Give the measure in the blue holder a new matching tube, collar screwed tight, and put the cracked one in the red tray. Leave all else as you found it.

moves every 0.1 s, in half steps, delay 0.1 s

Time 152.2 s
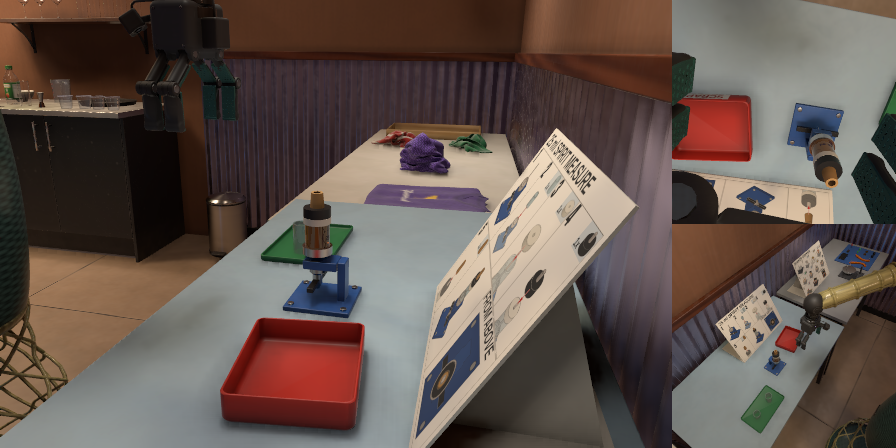C517 R453523430499600500536500593112e351440372

hold
R507502504500508500500
R516506508500518500500
R535514516500540500500
R555524523500564500500e539488570
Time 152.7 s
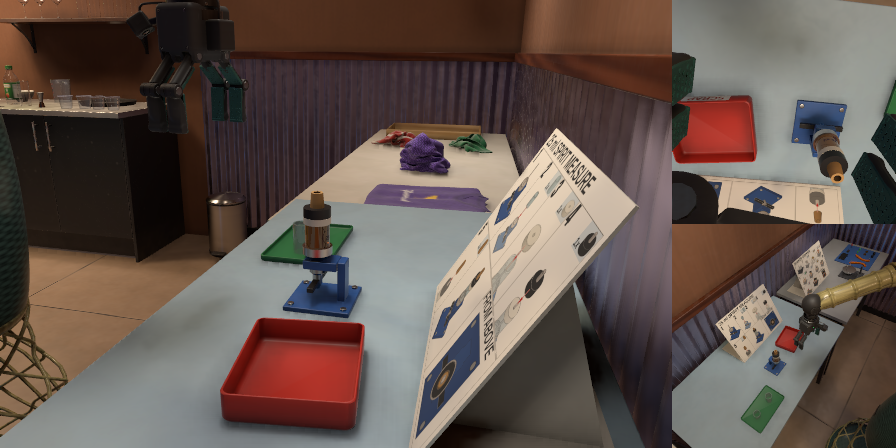C517 R456524431499600500545500589112e352439374

R574530532498582499500e554490590
R583534537499592497500e559494605
R586534538501598498500e563502612
R584534537501600498500e565512613
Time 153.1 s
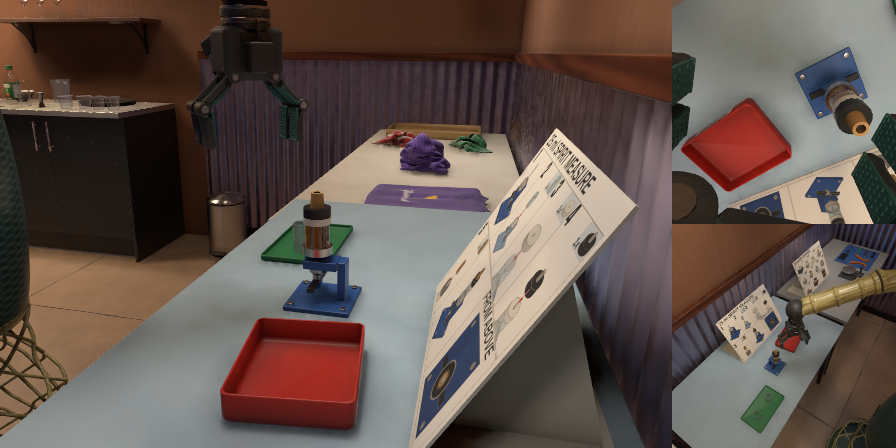C517 R472531438499600500590501545112e364437393

R583534535499596497500e563518606
R578532531499588497500e558524596
R559524524501568498500e545524572
R537516517501544498500e527518545
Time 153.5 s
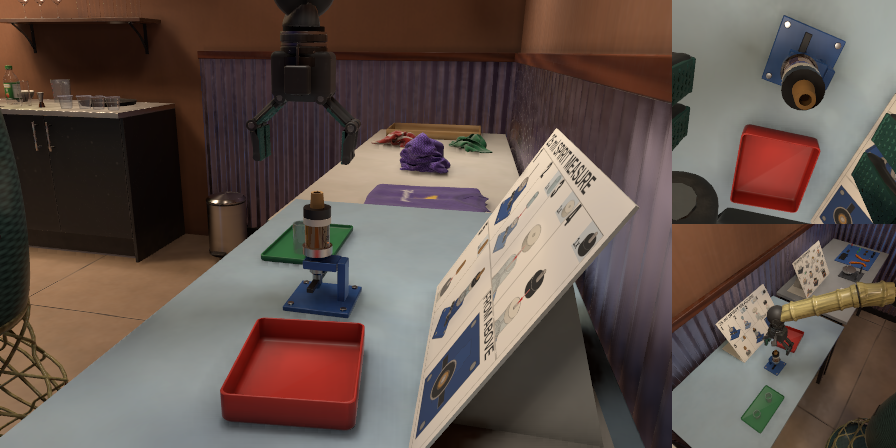C517 R490538445499600500597501477112e378441416

R519506506501524498500
hold
R500500500
hold
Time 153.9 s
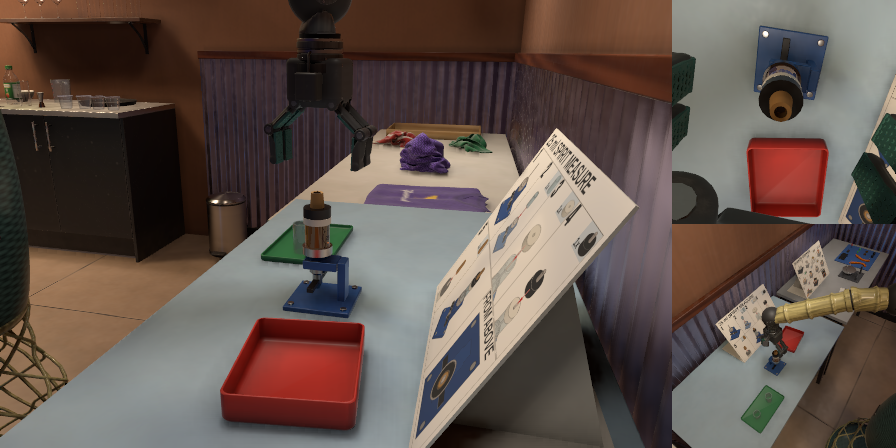C517 R493540446499600500593501462112e382444422

R500500500498500499460
R498506495498500499460
R494520487500500500460
R494536485
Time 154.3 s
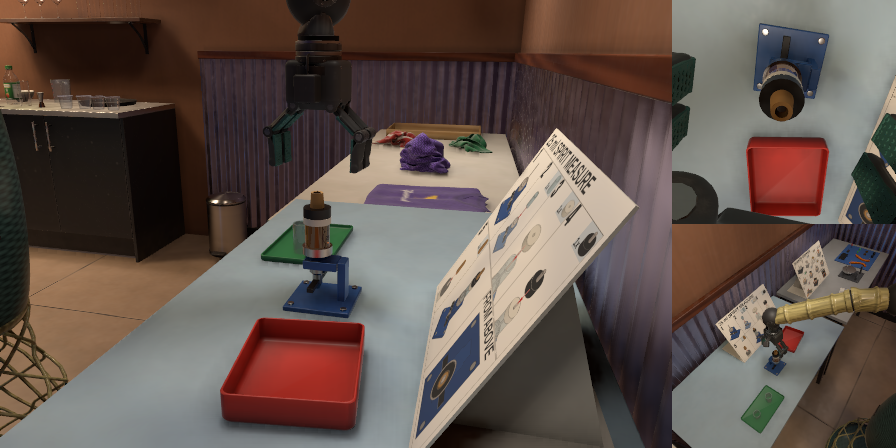C517 R493541446500600499593500462112e382444422

R498550489
R498552495500500500460
R498544499501500498476
R498528499e508506494
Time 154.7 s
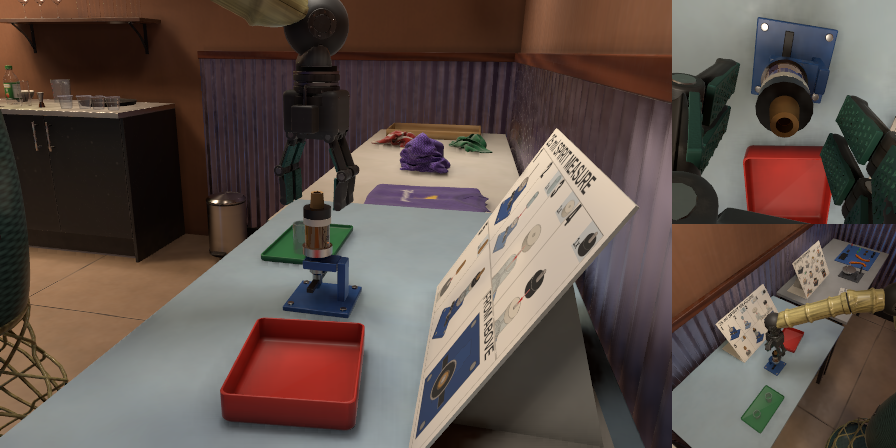C517 R492551443500600500593500462064e384446421

R500510500500500500500e506504496
Re503502499
hold
R499498502500500500470
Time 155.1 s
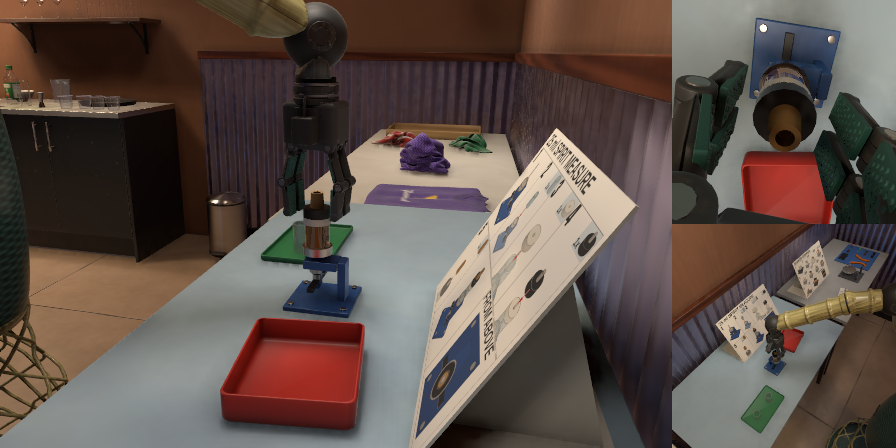C517 R492554443500600500593500462060e385447421

hold
R500500500
hold
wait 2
R498500499500464500500
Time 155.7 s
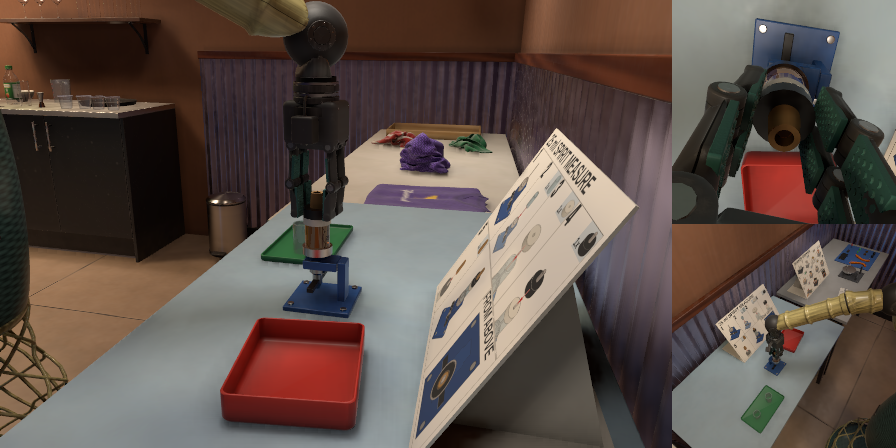C517 R493553443500600500593500462037e385447421

R498500499500424500500e509512444
R498502499500402500500
R498502499500394500500e514526422
R500502500499392502500
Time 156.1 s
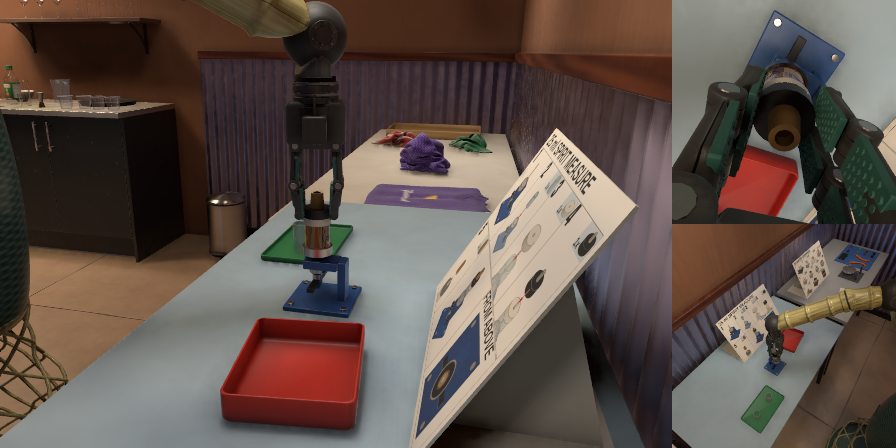C517 R492553443500600500600500508036e386449412

R500502500499390502500e518534424
R500502500499390502500
R500502500499390502500e517540432
R501502498499390502500
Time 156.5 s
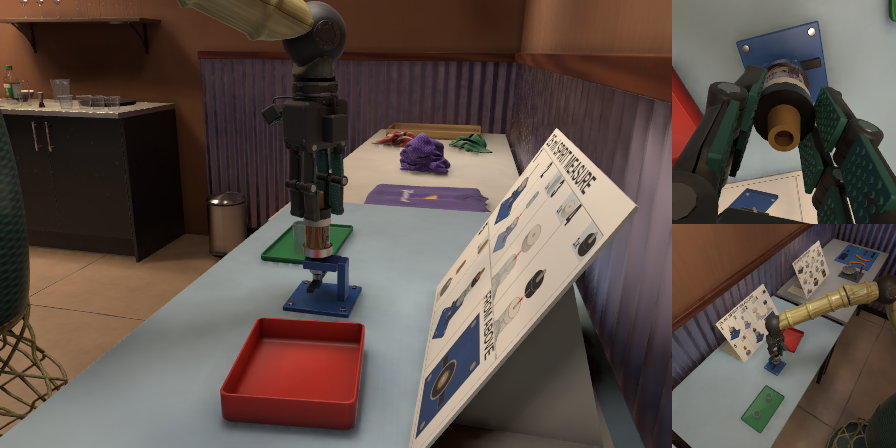C517 R492553443501600500562500578036e389455396

R501502498499388502500e518546443
R501502498499388502500
R501502498499390502500e517546451
R501502498500392500500
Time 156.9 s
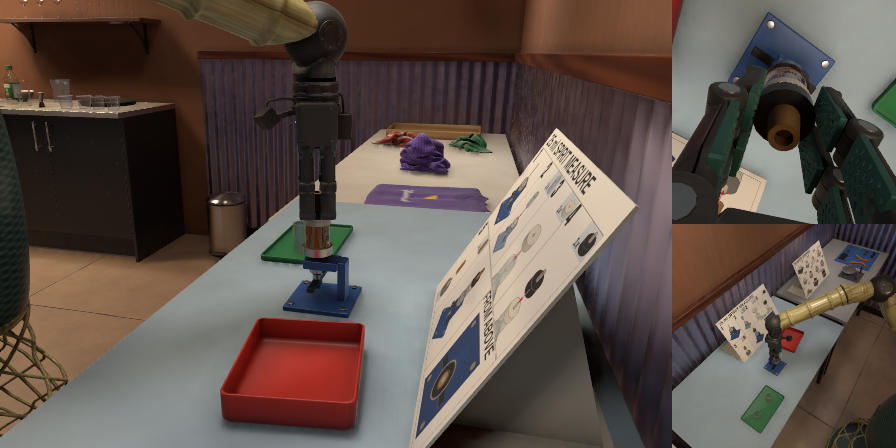C517 R492553444500600500483500599036e392464384

R501502498500390500500e517544457
R501502498500390500500
R501502498500390500500e514544465
R501502498498390499500e515548467
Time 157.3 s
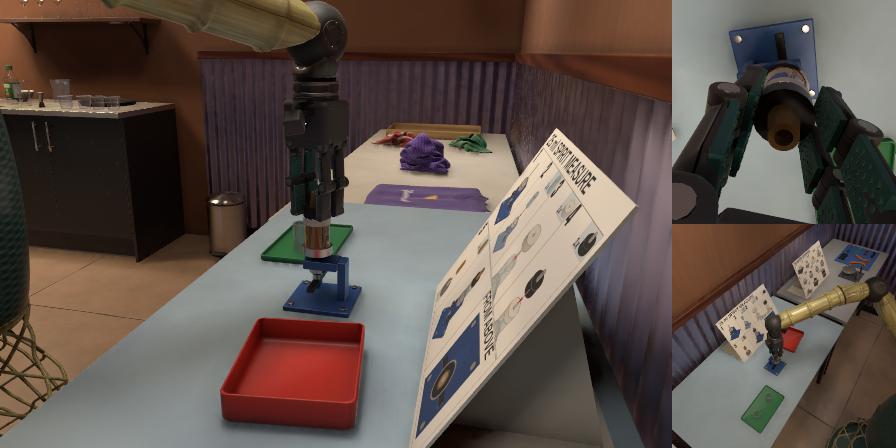C517 R492553444500600500416500554036e396473375

R501502498498390499500
R501502498500390500500e513542473
R501502496499390502500
R501502496499392502500e513542479
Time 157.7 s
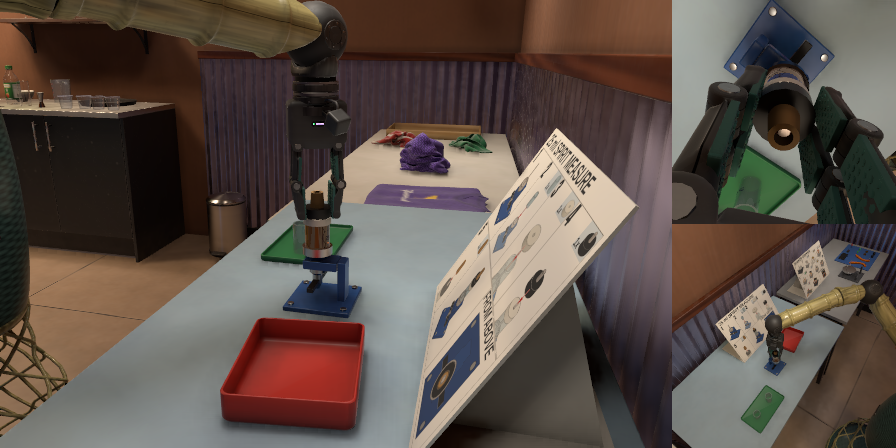C517 R492553444500600500403500475036e398482369

R501502496499394502500
R501502496498396499500e512538483
R501502496498396499500
R501502496497400501500e510534489
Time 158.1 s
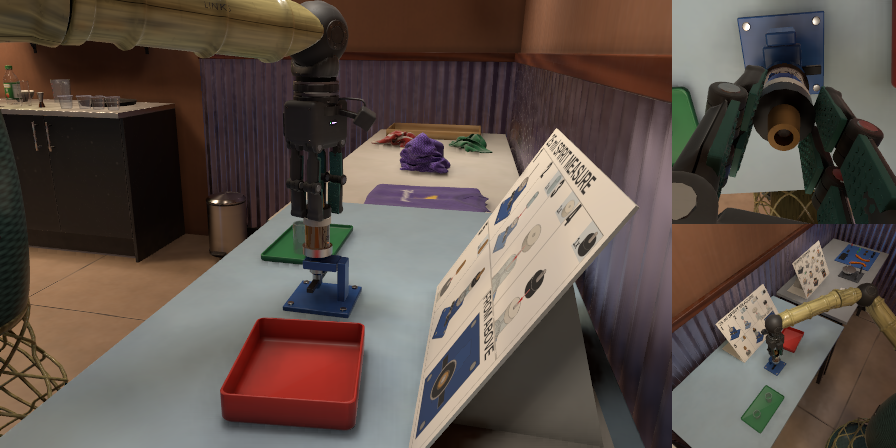C517 R492553444500600500451500413036e401490364

R501502496497410501500
R501502496500442500500
R501502496500476500500
hold
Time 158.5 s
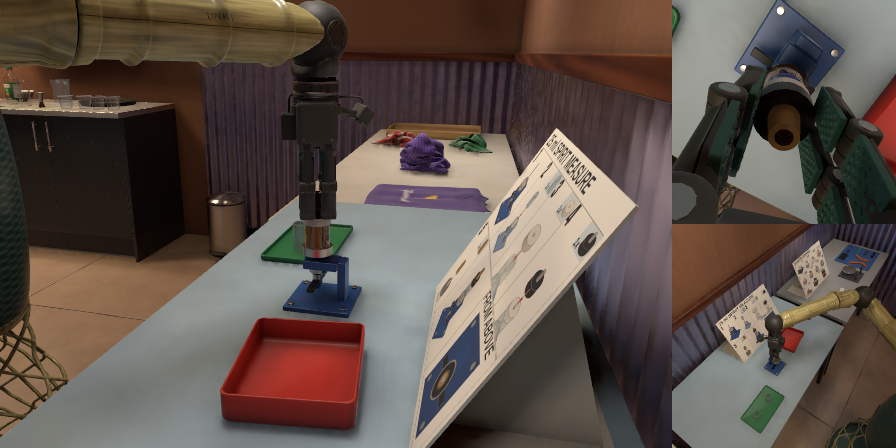C517 R492553444500600500511500401036e402496362

hold
R501502496498502499515
hold
R501502498
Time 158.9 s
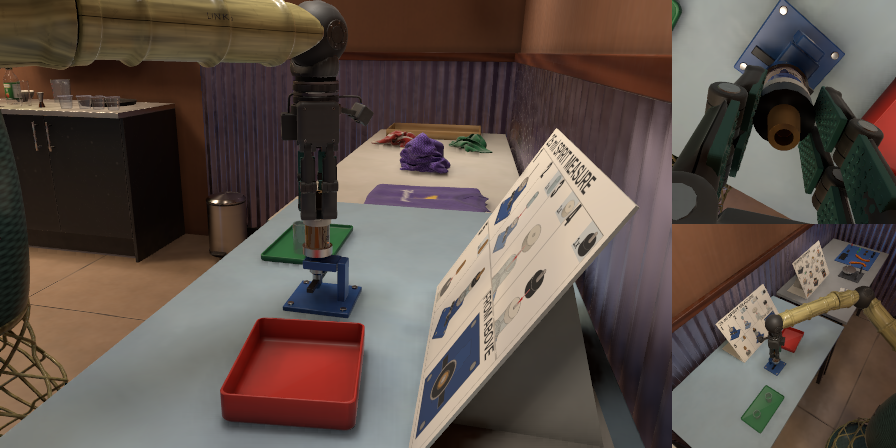C517 R492553443500600500514500401040e402496362

hold
R499500502500502500500
R499500502500530500500e499496502
R500500500500566500500
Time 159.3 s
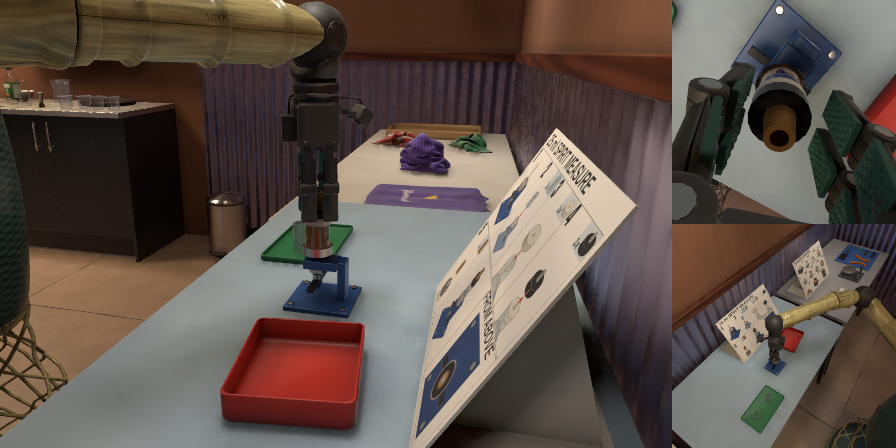C517 R493553443500600500513500401051e402496362

R499498502502588501500e492474510
R499496502500598500500e492474510
R500500500500604500500
R500500500501604498500
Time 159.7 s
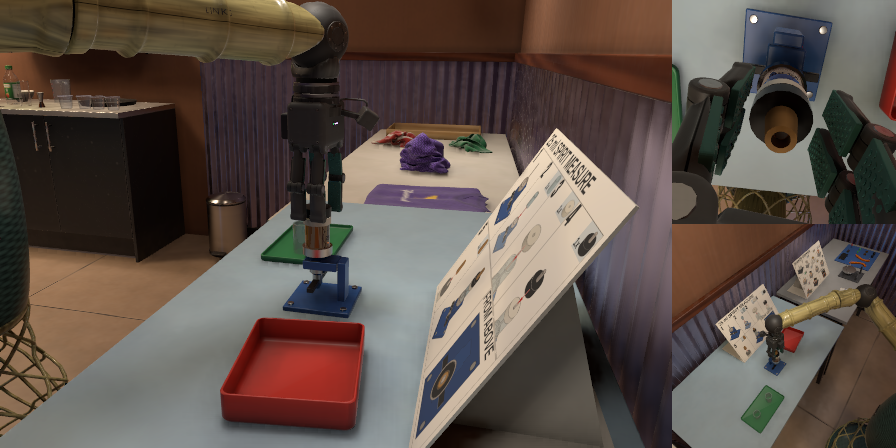C517 R492553443500600500454500411051e401491364

R499498502501604498500e489466515
R499496502500606500500
R500498500502610501500e488464521
R500498500501610498500
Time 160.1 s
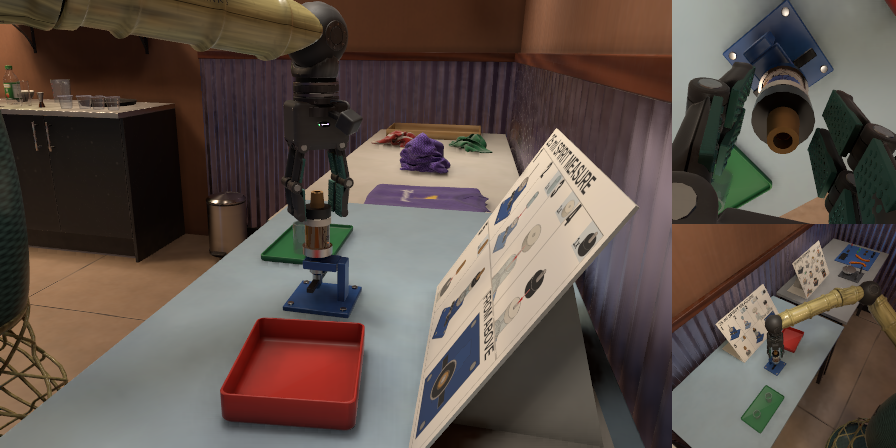C517 R493553443500600500404500471051e399483368

R500498500500608500500e487460525
R499498502500610500500
R500500500500610500500e486460529
R499498502501608498500
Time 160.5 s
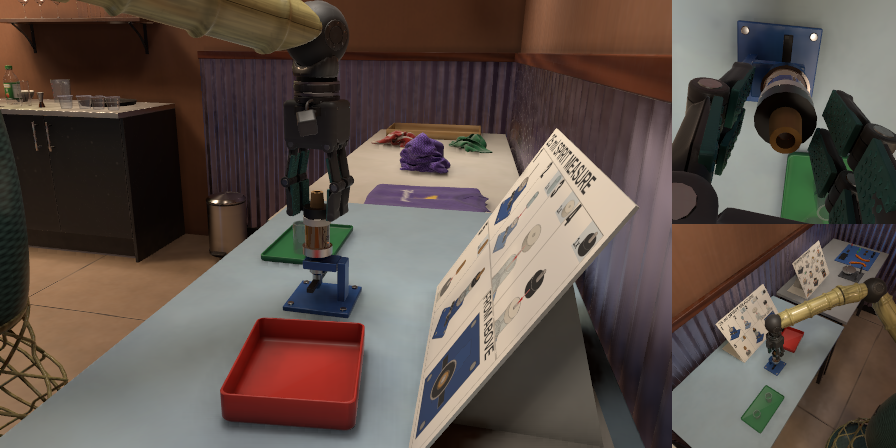C517 R493553443500600500415500552051e396474374

R500498500501608498500e483460537
R498498499500610500500
R499498502502610501500e484460545
R499498502501608498500
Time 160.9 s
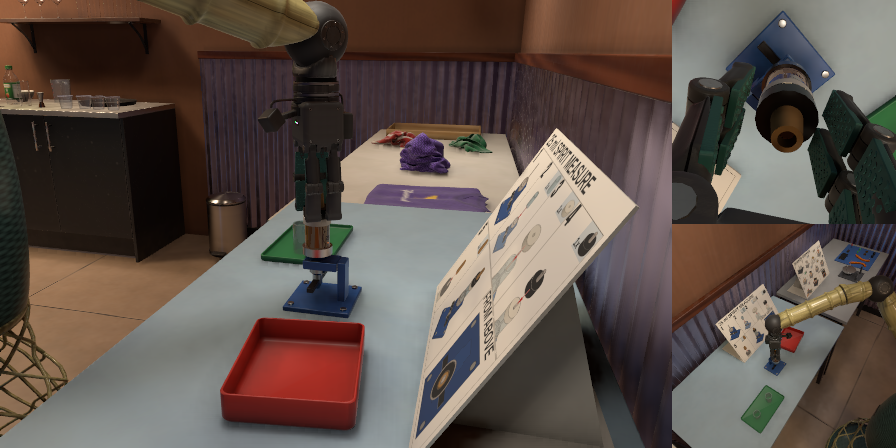C517 R492553443500600500481500598051e393465383

R500498500500608500500e484460552
R500498500500608500500
R500500500500610500500e486464559
R497498501500610500500
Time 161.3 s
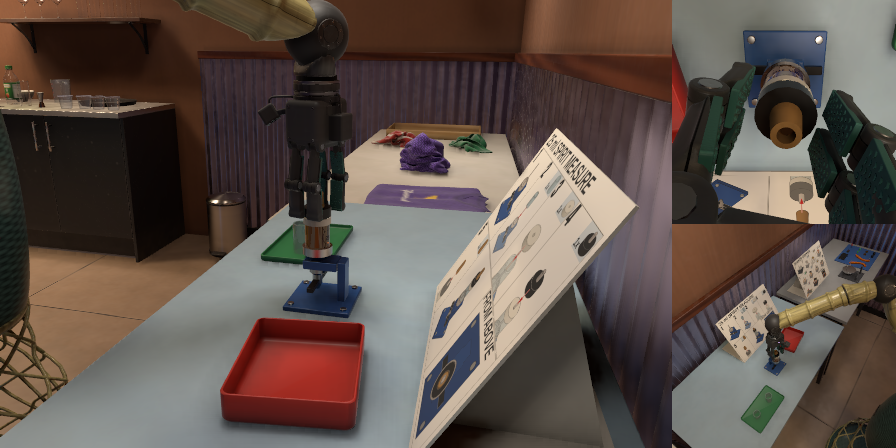C517 R493553443500600500559500581051e390456395

R499498502500608500500e486470567
R499498502501608498500
R500500500501604498500e487476569
R500498500500594500500
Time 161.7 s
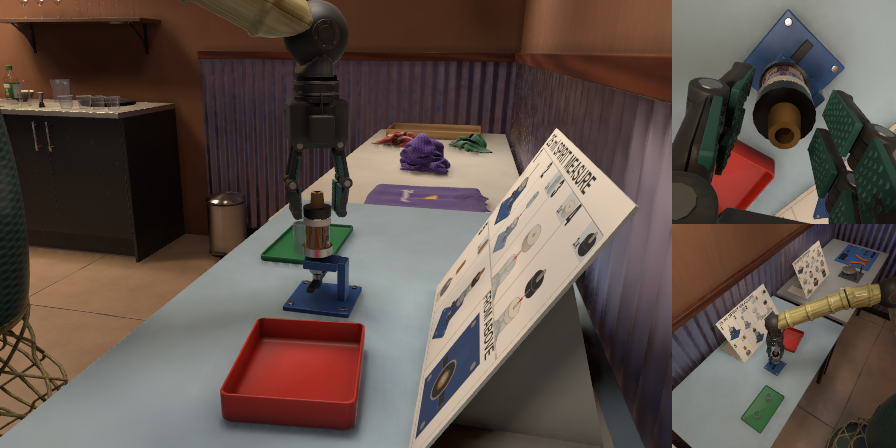C517 R493553443500600500599500510051e386449409

R500498500500566500500
R500498500500528500500
hold
R501500498500500500479
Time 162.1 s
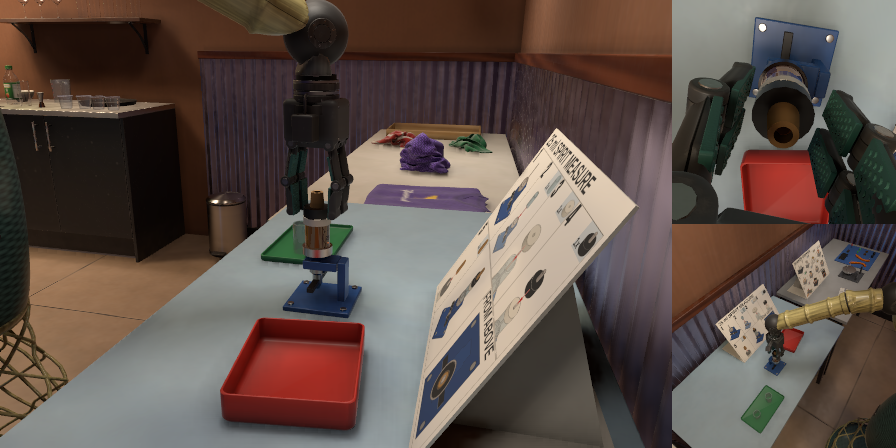C517 R493553443500600500592500462051e385447420

hold
R499500502
hold
hold
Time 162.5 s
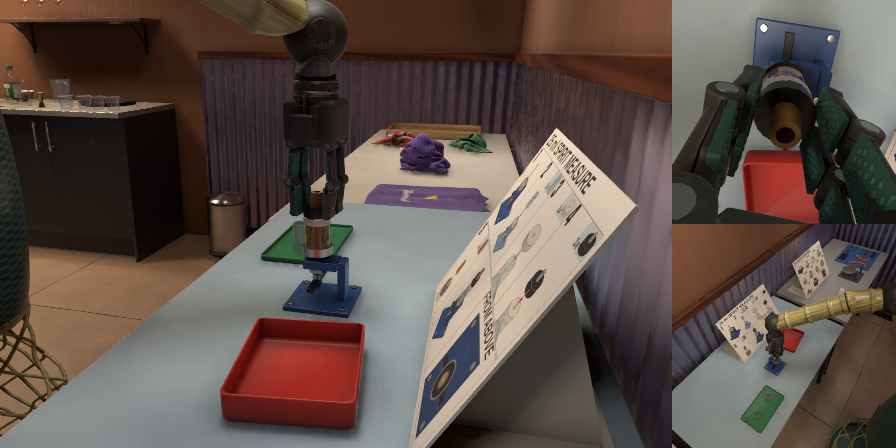C517 R492553443500600500592500462038e385447419

R503500499498476499500e503504480
R503500499498440499500
R501500498500412500500
R500500500500398500500e511524425
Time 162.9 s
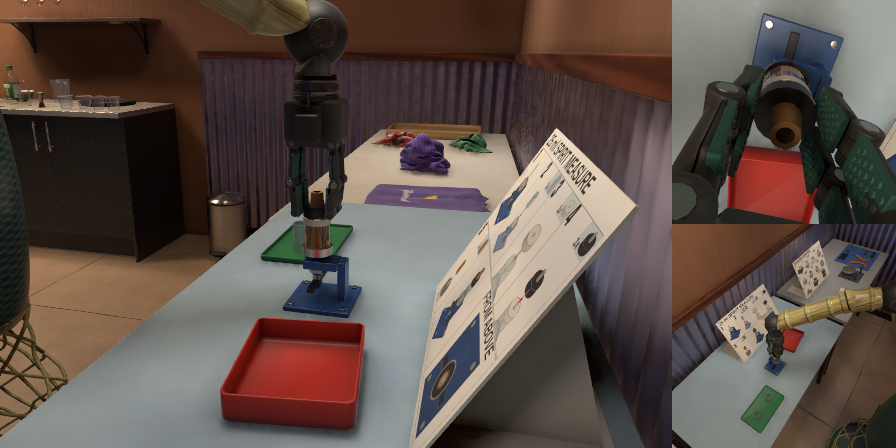C517 R492553443500600500598500482038e386448415

R500500500500392500500
R500500500502390501500
R499500502502390501500e517536425
R499502502502390501500
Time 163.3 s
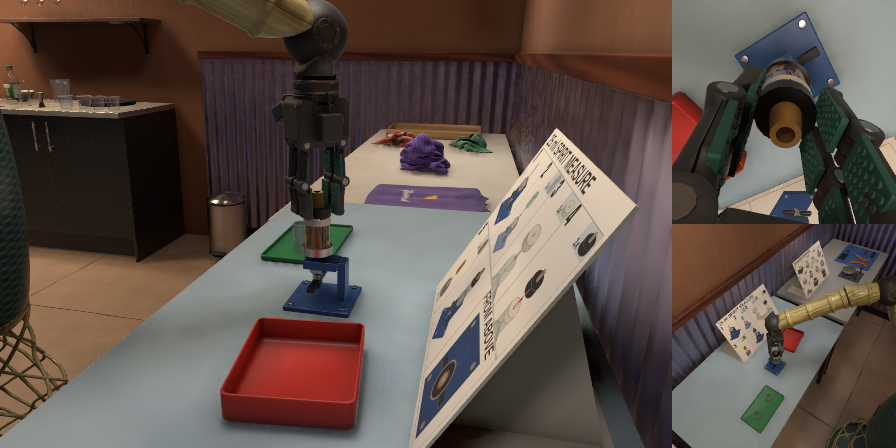C517 R493553443500600499582500558038e388453401

R497502501501390503500e518542434
R497502501499390502500
R497502501499390502500e517546444
R496502501499390502500
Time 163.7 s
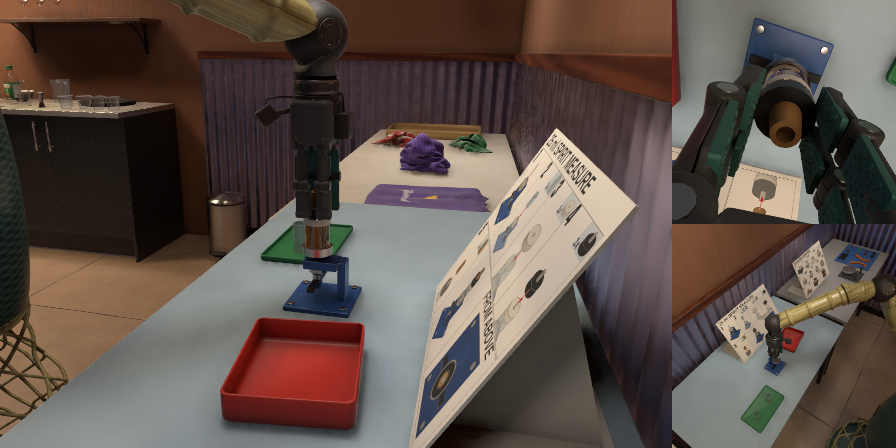C517 R493552443501600500512500599037e391461387

R496502499499390502500e516546453
R496502499499392502500
R496502499499390502500e517546462
R496502499497390501500
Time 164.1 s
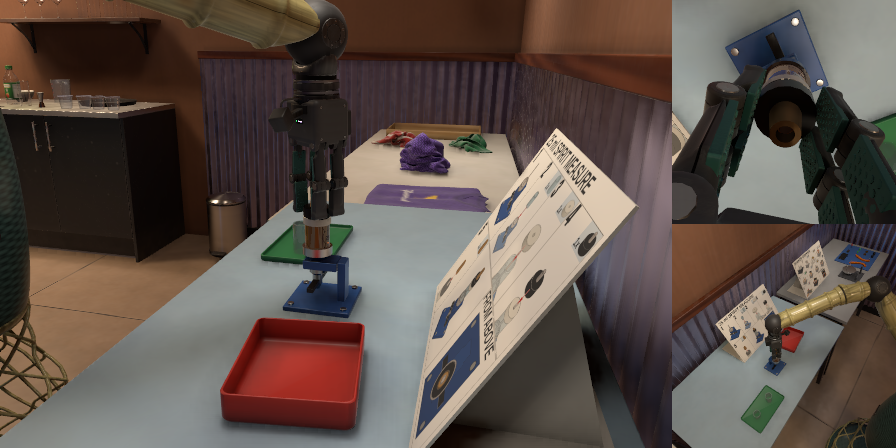C517 R493552444501600500435500576037e395470377

R497502497497390501500e515544469
R497502497497390501500
R497502497499390502500e513544473
R497502497499390502500
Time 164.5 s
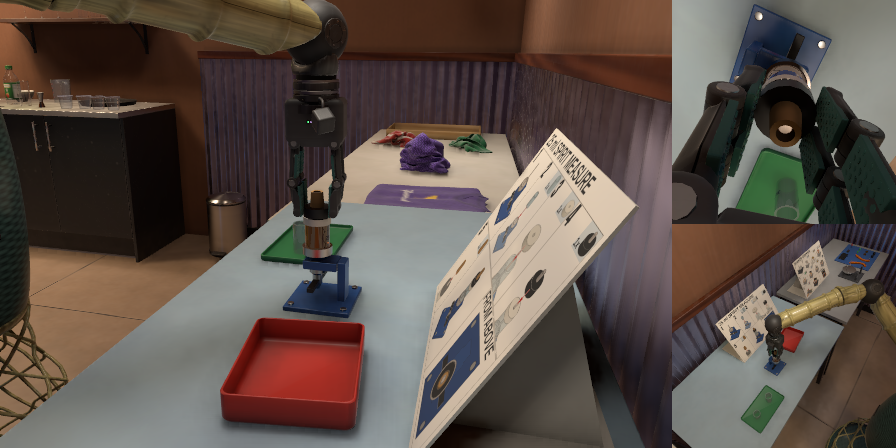C517 R492552444500600500400500503037e398480370

R498502495499392502500e512542477
R499504496497394501500
R499504496497396501500e512538483
R499504496497396501500
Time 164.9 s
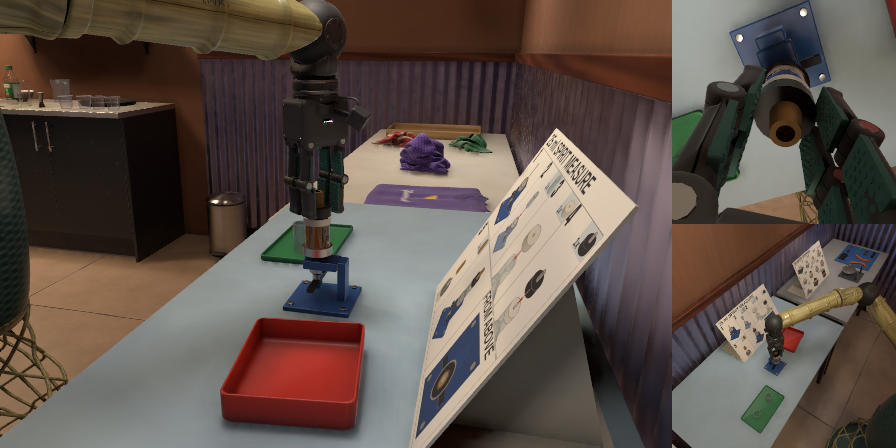C517 R492552444500600500429500429037e400488366

R501504496499398502500e511536487
R501504498499406502500
R501504498497428501500e508524494
R501504498498464499500
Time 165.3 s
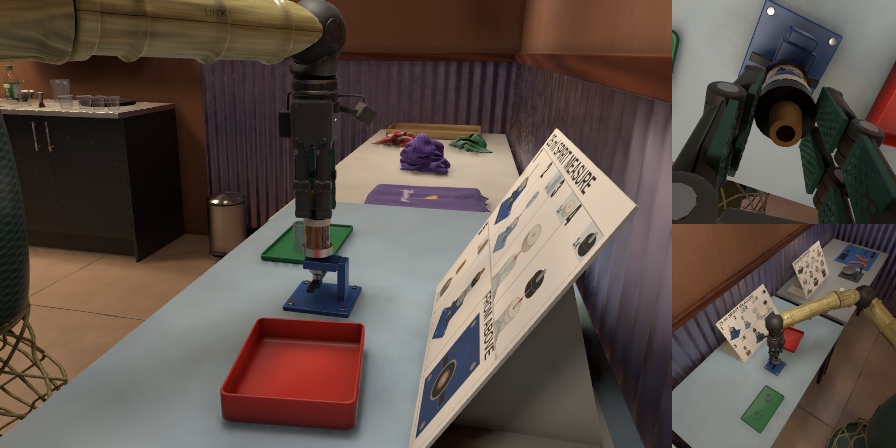C517 R492552444500600501497501400037e402495363

hold
hold
R501504498500500500514
hold
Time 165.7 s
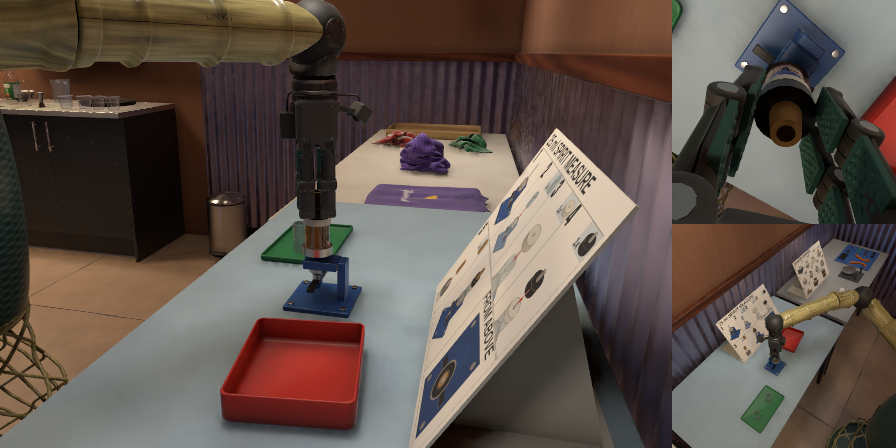C517 R492552444500600500513500401037e403497362

hold
hold
R499498502498504499500
R499500502500534500500
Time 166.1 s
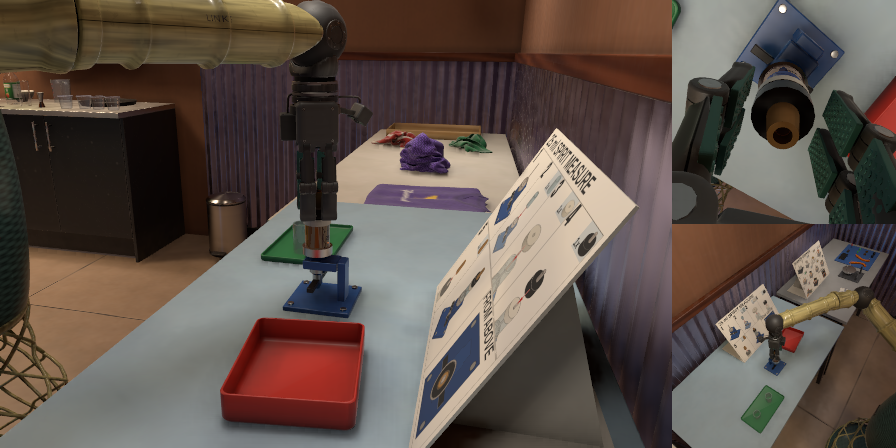C517 R492553443500600500514500401052e403497362

R499500502500568500500e495480509
R500498500500590500500
R500498500500600500500e492470512
R500498500500604500500
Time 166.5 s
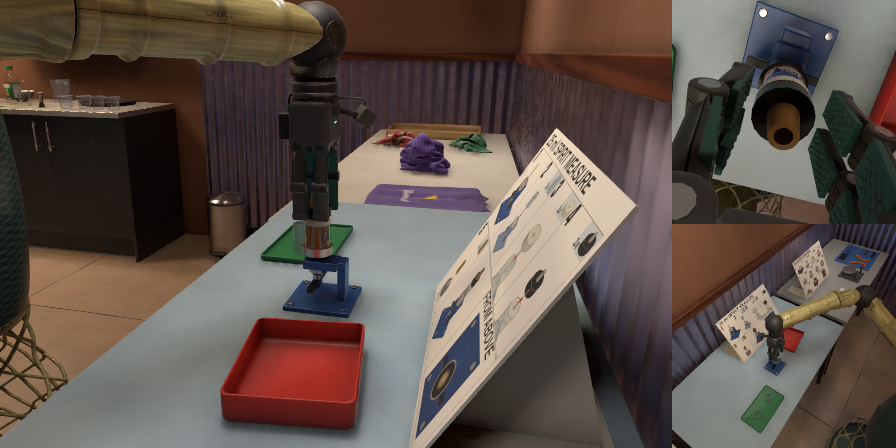C517 R492553443500600500470500405052e402493364

R502498501501604498500e490466516
R499498502501606498500
R500498500502608501500e488464517
R500498500502608501500
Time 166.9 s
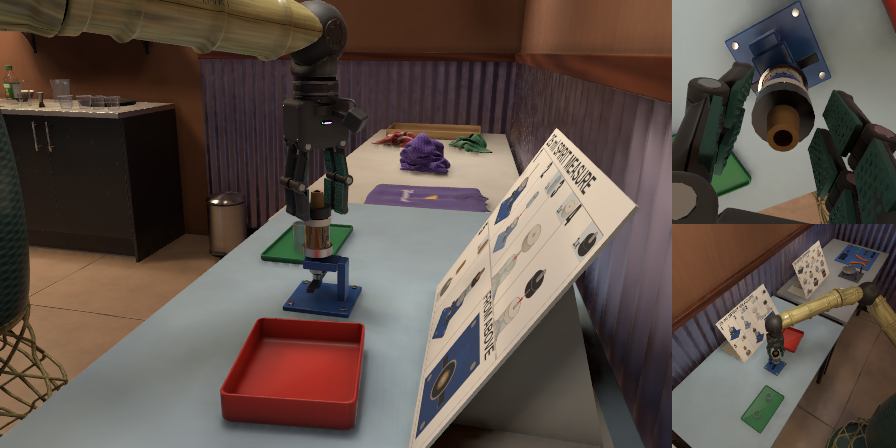C517 R492553443500600500411500455052e399485367

R500500500500608500500e488464523
R499498502500610500500
R500498500501610498500e487460527
R500498500501608498500
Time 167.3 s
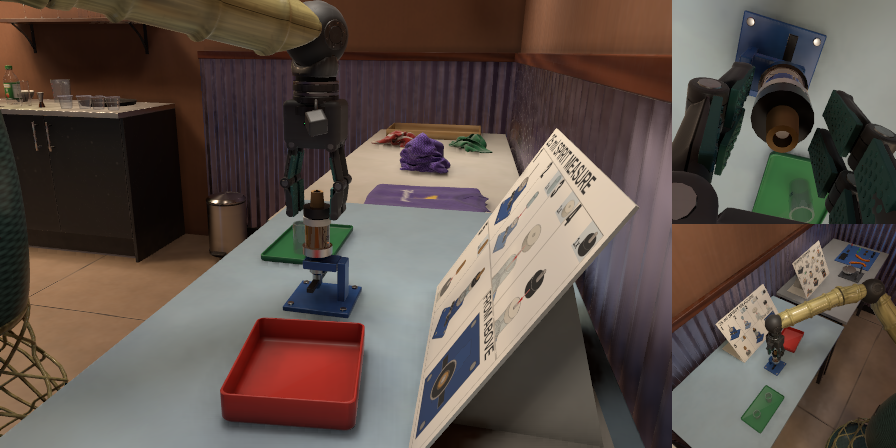C517 R492553443500600500406500535052e397477372

R500500500500608500500e486460533
R500498500500610500500
R500498500500610500500e486458542
R499498502500608500500
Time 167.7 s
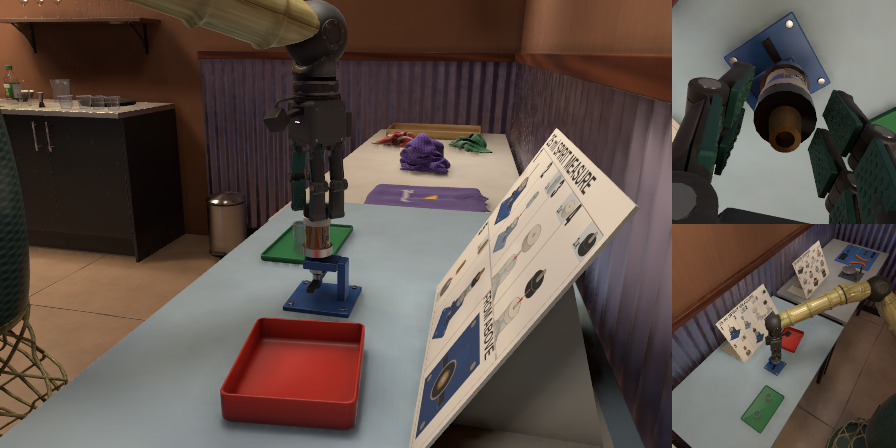C517 R492553443500600500463500593052e393467380

R500500500500608500500e486460548
R500500500500610500500
R500498500501610498500e483462556
R500496500501608498500
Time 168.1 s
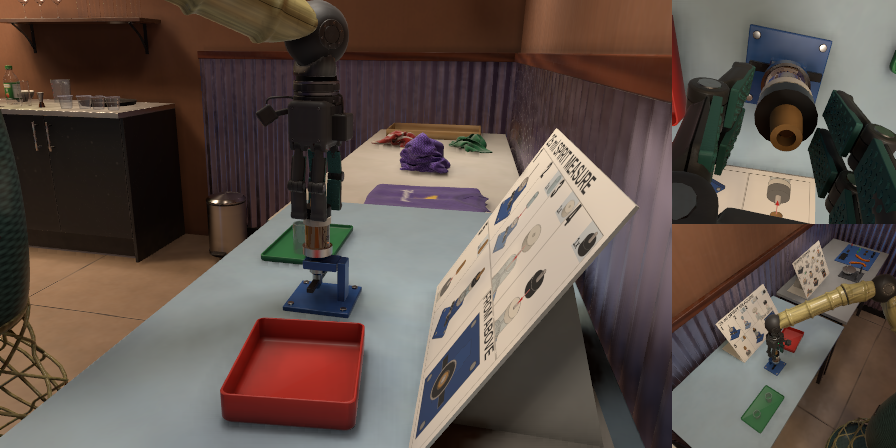C517 R492553443499600500544500590052e391458391

R499498502500608500500e485466563
R500498500500610500500
R500500500500608500500e487472569
R500498500500602500500
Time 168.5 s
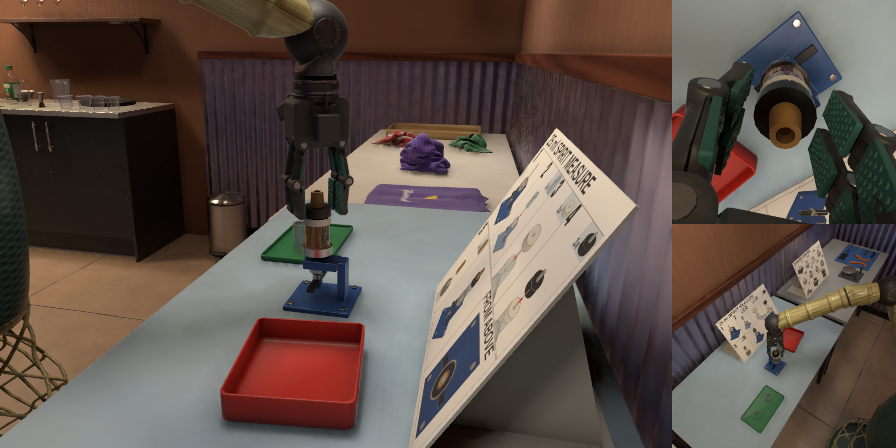C517 R493553443500600500596500528052e387451405

R500498500500592500500e489482564
R500500500501562498500
hold
R498500499500504500500
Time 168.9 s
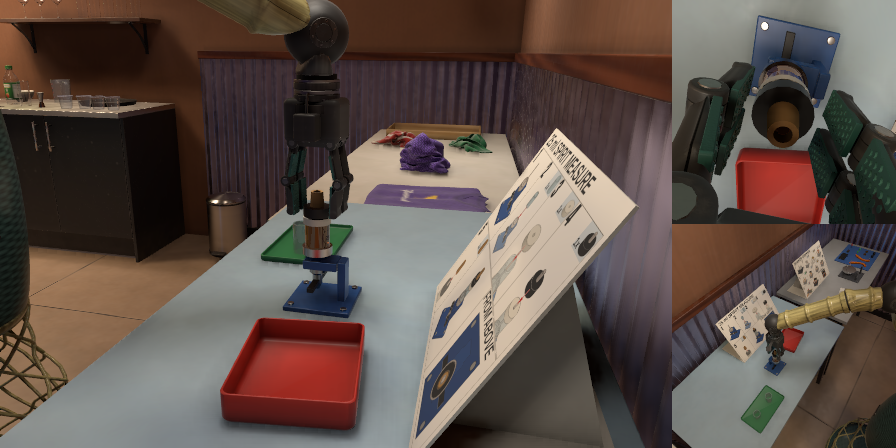C517 R493552443500600500593500464052e385447417

R500500500500500500479
hold
hold
hold
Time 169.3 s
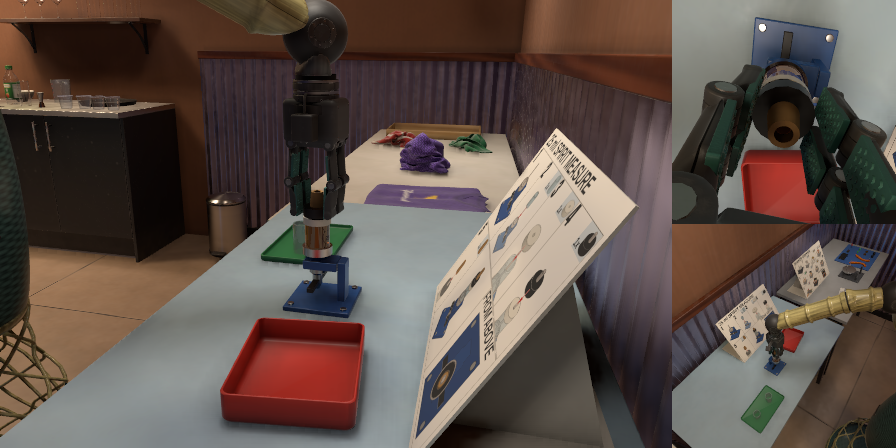C517 R493553443500600500592500462038e385447418

hold
R500500500498474499492
R500500500497436501500e507512454
R500500500499410502500
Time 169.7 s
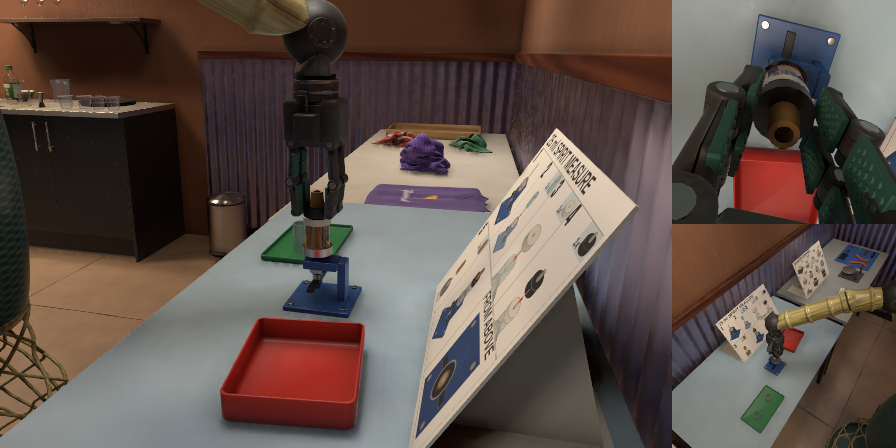C517 R493553443500600499597500476038e385447417

R500500500502398501500
R498500499501392503500e514532422
R498500499499390502500
R498500499501392503500e518538430
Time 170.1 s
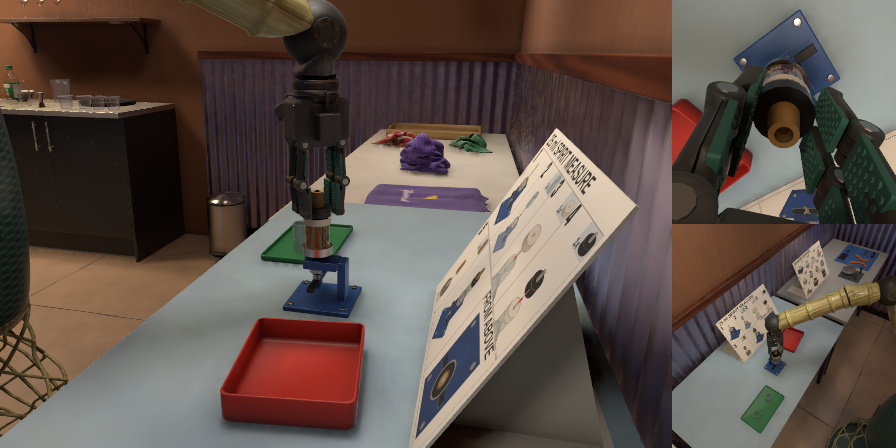C517 R493552443501600499586500551038e387452402

R498500499499392502500
R498500499499390502500e517542438
R496500499499390502500
R496502499499392502500e518546447
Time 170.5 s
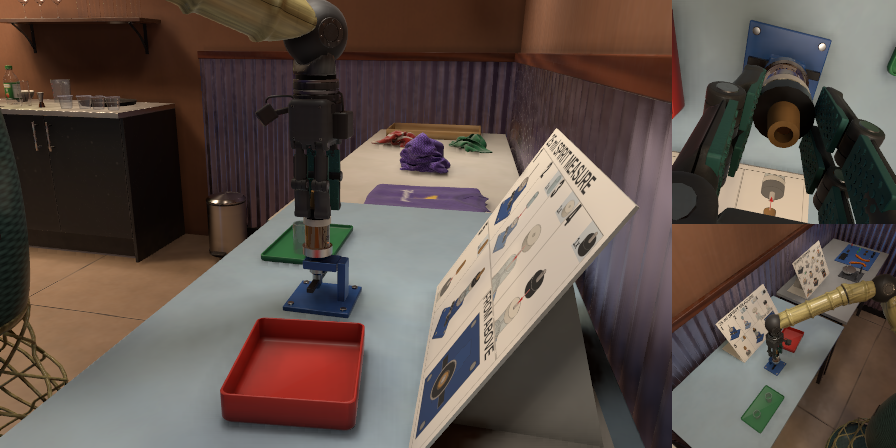C517 R493552444501600500520500598038e391460388

R496502499497392501500
R497502497497390501500e517546457
R497502497497390501500
R497502497497390501500e515544463
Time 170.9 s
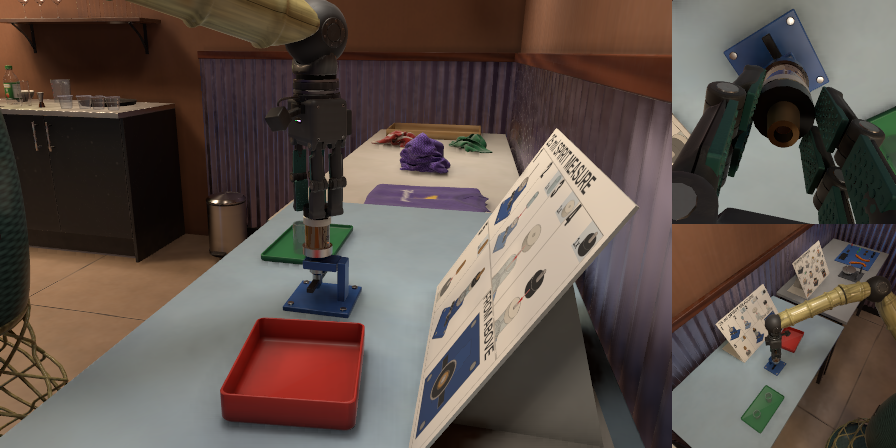C517 R493552444500600500441500581038e394469378

R497502497497392501500
R499502496499392502500e515544469
R499502496499390502500
R499502496499392502500e513544473
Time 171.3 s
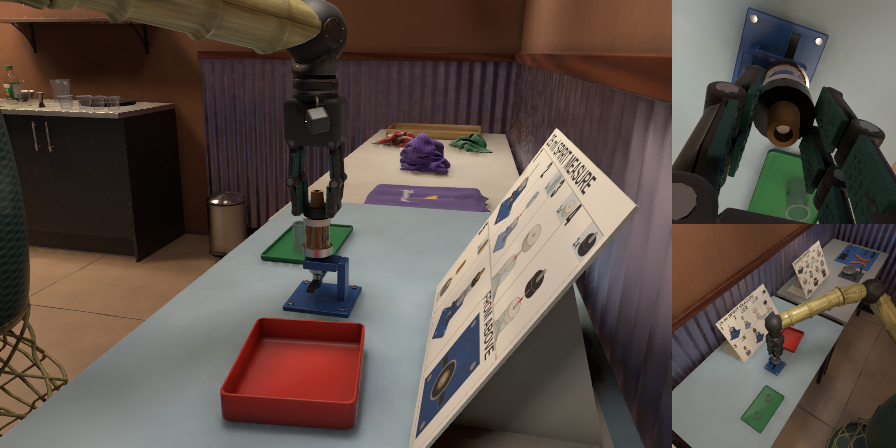C517 R492552444500600500401500512037e397478371

R499502496499394502500
R501502496499396502500e513538481
R501502496497396501500
R501502498497396501500e511538485
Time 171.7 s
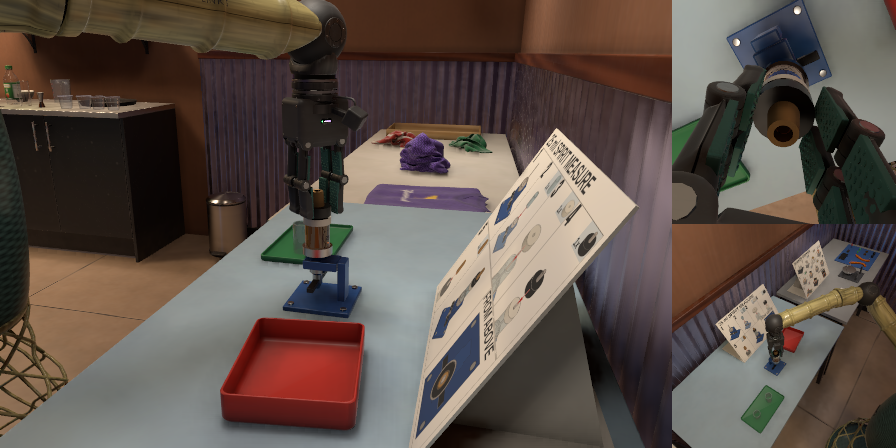C517 R492552444500600500423500436037e400487366

R501502498498396499500
R501502498497400501500e510534489
R501502498497406501500
R500502500500428500500
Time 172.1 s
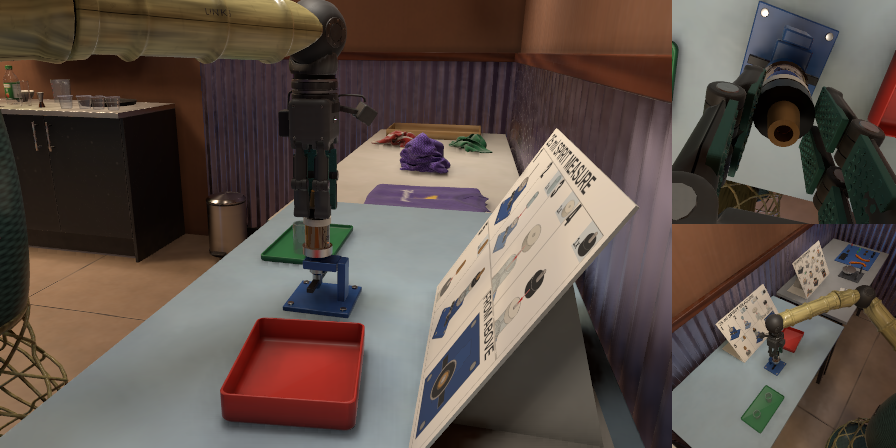C517 R492552443500600500489500401037e402494363

R500504500500464500500
hold
hold
R500504500498500499513
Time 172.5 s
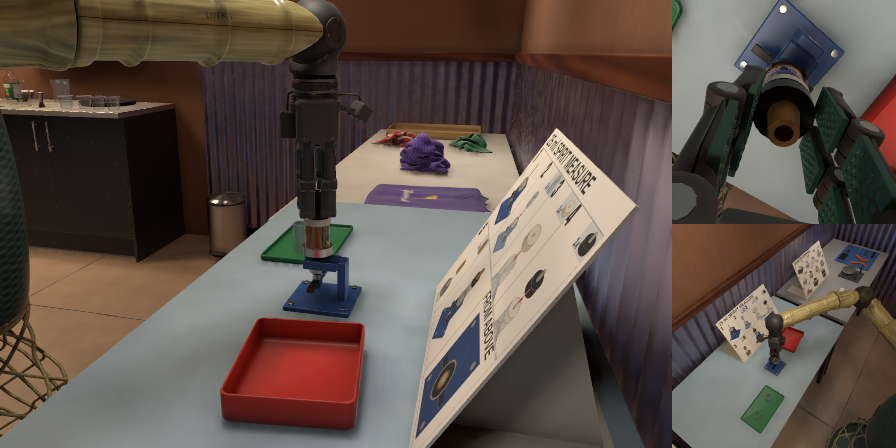C517 R492552443500600500514500401037e403496362

hold
hold
R499498502
R499498502500506500500
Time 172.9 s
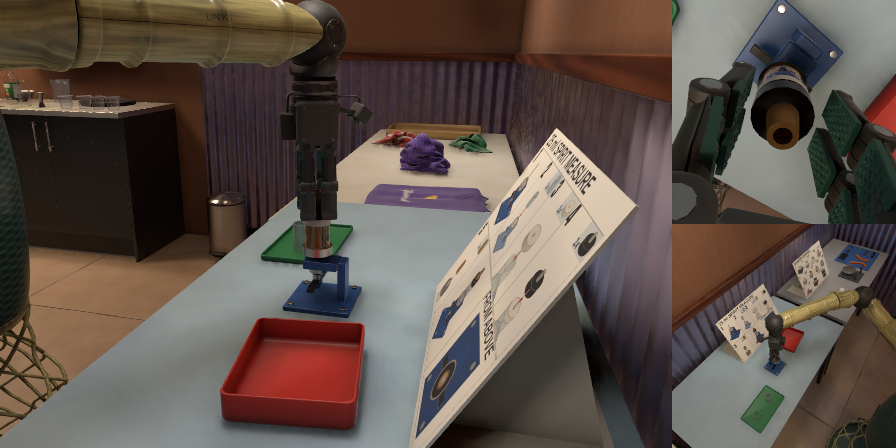C517 R492552443501600500514500401051e403496362

R499500502502534501500e499498502
R500500500502568501500
R500498500500590500500e494476511
R499496502500600500500
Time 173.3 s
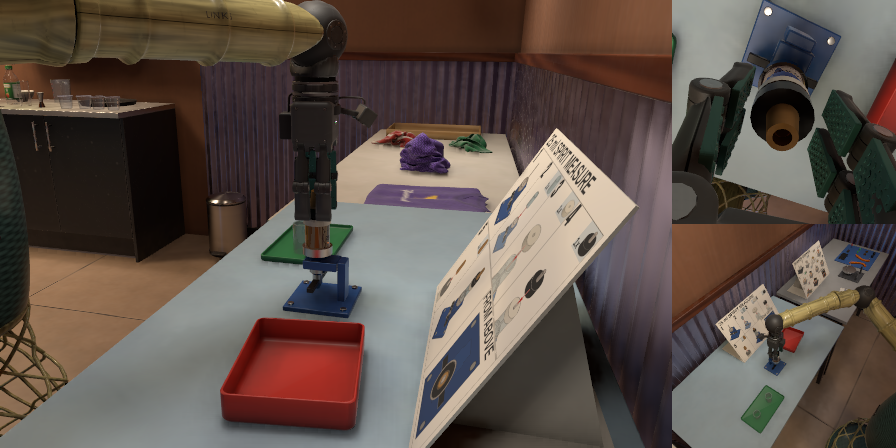C517 R492553443500600500479500402051e402495363

R499500502500604500500e492470512
R500500500500604500500
R500500500500604500500e489466515
R502498501501604498500
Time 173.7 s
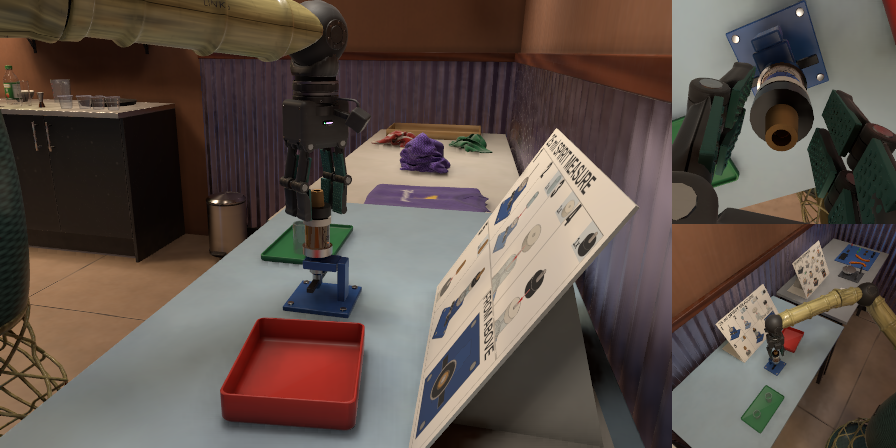C517 R492553443500600500416500446051e400488366

R500498500501606498500e487462519
R500498500500608500500
R500498500500608500500e487462525
R500498500500608500500
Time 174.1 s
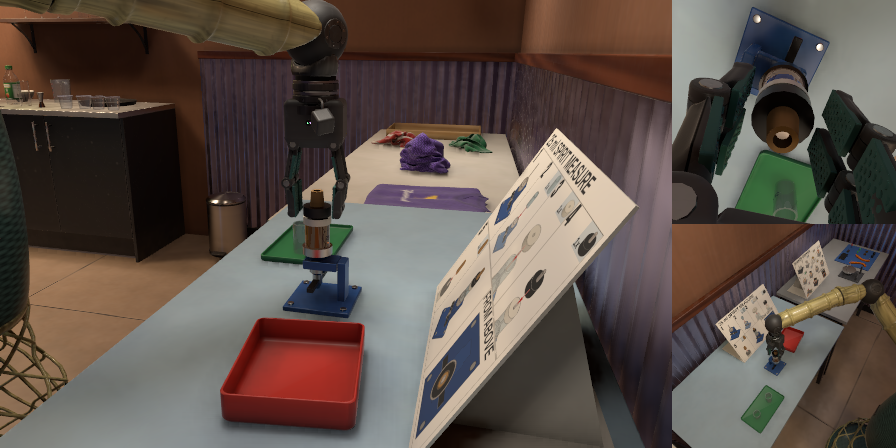C517 R492552443500600500403500524051e398479370

R500498500501610498500e487460527
R500498500501608498500
R499500502500608500500
R499498502500608500500e485460539
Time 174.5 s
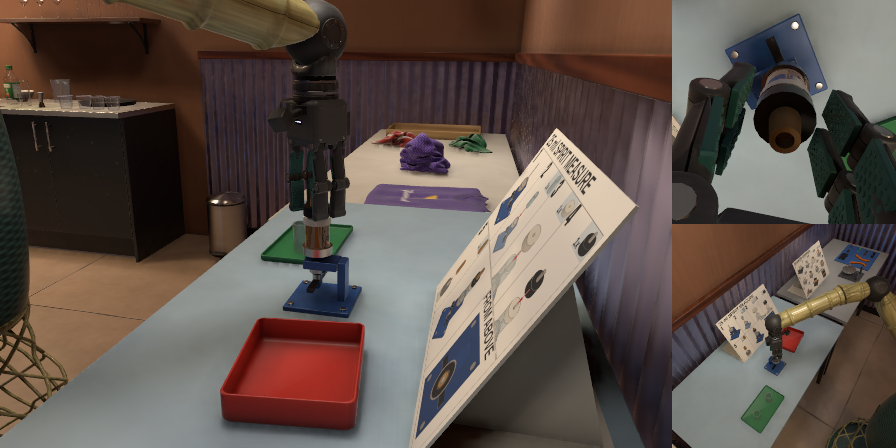C517 R492552443500600500452500587051e395471377

R500498500501610498500
R501498498501610498500e485460544
R500498500500608500500
R499498502502608501500
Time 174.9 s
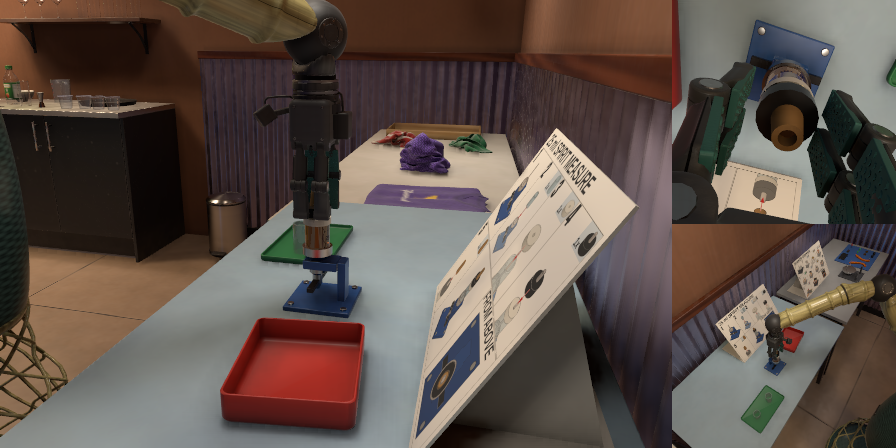C517 R492552443500600500532500595051e391462386

R499498502500608500500e484464558
R500498500500608500500
R500500500501610498500e484468564
R500498500501610498500
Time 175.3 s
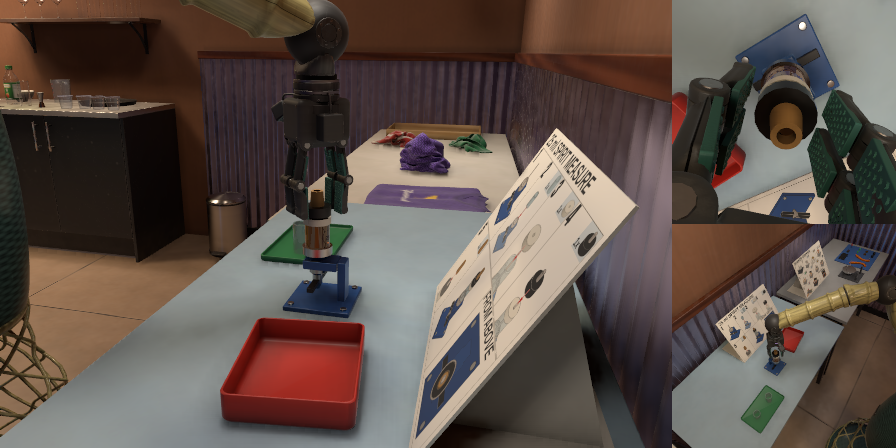C517 R493552443500600500592500540051e388454399

R500498500500602500500
R500498500500594500500e491480564
R499500502500566500500
R500500500500528500500
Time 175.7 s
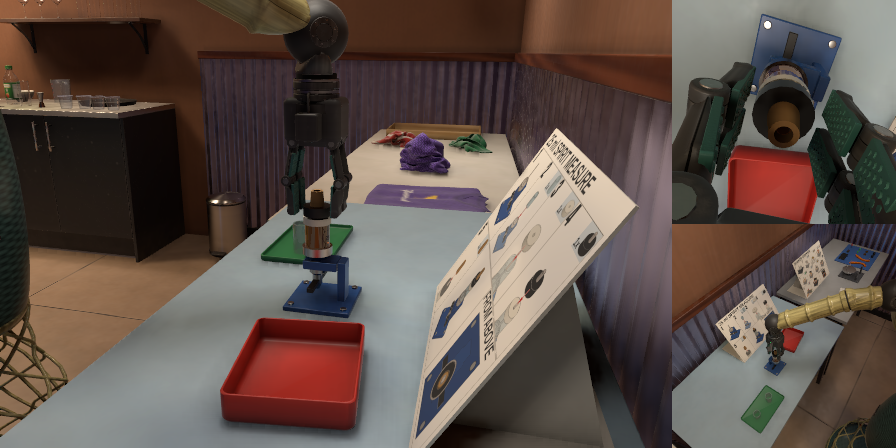C517 R493552443500600500595500468051e385448414

hold
R500500500500500500480
hold
hold
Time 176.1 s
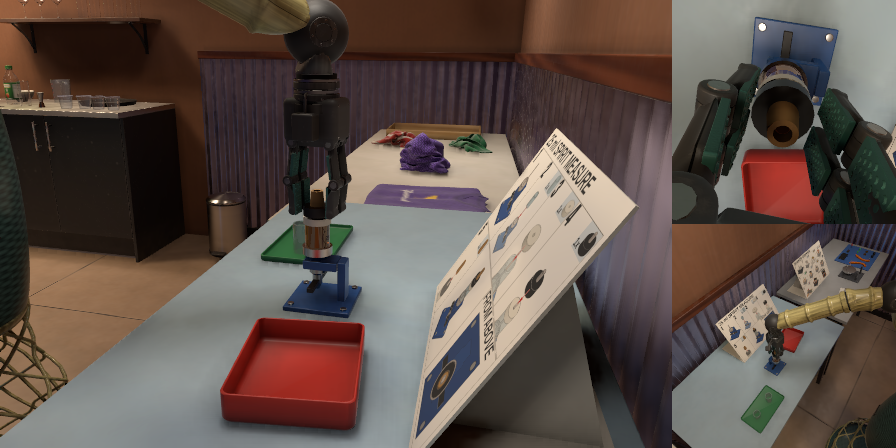C517 R492552443500600500592500462037e385447416

R501500498
hold
R501500498498476499494
R501500498498440499500e506512458
R501500498500412500500
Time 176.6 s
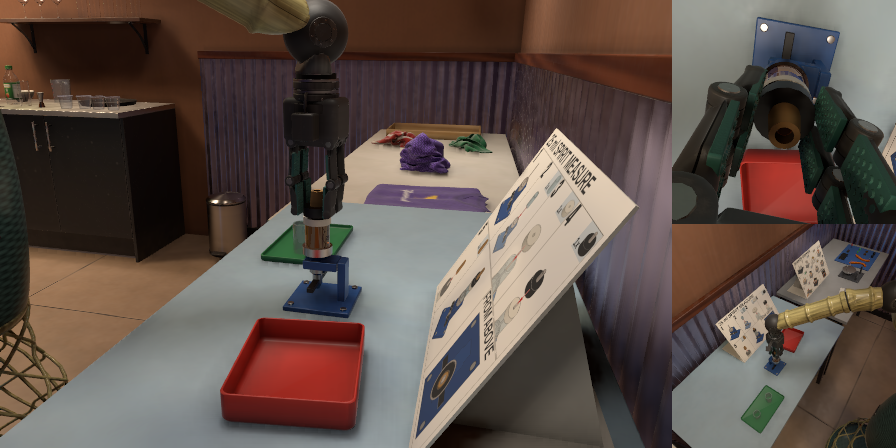C517 R492552443500600500595500468036e385447416

R501500498500398500500e512524428
R500500500500392500500
R500500500500392500500e514534427
R500500500502392501500
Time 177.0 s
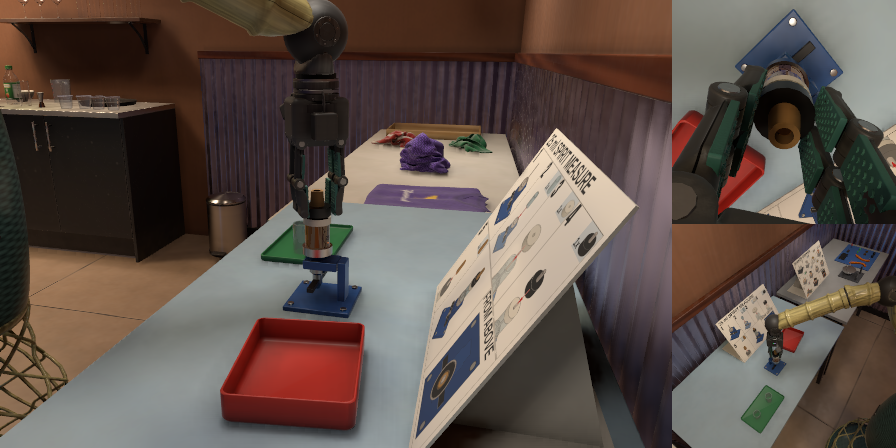C517 R492552443500600499592500540036e388452402

R499502497501390503500
R498502499499390502500e518542441
R498502499499392502500
R498502499499392502500e517544449
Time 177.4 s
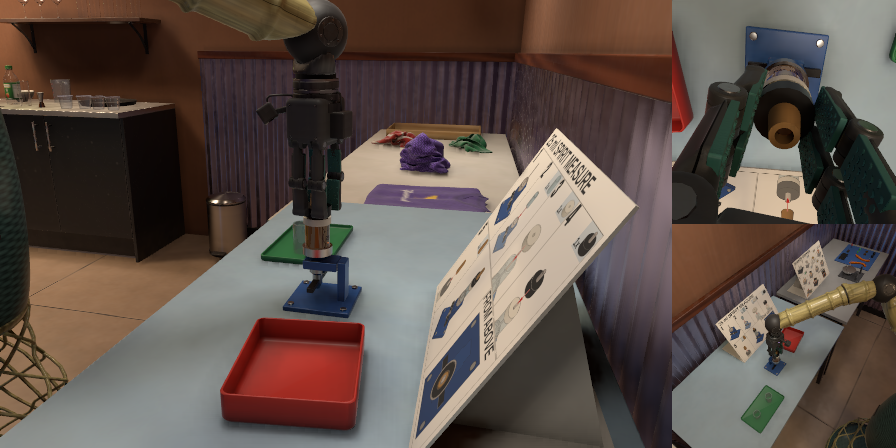C517 R492552443500600500532500595036e391460388

R498502499499390502500
R498502499499390502500e517546457
R499502497500390500500
R499502497500390500500e514544465
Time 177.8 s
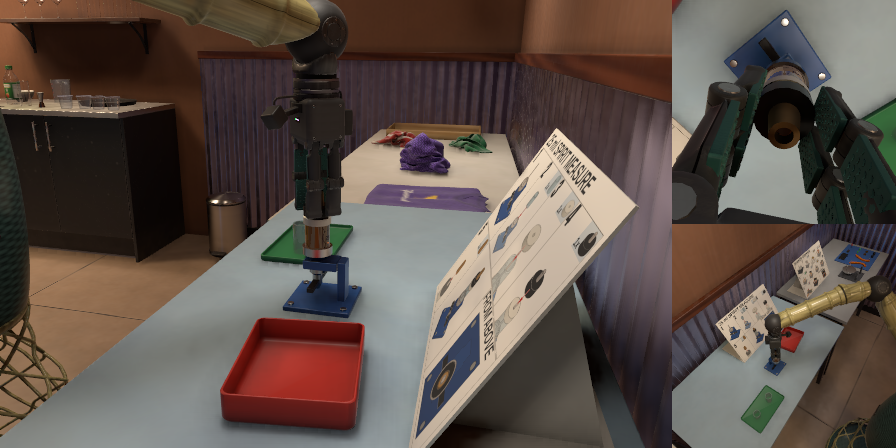C517 R492552444500600500452500588036e394470377

R499502497498392499500e515544467
R498502499497392501500
R498502499499392502500e513540475
R498502499500392500500
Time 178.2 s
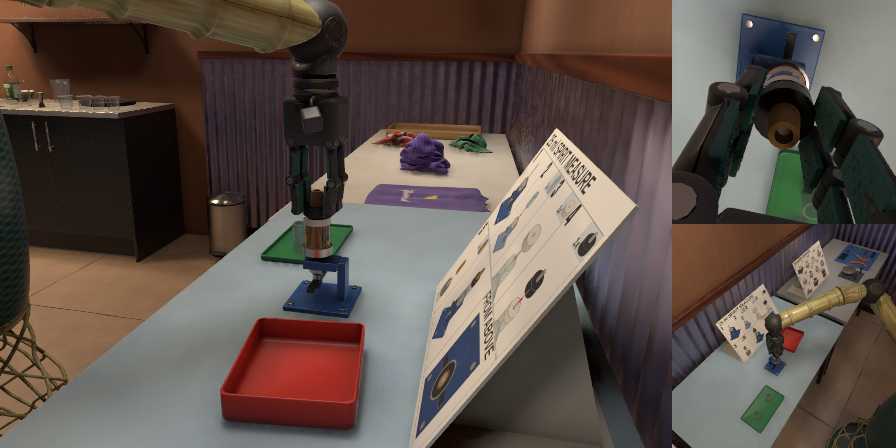C517 R492552444500600500403500524036e397479371

R499502497500394500500e512542477
R499502497497396501500
R498502499500396500500e512538483
R498502499500394500500
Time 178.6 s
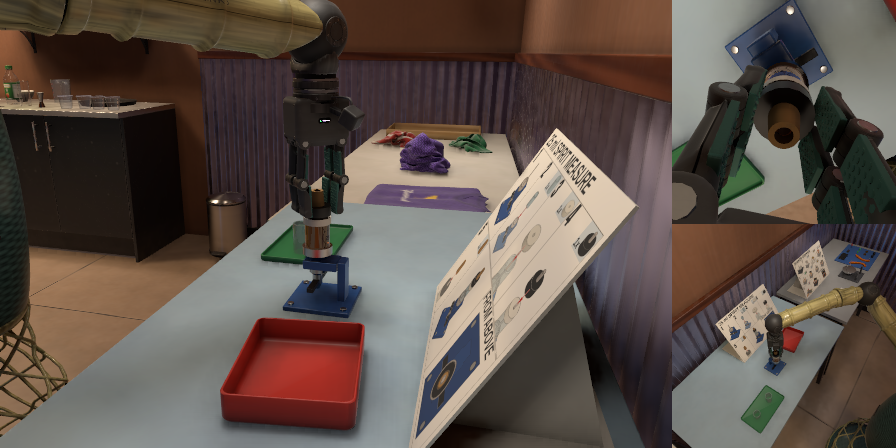C517 R492552444500600500415500447036e400487366

R498504499499394502500e513536487
R498504499497398501500
R498504499497406501500e510532489
R498504499497424501500
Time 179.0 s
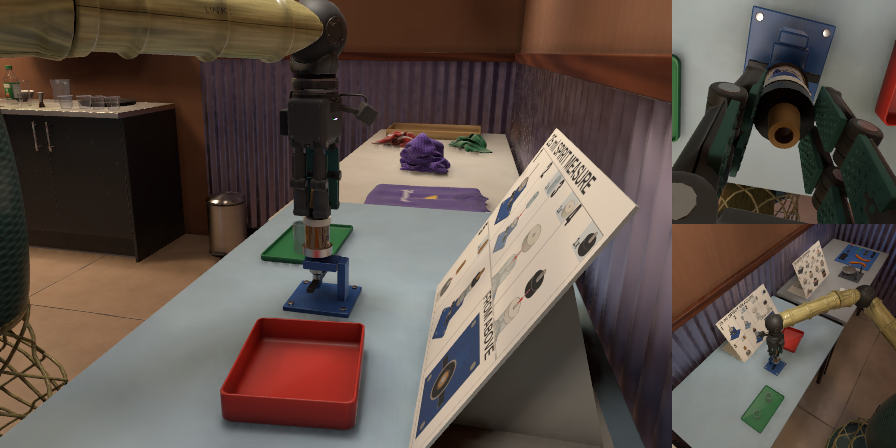C517 R492552444500600500479500402036e402494363

R498504499499460502500
hold
hold
R498504499499500502515
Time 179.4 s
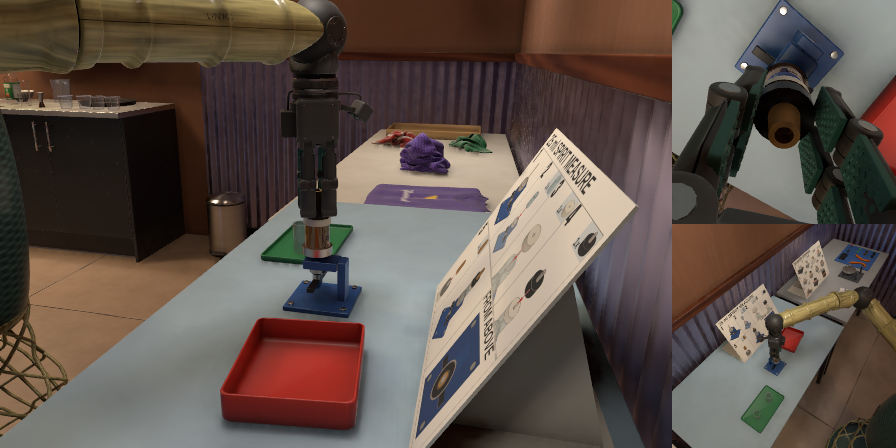C517 R492552444501600501513500401036e403497362

hold
hold
hold
R499498502498504499500
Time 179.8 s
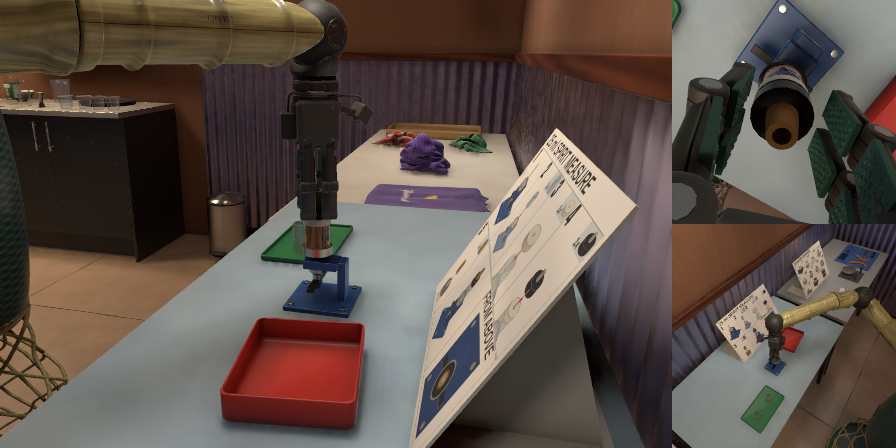C517 R492552443500600500514500401051e403498362

R499500502498530499500
R499500502500564500500e496484507
R499498502502588501500
R500498500501600498500e490472509
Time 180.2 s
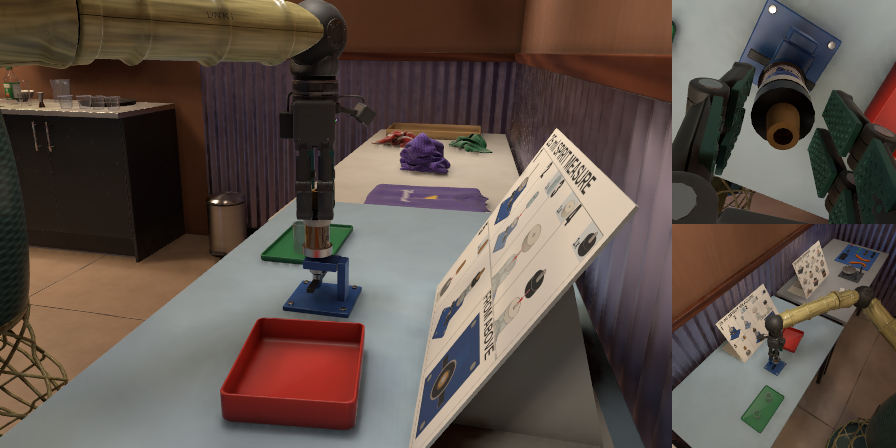C517 R492552443500600500490500401051e402495363

R500498500501604498500
R499500502500604500500e491468514
R500498500500604500500
R502498501500604500500e489466515
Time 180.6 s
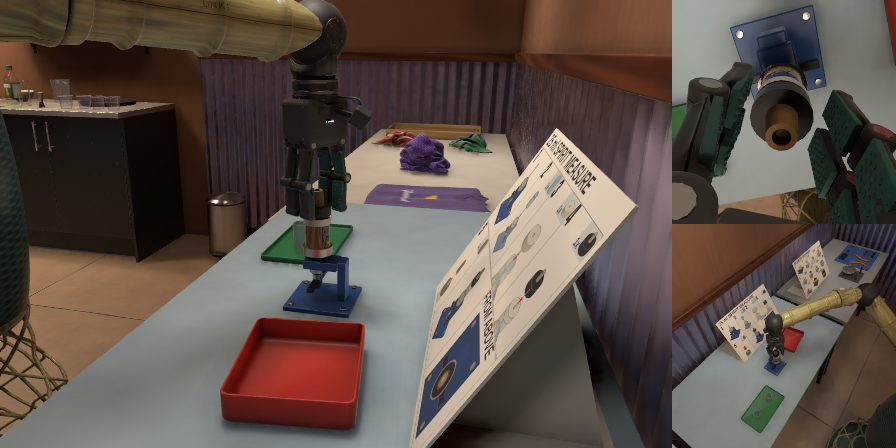C517 R492552443500600500423500436051e400489365

R500498500501606498500
R500500500501608498500e487464519
R500498500500608500500
R500498500502608501500e487462527
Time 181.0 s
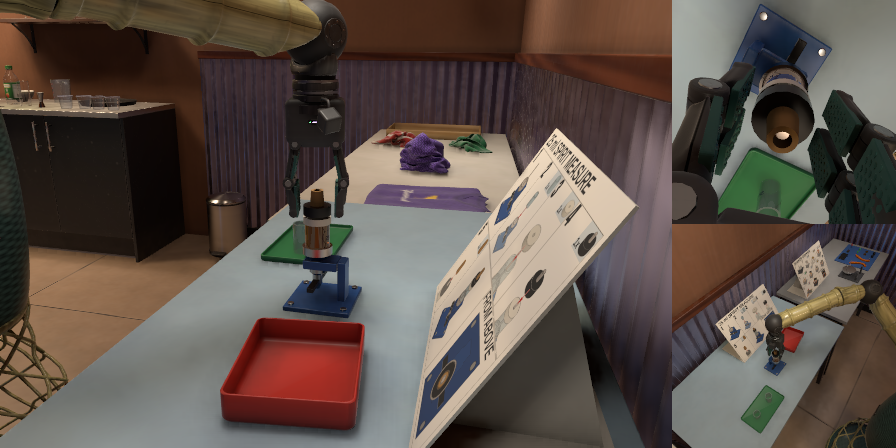C517 R492552443500600500401500511051e398481369

R500498500501610498500
R498500499500610500500e485460531
R499498502500608500500
R502498501500608500500e486460535
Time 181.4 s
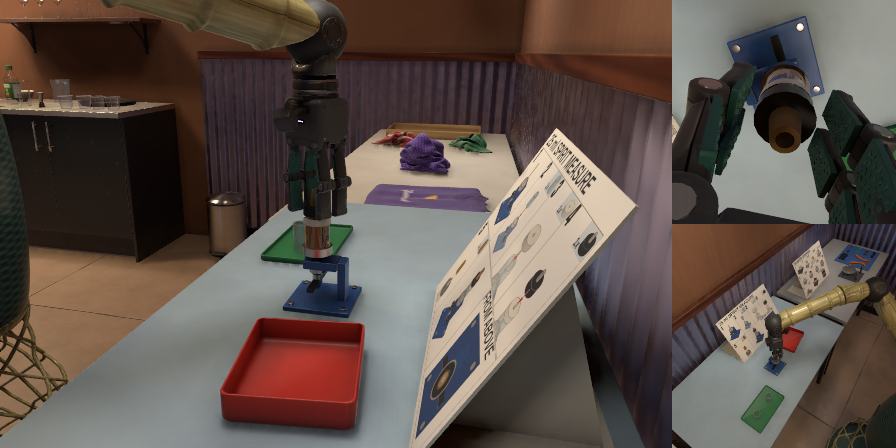C517 R492552443500600500441500581051e395472376

R500498500501608498500
R500498500501610498500e485460544
R500498500500610500500
R499500502500608500500
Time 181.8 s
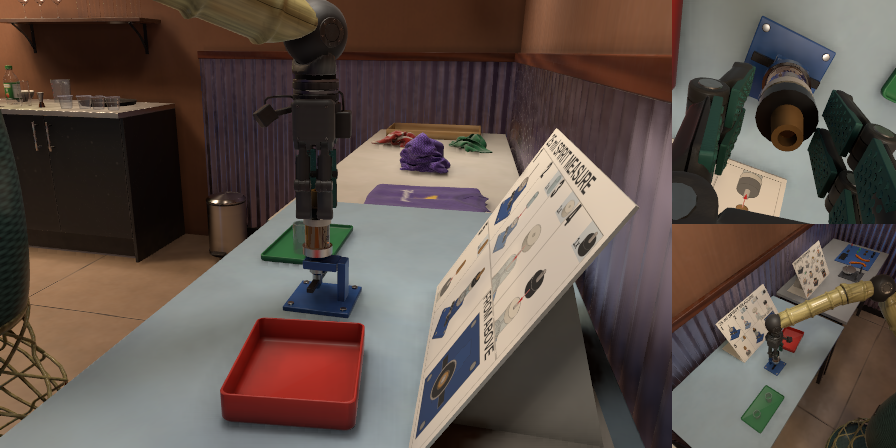C517 R492552443500600500520500598051e392463385

R499500502501608498500e485462556
R500498500501610498500
R501498498502610501500e486468561
R500498500500608500500
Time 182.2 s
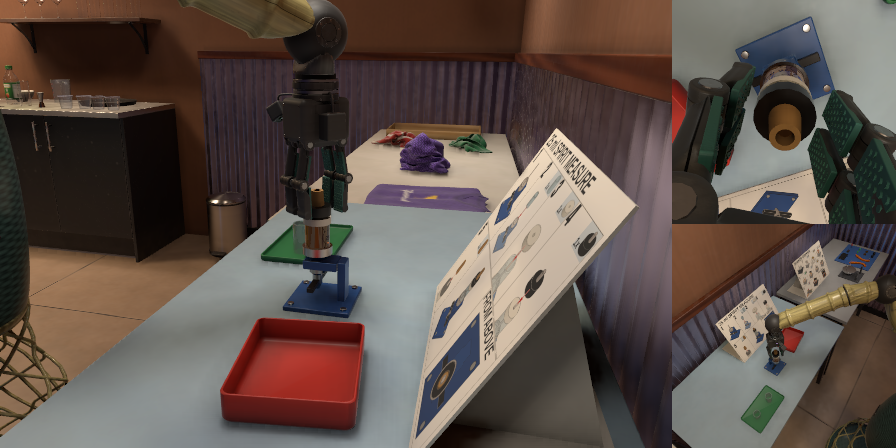C517 R492552443500600500586500551051e388454398

R499498502500602500500e488472566
R499498502500596500500
R501500498500570500500
R500500500500532500500
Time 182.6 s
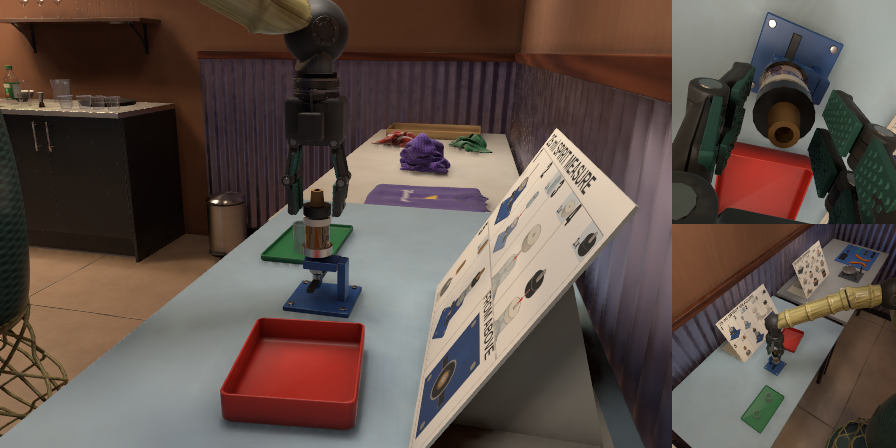C517 R493552443500600500597500475051e386448412

hold
hold
R500500500498498499479
hold
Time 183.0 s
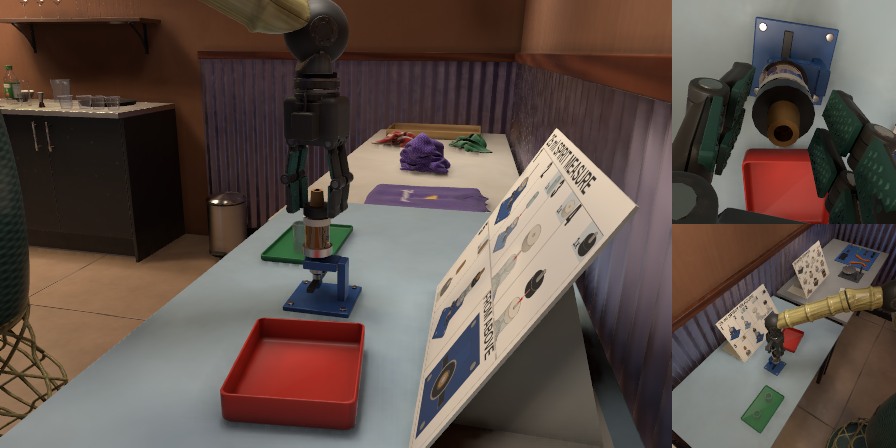C517 R493552443500600500592500462051e385447416

R499500502500500500500
R501500498e499502489
R501500498500480500500e502506475
R501500498500444500500
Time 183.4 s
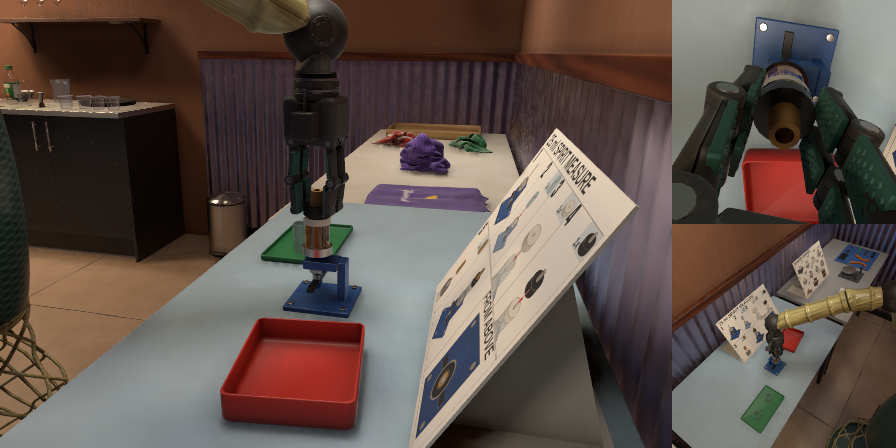C517 R492552443500600500592500462037e385447416

R501500498500416500500
R500500500500400500500e511526430
R500500500500392500500
R500500500500390500500e516536429
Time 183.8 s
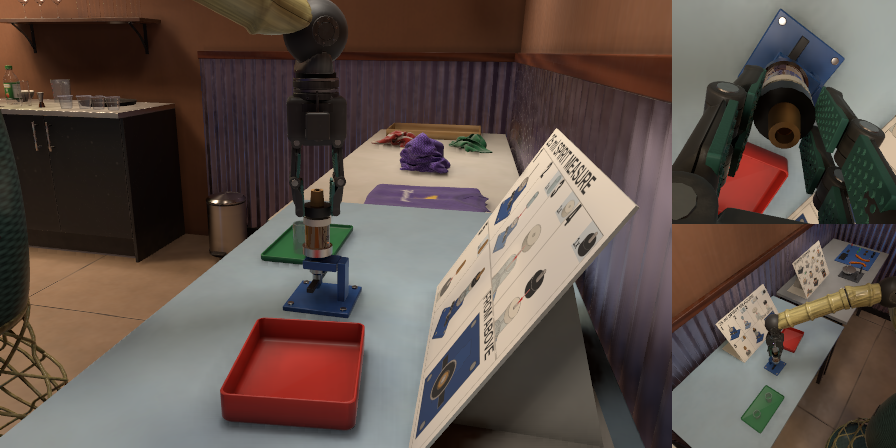C517 R492552443500600500598500518037e387451404

R500500500499390502500
R498500499499390502500e518540436
R498498499499390502500
R498498499499390502500e516542446
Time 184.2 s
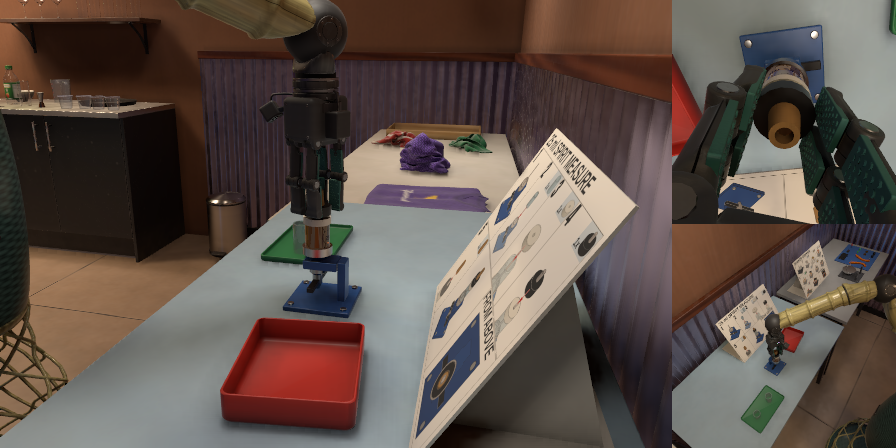C517 R493552443501600500553500585037e390459390

R498498499499392502500
R498498499499392502500e517544457
R498498499497390501500
R499498497497390501500e517544463
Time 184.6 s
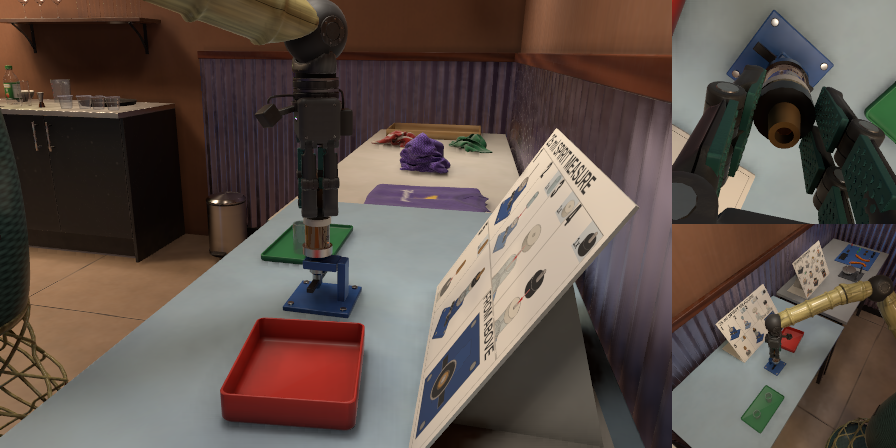C517 R493552444500600500473500596037e393468379

R499498497497392501500
R499498497498392499500e515542469
R499498497498390499500
R499498497498390499500e513540475
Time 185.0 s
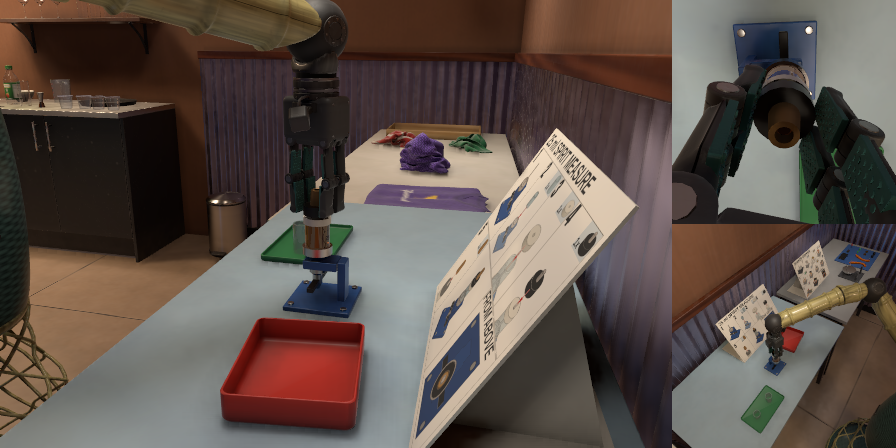C517 R492552444500600500411500545037e397477372

R499498497498392499500
R499496497498394499500e513536481
R499496497498396499500
R499496497498396499500e510534484
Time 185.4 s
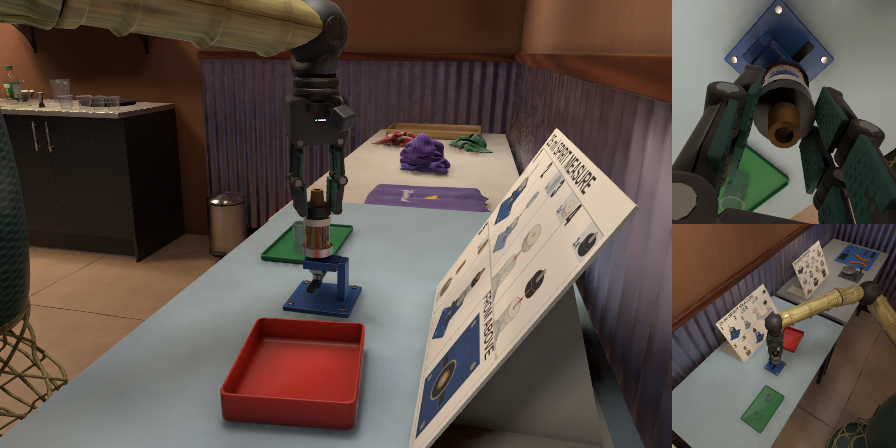C517 R492552444500600500406500465037e399486366

R499496497498396499500
R499496497498396499500e510532489
R498496499498398499500
R500500500497404501500e511528493
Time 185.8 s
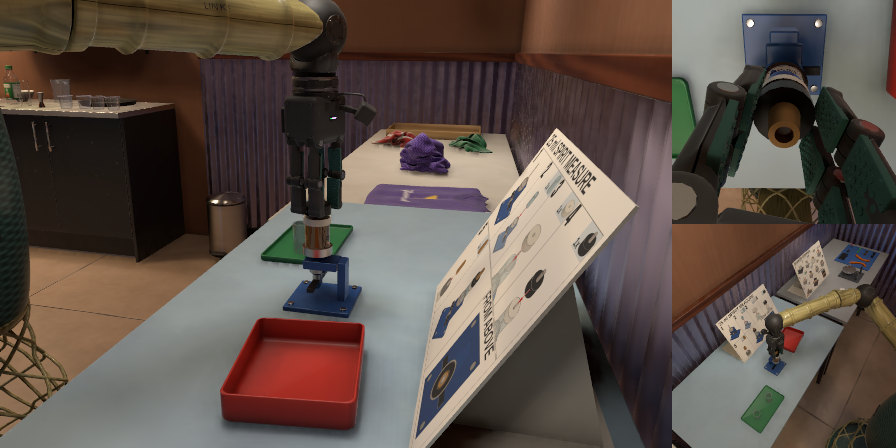C517 R492551444501600500458500409037e401493363

R500500500499422502500
R498500499499456502500
hold
hold
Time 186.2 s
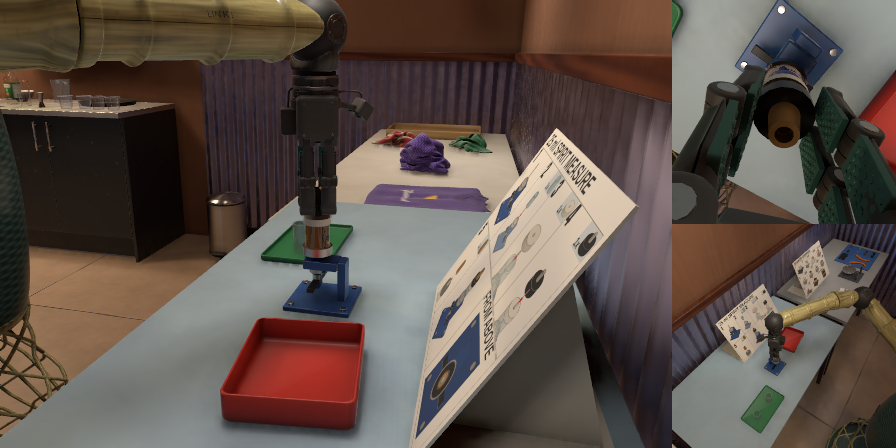C517 R492551443500600500513500401037e403497362

R500500500500502500514
hold
hold
hold
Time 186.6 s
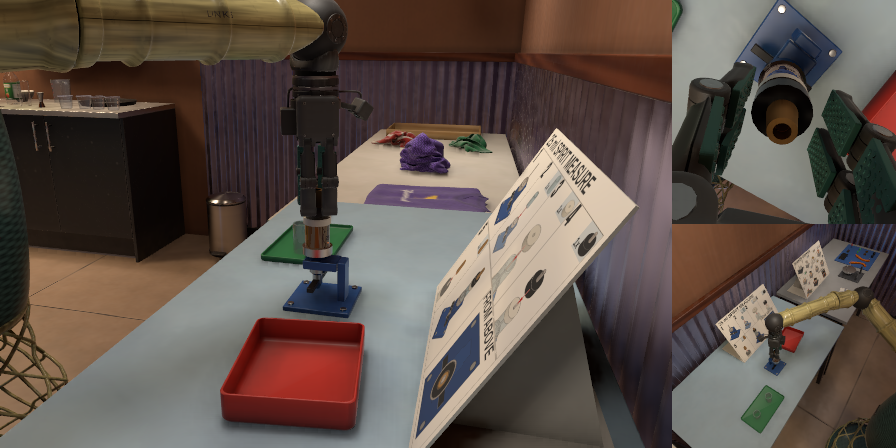C517 R492551443500600500513500401052e403497362

hold
R499500502500522500500
R499502502500550500500e497490503
R500502500500572500500
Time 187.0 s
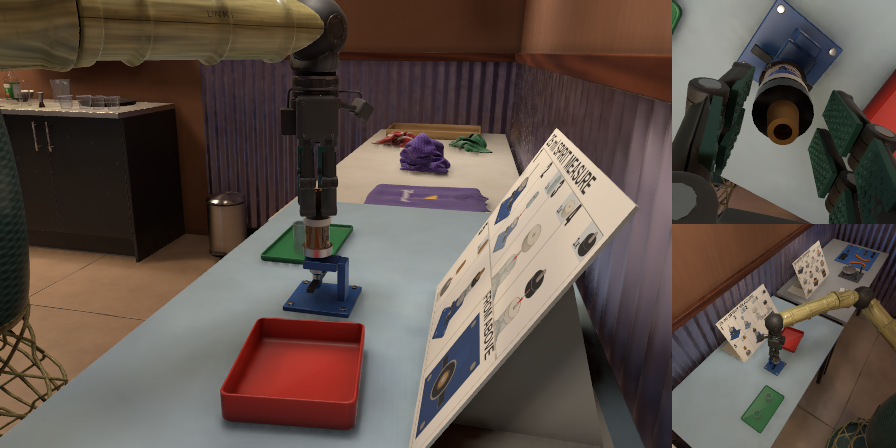C517 R492551443500600500507500400051e403496362

R500502500500584500500e493478508
R500498500500590500500
R500500500500590500500e492476510
R500500500501590498500
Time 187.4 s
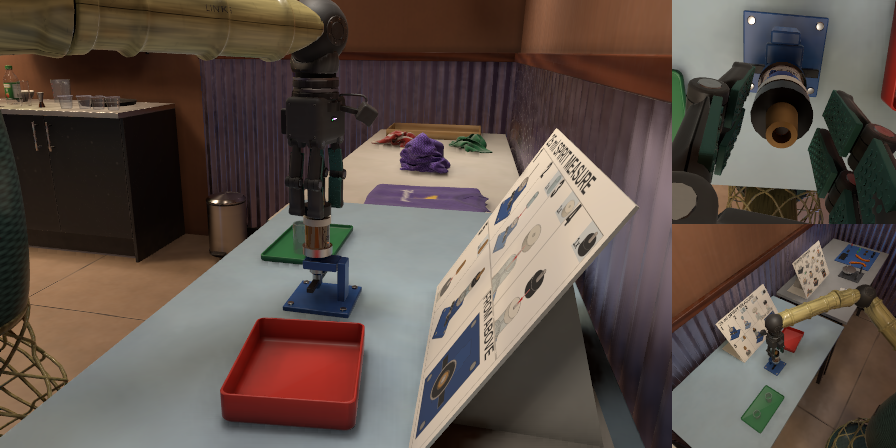C517 R492551443500600500449500414051e401492364

R502502501501588498500e492474510
R500500500500584500500
R500500500500576500500
R500500500500552500500e496486507
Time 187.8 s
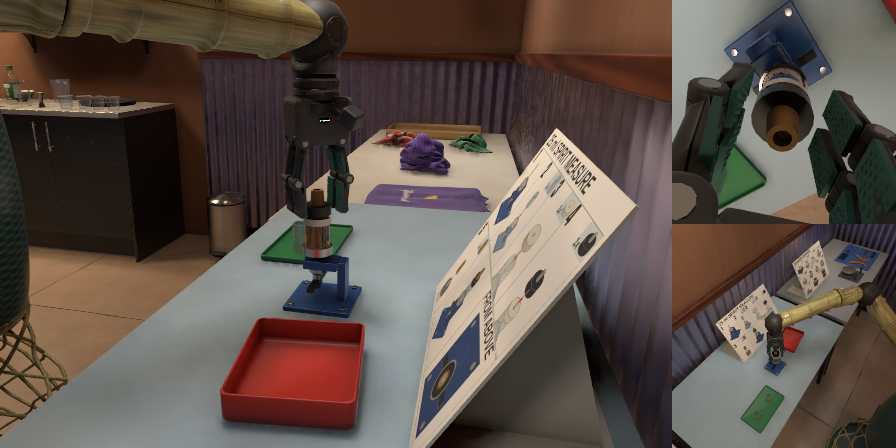C517 R493552443500600500407500464051e400486367

hold
R501502498500504500500
R500500500500500500479
hold
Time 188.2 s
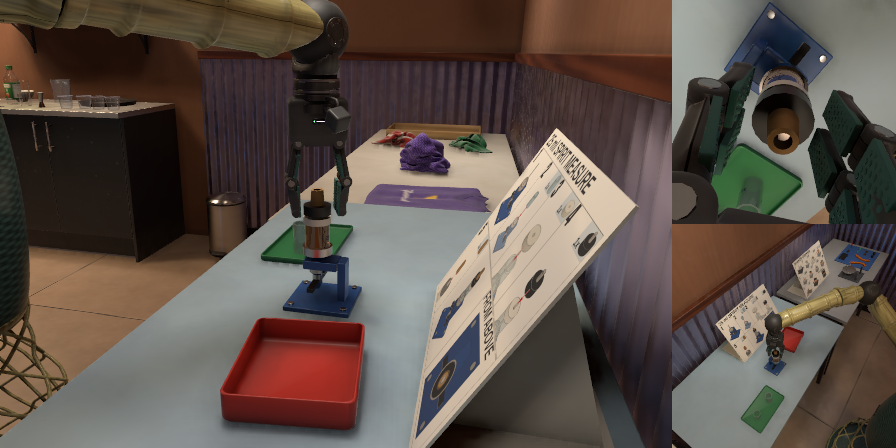C517 R493552443500600500401500487052e399484367

hold
hold
hold
R499498502500478500492
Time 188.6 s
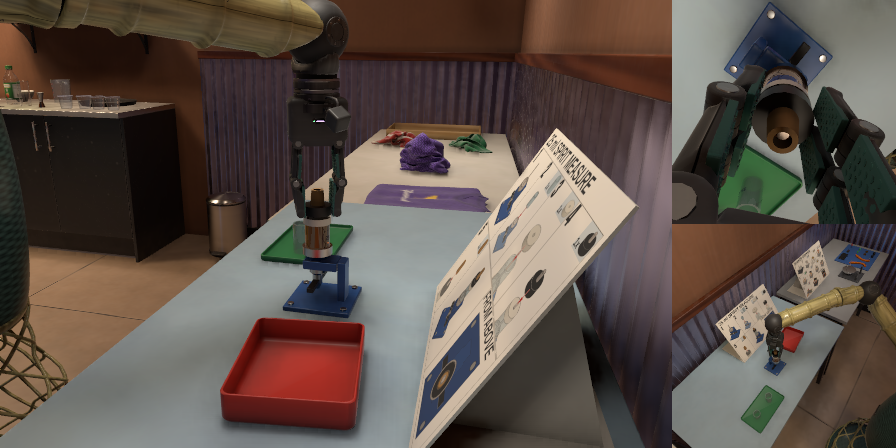C517 R493552443500600500401500487037e399484367

R499498502500448500500
R500498500500426500500e506526487
R499498502500416500500
R497498501500412500500e509530486
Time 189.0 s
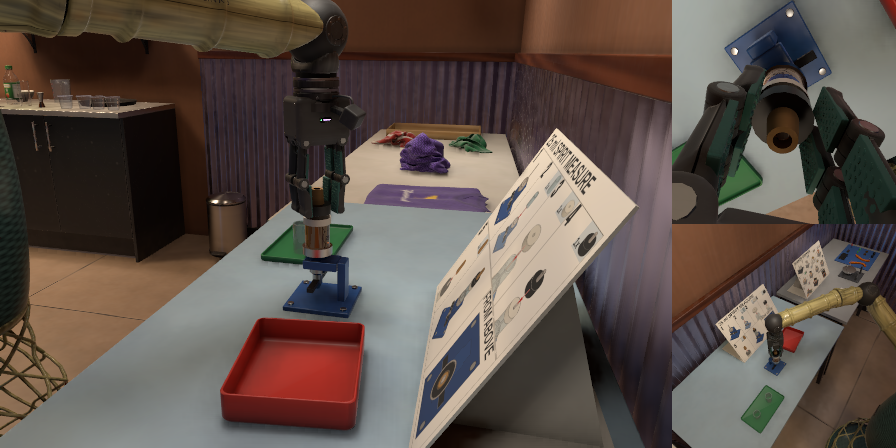C517 R493551443500600500415500447037e400487366

R497498501499410502500
R497498501499410502500e510530489
R497498503499412502500
R496498501499416502500e506526489
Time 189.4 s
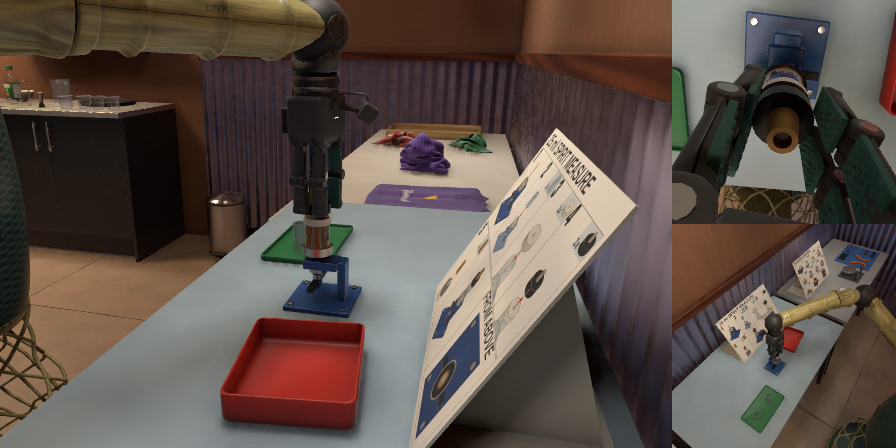C517 R493551443500600500467500406037e402493363

R496498501499424502500
R496498501500450500500
R494498500500480500500
R494498500499496502500
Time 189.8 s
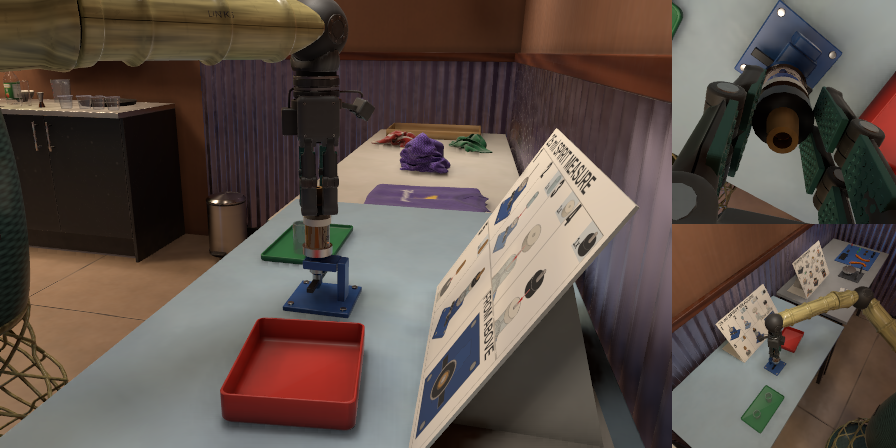C517 R493551444501600500513500401037e403497362

hold
hold
R494492500e502504501
R494484500
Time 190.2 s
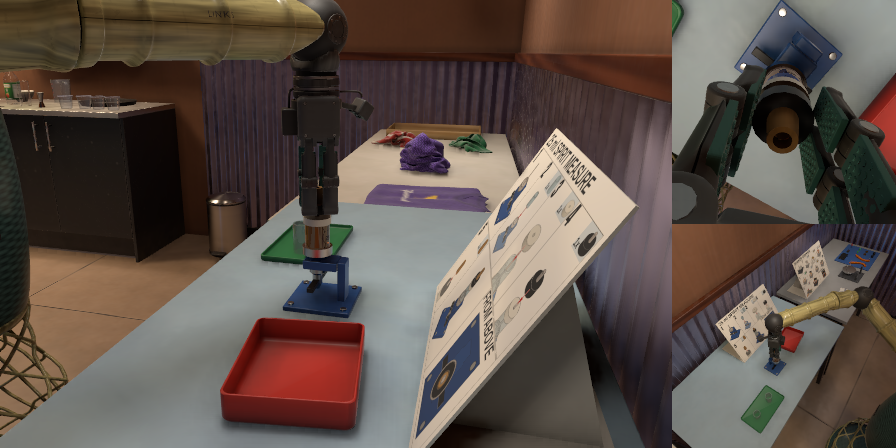C517 R493551444501600500514500401037e403497362

R486468504
R475456512
R452468528e485478495
R428488543e483482488
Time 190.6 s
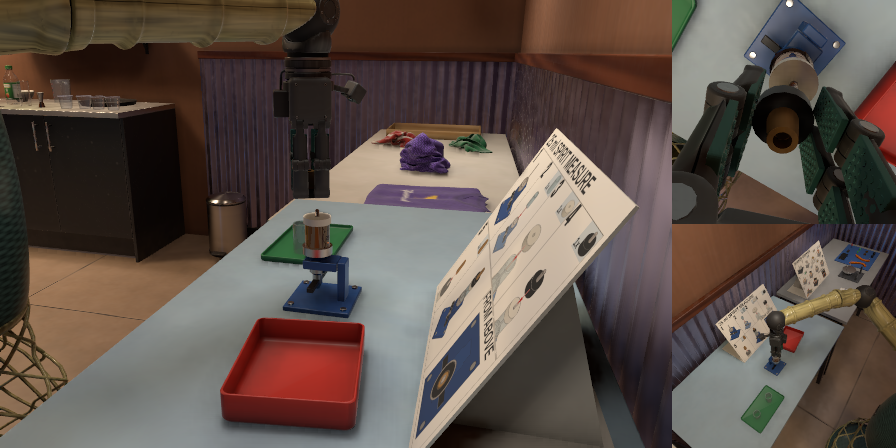C517 R488544445500600500513500401037e402495362

R411502550e480482485
R405508554e481484487
R416530549e491496490
R431560540e499512489
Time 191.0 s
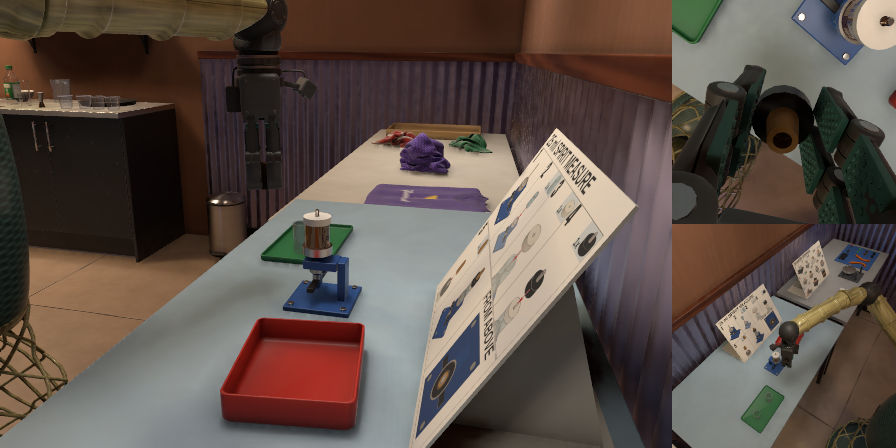C517 R469545456501600500513499401037e398490360

R456588525e510528491
R479604512e516542491
R494610506e520548492
R499610502e521550494
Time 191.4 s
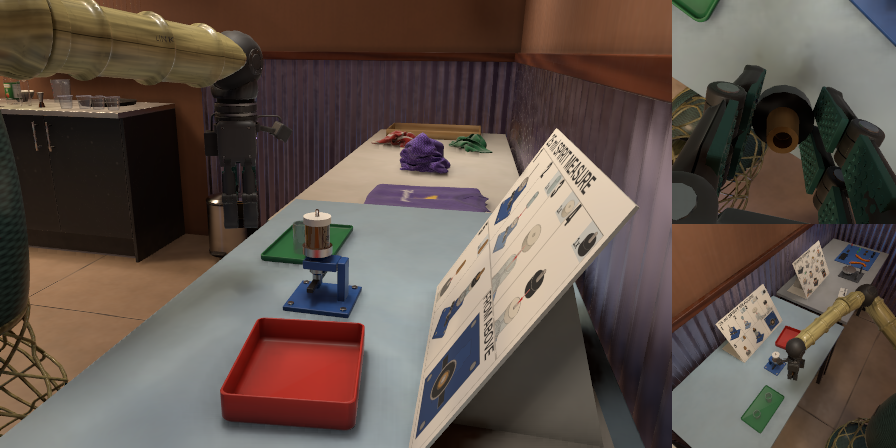C517 R461565461500600500513500401037e399495358

R498592499e516544495
R498568499e512534496
R500544500
R499526502
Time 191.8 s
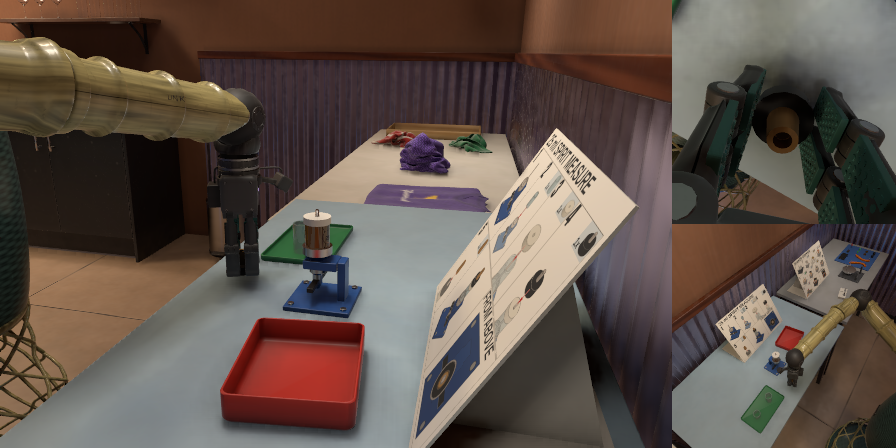C517 R461583461500600500513500401037e403505357

R499516502
R500512500
R500508500
R500504500500498500523
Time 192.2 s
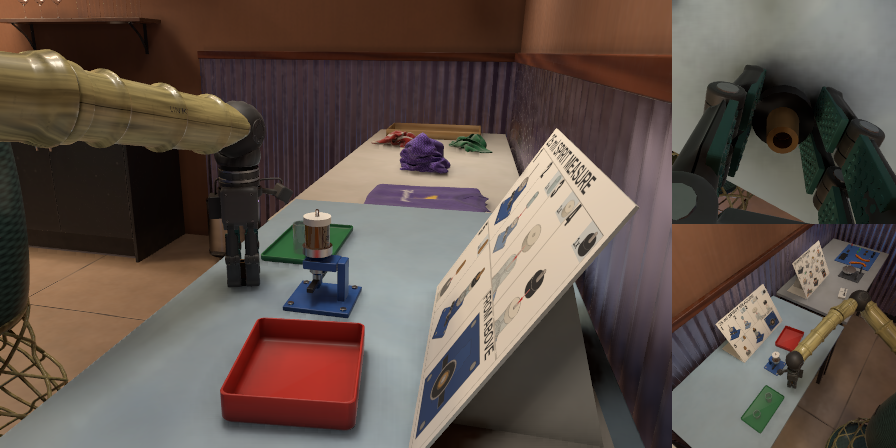C517 R461587461500600500513500401037e404507357

hold
hold
hold
hold
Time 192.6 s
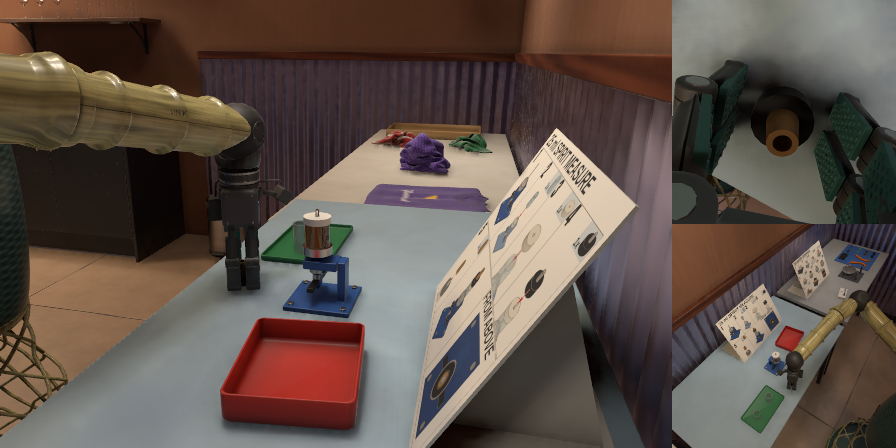C517 R461587461500600500514500401061e404507357

hold
R499486502
R499470502e494488498
R498444499e490478499
R498424499e485468499
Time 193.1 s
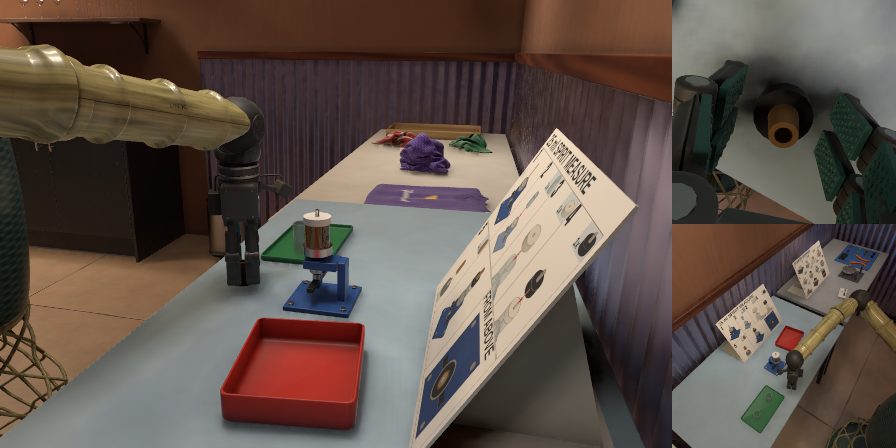C517 R461584461500600500514500401061e403505357

R500404500e482458502
R502396501e481452506
R510394497e481454506
R521400488500502500500e485462507
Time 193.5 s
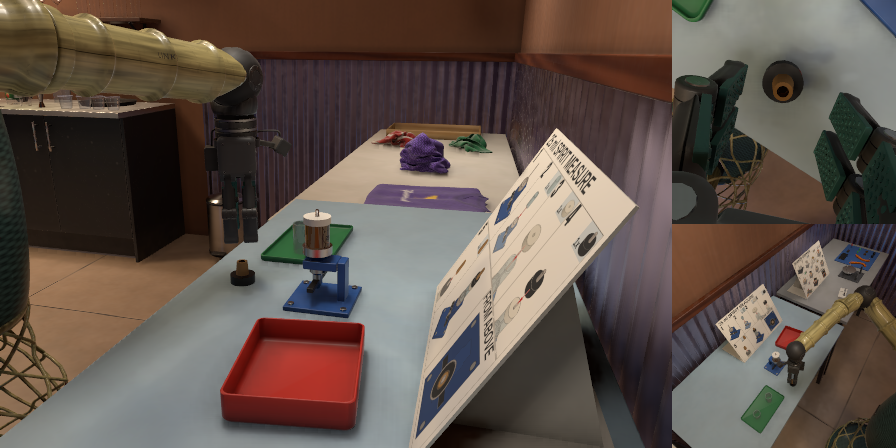C517 R461564461500600500514500401061e400497357

R547420474e493476508
R570446463e502492511
R586474453e513506513
R589492450e517516512
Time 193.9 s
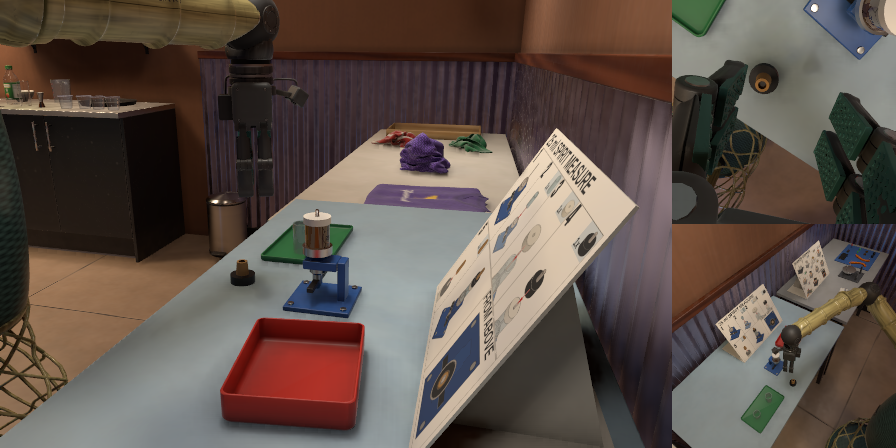C517 R471547455500600500513500401061e398491359

R584504451e521520513
R573514459e521522513
R550534473e517524506
R526550486e511524498
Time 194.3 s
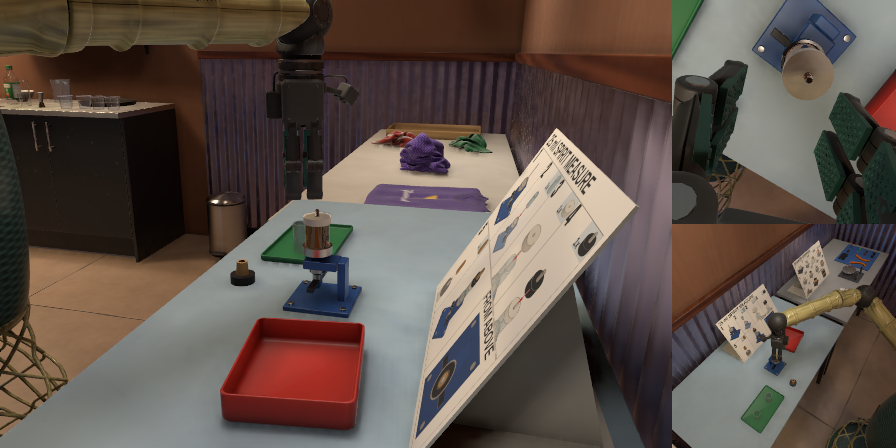C517 R489546445499600501513501401061e402495362

R510548495e508522496
R503534499
R500518500
hold
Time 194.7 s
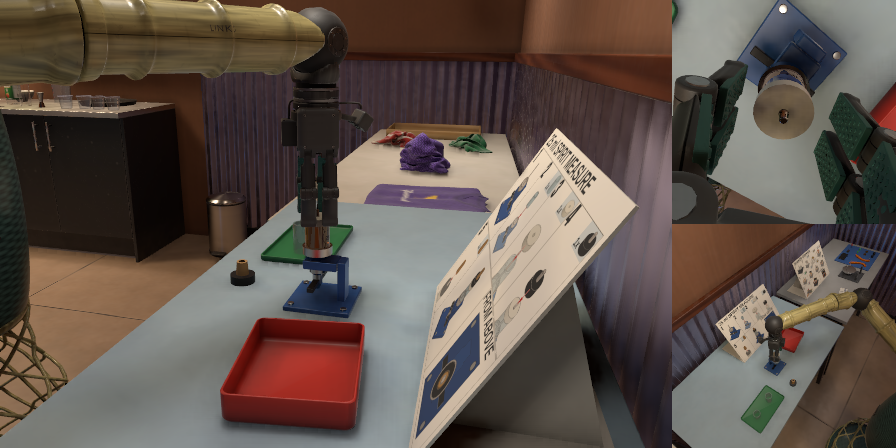C517 R492555443500600500513500401061e404500361

hold
hold
R499500502500500500470
R499498502
R499490502
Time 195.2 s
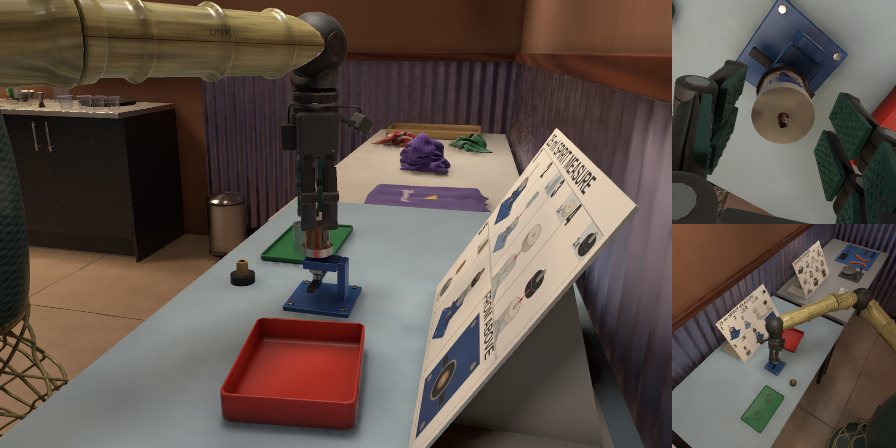C517 R492556443500600500513500401060e404500361

R500478500
R498466499
R496456499e498484506
R488452498498500499492e492482499
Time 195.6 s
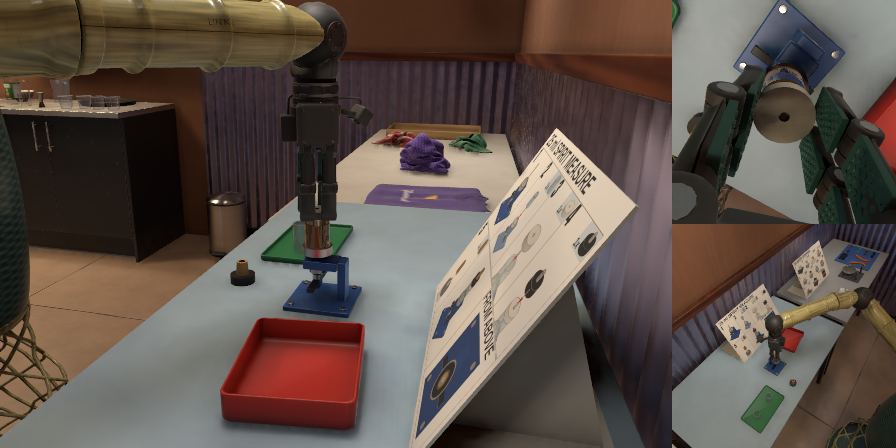C517 R492552443500600500513500401037e403498362

R474458495
R446474490
R422488486
R408498484e452492443
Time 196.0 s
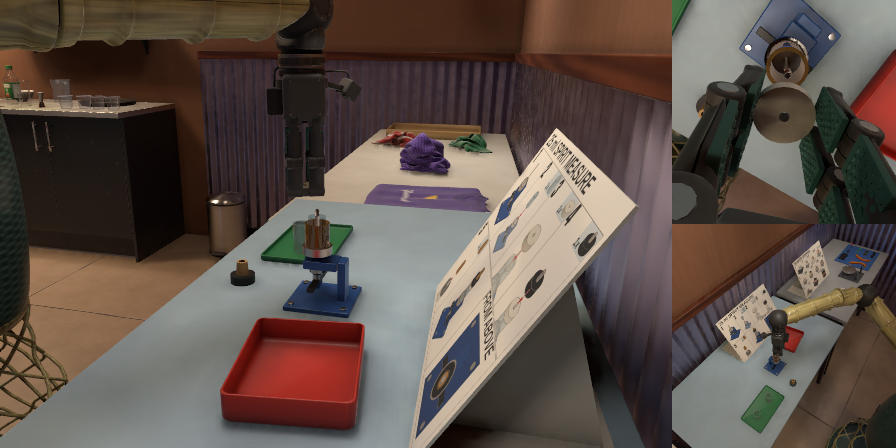C517 R486544442501600499513499401037e399493359

R404502484e450500441
R406516485e452502443
R410530486e456506449
R430558489e471520456
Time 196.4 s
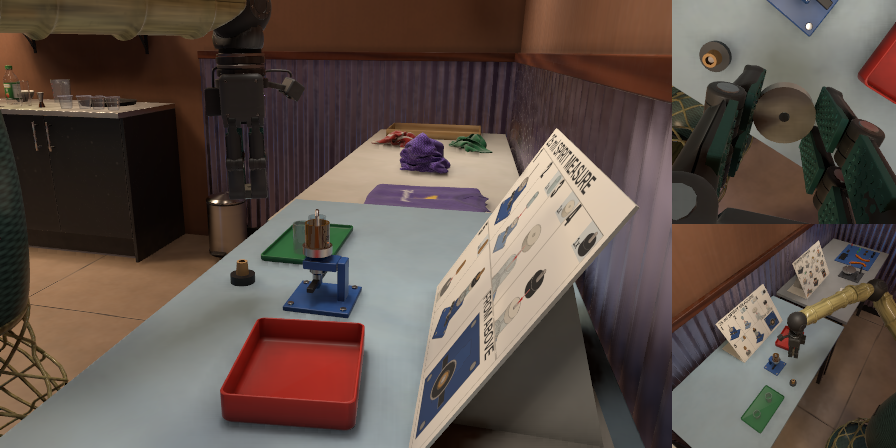C517 R466545439501600499513499401037e388492346

R454582493e488534468
R478596497e503542480
R494598500e511546485
R499596502
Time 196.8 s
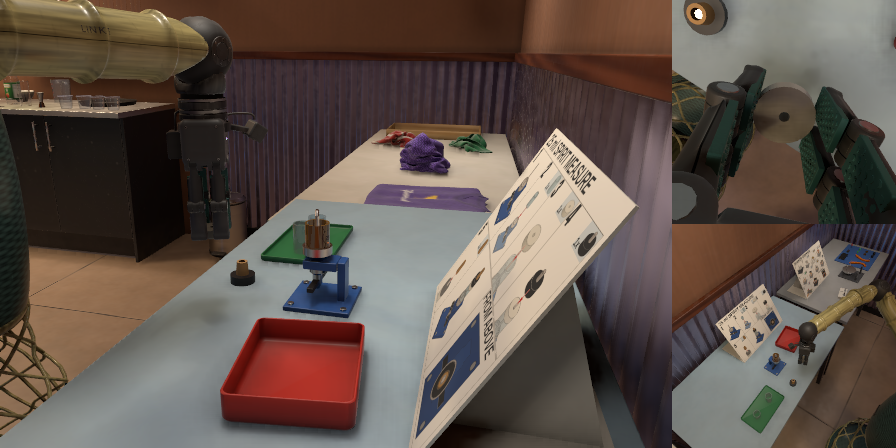C517 R455561437500600499513499401037e384498339

R500592500
R498572499e510532495
R498552499e508530494
R500534500
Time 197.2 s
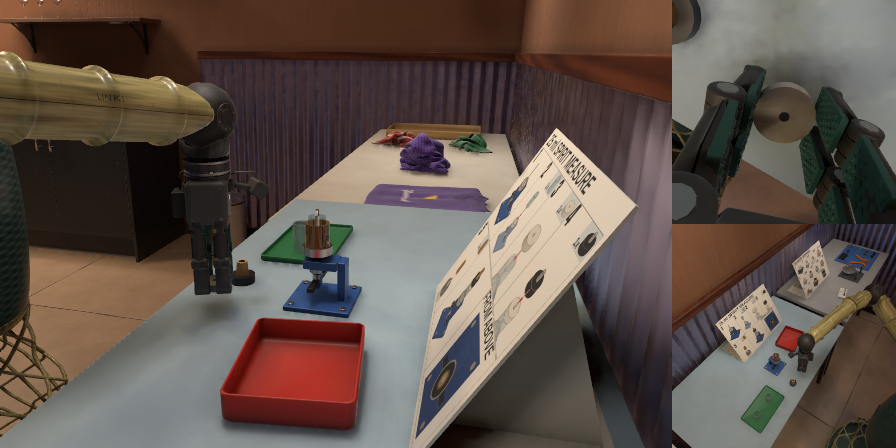C517 R455580436500600499513499401037e387506338

R499522502
R499516502
R500512500
R500506500
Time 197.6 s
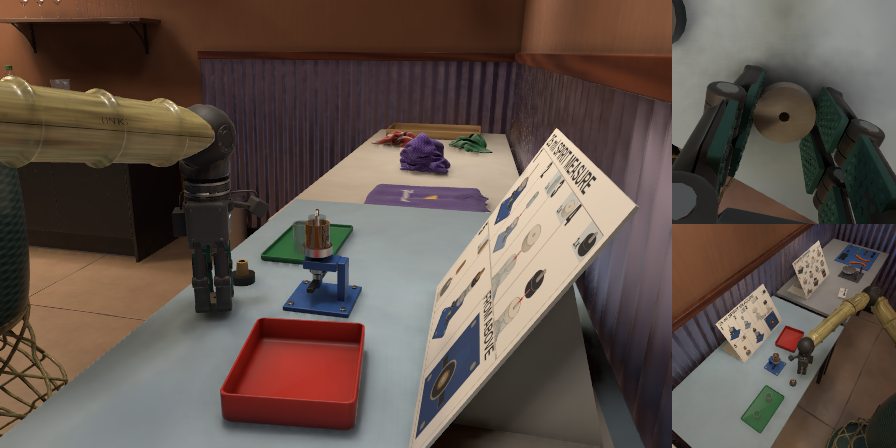C517 R454586437500600499513499401037e388509338

R500506500500500500523
hold
hold
hold
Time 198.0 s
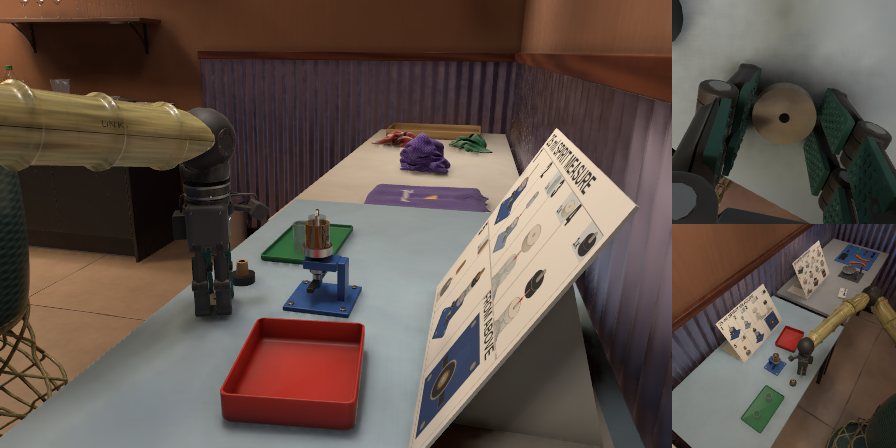C517 R454587436500600500513500401054e388510337

hold
hold
hold
R500486500
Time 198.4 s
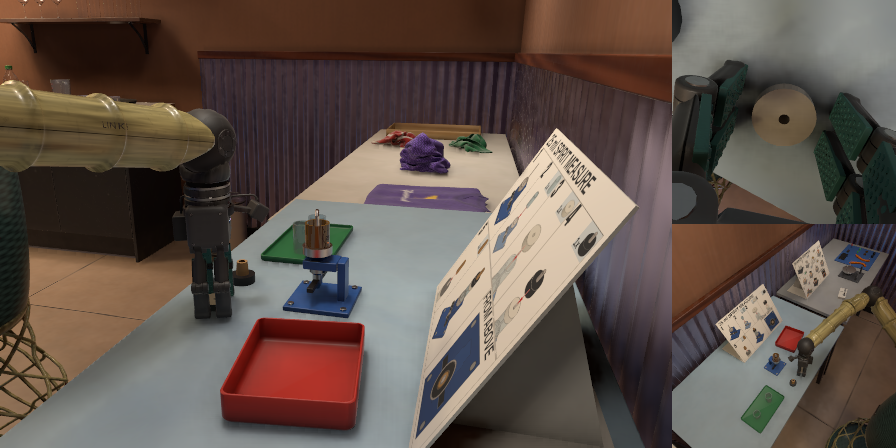C517 R454587436500600500513500401061e388510338

R500470500
R499444502e491480501
R499422502e489472502
R500406500e484460503
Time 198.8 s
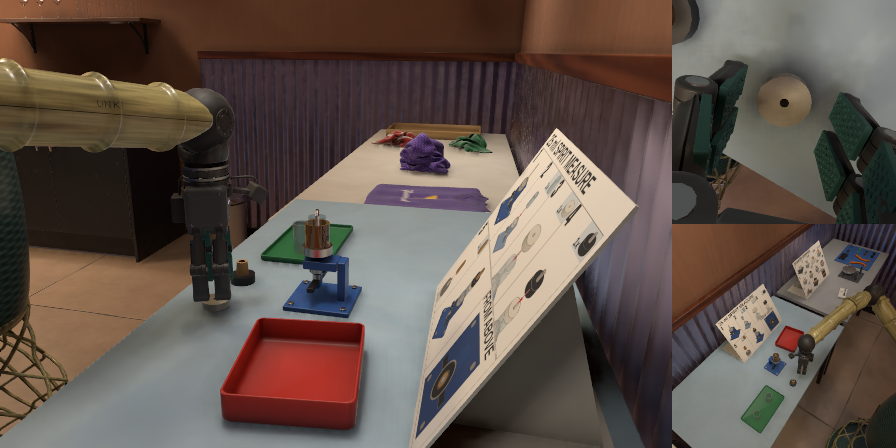C517 R454578437500600500513500401061e387507338

R502396501e483452507
R509396503e489452515
R523402506e499458523
R551422511e518472534
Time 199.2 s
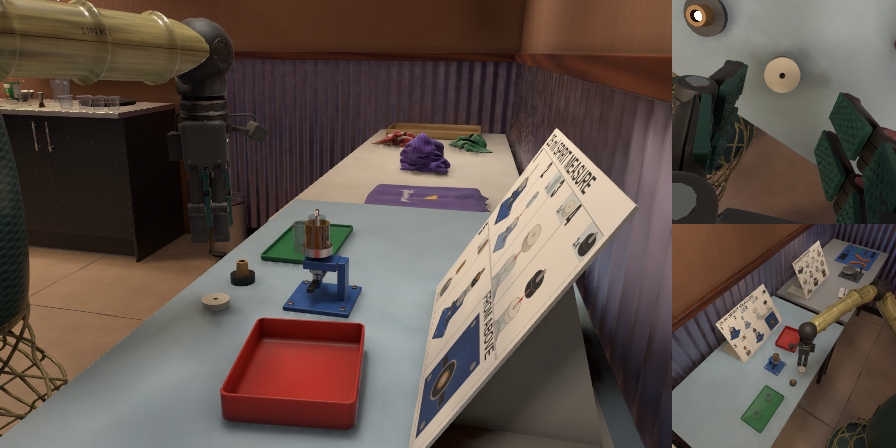C517 R456556437501600500513500401061e384497339

R577444516e536482548
R595472520e550494557
R601492520e557506562
R602502518e555512561
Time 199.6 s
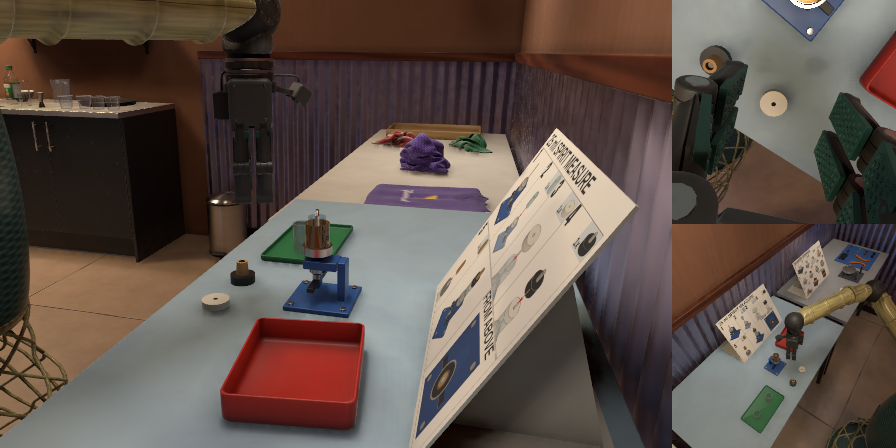C517 R473545440500600500513500401061e391493349

R595508518e551514560
R569524513
R542544508
R520558503
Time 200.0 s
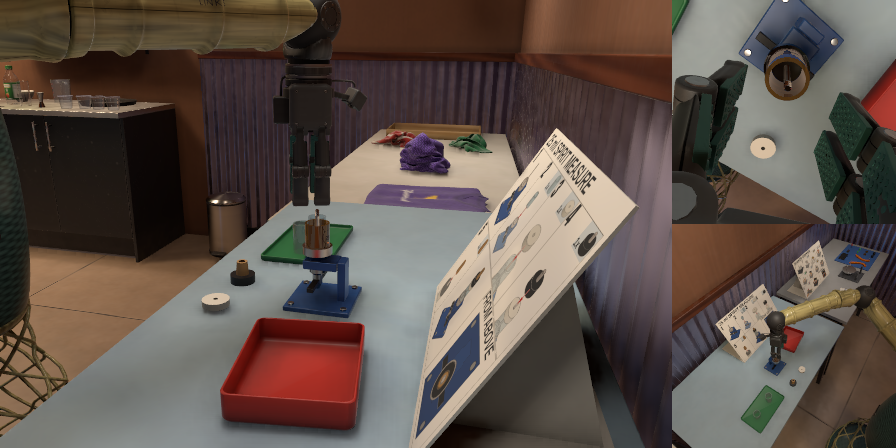C517 R490548443499600500513500401061e401496361

R506562500e511530493
R501552503e508530490
R500536500e504518493
R498518499
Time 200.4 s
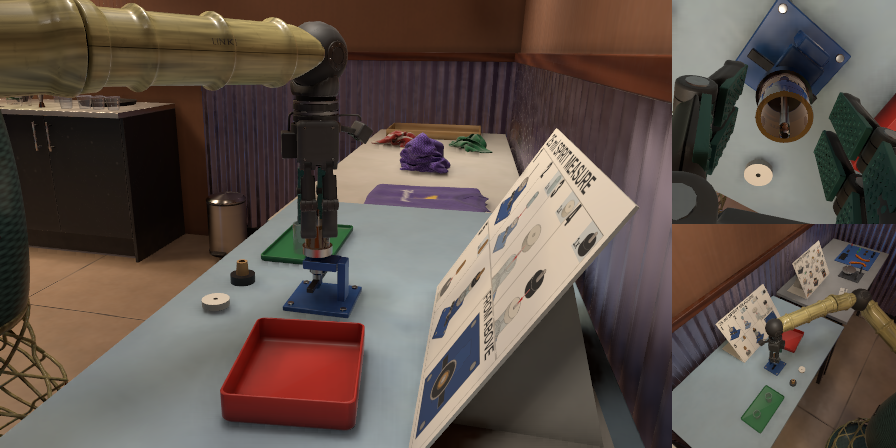C517 R492560444500600500513500401061e404502361

hold
hold
hold
R500500500500500500470
hold
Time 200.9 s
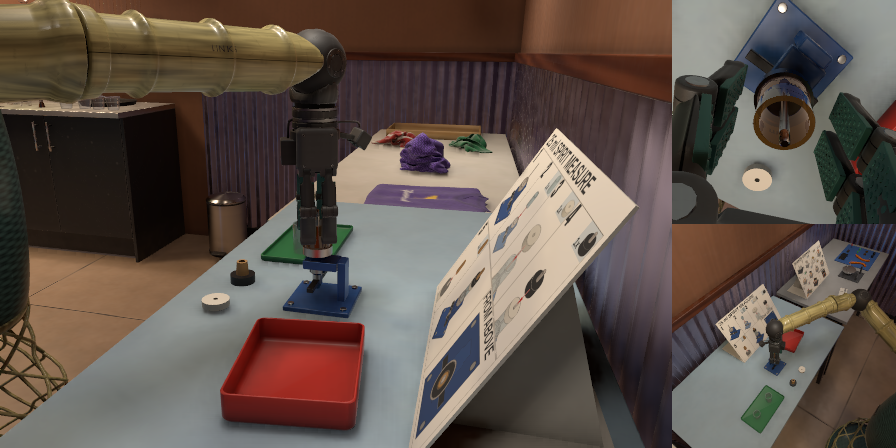C517 R492561443500600500513500401061e404502360

hold
hold
hold
hold
R499498502500500500495
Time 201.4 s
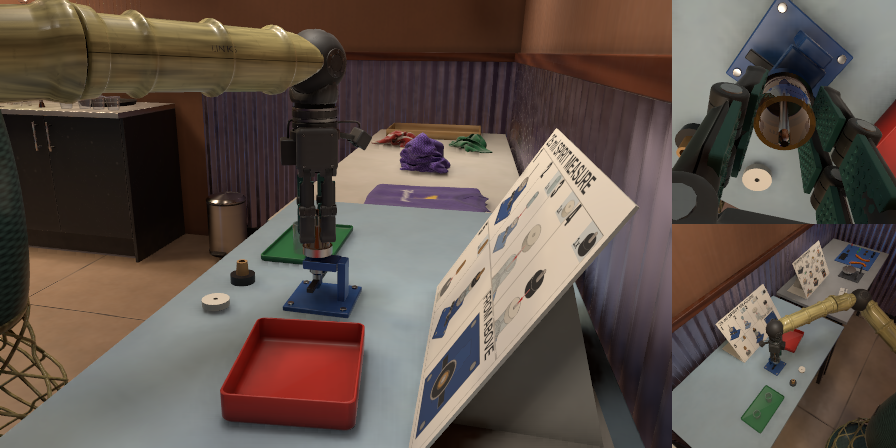C517 R492561443500600500513500401034e404502360

R499490502
R500480500
R500466500
R500452500500502500500
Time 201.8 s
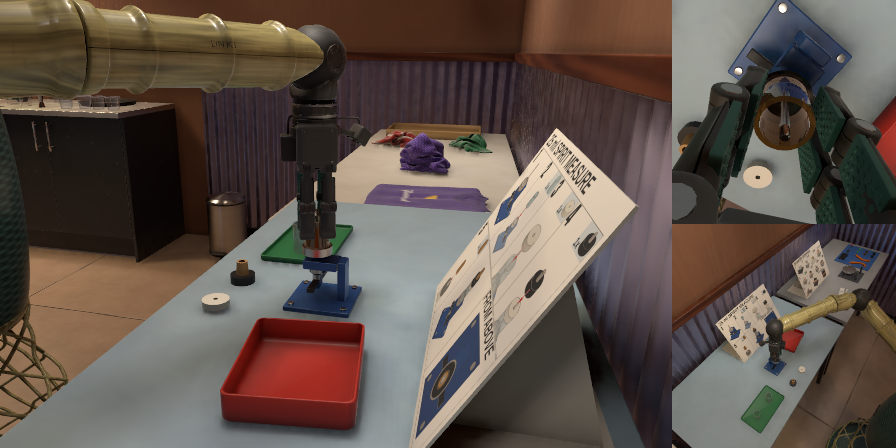C517 R492559443500600500513500401034e404501361

R501444503500504500500e495480509
R500442500e497482509
R500444487500502500500
R497446472500504500500
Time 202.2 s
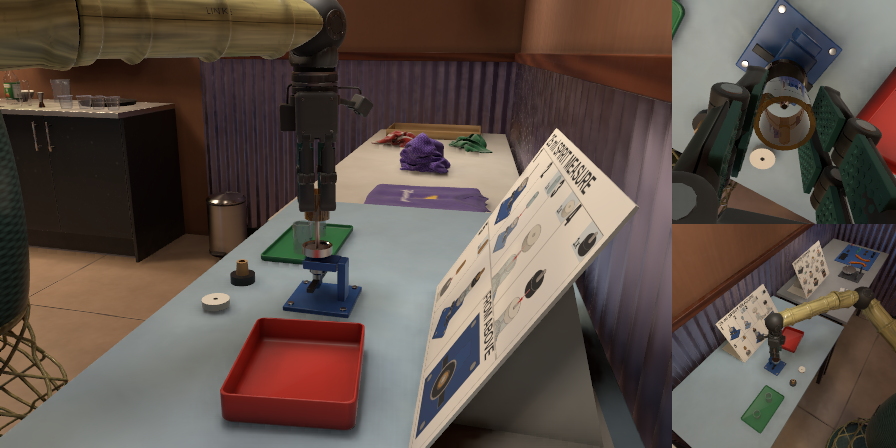C517 R492548443500600500511500401034e403497362

R493466445500504500500
R494488420499504502500e471506454
R494514407499506502500e467520442
R494530407500506500500e467522442
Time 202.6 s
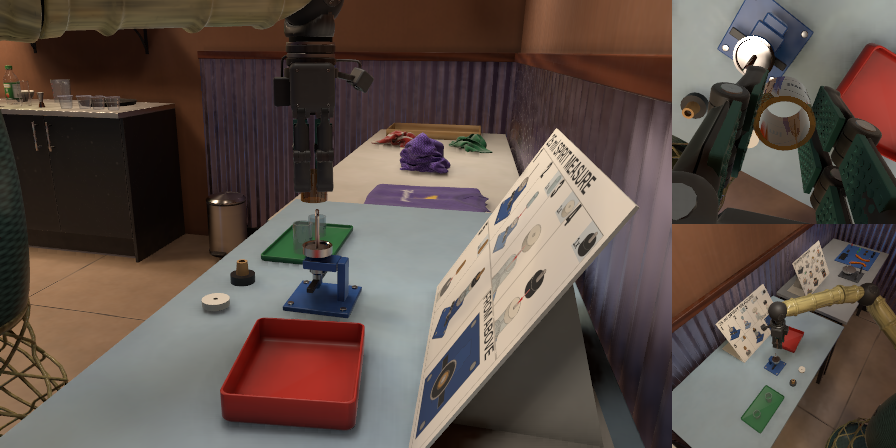C517 R491540432500600500509500400034e397494357

R492544413500504500500e468526445
R492552417500504500500e471532448
R494560420500506500500
R494562420498506499500
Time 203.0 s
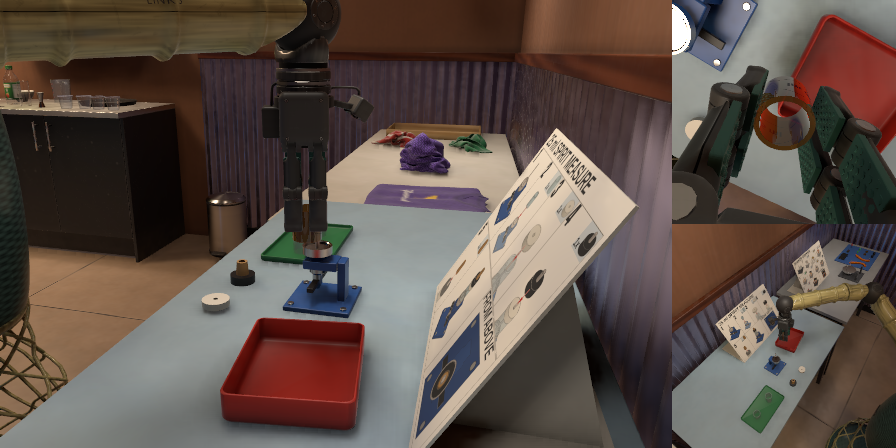C517 R490549413500600500505500400034e390500344

R493560422498504499500e472532457
R494562426500504500500e476538460
R497574442499504502500e481538468
R497578459e488540475
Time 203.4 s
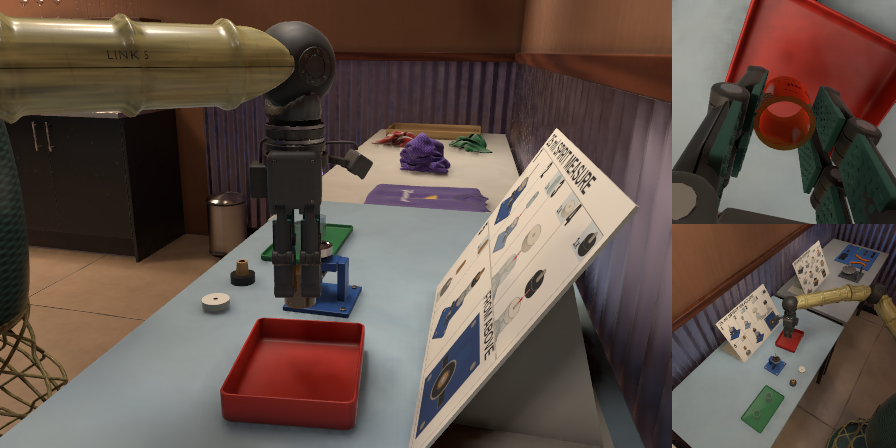C517 R488563395500600500501500400034e384507334

R498568482
R499552496
R500532500
R499522502
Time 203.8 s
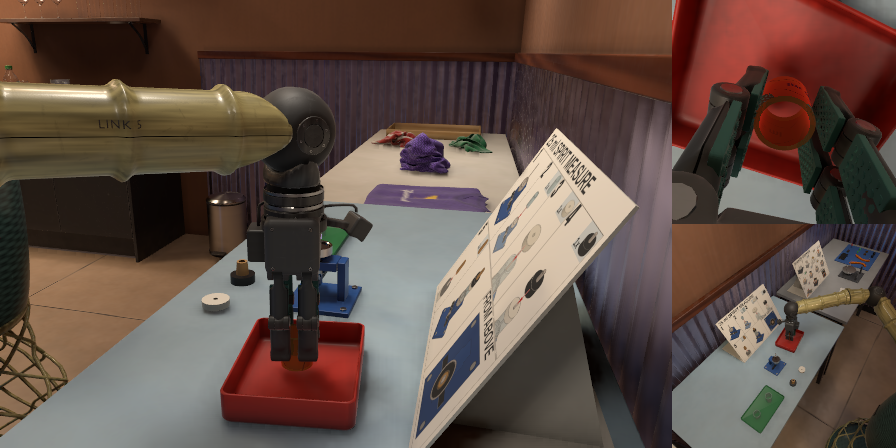C517 R488578390500600500500500400034e383514331

R499514502
R500512500
R500506500
R500504500500500500517
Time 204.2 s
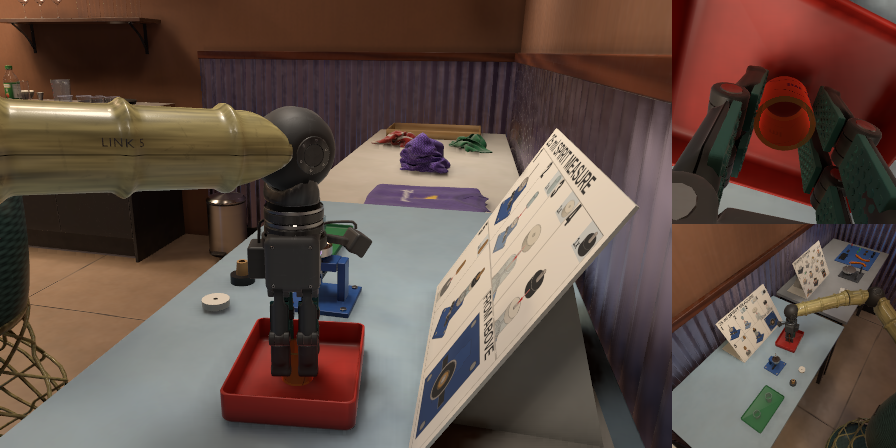C517 R488581390500600500500500400034e383515331

hold
hold
R499500502
hold
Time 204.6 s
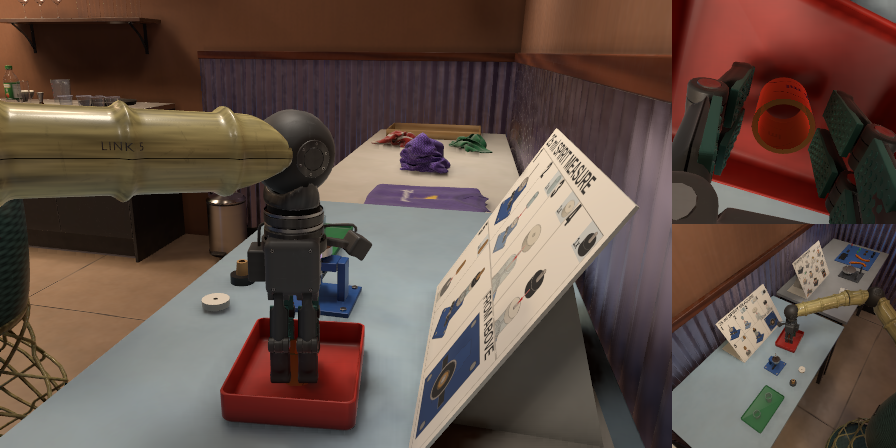C517 R488582389500600500500500400051e383515331

hold
hold
R500486500
R500470500e497490501
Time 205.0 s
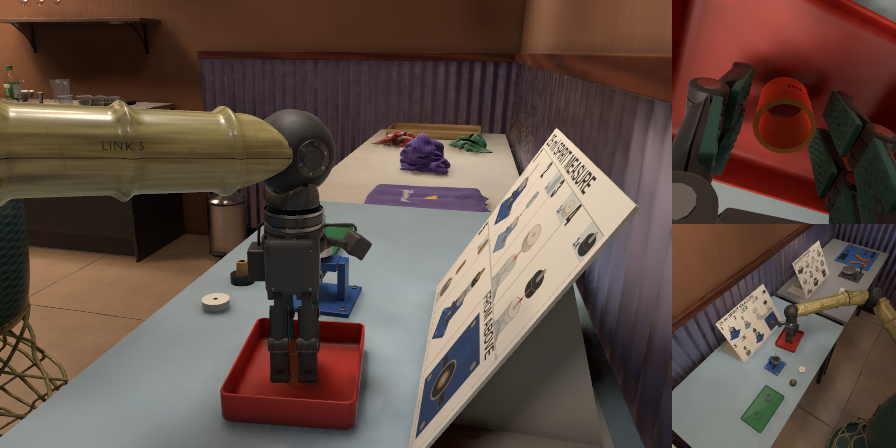C517 R488582390500600500500500400051e383515331

R499444502e495482502
R499422502500498500500e494468506
R502402501e494460511
R501394504500498500513e495458513
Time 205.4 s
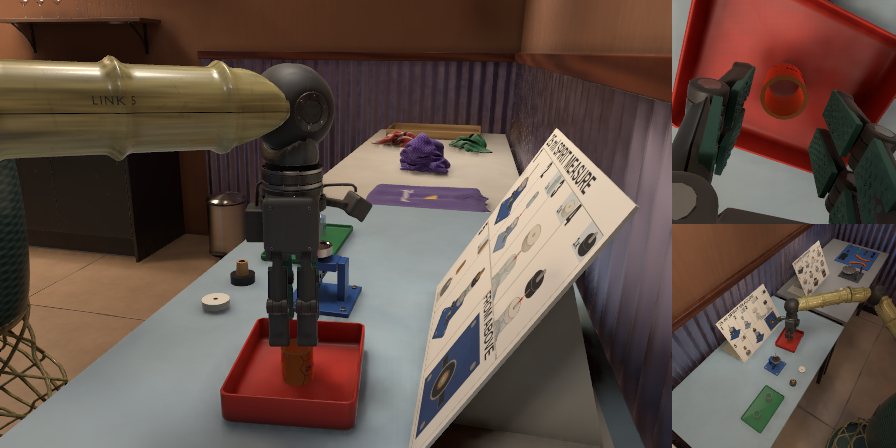C517 R488568390500600500501500400051e382511332

R501400517500498500500e500458519
R501410534500496500500e508458526
R502438562e520466534
R503466590e530474542
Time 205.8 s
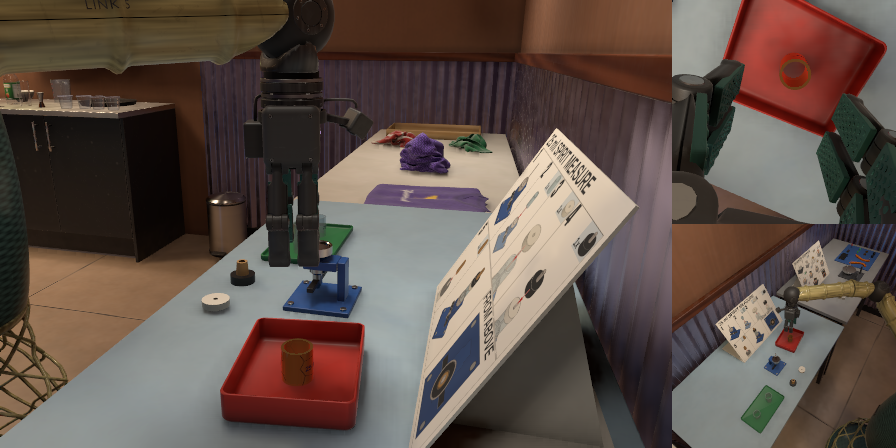C517 R488547395500600500503500400064e382502336

R502488604500498500500e537482546
R504496607500496500500e540486550
R501500608e541488552
R501500608500498500500e541488554
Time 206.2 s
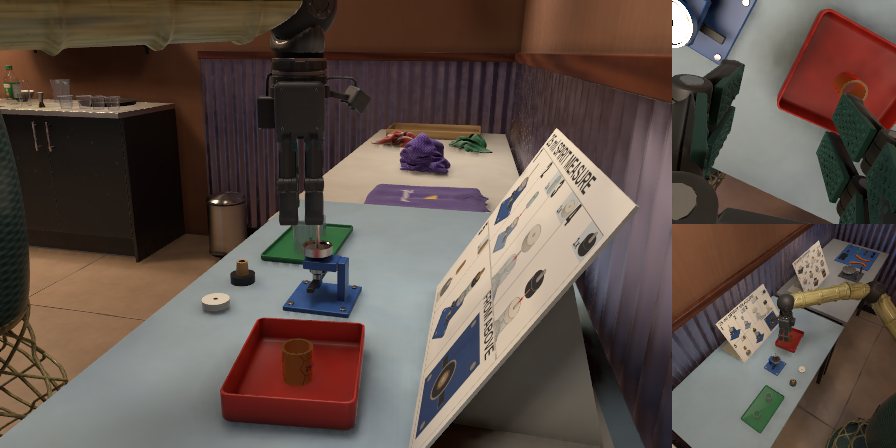C517 R489545417500600500505500400064e390497345

R503500609500496500500e540490556
R503500609e541490560
R503500609e540492562
R500498610503496499500e537492564
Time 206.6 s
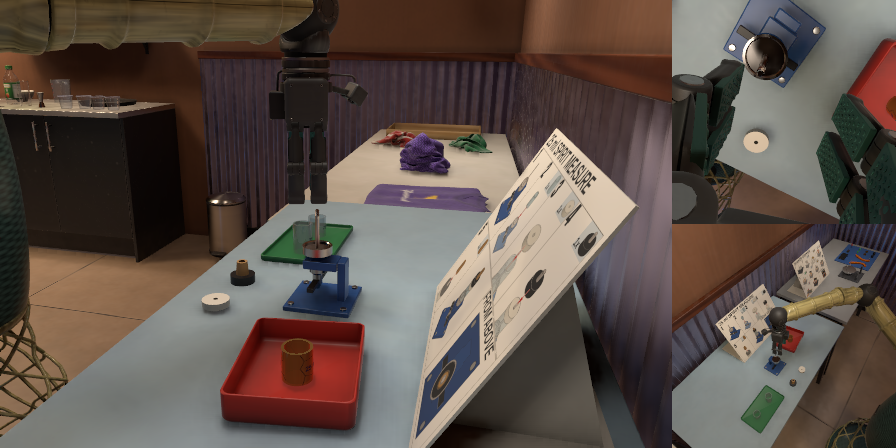C517 R489545441500600499507499400064e399495358

R501500608e536492567
R502500606500498500500e537494572
R503500609500498500500e535496576
R503500609500496500500e533498577
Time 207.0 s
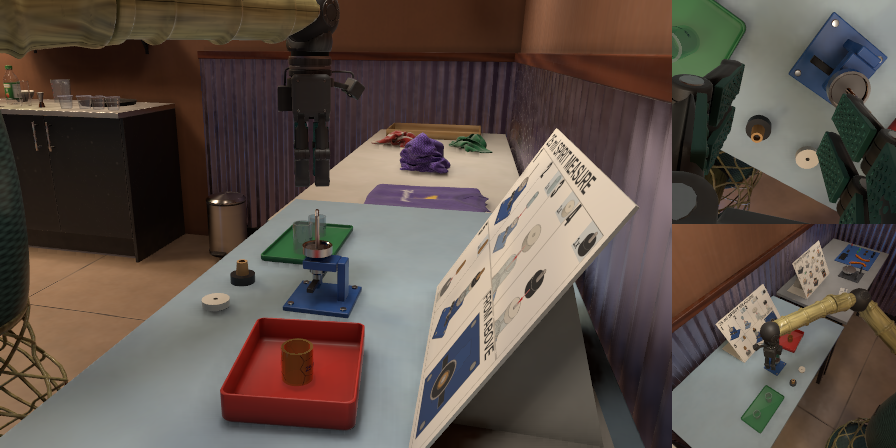C517 R490545464500600500509500400064e407493373

R501500608e530496580
R501500608501498498500e527496581
R501500608501498498500e525500582
R502500606503496499500e525502587
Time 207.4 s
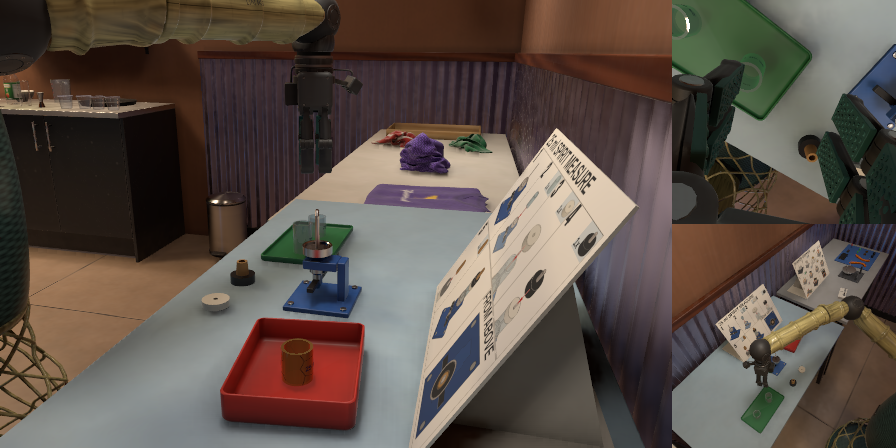C517 R490545488500600499511499401064e414492392

R502500606e521502587
R500502604500498500500e518504591
R500518587e515512575
R501536564501498498500e514518551
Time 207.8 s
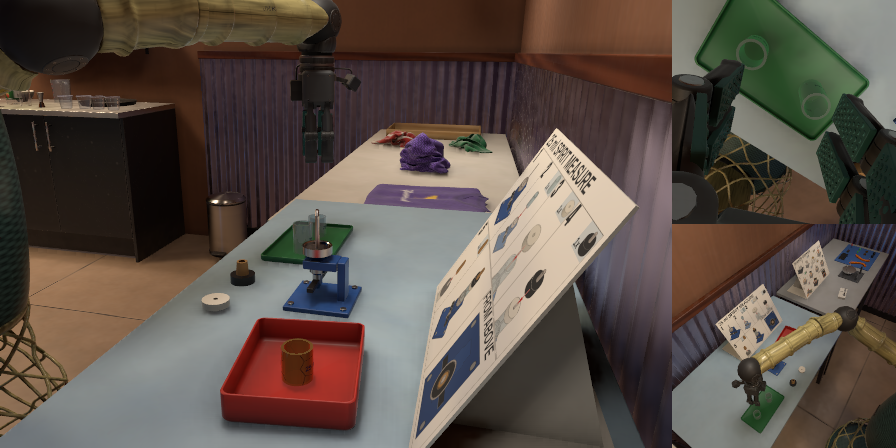C517 R490546511499600499513500401064e419492411

R502538532e509516522
R501530511e506514502
R500516500
hold
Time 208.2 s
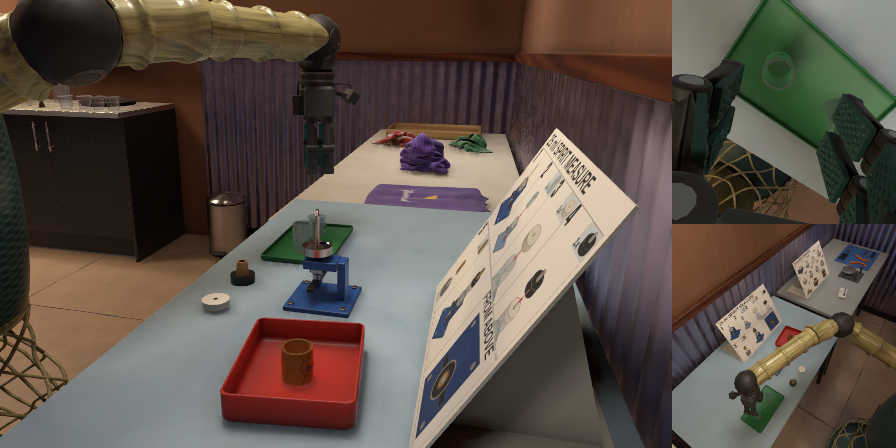C517 R491553517500600500514500401064e422496419

hold
hold
R497512501
R497528503
R496554505
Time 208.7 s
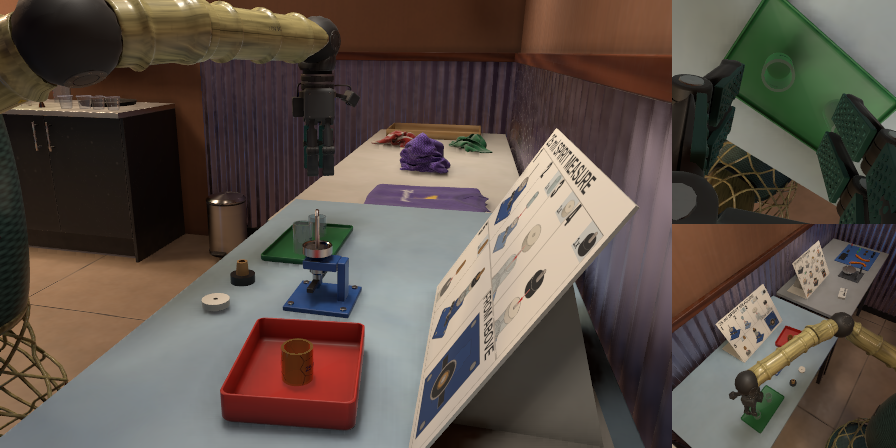C517 R491554517500600500513500401064e422497418

R496572507e514534496
R496574505e514538496
R499564504e510530497
R497556501e510526497
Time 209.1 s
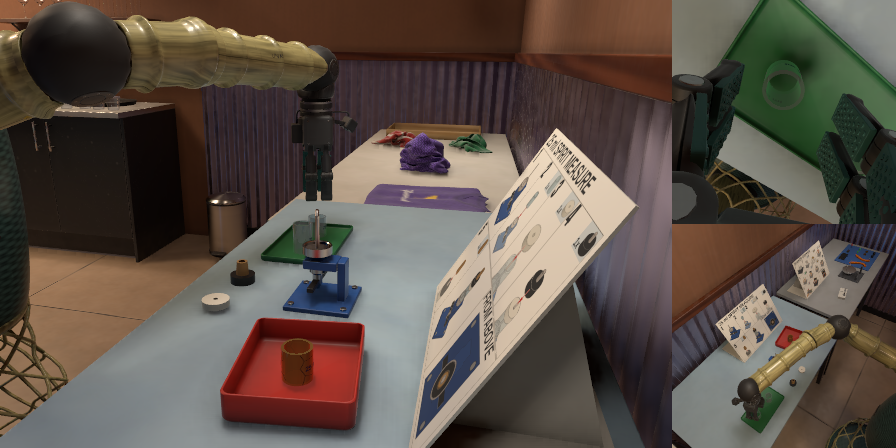C517 R490568518500600500513500401064e424503418

R498550499e508522496
R500544500e507522498
R500532500
R500516500
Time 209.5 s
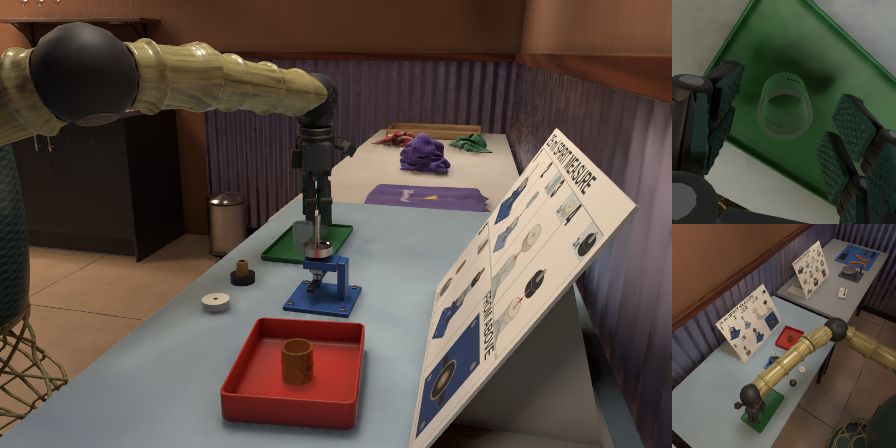C517 R490579519500600500513500401064e426508417

hold
hold
R500500500500500500466
hold
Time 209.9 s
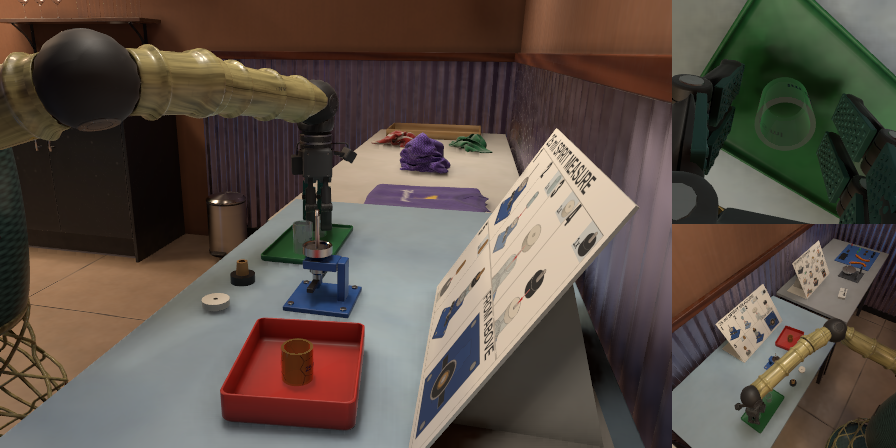C517 R490581519500600500513500401064e426509417

hold
hold
hold
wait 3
R498486499
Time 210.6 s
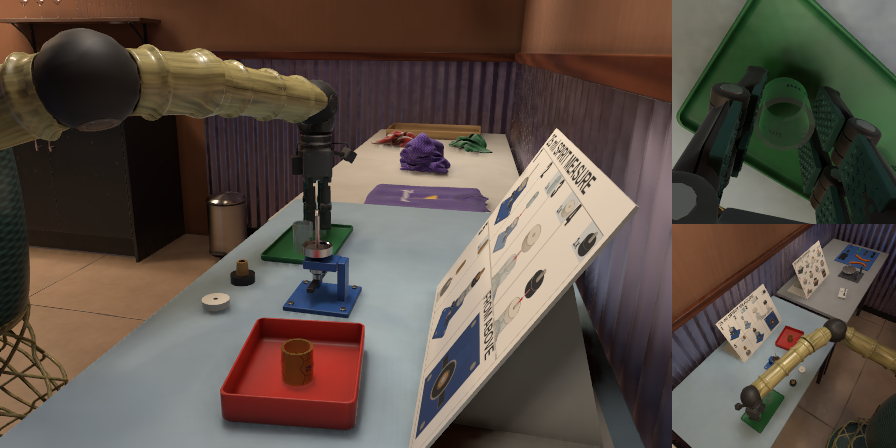C517 R490581519500600500513500401034e426509417

R498470499
R500444500
R500422494e490468499
R501412473e486464480
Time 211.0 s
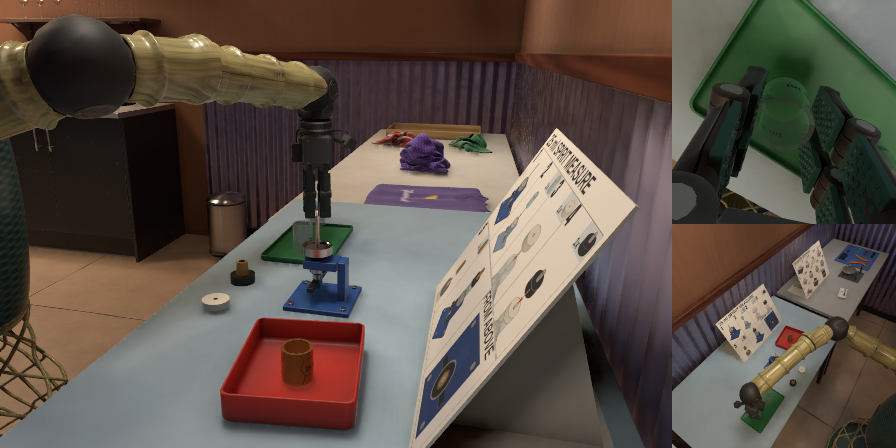C517 R490573518500600500513500401034e425505417

R501416448e482462460
R502432425e480468440
R502452408e478476427
R504460402e477482425
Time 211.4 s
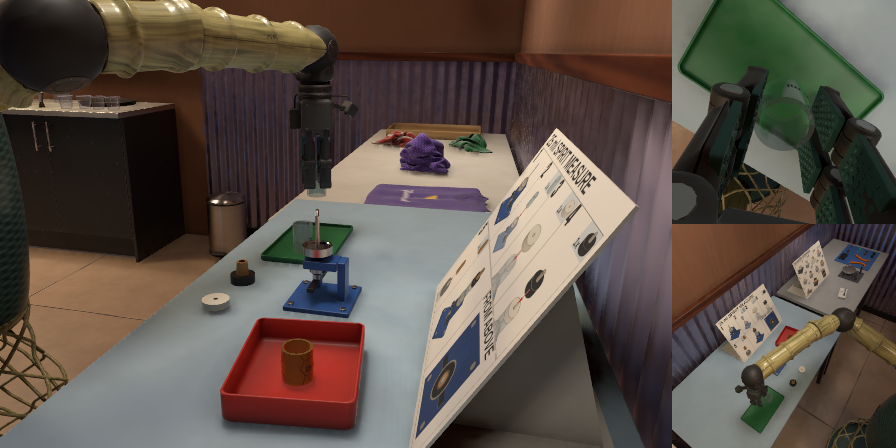C517 R490556506501600500513500401034e421498409

R503460399e475482426
R503460399e472484427
R503462399e471488429
R505464400e471490431
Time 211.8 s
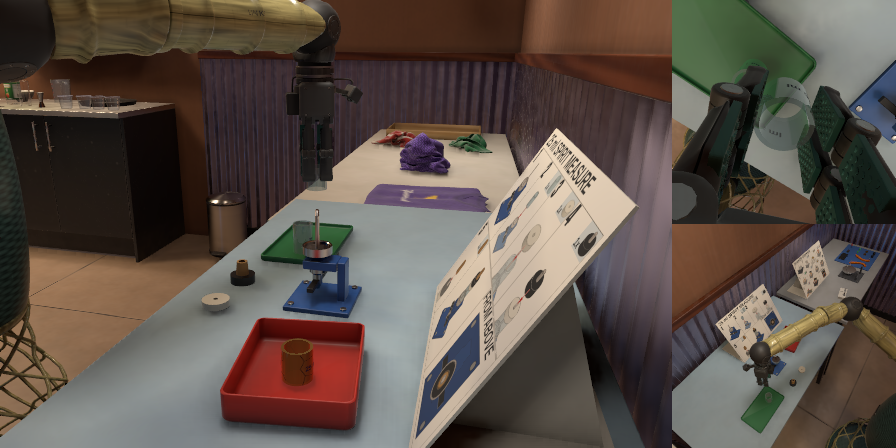C517 R491548484501600500514500401034e415494392

R503468398e470492433
R503476398e469496435
R504484396e469500435
R504492402e470504439
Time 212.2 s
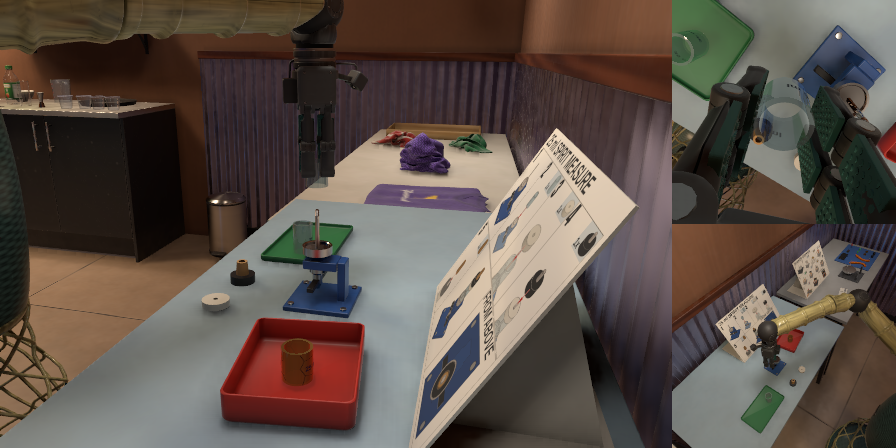C517 R492542461500600500514500401034e408492376

R503502412e474508447
R502516439e484514461
R501530466
R500546487
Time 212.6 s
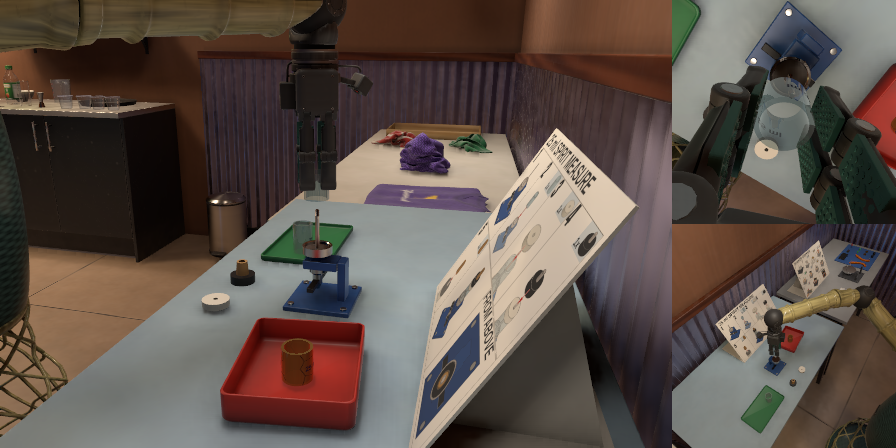C517 R492543444500600500514500401034e403494364

R501554498
R500554500
R500548500e507526492
R498536499
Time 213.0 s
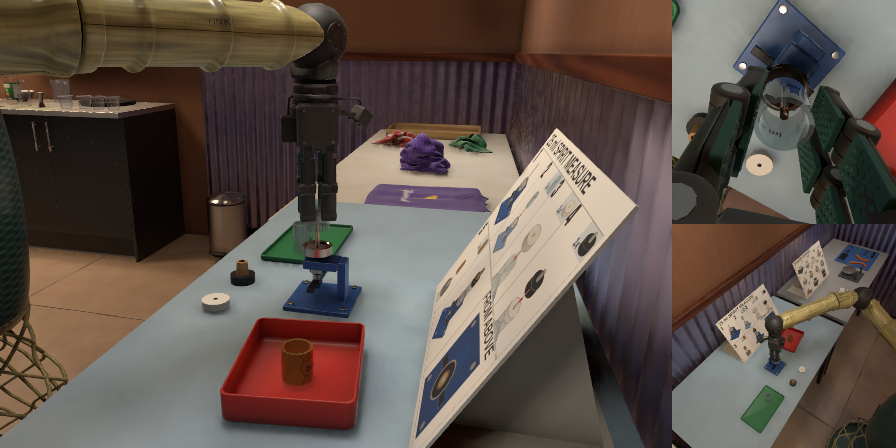C517 R492555443500600500514500401034e403498362

R499524502
R499512502
hold
hold
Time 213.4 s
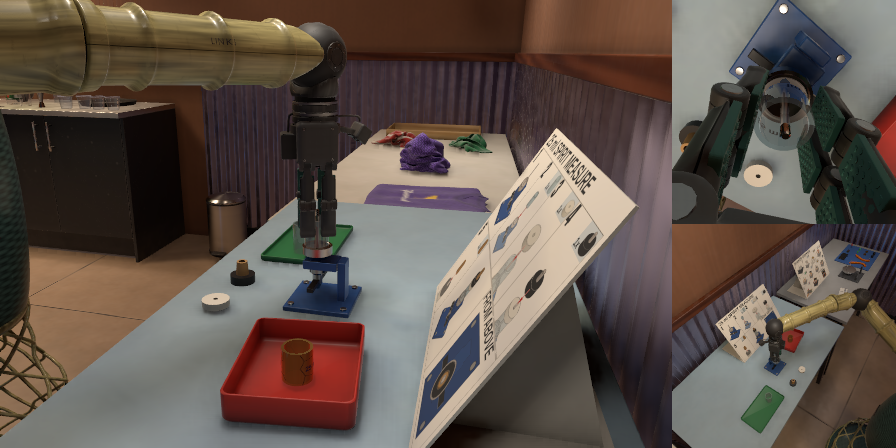C517 R492559444500600500513500401034e404501361

hold
R500500500501500496500
R498500499501500492500
R496502499502500488500
R497504501502500488500
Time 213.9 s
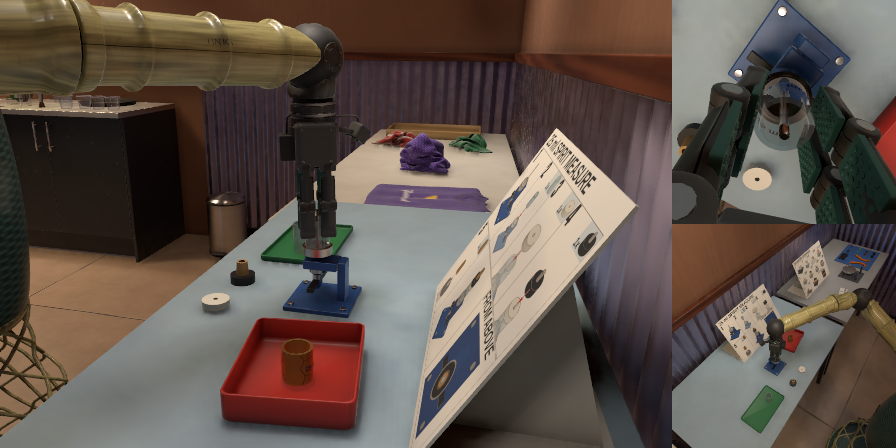C517 R492560443503600500513500401034e403501360

R498504499
R498504499
R498504499
R496502501499500502500
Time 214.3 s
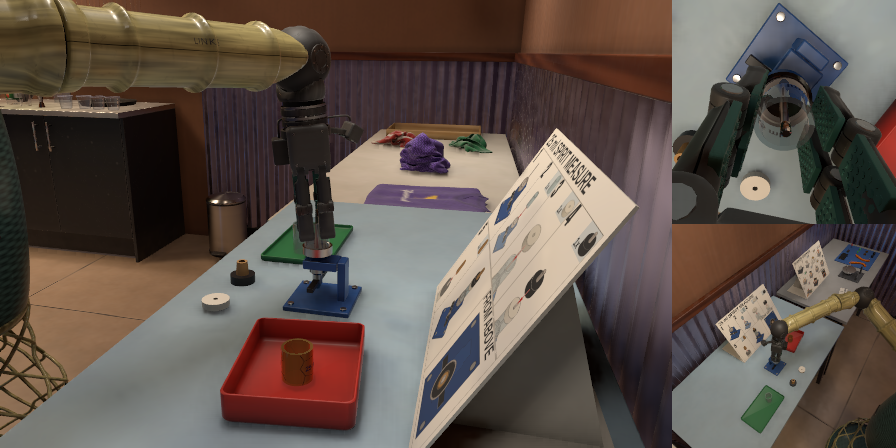C517 R492560443509600501513500401034e401501357

R498502499498500506500
R500504500498500512500
R502504501498500512500
R502506501499500510500
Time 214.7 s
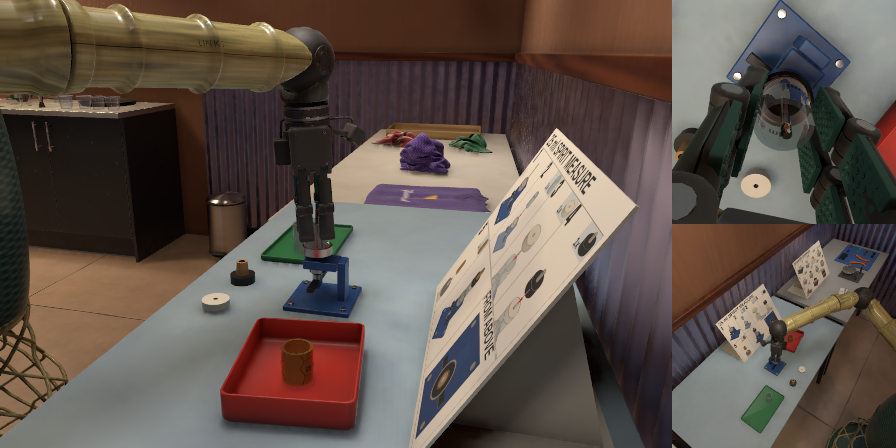C517 R492561443505600501513500401034e402501359

hold
hold
R500504500
hold
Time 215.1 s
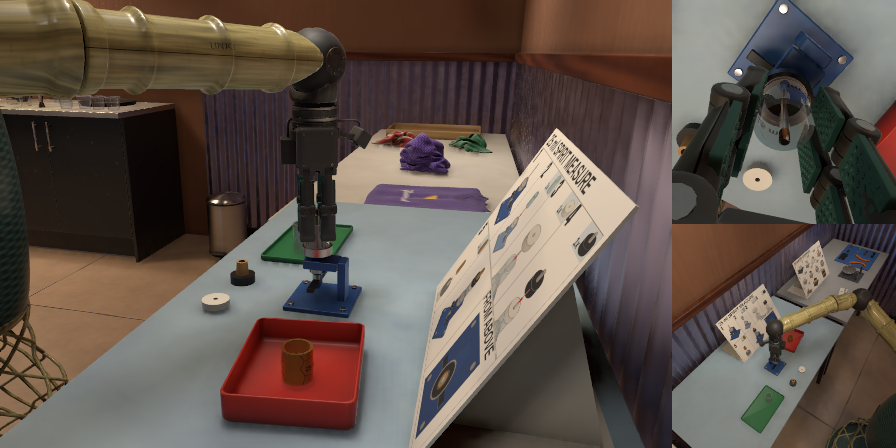C517 R492561443501600501513500401034e404501360

R500504500499500502526
hold
hold
hold
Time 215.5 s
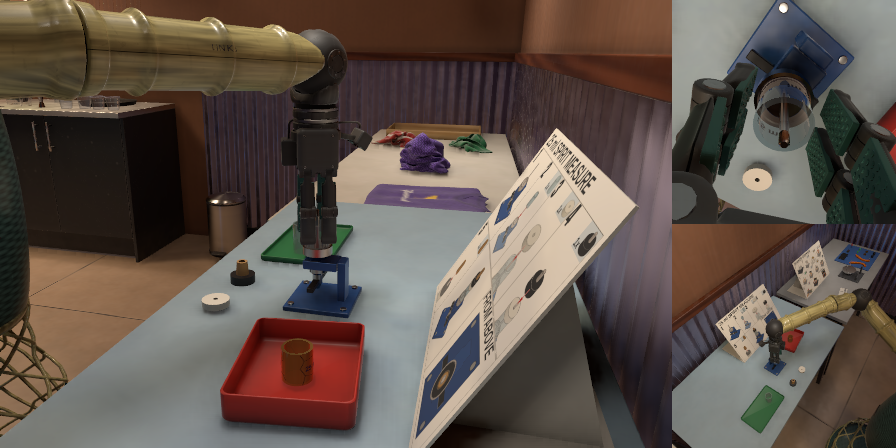C517 R492562443500600500514500401059e404502361

R500498500e501504498
R500486500
R500472500
R499446502e494478506
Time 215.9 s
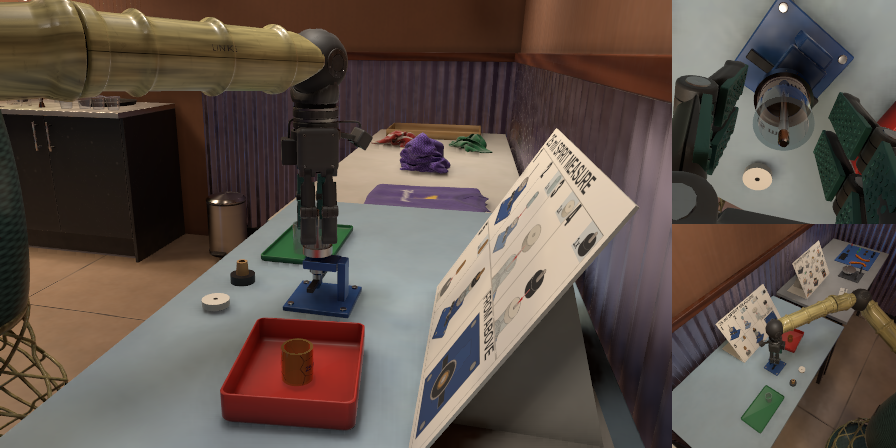C517 R492561443500600500513500401060e404502361

R496430501498500499504e493474508
R482438496
R464458494500500500500
R436478489
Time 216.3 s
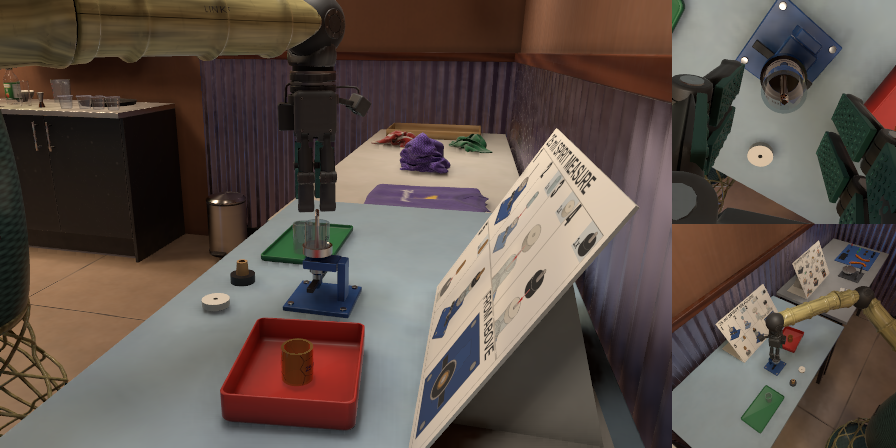C517 R490548443500600500514500401064e402496361

R410492484e452488443
R396500482e446494435
R396508482e443494438
R404528484e451504445
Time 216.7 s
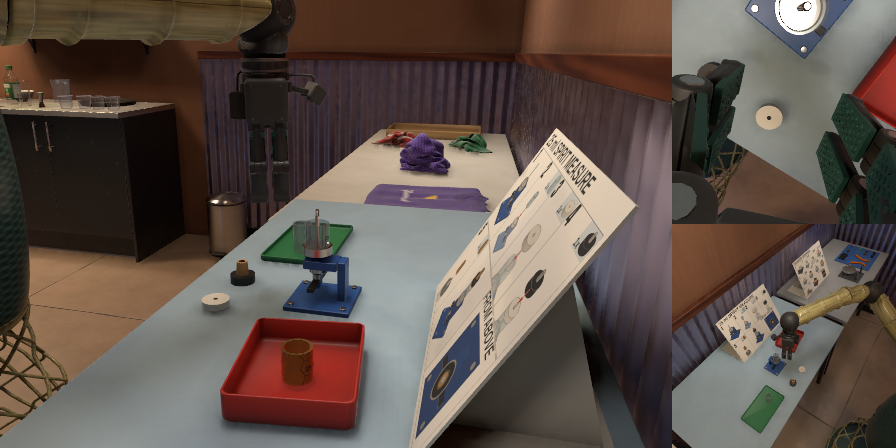C517 R473545440501600500514500401064e392493350

R418552487e462516451
R446580490e484532465
R474600495e503542478
R492602499e513544487
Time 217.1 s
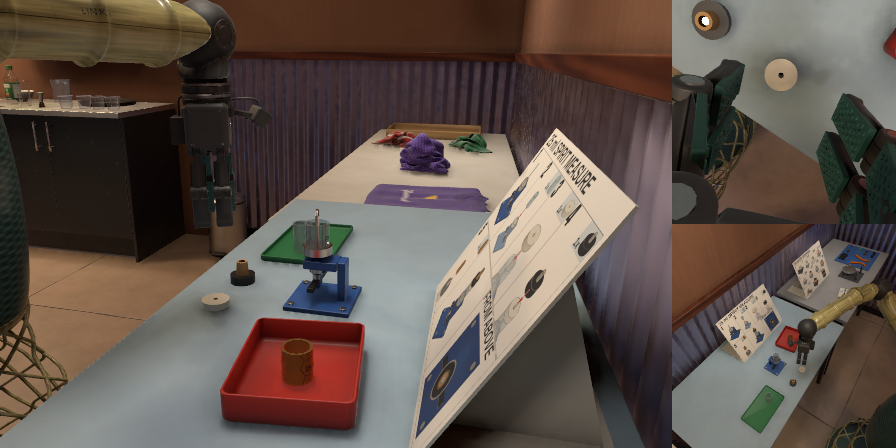C517 R456556437501600500514499401064e384496340

R497590501e515542493
R497564501
R500540500
R500516500
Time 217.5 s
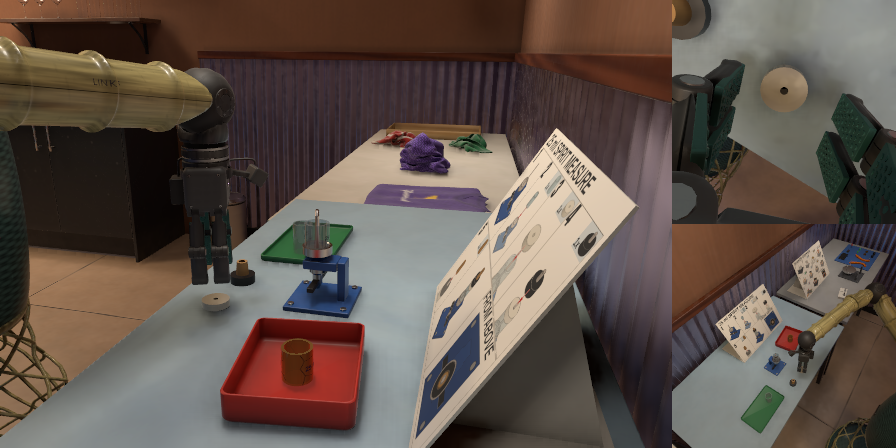C517 R454575436500600500513500401064e386504338

R499504502
hold
hold
R500516500
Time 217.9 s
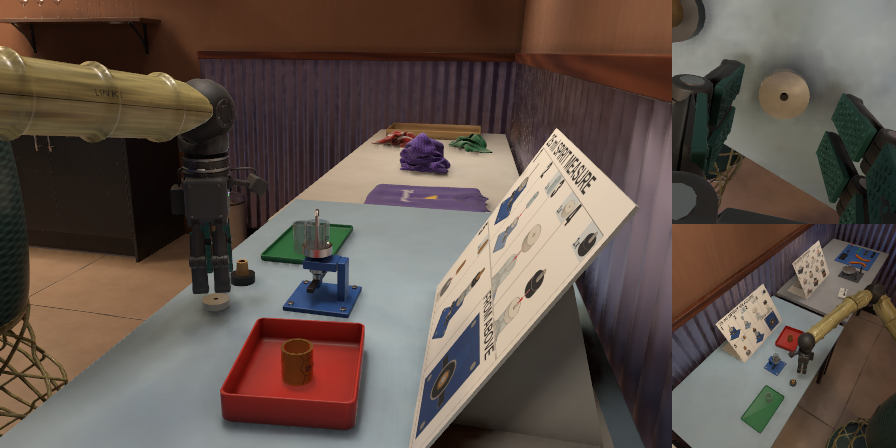C517 R454577437500600500513500401064e387505338

R499534502
R499542502e508524496
R500536500
R500520500
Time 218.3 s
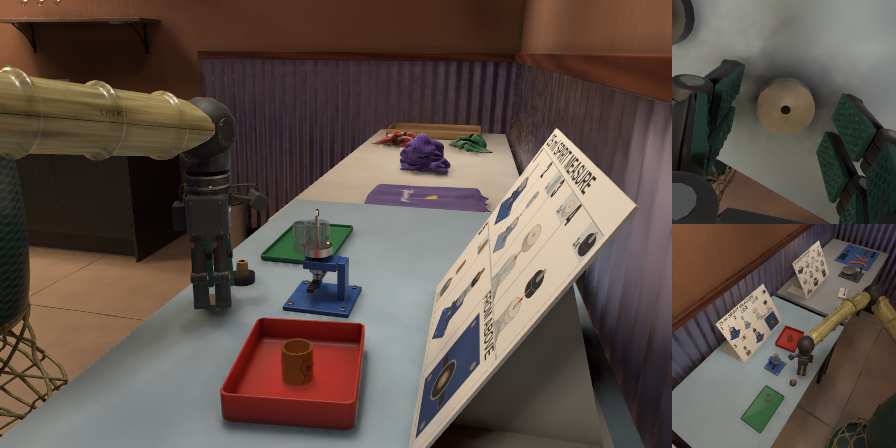C517 R454584437500600500513500401064e388508338

R499506502
hold
R500500500500500500466
hold
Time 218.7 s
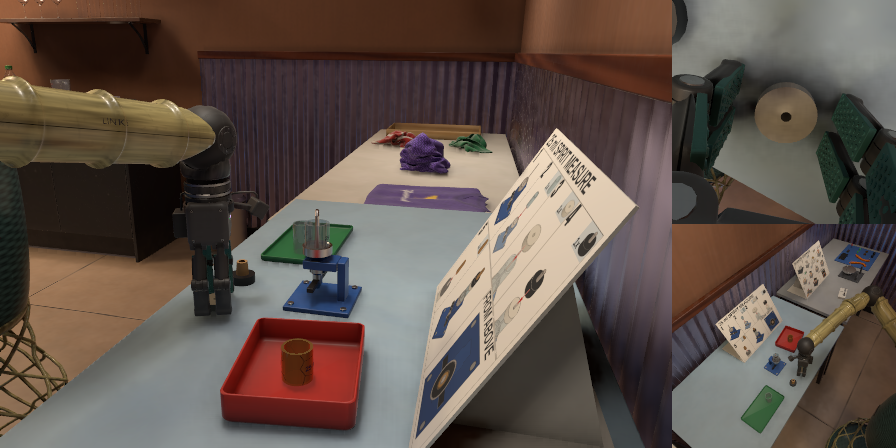C517 R454586437500600500513500401064e388509338

hold
hold
hold
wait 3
R499488502
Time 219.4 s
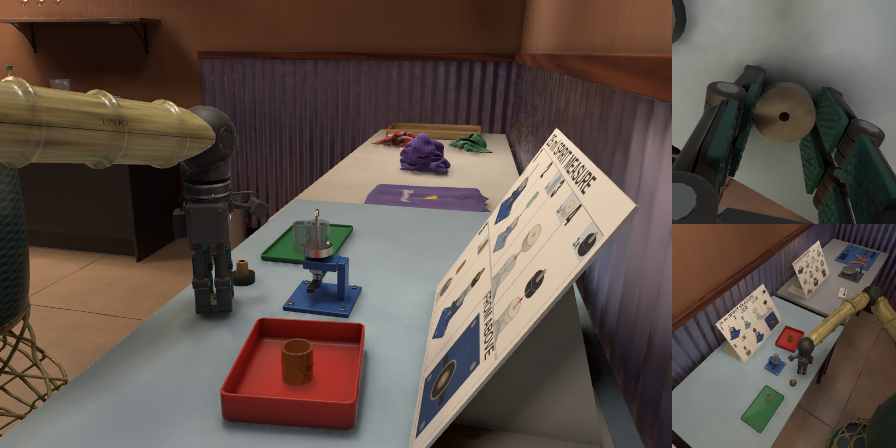C517 R454586437500600500513500401037e388509338

R500474500
R500450500e490480499
R500430500e487472500
R500412500e484462503
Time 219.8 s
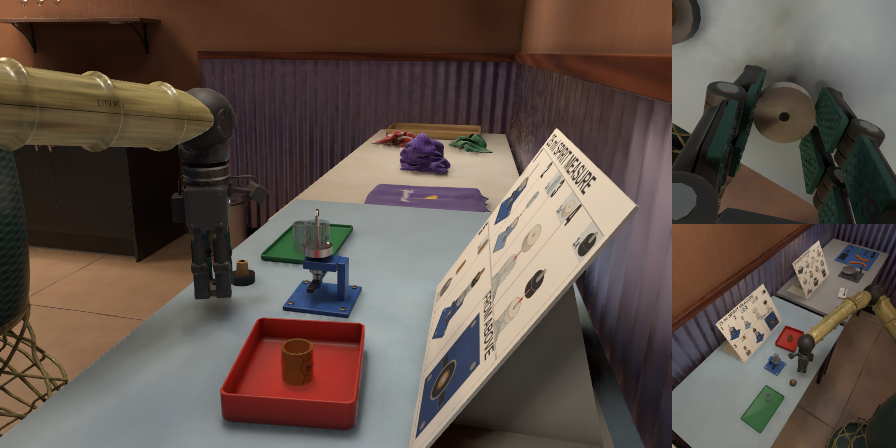C517 R454578437500600500513500401037e387506338

R501402503e485456507
R506400502e486456510
R516404503e492458516
R537418509e509468529
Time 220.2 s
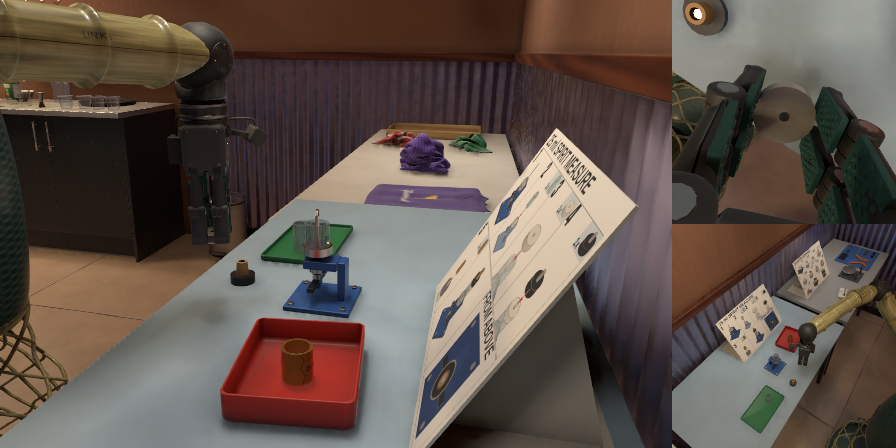C517 R455557437500600500514500401037e384497339

R561434512e526476541
R583460516e540488550
R595484518e551500555
R597498518e553510556
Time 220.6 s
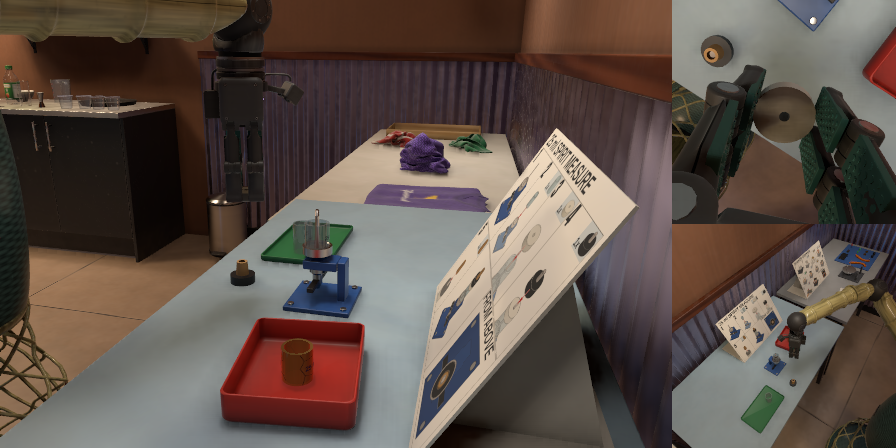C517 R470545439499600500514500401037e389492348

R595502518e552512558
R581508515e541512548
R562514511e532512536
R536520506
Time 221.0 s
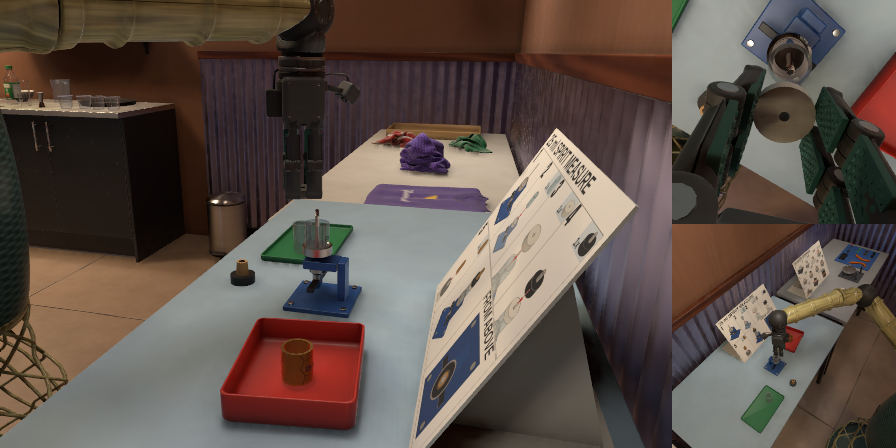C517 R489545443499600500514500401037e400494360

R516522503
R504516501
R499506502
hold
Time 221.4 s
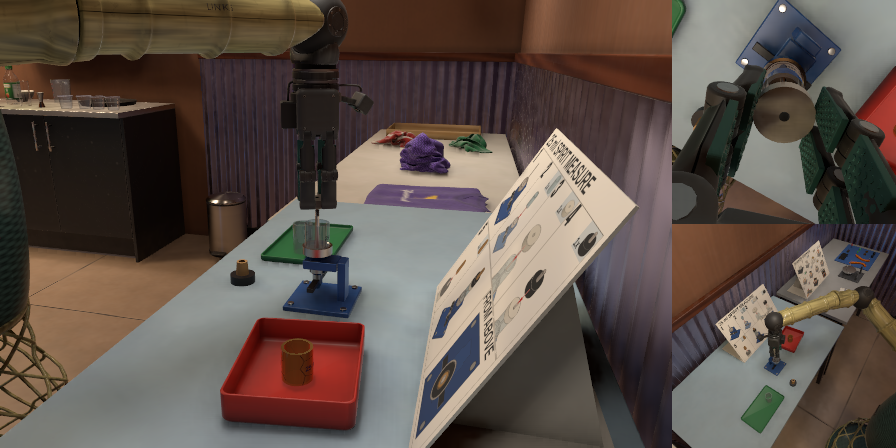C517 R492549443500600500514500401037e403496363

hold
R500502500
R500506500
R500510500
R500514500
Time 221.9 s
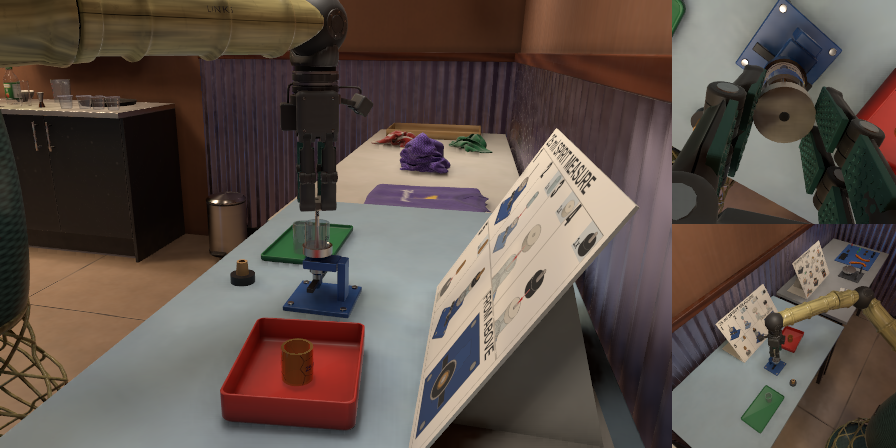C517 R492550443500600500514500401037e403496362

R498520499
R498526499
R498522499
R498522499e504516495
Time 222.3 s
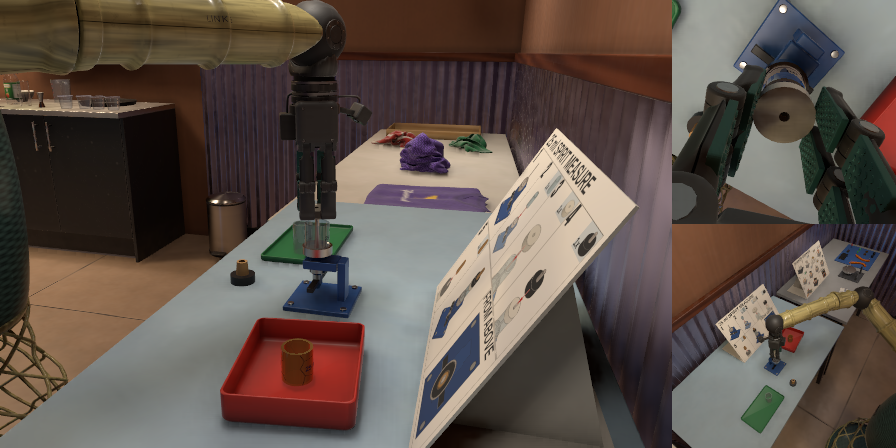C517 R492553443501600500514500401037e403497362

R500526500
R500530500
hold
R498506499
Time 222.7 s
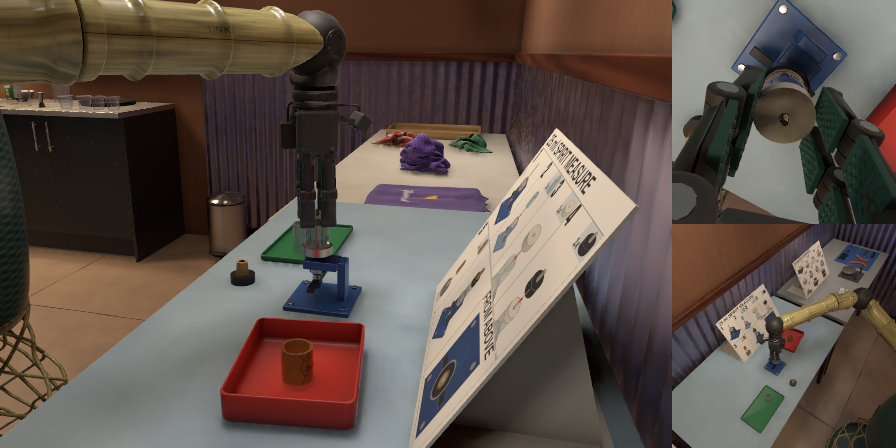C517 R492556443500600500514500401038e404499361

hold
hold
R498502499500500500523
hold
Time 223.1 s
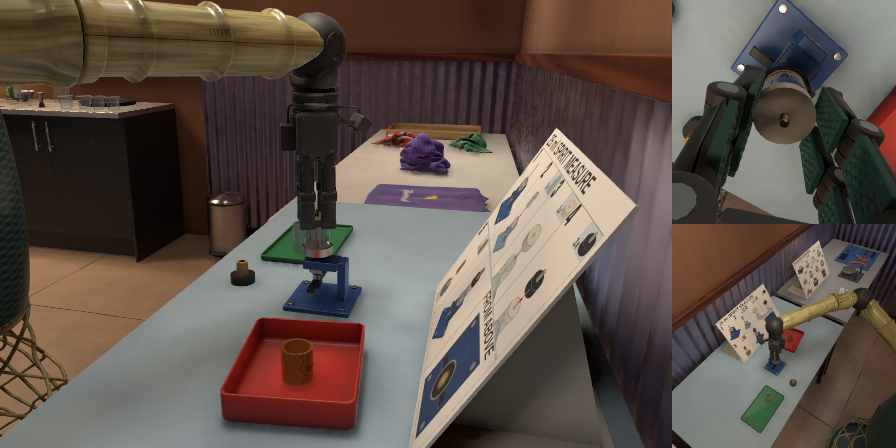C517 R492556443500600500514500401037e404500361

hold
hold
R499496502
R499484502
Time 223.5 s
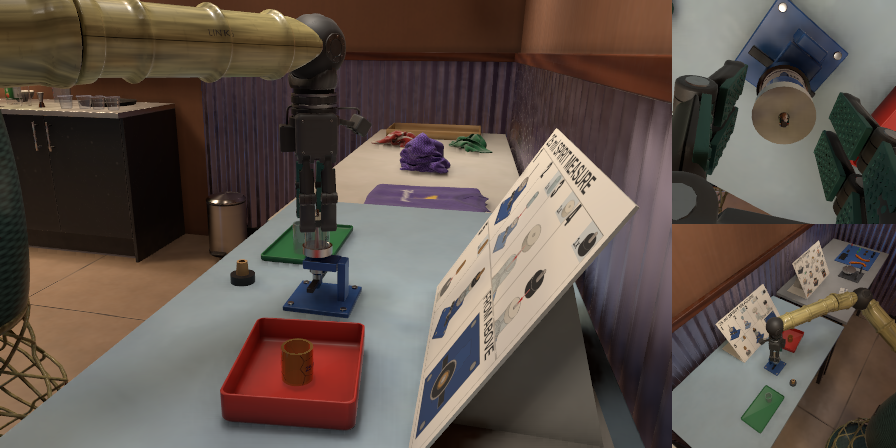C517 R492557443500600500514500401061e403500361

R499470502500500500504
R495454502
R485446507e492478504
R461460522e487480495
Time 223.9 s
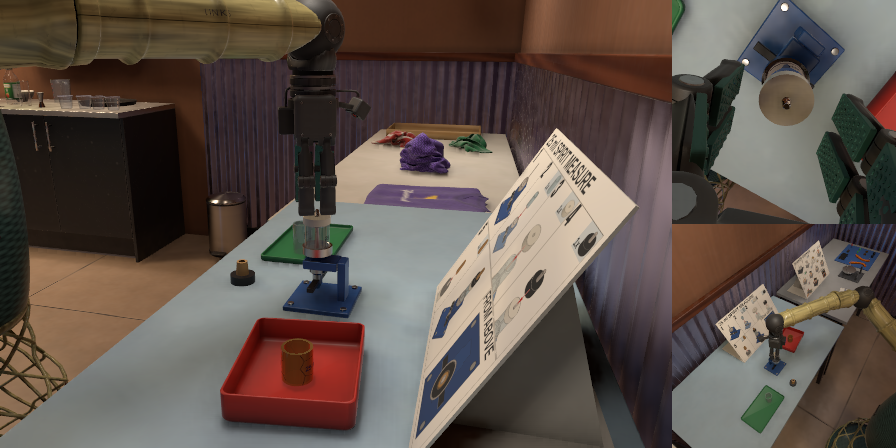C517 R491549444500600500514500401065e402496362

R436484537e482480490
R417496546e479480487
R407502551e481482487
R409520551e487490489
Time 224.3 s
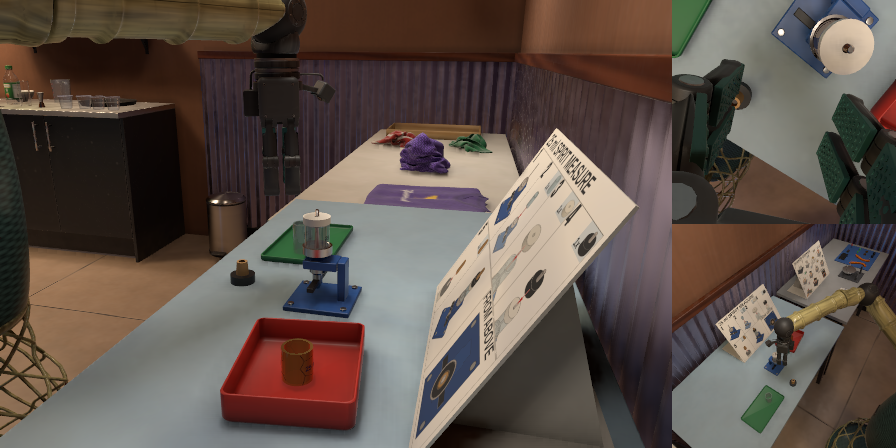C517 R476546452501600500514500401065e399492360

R421542547e494502492
R445574532e505520491
R471598516e514536490
R489604507e518544491
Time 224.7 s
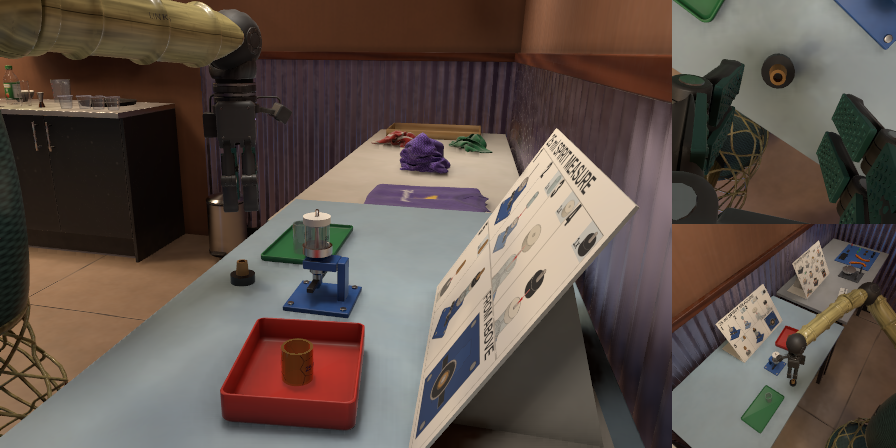C517 R461557460501600499513499401065e397492358

R497594503e517544493
R497568501e512532496
R500542500e508520496
R500518500
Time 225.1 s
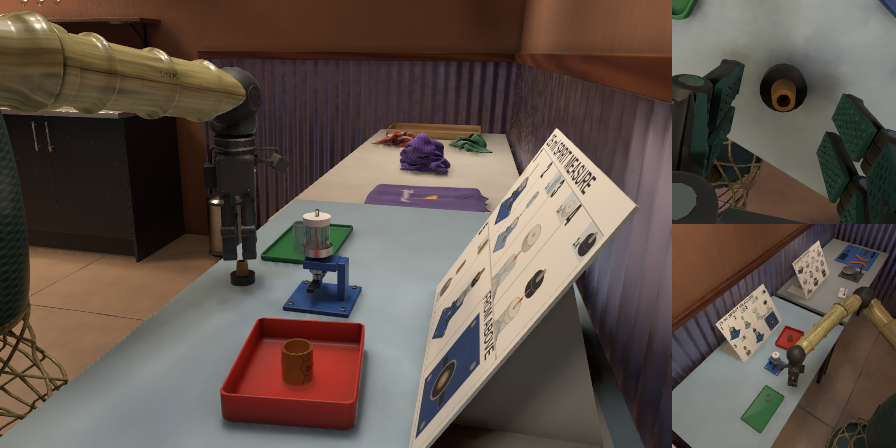C517 R460575460500600500513500401065e401500357

hold
hold
hold
R499510502
R499520502
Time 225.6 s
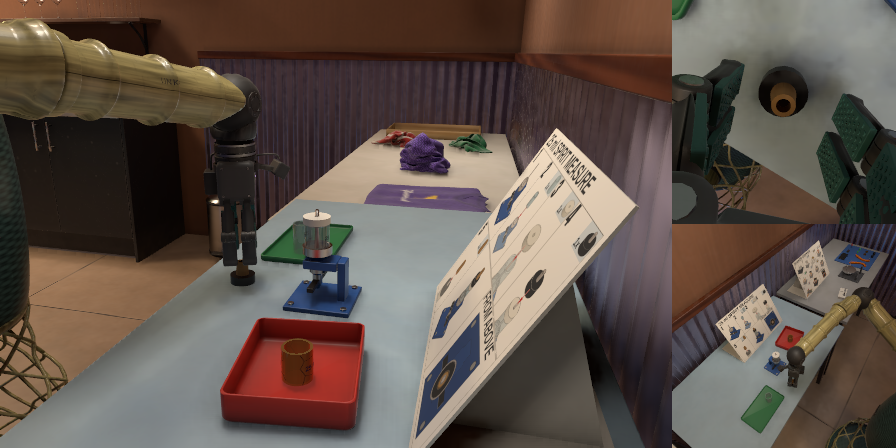C517 R460577460500600500513500401065e401502357

R499534502
R499540502
R500536500e507522498
R500524500
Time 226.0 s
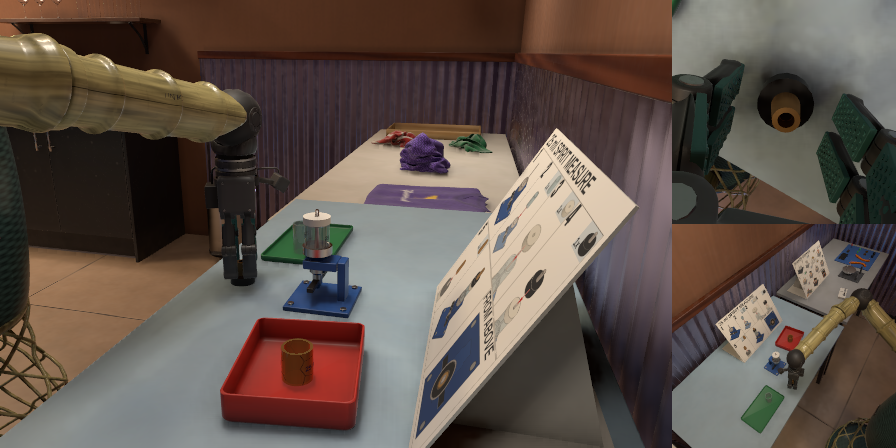C517 R460583461500600500513500401065e403504357

R500512500
hold
hold
R500500500500500500466
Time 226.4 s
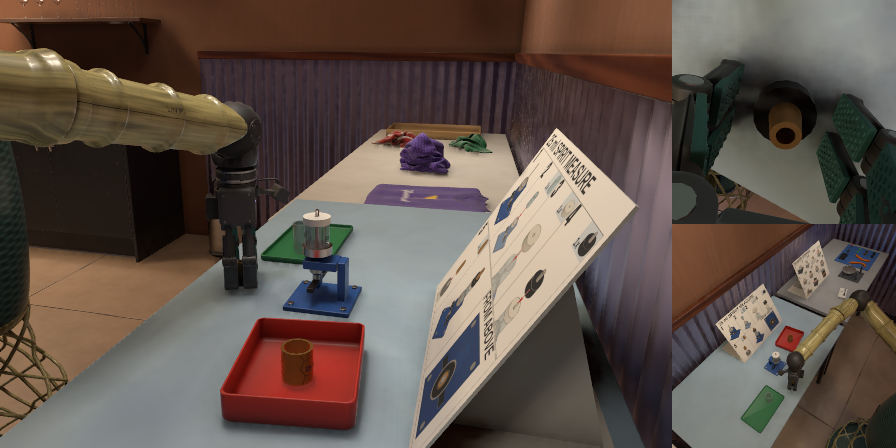C517 R460587461500600500513500401065e403506357

hold
hold
hold
hold
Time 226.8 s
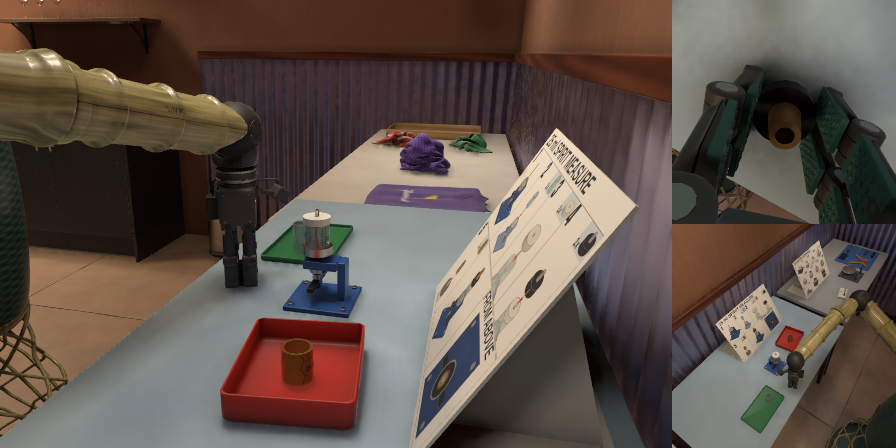C517 R460587461500600500513500401037e403506357

hold
R500500500500500500492
hold
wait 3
R499486502
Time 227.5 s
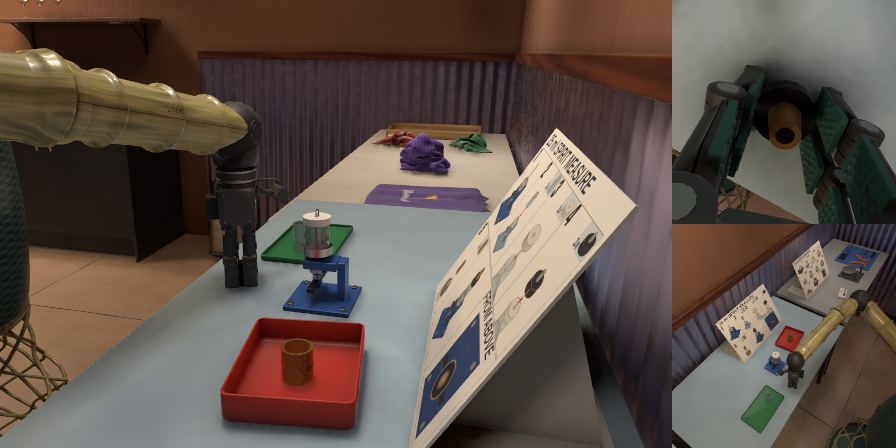C517 R460587461500600500513500401037e403506357

R499468502
R500440500e490476499
R500416500e484468497
R500400500e480456502
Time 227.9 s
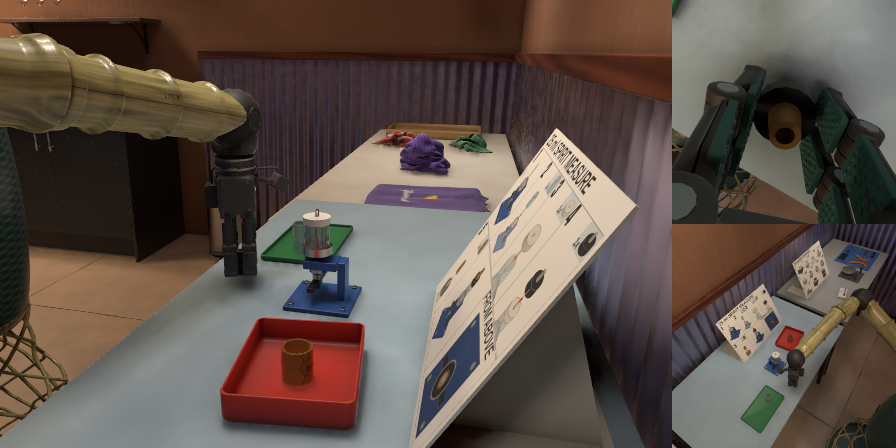C517 R460580461500600500513500401037e402503357

R500394500e479450506
R513392494e481454506
R529400484e487464508
R555426470e497482509
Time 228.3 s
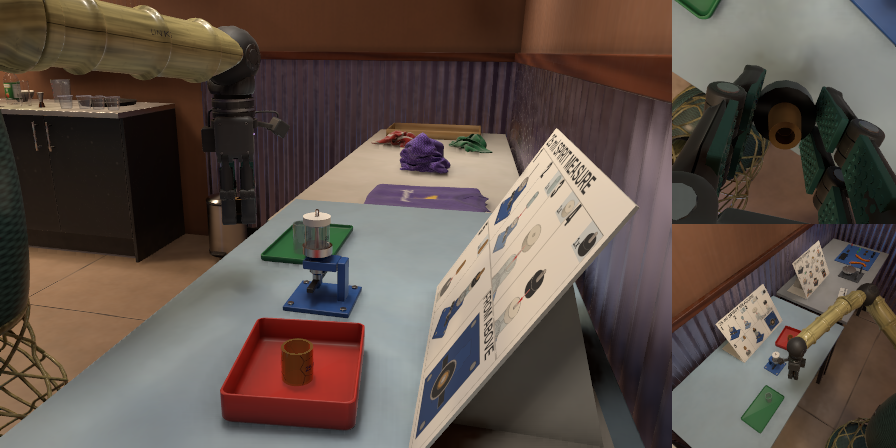C517 R461557460500600500514500401037e398493357

R577452459e507498511
R593478451e514510513
R596494448e518516515
R585506455e519520513
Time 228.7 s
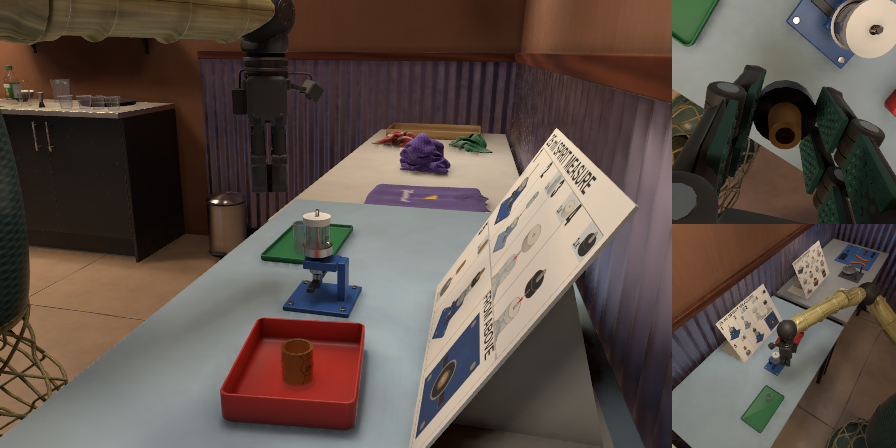C517 R477545452499600500514500401037e399492360

R567512464e519518513
R541520478
R518524491
R503518497
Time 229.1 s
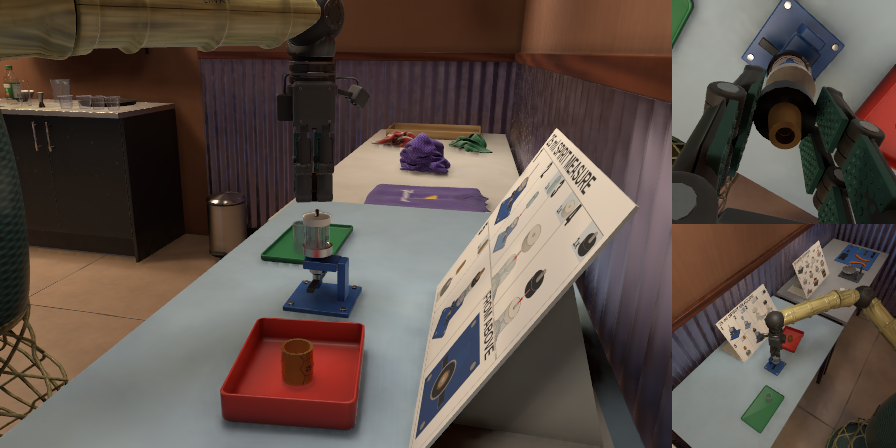C517 R491547444499600500514500401037e402496362

R500506500
hold
hold
R500502500
R500506500
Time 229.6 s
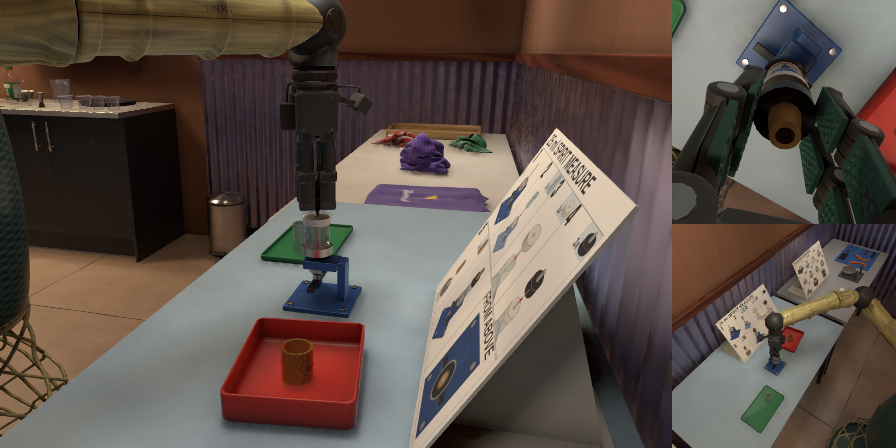C517 R492549444500600500514500401037e403496362

R500510500
R502512501
R500512500
R499508502
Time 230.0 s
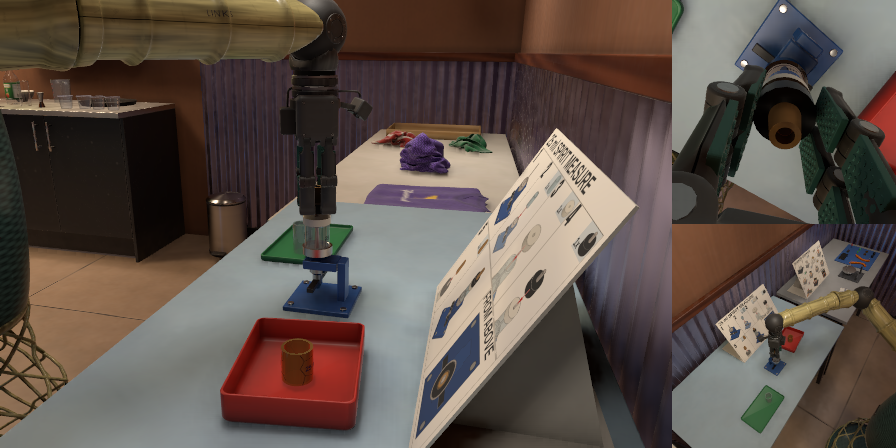C517 R492551444500600500514500401037e403497362

R500504500
hold
hold
R500502500500536500500e499496502
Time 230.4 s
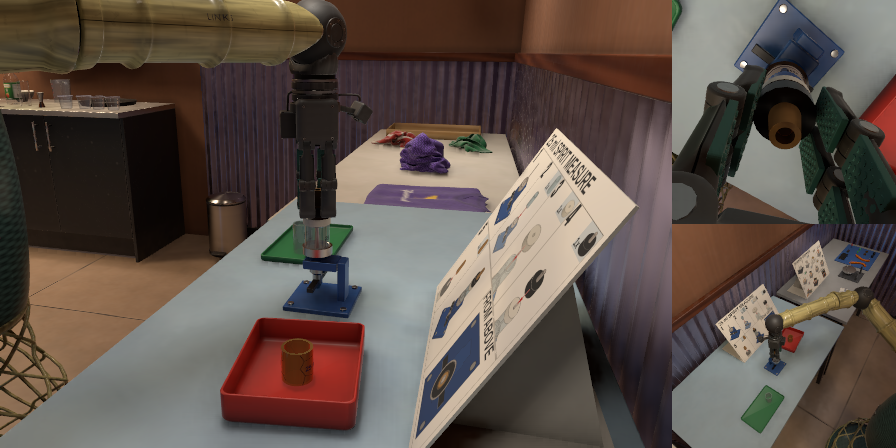C517 R492552444500600500514500401037e403497362

R500502500500576500500
R500502500500596500500e493476508
R500502500502600501500
R500502500502604501500e490468511
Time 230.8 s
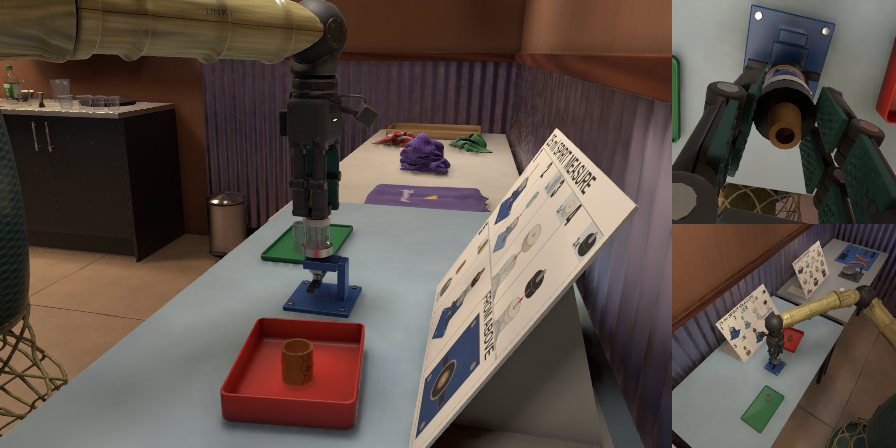C517 R492552444500600500459500409037e402494363

R501502498501606498500
R501502498501604498500e489466513
R501502498500604500500
R499502497500608500500e488466517
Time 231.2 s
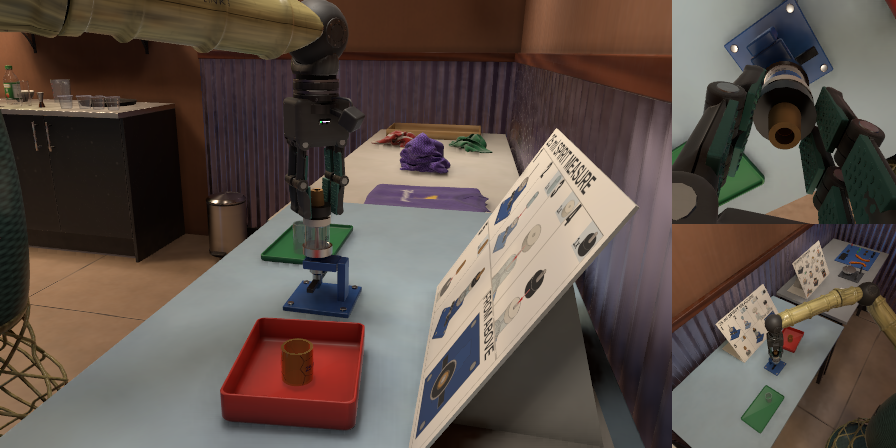C517 R492552444500600500407500464037e400487366

R499502497500610500500
R499502497500610500500e486460523
R499500497498610499500
R497500497498610499500e485458526
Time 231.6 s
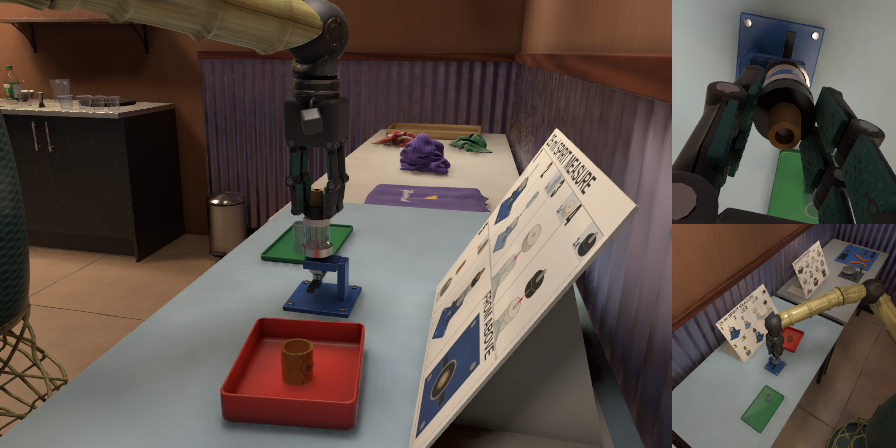C517 R493552444500600501410500545037e397479371

R497500497500610500500
R497500497500608500500e483456537
R496500499500610500500e484456541
R496500499499610502500
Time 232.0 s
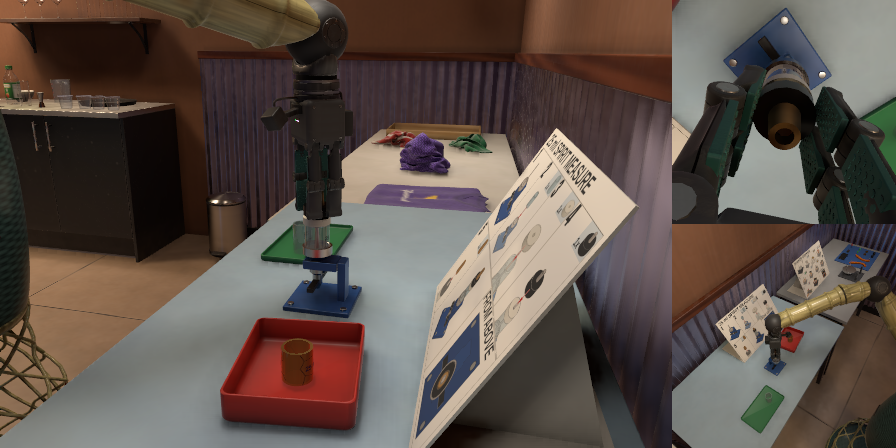C517 R493552444500600501472499596037e394470378

R496500499499610502500e486458548
R496500499500610500500
R496500499500610500500e484460554
R496500501500610500500
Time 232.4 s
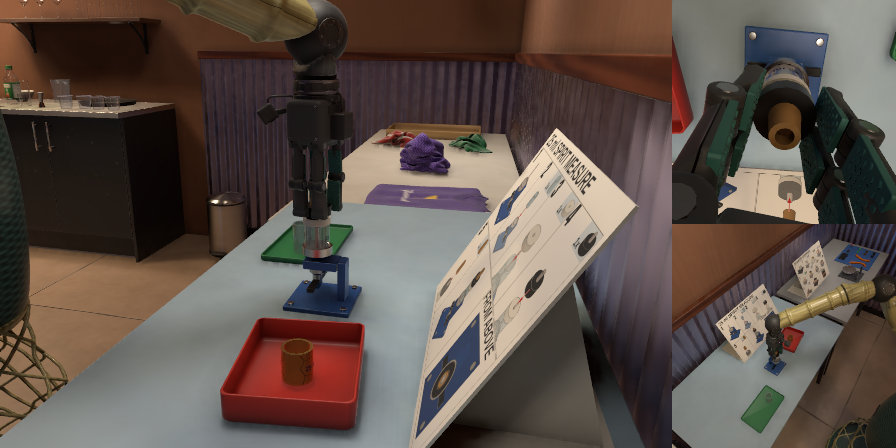C517 R493552443500600500552500585037e391460388

R497498501502610501500e486464561
R497498501502610501500
R497498501500610500500e485468569
R497498501500602500500
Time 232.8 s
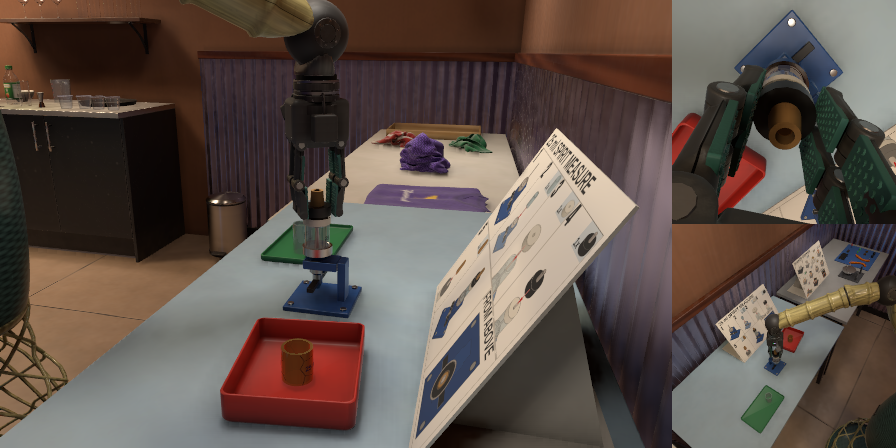C517 R493553443500600501598500519037e388452401

R499498502500592500500
R499498502500564500500e493486544
hold
R500498500500504500500
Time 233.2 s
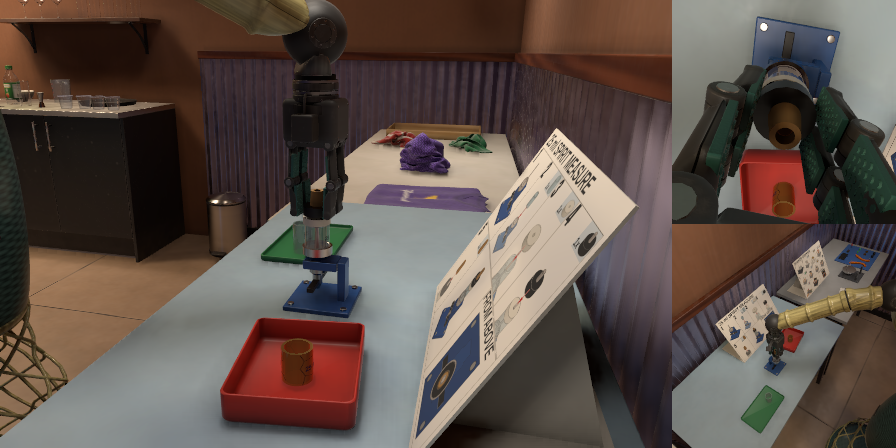C517 R492553443500600500593500462037e385448414

hold
R499498502500500500514
hold
hold
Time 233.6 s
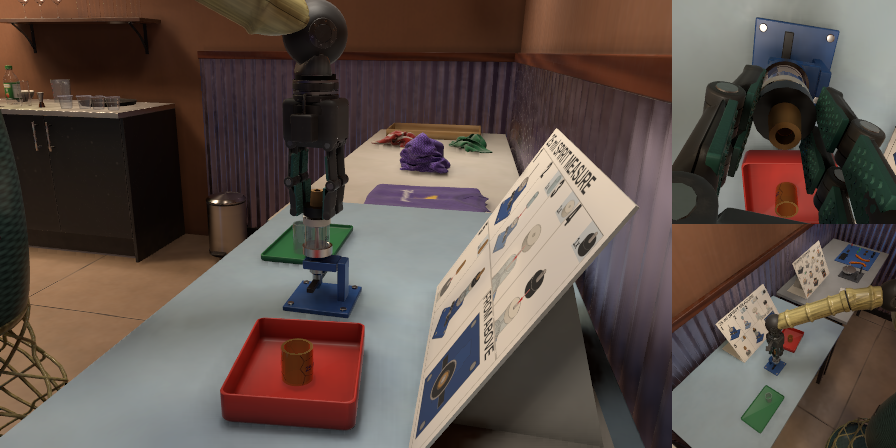C517 R492552443500600501592500462044e385448414

hold
R500500500500498500500
R500500500500474500500
R500500500500438500500
R501500498498410499500e512522439
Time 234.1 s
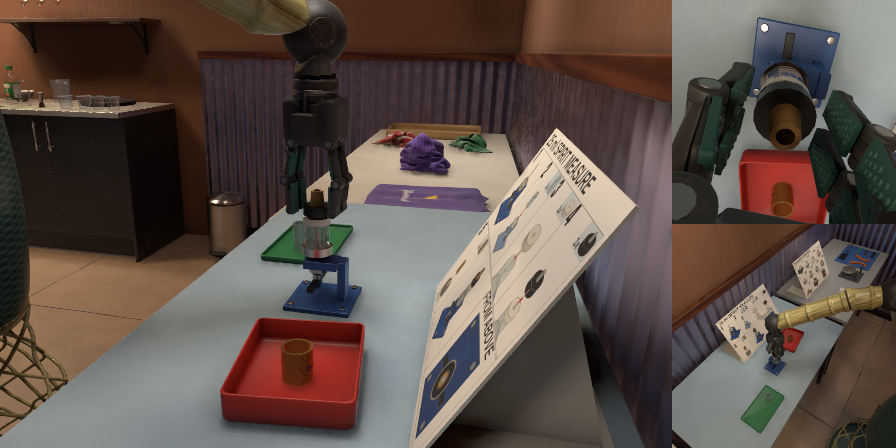C517 R492552443500600500595500469051e386448413

R501500498498398499500
R500500500499392502500e516532429
R499500502499392502500
R500502500500392500500e516538436
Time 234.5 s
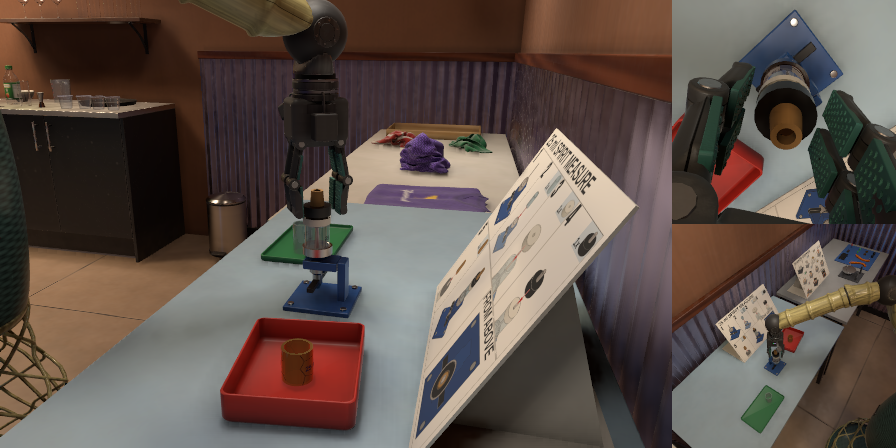C517 R492552443500600500591500542051e388453399

R500502500500392500500
R500500500500390500500e518544443
R499500502500390500500
R500500500500392500500e516544453
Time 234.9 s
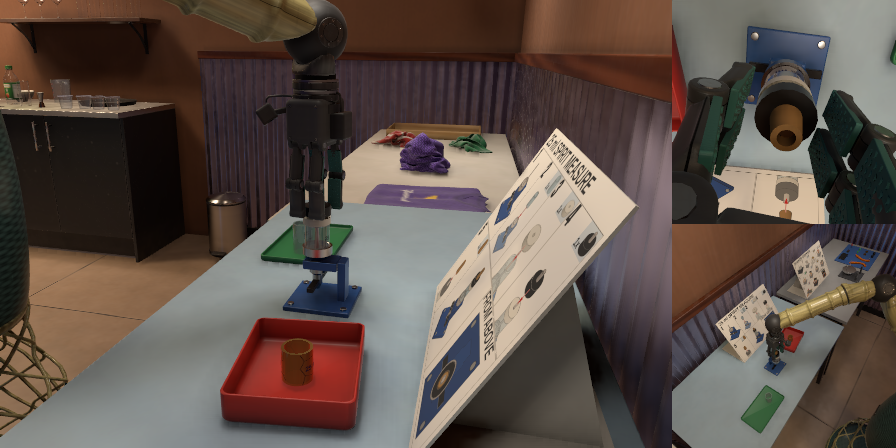C517 R492552443500600500530500595051e391462386

R499500502499392502500
R499500502499392502500e517544462
R499500502500392500500
R500502500500390500500e514544465
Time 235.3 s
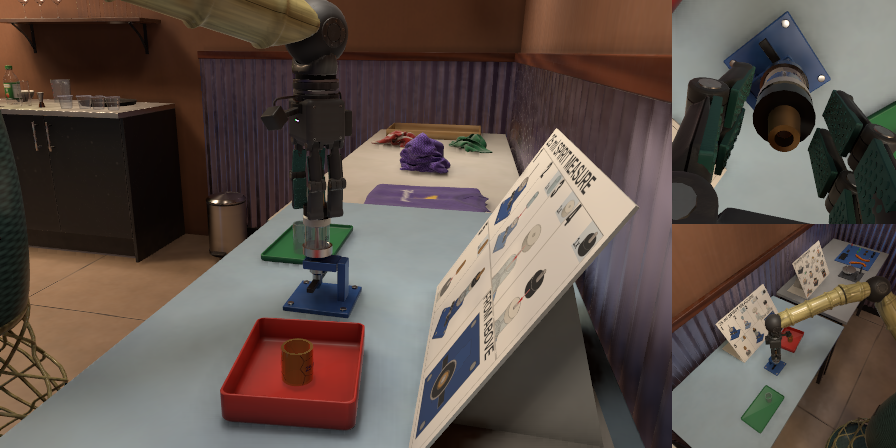C517 R492552444500600500450500587051e395471376

R500500500500390500500
R500502500500392500500e513542473
R499500502498392499500e513542475
R499500502498392499500
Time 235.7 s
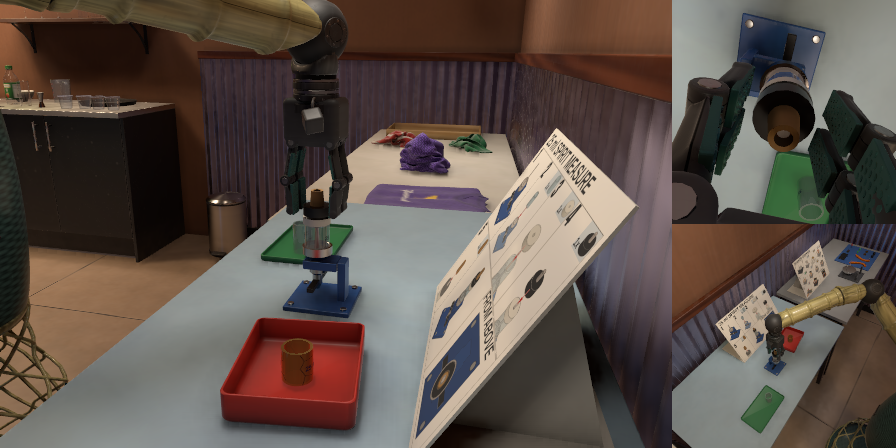C517 R492552443500600500402500522051e398480370

R499500502500394500500e513538481
R500500500499396502500
R501500498499396502500e511536485
R499500502500396500500
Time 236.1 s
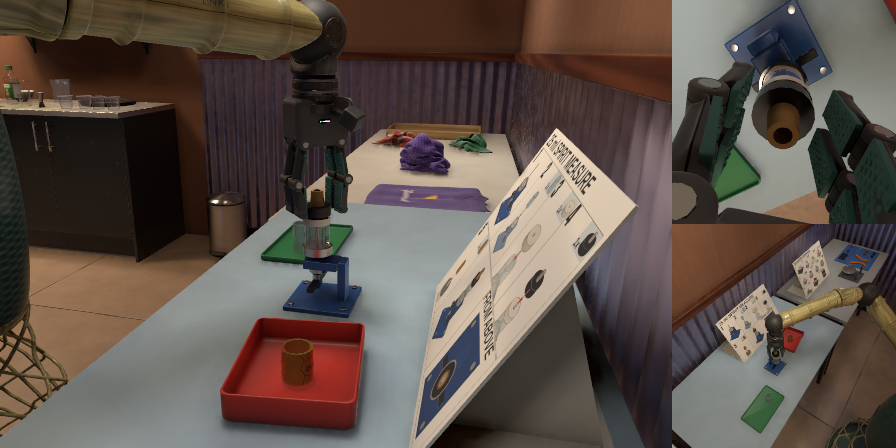C517 R492552443500600500417500444051e400488365

R499502502500396500500e511534487
R499500502500400500500
R500502500500406500500e510530491
R500500500500428500500
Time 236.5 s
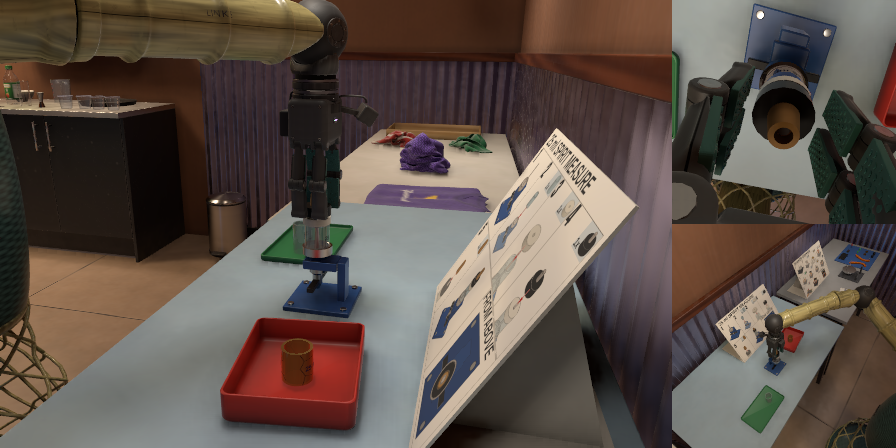C517 R492552443500600500480500402051e402495363

R497500501500464500500
hold
hold
R500500500500502500479
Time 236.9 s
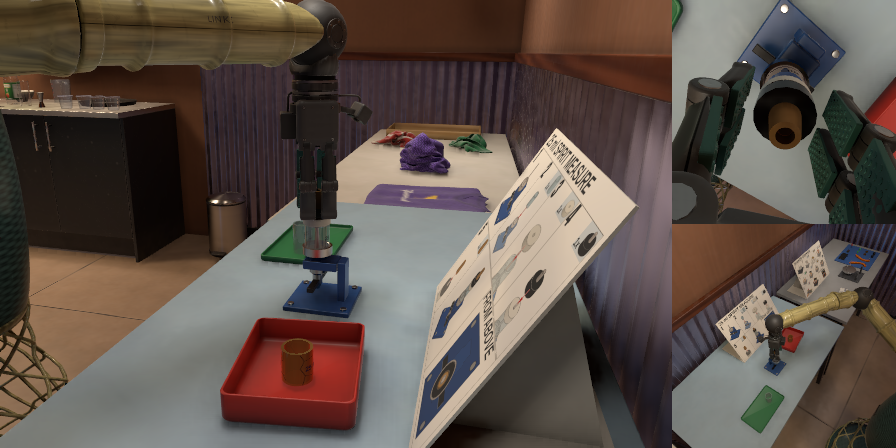C517 R492552444500600500514500401051e403498362

hold
R500498500
hold
R500498500500516500500e502500501
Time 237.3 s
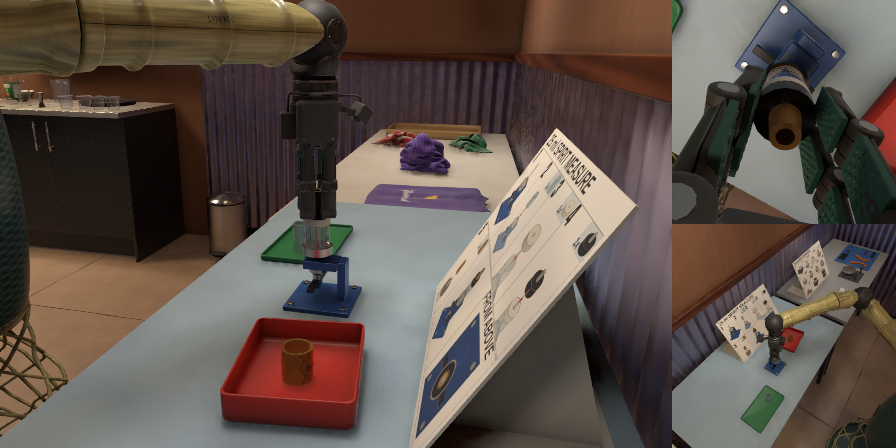C517 R492552444500600501513501401037e403498362

R500498500500550500493
R500498500500580500504e495478509
R498498499500598500500
R498498499500604500500e490468511
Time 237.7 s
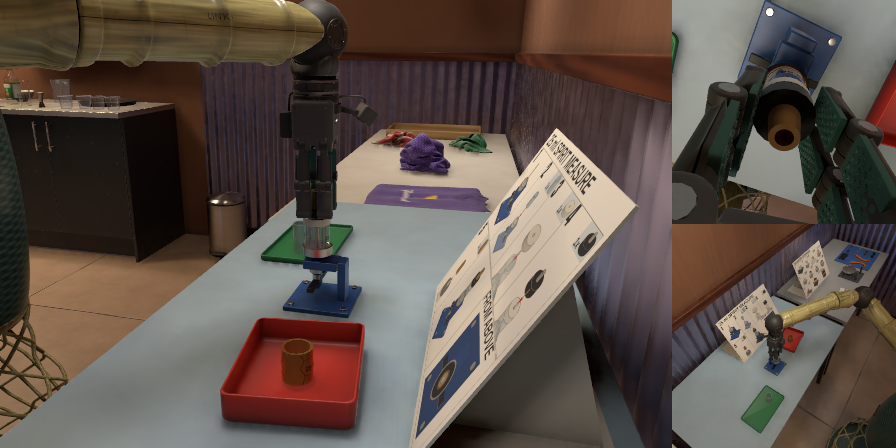C517 R492552444500600501479500402036e403496362

R498498499500604500500
R500498500500604500500e490466516
R500498500500604500500
R498498499500604500500e490466518
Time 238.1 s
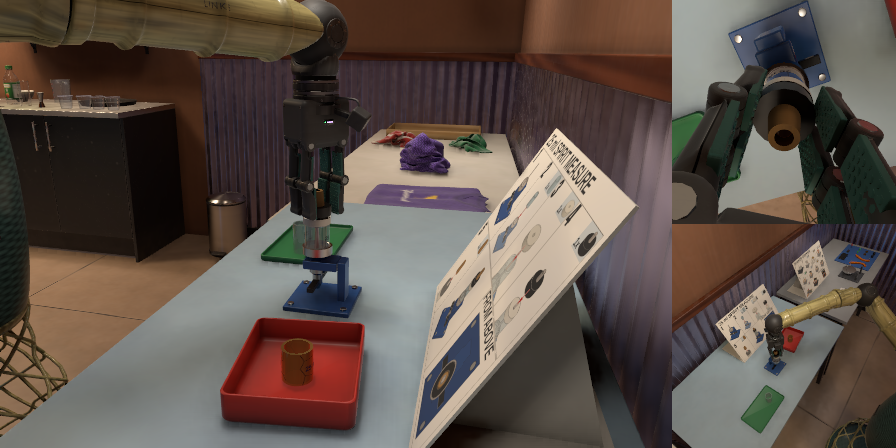C517 R492552444500600501416500446036e400489365

R498498499500608500500
R499498497500610500500e488462521
R498498499500608500500
R498498499499608502500e488458528
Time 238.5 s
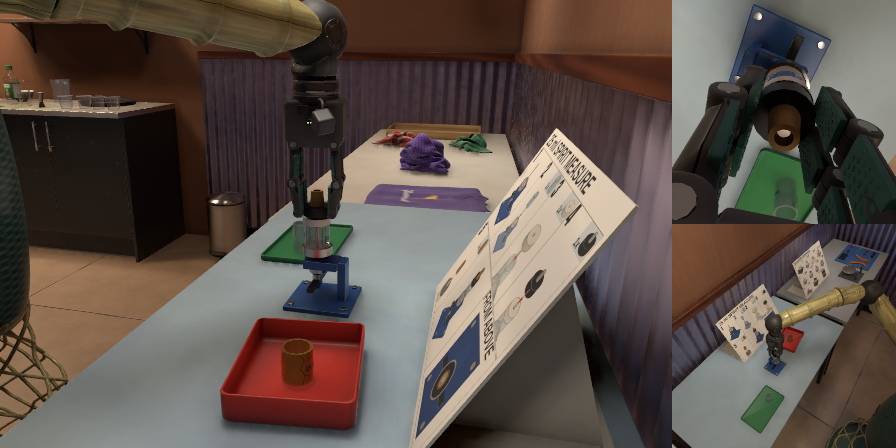C517 R492552444500600501403500523036e398481369

R498498499499610502500
R498498499499610502500e486458533
R498498499500608500500
R498498499500610500500e485458539
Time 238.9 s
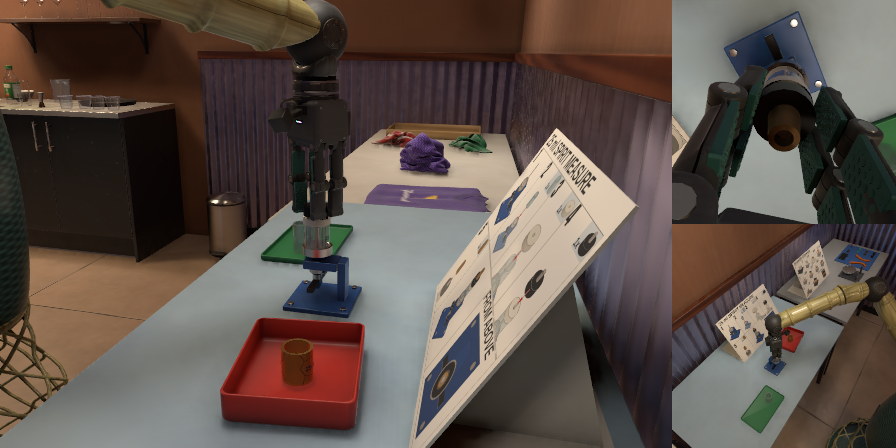C517 R492552444500600500451500587036e395472376

R498498499499610502500
R500496500500610500500e486458548
R500496500500610500500
R500496500500610500500e483460556
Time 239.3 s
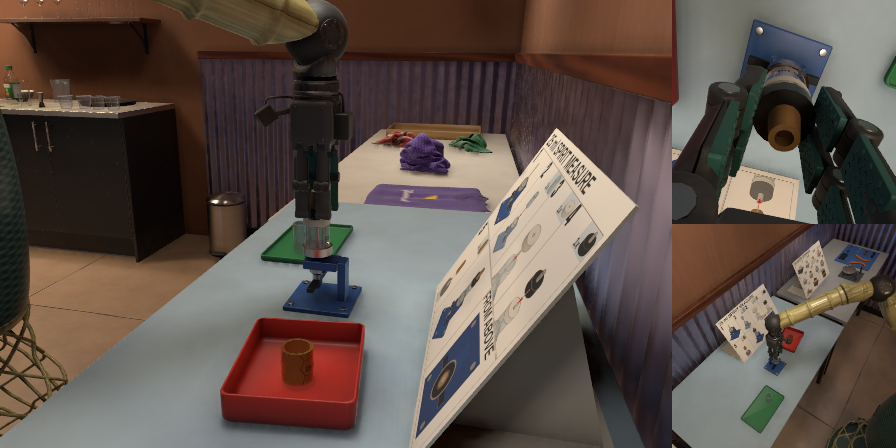C517 R492553443500600500532500595036e392463385

R500496500500610500500
R500496500500610500500e483462562
R500496500498608499500
R500496500498606499500e485466569
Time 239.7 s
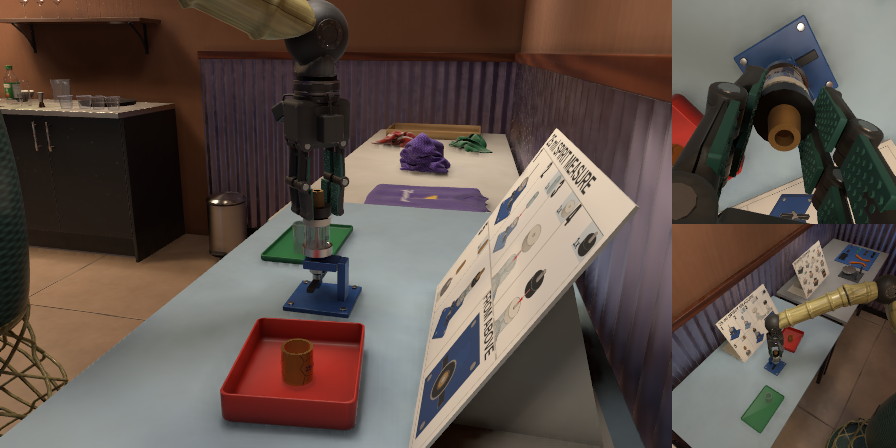C517 R492553443500600501592500540036e389454398

R500496500498600499500
R501496498500584500500
R501496498500546500500
R501496498498514499500
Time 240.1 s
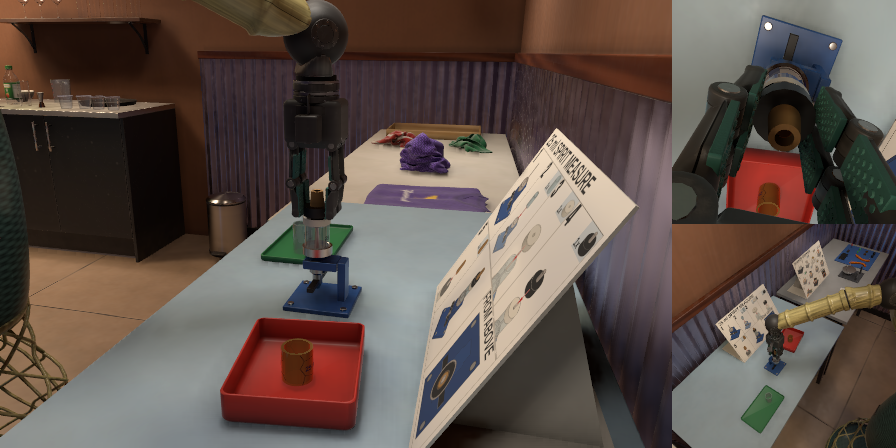C517 R492553443500600501595500468036e386448412

hold
hold
R500496500498500499515
hold
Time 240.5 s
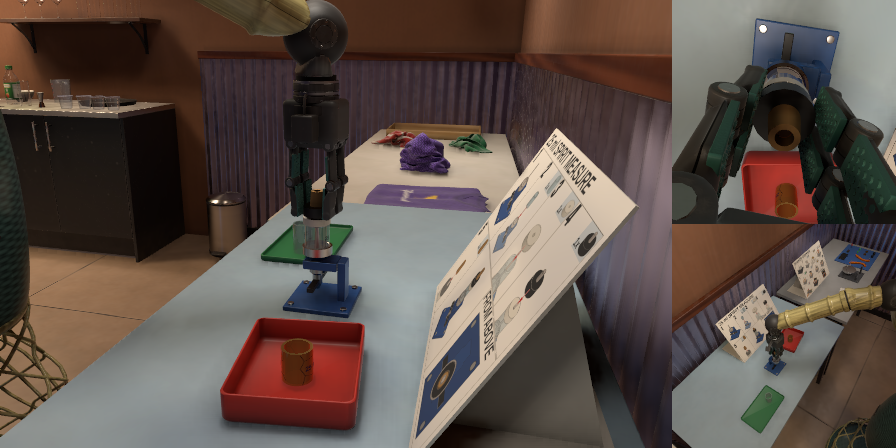C517 R492553443500600500592500462036e386448413

hold
hold
R500500500500490500500
R500500500500458500500e506512464
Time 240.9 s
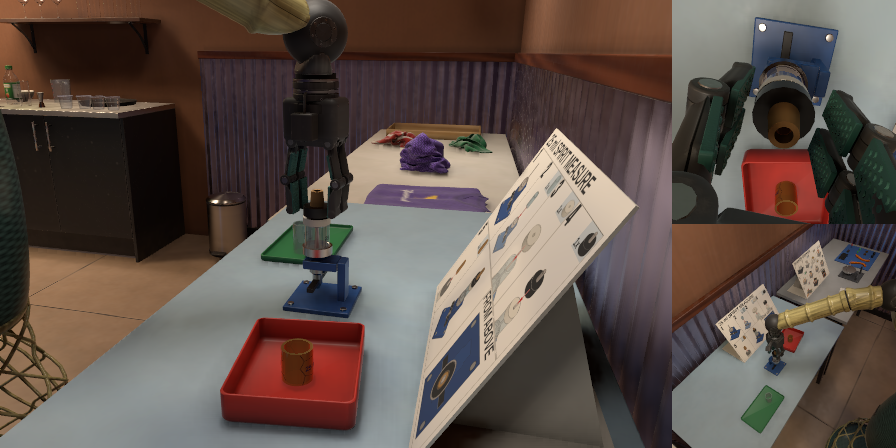C517 R493552443500600500593500463051e386448414

R500500500500426500500
R501502498499406502500e513528432
R500500500499394502500
R499500502500390500500
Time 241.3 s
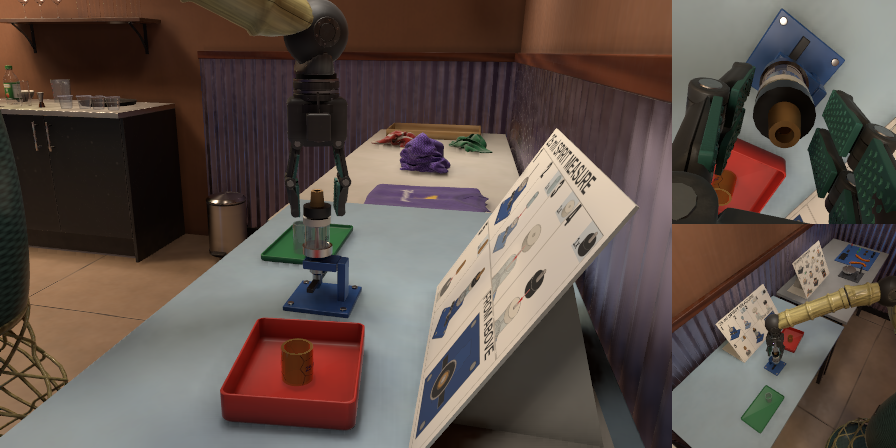C517 R493552443500600500598500520051e387451404

R497500501500392500500e514536433
R500500500500392500500
R501502498499392502500e518542443
R500502500499390502500
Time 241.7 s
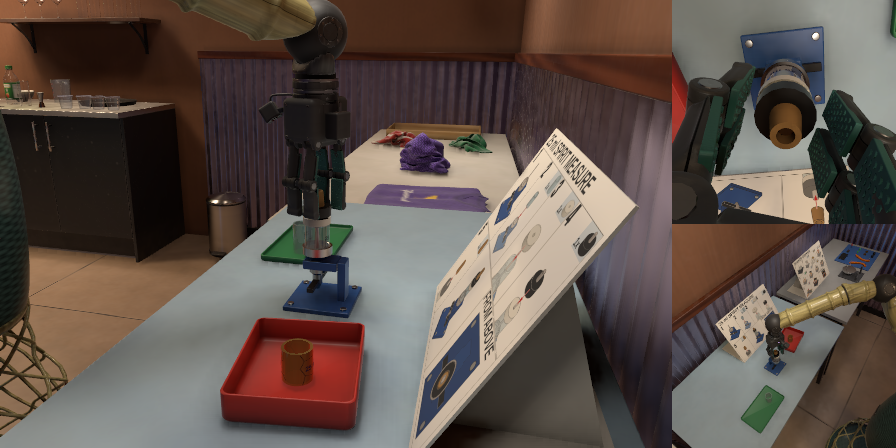C517 R493552443500600500551500586051e390459390

R499500502500390500500e517544451
R500500500500392500500
R500502500500392500500e516544459
R499500502500392500500
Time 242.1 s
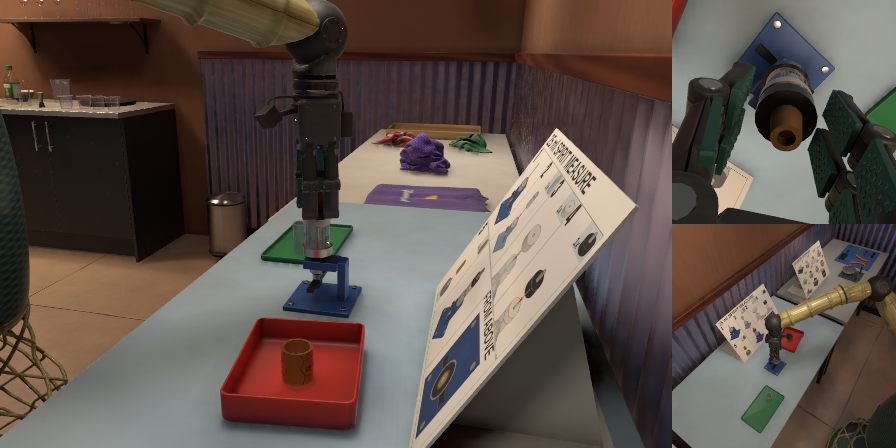C517 R492552443500600500471500596051e394468379

R499500502500390500500e515544467
R499500502500390500500
R499502502499392502500e516546472
R500500500497392501500
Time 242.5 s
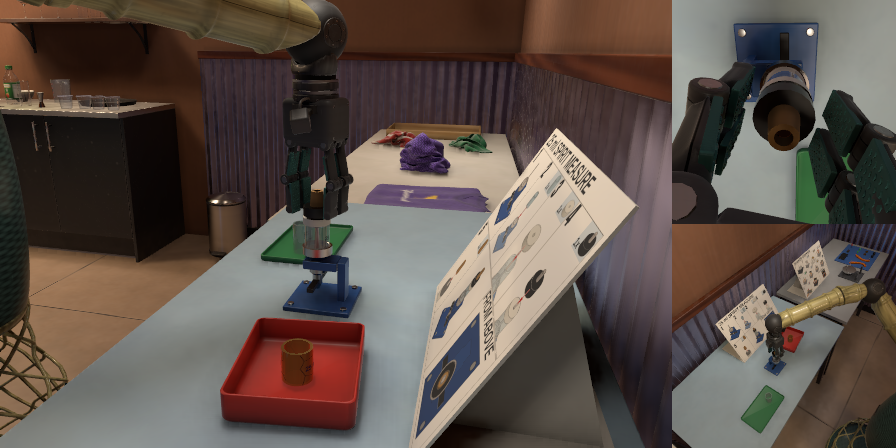C517 R492552443500600500410500543051e397477371

R500502500500392500500e512540477
R497500501500394500500
R498500499500396500500e511538480
R499500502500396500500
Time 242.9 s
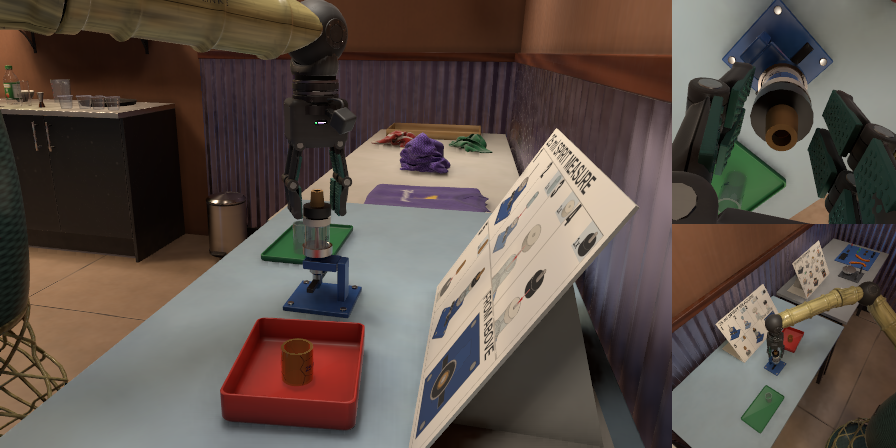C517 R492552443500600500407500464051e399486367

R499502502500396500500e513538486
R499500502500396500500
R500502500498396499500e510532489
R500500500498402499500
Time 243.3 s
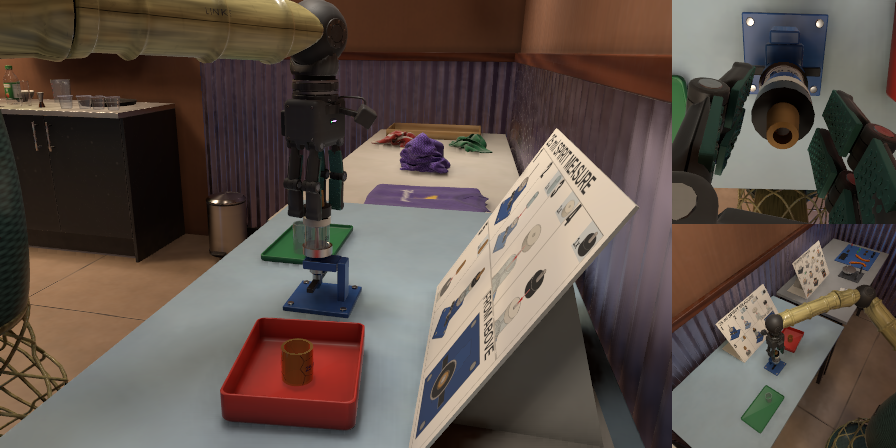C517 R492552443500600500460500408051e402494363

R499500502500410500500e509528492
R499500502500442500500
R500502500499478502500
hold
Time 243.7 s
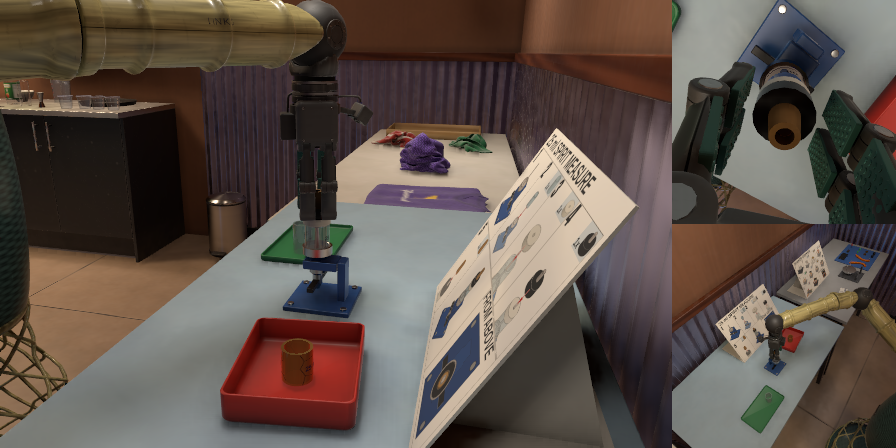C517 R492552443500600500513500401051e403499361

R499498502500500500479
hold
hold
R499500502
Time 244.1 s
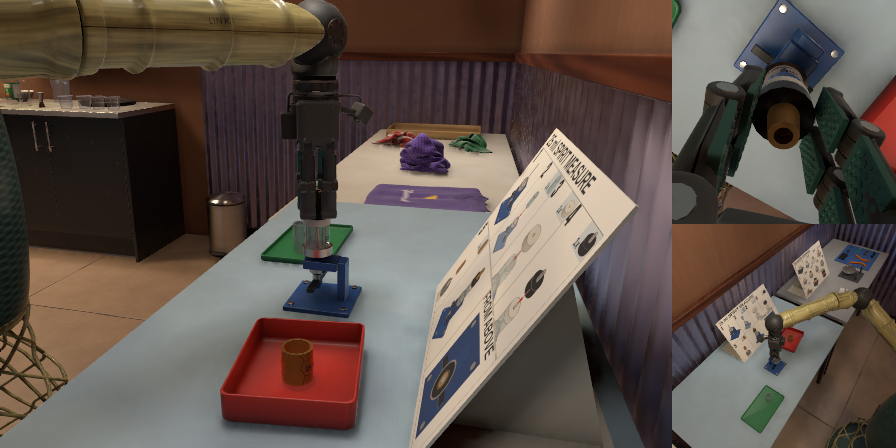C517 R492552443500600500514500401038e403499362

R499500502500504500500
R499500502500530500500
R499500502500564500500e494484504
R500500500500588500500
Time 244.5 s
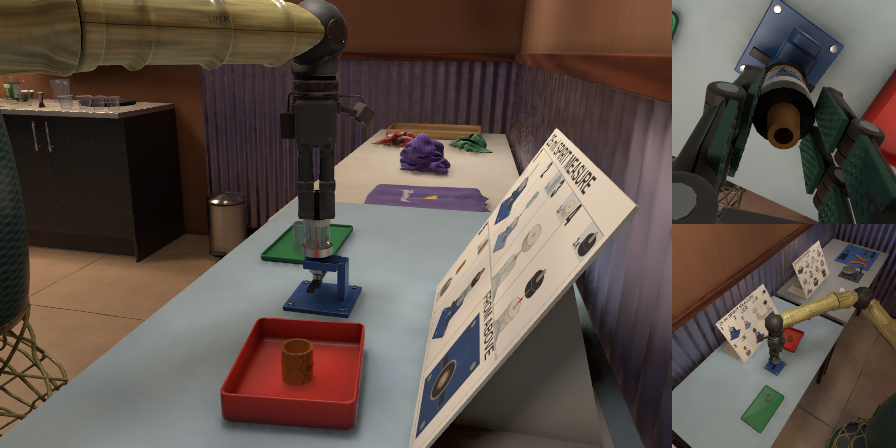C517 R492552443500600500498500400038e403498362

R500500500500600500500e491474508
R500500500500604500500
R500500500501604498500e490468511
R500500500501604498500
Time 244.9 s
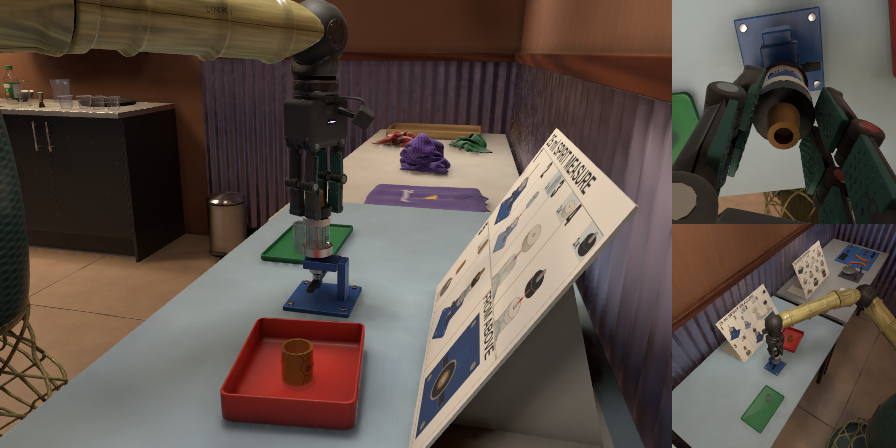C517 R492552444499600500430500429038e402492364

R501500498500604500500e489466513
R501500498500606500500
R501500498501608498500e488464517
R501500498501610498500
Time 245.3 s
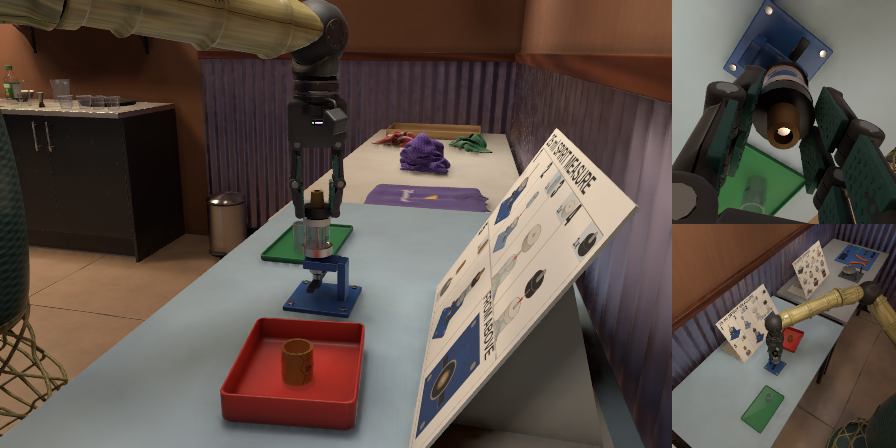C517 R492552444499600500400499500038e399484368

R501498498500610500500e486460523
R499498497498610499500
R499498497498610499500e485458531
R499498497498610499500
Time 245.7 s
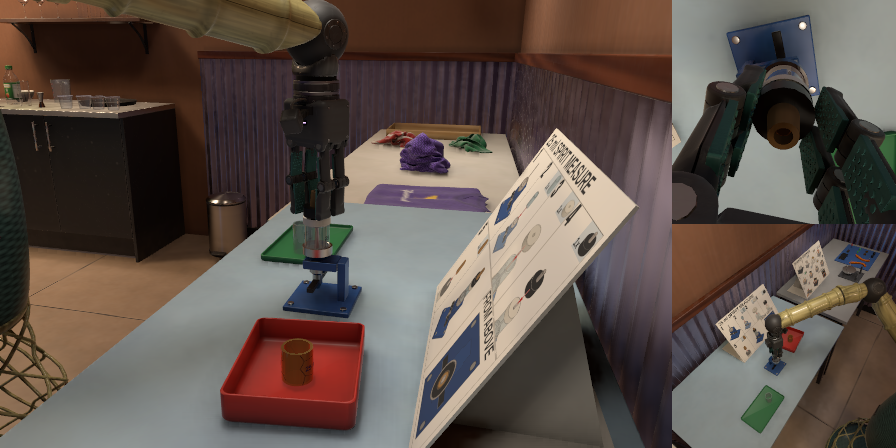C517 R492553444500600501433499574038e396476373

R499498497500610500500e485456537
R499498497500610500500
R499498497499608502500e485458544
R499498497499608502500
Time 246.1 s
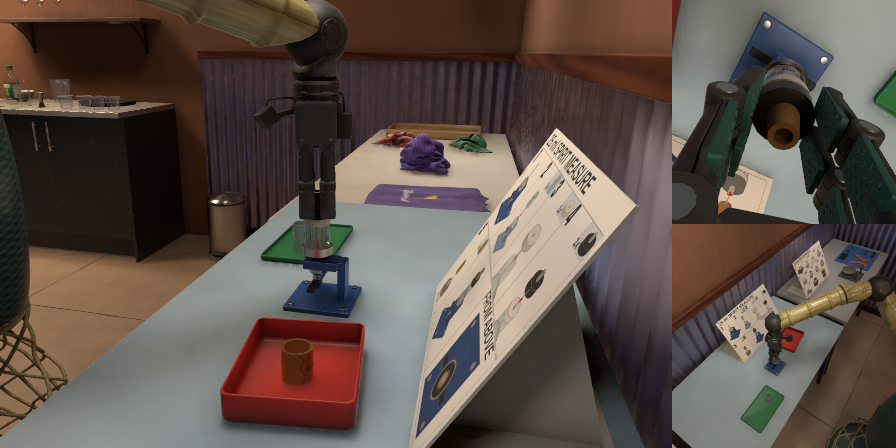C517 R493553444500600501510499600038e393467381

R499498497500610500500e485460550
R498498499500610500500
R498498499500610500500e484460558
R498498499500610500500
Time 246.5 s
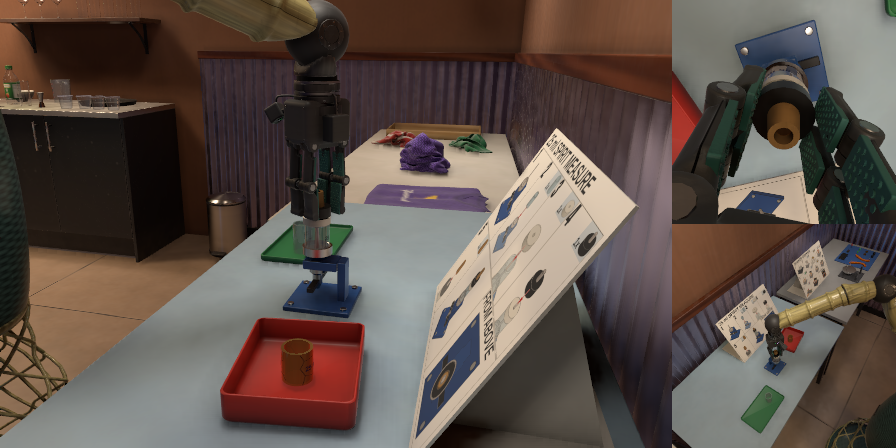C517 R493553443500600501580500560038e390458391

R498498499500610500500e484464566
R498498499498604499500
R498496499498594499500e486474565
R500496500498570499500
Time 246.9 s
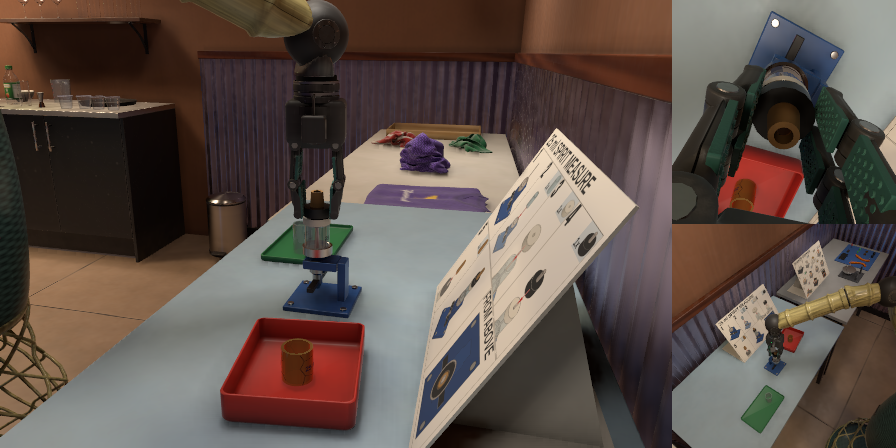C517 R493553443500600501599500484038e387451405

R500496500500534500500
hold
hold
R500496500500498500513
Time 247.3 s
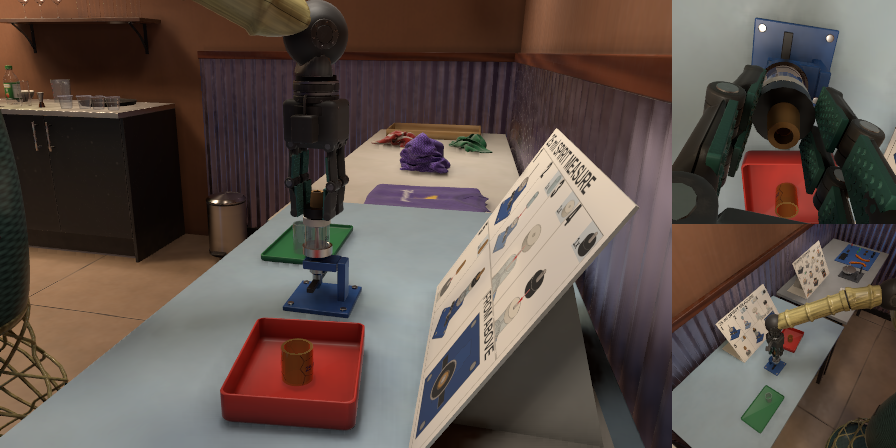C517 R493553443500600500592500462037e386449412

hold
hold
hold
R500502500500494500500
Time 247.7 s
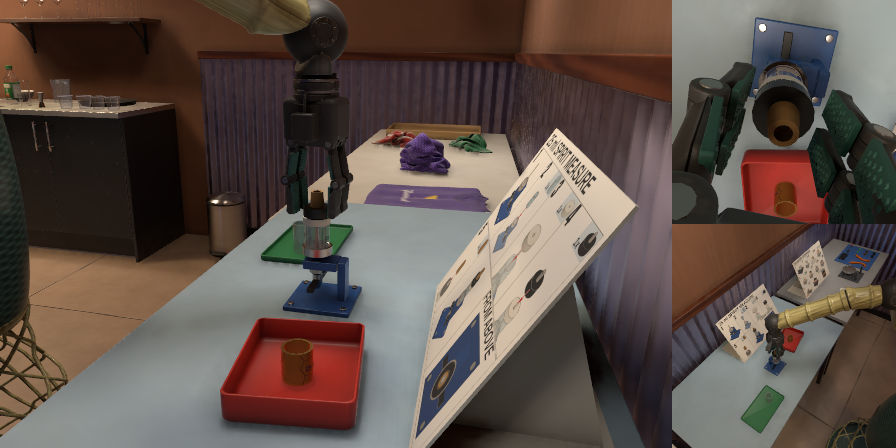C517 R493552443500600501593500462051e386448411

R499502502500464500500
R499500502498430499500e510518453
R500500500500406500500
R499500497499394502500e515532431
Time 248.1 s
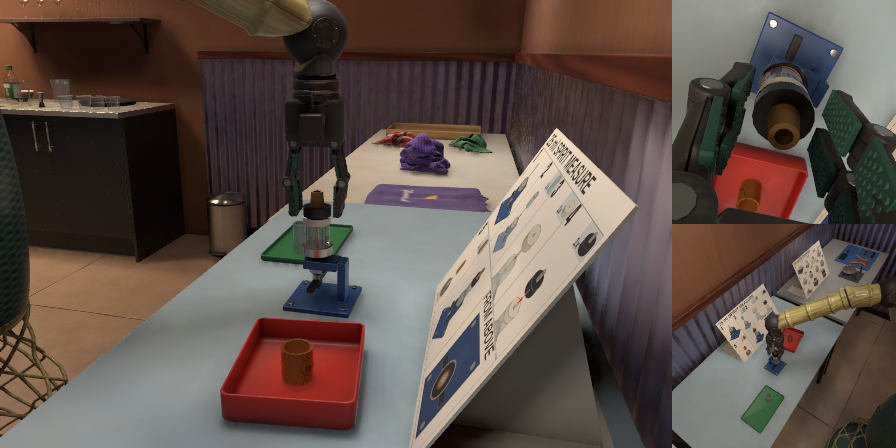C517 R493552443500600500600500498051e387450406

R498502499499392502500
R499500502500392500500e515536437
R501500503500392500500
R500500500500392500500e517542444
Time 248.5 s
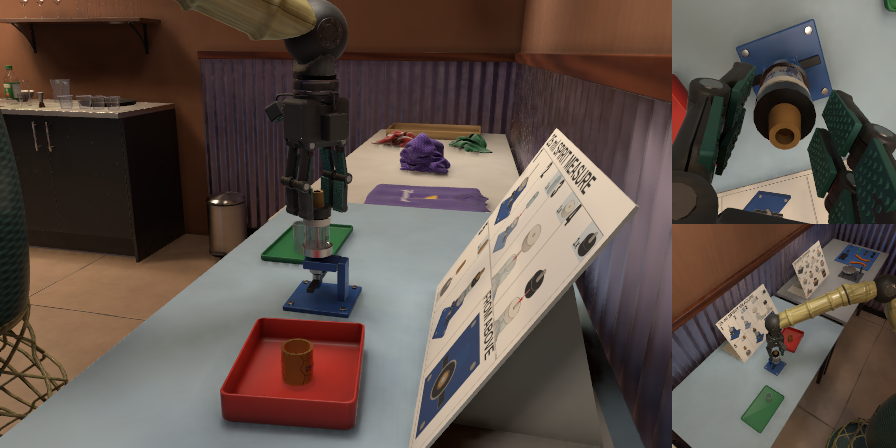C517 R492552443500600500569500572051e390457392

R500502500500392500500
R500502500500390500500e517544451
R499500502500390500500
R499500502500392500500e516544459
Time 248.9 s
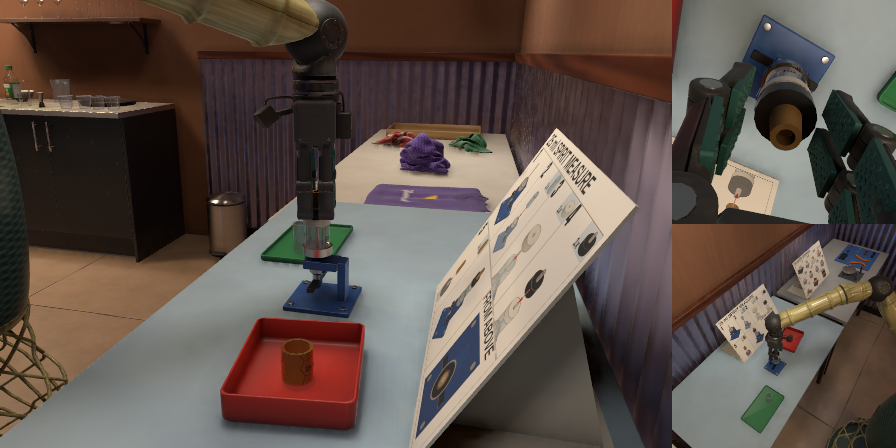C517 R492552443500600500493500600051e393467381

R499500502500392500500
R500502500498392499500e515544467
R500500500498390499500
R500500500499390502500e513544473
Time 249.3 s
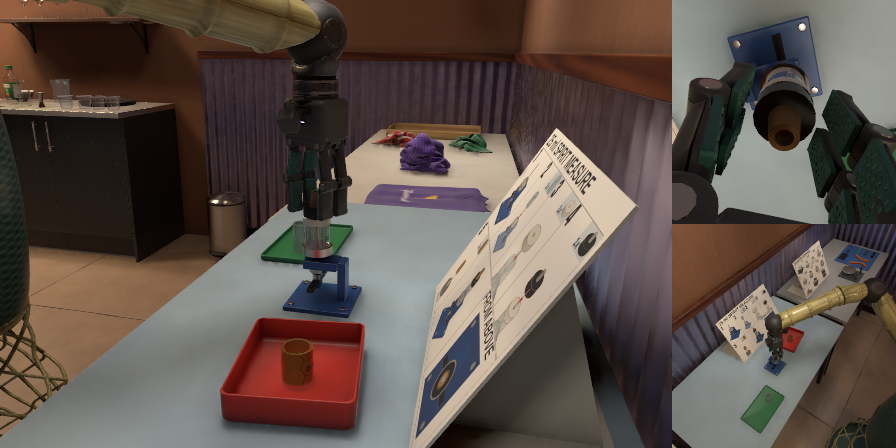C517 R492553443500600500422500562051e396476372

R498500499499392502500
R499502502500392500500e514542477
R499500502500392500500
R500502500500396500500e512538483
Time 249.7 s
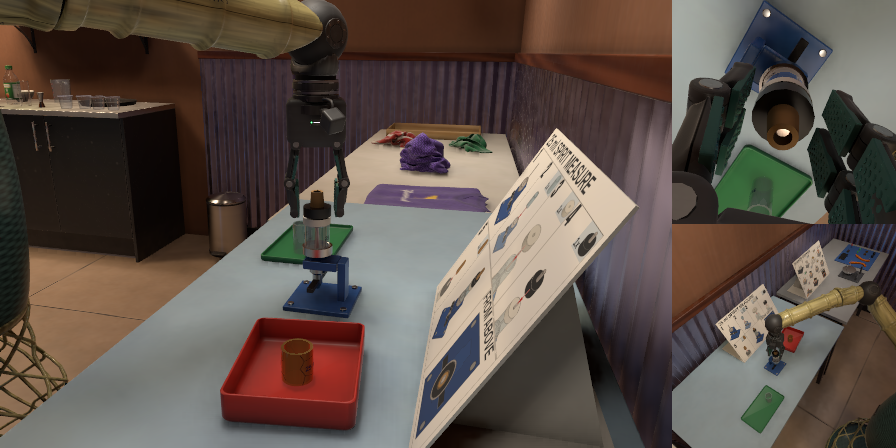C517 R492552444500600500401500485051e399485367

R500500500500396500500
R499502502498396499500e511534487
R499500502498396499500
R499500502500396500500e512534489
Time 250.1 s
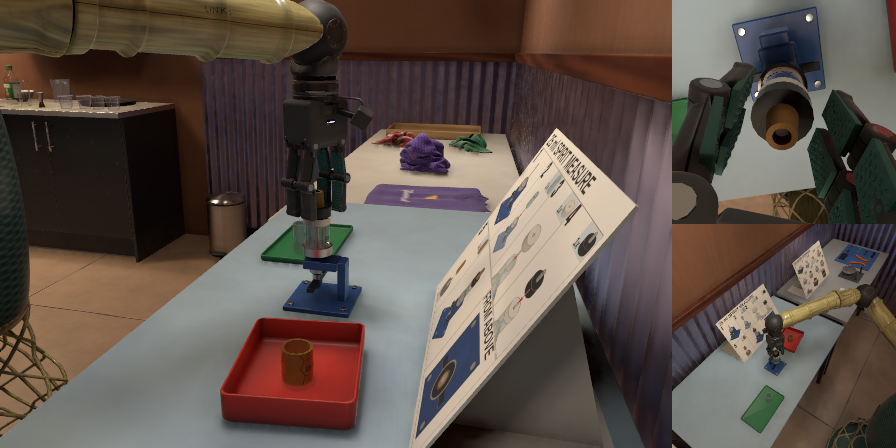C517 R492553443500600500442500419051e401492364

R499500502499402502500
R500502500500410500500e509528492
R499500502500438500500
R498500499500474500500
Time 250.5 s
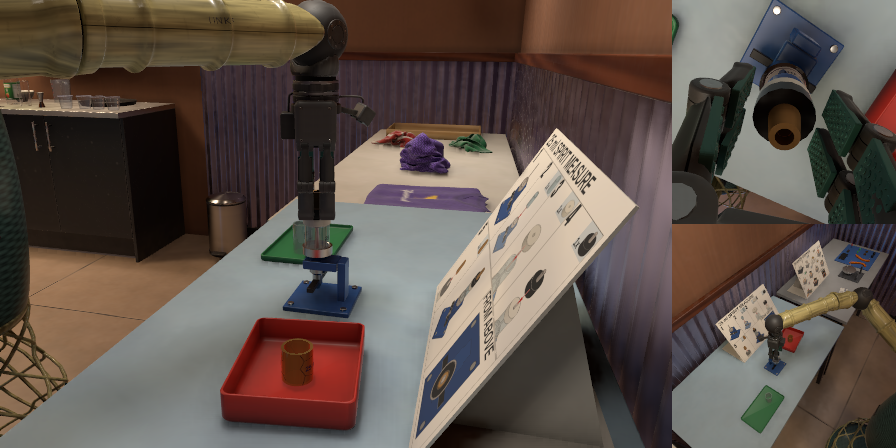C517 R492553444500600500508500400051e403499362

hold
R500500500500500500479
hold
hold
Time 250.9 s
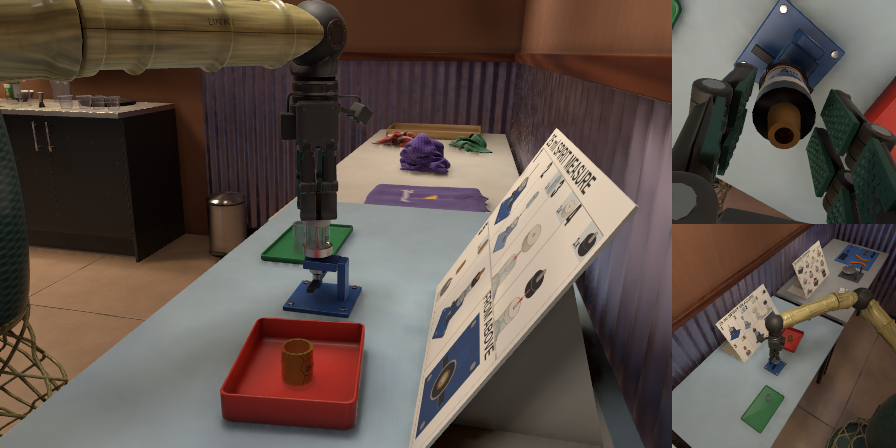C517 R492553443500600500514500401041e403499361

hold
R500500500500502500500
R500500500500528500500e499496502
R500500500500562500500
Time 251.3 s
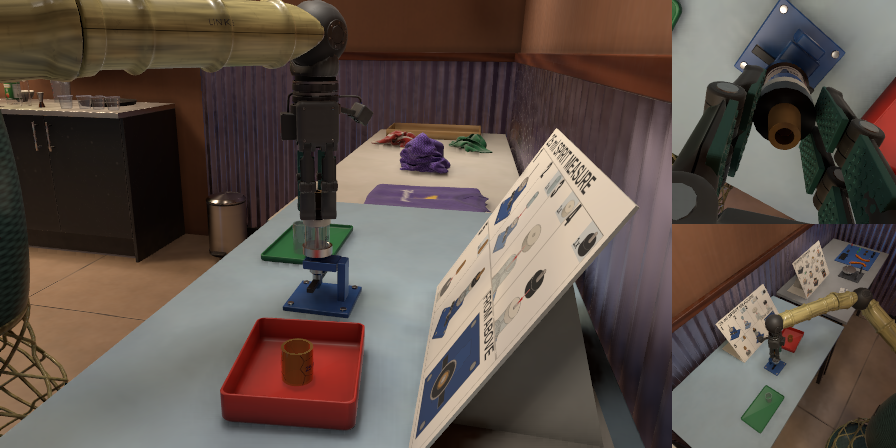C517 R492553444500600500511500401037e404499361

R500500500500586500500e495476509
R500500500500600500500
R500500500500604500500e490470509
R500500500500604500500
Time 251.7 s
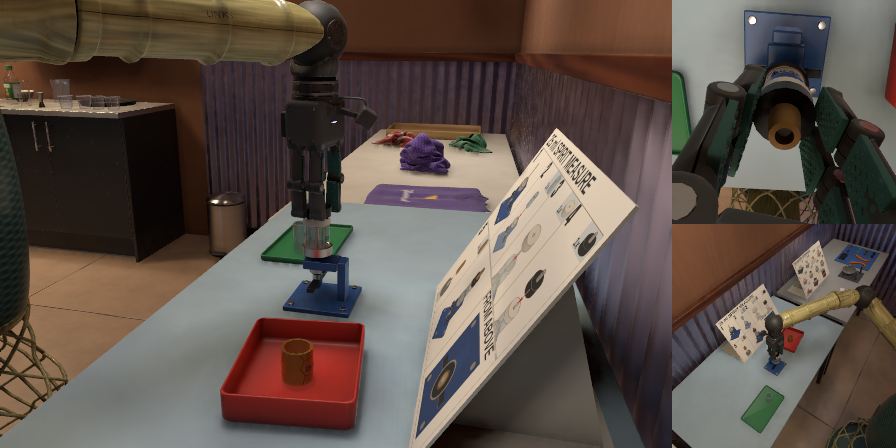C517 R492553444500600500447500415037e402494363

R501500498500604500500e490468511
R501498498500604500500
R501498498500606500500e489466515
R499498497500608500500
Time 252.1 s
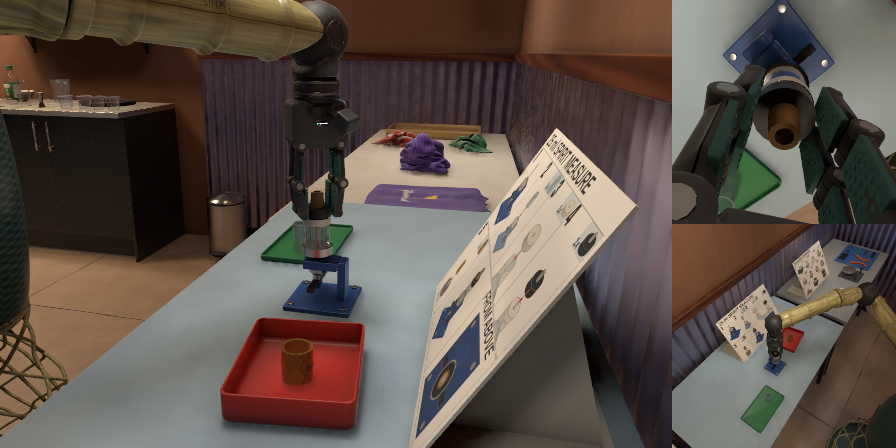C517 R492553444500600500402500478037e400487366

R499498497500608500500e487462521
R499498497500610500500
R499498497500610500500e487458527
R499498497500610500500
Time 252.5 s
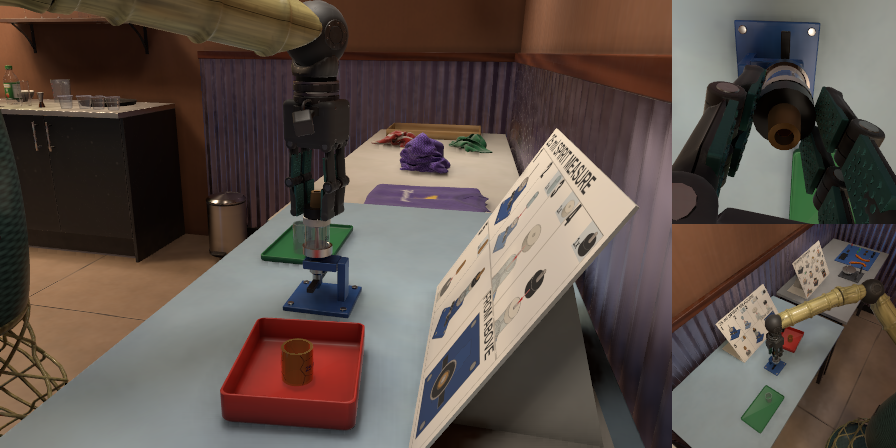C517 R492553444500600501418500557037e397479371

R499498497500608500500e487458532
R499498497499610502500
R498498499499610502500e487460538
R498498499500610500500
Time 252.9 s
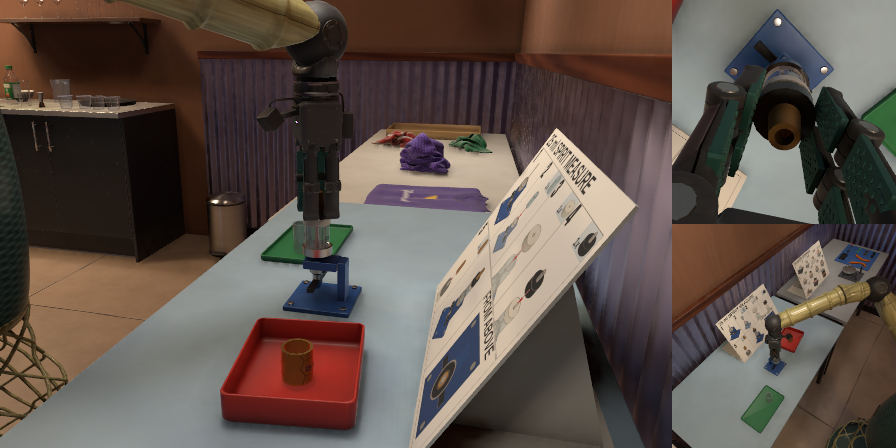C517 R493553444500600500487500599037e394470378

R498498499500608500500e484458545
R498498499500608500500
R498498499500610500500e484458554
R498498499500610500500
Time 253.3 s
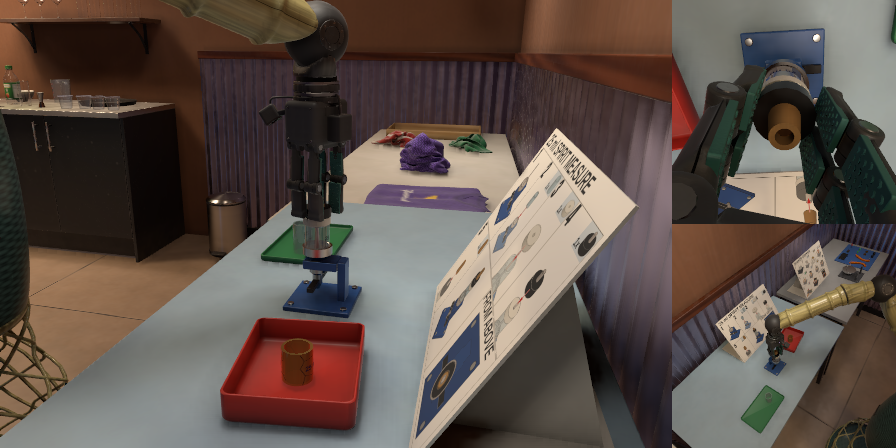C517 R493553443500600500564500577037e391461387

R498496499500610500500e484462560
R500496500500610500500
R500496500500604500500e486468567
R500496500500596500500
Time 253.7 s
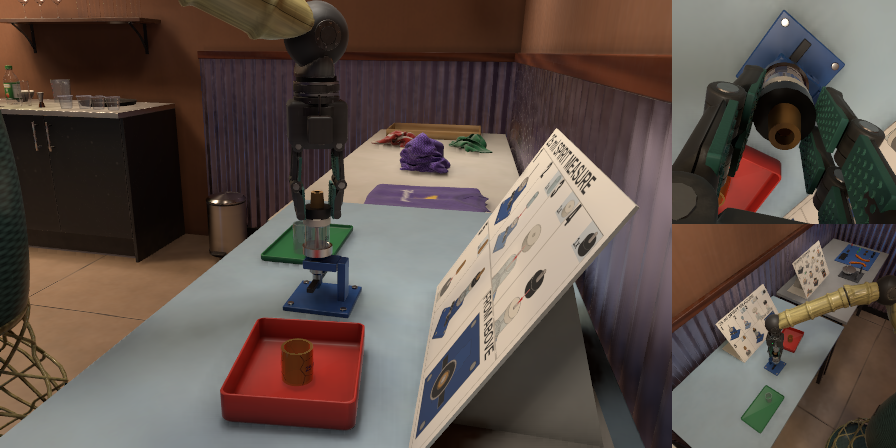C517 R492553443500600501600500504037e388453400

R500496500498574499500e491480550
R500496500498536499500
hold
hold
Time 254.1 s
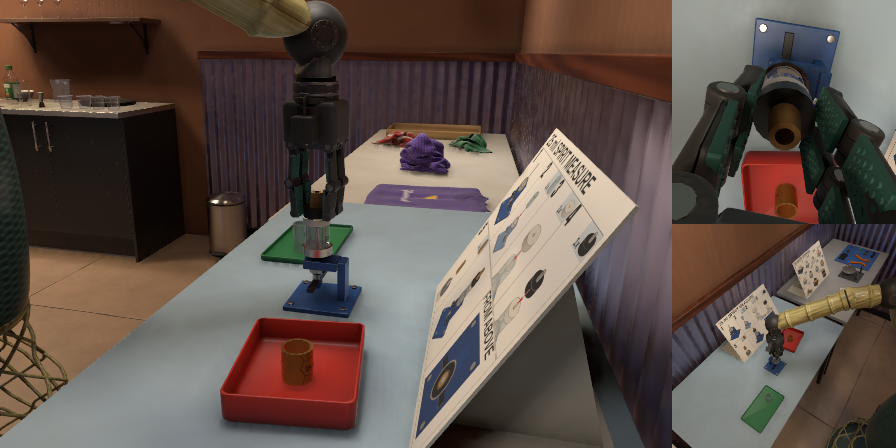C517 R492553443500600500592500462037e386449409

R502496501500500500514
hold
hold
hold
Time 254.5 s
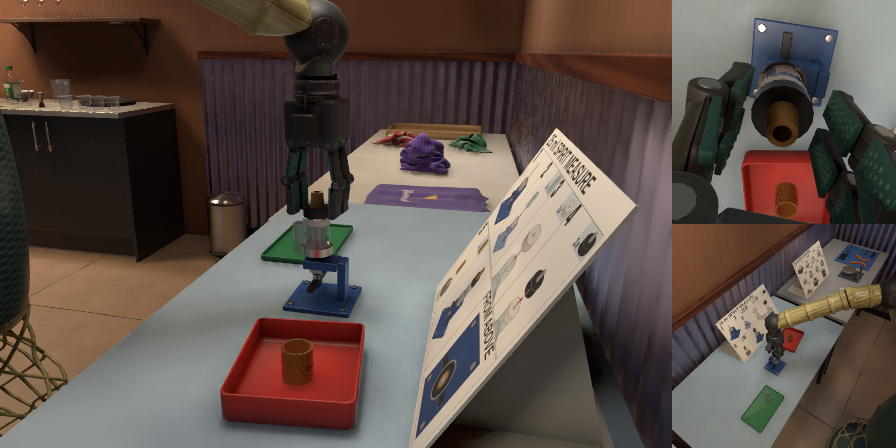C517 R493553443500600501592500461051e386449409

R497500501498494499500
R497500501498466499500
R500500500500432500500
R501502498500408500500e513528437
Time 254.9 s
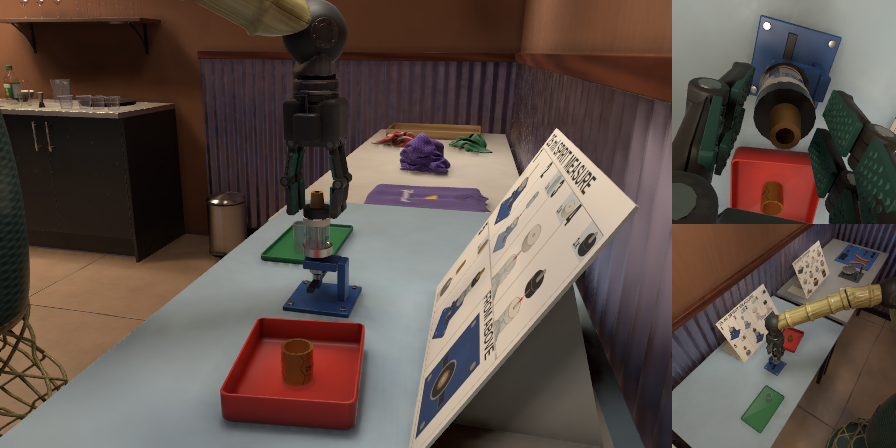C517 R492553444500600500598500479051e386449408

R501500498500396500500
R500500500499392502500e516536434
R499500502499390502500
R499502502500390500500e516540440
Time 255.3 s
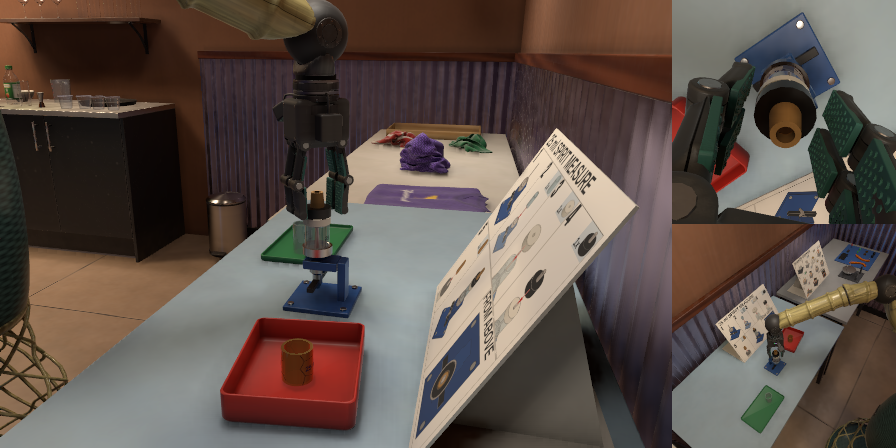C517 R492552443500600500584500554052e389456395

R500500500500392500500
R501500498500392500500e516544448
R499500502500390500500
R499502502500390500500e517544457
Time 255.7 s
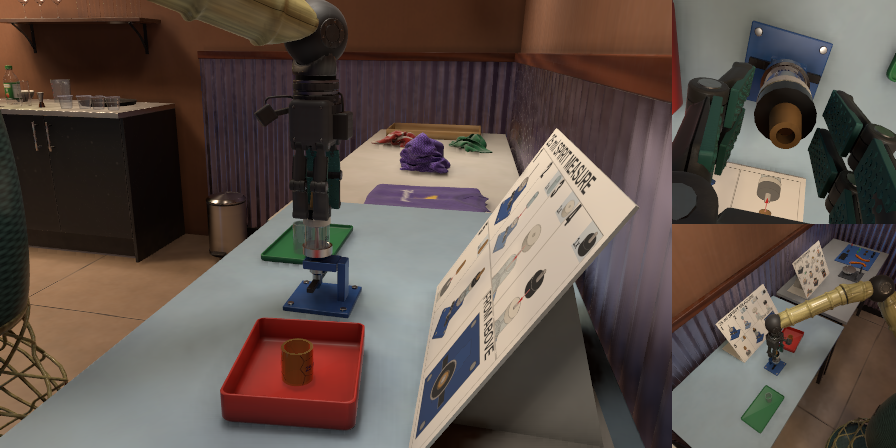C517 R492553443500600500516500599051e393465383

R500500500500392500500e516546459
R500502500500392500500
R500502500498392499500e515544467
R499500502498390499500
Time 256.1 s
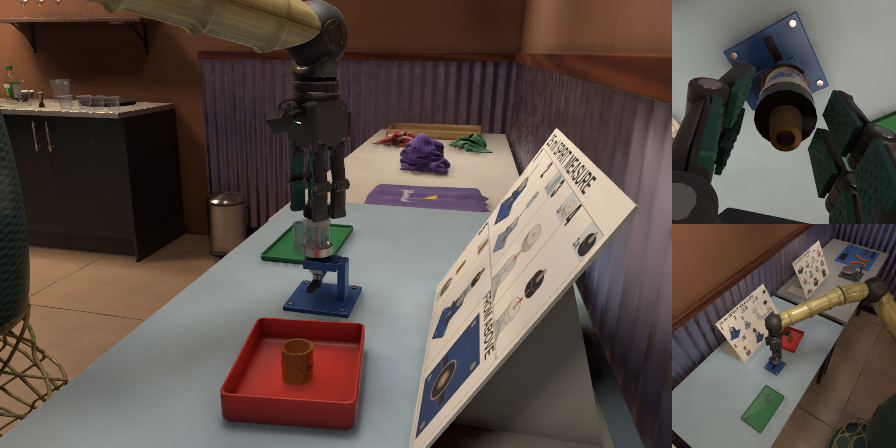C517 R492553443500600500438500579051e396474374

R499500502499390502500e515544474
R500500500499392502500
R500502500500392500500e512538479
R499500502500392500500e512540479
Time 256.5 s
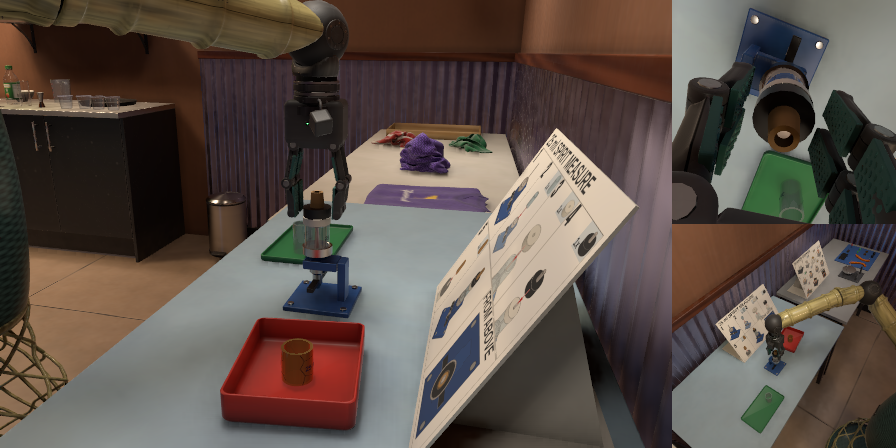C517 R492553443500600500400500508051e399483368

R497500501500394500500
R500500500500396500500e510534484
R499500502498396499500
R499502502498396499500e510534489
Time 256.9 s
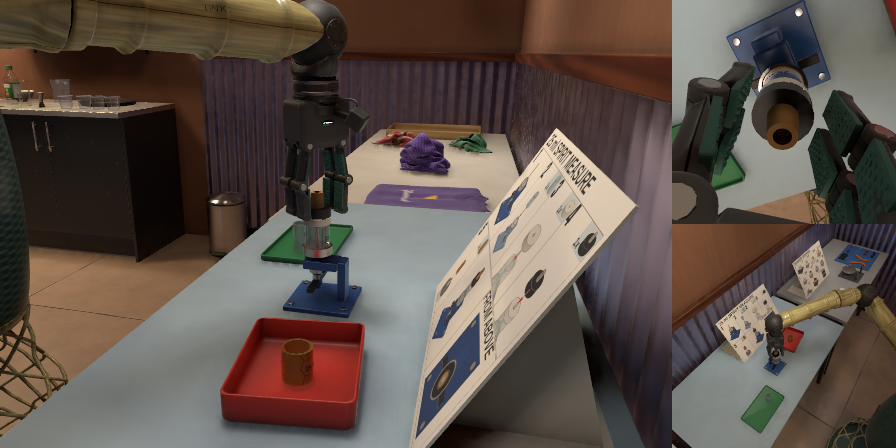C517 R492553443500600500425500433051e401491364

R499500502500396500500
R500502500499400502500e510532491
R500500500500408500500
R500500500500434500500e506522494
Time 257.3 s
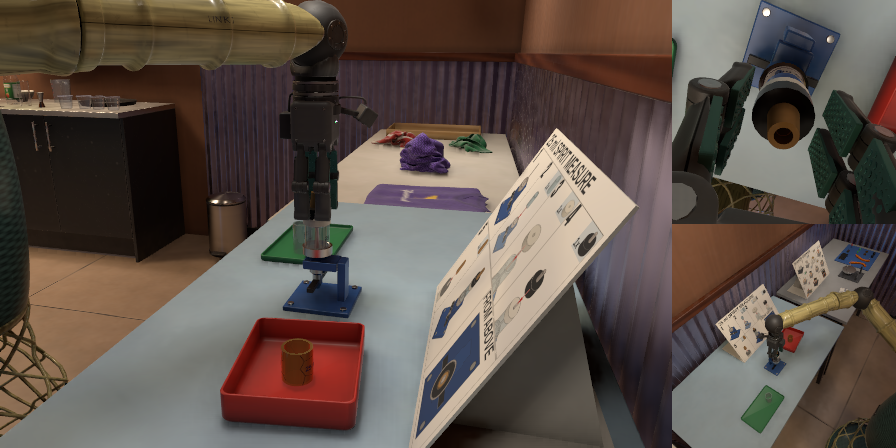C517 R492553444500600500493500400051e403498362

hold
R500500500500494500500
R499500502500500500479
hold
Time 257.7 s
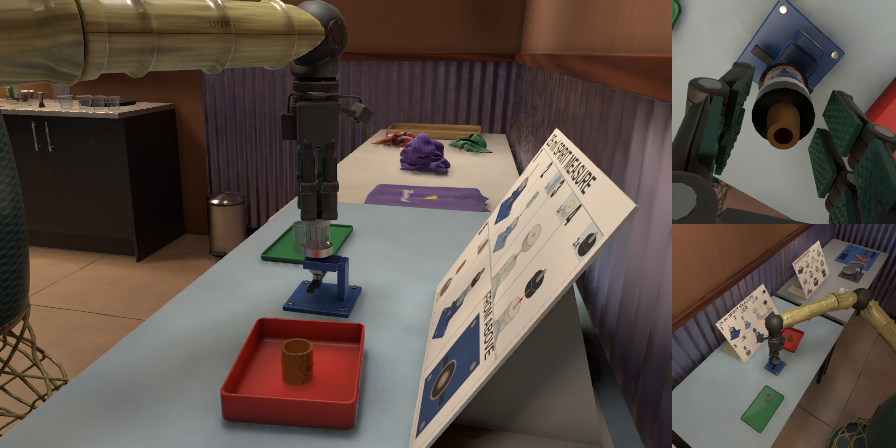C517 R492553443500600500514500401052e404500361

hold
hold
hold
R500500500500522500493
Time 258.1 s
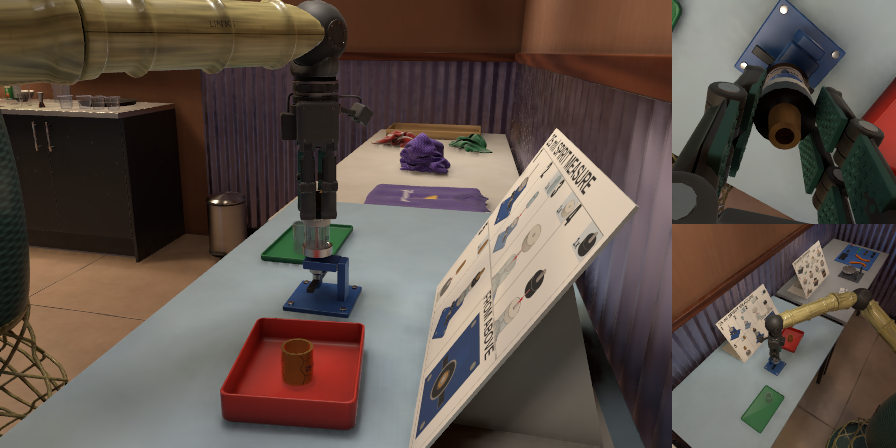C517 R492553444500600500513500401037e404500361

R500500500500556500504e496484505
R498500499500582500500
R498500499500596500500e493474508
R498500499500602500500
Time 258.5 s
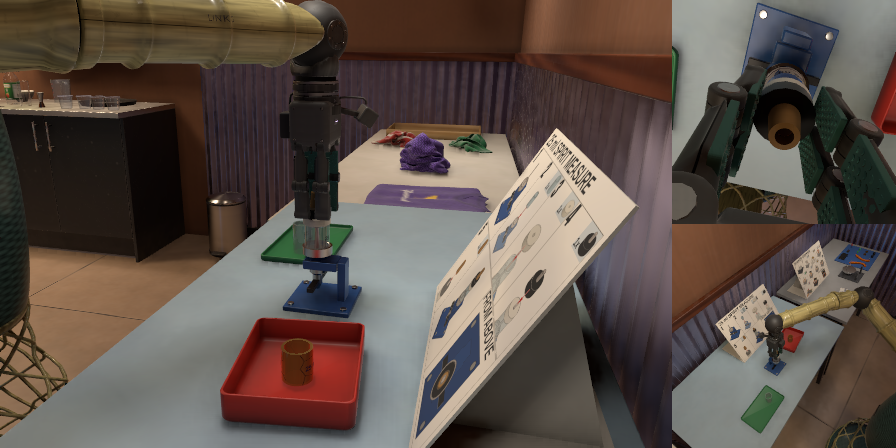C517 R492553444500600500468500405036e403497362

R498500499500604500500e492470512
R498500499500604500500
R498500499500604500500e491468514
R498500499500602500500
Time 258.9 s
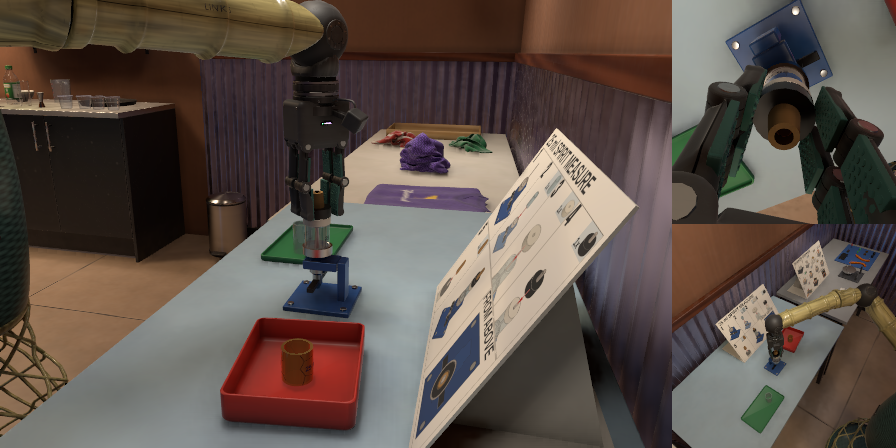C517 R492553444500600500410500456036e401490365

R498500499500602500500e490464518
R499500497500604500500
R499500497500604500500e488462521
R499500497499604502500
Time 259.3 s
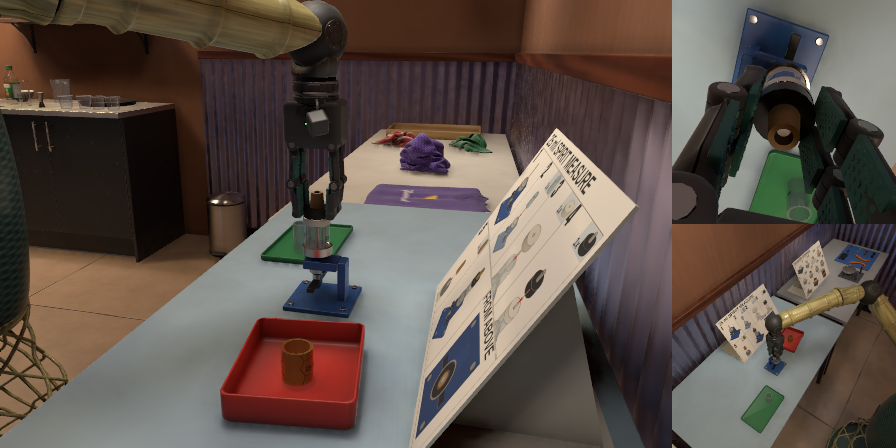C517 R492553444500600501405500532036e398483368

R499500497499604502500e489462526
R498500499499604502500
R499500497500604500500e488462530
R499500497500604500500
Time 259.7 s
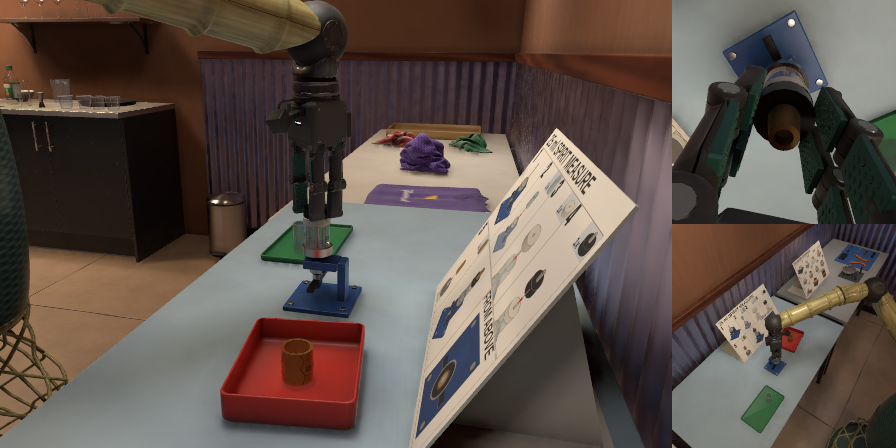C517 R492553444500600501456499590036e396474374

R501498498499604502500e487460538
R501498498499604502500
R501498498500604500500e485460544
R501498498498604499500
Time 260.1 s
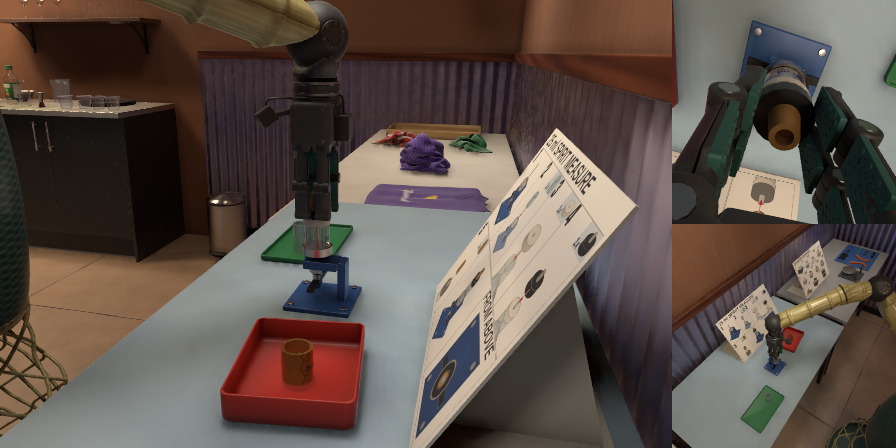C517 R492553443500600501533499595036e393466381

R501498498498604499500e484460552
R501498498498598499500
R501498498498590499500e487466551
R501498498498578499500
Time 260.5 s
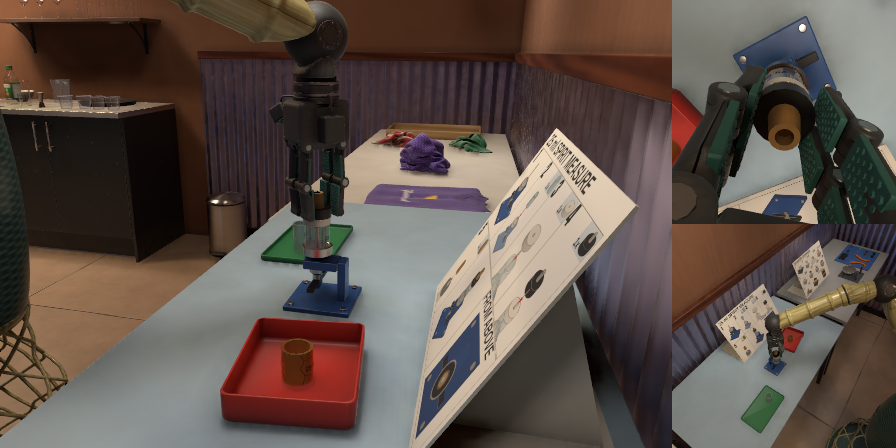C517 R492553443500600501588500547036e390458392

R501498498500568500500
R501498498500556500500
R501498498498546499500e495486528
R501498498498530499500
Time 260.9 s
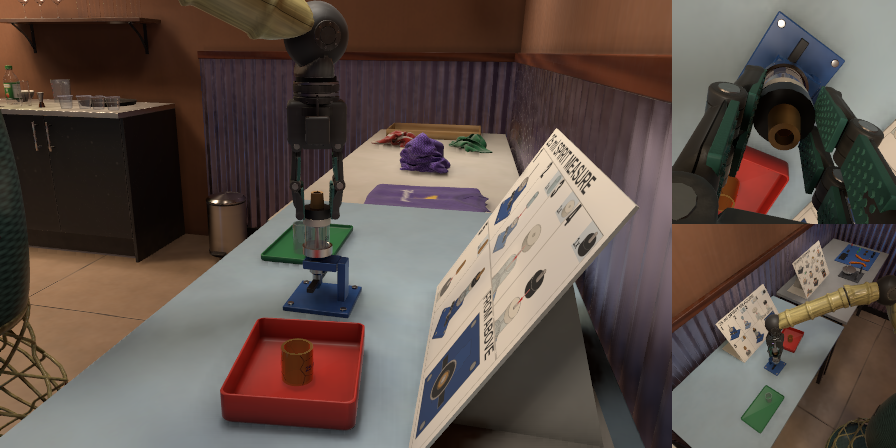C517 R492553443500600501600500503036e388453400

R501498498500516500500
hold
hold
R501498498498504499524
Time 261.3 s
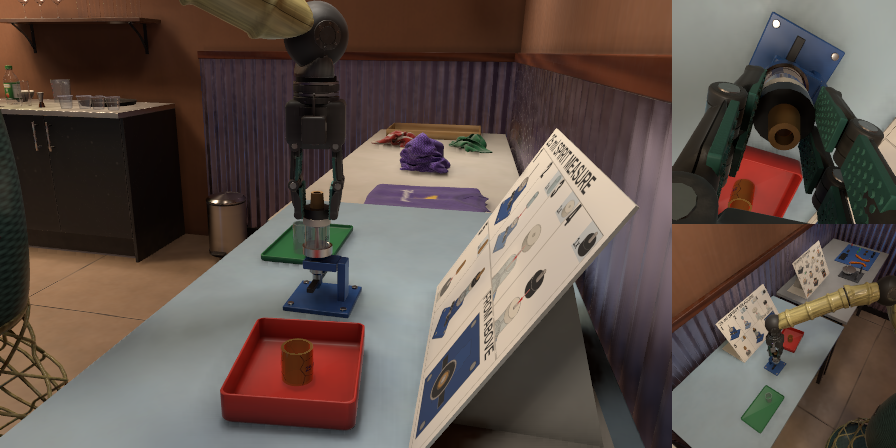C517 R492553443500600501600500494036e388452402

hold
hold
hold
R499496502
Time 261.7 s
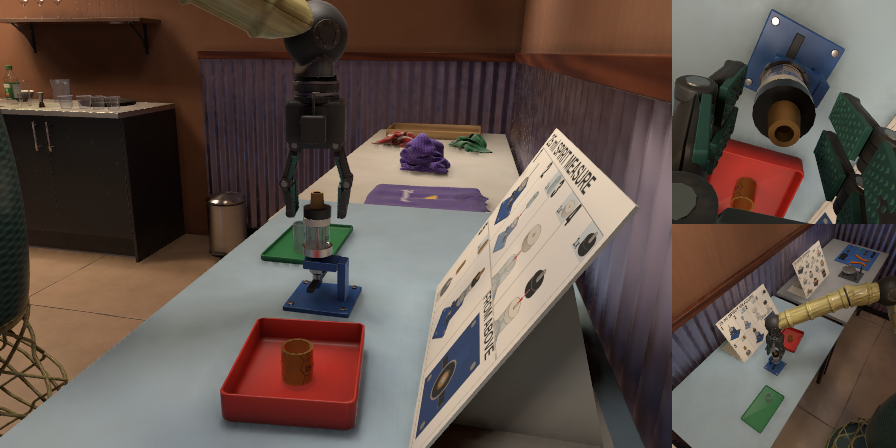C517 R493553443500600500600500493060e388452403

R499484502
R500466500
R500436500
R498414499500500500530e477482499
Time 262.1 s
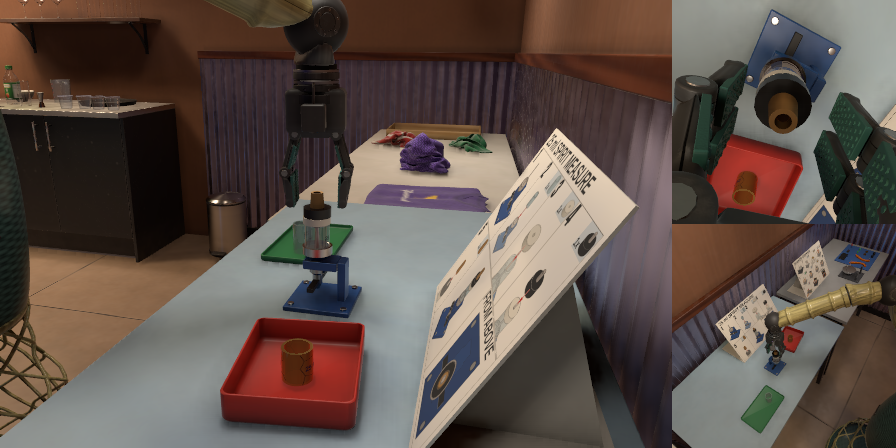C517 R493548443500600500600500492060e386451403

R498404499
R500410500
R501432503
R499460502
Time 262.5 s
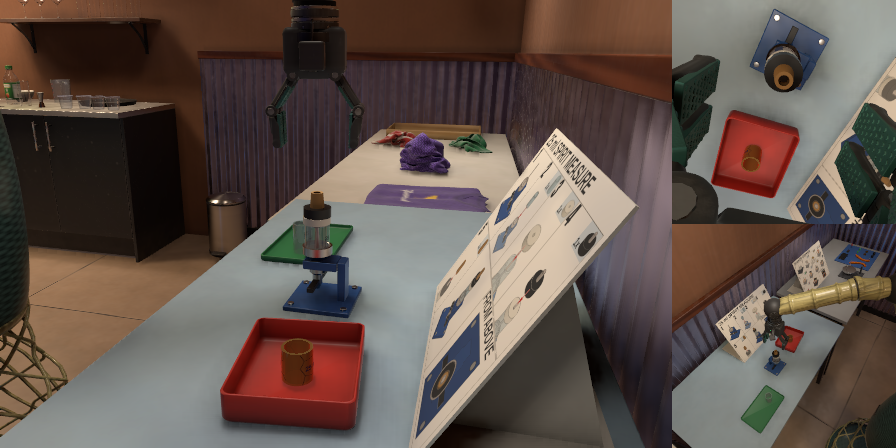C517 R493528443501600500600499492090e381446404

R500484500
hold
hold
hold
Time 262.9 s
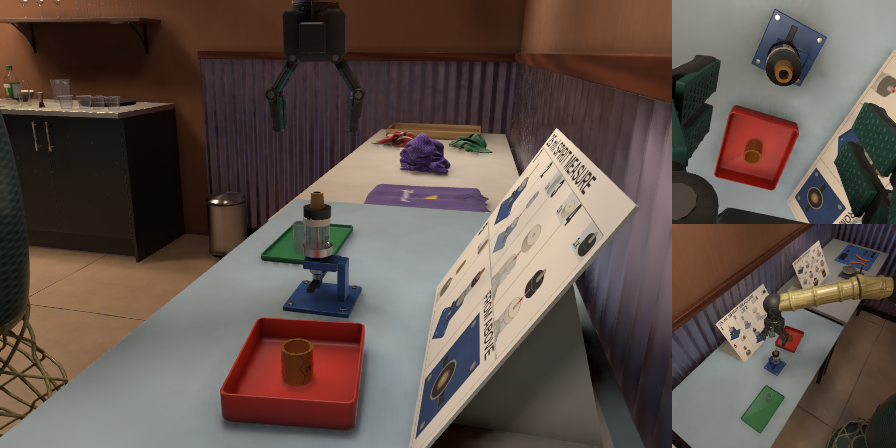C517 R493524443500600500600500493090e380445405

hold
hold
hold
hold
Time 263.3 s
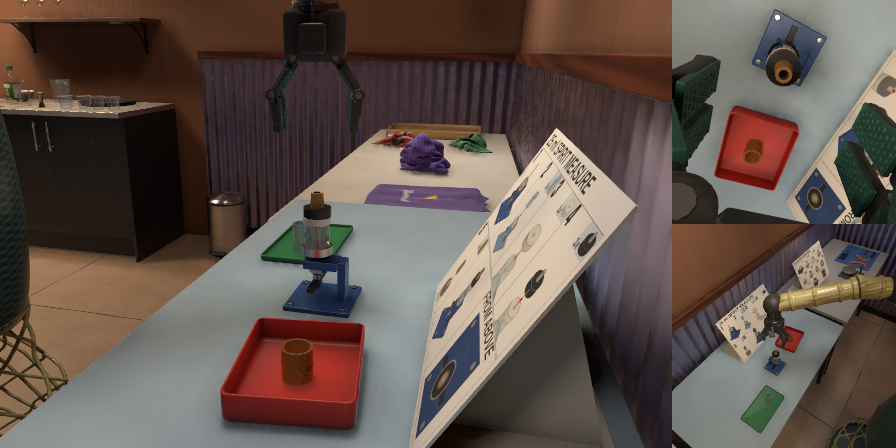C517 R493524443500600500600500493090e380445405

hold
hold
hold
hold
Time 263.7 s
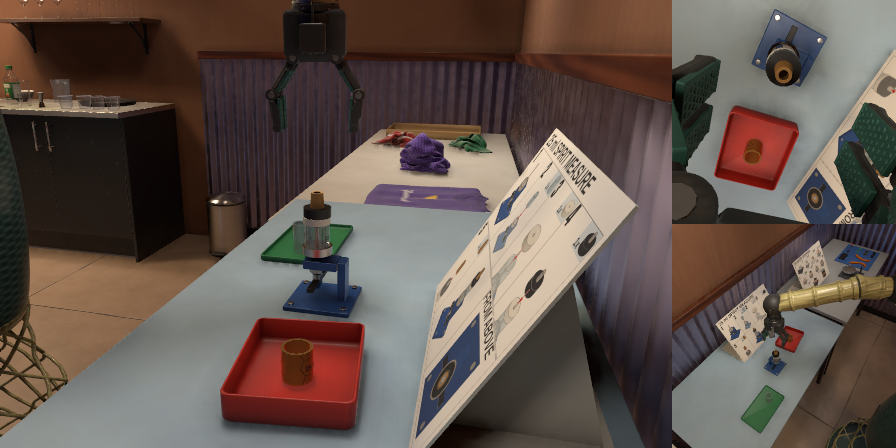C517 R493524443500600500600500493090e380445405

done
